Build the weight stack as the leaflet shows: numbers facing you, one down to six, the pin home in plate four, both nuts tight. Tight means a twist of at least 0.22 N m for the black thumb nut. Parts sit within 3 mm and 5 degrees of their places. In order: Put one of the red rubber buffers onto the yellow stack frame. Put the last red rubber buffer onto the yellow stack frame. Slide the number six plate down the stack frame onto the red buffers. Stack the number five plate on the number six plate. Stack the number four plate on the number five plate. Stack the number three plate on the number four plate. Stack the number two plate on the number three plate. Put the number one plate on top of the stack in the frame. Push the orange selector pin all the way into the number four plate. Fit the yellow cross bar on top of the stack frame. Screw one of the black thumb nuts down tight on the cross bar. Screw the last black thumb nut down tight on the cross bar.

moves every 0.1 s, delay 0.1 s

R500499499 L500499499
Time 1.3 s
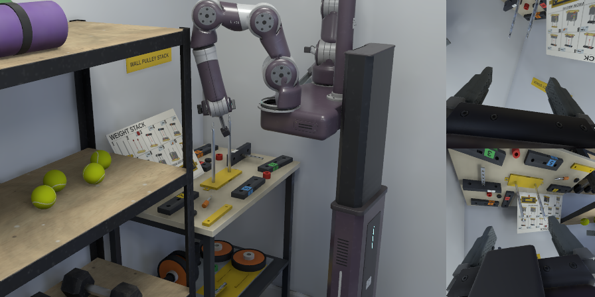C520 R572644798432573500496496400094e607535783 L493642723497529596401513493094e487556667

R493499497 L496496502
R483500494 L491490506
R471500490 L485484510
R461499487 L480480513
R455499485e466499487 L481481512e505489506
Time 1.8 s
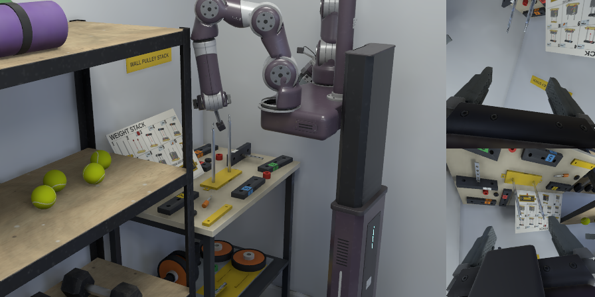C520 R560645794432573500496496400094e598535782 L487636728497529596401513493094e490550671

R454499485500500500500e480500491 L485485509501499500500e508488506
R455499485e482500497 L491490505e507493503
R457499486
R464499488
R473499490501500500500
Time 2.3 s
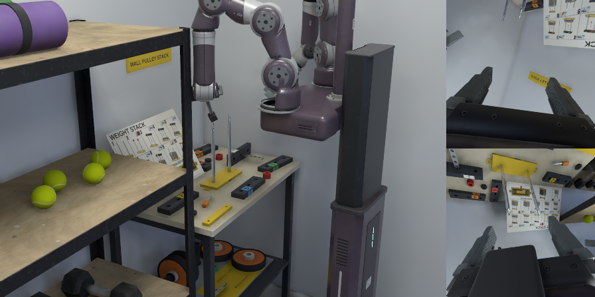C520 R536645787432574500496496400094e581535776 L482632731496529596401513492094e493546673

R485499494
hold
R500499500
hold
hold
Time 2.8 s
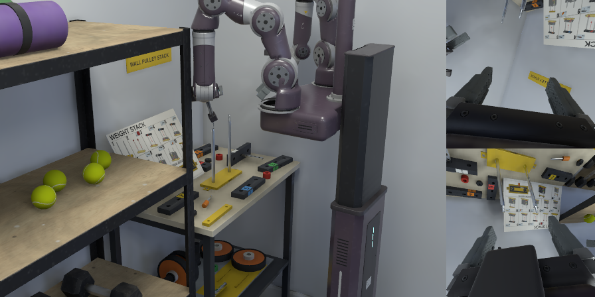C520 R532645786432573500496496400094e578535774 L482632730496529596401513492094e492547673

hold
Re503500492
R501498499 L501499499
hold
hold
L501499499
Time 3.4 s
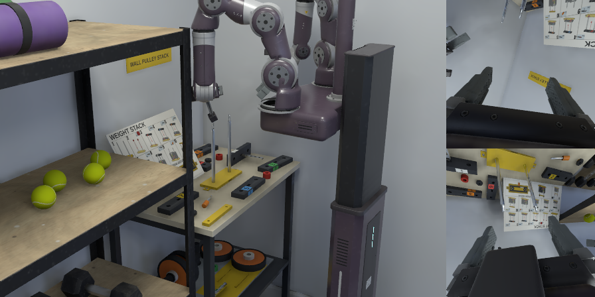C520 R532644785432573500496496400094e578535773 L482632730496529596401513492094e493546673

hold
B500499500
B503491502
B507477506
B511463511
B513453513
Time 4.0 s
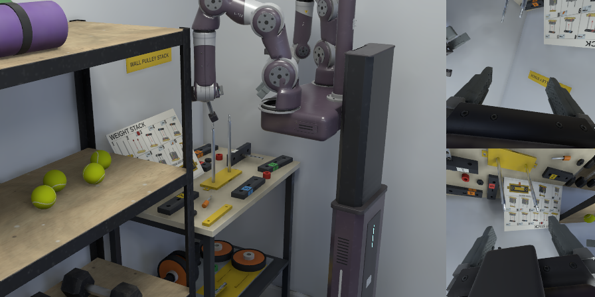C520 R532644789432573500497497400094e580535782 L483632733495528596401513491094e496546680

B515447514
B515447514
L499499498500500500500 B514452513
B511462510
L499500494 B507476507
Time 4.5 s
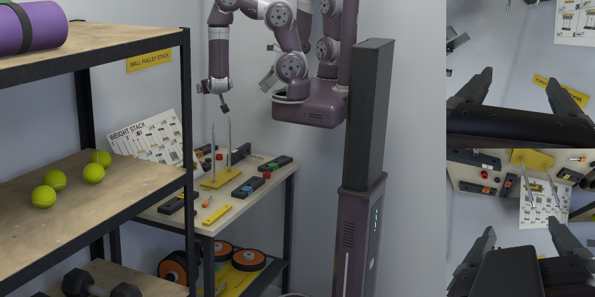C520 R537645818432573495502496400094e584535808 L491631760490529595402513486094e505546702

hold
hold
hold
hold
hold
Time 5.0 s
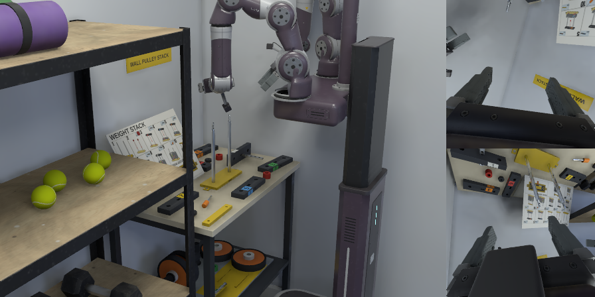C520 R536644818432573496503497400094e584535810 L491632759490529595402513485094e506546704

hold
hold
hold
hold
R501500498 L501500498
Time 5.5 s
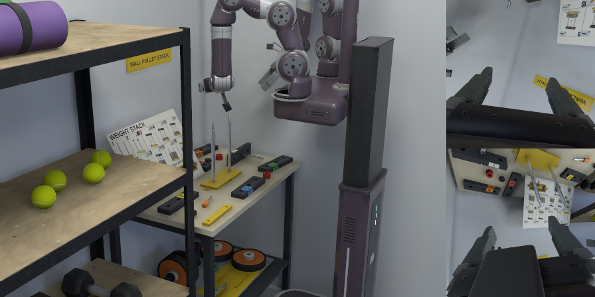C520 R537644819432573495503496400094e584535810 L491632761490529595402513486094e506546704

R501505499e500505500 L501505499e500505500
R501513500e500513499 L501512500e500513500
R501520500e500520501 L501520501e499520500
R500524500e498524503 L501525500e497525501
R500525500e498525503 L500526499e497526500
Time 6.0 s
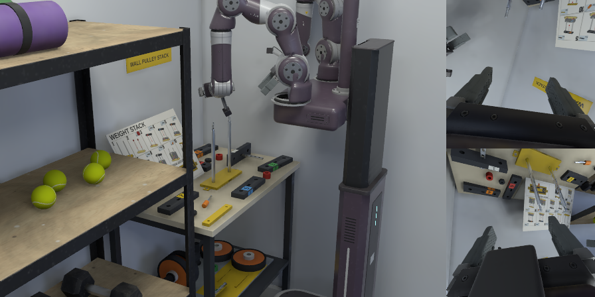C520 R537651819432573495503496400094e583543811 L491639760490529595402513486094e505555704

R501524500e499524501 L500523499e499524500
R501521499e501522499 L501520500e501521500
R501516499e503517495 L501516500e505517500
R501508500e503510495 L501508499e505509499
hold
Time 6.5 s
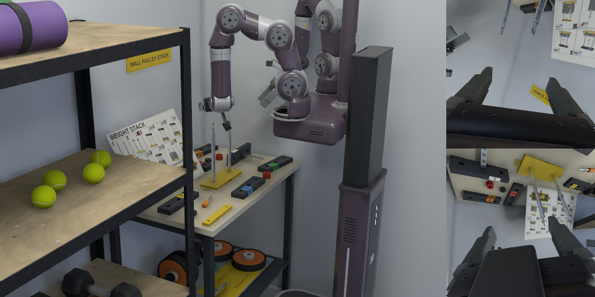C520 R537663819432573495503496400094e584553810 L491650760490529595402513486094e506565704

hold
hold
hold
R499501502502500497460 L501500500
R497502506503501492500
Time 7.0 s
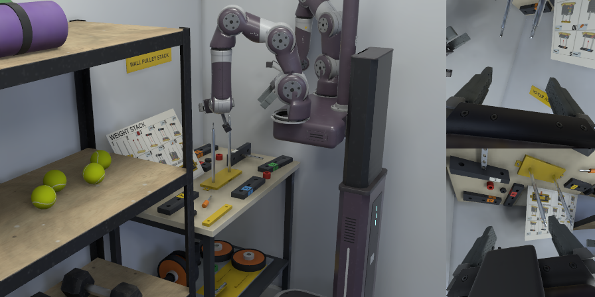C520 R537663819433574496503496400094e584553809 L491650760490529595402513485094e505565704

R495503509505502488500
R493504512506502487500
R493503512507502486500
R494503511506502487500
R495501509505502490500
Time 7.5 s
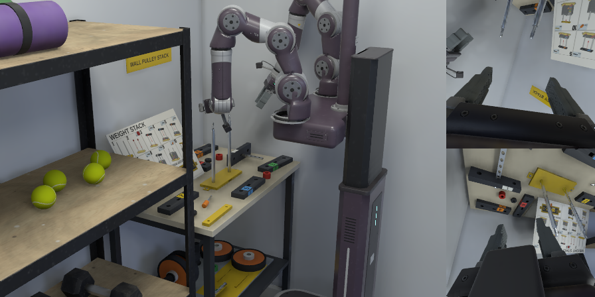C520 R533665824451587505500506400054e578550804 L491650760490529595402513485094e505565704

R497500507504501493500
hold
R501500500501500499500
hold
R501499500
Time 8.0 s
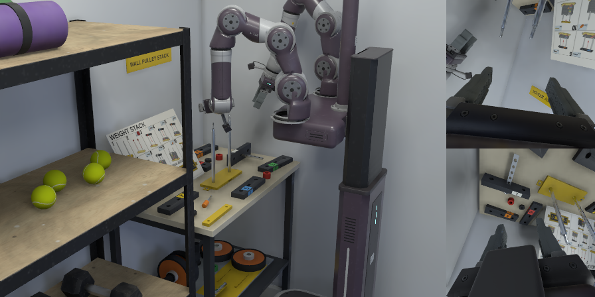C520 R531665827459591510499511401054e576550803 L491650760490529595402513485094e505565704

hold
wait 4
R501500499
hold
hold
hold
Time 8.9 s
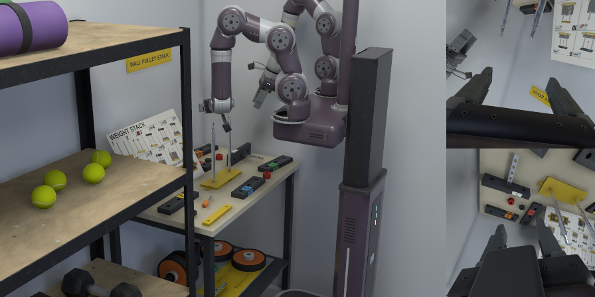C520 R531666827459591510499511401054e576550803 L491650760490529595402513485094e505565704

B504500500
B516500500
R500500501 B530500500
B539500500
R494503503499500499500 B538500500
R498501501 B528500500
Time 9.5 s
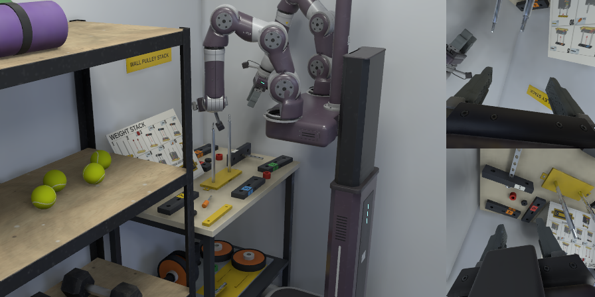C520 R520666833459590510499511401054e563550811 L480650767490529595402513485094e492565711

hold
hold
hold
hold
hold
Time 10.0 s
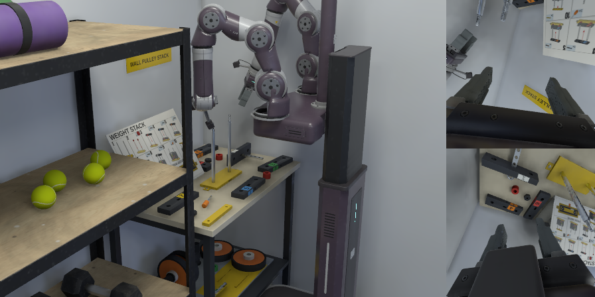C520 R518665835458590510499511401054e561550812 L478649768489529595402512486094e490565712

hold
hold
hold
hold
R500504500499504498500
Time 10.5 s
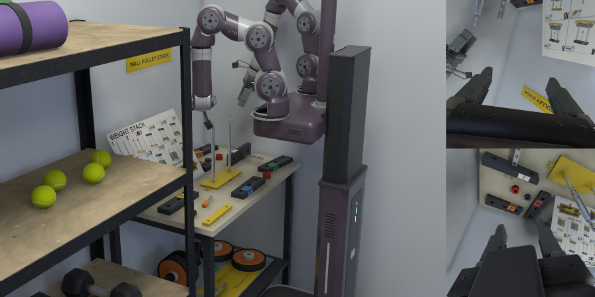C520 R516666836459591510499510401054e561550812 L476650769490529595402513486094e490565713

R496510501498508495500
R494514503497511494500
R494517503497514493500
R494518503499516492500
R494517502500516492500
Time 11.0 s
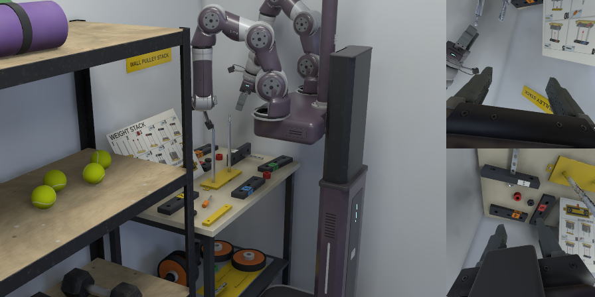C520 R513673837471595512481506402054e551555815 L476650769490529595402513485094e490565713

R494517502500516493500
R494517502501516494500
R494517503503517495500
R494516503504517495500
R494516503504516495500
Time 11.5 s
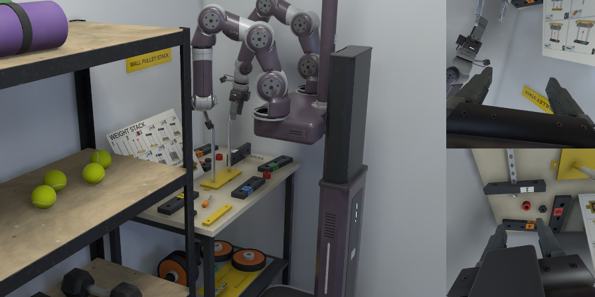C520 R509683838488597520452512413054e542566813 L476650769490529595402513485094e490565713

R494516503505516496500
R494516504506517497500
R494515504507517498500
R494515503507516499500 L501499500
R494515503508516500500
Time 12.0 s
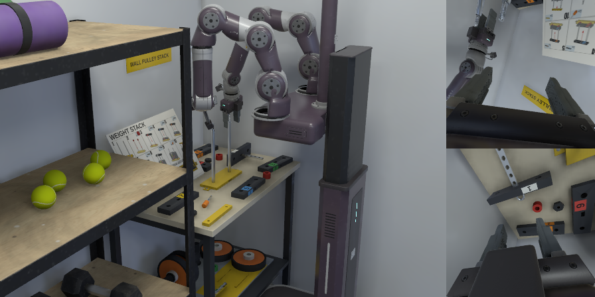C520 R505692840502595531429523434054e534578810 L476650769490529595402513485094e490565713

R494514503508516500500
R493514503508515500500
R493515503509515501500
R494514503510515502500
R495513503510515503500
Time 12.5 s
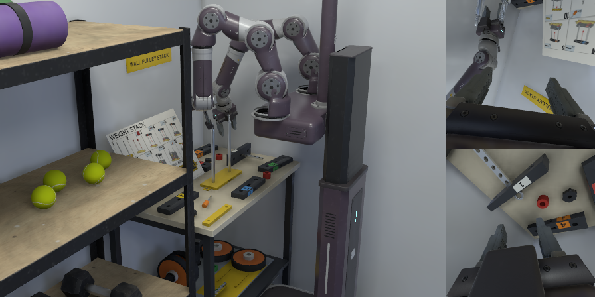C520 R501701842513589543413531462054e527592807 L476650769490529595402513485094e490565713

R494513503510514504500
R494513504510514505500
R494513503510514505500
R494513503510514505500
R494512503510513506500
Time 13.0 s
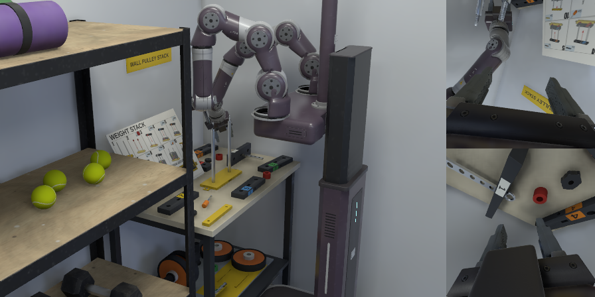C520 R497709843521582554404528493054e522605804 L476650769490529595402513485094e490565713

R494512503510513507500
R494512503510513507500
R494511502510512507500
R495511502511512508500
R495511503510512508500
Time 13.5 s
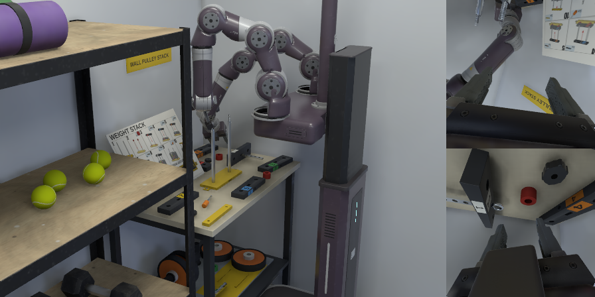C520 R493716845526573563404513525054e519619802 L476650769490529595402513485094e490565713

R496510502509510508500
R496508501507508507500
R498505501505505505500
R499502501
R501500501501501501500
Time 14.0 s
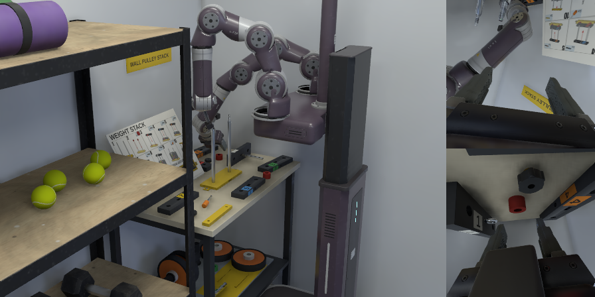C520 R491720846528568568407500538054e518627800 L475650769490529595402513485094e490565713

R501499500
R501499500
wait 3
R501499501
hold
hold
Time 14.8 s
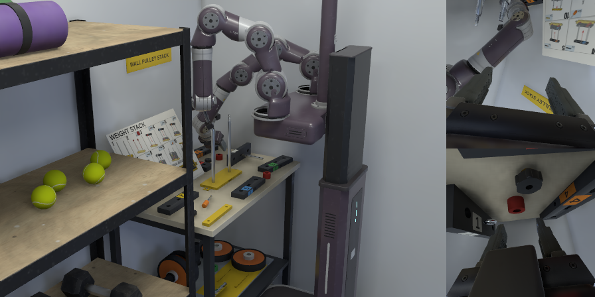C520 R491720846528568568408500539054e518627800 L476650769490529595402513486094e490565713

hold
R503511503
R505522505
R504524504
R503520502
R502511501
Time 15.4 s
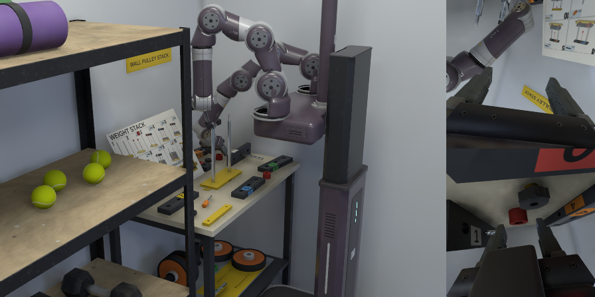C520 R492729847528568568408500539054e518636801 L475650769490529595402513485094e490565713

hold
hold
hold
R501499500500500500473
hold
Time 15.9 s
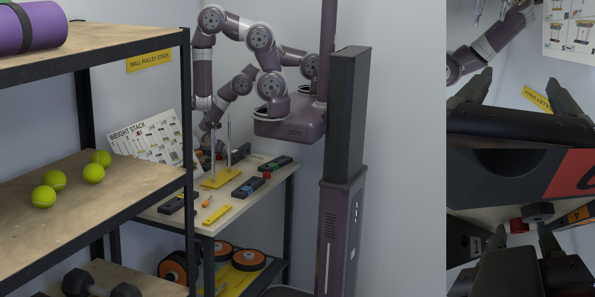C520 R492731848528568568408500539054e518637801 L476650769490529595402513485094e490565713

hold
hold
R501498500
R501486500500499500496
R501472499
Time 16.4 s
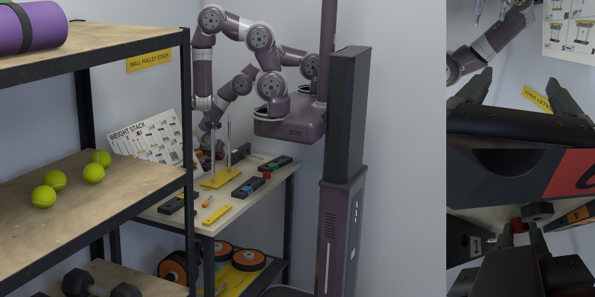C520 R492730848528568568408500538030e518635801 L475650769490529595402513486094e490565713

R501459496500497500500
R502451493500495499500
R502446491500493499500
R502445491500492499500
R502445491500492499500e518451491 Le501500500
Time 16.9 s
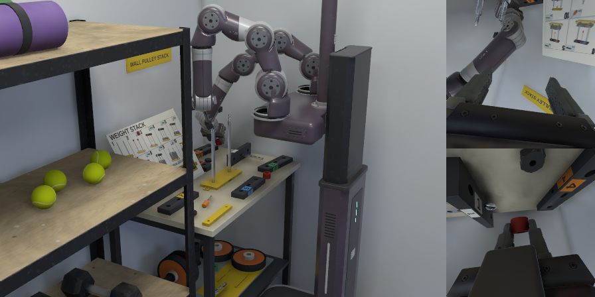C520 R493703844519568570404499527029e522608798 L476650769490529595402513486094e490565713

R503445490500493499500
R503445490500493500500
R502446490500492500500
R502446490500492499500
R502446488501492499500
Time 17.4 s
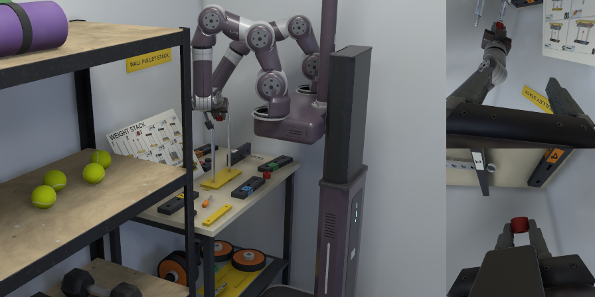C520 R494674838508569572401499512029e535583794 L476650769490529595402513486094e490565713

R504450479501490499500
R507458470500489499500
R510472460500489499500
R512486453500490500500
R512499450500490500500
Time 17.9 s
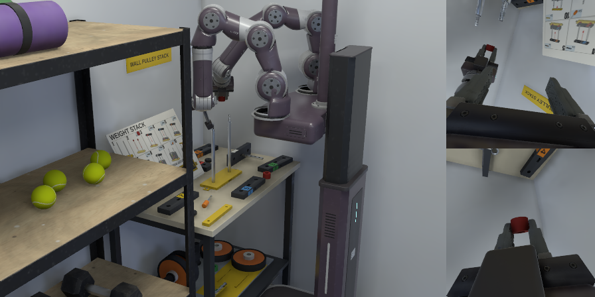C520 R497656823495568573400500494029e549568785 L476650769490529595402513486094e490565713

R513509450500491499500
R513513451499492499500
R512513454499492500500
R510511463499494500500
R507508474499496500500
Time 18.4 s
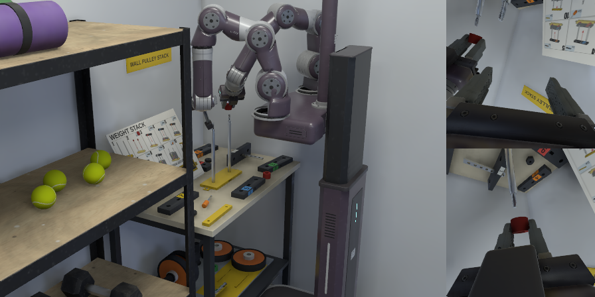C520 R503661797484568572402500478029e553570774 L476650769490529595402513486094e490565713

R504504487
R502501496
hold
hold
R500500509
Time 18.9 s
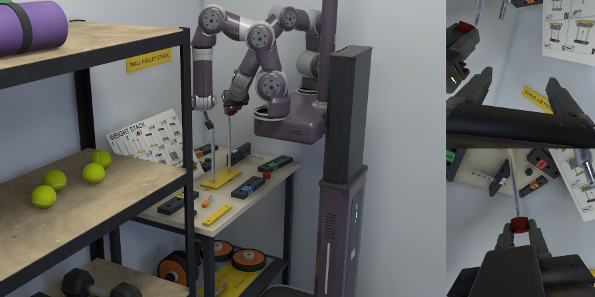C520 R504663792482568571403500476029e553571772 L476650769490529595402513486094e490565713

R498500518
R498502521
R499504519500499500500
R500508512
R501512504
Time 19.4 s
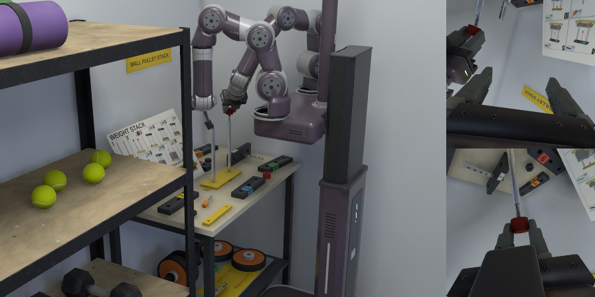C520 R503665801482569571403500475029e552571776 L476650769490529595402513485094e490565713

R501514500
R502515500
R501514500
R501512500
R502508500
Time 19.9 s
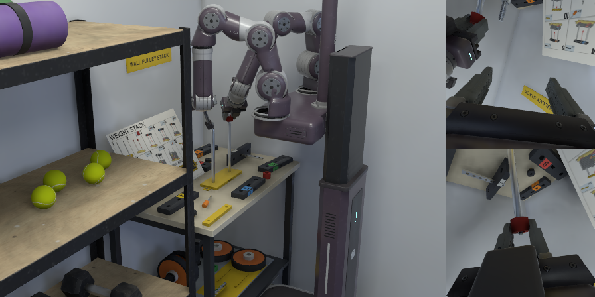C520 R503673801482568571403500475030e548576774 L476650769490529595402513485094e490565713

hold
hold
hold
R501510501
R501522501
R501532500
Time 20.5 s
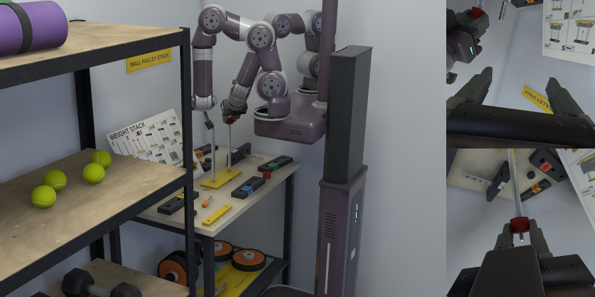C520 R503679801482568571403500475031e546580773 L476650769490529595402513485094e490565713

R502539500
R502544500
R502547500
R502549500
R502550500
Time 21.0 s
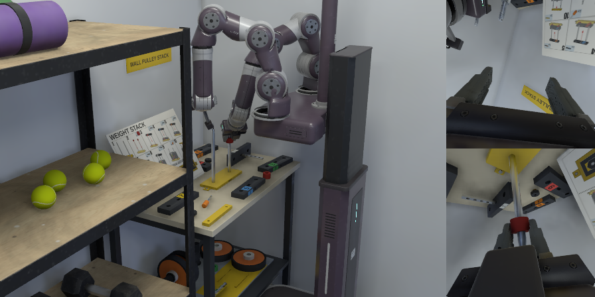C520 R503700801482568571403500475031e538600770 L475650769490529595402513485094e490565713

R502549501
R502545501
R503536501
R503526501
R503519501
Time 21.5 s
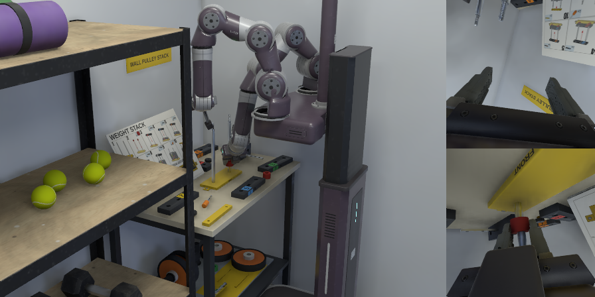C520 R503723801481568571403500475031e534620768 L475650769490529595402513485094e490565713

R503515501
R503509501
hold
hold
hold
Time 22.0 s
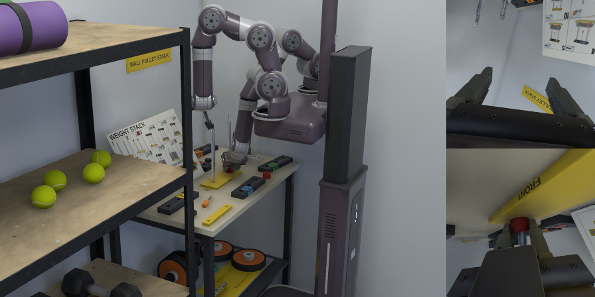C520 R503728801481568571403499475031e534623768 L476650769490529595402513486094e490565713

R503503501499500499534 L501499501500500500460
hold
hold
hold
R500495497 L500502499498498499500
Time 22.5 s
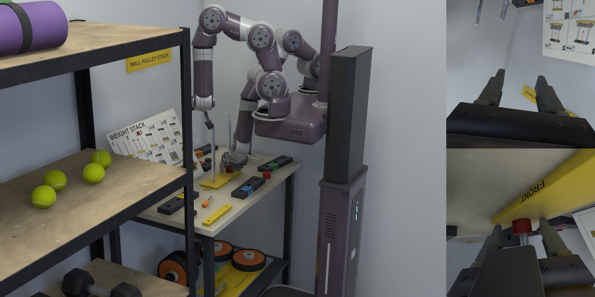C520 R504728800481568571403499475065e534624768 L476650769490529595402513486054e490565713

R502486489 L500507496496496496500
R505481487501497498500 L500512493494493493500
R508482490502492494500 L501516490492490491500
R508487496503487492500 L501518488490489490500
R507492500503485491500 L501519488489488489500
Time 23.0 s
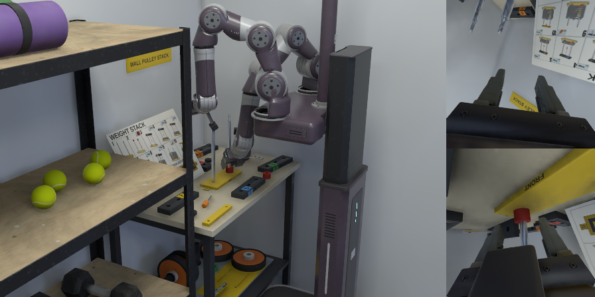C520 R506721795478568570407507464065e537616764 L475657765481542589408523470054e491564712

R506495504503485490500 L500519489489488489500
R506496504503485490500 L500519488489488490500
R507496504503484489500 L500519487489488490500
R507496504502484489500 L501519488490488489500
R507497505502485489500 L501519488490489489500
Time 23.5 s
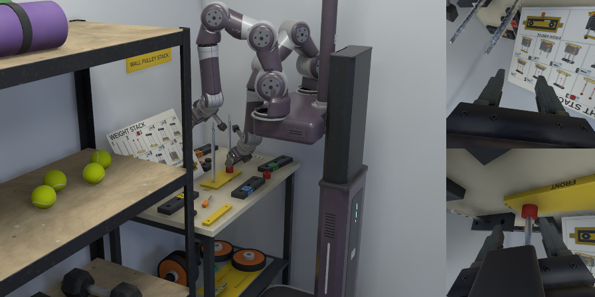C520 R509719797471569566425527439065e538612766 L475668758474563573423532445054e493563715

R507497505502485489500 L501519487489489489500
R507497505502485489500e498491504 L501518487489488490500e502498505
R508497505501485489500 L502518487489488490500
R509496505501486489500e494489504 L502518488489488489500e502500506
R509497504501486489500 L502518487489488489500
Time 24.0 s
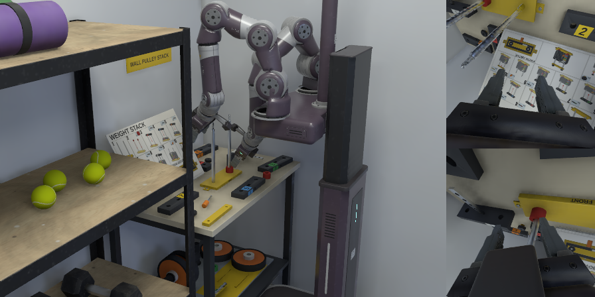C520 R513717800468574560452542423065e537606768 L475679751475581553444533424054e493563719

R509497504500485489500 L502518487489488490500
R509497505499485489500 L503518487490488490500
R509496506499485489500 L503517487490489489500
R509496507499485489500 L503517487489489489500
R508496507498485489500 L503518487489488490500
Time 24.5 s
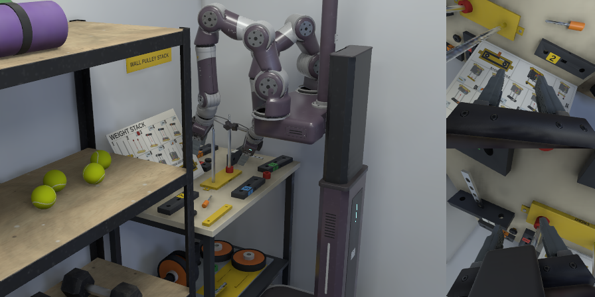C520 R517715803469581550486548414065e538600774 L476689743484593532468526409054e490566723

R508497507498485489500 L503517487489488490500
R507496508498484490500 L503517487490488489500
R506496508497484491500 L504517486490488489500
R506496508497484491500 L503516487489489490500
R506495509498484492500 L503515488490489490500
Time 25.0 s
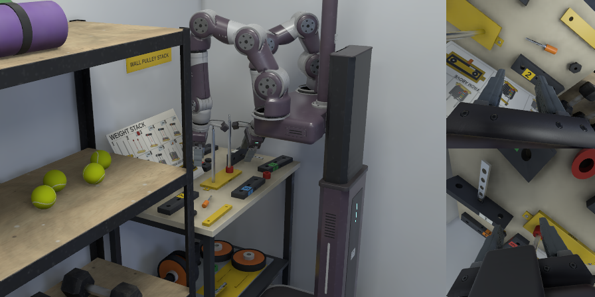C520 R520714807471588537522544413065e538594786 L477699736499599510493510401054e482572728

R505495509498484492500 L503513489492491491500
R504496509497483493500 L503510492493493494500
R503495510497483493500 L502506495496496497500
R504495510498483494500 L501501498498498499500
R503495510499482494500
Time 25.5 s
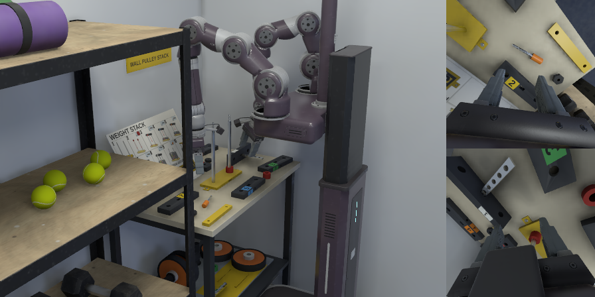C520 R522711813474593525554536424065e541589798 L478704732509600500505500400054e474577731

R501495511499482495500
R501496511498483495500
R501496510499483494500
R501496510500482494500
R501496510500482494500
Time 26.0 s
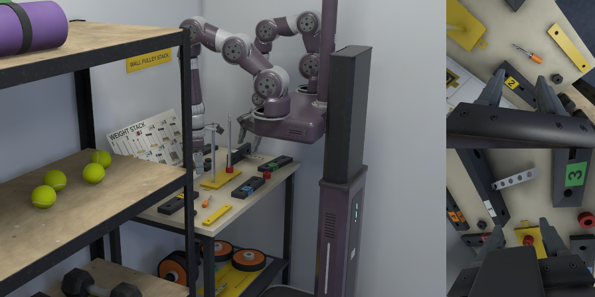C520 R522709819477596515580527447065e543585807 L478704732509600500505500400054e474576731

R500496510500483494500
R500496510500483494500
R500496510500483494500
R500496510500483494500
R500496510500482494500e494496512
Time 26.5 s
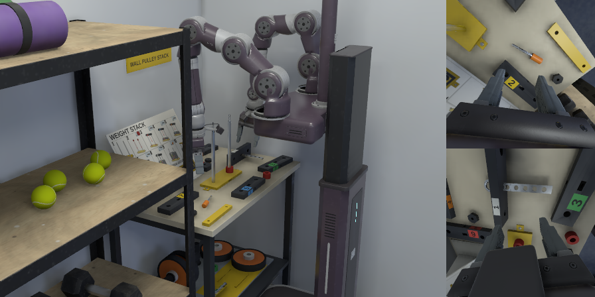C520 R522707825485598509596517476065e543583813 L478704732509600500505500400054e475576731

R500496509500482494500e490495513 Le501500500
R500496509500482494500e492496511 Le501500500
R501497509499482495500e502499506
R501497509499482495500e504501504
R501496509499482495500
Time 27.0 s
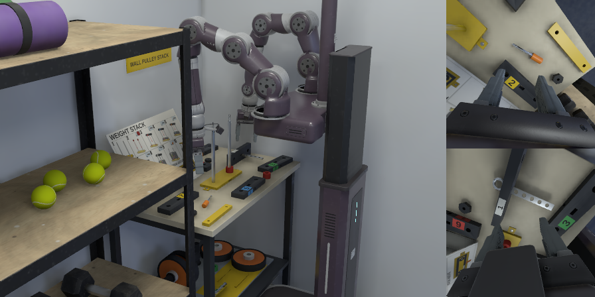C520 R521706830493600504599506510065e542582818 L478704732509600500505500400054e475576731

R500496509499482496500
R500497508498483496500
R500497507498485496500
R501497505499489497500
R501498503499494499500
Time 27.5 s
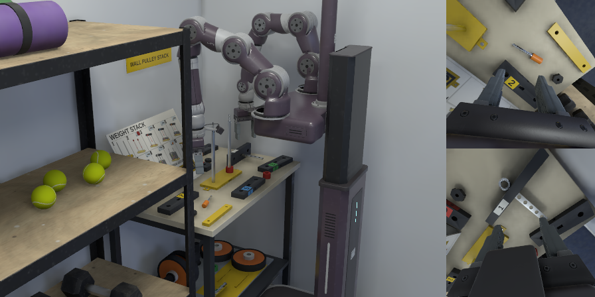C520 R521704834500600500592500539065e541582821 L478704732509600500505500400054e475576731

hold
R501499500500499500500
hold
hold
B496500500
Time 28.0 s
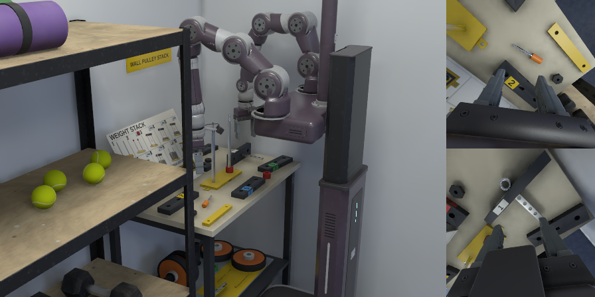C520 R521704834500600500591500541065e541582821 L478704732509600500505500400054e475576731

B484500500
L503499499 B472500499
B469500499
B477500499
R499500500
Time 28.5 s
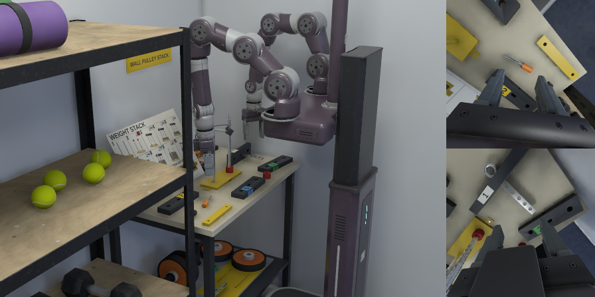C520 R533703828499600500591500541065e552581815 L490703726508600501505500400054e485576725

hold
hold
hold
hold
hold
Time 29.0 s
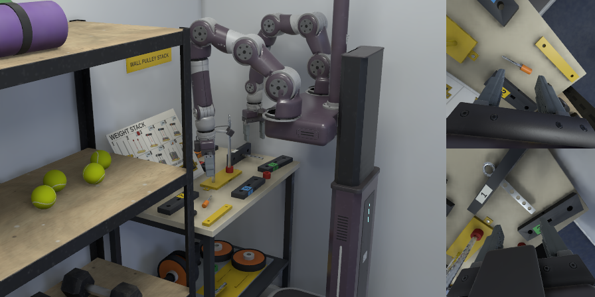C520 R531704829500600500591500541065e551582815 L488704727509600500505500400054e485576726

hold
hold
hold
hold
L511501504497501498500
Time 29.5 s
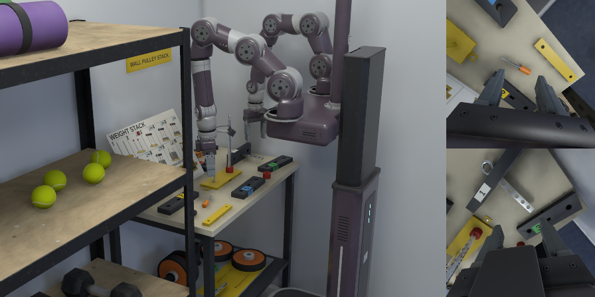C520 R531704829500600500591500541065e551582815 L488704726509600500505500400054e485576726

L523504510493503497500
L533507517489504495500
L540508521488504493500
L541509521490502492500
L539509519493499492500
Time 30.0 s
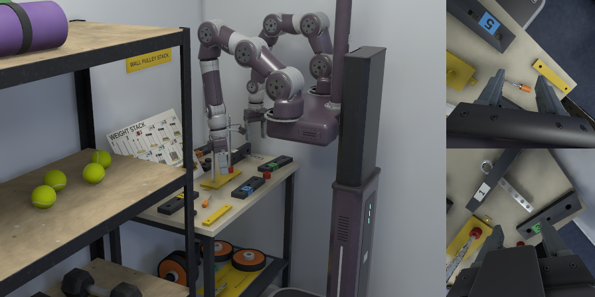C520 R531704829500600500591500541065e551582815 L507708737520596480499479402054e492582748

L538509520495496490500
L539509525498492489500
L538509532501489488500
L532508534503487488500
L526507533505485488500
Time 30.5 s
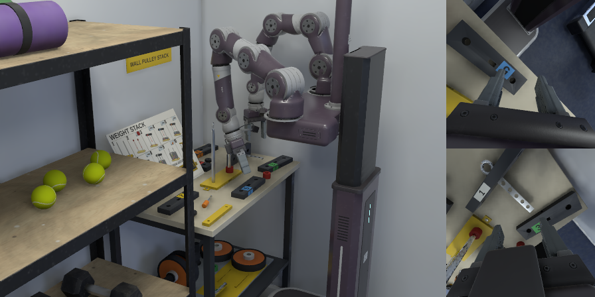C520 R532704829500600500591500541065e551582815 L524712750539590481509475404054e501591762

L520507533507485489500
L517506532508485490500
L515505531508485491500
L512505531508484492500
L510505531509485492500
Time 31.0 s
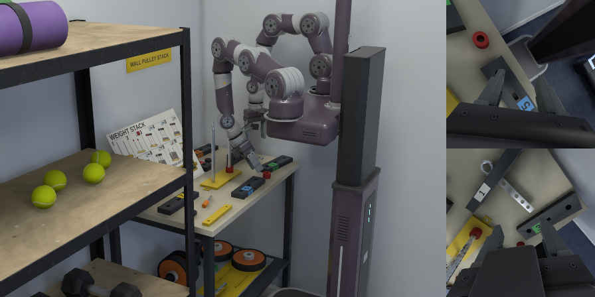C520 R532704829500600500591500541065e551582815 L534716767556583504532483407054e501598765

L508504531510485493500
L507504532511485494500
L507504531512486494500
L507504531512487495500
L506504527511488497500
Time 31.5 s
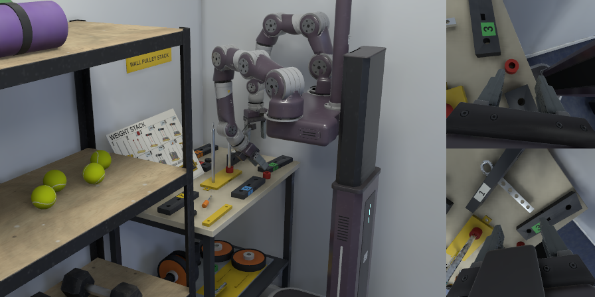C520 R532704829500600500591500541065e551582815 L539719785560573533553494416054e502607767

L504503520508491498500
L502501513506494499500
hold
hold
L499499499
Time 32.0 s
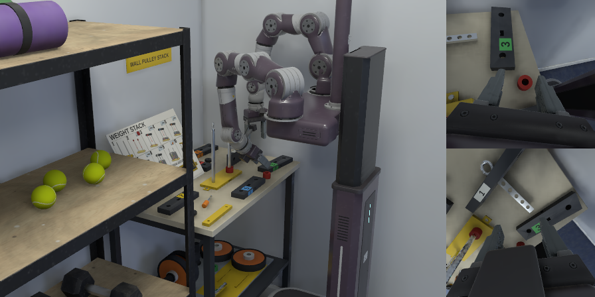C520 R532704829500600500591500541065e551582815 L540720791558568544561500421054e504611768

hold
L502501499500499500500
L506505499500495500500
L510511499500492500500
L512516499500492500500
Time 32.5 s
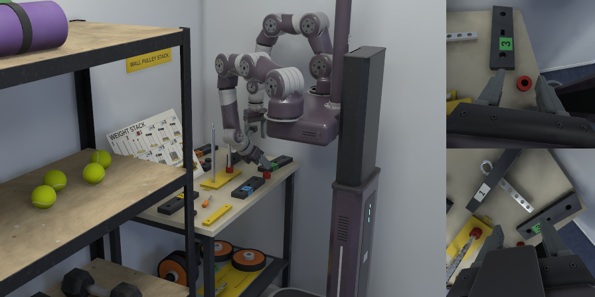C520 R532704829500600500591500541065e551582815 L542723791555568548566500425054e505614769

L510518499501493500500
L505517498
L501513498
hold
L500501499
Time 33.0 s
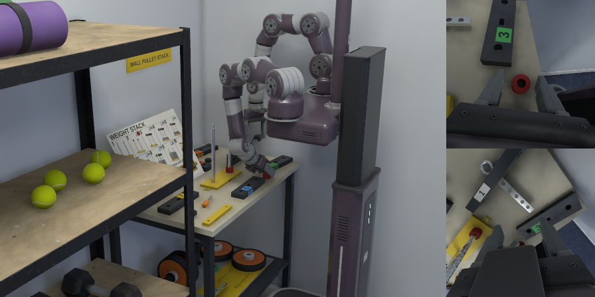C520 R532704829500600500591500541065e551582815 L544730791552568552570500429054e508623770

hold
L501499499
hold
L500499499500500500473
hold
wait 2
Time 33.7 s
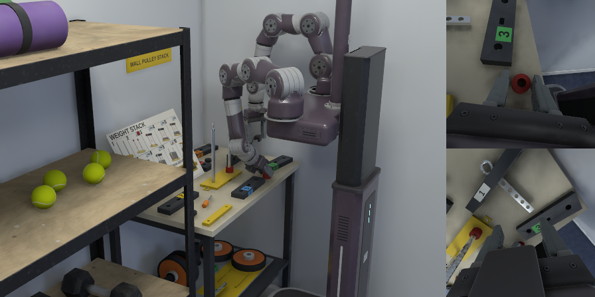C520 R532704829500600500591500541065e551582815 L544730791552568552570500429030e508622770

L501498499
L500487499500499500496
L498474498
L489464493500495500500
L478458489500491500500
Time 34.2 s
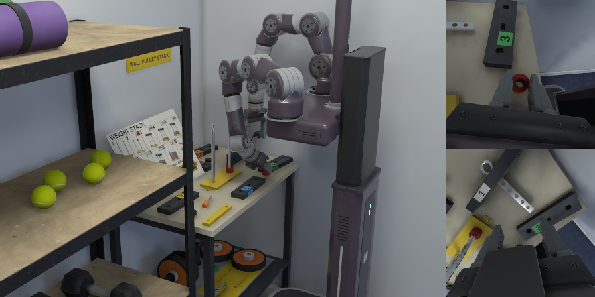C520 R532704829500600500591500541065e551582815 L542721790550569553573500432029e506613769

L471456487500488499500
L468457485500486499500
L467457485500486500500
L467457485500486500500
L468457484500486500500
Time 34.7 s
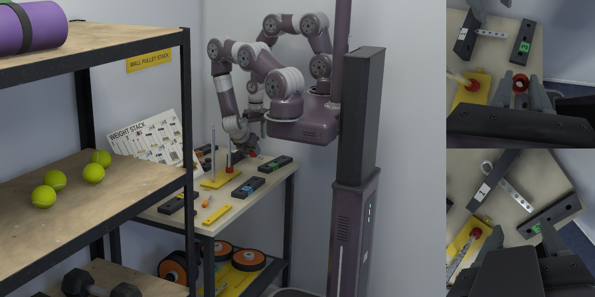C520 R531704829500600500591500541065e551582815 L527700783537569563586500450029e495590754

L468457484501486500500
L467457485501486499500
L465457485500486499500
L464459483500486500500
L462462482500485500500
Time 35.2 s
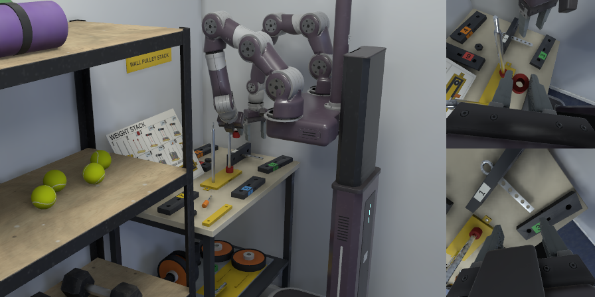C520 R532704829500600500591500541065e551582815 L509677775519568571597500474029e496566733

L460467481500485500500
L459473480500486500500
L465481483500489500500
L474489487500492500500
L485495493
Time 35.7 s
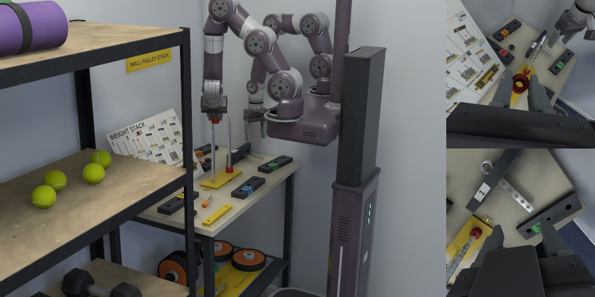C520 R531704828500600500591500541065e551582815 L488663766501568573600500498029e500555718

Le507500496
Le507500498
Le508500498
L501499499500499500500
L501499499e508500499
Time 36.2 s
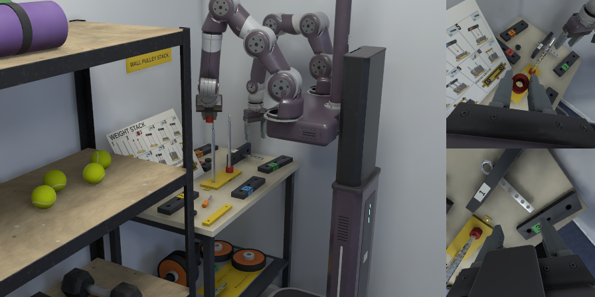C520 R532704829500600500591500541065e551582815 L486662765500568573600500500029e500555718

hold
hold
L504499508
L507500516499501500500
L508502518
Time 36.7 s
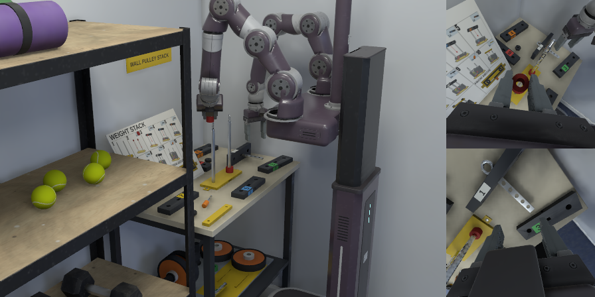C520 R531704828500600500591500541065e551582815 L488663768501569573600500500029e501555721

L507504516
L504508509
L502512502
L501514499
L500514499
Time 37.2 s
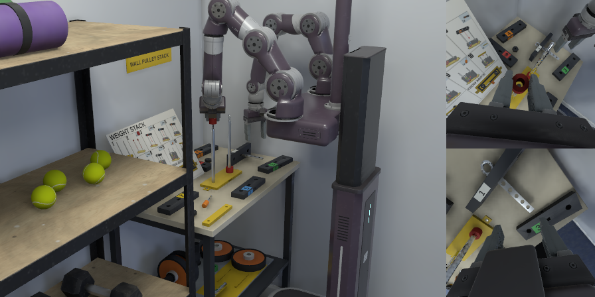C520 R531704829500600500591500541065e551582815 L489669773501569573600500499029e498560726

L501513499
L502512499
L501507500
hold
L501500499
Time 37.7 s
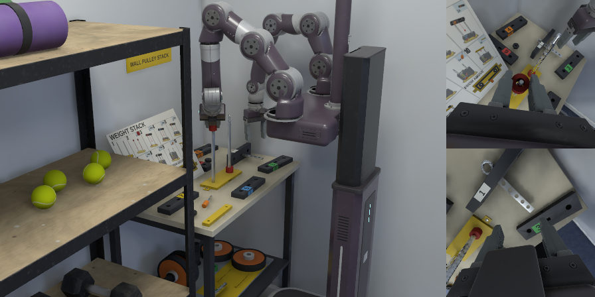C520 R532704828500600500591500541065e551582815 L489673773501569573600500499030e495564728

Le506500498
Le507500498
Le507499498
Le506499498
Le505499498
L501501499
L501511499
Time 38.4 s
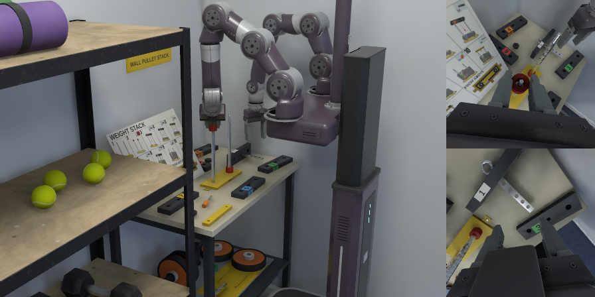C520 R532704829500600500591500541065e551582815 L489673773501569573600500499030e495565728

L501522500500500501500
L500532500
L500538500
L500544500
L500547500499500500500
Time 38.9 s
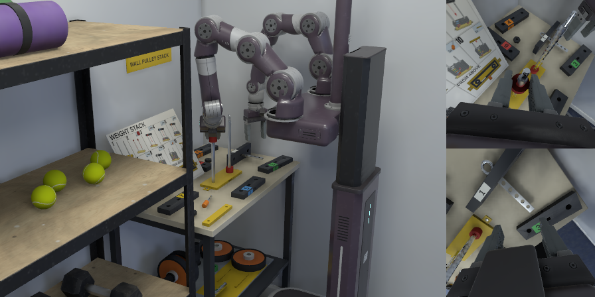C520 R532704828500600500591500541065e551582815 L489689773500568573600500499030e485583732

L500549499
L500549499
L500548499
L500544499
L500535499
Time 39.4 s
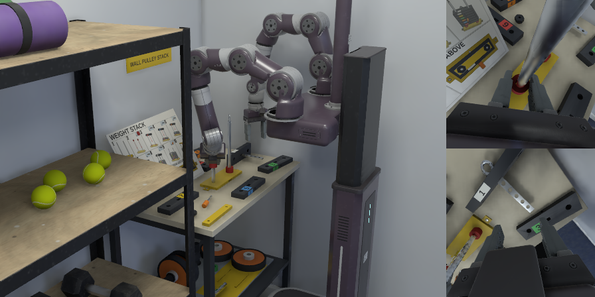C520 R532704829500600500591500541065e551582815 L490718773501569573600500499030e479610735

L500525499
L500518499
L500513499
L500507499
hold
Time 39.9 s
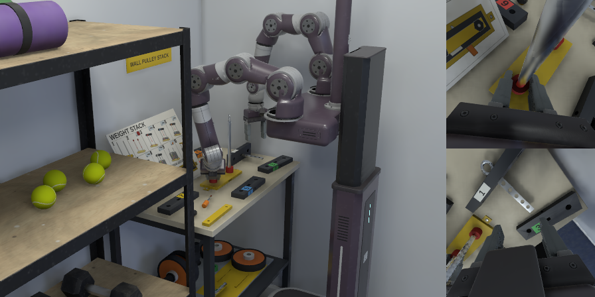C520 R532704829500600500591500541065e551582815 L490728773501569573600500499030e478620735

hold
hold
L500502500499499500540
L500502500499499500540
L500500500499500501535
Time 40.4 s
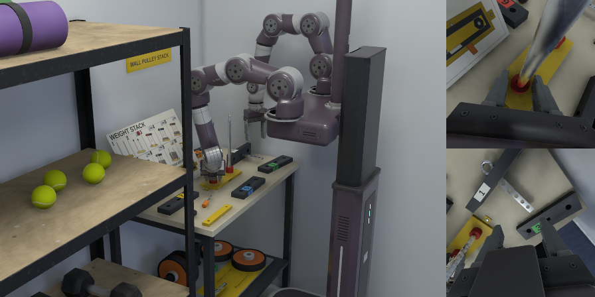C520 R531704829500600500591500541065e551582815 L489729773501569573600500500070e479620735

L501498499
L502498499500500500500
hold
R498499501 L500495495
R494499502 L500487488
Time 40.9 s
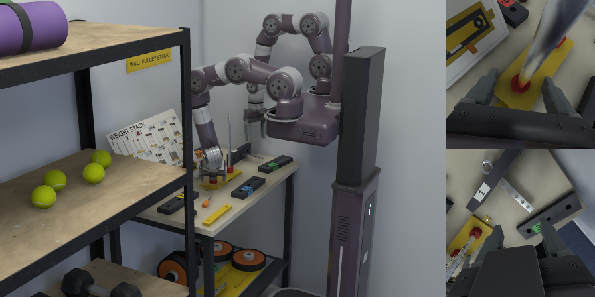C520 R531704829500600500591500541065e551582815 L489728772500569572600500500076e478619734

R493499502 L499478482499500501500
L498471478497499502500
L496466476494499503500
L494461476491498505500
R501500500 L492458476489497506500
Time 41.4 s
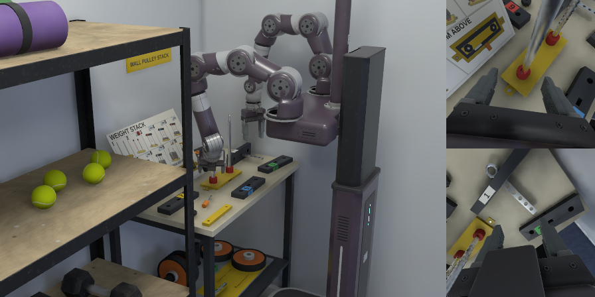C520 R529704829500600500591500541065e551582815 L487711761495575566600505501076e478600726

L491457476489497506500
L491457476488498506500
L491457475488497506500
L491456475489497506500
L491456475489497507500
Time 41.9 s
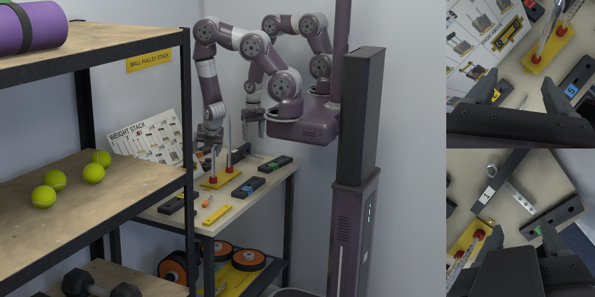C520 R529704829500600500591500541065e550582816 L482688748483585549598518504076e490569719

L491457475488497506500e544453488
L492459477489497506500
L493464480491498505500
L495473485493498504500
L496484490495499502500
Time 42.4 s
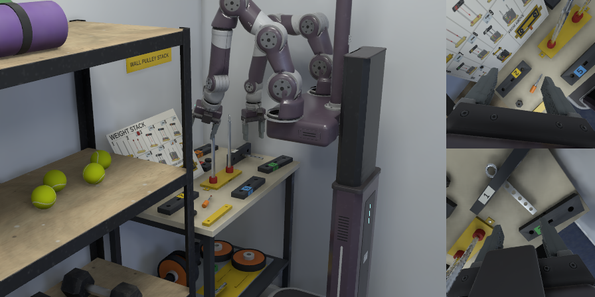C520 R529704829500600500591500541065e550582816 L478669736472590533596529504076e511549713

L498493496
hold
hold
hold
hold
hold
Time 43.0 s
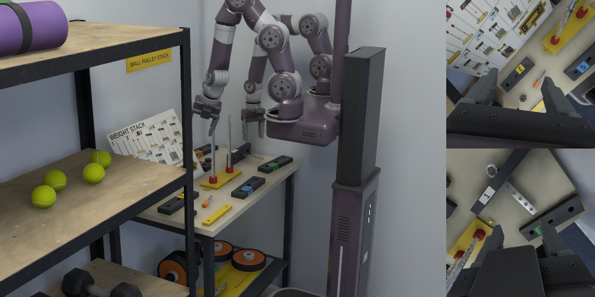C520 R529704829500600500591500541065e551582815 L477667736471591531596529504076e513548712

R501499499 L502499500
hold
hold
hold
B504500500
B515500500
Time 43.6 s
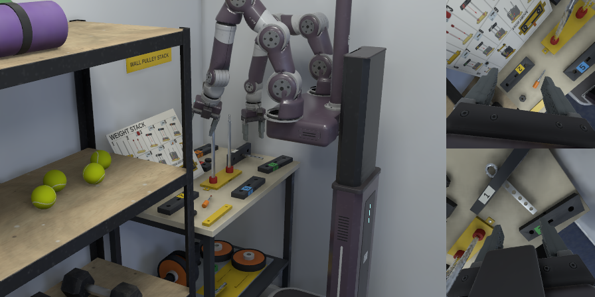C520 R529704829500600500591500541065e550582816 L477667736471591531596529504076e512548713

B527500500
L496501502 B531500500
B524500500
hold
hold
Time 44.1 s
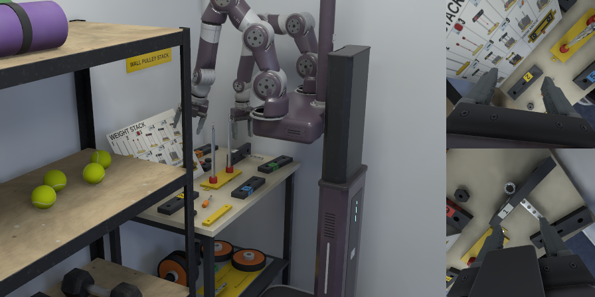C520 R517705837501600499591499541065e540582822 L464668743472591530596528504076e502548719

hold
hold
hold
hold
hold
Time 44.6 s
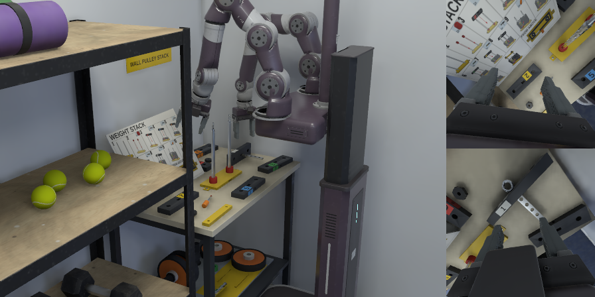C520 R519704835500600500591500541065e540582821 L467667742471591531596529504076e503548718

hold
hold
hold
R489499497500496500500
R475500494500492500500
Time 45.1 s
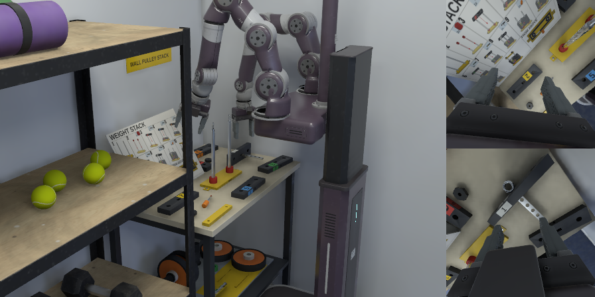C520 R517704835500600500590500543065e539583821 L467667742471591531596529504076e503548718

R463499491500488500500
R457498489500485500500
R453498488500484501500
R452498488500484501500
R452498488500484501500
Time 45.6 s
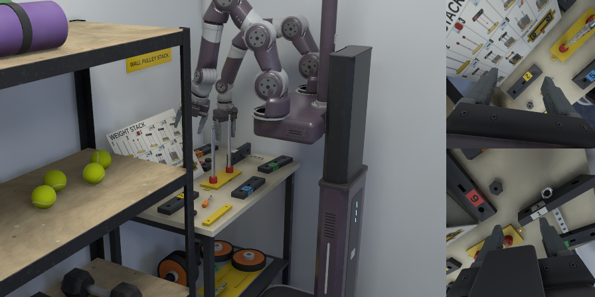C520 R494703829501600500576499565065e528588815 L467667742471591531596529504076e503548718

R451498488500484501500
R453499488499484500500
R456499489499485501500
R466499491500488501500
R477498494500492501500
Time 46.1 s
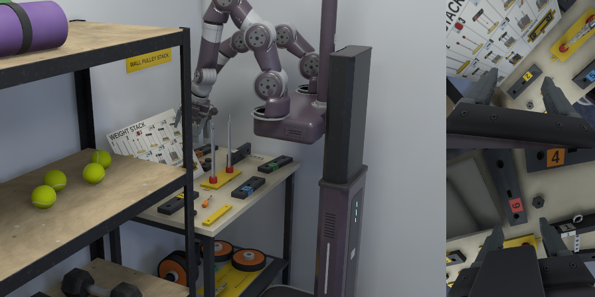C520 R469703822501600500554499584065e518598809 L467667742471591531596529504076e503548718

R489498497500496501500
hold
hold
hold
hold
hold
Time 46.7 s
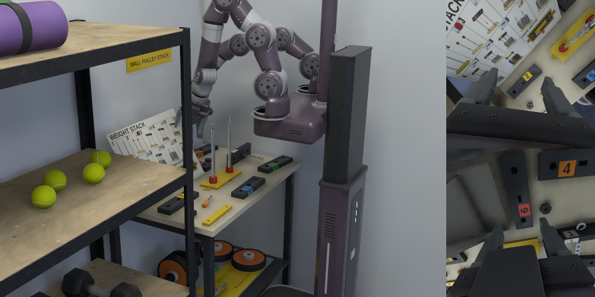C520 R467703821500600500553500585065e517599809 L467667742471591531596529504076e503548718

R500499501
hold
hold
hold
R500512501
R498526503
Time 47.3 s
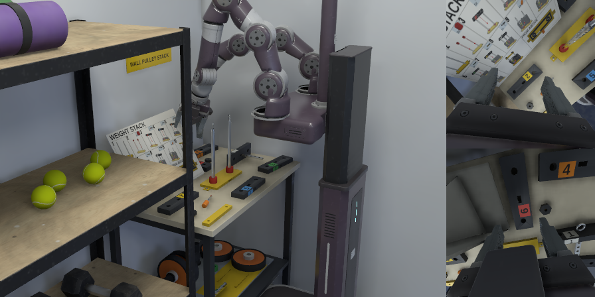C520 R466705822500600500553500585065e516601809 L467667741471591531596529504076e503548718

R497536504
R496541504
R497542504
R498539504500501501500
R499531502
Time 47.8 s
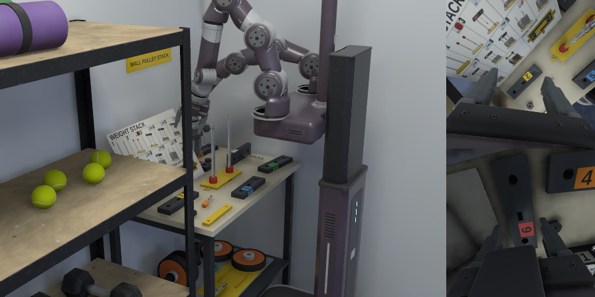C520 R464726824501600500553500585065e513622811 L467667742471591531596529504076e503548718

R500522501
R501512500
hold
hold
hold
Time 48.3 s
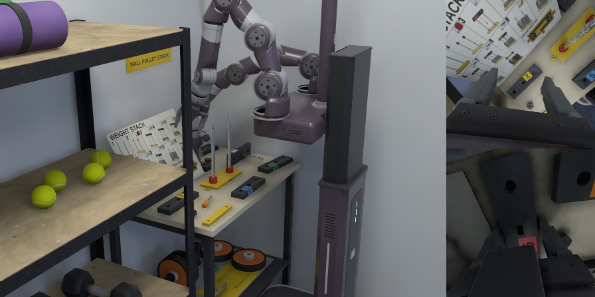C520 R463732824500600500553500585065e513629811 L467667741471591531596529504076e503548718

R501499500500500500460
R501499500500500500460
R501499500500500500460
R501499500500500500490
R501492500500500500490
R501480500500500500490
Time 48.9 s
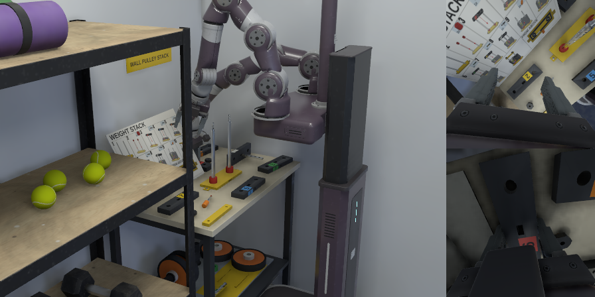C520 R464732824501600500553500585055e514628811 L467667742471591531596529504076e503548718

R502464500500504501500
R506450501501510501500
R511441501501514500500
R512440501500516500500
R513444501500518501500
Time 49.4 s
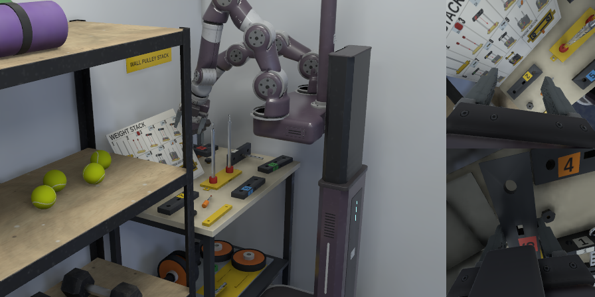C520 R468709825500600500569500573055e516604811 L467667742471591531596529504076e503548718

R514447502500518500500
R513446502500518500500
R513446502501518500500
R513448500501518500500
R513451496500518501500
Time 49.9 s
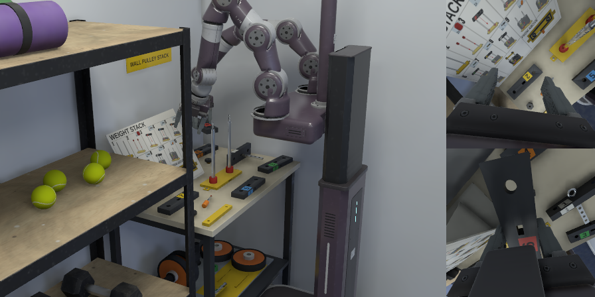C520 R476684825501600500589499545055e526581810 L467667742471591531596529504076e503548718

R513455492500518501500
R514461486501518500500
R514467480501518500500
R515472474500518500500
R515478468500517501500
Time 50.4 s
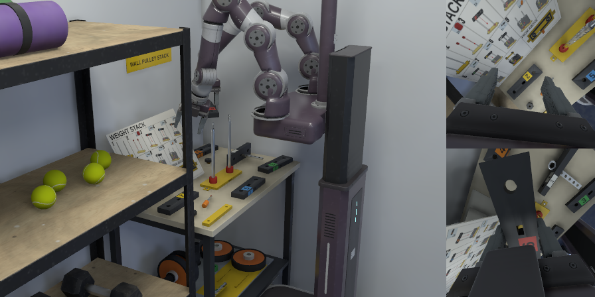C520 R484667816500600500599500512055e536567803 L467667742471591531596529504076e503548718

R515483463501517501500
R515488458500518500500
R515492455500518500500
R515493453500518500500
R515493452500517501500
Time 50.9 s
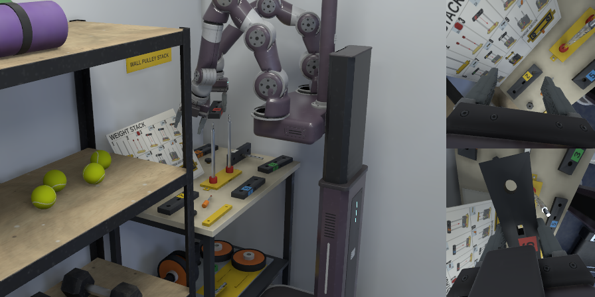C520 R492664794500600500597500478055e543561792 L467667742471591531596529504076e503548718

R515494453500517501500
R515494455500517500500
R513494461500514500500
R510494471500510501500
R506494482500507501500
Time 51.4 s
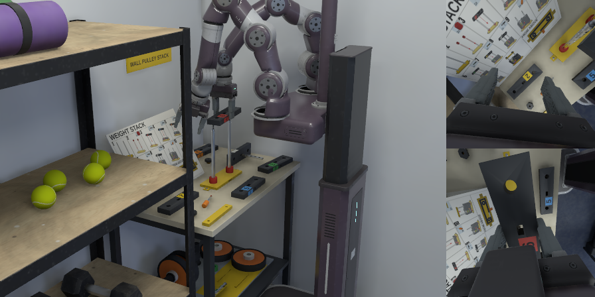C520 R499664772500600500587500451055e547559783 L467667741471591531596529504076e503548718

hold
hold
hold
hold
hold
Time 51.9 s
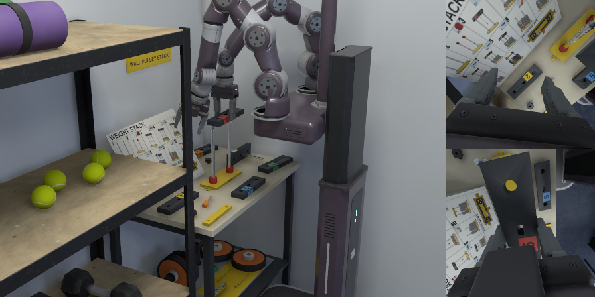C520 R499664770500600500586500449055e548559782 L467667742471591531596529504076e503548718

R501495499
R501495499
hold
hold
R499495509
R496495518
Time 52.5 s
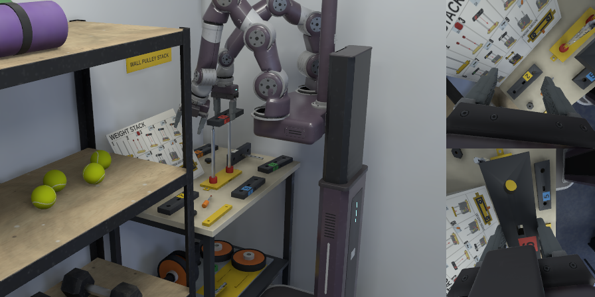C520 R499664771500600500586500449055e547559782 L467667741471591531596529504076e503548718

R495496523
R494496523
R495496521500500500500
R496495517
R499495510e499503505
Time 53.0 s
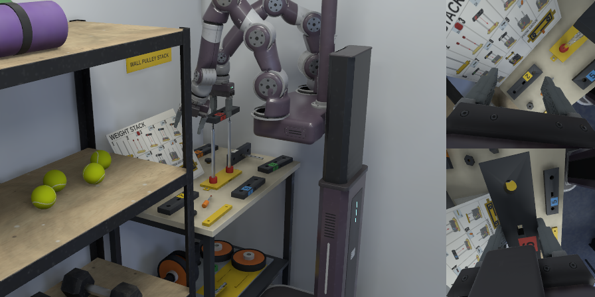C520 R495665783500600499586500449055e545559787 L467667742471591531596529504076e503548718

Re501504502
hold
hold
R501502499
R501510499501500500500
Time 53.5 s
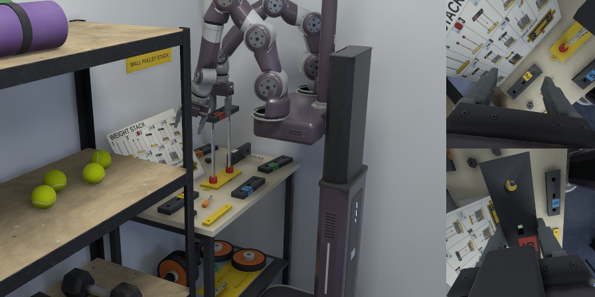C520 R494666784500600500586500449055e545561788 L467667741471591531596529504076e503548718

R502514499
R502513500
R503514500
R502516500
R502521500500500499500
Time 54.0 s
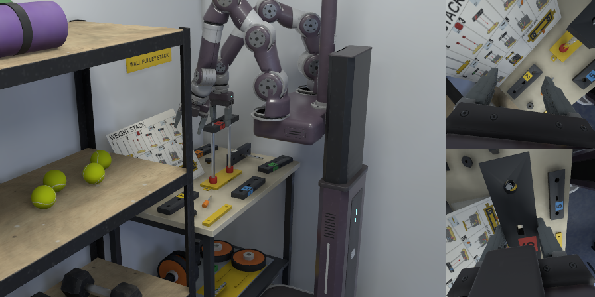C520 R495677783500600500586500449055e539566787 L467667742471591531596529504076e503548718

R502527500499500498500
R502535500499500497500
R503541500498500496500
R503543500
R503543500
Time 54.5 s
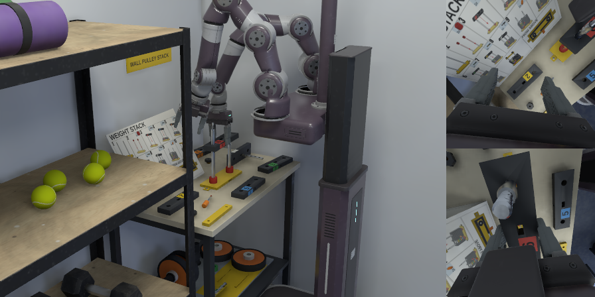C520 R494699783505600498586495449055e527582787 L466667742471591531596529504076e503548718

R504543499
R504540499
R504531500
R504522500
R504515499
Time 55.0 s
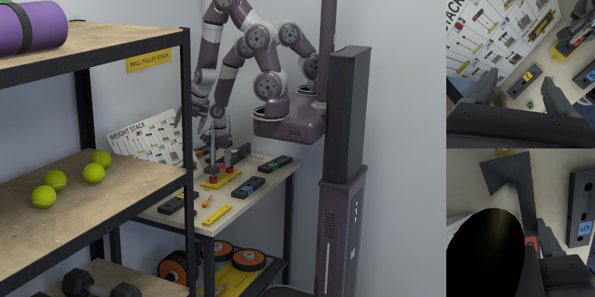C520 R494721784504600498586495449055e520600787 L466667742471591531596529504076e503548718

R504510499
R504503499
hold
R504498500
hold
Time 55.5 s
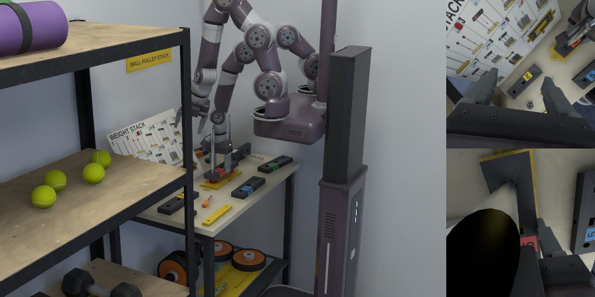C520 R494724783504600498586496449055e520603787 L467667741471591531596529504076e503548718

R504502500499501499521
hold
hold
R502499500
R502497500
R501487500
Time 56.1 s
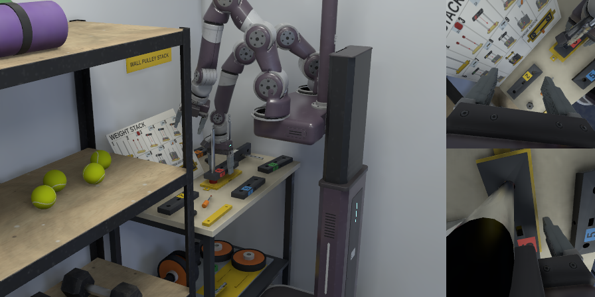C520 R495725783504600497586495449076e520603787 L467667741471591531596529504076e503548718

R500474501
R500462501
R501453501
R500448501e518460501
R501446501e523463501 L502500501500500499500
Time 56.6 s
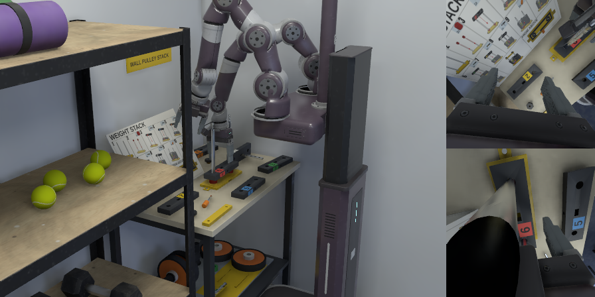C520 R494706784504600497586495449076e526586787 L467667741471591531596529504076e503548718

R501446500e522463501 L508505503500500496500e495500501
R500446500 L515511505501500491500e491507504
R500446501501501500500 L522518507500500486500
R499446504 L527522508498500484500
R495449512501501500500 L531525509496501483500
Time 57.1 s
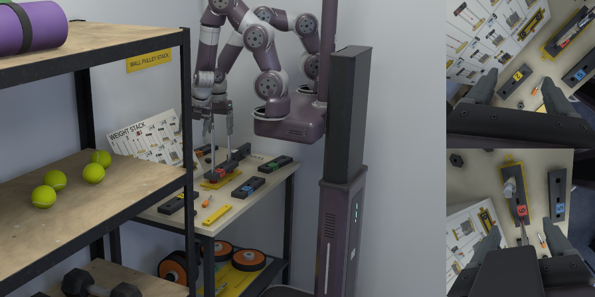C520 R494677784503600498585496448076e539566788 L474674744486594531599513504076e496552722

R490454523501502500500 L532526509494503483500e480519523
R486466535 L532527508491506486500e484521527
R482478544501501500500 L532527507489508488500e489522533
R480489548501501501500 L531526508487509491500e494523538
R480496550 L530526507487510495500
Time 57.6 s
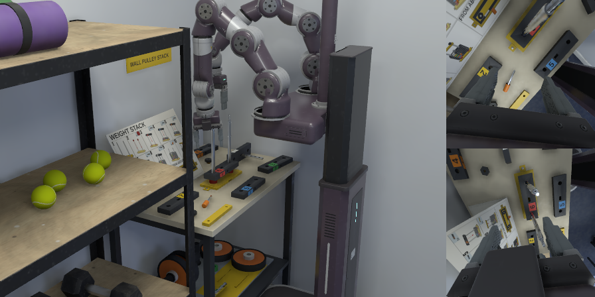C520 R487659800502600499584498446076e541562797 L490688748514598515599486495076e488564739

R480498550501501501500 L529525507487512498500
R480499550e480511525 L529525506488513500500
R479501550501501501500e479513526 L528526507489514503500
R480503548e480515526 L526525508491514504500
R486505538501501501500e484512521 L521520508496510504500e515515523
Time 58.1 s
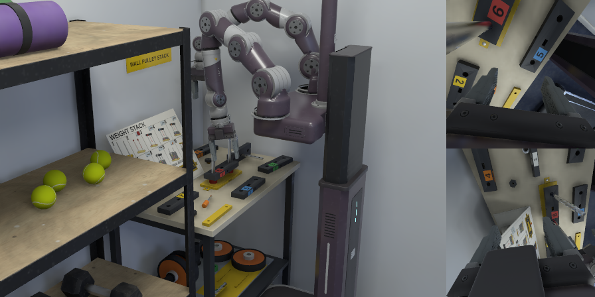C520 R475659827501600499583498445076e531568810 L505703752514598487595483475076e496578764

R492507525 L517515507501506503500
R494508518502501501500 L516513505504505503500
R494506516e491509511 L516513503504505503500
R494508517501501501500e491509512 L516514503503504502500
R494519522e489516515 L520520508505506503500
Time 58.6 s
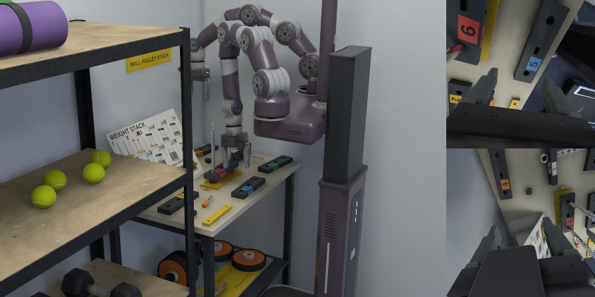C520 R470662840500600500583500444076e526573817 L513712755507599487592489463076e510586763

R494531527501501501500 L526526512508508504500
R497539525501501502500 L527524510508508503500
R500545519501501502500 L523519507507506502500
R502549515 L514512504505503501500
R503551513501501501500 L506504501
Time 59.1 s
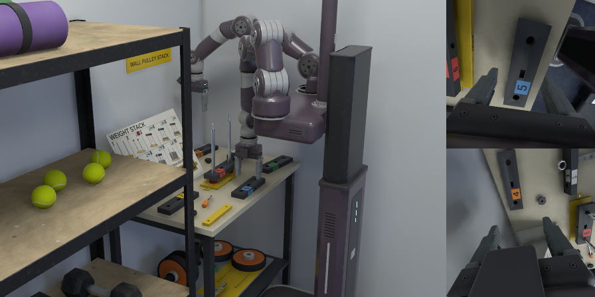C520 R468682853499600500582501442076e520590826 L525724760500600498587500451076e527597753

R503552512501501502500 L501500499
R504552512501501502500
R504551512
R504549512502501502500
R504541510
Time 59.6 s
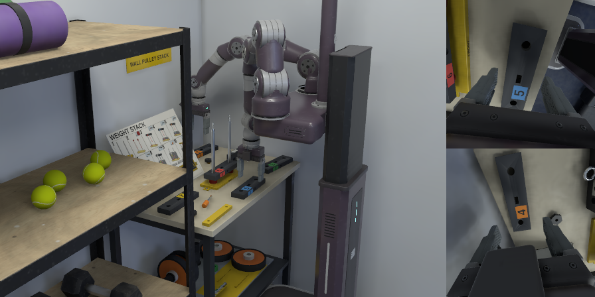C520 R470713861498600502580503441076e518613832 L525724761500600500587500451076e528597752

R503530507
R502518503
hold
hold
R500498499
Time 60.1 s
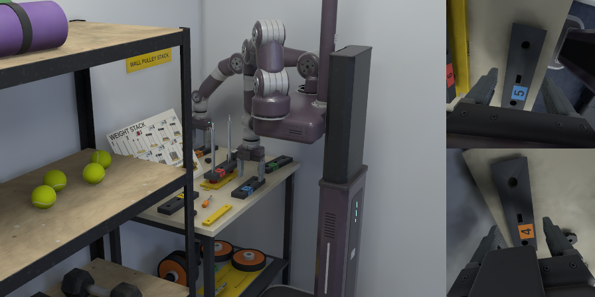C520 R470722863497600502580504440076e519622833 L525724761500600500587500451076e528597752

hold
hold
hold
R500499499 L500500499
hold
R500499499
L500499499
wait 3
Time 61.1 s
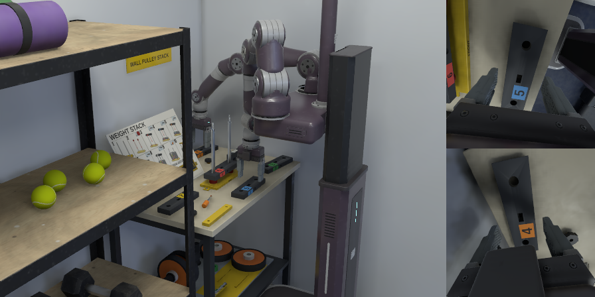C520 R470722863496600503580504440076e519622833 L525724761500600500587500451076e527597752

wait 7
L500501498500501500500
L498509497
L496517496500501500500
Re501501500 L498520496e495520507
L500519497501501500500
L500512498e497511513
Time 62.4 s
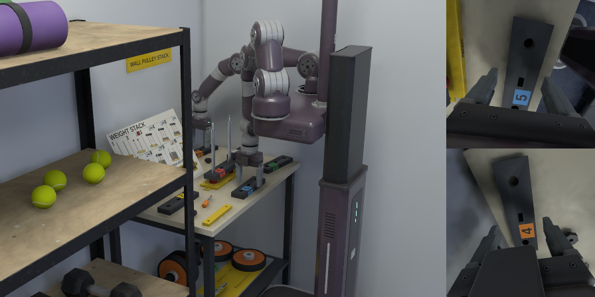C520 R470722863496600503580505440076e519622833 L524732759501600498587499450076e526606752

Le496503514
Le497501513
Le499503509
Le501501504
Le502500503
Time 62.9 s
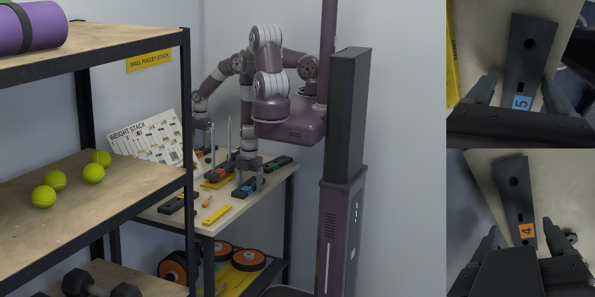C520 R470722863497600503580504440076e519622833 L524734759502600499586498450076e524607755

L501499499500500501500
hold
L501500499500500500460
L500500499500500500460
L500500499500500500460
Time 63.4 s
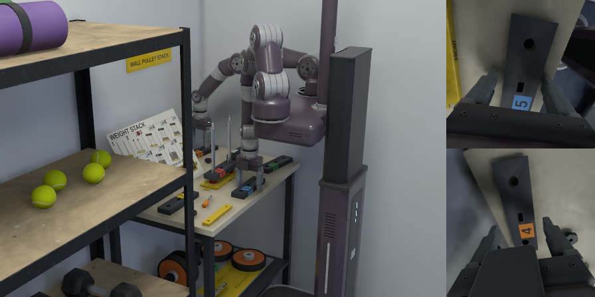C520 R470722863496600503580504440076e519622833 L524734759501600499586499450054e525607753

L500499500500500500490
L500499500500500500490
L500490500501500500490
L500478501
L498464505503498499500
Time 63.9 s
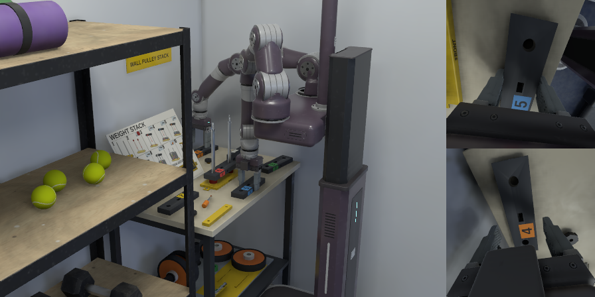C520 R470722863497600503580504440076e519622833 L524730760501600500586499450055e525603753

L497451511506495498500
L495448516508493495500
L495451518509492492500
L495454518508491490500
L494453519507492489500
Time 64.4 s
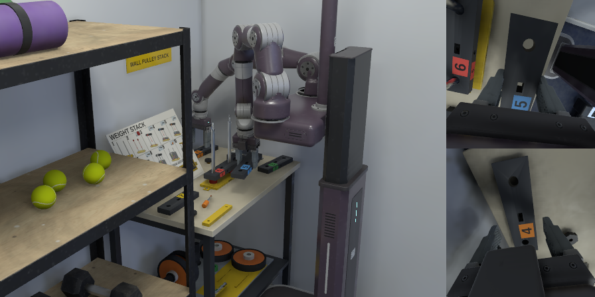C520 R470722863497600503580504440076e519622833 L522708767510598514591496460055e516579757

L494452519505495490500
L495451518503498492500
L495455516500502496500
L495460514497505500500
L495464514496506503500
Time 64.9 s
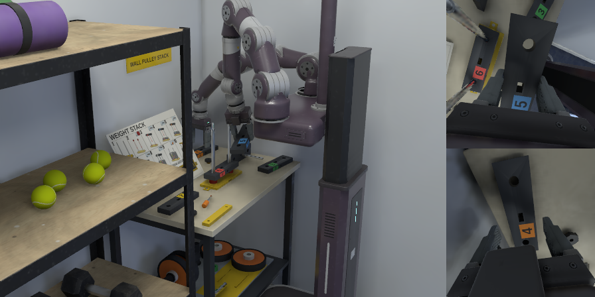C520 R470722863497600503580504440076e519622833 L519684776523596518592485463055e513559754

L494466515495507506500
L492466515495507508500
L490469515495507510500
L490473517495507511500
L491480516496506510500
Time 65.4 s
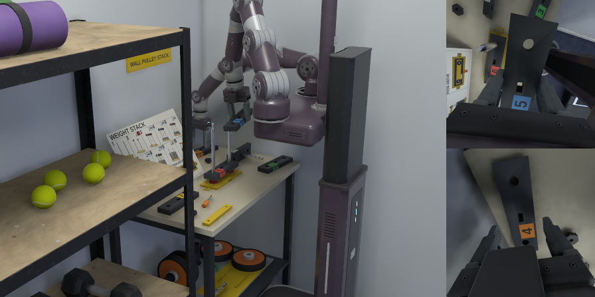C520 R470722863497600503580504440076e519622833 L514668785509600502587493452055e522551749

L493486513498503508500
L497491507500501505500
hold
L501494500500501501500
hold
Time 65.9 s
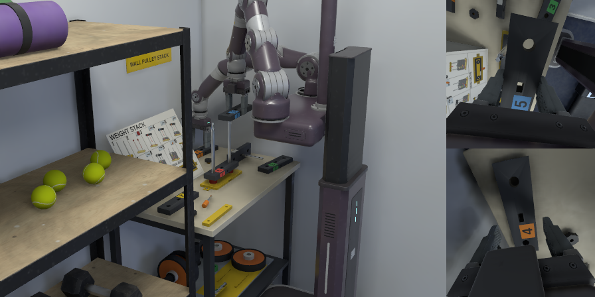C520 R470722863497600503580504440076e519622833 L512666789501600500586499449055e525551750

L500495499
hold
L494495498
L485496497
L478496495500499501500
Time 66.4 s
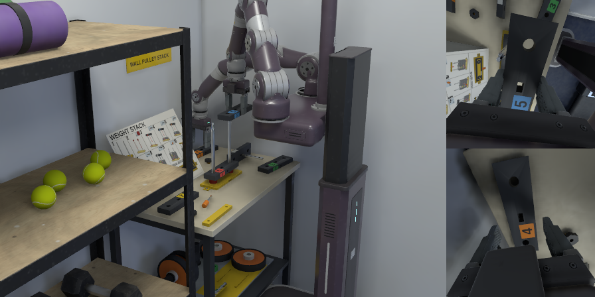C520 R470722863496600503580504440076e519622833 L510666789501600499586499448055e523552750

L475496495
L477496495
L481497496
L489496497
L497495498500500501500
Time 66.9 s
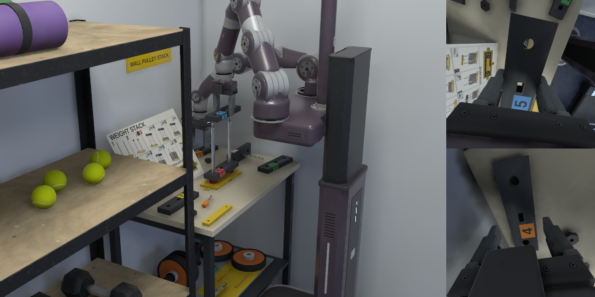C520 R470722863497600503580504440076e519622833 L498667787501600500586499449055e517553749

hold
hold
hold
hold
R501510499500501500500 L500502497
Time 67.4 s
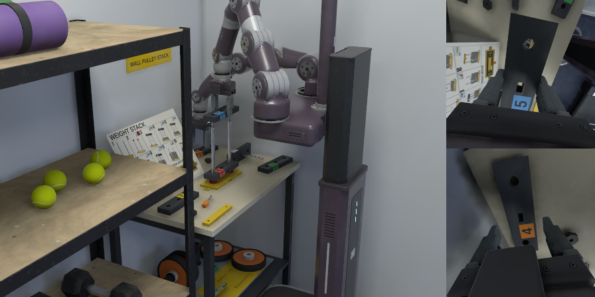C520 R470722863497600503580504440076e519622833 L498667787500600500586500449055e517553749

R502521499 L500509495
R502524499 L500512496
R501520499 L501512498
R501510499 L501513499
R502502499 L501514499
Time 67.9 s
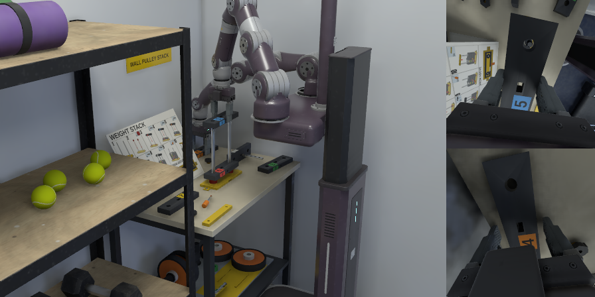C520 R470732863497600502580504440076e520634832 L497674786500600500586500449055e514557754

L501518498
L500523499
L500531499498500498500
L501536499497500497500
L500540499498500498500
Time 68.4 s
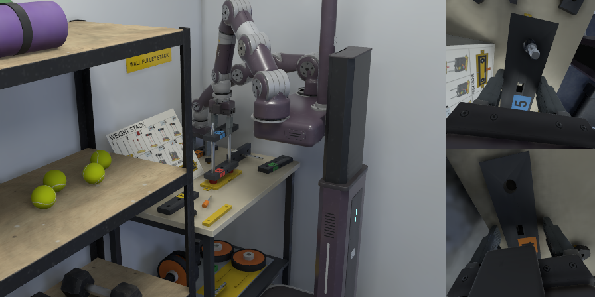C520 R470732863497600503580504440076e520634832 L498690786503600498586497449055e508570765

L500541499
L500544499500499499500
L500538499
L499526500
L499516500
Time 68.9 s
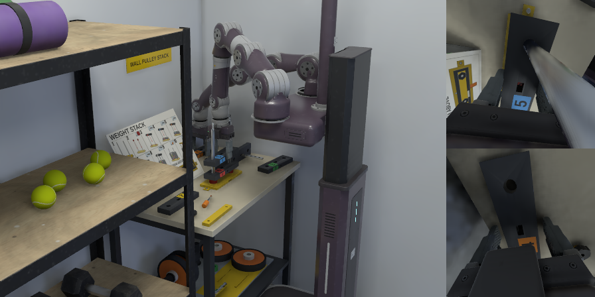C520 R470733863497600503580504440076e520634832 L498714786505600496586493449055e502590774

L499513500
L500510500
L500504500
hold
hold
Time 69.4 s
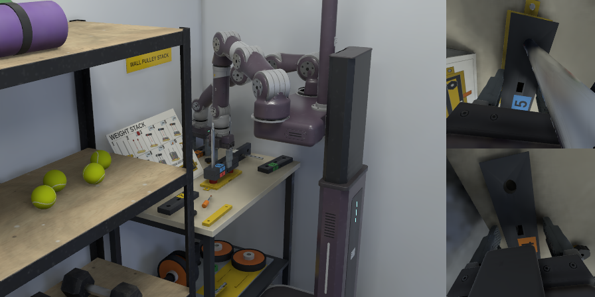C520 R470732863497600503580504440076e520634832 L498721786503600497586496449055e502594776

R500499499500500500460 L500503500500500498521
R500499499500500500460
R500499499500500500460
R501498499500500500490
R501496499500500500490 L501497498
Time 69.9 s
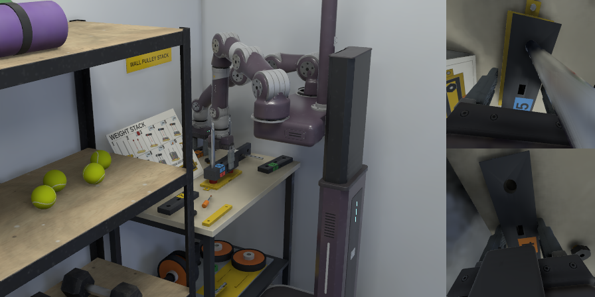C520 R470733863497600502580504440055e520634832 L498722786505600497586495449076e501595776

R501485498500500500490 L500486499
R501472496 L500473499
R503459486 L501461498
R508448473501499500500 L501453497
R511448464 L500448493
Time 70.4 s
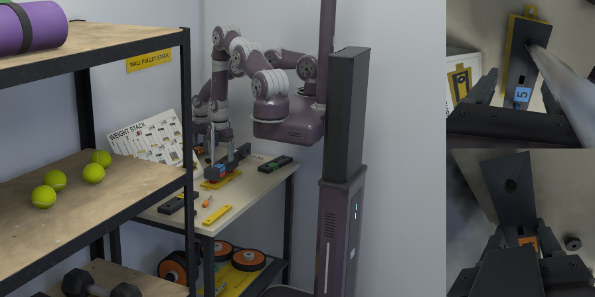C520 R471723859497600502580504440055e518614830 L497709787505600497586494449076e504581771

R511452462500498499500 L498447489
R512457462 L495449482500500501500
R511457464500498499500 L493451476
R511457463500498499500 L492452473
R511456462500498500500 L491455470
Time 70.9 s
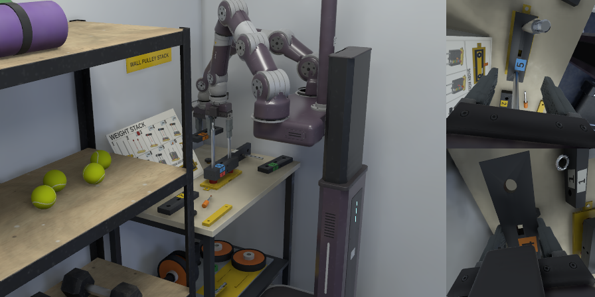C520 R478701840498600502582503442055e521588819 L494682779504600498586496449076e509558752

R511456462500498500500 L486464464500500501500
R511457463499498499500 L481477459500500502500
R511458463 L477499459
R511458463500499499500 L475520462499500501500
R511458463500498499500 L475534466
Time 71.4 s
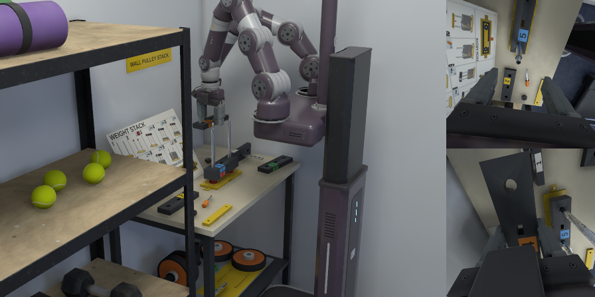C520 R485680819498600501583502444055e530569805 L485671760502600500586498449076e505552738

R511459462 L477540469500500502500
R512463459500498499500 L479542470
R513468456 L479541471
R513478454500498500500 L479540472500500502500
R512488455499497500500 L481538473
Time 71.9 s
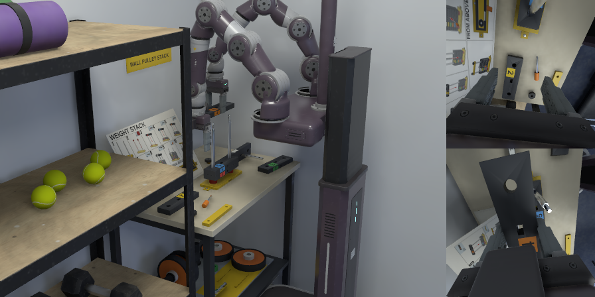C520 R491664797499600501585501447055e541557792 L472693744502600500586498449076e483568736

R509497464 L485531479
R506501476 L490521485
R504500488 L496511492
hold
hold
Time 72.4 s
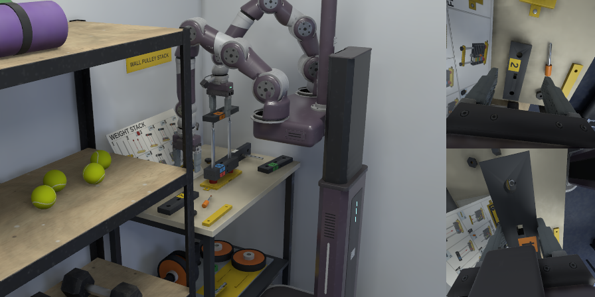C520 R495665783500600500586500449055e542557787 L466705736501600500586499449076e475578733

hold
hold
hold
hold
Re501498500 L502499501e504501499
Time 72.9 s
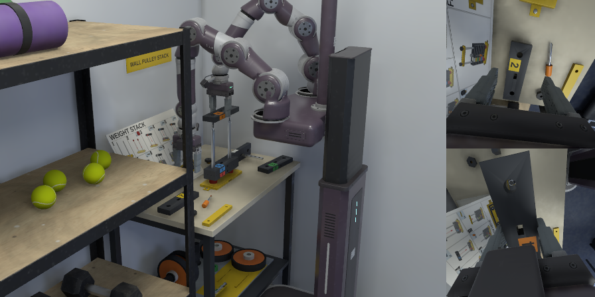C520 R494665783500600500586500449055e542557787 L466705736500600500586500449076e475578733

Re501498500 Le504501499
hold
L501498500
R501495500501500500500
R501498500
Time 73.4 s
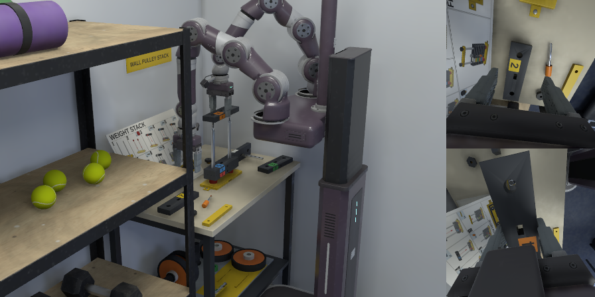C520 R495665783500600500586500449055e542556787 L466705736500600500586500449076e476578733

R501504500501500499500
R502510500
R502512500
R502512500
R502512500
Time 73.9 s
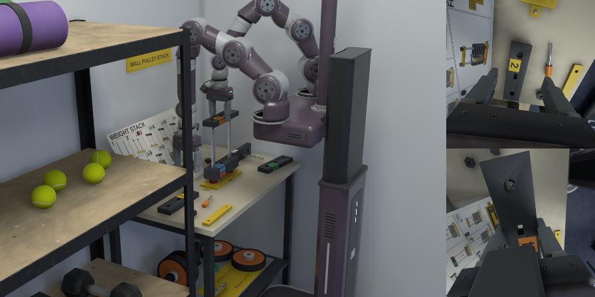C520 R494671783501600501586500449055e537560787 L466705736500600500586500449076e476578733

R503514500
R502517500
R502523500500500499500
R502528500499500498500
R502533499499500497500
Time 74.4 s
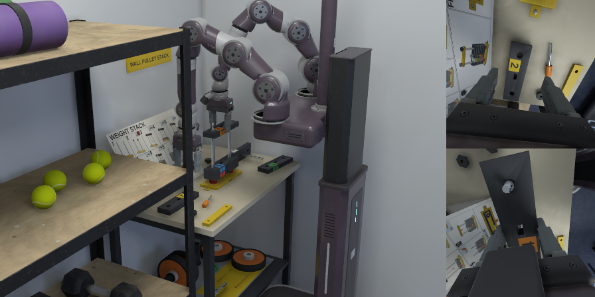C520 R494684783502600500586499449055e529569786 L466705736500600500586500449076e476578733

R502537500499500497500
R503538499498500498500
R503536499499500499500
R503529500
R503520500
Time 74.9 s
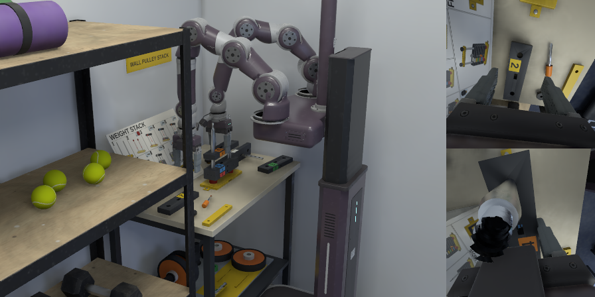C520 R494707783505600498586495449055e518587786 L466705736500600500586500449076e476578733

R503513499
R503509499
R503505500
R504500500
hold
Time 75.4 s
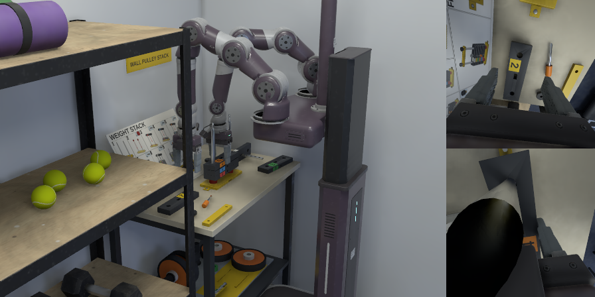C520 R494714783504600498586496449055e516592786 L466705736500600500586500449076e476578733

hold
R504503500499500498515
hold
R502501500500500499500
hold
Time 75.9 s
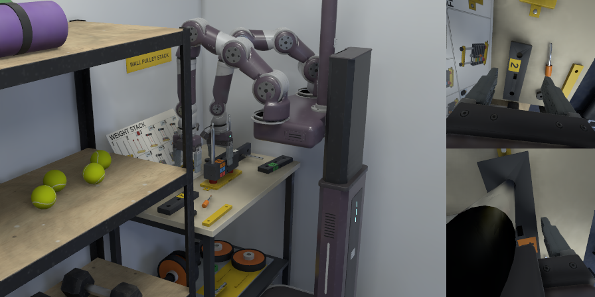C520 R495715783505600498586495449070e516593786 L466705736500600500586500449076e476578733

R501497500
R501487500
R500474501
R501462501
R504456498
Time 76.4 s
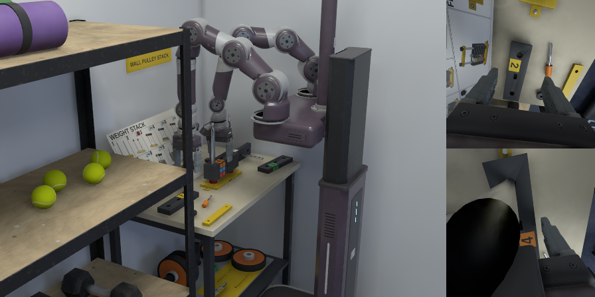C520 R494707783505600498586495449070e519584786 L466705736500600500586500449076e476578733

R519465490500501500500
R535479481500502500500
R544490476500502500500
R548498476501502500500
R550504487501503501500
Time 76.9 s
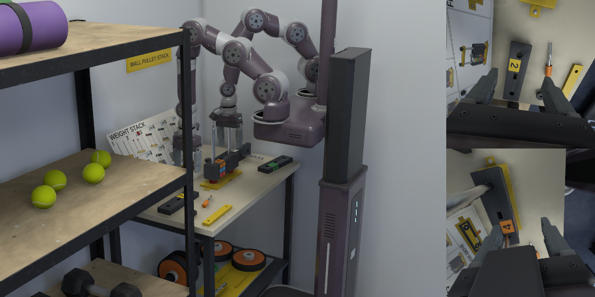C520 R512695774504600499585496447070e530572779 L466705736500600500586500449076e476578733

R549510500500503501500
R542515519500503500500
R532518535500503500500
R523520543499503501500
R519521546500503501500
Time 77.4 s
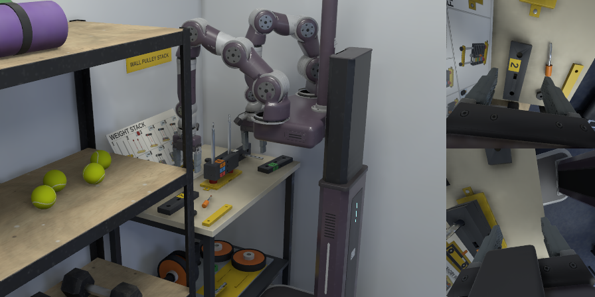C520 R530702783503600499582497442070e540578787 L466705736500600500586500449076e476578733

R516521546
R514520546501502501500e505520540 Le500501500
R514521546500502501500e508521541 Le500501500
R515521545501502501500e503520542 Le500501500
R515521544501502501500e498519543 Le500501500
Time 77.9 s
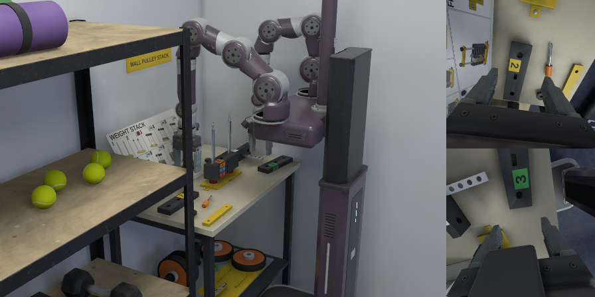C520 R537714809502600499579498439070e547589808 L466705736500600500586500449076e476578733

R513519541501502501500e497518543
R509515532501502501500
R506510522
R503505511
hold
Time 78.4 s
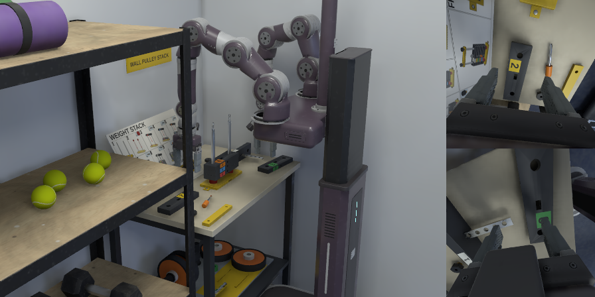C520 R542722828500600500577499437070e547596824 L466705736500600500586500449076e476578732

hold
hold
B499500500
B491500500
B478500501
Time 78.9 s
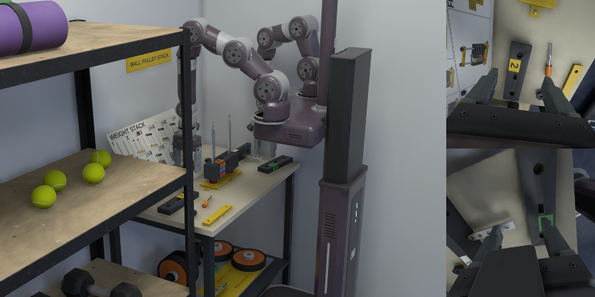C520 R542722828501600500577500437070e548596823 L467705736500600500586500449076e477578732

B469500501
B472500500
B484500500
hold
R494502504
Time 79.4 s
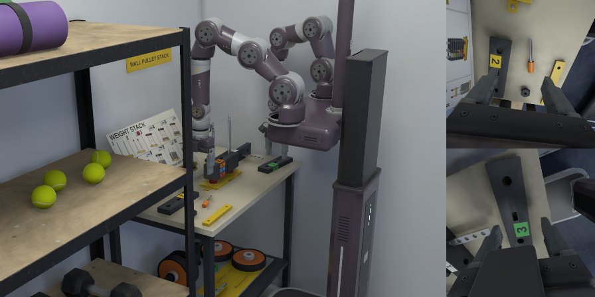C520 R554721821500600501577501437070e557596818 L479704729499600500586501449076e487578726

hold
hold
hold
hold
hold
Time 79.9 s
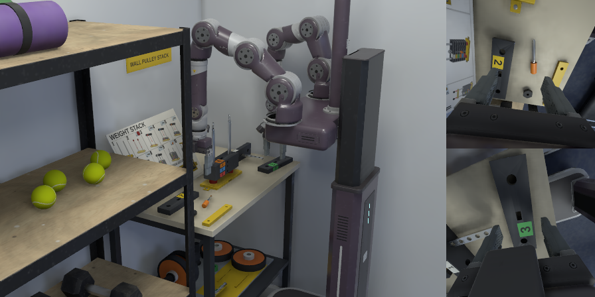C520 R553722822500600500577500437070e557596818 L477705730500600500586500449076e486578726

hold
R500512502
R501523503500501500500
R502525502
R501520501
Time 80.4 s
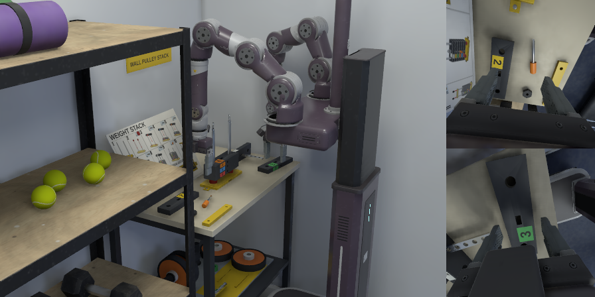C520 R552729823501600500577499436070e555603820 L477705730500600500586500449076e486578726

R501511500
hold
L501499499
R501499499
hold
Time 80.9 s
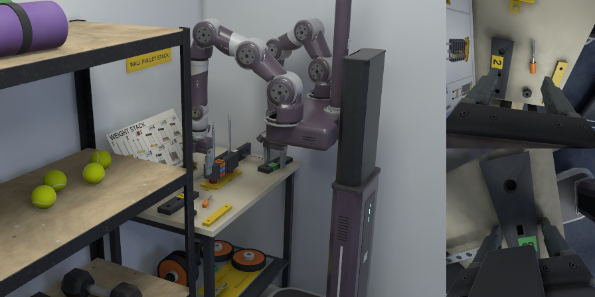C520 R552733823501600500577500436070e555606821 L477705730500600500586500449076e487578726

hold
hold
R501499500500500500460
R501499500500500500460
R501500499500500500460
R501500499500500500490
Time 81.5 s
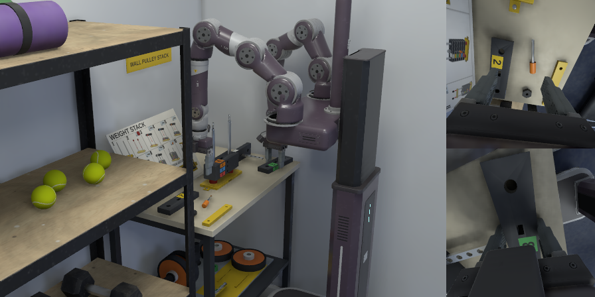C520 R552733823500600501577500436055e555606821 L477705730500600500586500449076e487578726

R501500499500500500490e498500501
R501500499500500500490e491500508 Le500500499
Re485501514 Le501500500
R500499499e483501515 Le501500499
Re484501515
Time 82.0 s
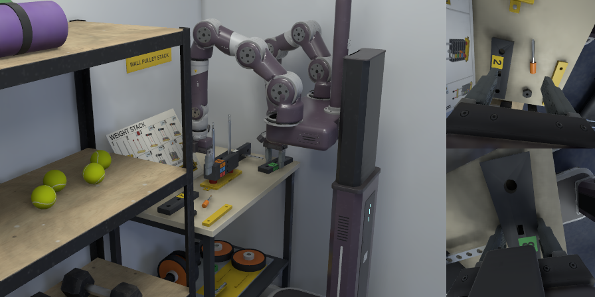C520 R552733823500600501577500436055e550607825 L477705730500600500586500449076e487578726

Re485502514 Le501501500
Re484502516
Re486503514
R500497500e484502514 L500500499e501500500
R500487500 L494506498
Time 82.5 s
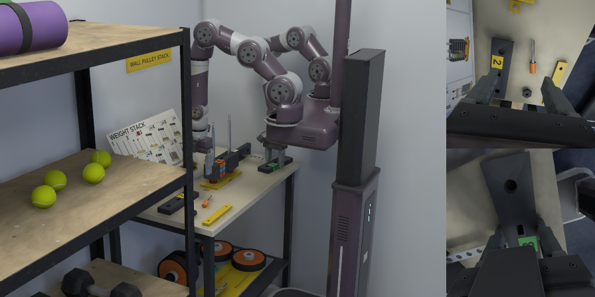C520 R552733823500600501577500436055e543608831 L477705730500600500586500449076e487578726

R499473498 L486513497
R494458494 L480521493
R492445487500499500500 L475526491
R490443484500498500500 L472527491
R488446483501497500500 L473526492
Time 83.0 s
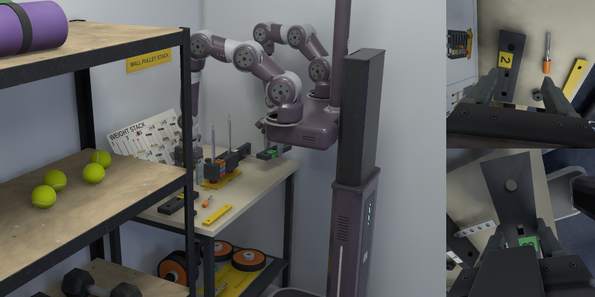C520 R549709817500600500578500437055e544585823 L464718727501600500586499449076e479590723

R487448483501497500500 L479521494
R487449484 L485514496
R491462488500498500500 L492506498
R495476492
R497483496
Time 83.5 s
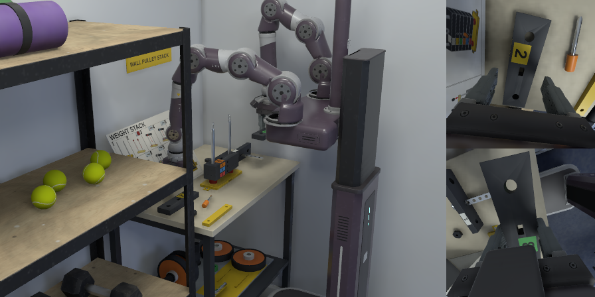C520 R544691811501600501580500440055e549564808 L458724726501600500586499449076e476598721

R497484496
R497485495
R497485494500499501500
R498485493
R497480492501499500500
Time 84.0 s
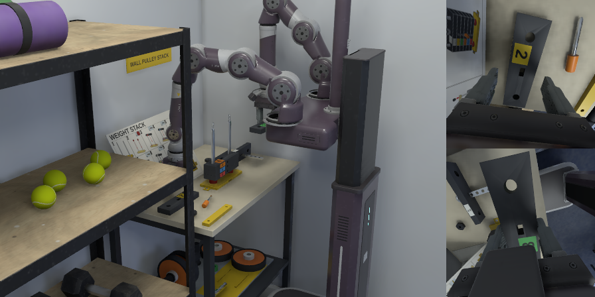C520 R541683808499600500581500441055e551557804 L458724726501600500586500449076e476598721

R493466488501498499500
R486455484e535477470 Le496500502
R475455480501498500500e532482472
R466463477500497501500e517492479
R458473477500497501500e499500485
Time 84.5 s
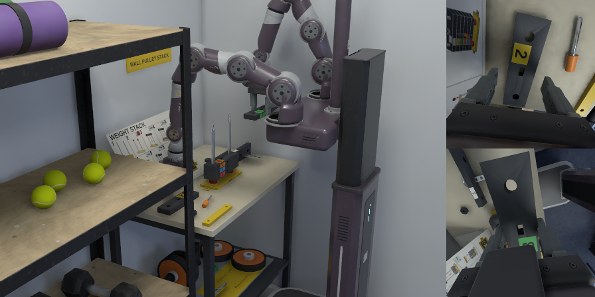C520 R532665799501600501583499444055e565547791 L458723726500600500586500449076e475598721

R453484478500497501500e483507489
R450494480500497501500e472514491 L501500500
R449500480500497501500e468518491
R451502481e467521491
R456502483500498502500e471520492
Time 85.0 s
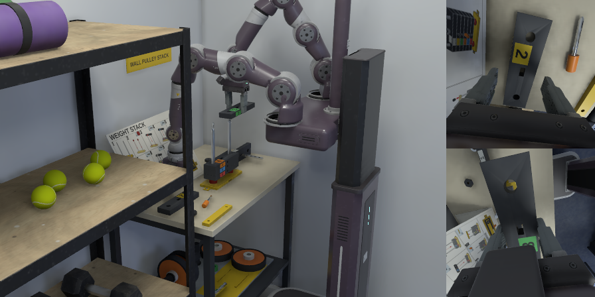C520 R505663787502600501585499448055e551554786 L458724726500600500586500449076e475598721

R467500487e478516494
R479498491e486511496
R491496496e493506498
Re498504500
hold
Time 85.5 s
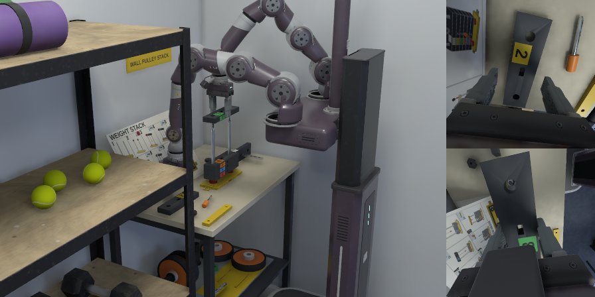C520 R495665783501600501586500449055e544559784 L458724726500600500586500449076e475598721

hold
hold
R501495500
R502495501
hold
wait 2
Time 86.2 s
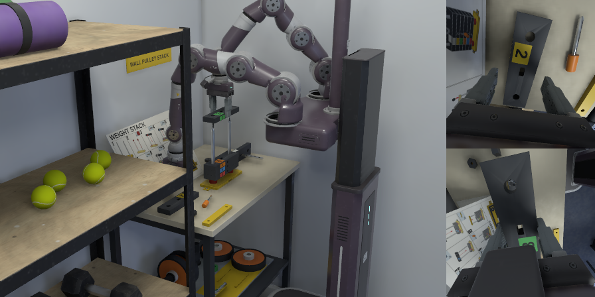C520 R495665783500600501586500449055e544559784 L458724726500600500586500449076e475598721

R502501500 L503506502500501500500
R502509501 L505514504500502500500
R502513501 L505518504
R501512501 L504518503500501501500
R502513500 L503516501
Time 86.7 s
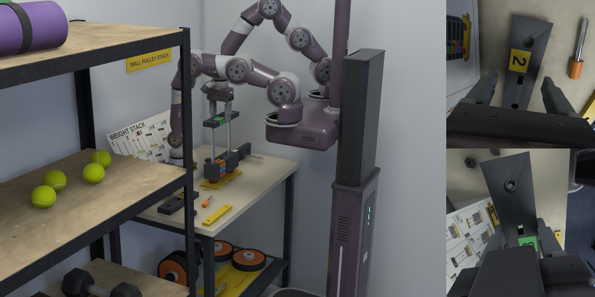C520 R495672784500600501586500449055e541562784 L459731727501600500585500448076e474605723

R503514500500499500500 L502512500
R503517500 L502505500
R503523500500500499500
R503531500499500497500
R503537500498500496500 L501499500
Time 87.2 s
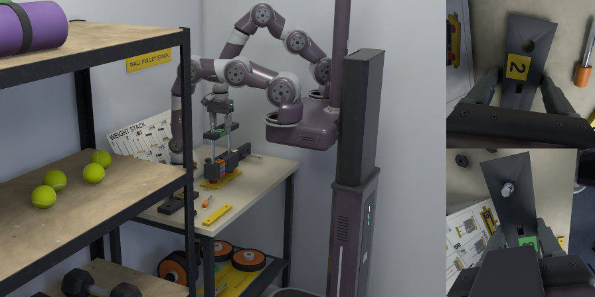C520 R495686784502600500586498450055e533571784 L460735727500600500585500447076e473608723

R503539500498500497500
R503537500499500498500
R504528500
R504518500
R504512500
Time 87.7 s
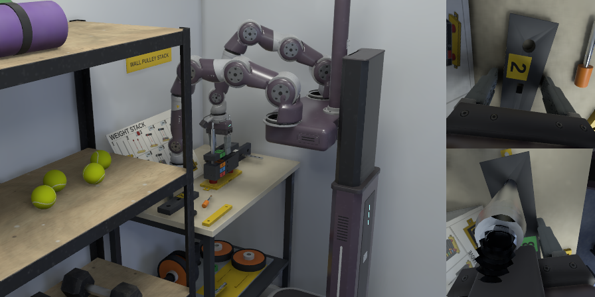C520 R494706784505600498586495449055e523587785 L459735727500600500585500447076e473608723

R504509500
R504504500
hold
hold
hold
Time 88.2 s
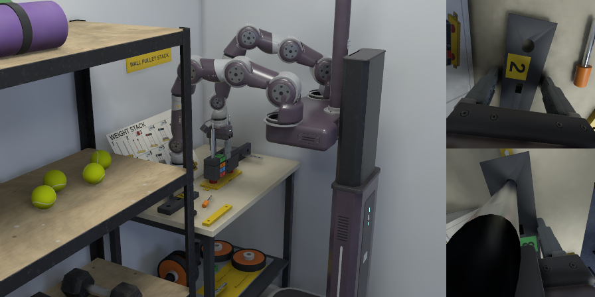C520 R495709784504600499586496449055e523589785 L460735727500600500585500447076e473608723

R504503499499500498511 L501499501500500500460
L501499501500500500460
L501499500500500500460
L501499500500500500490
R501493501 L501492500500500500490
R500482501 L502479500500501500490
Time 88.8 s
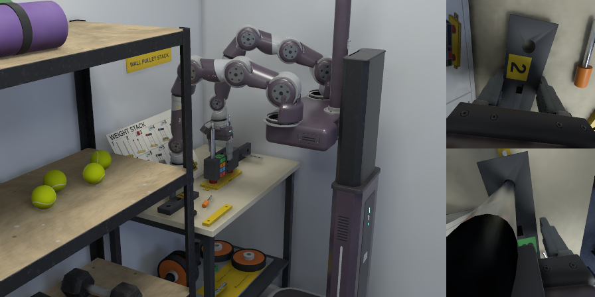C520 R495710783505600498586494449066e522589785 L460735727500600500585500447055e473608723

R503471501500499500500 L502467502500506501500
R508465500500496499500 L505458504499512500500
R515472499500492498500 L508461506499516500500
R523487498499487497500 L507467507500518500500
R528498497498484495500 L506473506500518499500
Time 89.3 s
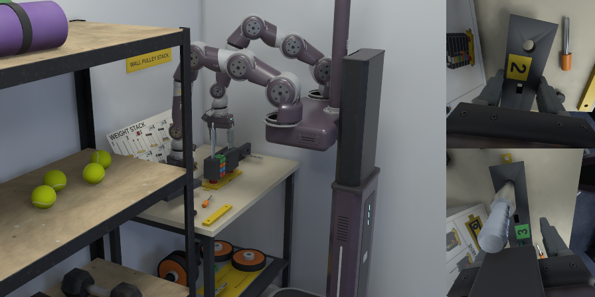C520 R499696783507600498590493457066e529578785 L462720729501600500573499432055e478592724

R528501497498483495500 L505473506500518500500
R528502497498483495500 L506473506500518500500
R529502497498483495500 L507472506499518500500
R529502498498483496500 L507472506499518501500
R529503498497483496500 L507473507500518501500
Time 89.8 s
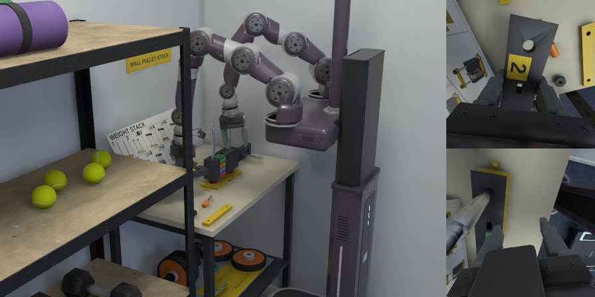C520 R513697782516599499598484488066e530576783 L464707732502600499545499411055e484581726

R527503499496483496500 L506473506500517501500
R525503502496483496500 L506473506500517501500
R524504505496484496500 L506473506500518501500
R523505509495484497500 L507473506501518502500
R520506514494483498500 L507473506501517502500
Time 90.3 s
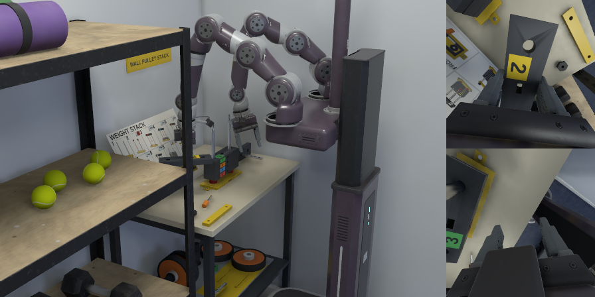C520 R527700783524597498594477524066e530577785 L467694735500600500508500400055e492571726

R517507519494483499500 L507473507500517502500
R511508527494484501500 L506474507500518502500
R504510535493485503500 L506475506500518502500
R498512542494486506500 L506475507500517503500
R493513546495487508500 L508477508500517503500
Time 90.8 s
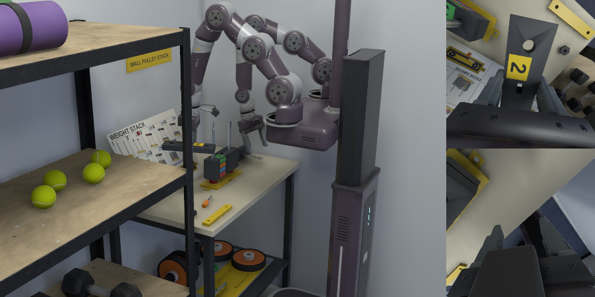C520 R531705797523597494584483551066e529581801 L470683738497600501477501403055e501561725

R491513548497486509500 L509478508500517502500
R490512548499485510500 L509480508500518502500
R489511546501485510500 L509481508500518502500
R489511544502485509500 L510482508500517501500
R490510541503485508500 L510483509500517501500
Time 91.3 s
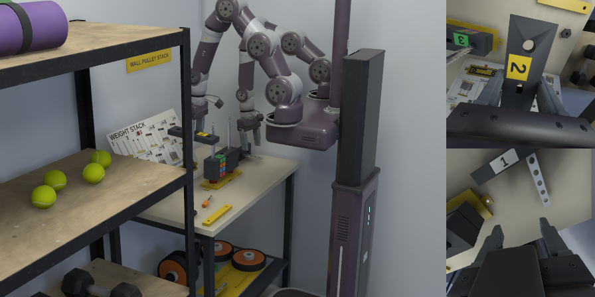C520 R526712823508599494569498573066e534588821 L474675743495600503445500416055e509555725

R491509539504485508500 L510484509500518502500
R493507532504487507500 L511486509499518501500
R494504524504491505500 L511487510499517501500
R497502514503495503500 L511488510500517501500
R499500506 L512488509500518501500
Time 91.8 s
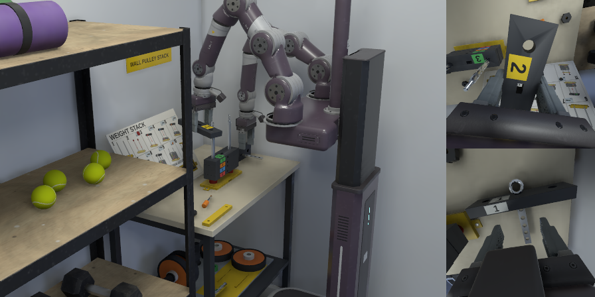C520 R521716840498600501551500586066e537592829 L479669748495600503420498440055e515552726

L512489510499518500500
L512491511499517500500
L513492511500517500500
L513492511500518500500
L513493511499518500500
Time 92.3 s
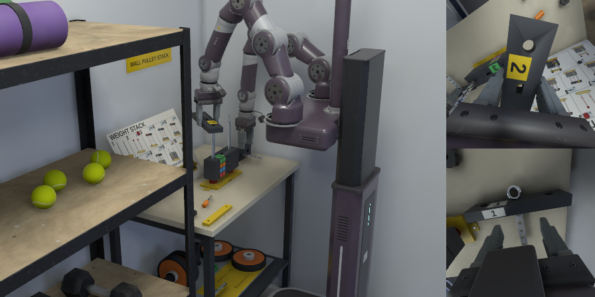C520 R521716841498600501550500586066e537592829 L486666754497600503404498471055e519551727

L514494511499517500500
L515495511499517500500
R501499499500499500500 L514495512499518500500
L514495512500518500500
L514495512500517499500
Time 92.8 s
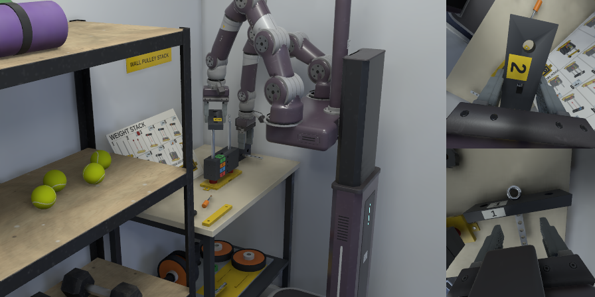C520 R521716841498600501550500587066e537592829 L493666761498600501400498506055e522551731

L514495511499517499500
L514495511499518500500
L514496511500518500500
L513496511500516499500
L511495509500514499500
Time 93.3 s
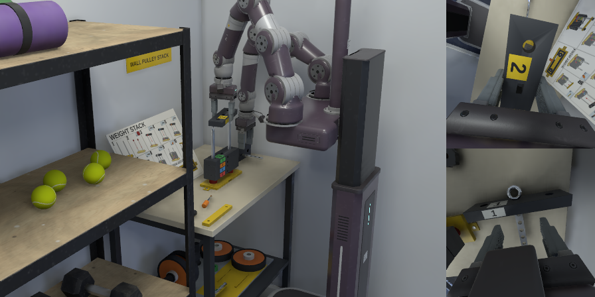C520 R521716841498600501550500587066e537592829 L500666767500600500408500539055e525551735

L509495507500511500500
L506495504500506500500
L503495501501502500500
hold
hold
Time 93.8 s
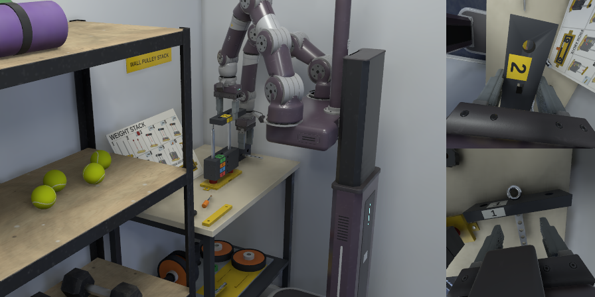C520 R521716841498600501550500587066e537592829 L503666770500600500414500551055e526552736

hold
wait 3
R501499498
hold
hold
hold
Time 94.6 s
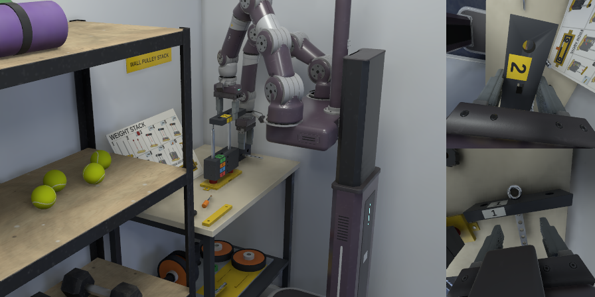C520 R521716841498600501550500587066e537592829 L503666770500600500414500551055e526552736

L497496508
L493496517
L490496522501500500500
L490496522
L492496519
L494495515502500500500
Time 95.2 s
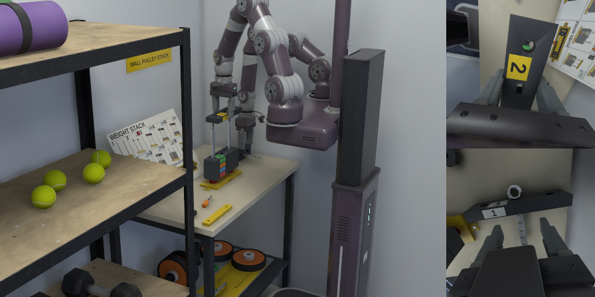C520 R521717841498600501550500587066e537592829 L498667780500600500414500551055e523556742

L497495508
hold
hold
hold
hold
hold
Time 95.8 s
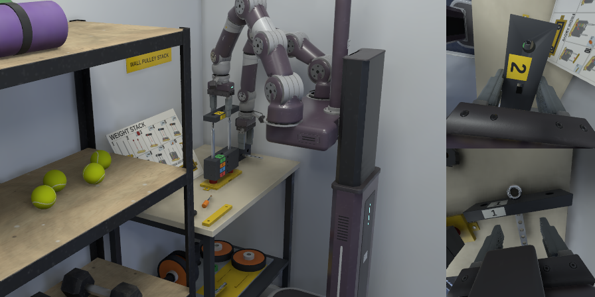C520 R521717841498600501550500587066e537592829 L496667783500600501414500551055e522557743

hold
hold
R500499499500500500474
hold
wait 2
R501505498500501500500 L500498498
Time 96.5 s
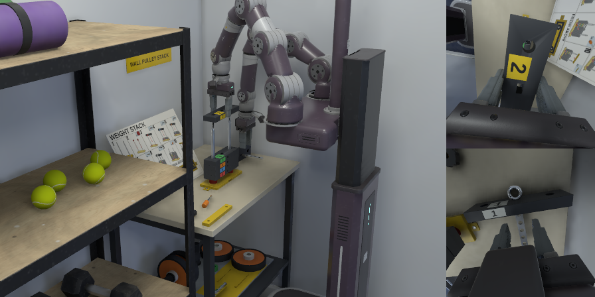C520 R521717841498600501550500587040e537592829 L496667783500600501414500551055e522557743

R501516498 L500504498500500499500
R500526498500501501500 L500510498
R500531498 L500512499
R500527499 L501512499
R498518501 L501511499
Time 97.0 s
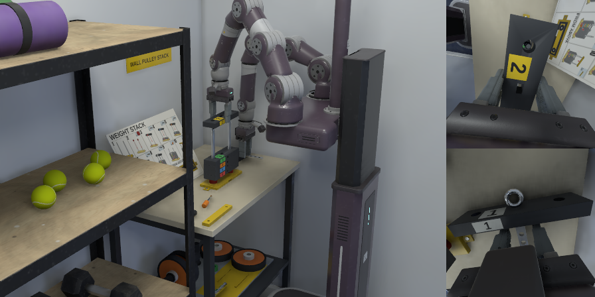C520 R521730840497600501551501586040e534605831 L496674783501600501414501551055e519561747

R498510501 L501513498
L501517498
L501523499501500501500
L501528499502500503500
L501532499502500503500
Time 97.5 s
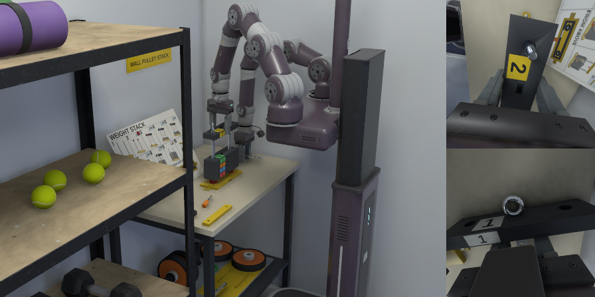C520 R520733841497600501551501586040e534608831 L496688783499600502414498551055e516569753

L501533499502500503500
L501528499502500502500
L500520499
L500512499
L501509499
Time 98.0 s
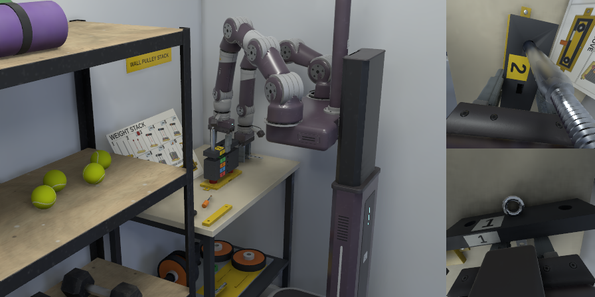C520 R520733841497600501551501586040e534608831 L496704783496600504414495551055e512581760

L501505499
hold
hold
R501499499500500500460 L500502499501500501521
hold
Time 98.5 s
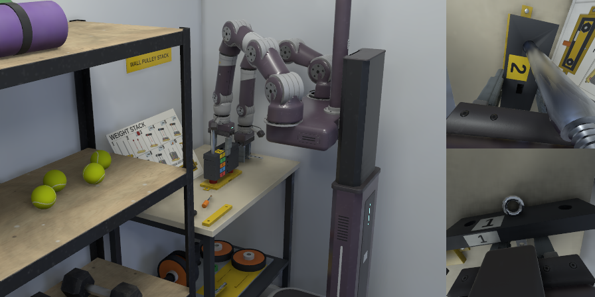C520 R520733841497600501551501586028e534608831 L496706783497600504414495551066e511583761

hold
hold
R500498500 L501497499
R500489500 L501487498
R500478499500500501500 L505476496499500499500
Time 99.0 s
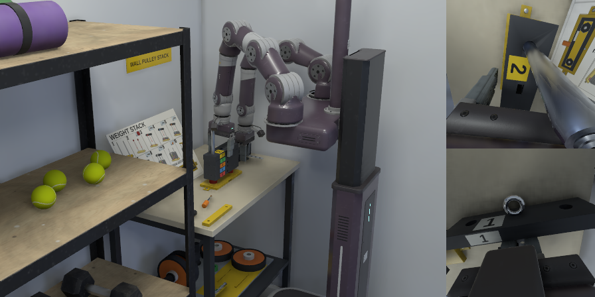C520 R521732841499600500551501586016e534607831 L496705783496600504414495551076e512581760

R499466497501498503500 L518473488497497496500
R502458490502494503500 L533475479495493492500
R505462483503489503500 L541479474493491489500
R507471476504485503500e512479476 L543482473493490487500e506492496
R508479473503483504500e509488483 L537484474494488487500e505487491
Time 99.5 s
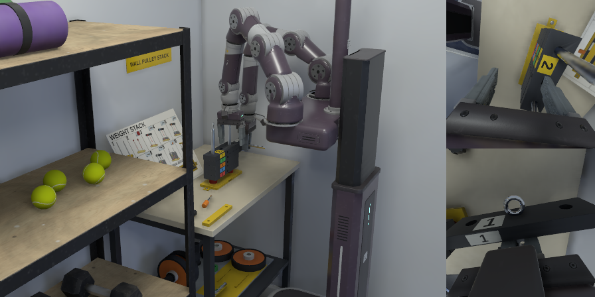C520 R523717834495600503537499593016e538591824 L512692774511599495409512540076e518569755

R508479473503483504500 L529485476496487488500e502489487
R507479472502483505500e542492461 L521486478497486488500e499495493
R508480470501483505500 L515486480498485489500
R512479465500481507500e560497455 L511487481499484490500e494496493
R512478464498482507500 L508487481500483491500
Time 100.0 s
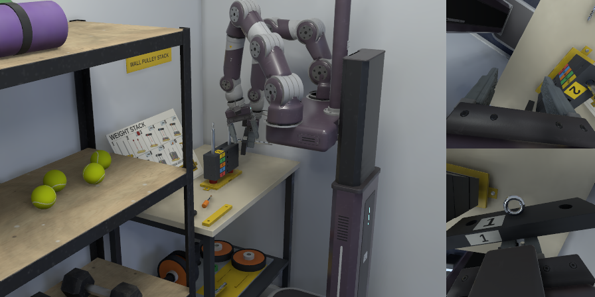C520 R528709820488599506506495600016e552585808 L522685763531595496406531513076e517563748

R509478461495481508500e558499465 L505488482500483491500
R508478461495481509500e539493476 L503488484500484492500
R506480468495485509500 L500489487500485493500
R505481471494487508500e507485495 L498491488501485494500e497498477
R503481471494487508500e500484498 L497491488501485495500e500499474
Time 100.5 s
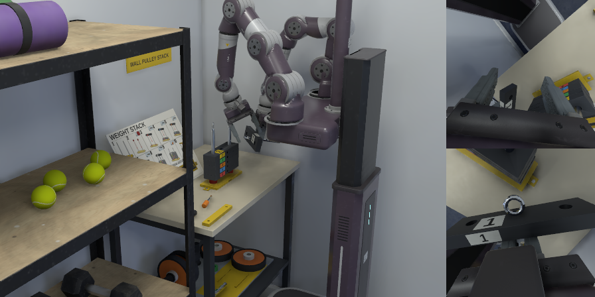C520 R533699800475596490473503596016e570580796 L523679755544589510412545483076e511560738

R502481468494487509500e500487497 L498490486501484494500e497497477
R499480467493487511500e500490497 L498488487501484494500e492495480
R497482467492487511500e500494498 L496490487502483494500e493496480
R494483468492487511500e498497498 L495490488502483495500e495496479
R492484468491487511500e494499499 L495490489502483495500e497496479
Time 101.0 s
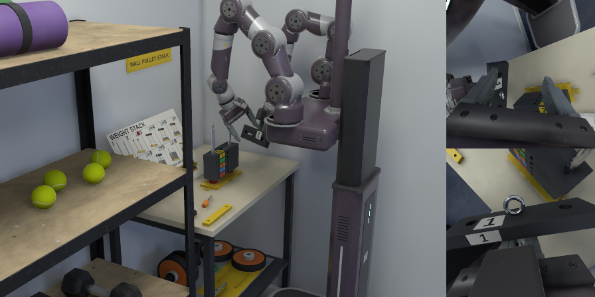C520 R532693784465590473451507587016e570575794 L521673749548584526426554461076e509557725

R491485469491487512500e490501501 L495490490503483496500
R489485470491487512500e488503501 L495491490503483496500
R488486471491487512500e487505500 L495491490503483496500e501497479
R486487472491488512500 L495491490503483496500
R485487473491488512500 L495491491503483497500
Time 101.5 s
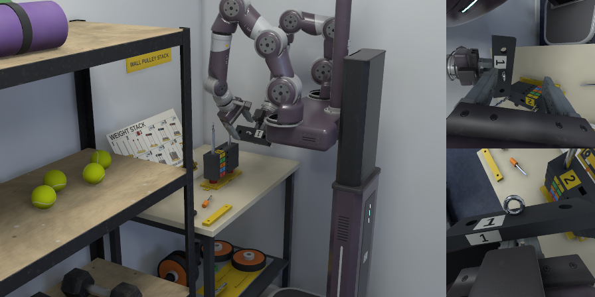C520 R526688768459577451430507571016e563577794 L518668744542578546446562443076e509555713

R485487473490488512500 L495491492504484497500
R486488475490488512500 L497493493503487497500
R486488477490489512500 L498495495502490498500
R488489481492491510500 L499497497501494499500
R492491486493493507500
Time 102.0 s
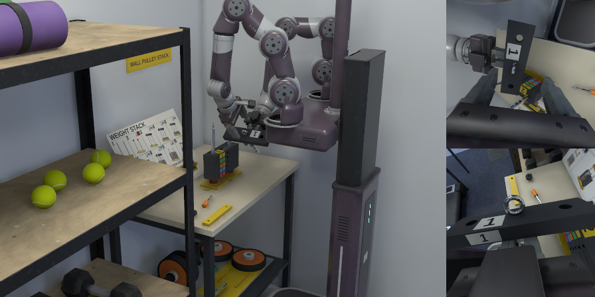C520 R518685755459561432415502553016e558583792 L515665741534574558463567436076e510554706

R496492492495496505500
hold
hold
hold
hold
hold
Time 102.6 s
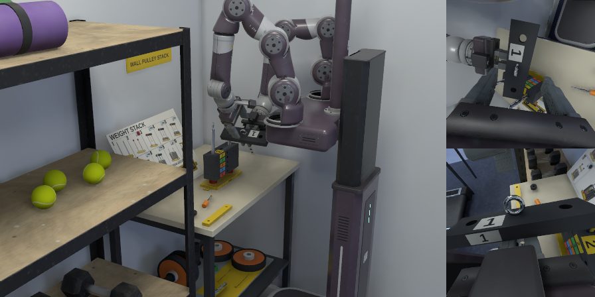C520 R517684753459557429413501550016e557585792 L515665741534574558463567436076e510554706

hold
L502499501
hold
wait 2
R494496504 L503505507498500502500
R489496508 L504510516495500503500
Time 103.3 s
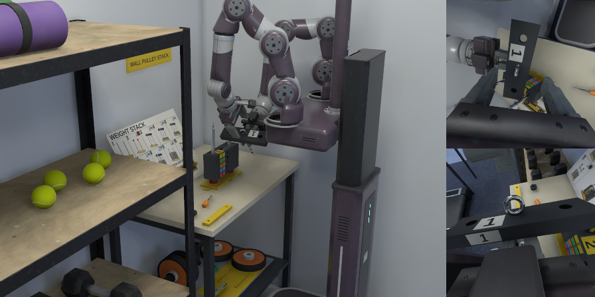C520 R516684753460557428413501550016e556585792 L515666743533575557462566435076e510555708

R492496507 L504514523494500503500
L505516525494500503500
R502496501 L507517520496500502500
L508516514
L506514510500499501500
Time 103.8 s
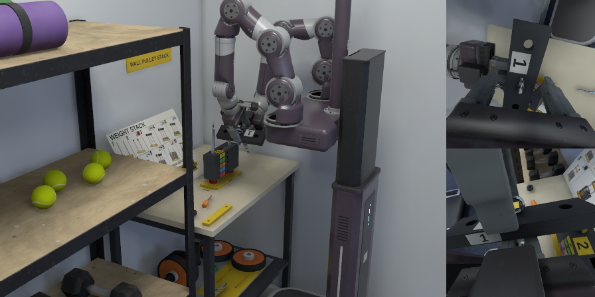C520 R514684755459557429413501550016e555585793 L518675753531581550460558429076e509559720

L505512508
L504507504
hold
hold
hold
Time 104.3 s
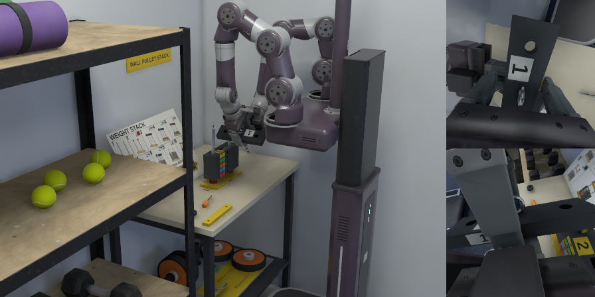C520 R513684755459557428413501550016e555585793 L519679755530581550460558429076e507563723

L501499499500500500460
L500500499500500500460
L501500499500500500460
L501499500500500500490
L502499500500500500490
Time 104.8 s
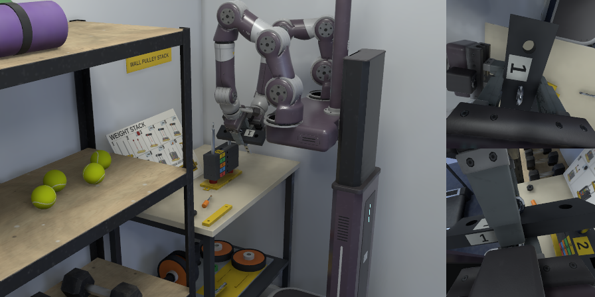C520 R514684755459557428413501550016e555585793 L519679755530581550460558429055e507563723

L502499500500500500490
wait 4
R501499499499500501540
R501499499499500501540
R501498500500500501540
R500497500500500500512
R501498499
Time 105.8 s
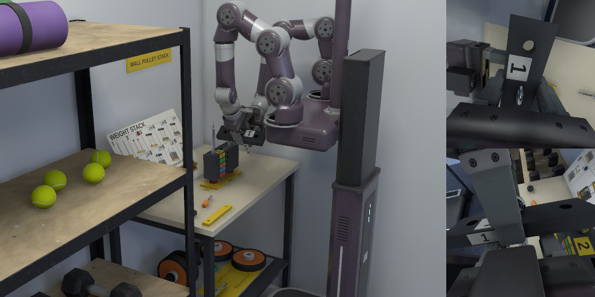C520 R513684755459556428413500550060e555586793 L518679755530582549460558429055e507563723

hold
R503495504
R508488511
R512482518
R514480522 L501498500500500501500
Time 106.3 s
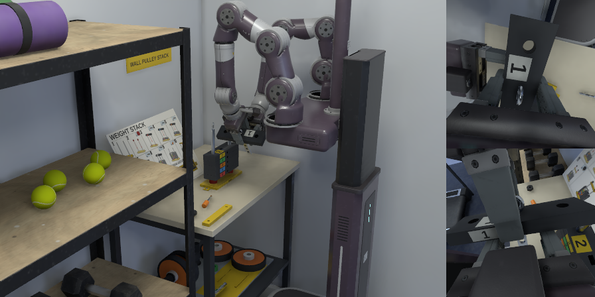C520 R515681758459557428413501550060e558582796 L519679755530581550460558429055e507563723

R514480524500500500500e504479519 L501497500500501501500e503499500
R513482530501504498500 L502493501500504502500
R510487536502509496500 L502487502500508504500
R508493539504513494500 L503481504500512506500
R507496539505515493500 L503474505499515507500
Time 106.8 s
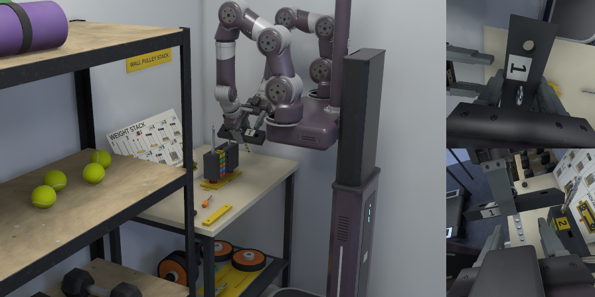C520 R521673775455560434418502558060e565572804 L519677756531583546452555432055e511559724

R506497539505515493500 L502474506499516508500
R506497539505515493500 L501477507500517508500
R505498538504515493500e508488509 L499481508500517507500e521489496
R505498536504514493500 L497482508500516507500
R504499528504510494500 L496484509500516508500
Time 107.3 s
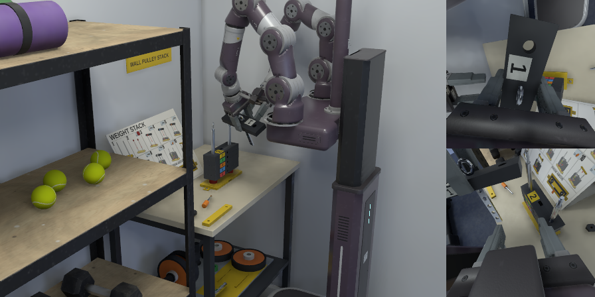C520 R523671798446571454440506580060e572565808 L519667760532589531424544453055e522551724

R504498519503507496500 L496485509500516508500
R503499509502504498500 L495487509500516507500
L493489510500516507500
L492491510499516508500
L491491511499516508500
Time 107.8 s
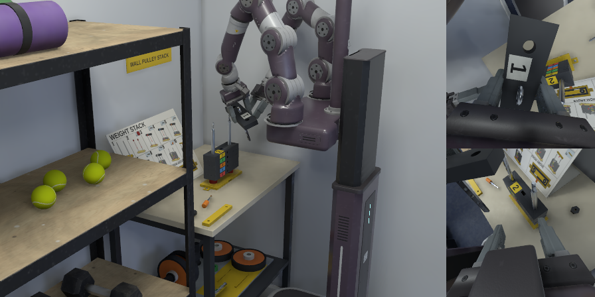C520 R524671803446574460445505584060e573564809 L516663765528594521408532476055e526550727

L490492511500516507500
L489494512500516507500
L488496512499516507500
L487497512499516507500
L486498513500516507500
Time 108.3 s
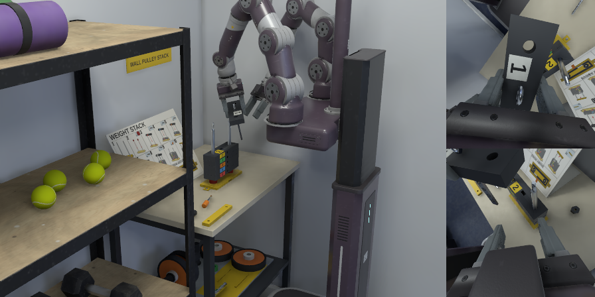C520 R524671803446574460445505584060e573564809 L509663772519598509402518509055e525552733

L486499513500517508500
L485499513500516508500
L485499513499516507500
L485500513499516507500
L486500513500515507500
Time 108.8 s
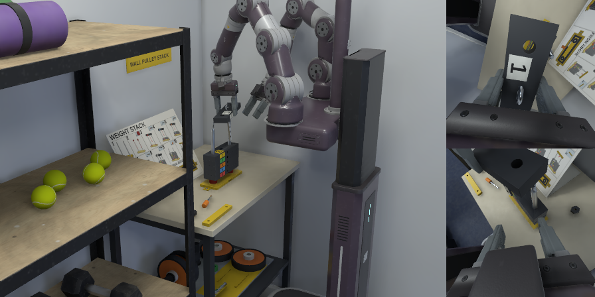C520 R524671803446574460445505584060e573564808 L501665779508600502407507537055e523556740

L489498510500511505500
L493496506500508503500
L497495502501504502500
L500495500501501501500
hold
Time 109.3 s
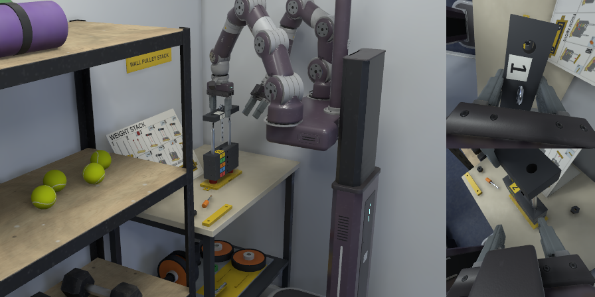C520 R524671803446574460445505584060e573564808 L496667783501600501414500551055e522558743

R501499499
hold
hold
L501494498
L501494497
hold
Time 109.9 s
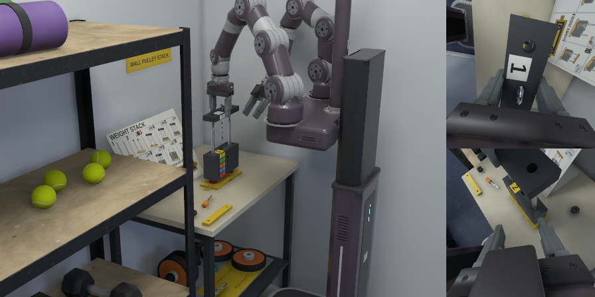C520 R524671803446574460445505584060e573564809 L496667783501600501414500551055e522558743

hold
hold
L501501499
L501506499501500499500
L501509499
L501507500
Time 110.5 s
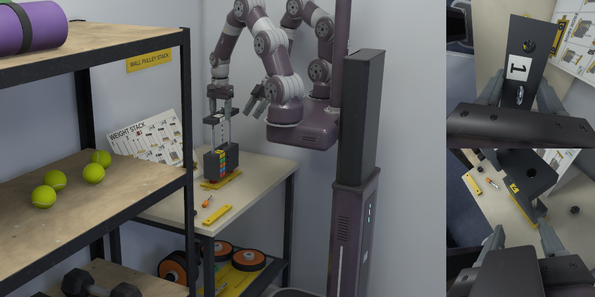C520 R524671803446574460445505584060e573564809 L496672783502600501414501551055e521560745

L501505499
L501502499
L501502499
L501501499
L501498499
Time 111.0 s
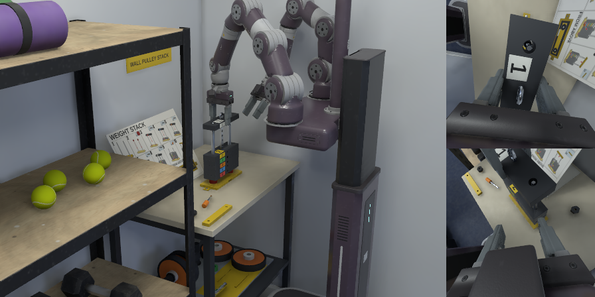C520 R524671803446574460445505584060e573564809 L496676783502600501414501551055e519562747

hold
hold
L501503499
L501513499
L501522499501500500500
L501526499
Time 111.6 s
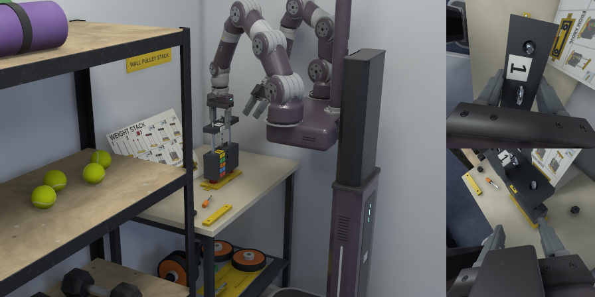C520 R524671803446574460445505584060e573564809 L496681783501600501414501551055e517567750

L501527499
L501526498
L501521498
L501515499
L501510499
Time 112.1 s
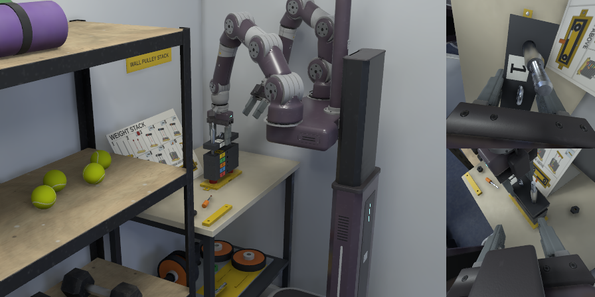C520 R524671803446574460445505584060e573564809 L496698783501600501414500551055e512578757

L501507499
L501501498
hold
hold
hold
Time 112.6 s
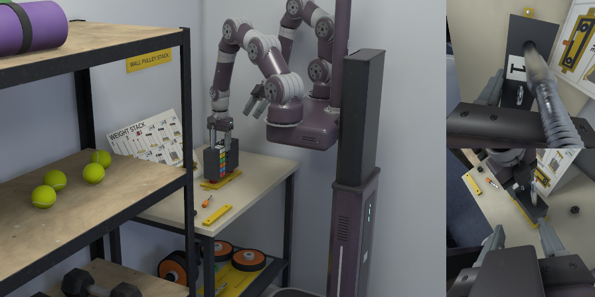C520 R524671803446574460445505584060e573564809 L496702783502600501414501552055e512580758

L501500499500500500511
hold
hold
hold
R501501499 L500498499
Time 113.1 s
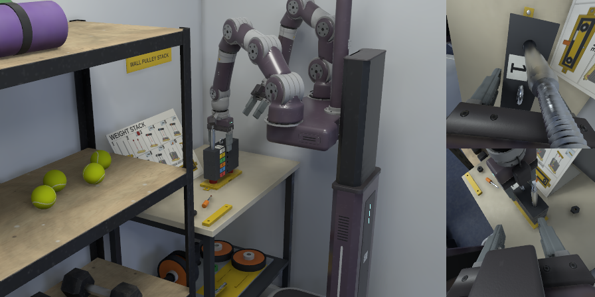C520 R524671803446574460445505584060e573564809 L496702783502600501414501552066e511580758

R506508497500497500500 L500487499
R511517496500494500500 L500474497501500501500
R515524495500492500500 L499463491503501503500
R517528494500491500500 L497455486505502505500
R515524494500492500500 L495451481508503507500
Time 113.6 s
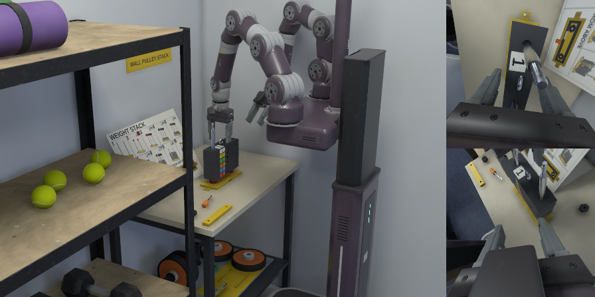C520 R530681802451574454436506577060e570572815 L495687780497600506415494553066e516568750

R511517496501494500500 L493452478509503509500
R506508497501497500500 L491457471509502511500
R502502498 L490467464508502511500
L489491458503501508500
L488516456498499504500
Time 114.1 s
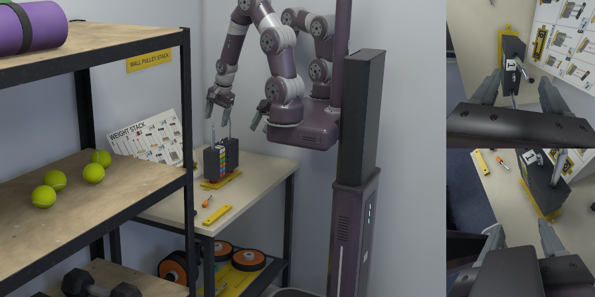C520 R533686801454574451432505573060e569577818 L491669764481596521420472554066e524552729

L489533458495498500500
L490541461494498497500
L491544462494497496500
R501499499 L493544462495495495500
L494543463497493493500
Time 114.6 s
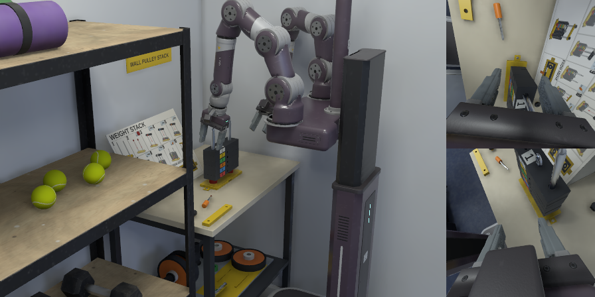C520 R532686801454574451432505573060e569576818 L486690744485598512416481551066e506565730

L495544465499492491500
L495544466501491490500
L495543466502490491500
L495542467503490492500
L496539470503491493500
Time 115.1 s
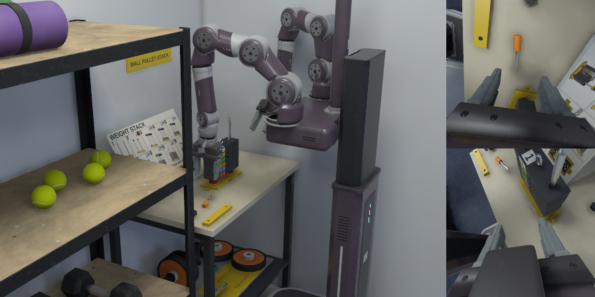C520 R532686801454574451432505573060e569576818 L484716726502599514406497535066e482586719

L497531476502493495500
L497522483502495497500
L499511491501497499500
hold
hold
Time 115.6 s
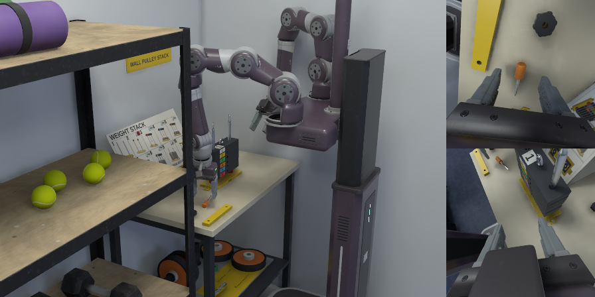C520 R532686801454574451432505573060e569576818 L483724720505598517404500529066e475597710

hold
hold
hold
L500500500
L500500501
hold
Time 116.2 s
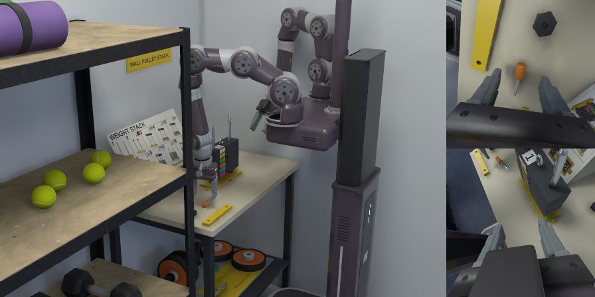C520 R532686801454574451432505573060e569576818 L483724720505598517404500529066e475597710

hold
hold
L503511503500500500476
L504522506500501500500
L503524505
L502520502
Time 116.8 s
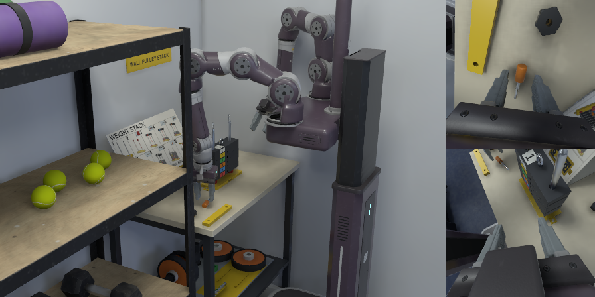C520 R532686801454574451432505573060e569576818 L483730722505598517405500530042e474605713

L502511500
L501503500
hold
hold
L501500500500500500460
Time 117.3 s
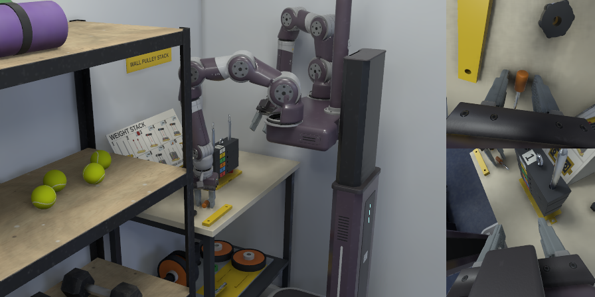C520 R533686801454574451432505573060e569576818 L484734722505599516405500530041e474608713

L501500500501500500460
L499500501501500501466
hold
L500498500
L501488501500499500500
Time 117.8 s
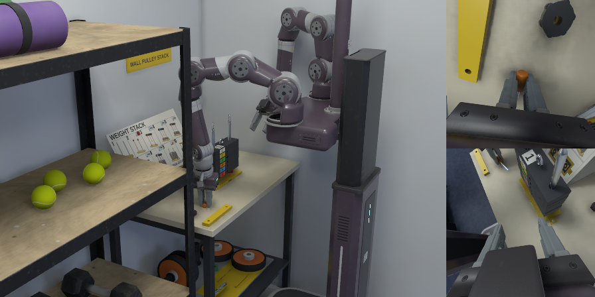C520 R533686801454574451432505573060e569576818 L484734722505598517405500530016e474608713

L504477502500497499500
L510478507498492498500
L516484513497487497500
L519490517497484496500
L519494518496484496500
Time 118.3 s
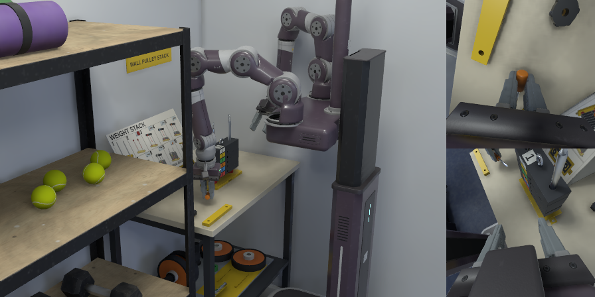C520 R533686801454574451432505573060e569576818 L488725726506599514401504515016e478599721

L520496519496484497500
L522496520496483498500
L522496520496483499500
L523495520496484500500
L523495521497484501500
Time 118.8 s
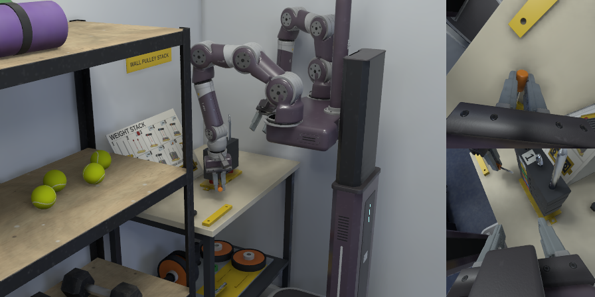C520 R532686801454574451432505573060e569576818 L499723736506600507402507483016e487597740

L522494523498483502500
L522494523499483502500
L522494523499483503500
L521493524500483503500
L519493524501483503500
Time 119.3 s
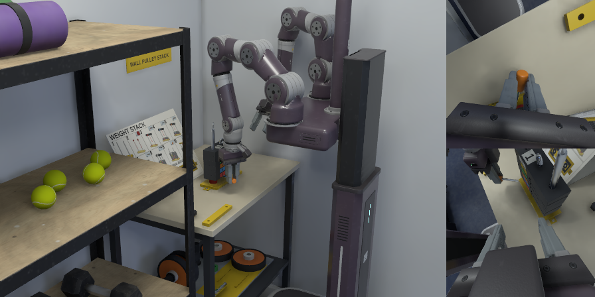C520 R533686801454574451432505573060e569576818 L510721749499600502412500453016e504594759

L518493523502484504500
L517493522503484504500
L516492522504483503500
L515492522504483503500
L513493520505485503500
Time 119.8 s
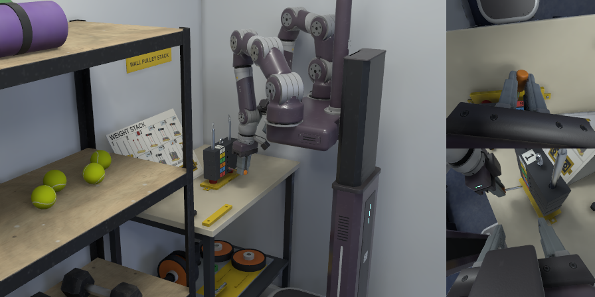C520 R533686801454574451432505573060e569576818 L519717761490599504432496427016e523590768

L512493518505486502500
L509494514504489501500
L506496509503492501500
L503498504
L501499501501499500500
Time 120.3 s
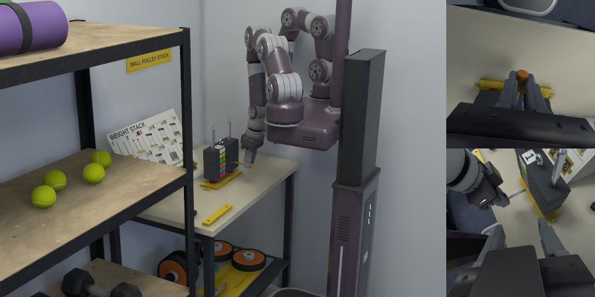C520 R533686801454574451432505573060e569576818 L524715769485598508449499414016e531588770

hold
hold
Le497500503
L500499498
L498500498
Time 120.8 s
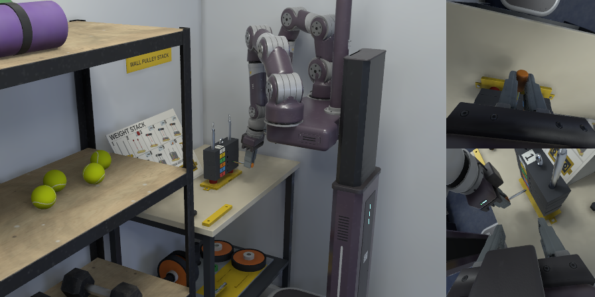C520 R533686801454574451432505573060e569576818 L523715770485599508449500414016e531588770

L494502500
L492502501500501500500
L492501502
L493500502
L494500502
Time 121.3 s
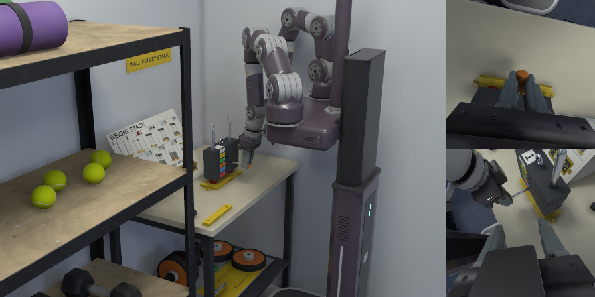C520 R533686801454574451432505573060e569576818 L520716771485599509448500414016e527589770

L496499501
hold
hold
hold
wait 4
L493499503
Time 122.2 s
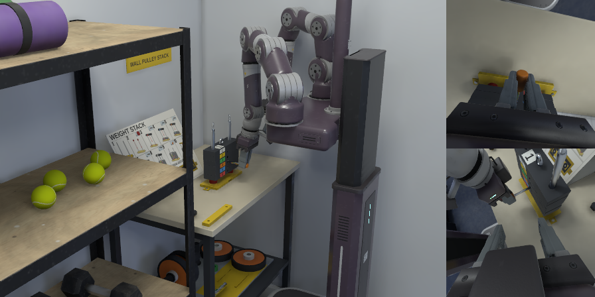C520 R533686801454574451432505573060e569576818 L519716771485599508448500414016e526589769

L485499507
L481499510
L481499510
L484499509
L487498507
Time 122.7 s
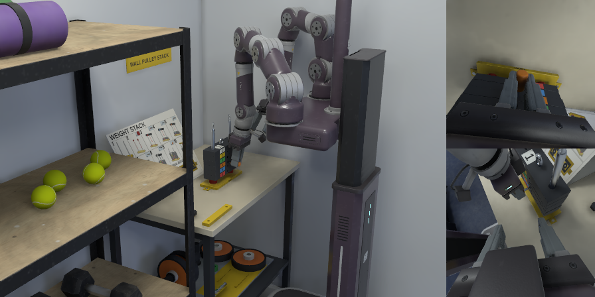C520 R532686801454574451432505573060e569576818 L510716777486599508448500414016e520589768

L489498505
L491499504
L495499502
hold
hold
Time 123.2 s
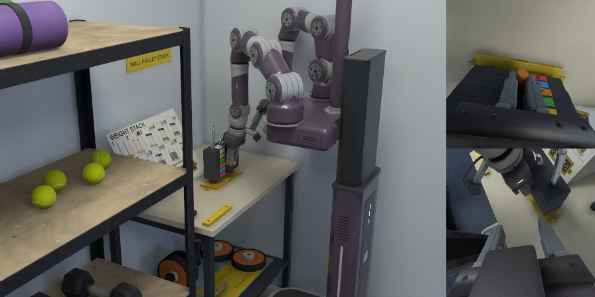C520 R533686801454574451432505573060e569576818 L506716778486599508448500414016e517589768

hold
R500500499500500500492 L499499500500500500535
hold
R500499499
L500499500501500501500
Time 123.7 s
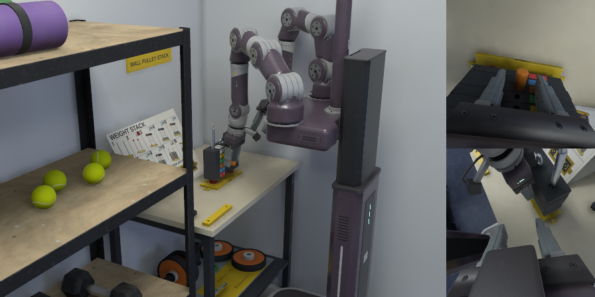C520 R533686801454574451432506573052e569577818 L506716779486599508449499414051e517589767

R500498501502498499500 L505497497
R500495504504495498500 L516495491
R500492508507492498500 L521496481500496500500
R501490511510489497500 L519499472500490499500
R500489512512486496500 L512501467501485498500
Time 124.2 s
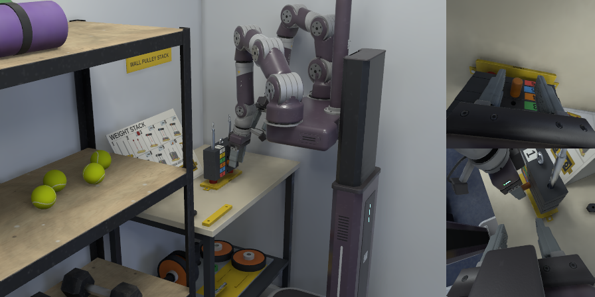C520 R533683805462580454424501565052e569572816 L513714772485599507455500411051e522588767

R499489513512486496500 L505504466501482497500
R499489514512486496500 L500505467501481497500
R499488515512486496500 L497505468500481498500
R499488514512486496500 L494504468500481498500
R500488514512486496500 L493504467501481498500
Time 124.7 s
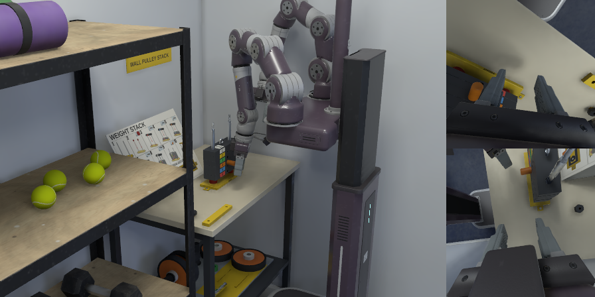C520 R532677813479592466410495542052e568563811 L513717754488599504488502401051e514591762

R500488514512486496500 L492504468501482498500
R499488515512486496500 L490504468500482498500
R499488515512486496500 L489504468500481498500
R499487515512486496500 L489504468500481498500
R499487514512486496500 L490503468500481499500
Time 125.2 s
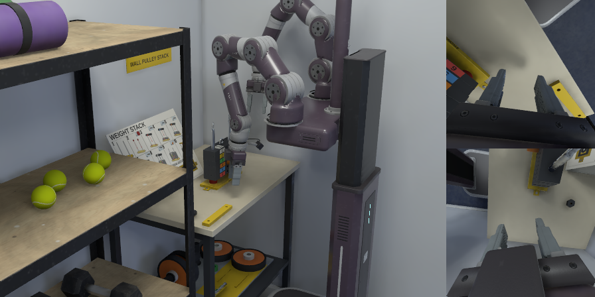C520 R531671821493598484401495516052e567558807 L508719738492600501524503403051e499595750

R499488514511487496500 L489503468500482499500
R500489513510489496500 L489504468500482498500
R500492510508491497500e500499496 L488504469500481498500e468508465
R499495506505495499500e503501496 L488503469500481499500
Re502502498 L489503469500481499500
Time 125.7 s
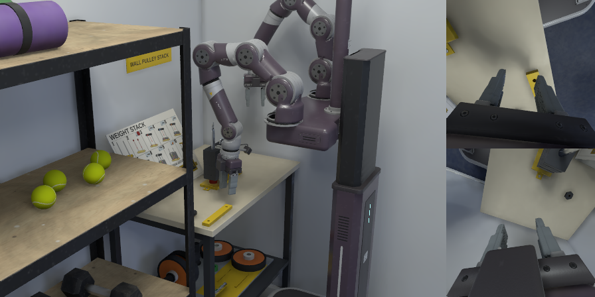C520 R530666827500600499400500498052e568556803 L502721721495600500556503417051e483598730

L490503469500481498500
R502498499 L489503469500482498500
L489503469500482498500
L489503470500482499500
L491503474500485499500
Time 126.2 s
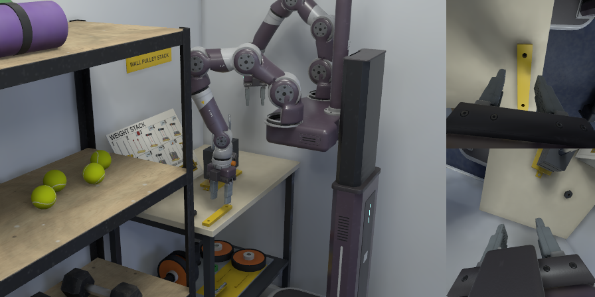C520 R530666827500600499400500498052e568556803 L496724705499600500581501442051e477599706

R501500500 L493502481500489499500
L496500489499493499500
L499499495
hold
hold
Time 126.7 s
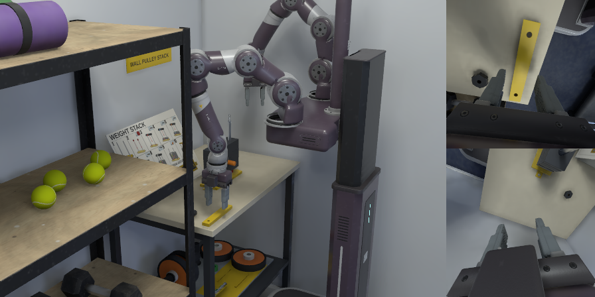C520 R530666827500600499400500498052e568556803 L494724700500600500587500452051e477599698

hold
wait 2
R502500500 L501500501
L501500502
L501499501
hold
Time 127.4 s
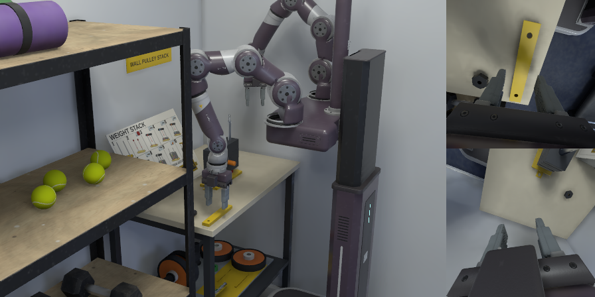C520 R531666827500600499400500498052e568556803 L494724700500600500587500451051e477599699

hold
L502510501
L503521502500501501500
L502523502
L502519501
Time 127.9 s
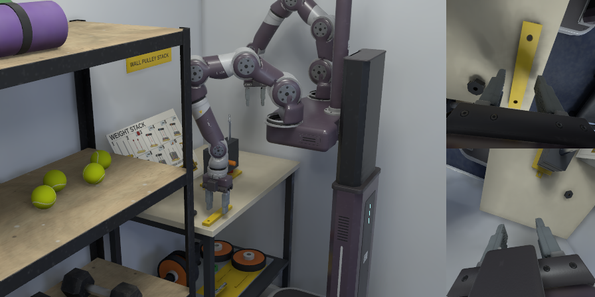C520 R531666827500600499400500498052e568556803 L494733701500600500587500451051e475607700

L502511500
hold
hold
hold
L500499500500500500460
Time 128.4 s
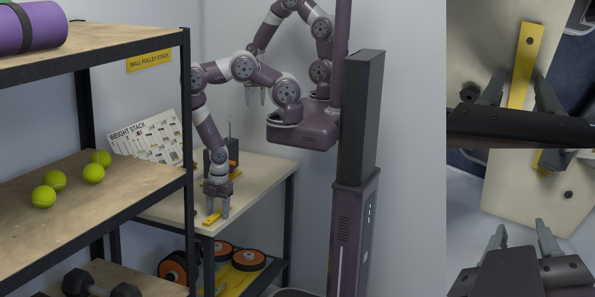C520 R531666827500600500400500498052e568556803 L495735701500600500587500451051e475610700

L500499500500500500460
L501499500500500500466
L501499500
L501497500
L501487501
L502475504
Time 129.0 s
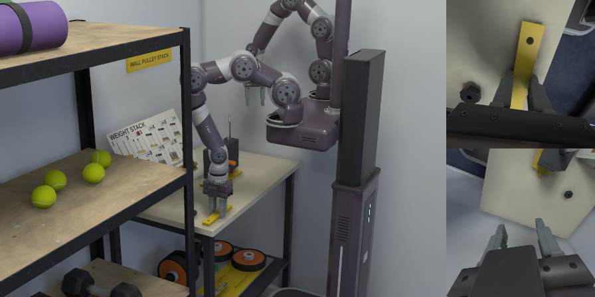C520 R531666827500600500400500498052e568556803 L495733701500600500587500451027e475608700

L505467517
L508464530501500500500
L509466539
L510469543
L511470544501501500500
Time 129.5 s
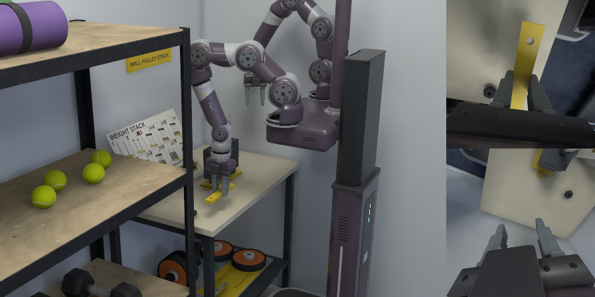C520 R531666827500600500400500498052e568556803 L498715716499600500587500451027e483590721

L511469543
L511469543
L511469543
L510470543
L510469543501501499500
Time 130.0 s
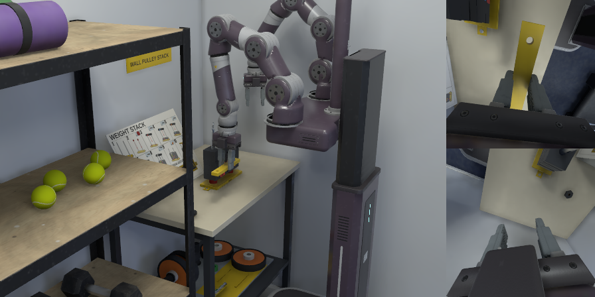C520 R531666827500600500400500498052e568556803 L503700739499600499587500450027e503572740

L509469543
L508469543
L506468543
L505467543
L503467542
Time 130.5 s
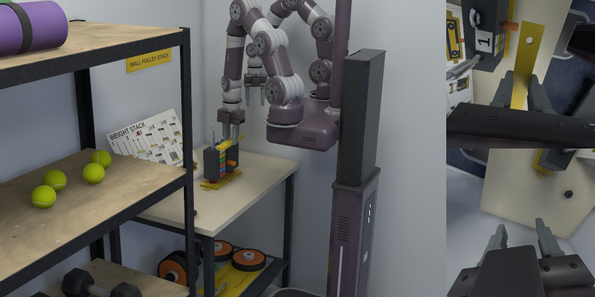C520 R531666827500600499400500498052e568556803 L506683762499600499586500450027e520560743

L500467542
L497468541
L495470537501501499500
L495476529
L496483519
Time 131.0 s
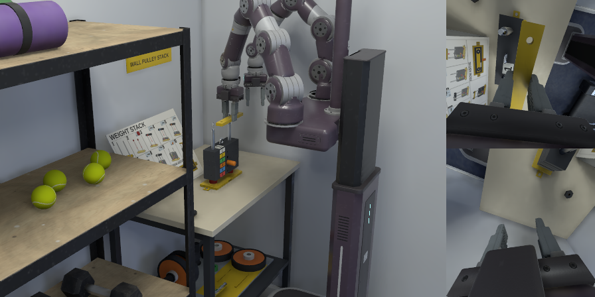C520 R531666827500600499400500498052e568556803 L505668782500600499586499449027e526557744

L498490509
hold
hold
hold
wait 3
L500498498
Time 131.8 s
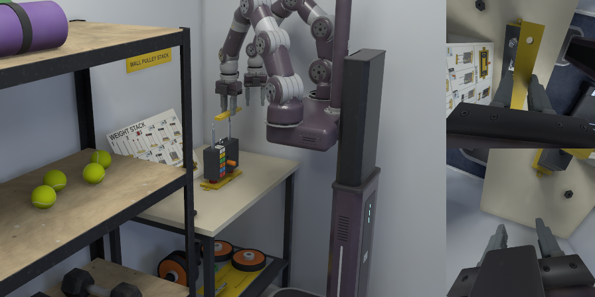C520 R531666827500600499400500498052e568556803 L504666785500600500586500449027e526557744

hold
hold
L501498499
L500498499
L495499499500500501500
L488500499
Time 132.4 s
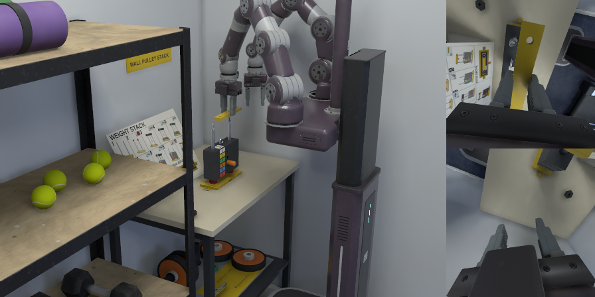C520 R531666827500600499400500498052e568556803 L503667785500600500586500449027e526557744

L485500499
L486500500
L491502500
L497504499
L500504498499500501500
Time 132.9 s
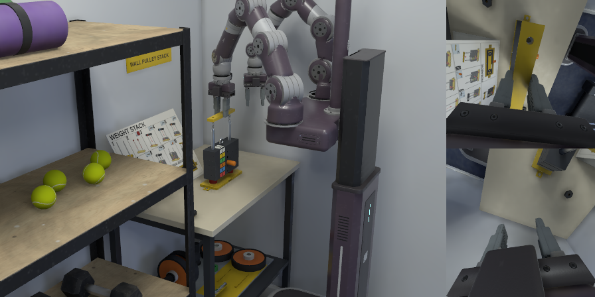C520 R531666827500600499400500498052e568556803 L497669785500600500586500449027e522559745

L500503499
L500503499500500500500
L501503499
L501502499
hold
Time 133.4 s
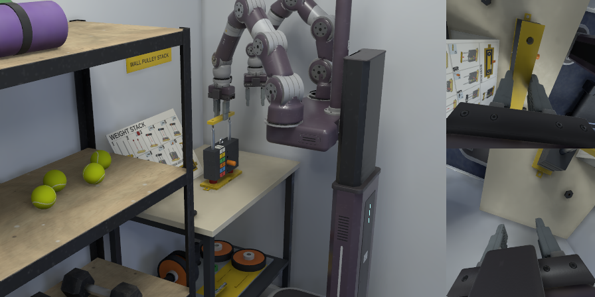C520 R531666827500600499400500498052e568556803 L497671785499600499586500449027e521561747

hold
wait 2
L500504499
L500509499
L500511499
L500509499
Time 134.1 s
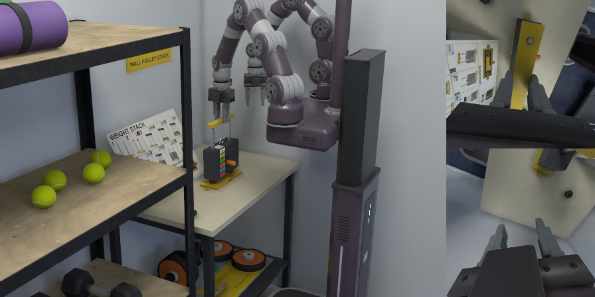C520 R531666827500600499400500498052e568556803 L497675785499600499586500449027e520563749

L500505499
hold
hold
L500500499501500500524
hold
L501500499500500500500
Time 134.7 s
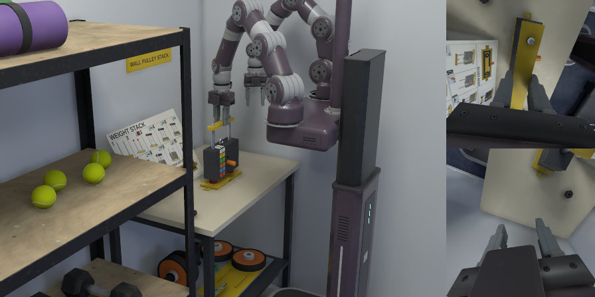C520 R531666827500600499400500498052e568556803 L497677785499600499586500449051e520563749

hold
R497504500500498500500 L501492499
R489512501500495500500 L501480498
R480522502500493500500 L496478488500496500500
R473530503500491500500 L488485471500490500500
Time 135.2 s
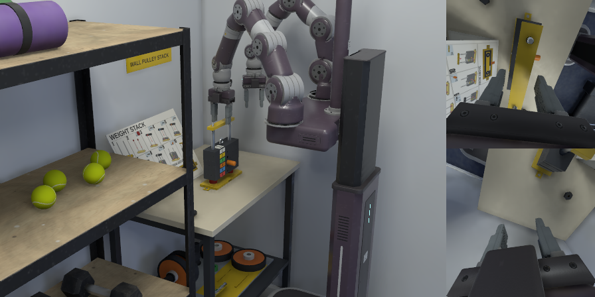C520 R527670828500600499400500493052e562560806 L497672784499600499586500449051e521560745

R469535503500489500500 L482494457500486500500
R467536503501488501500 L480500450500485500500
R467536503501488501500 L480505448500484500500
R467537504500489501500 L481510449499483500500
R467537505500489501500 L483515450499483500500
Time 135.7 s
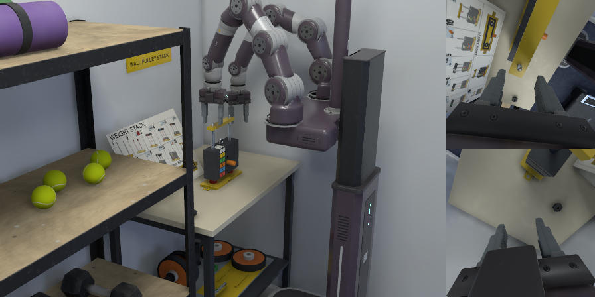C520 R510689830502600499404501472052e544578812 L487671761500600500597500474051e515556732

R467537505500488502500 L485521452499482500500
R467537505501488502500 L486527454499482501500
R467537505501488501500 L488532457500483501500
R468536505500489501500 L491536459500483500500
R469535504500489501500 L492538461499483500500
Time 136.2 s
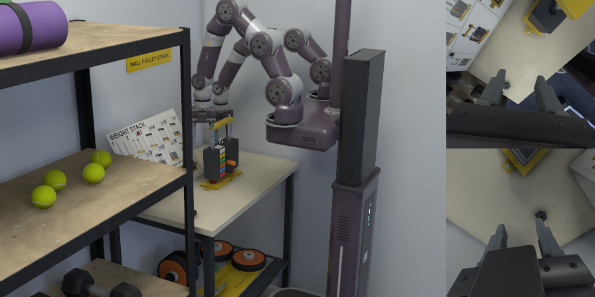C520 R492710833502600499412501452052e530602815 L479685737500600500600500506051e501563725

R473530504501491502500 L493539462499483501500
R481522503501493502500 L493540462500484501500
R489512502500496501500 L493540462500484501500
R495504501500498501500 L493540462500483501500
R499500500 L494539463500484501500
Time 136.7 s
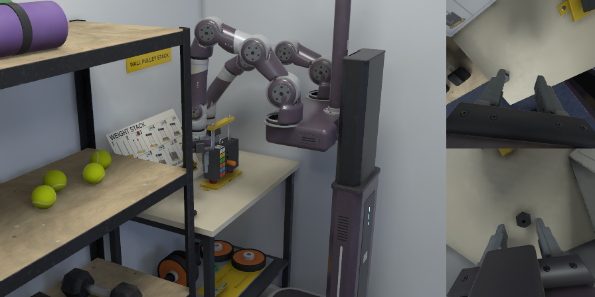C520 R481722834501600499419501441052e526616815 L475706717500600500593500537051e484581714

L494538465500485501500
L495532470500486501500
L496524477500489501500
L498515486500494501500
Le516509496
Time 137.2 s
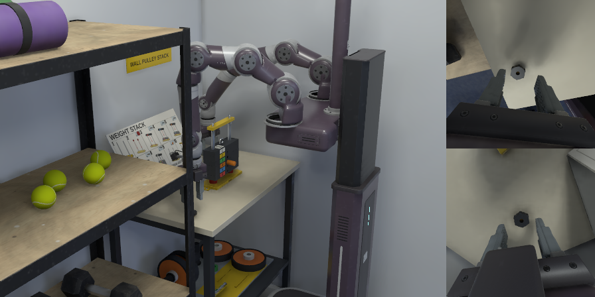C520 R481722834500600500419500441052e526616815 L472723702500600500581500558051e476596701

L501500499499499500500
Le517502501
Le517503501
Le517503501
Le517503501
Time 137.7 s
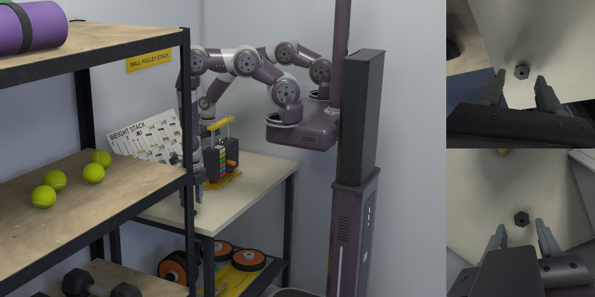C520 R481722834500600500419500441052e526616815 L472724701500600500581500559051e476596701

Le517502501
R501499501 L502499502
Le517502501
Le517502500
Le517502500
Le517502500
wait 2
R500499501500504500500
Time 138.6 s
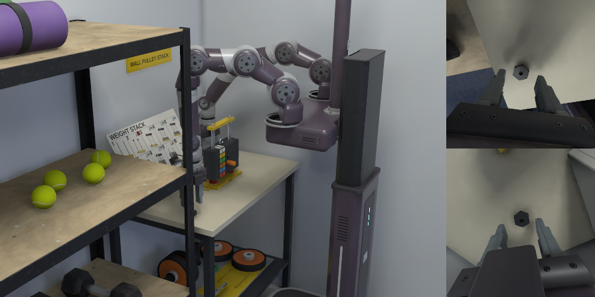C520 R481722835500600500419500441052e526616815 L472724701500600500581500559051e476596702

R499499503500508500500
R498499504500511500500
R498498504500512500500
R499499503500510500500
R500499502501508500500
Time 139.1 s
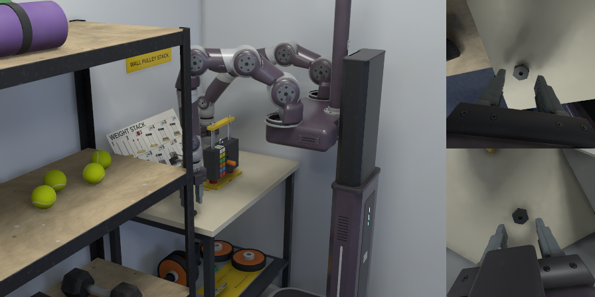C520 R479722836501600499411500455052e526618816 L472724701500600500581500559051e476596702

hold
R501499500500501501500
R501499500
hold
R501499500500499500500
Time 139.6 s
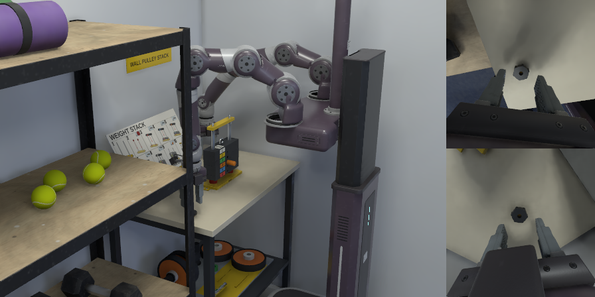C520 R479722836500600500408500460052e526618816 L472724701500600500581500559051e476596702

R500499500500496500500
R500499500500493500500
R500499500500492500500
R500499500500493500500
R501499500500496500500
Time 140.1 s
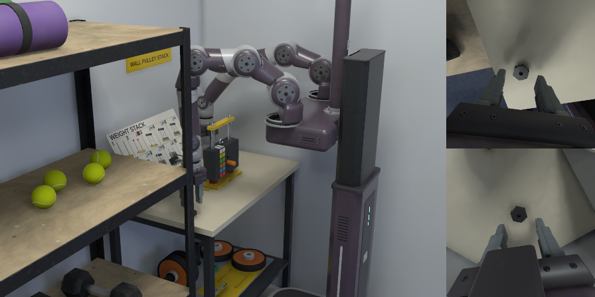C520 R478722836500600500413500450052e526618816 L472724701500600500581500559051e476596702

hold
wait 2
R502499500
R503499500500501500500
hold
hold
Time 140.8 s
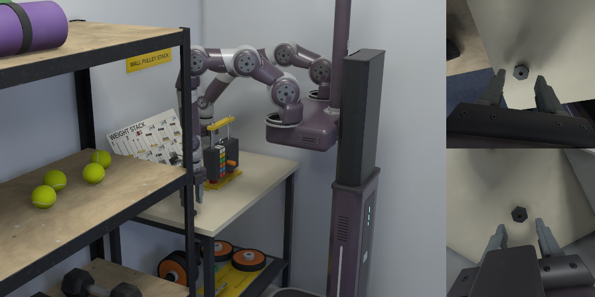C520 R479722836501600500413500450052e526618816 L472724701500600500581500559051e476596702

hold
R502505497500498501500
R504511494500495501500
R505517494500495500500
R504519495500496500500
R502517497
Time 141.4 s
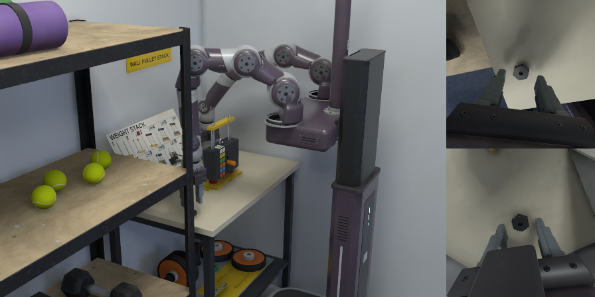C520 R480729834500600500417500445052e526623815 L472724701500600500581500559051e476596702

R502512499
R502506500500499500500
R501501500
hold
hold
R501499500500500501460
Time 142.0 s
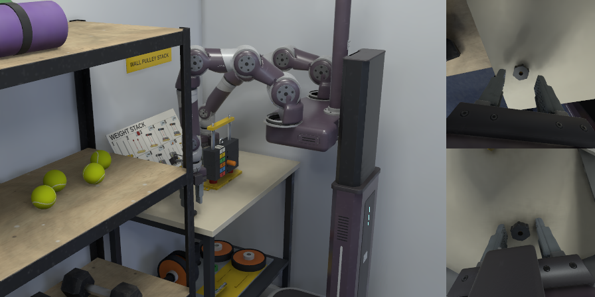C520 R480733834500600500417500444052e525626815 L472724701500600500581500559051e476596702

R501499500500500501460
R502499500500500500469
hold
R501497500
R501488500
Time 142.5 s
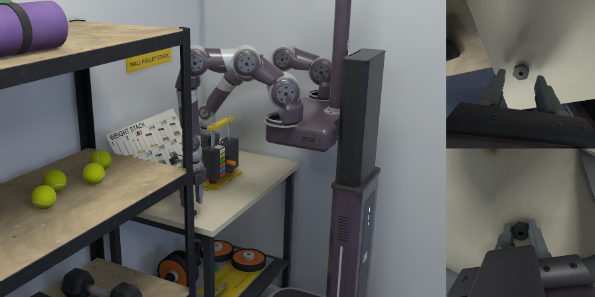C520 R480732834500600500417500444029e525626815 L472724701500600500581500559051e476596702

R502476499
R505465493500499500500
R508457487499498500500
R510454484499496499500
R511454482499496499500
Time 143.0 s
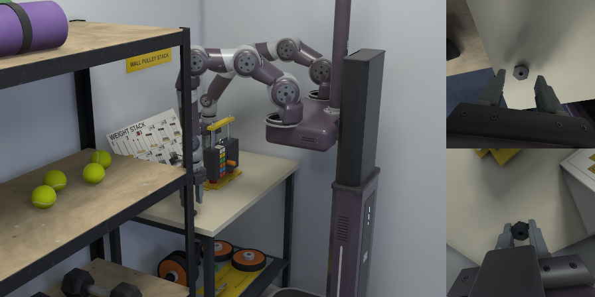C520 R483714829499600500419499441029e527606812 L472724701500600500581500559051e476596702

R511455481500496499500
R512455480500496499500
R512454481499496499500
R512454481499496499500
R512455481499496499500
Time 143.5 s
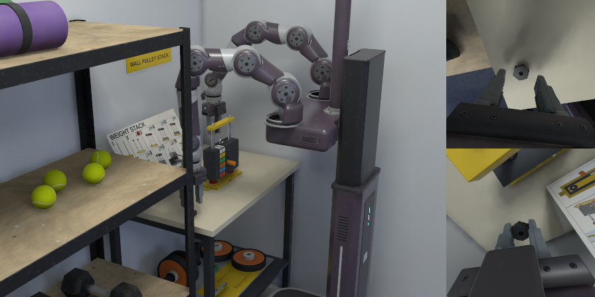C520 R489687818499600500424500435029e535583804 L472724701500600500581500559051e476596702

R512455480500496500500
R513455479500496500500
R515457478499496499500
R520463475499495499500
R525470472499495499500
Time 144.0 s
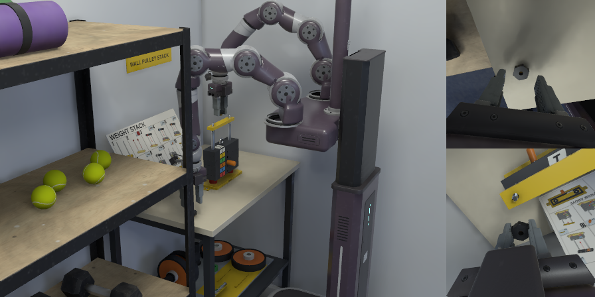C520 R496667807499600500430500429029e548565795 L472724701500600500581500559051e476596702

R530482470500495499500
R531494471500495499500
R526501478
R519504486499498500500
R511503493
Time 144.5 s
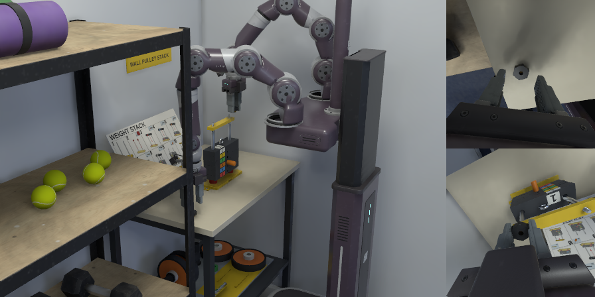C520 R510664793499600500435500424029e559558789 L472724701500600500581500559051e476596702

hold
hold
hold
R495500505
R489502511
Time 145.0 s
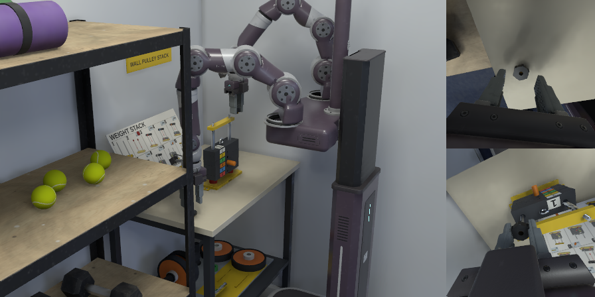C520 R510664794500600500435500424029e558558789 L472724701500600500581500559051e476596702

R486502514
R487503513
R492504509
R497506504
R501506501
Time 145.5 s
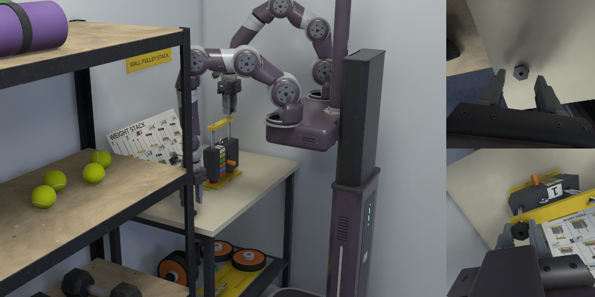C520 R503667799500600500435500424029e553562792 L472724701500600500581500559051e476596702

R502506500
hold
hold
hold
R501503500
R501505500500503500500
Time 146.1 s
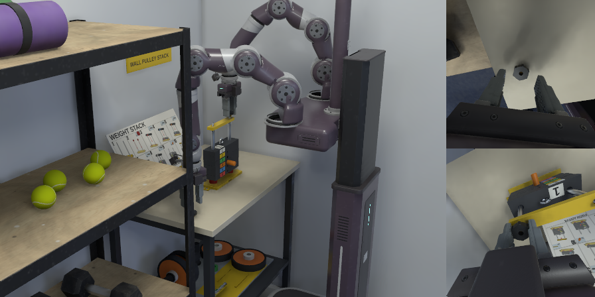C520 R503669799500600500435500424029e552563792 L472724701500600500581500559051e476596702

R502504500500521500500
R502503499500541500500
R502503499500551500500
R502503499501552500500
R502503499501552500500
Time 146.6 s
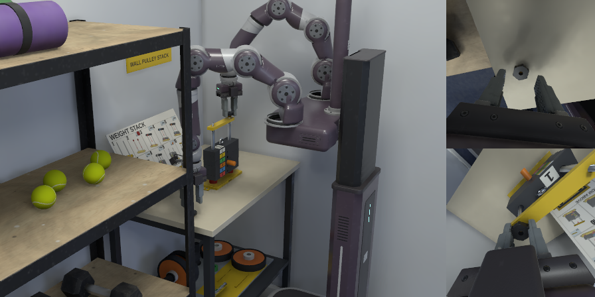C520 R503670799500600500403500474029e551563792 L472724701500600500581500559051e476596702

R502503499501553500500
R502503499501553500500
R502503499501552500500
R502503499502552499500
R502503499502553499500
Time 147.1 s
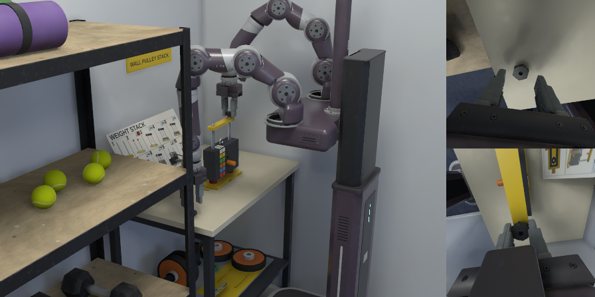C520 R503670799499600499424500565029e551563792 L472724701500600500581500559051e476596702

R502503499501553499500
R502503499501552499500
R501503499501552499500
R501503499501553499500
R501503499501553499500
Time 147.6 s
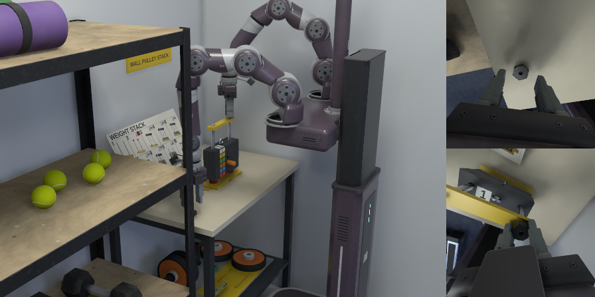C520 R503670799499600499511501599029e551563792 L472724701500600500581500559051e476596702

R501503499501552499500
R501503499501552499500
R501503499501553499500
R501503499501553499500
R501503499501552499500
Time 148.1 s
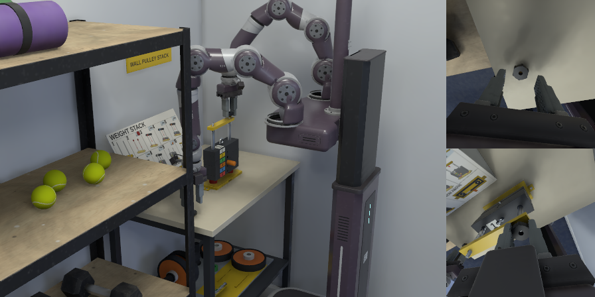C520 R503670799499600499589501546029e551563792 L472724702500600500581500559051e476596702

R501503499501552498500
R501503499501552498500
R501503499501553499500
R501503499501553499500
R501503499501552499500
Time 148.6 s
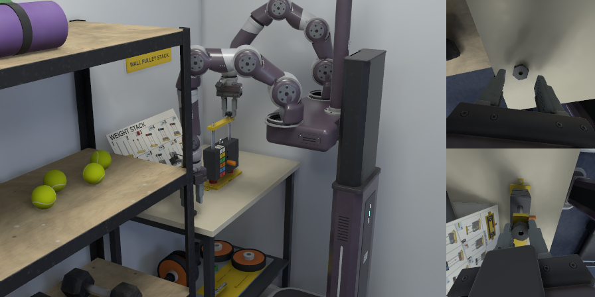C520 R503670799499600499588501453029e551563792 L472724701500600500581500559051e476596702

R501503499501552499500
R501503499501553499500
R502503499501549499500
R502503499501530499500
R502503499500511498500
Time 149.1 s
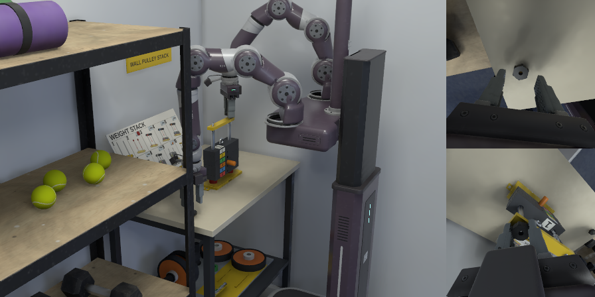C520 R503670799499600499517500402029e551563792 L472724701500600500581500559051e476596702

hold
R501503499500501499500
hold
hold
R501503499500500499514
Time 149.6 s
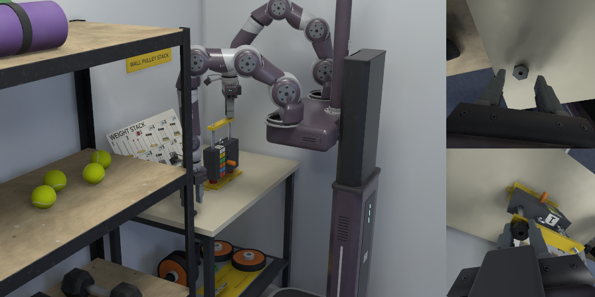C520 R503670799499600499513500401029e551563792 L472724701500600500581500559051e476596702

hold
hold
hold
hold
R503497501
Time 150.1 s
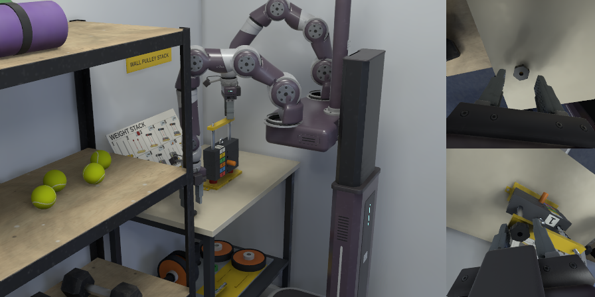C520 R503671799500600500513500401043e551563792 L472724701500600500581500559051e476596702

R502495501500496500500
R501496500500478500500
R501498500500458500500
R501499500500448500500
R501499500499446500500
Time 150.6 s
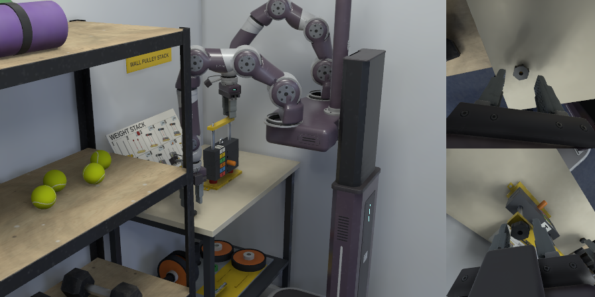C520 R503670799500600500561500421043e551563792 L472724701500600500581500559051e476596702

R502499501499447500500
R502500501499447500500
R501500500499446500500
R501499500499446500500
R501499500500447500500
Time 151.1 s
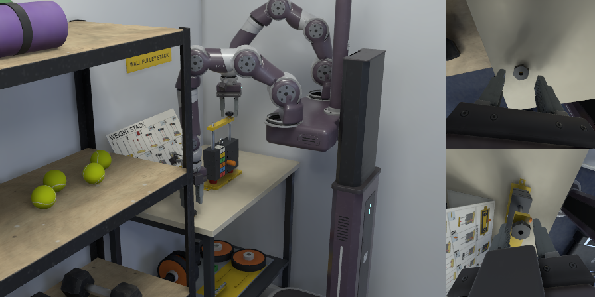C520 R503670799500600500600500509043e551563792 L472724701500600500581500559051e476596702

R502500501500447500500
R502500501499446500500
R502499500499446500500
R501499500499447500500
R501499500500447500500
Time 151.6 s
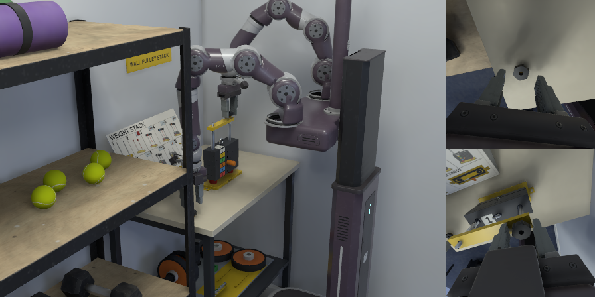C520 R503670799500600500545500589043e551563792 L472724701500600500581500559051e476596702

R501499501500447500500
R502500500499447500500
R502500500499446500500
R502499501500446500500
R501499501500447500500
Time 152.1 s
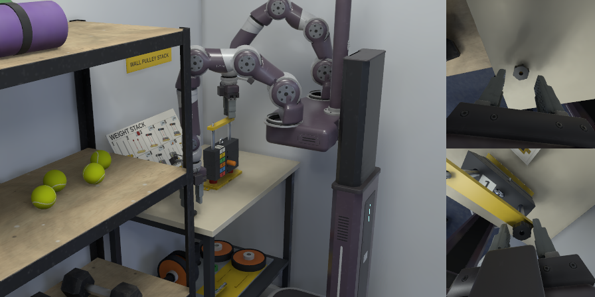C520 R503670799500600500449500586043e551563792 L472724701500600500581500559051e476596702

R501499500499447500500
R501500500499446500500
R502500500500446500500
R502499500500447500500
R502499500499447500500
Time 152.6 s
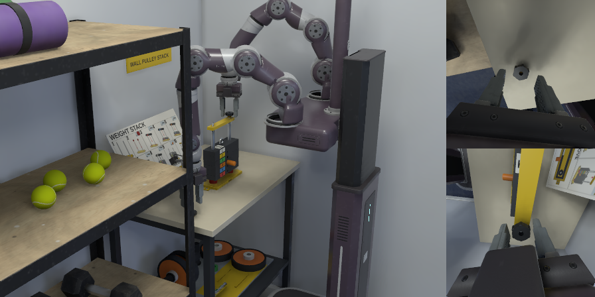C520 R503670799500600500400500503043e551563792 L472724701500600500581500559051e476596702

R501499501499447500500
R501499501499450500500
R502500500500469500500
R502500500500489500500
hold
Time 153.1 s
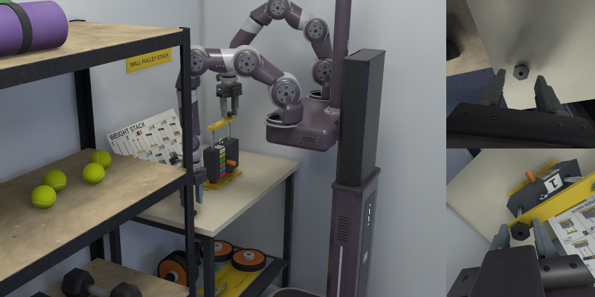C520 R503670799500600500421500439043e551563792 L472724701500600500581500559051e476596702

hold
R501499501500500500460
R501499501500500500460
R502499500500500500469
R501499500
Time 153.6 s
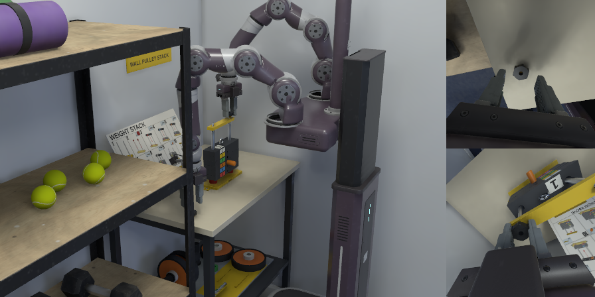C520 R504670799501600500421500439029e551563792 L472724701500600500581500559051e476596702

R501499500500504501500
R501499500500523501500
R501499500500543500500
R501499500501552500500
R501499500501553500500
R501499500501553500500
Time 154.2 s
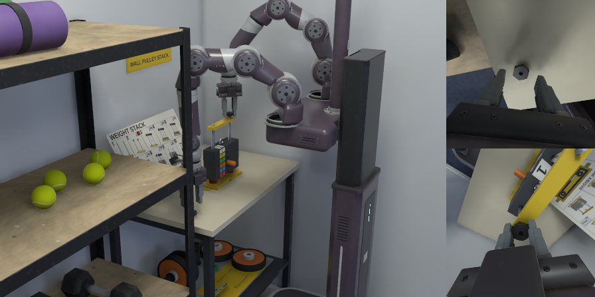C520 R503670799500600499400500498029e551563792 L472724701500600500581500559051e476596702

R501499500502553500500
R502499500502554500500
R502499500502554500500
R502499500502554499500
R502499500501553499500
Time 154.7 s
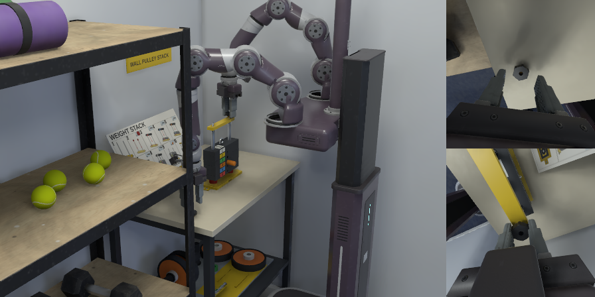C520 R503670799499600499445500583029e551563792 L472724701500600500581500559051e476596702

R502499500501553499500
R502499500501554499500
R502499499501554499500
R502499499502553499500
R502499499502553499500
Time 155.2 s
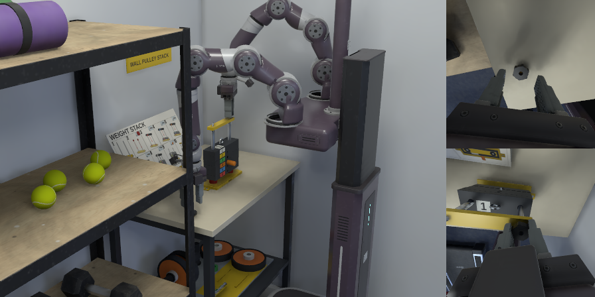C520 R503670799499600499541501591029e551563792 L472724702500600500581500559051e476596702

R502499499501554499500
R502499499501554499500
R502499499501553499500
R502499499501553499500
R502499498501554498500
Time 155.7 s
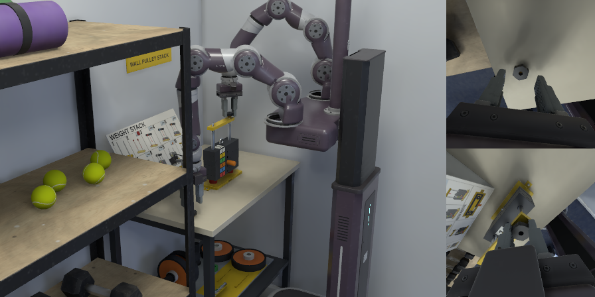C520 R503670799499600499599501514029e551562792 L472724702500600500581500559051e476596702

R502499498501554498500
R501499498501554498500
R501499498501554499500
R501499498501553499500
R501499499501553499500
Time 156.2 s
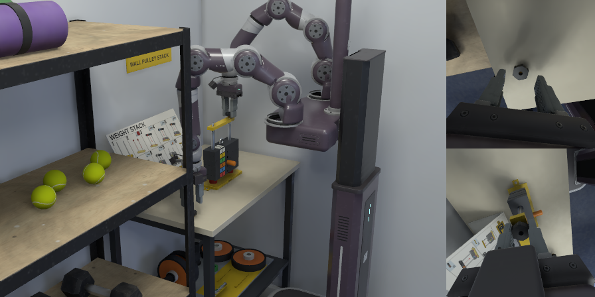C520 R504670799499600500565500424029e551563792 L472724702500600500581500559051e476596702

R501499499501550499500
R501499499500532499500
hold
hold
R501499499500500499500
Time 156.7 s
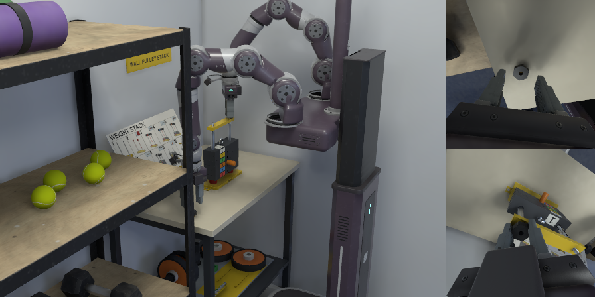C520 R504670799499600500512500401029e551563792 L472724701500600500581500559051e476596702

hold
hold
R501499499500499499514
hold
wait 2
R501500501500496500500
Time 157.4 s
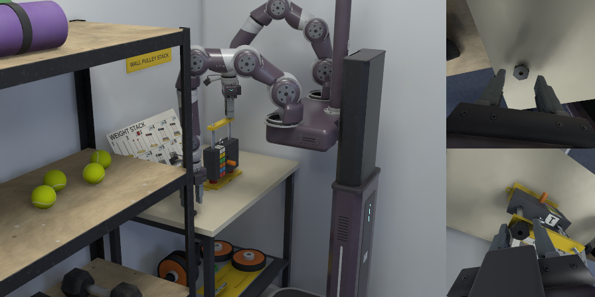C520 R503670799500600500512500401043e551563792 L472724701500600500581500559051e476596702

R502500501500478500500
R502499500500458500500
R501499500499448500500
R501499500499446500500
R502499501499447500500
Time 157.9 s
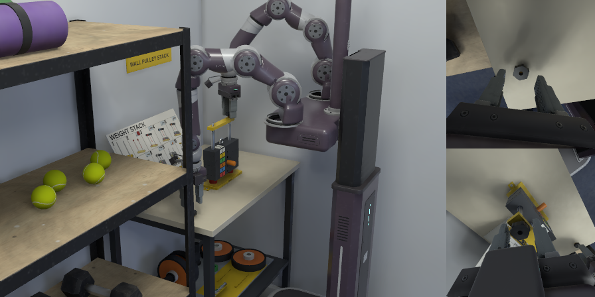C520 R503670799500600500568500427043e551563792 L472724701500600500581500559051e476596702

R502499501499447500500
R501499500499447500500
R501500500499446500500
R501500500500446500500
R502499501500447500500
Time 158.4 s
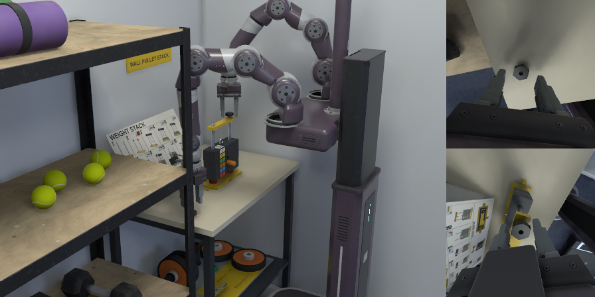C520 R503670799500600500598500519043e551563792 L472724701500600500581500559051e476596702

R502499500499447500500
R501499500499446500500
R501499501499446500500
R501499501499447500500
R501499500500447500500
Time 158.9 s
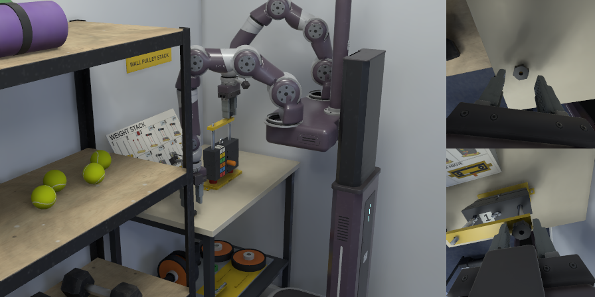C520 R503670799500600500537500593043e551563792 L472724701500600500581500559051e476596702

R502499500500446500500
R502499500499446500500
R501499501499447500500
R501500501500447500500
R501500500500447500500
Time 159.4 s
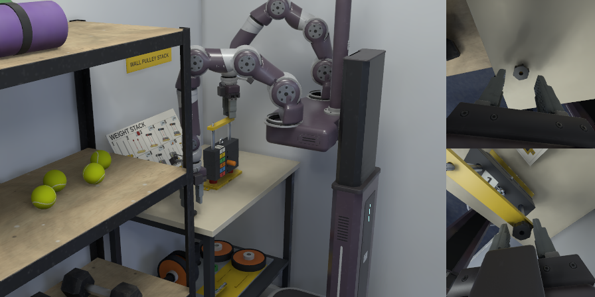C520 R503670799500600500441500581043e551563792 L472724701500600500581500559051e476596702

R502499500499446500500
R502499500499446500500
R501499501499447500500
R501499501499447500500
R501499500500447500500
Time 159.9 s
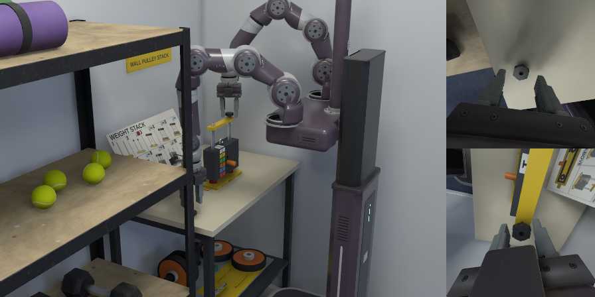C520 R503670799500600500400500494043e550563792 L472724701500600500581500559051e476596702

R502499500500450500500
R502499500499469500500
R502499501499489501500
R501500501500498501500
hold
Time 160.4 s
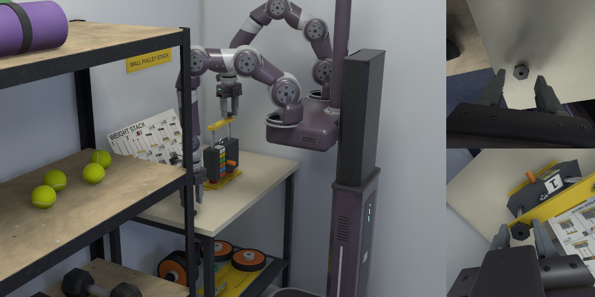C520 R504670799500600500420500440043e551563792 L472724701500600500581500559051e476596702

R501499500
R501499500500501500460
R502499500500500500460
R502499500500500500463
R501499500
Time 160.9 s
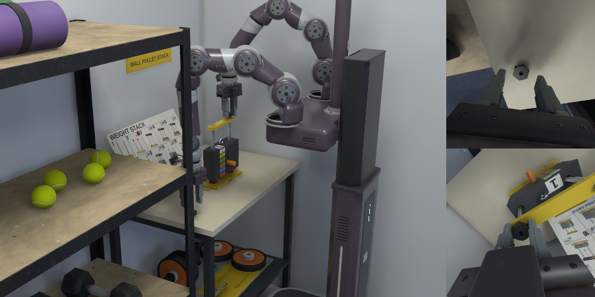C520 R504670799500600500420500440029e551563792 L472724701500600500581500559051e476596702

R501499500500504500500
R501499500500522500500
R501499500500542500500
R501499500501552500500
R501499500501554500500
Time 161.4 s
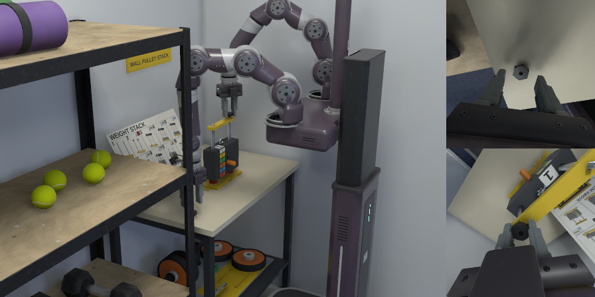C520 R503670799500600500402500478029e551563792 L472724701500600500581500559051e476596702

R501499500501554500500
R502499500502553500500
R502499500502553500500
R502499500501553499500
R502499500501554499500
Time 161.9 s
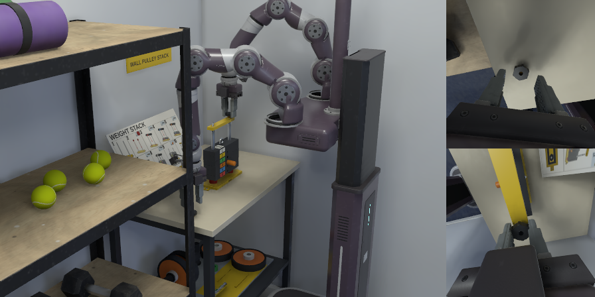C520 R503670799499600499429500571029e551562792 L472724701500600500581500559051e476596702

R502499500501554499500
R502499500501554499500
R502499500501554499500
R502499500501554499500
R502499499501553499500
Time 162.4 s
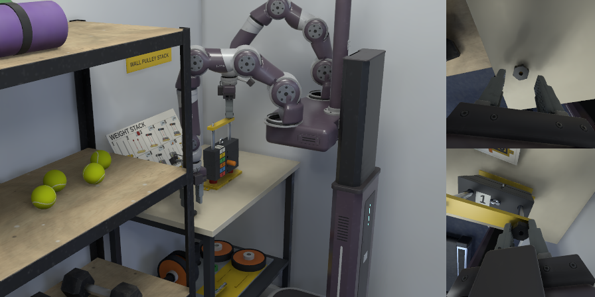C520 R503670799499600499523501597029e551562792 L472724701500600500581500559051e476596702

R502499499501553499500
R502499499501554498500
R502499499501554498500
R502499499501554498500
R502499499501553498500
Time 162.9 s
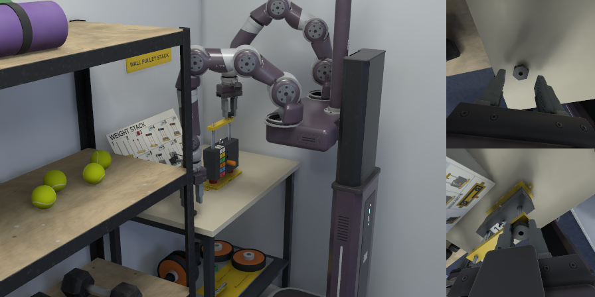C520 R503670799499600499594501533029e551562792 L472724702500600500581500559051e476596702

R502499499501553498500
R502499499501554498500
R502499499501554498500
R502499499501554498500
R501499499501554499500
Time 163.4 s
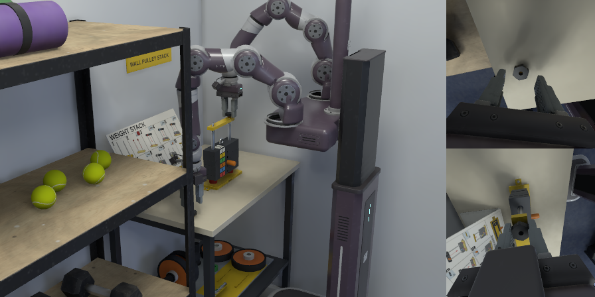C520 R503670799499600500578501438029e551562792 L472724701500600500581500559051e476596702

R501499499501554499500
R501499499500550499500
R501499499500531499500
hold
hold
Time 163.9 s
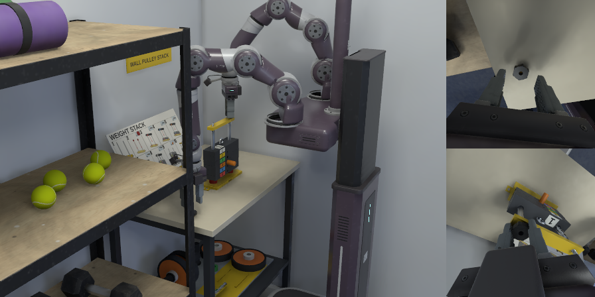C520 R504670799499600500512500401029e551563792 L472724701500600500581500559051e476596702

R501499499500500499500
hold
hold
R501499499500500499514
hold
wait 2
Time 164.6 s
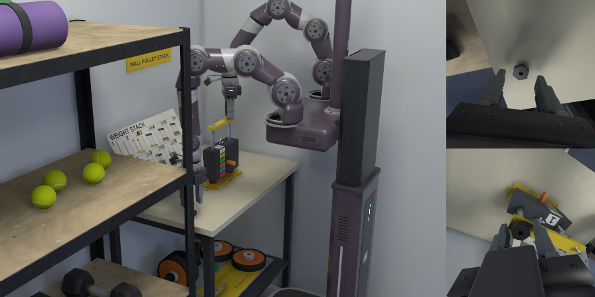C520 R503670799500600500511500401043e551563792 L472724701500600500581500559051e476596702

R502499501500496500500
R502499501500477500500
R501499501500457500500
R501499500499448500500
R501500500499447500500
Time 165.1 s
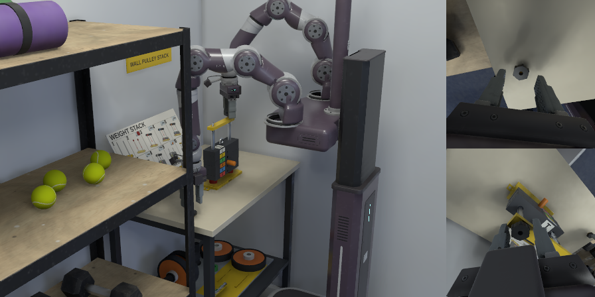C520 R503670799500600500552500414043e550563792 L472724701500600500581500559051e476596702

R501500500499447500500
R502499500499446500500
R502499501499446500500
R501499501500447500500
R501499500500447500500
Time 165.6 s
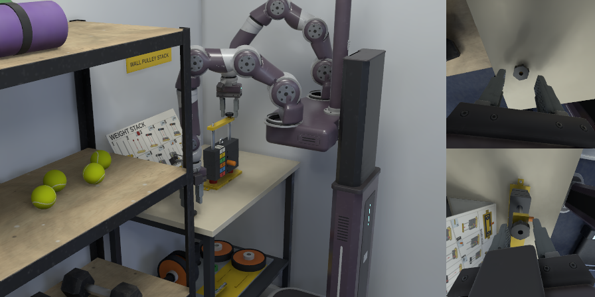C520 R504670799500600500600500498043e550563792 L472724701500600500581500559051e476596702

R501499500499446500500
R502499500499446500500
R502499501499447500500
R501499500499447500500
R501500500499446500500
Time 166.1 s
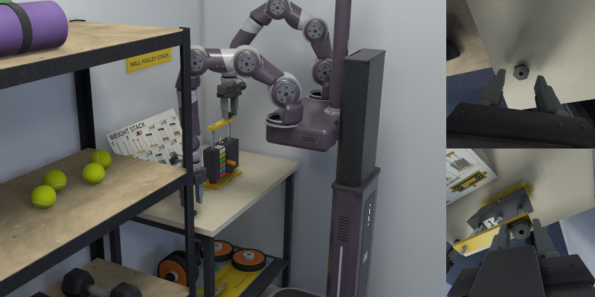C520 R503670799500600500555500583043e551563792 L472724701500600500581500559051e476596702

R502500500500446500500
R502499501500447500500
R501499500499447500500
R501499500499447500500
R501499501499446500500
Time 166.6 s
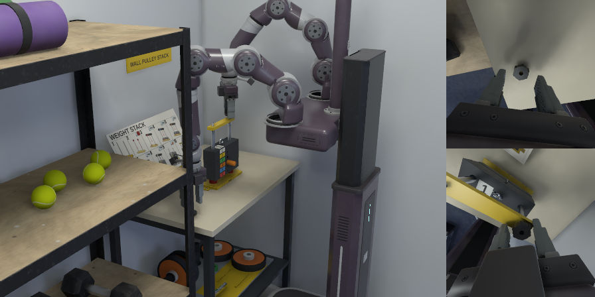C520 R503670799500600500459500591043e550563792 L472724701500600500581500559051e476596702

R502499501500446500500
R502500500500447500500e502503499 Le499500500
R502500500499447500500
R501499500499446500500
R501499500499446500500
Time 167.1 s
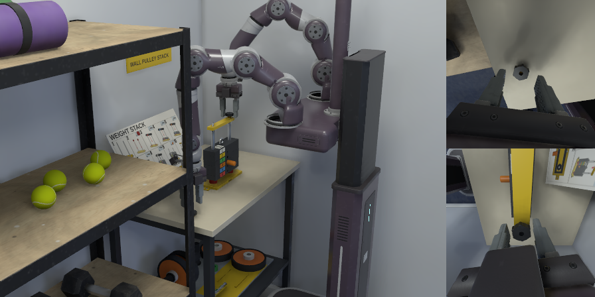C520 R503670799500600500401500514043e551563792 L472724701500600500581500559051e476596702

R502499500499447500500
R502499501499451500500
R502499501500469500500
R501500500500489500500
hold
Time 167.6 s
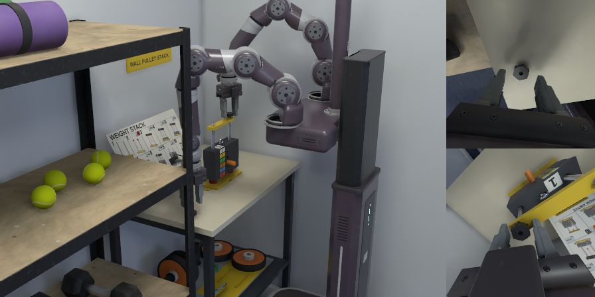C520 R503670799501600500420500440043e551563792 L472724701500600500581500559051e476596702

hold
R502499501500500501460
R502499501500500501460
R502499500500500500466
hold
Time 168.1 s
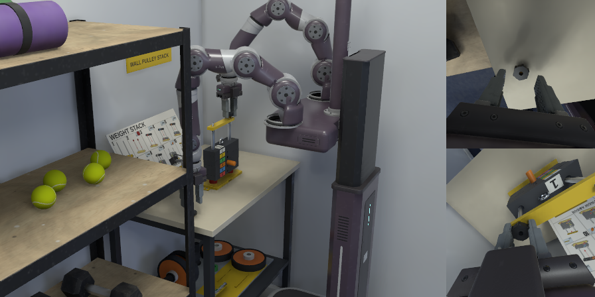C520 R504670799500600500420500440029e551563792 L472724701500600500581500559051e476596702

R501499500500504500500
R501499500500523500500
R501499500500542500500
R501499500501551500500
R501499500501553500500
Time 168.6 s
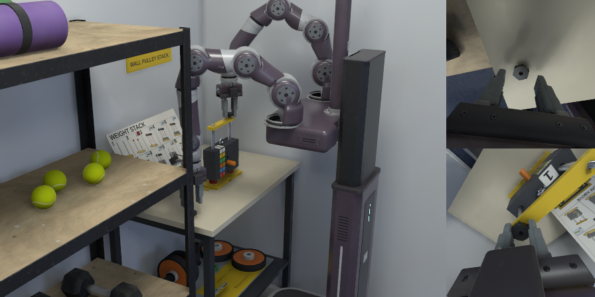C520 R503670799500600499402500478029e551563792 L472724701500600500581500559051e476596702

R501499500501554500500
R501499500501554500500
R502499500502553500500
R502499500502553499500
R502499500501553499500
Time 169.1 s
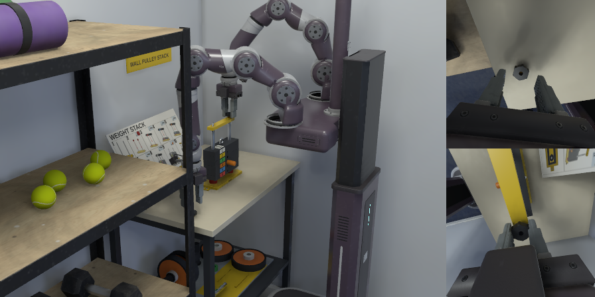C520 R503670799499600499430500571029e551563792 L472724701500600500581500559051e476596702

R502499500501554500500
R502499499501554499500
R502499499501553499500
R502499499501553499500
R502499499501554499500
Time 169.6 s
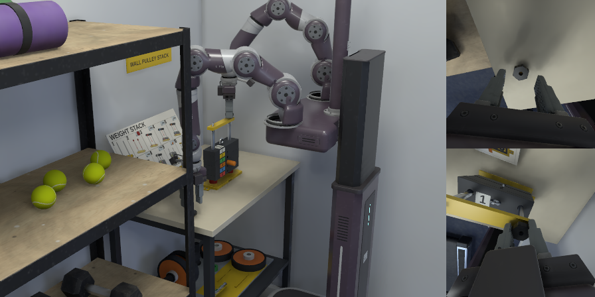C520 R503670799499600499522501598029e551563792 L472724702500600500581500559051e476596702

R502499499502554499500
R502499499502553499500
R502499499501553499500
R502499498501554499500
R502499498501554499500
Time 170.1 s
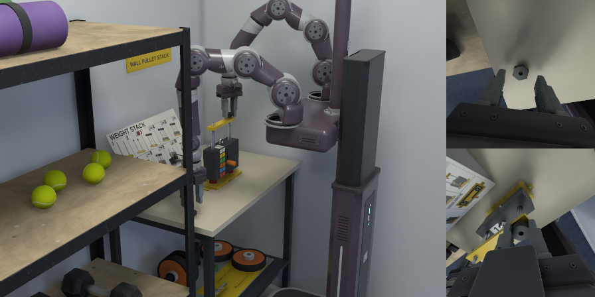C520 R503670799499600500594501533029e551563792 L472724702500600500581500559051e476596702

R502499498501553498500
R502499498501553498500
R501499498501553498500
R501499498501554499500
R501499498501554499500
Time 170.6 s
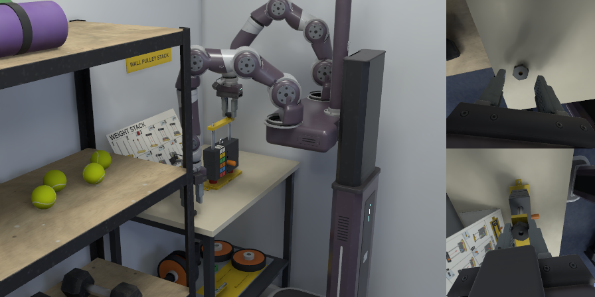C520 R504671799499600500579501438029e551563792 L472724702500600500581500559051e476596702

R501499498501553499500
R501499498501549499500
R501499499500531499500
R501499499500512499500
hold
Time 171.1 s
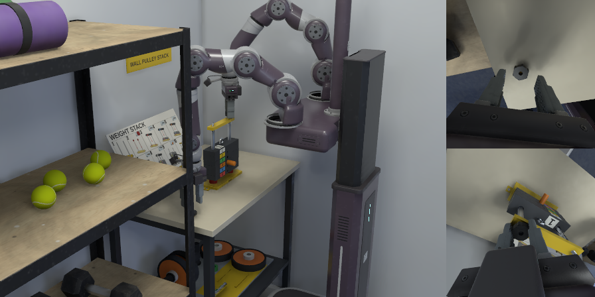C520 R504671799499600500513500401029e551563792 L472724701500600500581500559051e476596702

hold
R501499499500499499514
hold
hold
hold
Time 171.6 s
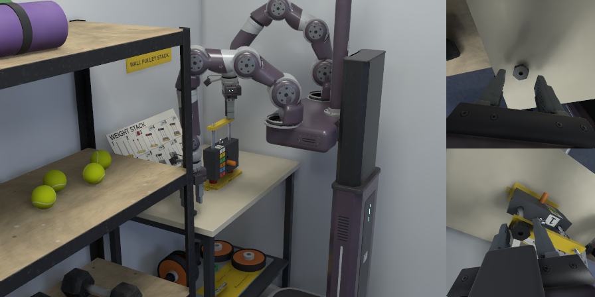C520 R503670799500600500512500401043e551563792 L472724701500600500581500559051e476596702

R501499500500496500500
R501499500500478500500
R502499501500458500500
R502500501499448500500
R501500500499446500500
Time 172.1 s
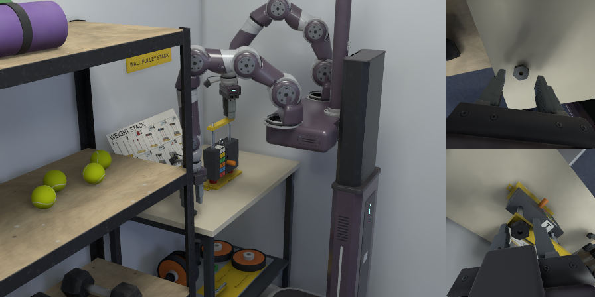C520 R503670799500600500552500415043e551563792 L472724701500600500581500559051e476596702

R501499500499446500500
R502499500499447500500
R502499501499447500500
R501499501500446500500
R501499500500446500500
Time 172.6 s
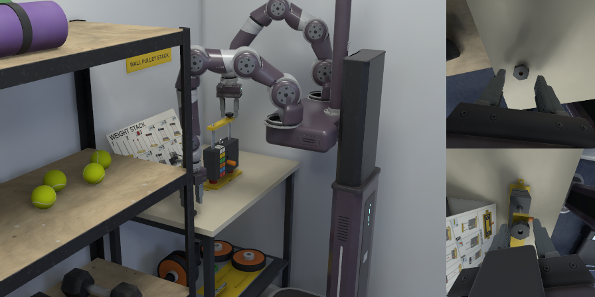C520 R503670799500600501600500509043e551563792 L472724701500600500581500559051e476596702

R501499500499447500500
R501499501499447500500
R502500501499447500500
R502500500499446500500
R501499500500446500500
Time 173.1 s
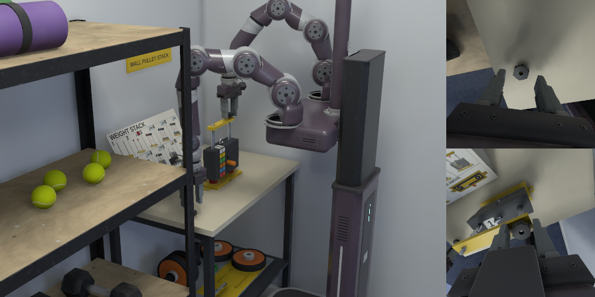C520 R503671799500600500555500584043e551563792 L472724701500600500581500559051e476596702

R501499500500447500500
R501499500499447500500
R502499501499447500500
R502499501500446500500
R502499500500446500500
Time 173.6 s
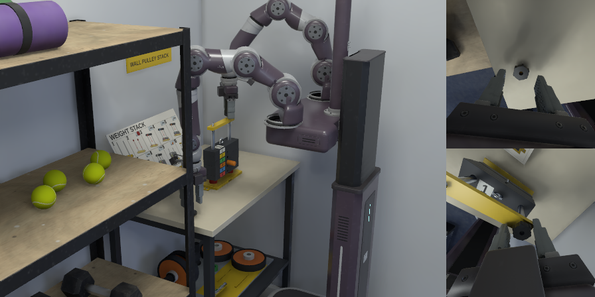C520 R503670799500600500458500591043e551563792 L472724701500600500581500559051e476596702

R501499500499447500500
R501499500499447500500
R501500501500447500500
R502500501500446500500
R502499500499446500500
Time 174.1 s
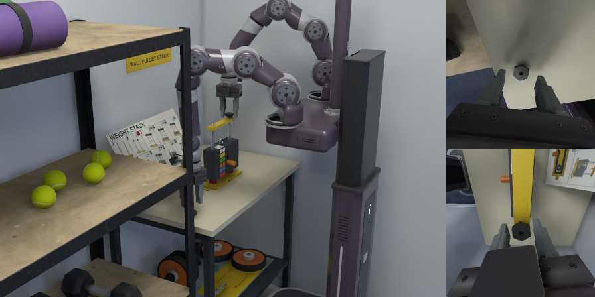C520 R503671799500600500401500514043e551563792 L472724701500600500581500559051e476596702

R501499500499447500500
R501499500499451500500
R502499500500469500500
R502499501500489501500
hold
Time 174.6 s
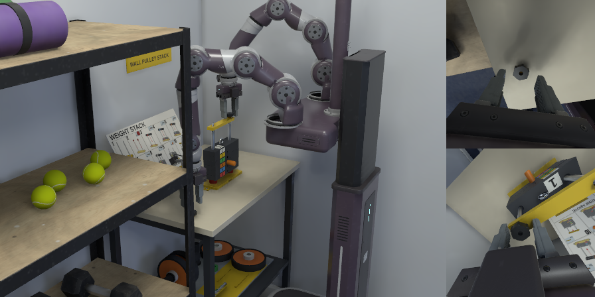C520 R503670799500600500420500440043e551563792 L472724701500600500581500559051e476596702

R501499500500500500500
hold
hold
R502500501500500500460
R502500501500500500460
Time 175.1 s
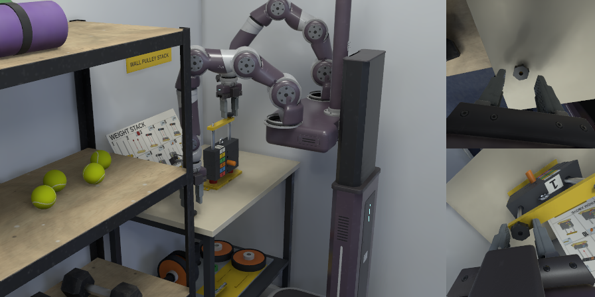C520 R503670799500600500420500440043e551563792 L472724701500600500581500559051e476596702

R501499500500500500466
R501499500
R501499500500504501500 L501501500
R501499500500523501500 L502511499500502500500
R501499500500543500500 L503522499500504500500
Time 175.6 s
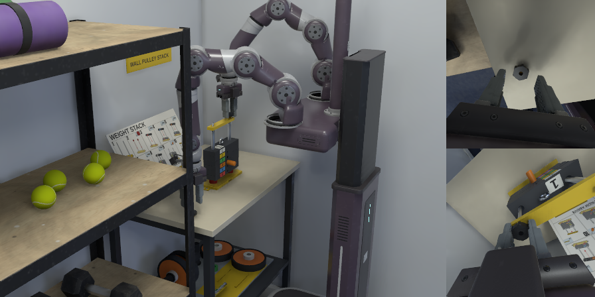C520 R504670799500600500417500445029e551563792 L472725701500600500581500559051e475598702

R501499500501552500500 L502524499
R501499500501554500500 L502519500
R501499500501555500500 L501510500
R502499500502555500500
R502499500502554500500
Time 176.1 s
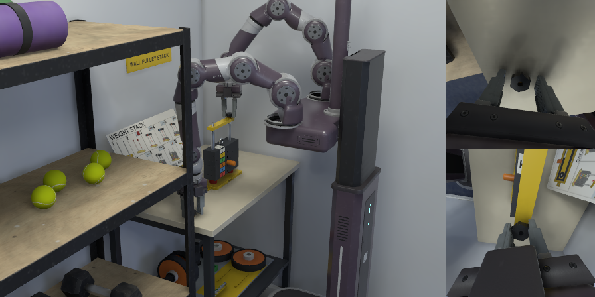C520 R503671799500600499408500539029e551563792 L472735701500600500583500556051e473607701

R502499500501554500500 L501499500
R502499500501554500500
R502499500501554499500
R502499500502555499500
R503499500502555499500
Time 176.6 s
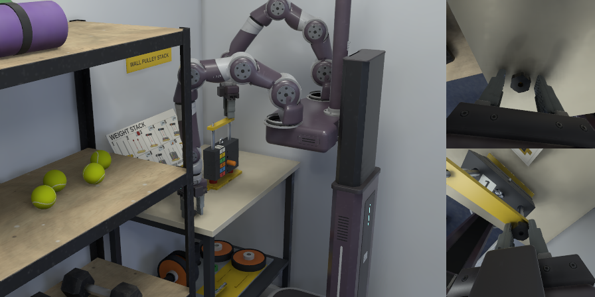C520 R503671799499600499485501599029e551563792 L472735701500600500583500556051e473607701

R503499499501554499500
R503499499501554499500
R503499499502554499500
R503499499502555499500
R502499499502555499500
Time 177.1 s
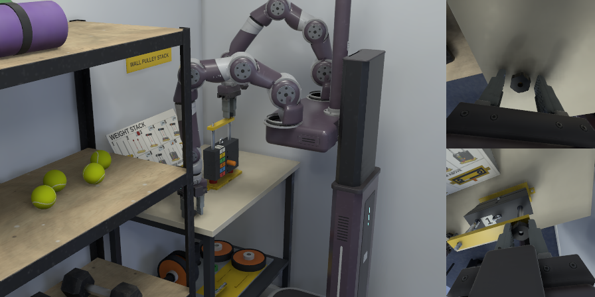C520 R503671799499600499576501564029e551563792 L472735701500600500583500556051e473607701

R502499498502554499500
R502499498501554499500
R502499498501554499500
R502499498501554499500
R502499498501551498500
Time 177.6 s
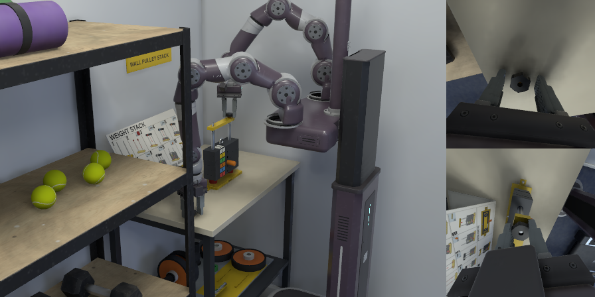C520 R503671800499600500595501469029e551563792 L472735701500600500583500556051e473607701

R501499498501533499500
R501499498500514499500
hold
hold
hold
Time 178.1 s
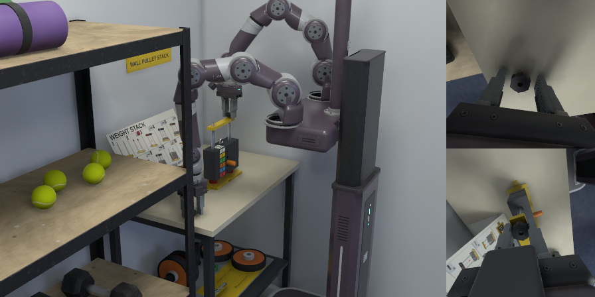C520 R504671799500600500577500437029e551563792 L472735701500600500583500556051e473607701

hold
hold
L500499499
hold
hold
hold
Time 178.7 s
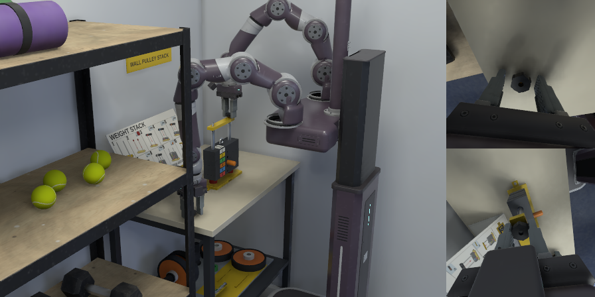C520 R504671799500600500577500436029e551563792 L472735701500600500583500556051e473607701

R501499498500515500500
R501499498500526500500
R501499498500521500500
R501499499500511500500
hold
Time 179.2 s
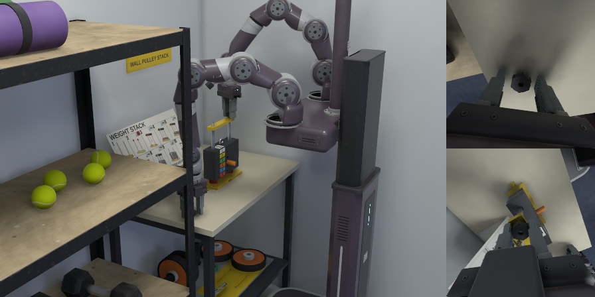C520 R503671799500600500560500420029e551563792 L472735701500600500583500556051e473607701

hold
R501499499500503500540 L501499500500500500460
L501499500500500500460
L501499500500500501460
L501499500500500501490
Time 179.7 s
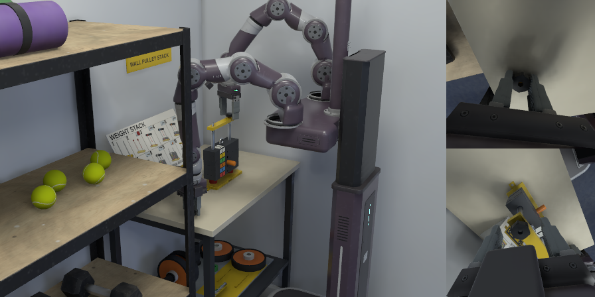C520 R503671799500600500558500419069e550563792 L472735701500600500583500556028e474607701

R502497501 L501497500500500500490
R502487501 L502486501500501500490
R504477503 L503473505500502500500
R516481514 L506464516500506500500
R530490527 L508461529500510500500
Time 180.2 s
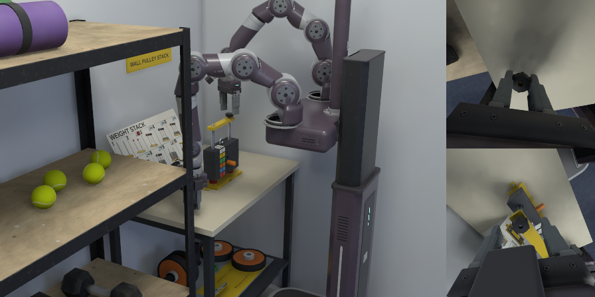C520 R506664801500600500558500418069e556559792 L473725704499600500585501552028e476597704

R537498536499500500500 L510460537500512500500
R539503539 L511460540500514499500
R539505537 L511461540501515499500
R538504534 L511462539501514499500
R531503527 L510461539500514499500
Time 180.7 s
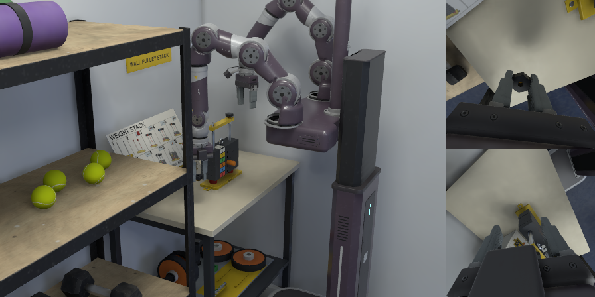C520 R525665821500600499558499418069e566556800 L478704724499600500595501530028e488577721

R521502519 L510461540500515499500
R511501510 L510461540500515500500
L511462540501514499500
L511462540501514499500
L511462539500514499500
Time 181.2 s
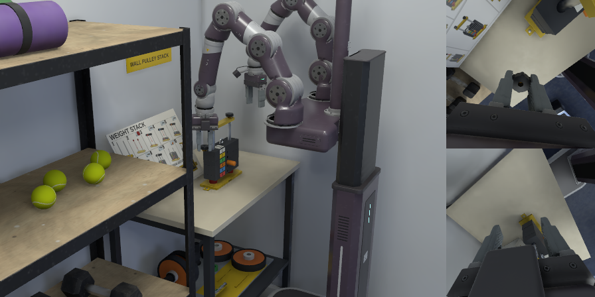C520 R531666827500600500558500418069e568556803 L483684745499600500600501504028e507562730

L511462538500514499500
L510464536501514499500
L508471529501511499500
L506480520500507499500
L503489510500504500500
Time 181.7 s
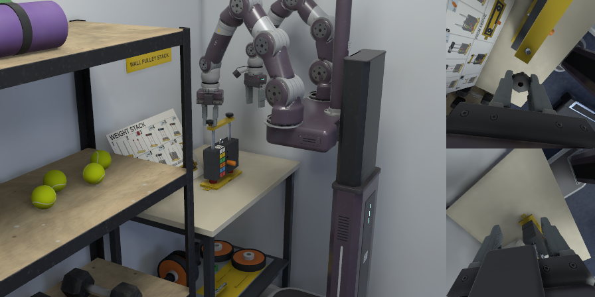C520 R531666827501600500558500418069e568556802 L487667761500600500598500482028e518555732

hold
hold
L501500499
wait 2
L503500507
L505501515
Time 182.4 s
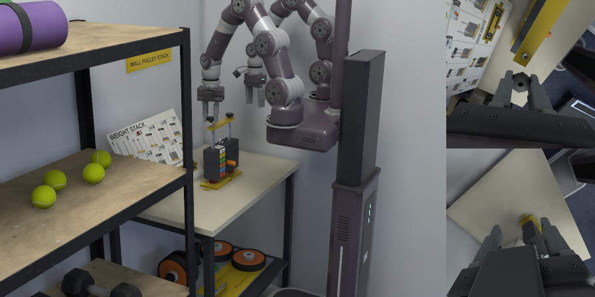C520 R531666827501600500558500418069e568556803 L487667762500600500598500481028e519555733

L506502518
L506503517
L504505511
L502506504
R501499499 L501506500
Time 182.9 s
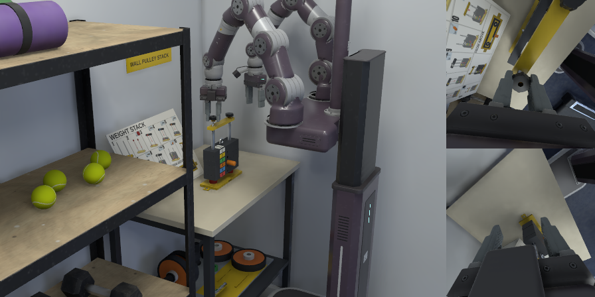C520 R531666827501600500558500418069e568556802 L489670771500600500598500481028e519557738

L500506499
hold
hold
hold
L501504500
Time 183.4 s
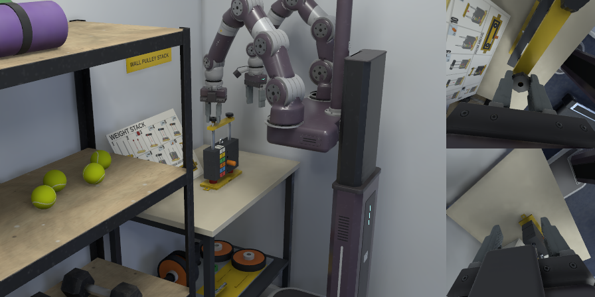C520 R531666827500600500558500418069e568556803 L489670771499600500598501481028e518558738

L501503501
hold
L500502501
L499502500
L498502499
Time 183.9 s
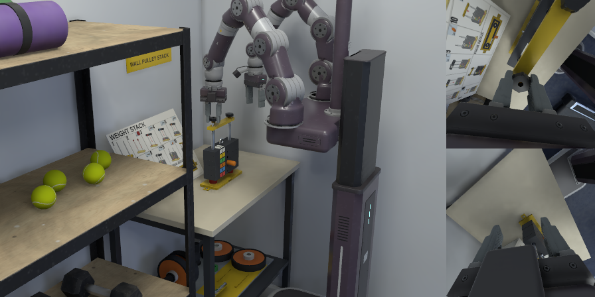C520 R531666826500600500558500418069e568556803 L489670771500600500598500481028e518558738

L498502498
L499502497
L500502496
L501502496
L502502496
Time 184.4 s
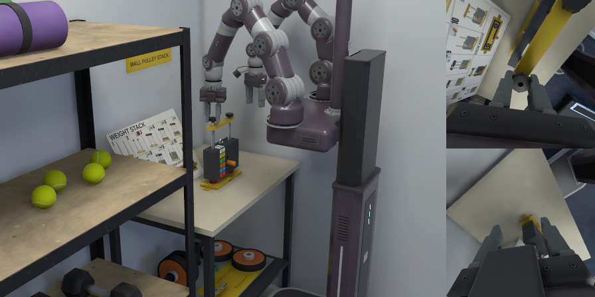C520 R531666827501600500558500418069e568556803 L489670770500600500598500481028e518558738

hold
L504499498
L504499499
L504499500
L504499500
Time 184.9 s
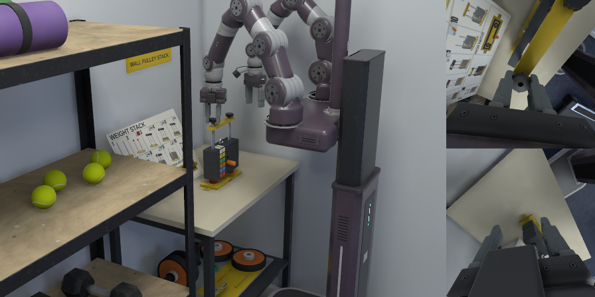C520 R531666827501600500558500418069e569556802 L489671770499600500598501481028e518558738

L503499501500500499500
hold
L502499501
L502499500
hold
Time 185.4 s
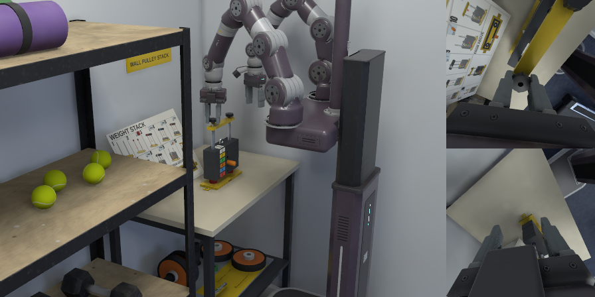C520 R531666826501600500558500418069e569556802 L489671771499600500598500481028e518558738

L502499499
hold
hold
L501504499
L501507500500504500500
L501505500500522500500
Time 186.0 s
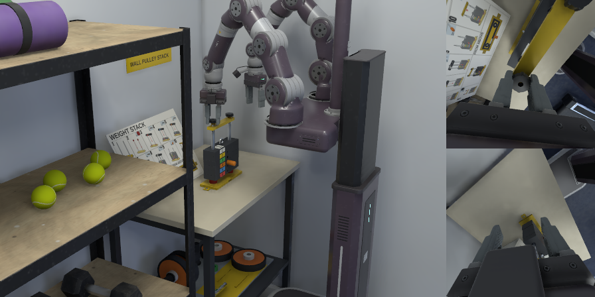C520 R531666827501600500558500418069e569556802 L489672770500600500598500479028e517559739

L502503500500541500500
L502503500500550500500
L502503500500552501500
L502503500499553501500
L502503499499553501500
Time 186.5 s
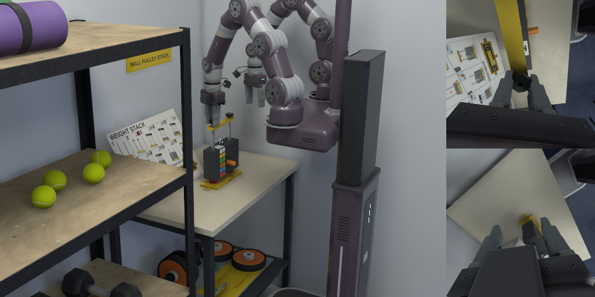C520 R531666826501600500558500418069e568556803 L489672771500600500546500411028e517559739

L502503499500553501500
L502503499500553502500
L502503499500553502500
L502503499500553502500
L502503499500553502500
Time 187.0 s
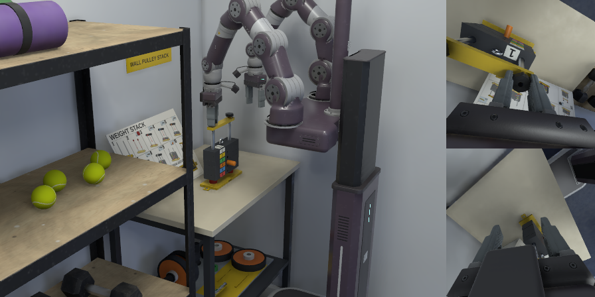C520 R531666827501600500558500418069e568556803 L489672771501600500452501412028e517559739

L502503499500553502500
L502503498500553501500
L502503498500553501500
L502503498500552502500
L502503498500552502500
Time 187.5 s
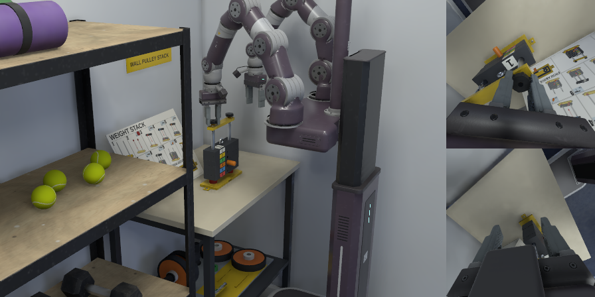C520 R531666827501600500558500418069e568556803 L489672771501600500400501491028e517559738

L501503498500553502500
L501503498500553502500
L501503498500553502500
L501503498500553502500e498500503
Re501501500 L501503498500553502500e499498503
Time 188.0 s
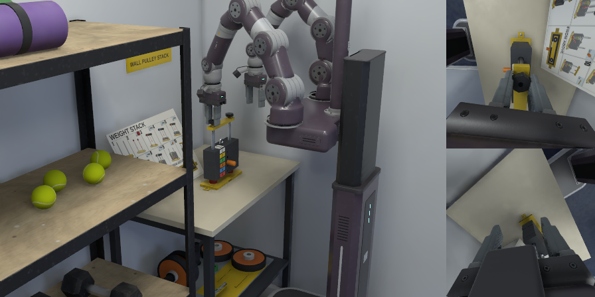C520 R531666827501600500558500418069e568556803 L489672771502600500437501578028e517559739

L501503499500553502500
L501503499500553502500
L501503499501553502500
L501503499501553502500
L501503499501549502500
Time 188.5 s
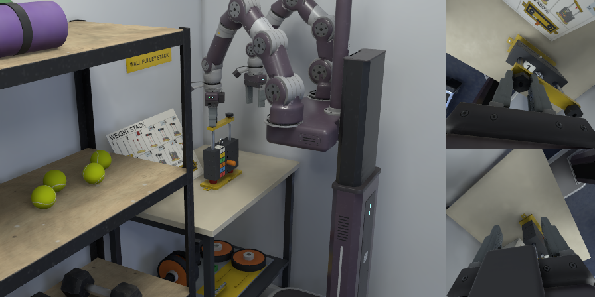C520 R531666827501600500558500418069e569556802 L489672771501600499530501595028e517559739

L501503499501531502500
hold
L501502499501502501500
hold
hold
L501503499501500501514
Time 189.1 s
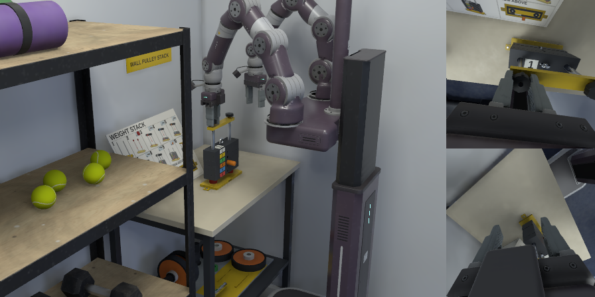C520 R531666827501600500558500418069e569556802 L489672771501600499555500584028e517559739

hold
hold
hold
L501498500
L500497500
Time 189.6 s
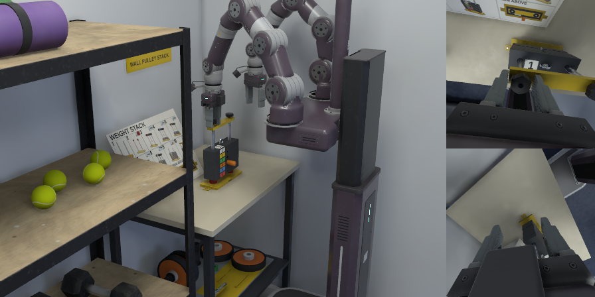C520 R531666827501600500558500418069e569556802 L489673771500600500555500584042e517559739

L500496499500497500500
L500497499500478500500
L501498499501458500500
L501499499501449500500
L501499499500447499500
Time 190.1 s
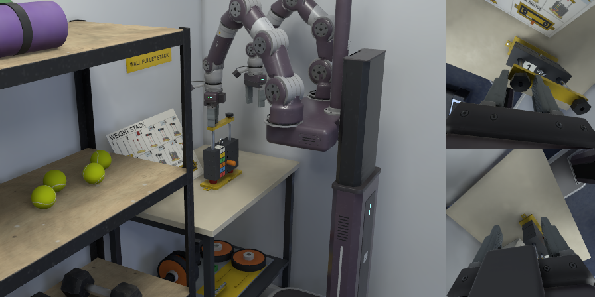C520 R531666827501600500558500418069e569556802 L489672771500600500506500600042e517559739

L501499499500446499500
L500500499500446500500
L500500499500446500500
L501499499501447499500
L501499499501447499500
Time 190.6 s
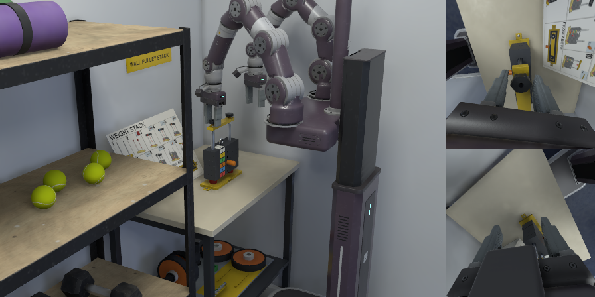C520 R531666827501600500558500418069e569556802 L489672771500600500418500558042e517559739

L501499499500446500500
L501500499500446500500
L501500500501447499500
L501499500501447499500
L501499499500447499500
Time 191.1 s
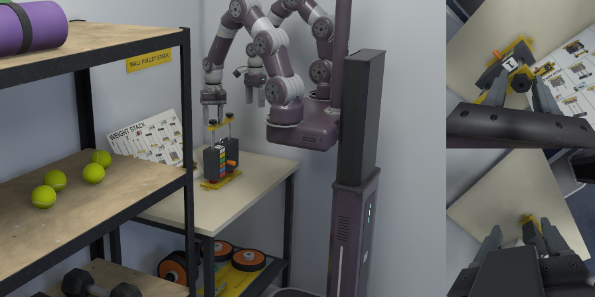C520 R531666827501600500558500418069e569556802 L489672771500600500408500462042e517559739

L501499499500447499500
L500499499501446500500
L500499499501446500500
L501500499501447499500
L501499499500447499500
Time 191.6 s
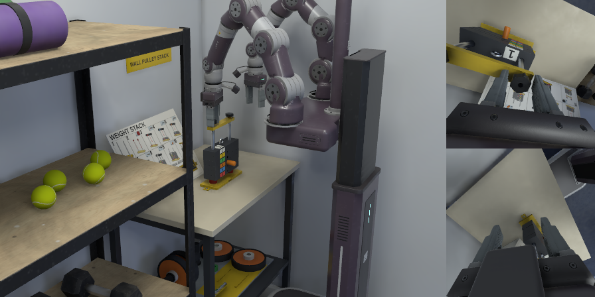C520 R531666827501600500558500418069e569556802 L489672771500600500482500402042e517559739

L501499499500446499500
L501499499501446500500
L500499499501447500500
L501499499500447500500
L501500499500446499500
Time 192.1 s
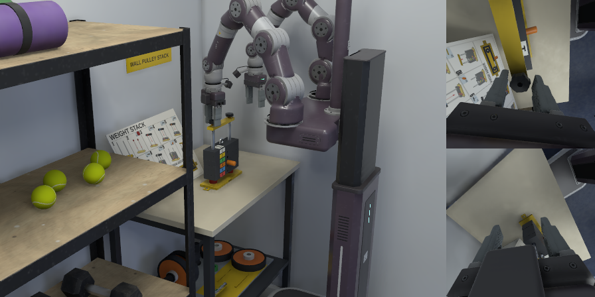C520 R531666827501600500558500418069e569556802 L489672771500600500574500433042e517559738

L501500500501446499500
L500499500501450500500
L500499499500469500500
hold
hold
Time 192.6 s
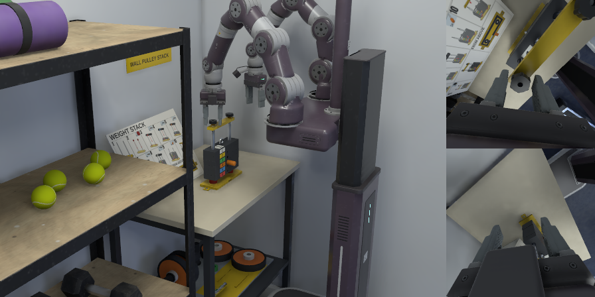C520 R531666827501600500558500418069e569556802 L489672771500600500600500495042e517559739

hold
L501499499500500500460
L501499499500500500460
L502499499500500500471
hold
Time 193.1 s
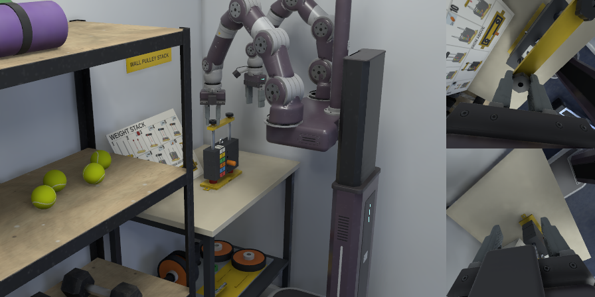C520 R531666827501600500558500418069e569556802 L489672771500600500600500495028e517559738

L501499499500512500500
L501499499500533501500
L502499499500548501500
Re499501500 L502499499500553501500e498498503
L502499499500554501500
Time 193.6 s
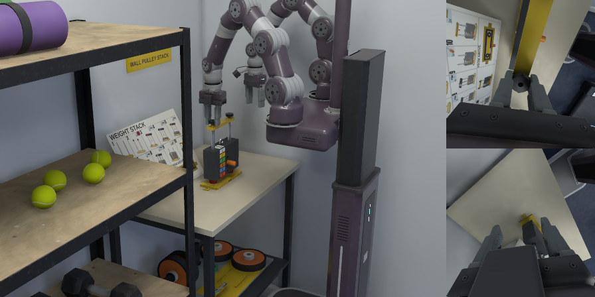C520 R531666827501600500558500418069e569556802 L489672771501600500578499437028e517559739

L502499499500554501500
L502499499500553502500
L502499499500553502500
L502499499500554502500
L502499499500554502500
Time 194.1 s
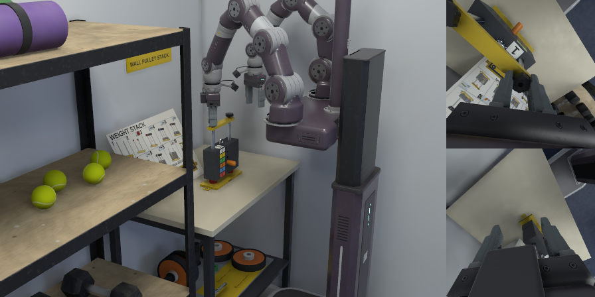C520 R531666827501600500558500418069e569556802 L489672771501600500488500401028e517559739

L502499499500553502500
L502499499500553501500
L502499499500553501500
L502499499500553501500
L502499499500554502500
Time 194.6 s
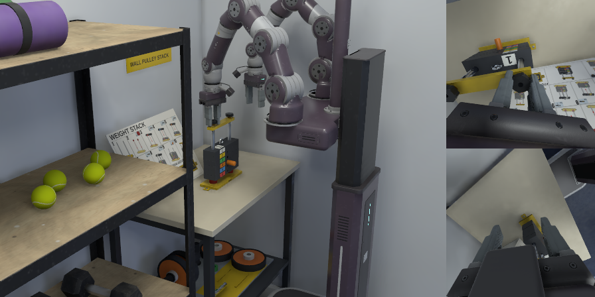C520 R531666827501600500558500418069e569556802 L489672771501600499410501456028e517559739

L501499499500554502500
L501499499500553502500
L501499499500553502500
L501499499500554502500
L501499499501553502500
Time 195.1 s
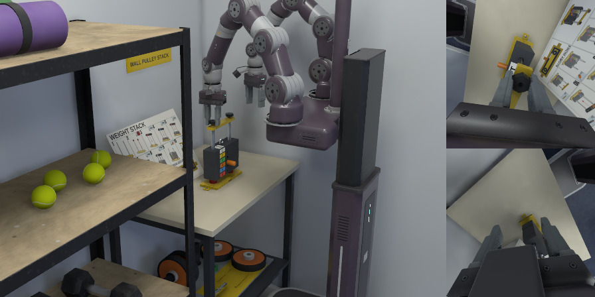C520 R531666827501600500558500418069e569556802 L489672771501600499415501553028e517559739

L501499499501553502500
L501499499501554502500
L501499499501553502500
L501499499501553502500
L501499499501553502500
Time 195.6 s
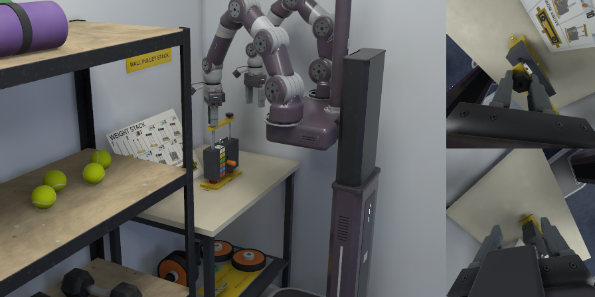C520 R531666827501600500558500418069e569556802 L489673771501600499498501600028e517559739

L501499499501553502500
L501499499501542501500
L501499499501521501500
hold
hold
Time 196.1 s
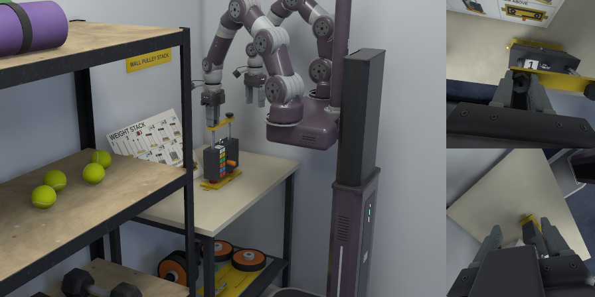C520 R531666827501600500558500418069e569556802 L489673771501600499554500584028e517559739

L501499499501499501514
hold
hold
hold
L500499500500496500500
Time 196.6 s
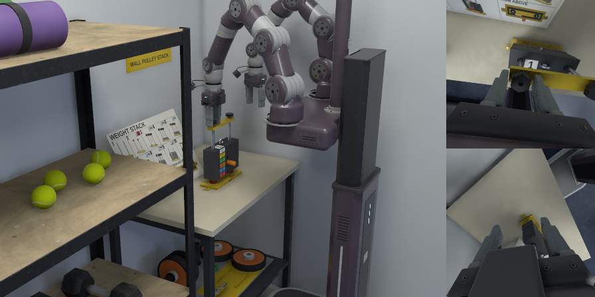C520 R531666827501600500558500418069e569556802 L489672771500600500553500585042e517559739

L500499500501478500500
L501499499501458500500
L501500498500448499500
L501500499500447499500
L501499500500447500500
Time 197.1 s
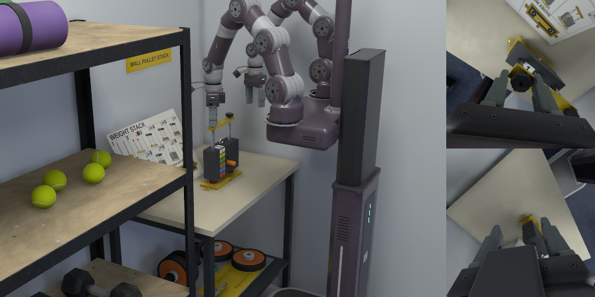C520 R531666827501600500558500418069e569556802 L489673771500600500484500599042e517559739

L501499500501446500500
L501499499501446500500
L501499498500447499500
L501499499500447499500
L500499499500446499500
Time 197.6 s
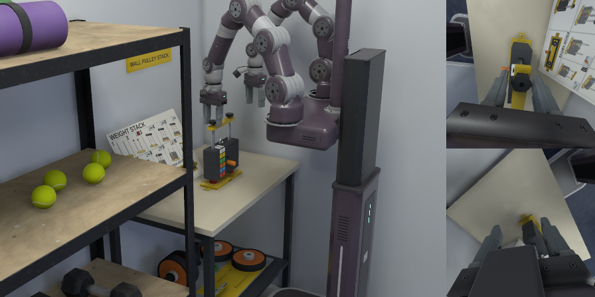C520 R531666827501600500558500418069e569556802 L489672771500600499408500539042e517559739

L500499499501446500500
L501500499501447500500
L501499499500447499500
L501499499500447499500
L501499499501446500500
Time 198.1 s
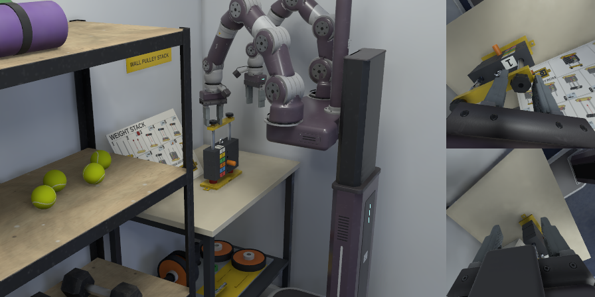C520 R531666827501600500558500418069e569556802 L489672770500600499418500443042e517559739

L501499500501446500500
L500499500501447499500
L500499499501447499500
L501499499500446499500
L501499499500446499500
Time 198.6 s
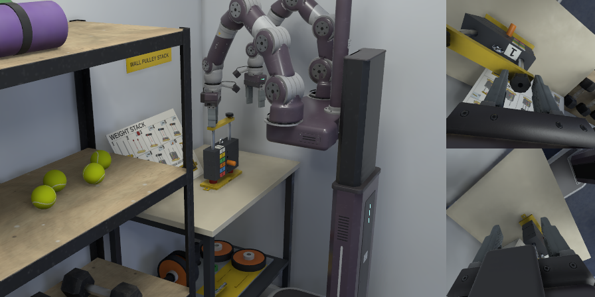C520 R531666827501600500558500418069e569556802 L489672771501600500504500400042e517559739

L501500499501447500500
L501500499501447500500
L501499499501447499500
L500499499500447499500
L500499499500446500500
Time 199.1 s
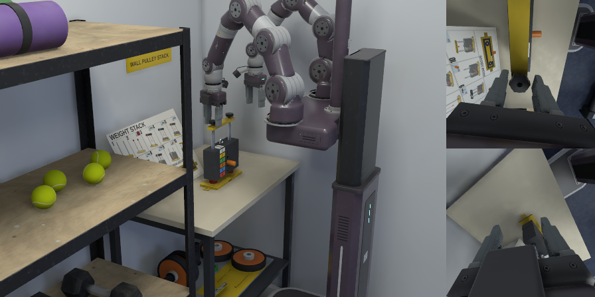C520 R531666827501600500558500418069e569556802 L489672771501600500587500450042e517559738

L501499500500450500500
L501499499501469500500
L501499499501489500500
hold
hold
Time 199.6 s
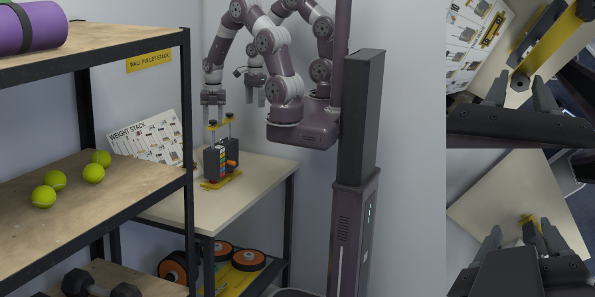C520 R531666827501600500558500418069e569556802 L489672771500600501600500496042e517559738

L501500499500500500460
L501500499500500500460
L501500499500500500470
hold
L502500499499512500500
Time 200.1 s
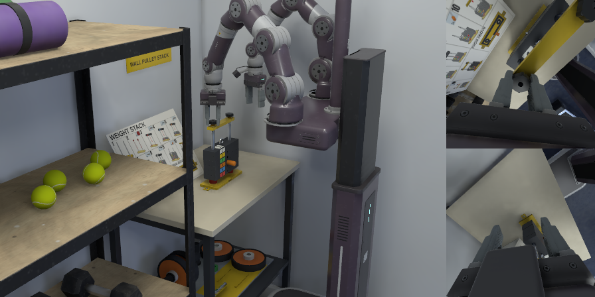C520 R531666827501600500558500418069e569556802 L489672771500600501600500496028e517559738

L502500499499534500500
L502500499499549501500
L502500499499553501500
L502500499499554501500
L502500499499554502500
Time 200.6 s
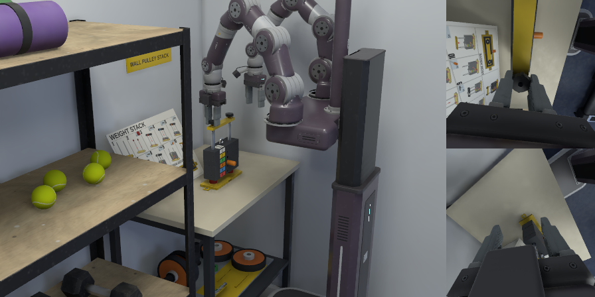C520 R531666827501600500558500418069e569556802 L489672771502600501565500424028e517559738

L502500499499554502500
L502500499500554502500
L502500499500554502500
L502500499500554502500
L502500499500554502500
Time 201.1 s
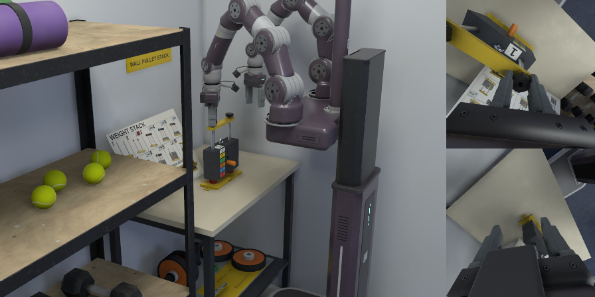C520 R531666827501600500558500418069e569556802 L489672771502600500470500404028e517560739

L502500499500554502500
L502500499500554502500
L502500499500554501500
L502500499500554501500
L502500499500554501500
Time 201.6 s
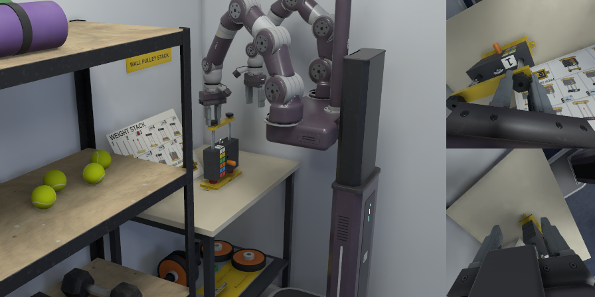C520 R531666827501600500558500418069e569556802 L489673771501600499403501474028e517560739

L502500499500554502500
L501500499500554502500
L501500499500553502500
L501500499500553502500
L501500499500554502500
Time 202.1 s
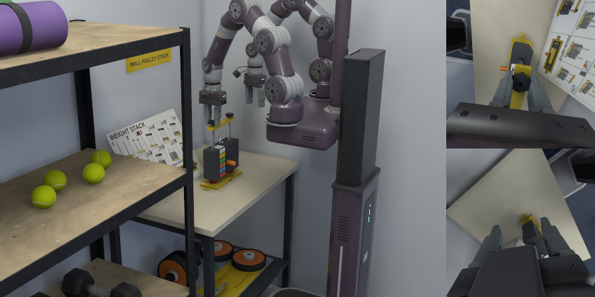C520 R531666827501600500558500418069e569556802 L489673771501600499426501567028e517560739

L501500499501554502500
L501500499501554502500
L501500499501554502500
Re499501500 L501500499501554502500e499497501
L501500499501554502500
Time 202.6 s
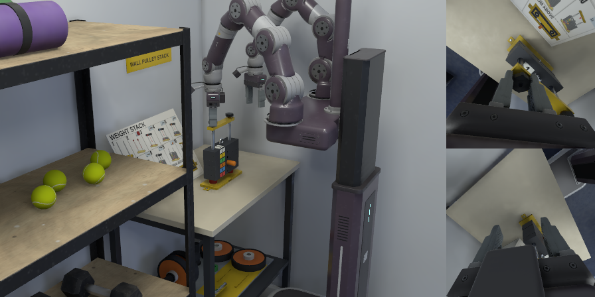C520 R531666827501600500558500418069e569556802 L489673771501600499527501596028e517560739

L501500499501542502500
L501499499501520501500
hold
L501499499501501501500
hold
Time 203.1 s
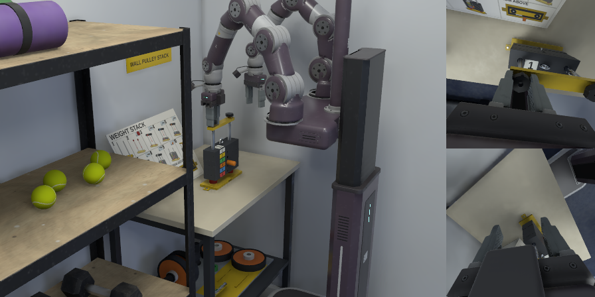C520 R531666827501600500558500418069e569556802 L489673771500600499553500585028e517559739

L501499499501500501514
hold
hold
hold
L500500500501488500500
L500500500501467500500
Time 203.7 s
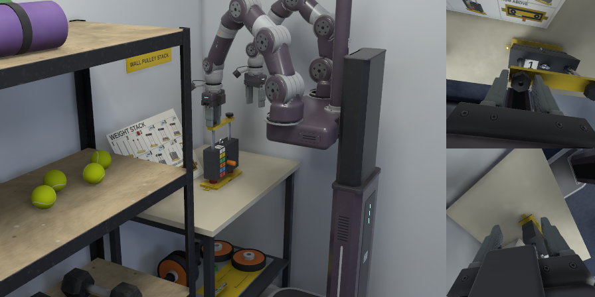C520 R531666827501600500558500418069e569556802 L489673771500600500551500586042e517559739

L501499499500452500500
L501499499500447499500
L501499499501446499500
L501499499501446500500
L500499499500447500500
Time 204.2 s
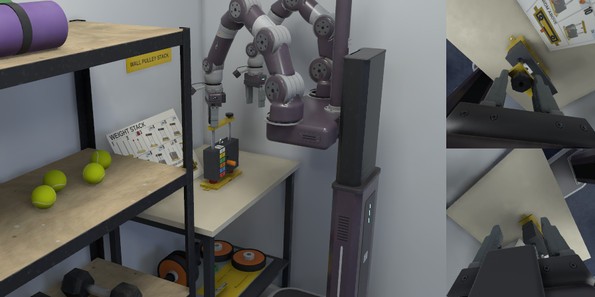C520 R531666827501600500558500418069e569556802 L489673771500600500463500593042e517559739

L501500499500447499500
L501500499500446499500
L501499499500446499500
L501499499501447500500
L500499499501447500500
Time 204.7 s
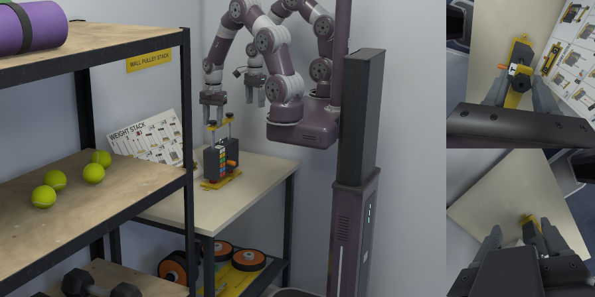C520 R531666827501600500558500418069e569556802 L489673771500600499402500519042e517559739

L501499499500446499500
L501499499500446499500
L501500500501447500500
L501500499501447500500
L501499499500447499500
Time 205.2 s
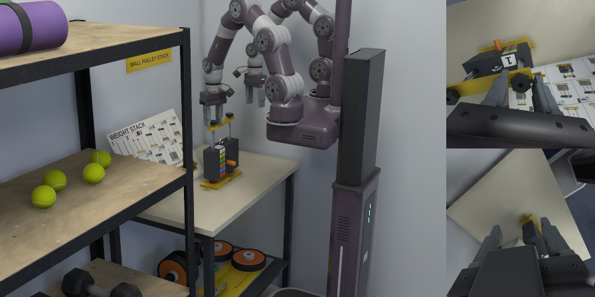C520 R531666827501600500558500418069e569556802 L489673771500600500431500427042e517559739

L501499499500446499500
L500499499501446499500
L500499499501447500500
L501499499501447500500
L501500499501447499500
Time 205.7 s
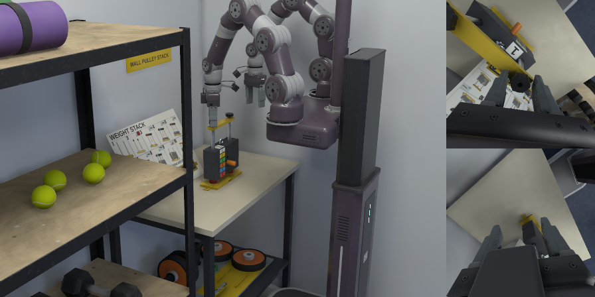C520 R531666827501600500558500418069e569556802 L489673771500600500525500403042e517559739

L501499499501446499500
L501499500500446500500
L501499500500447500500
L500499499501447499500
L500499499501459499500
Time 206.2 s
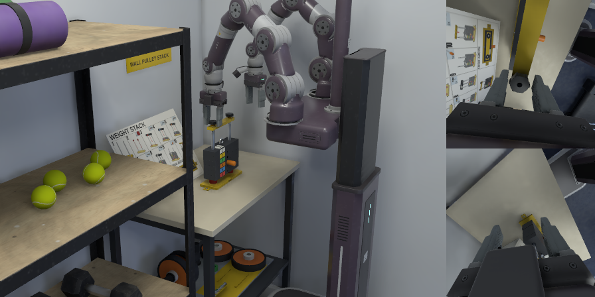C520 R531666827501600500558500418069e569556802 L489673771500600500595500469042e517559738

L501499499500480500500
hold
hold
hold
L500500499500500500460
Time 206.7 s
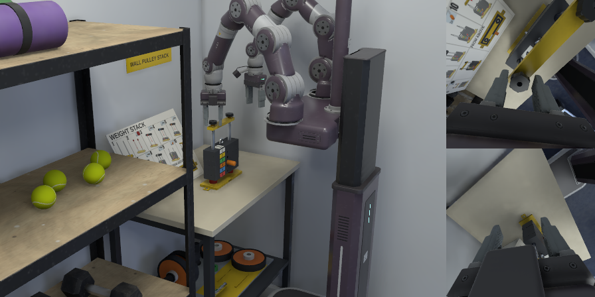C520 R531666827501600500558500418069e569556802 L489673771500600500600500497042e517559738

L500500499500500500460
L500499499500500500463
L502499499
L502499499500512500500
L502499499500533500500
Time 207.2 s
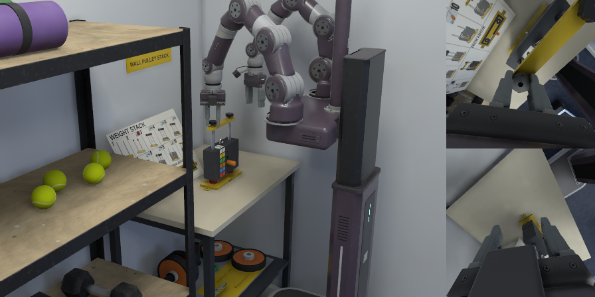C520 R531666827501600500558500418069e569556802 L489673771500600501600500490028e517559738

L502499499500549501500
L502499499500554501500
L502499499499554501500
L502499499499554501500
L502499499500554502500
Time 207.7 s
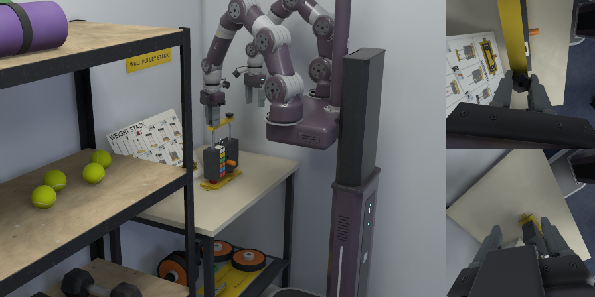C520 R531666827501600500558500418069e569556802 L489673771502600500549499413028e517560739

L502499499500554502500
L502499499500555502500
L502499499500555502500
L502499499500554502500
L502499499500554502500
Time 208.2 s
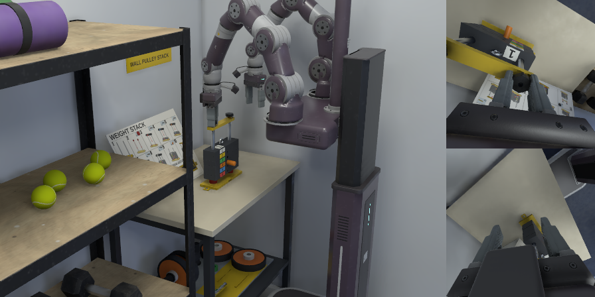C520 R531666827501600500558500418069e569556802 L489673771501600499444500417028e517560739

L502499498500554502500
L502499498500554502500
L502499498500554501500
L502499498500554501500
L502499498500554502500
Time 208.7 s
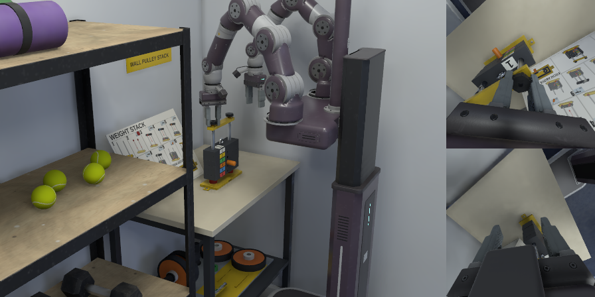C520 R531666827501600500558500418069e569556802 L489673771501600499400501493028e517560739

L502499498500555502500
L501499498500555502500
L501499498500554502500
L501499498500554502500
L501499499501554502500
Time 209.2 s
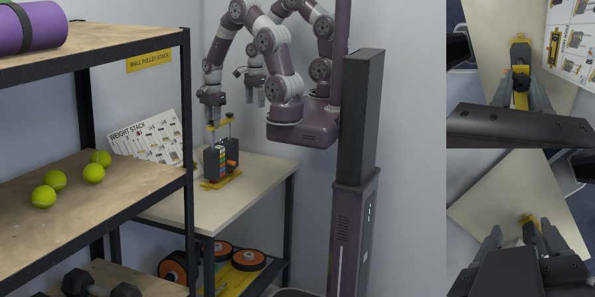C520 R531666827501600500558500418069e569556802 L489673771501600499441501581028e517560739

L501499499501554502500
L501499499501554502500
L501499499501554502500
L501499499501554502500
L501499499501542502500
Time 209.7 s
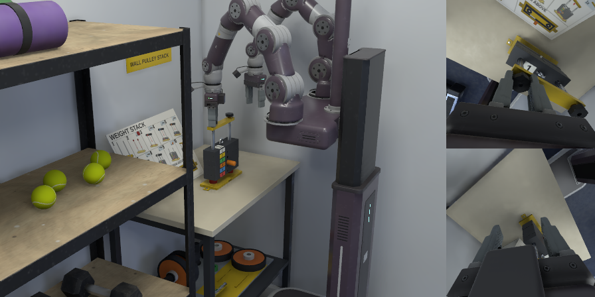C520 R531666827501600500558500418069e569556802 L489673771501600499536501593028e517560739

L501499499501521501500
L501499499501506501500
hold
hold
L501499499501500501514
hold
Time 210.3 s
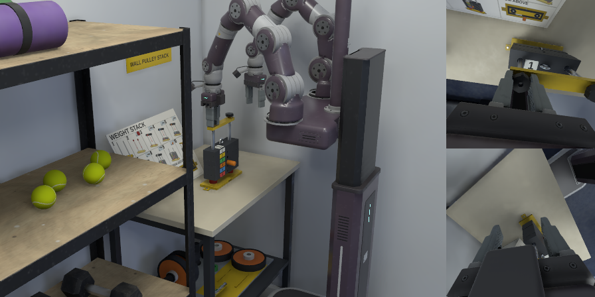C520 R531666827501600500558500418069e569556802 L489673771500600499553500585028e517560739

hold
hold
L500499500501488500500
L500499500501467500500
L501499499501452500500
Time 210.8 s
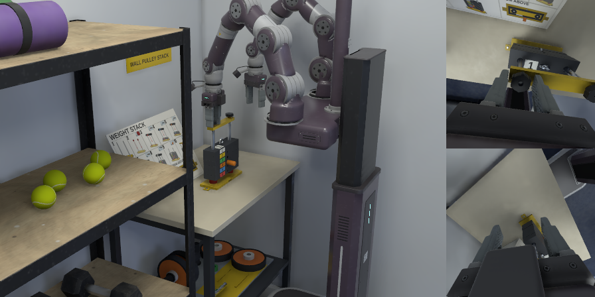C520 R531666827501600500558500418069e569556802 L489673771500600500541500591042e517560738

L501500499500447500500
L501500499500446499500
L501499499501447499500
L501499499500447500500
L501499499500446500500
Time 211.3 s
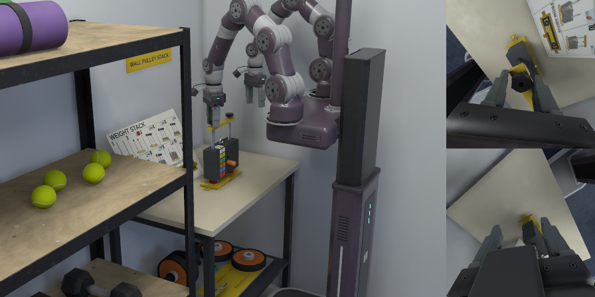C520 R531666827501600500558500418069e569556802 L489673771499600500446500584042e518560739

L500499499501446499500
L501499499501447499500
L501500499500447499500
L501500499500447499500
L501499499500447500500
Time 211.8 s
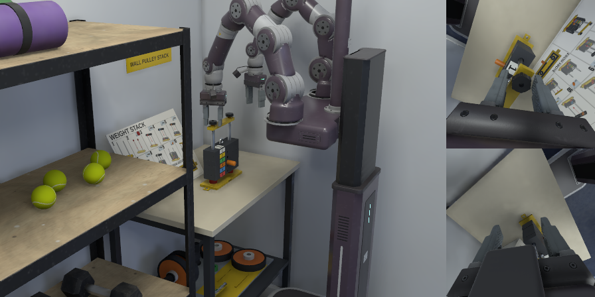C520 R531666827501600500558500418069e569556802 L489673771500600499400500499042e517560739

L501499499500446500500
L501499499501446499500
L500499499501447499500
L500499499500447500500
L501500499500446500500
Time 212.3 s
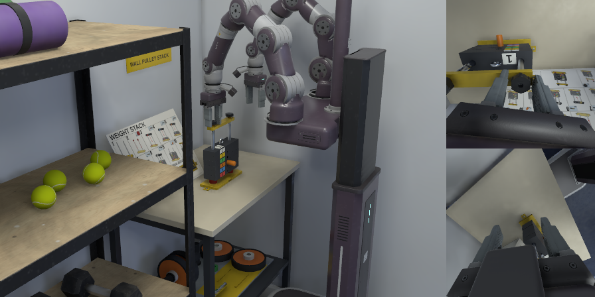C520 R531666827501600500558500418069e569556802 L489673771501600499447500415042e517560739

L501500499501446499500
L501499499501447499500
L501499499501447500500
L501499499501447500500
L501499500501446499500
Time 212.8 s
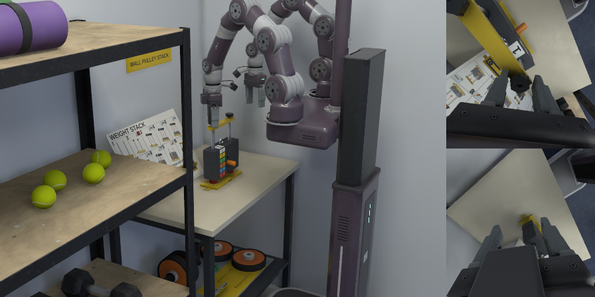C520 R531666827501600500558500418069e569556802 L489673770501600500543500410042e517560738

L500499500500446499500
L500499499500447499500
L501499499500447500500
L501499499500459500500
L501499499501480500500
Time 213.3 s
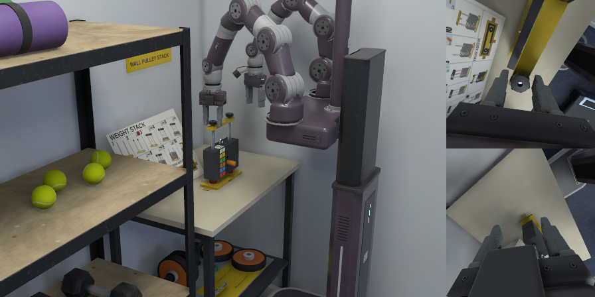C520 R531666827501600500558500418069e569556802 L489673771501600500599500486042e517560738

hold
hold
hold
L500499500500500500460
L500500499500500500460
L501500499500500500469
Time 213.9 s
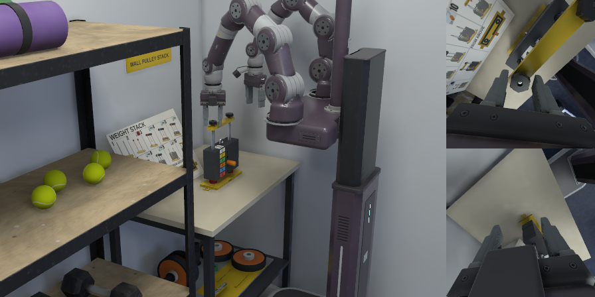C520 R531666827501600500558500418069e569556802 L489673771500600501600500497028e517560738

hold
L502500499500512500500
L502500499499533501500
L502500499499547501500
L502500499499552501500
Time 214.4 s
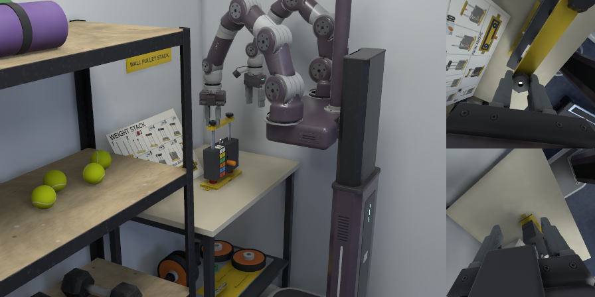C520 R531666827501600500558500418069e569556802 L489673771501600501594499466028e517560738

L502500499499552501500
L502500499499552502500
L502500499500553502500
L502500499500553502500
L502500499500552502500
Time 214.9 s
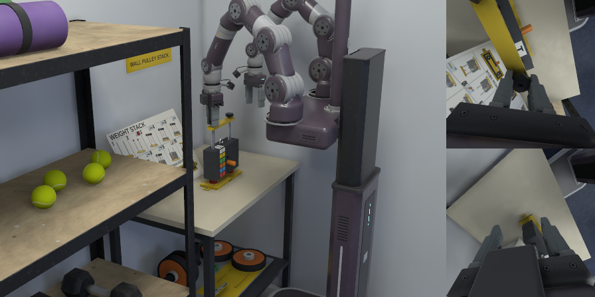C520 R531666827501600500558500418069e569556802 L489673771502600500524500403028e517560738

L502500499500552502500
L502500499500553502500
L502500499500553502500
L502500499500553502500
L502500499500553502500
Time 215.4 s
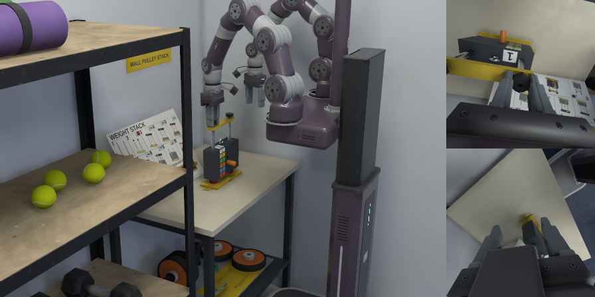C520 R531666827501600500558500418069e569556802 L489673771501600499433500426028e517560739

L502500499500553502500
L501500499500552501500
L501500499500552502500
L501500499500553502500
L501500499500553502500
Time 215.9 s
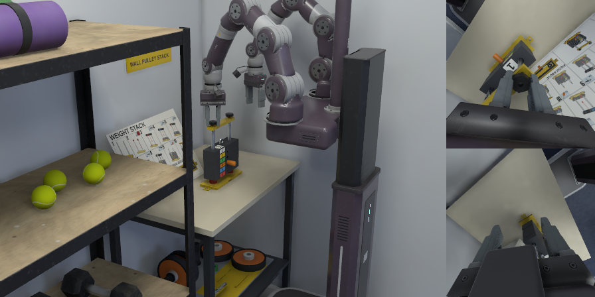C520 R531666827501600500558500418069e569556802 L489673771501600499401501515028e517560739

L501500499500552502500
L501500499500552502500
L501500499501552502500
L501500499501552502500
L501500499501553502500
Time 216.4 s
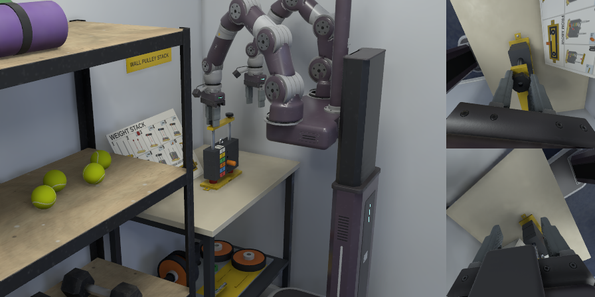C520 R531666827501600500558500418069e569556802 L489673771501600499457501590028e517560739

L501500499501553502500
L501500499501553502500
L501500499501542501500
L501500499501522501500
hold
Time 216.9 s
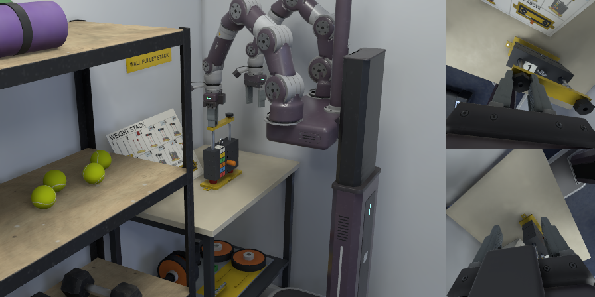C520 R531666827501600500558500418069e569556802 L489673771500600500536500593028e518560738

hold
L501500499500504500540
L501500499500504500540
L501500499500504500540
L501500499500504500540
L501500499500503500540
L501500499500503500540
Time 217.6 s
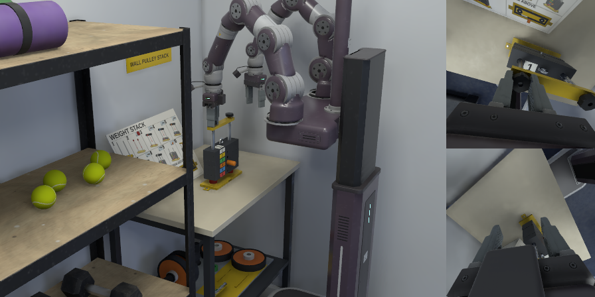C520 R531666827501600500558500418069e569556802 L489673771500600500538500592040e518560738

L501499499501503500530
hold
L501497499
L501489499
L502481497500500501500
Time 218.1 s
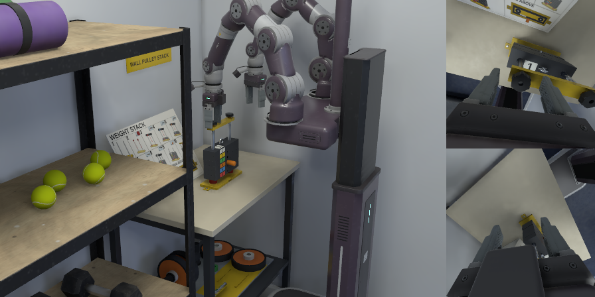C520 R531666827501600500558500418069e569556802 L489671771500600501541499591070e518559737

L507487487501503502500
L513499476503506503500
L513512468504507505500
L509522465504507506500
L499529466504505508500
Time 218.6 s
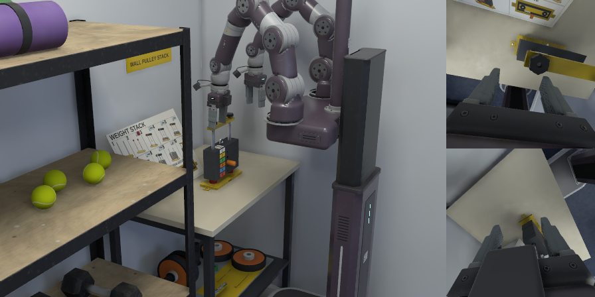C520 R531666827500600500558500418069e569556802 L494673758493600507550498587070e522555729

L489532469504503509500
L484530474504502509500
L481526478504500508500
L478525479505499508500
L475528478506497508500
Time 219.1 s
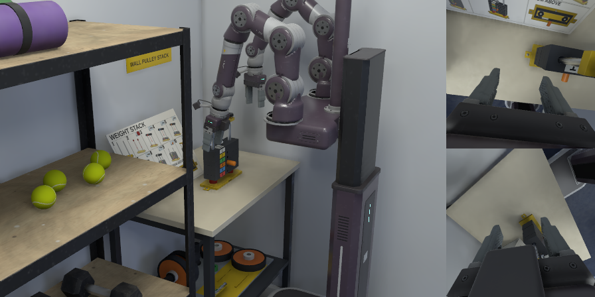C520 R531666827500600500558500418069e569556802 L486690745479596516552497585070e518568723

L473529478508495506500
L473528480510494504500
L477524484510494502500
L485517488509495501500
L492509492506496501500
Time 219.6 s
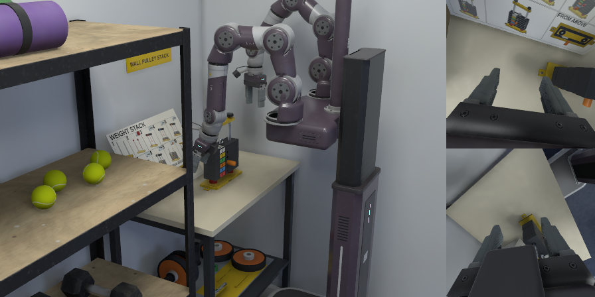C520 R531666827501600500558500418069e569556802 L474704736472591530544485588070e502582716

hold
hold
hold
hold
hold
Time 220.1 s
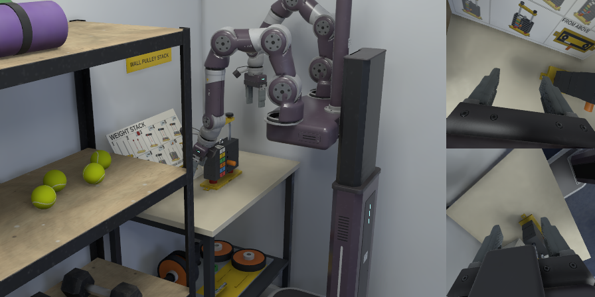C520 R531666827501600500558500418069e569556802 L474705735471590531543483589070e501583715

hold
hold
hold
hold
hold
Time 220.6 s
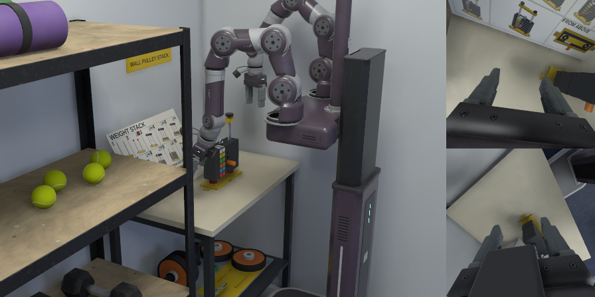C520 R531666827501600500558500418069e569556802 L474705735471590531543484589070e501583715

hold
hold
hold
hold
hold
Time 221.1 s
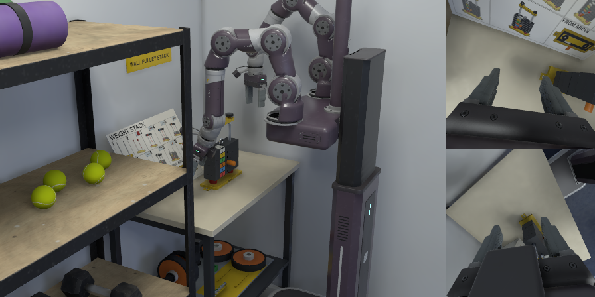C520 R531666827501600500558500418069e569556802 L474705735471590531543484589070e501583715

done
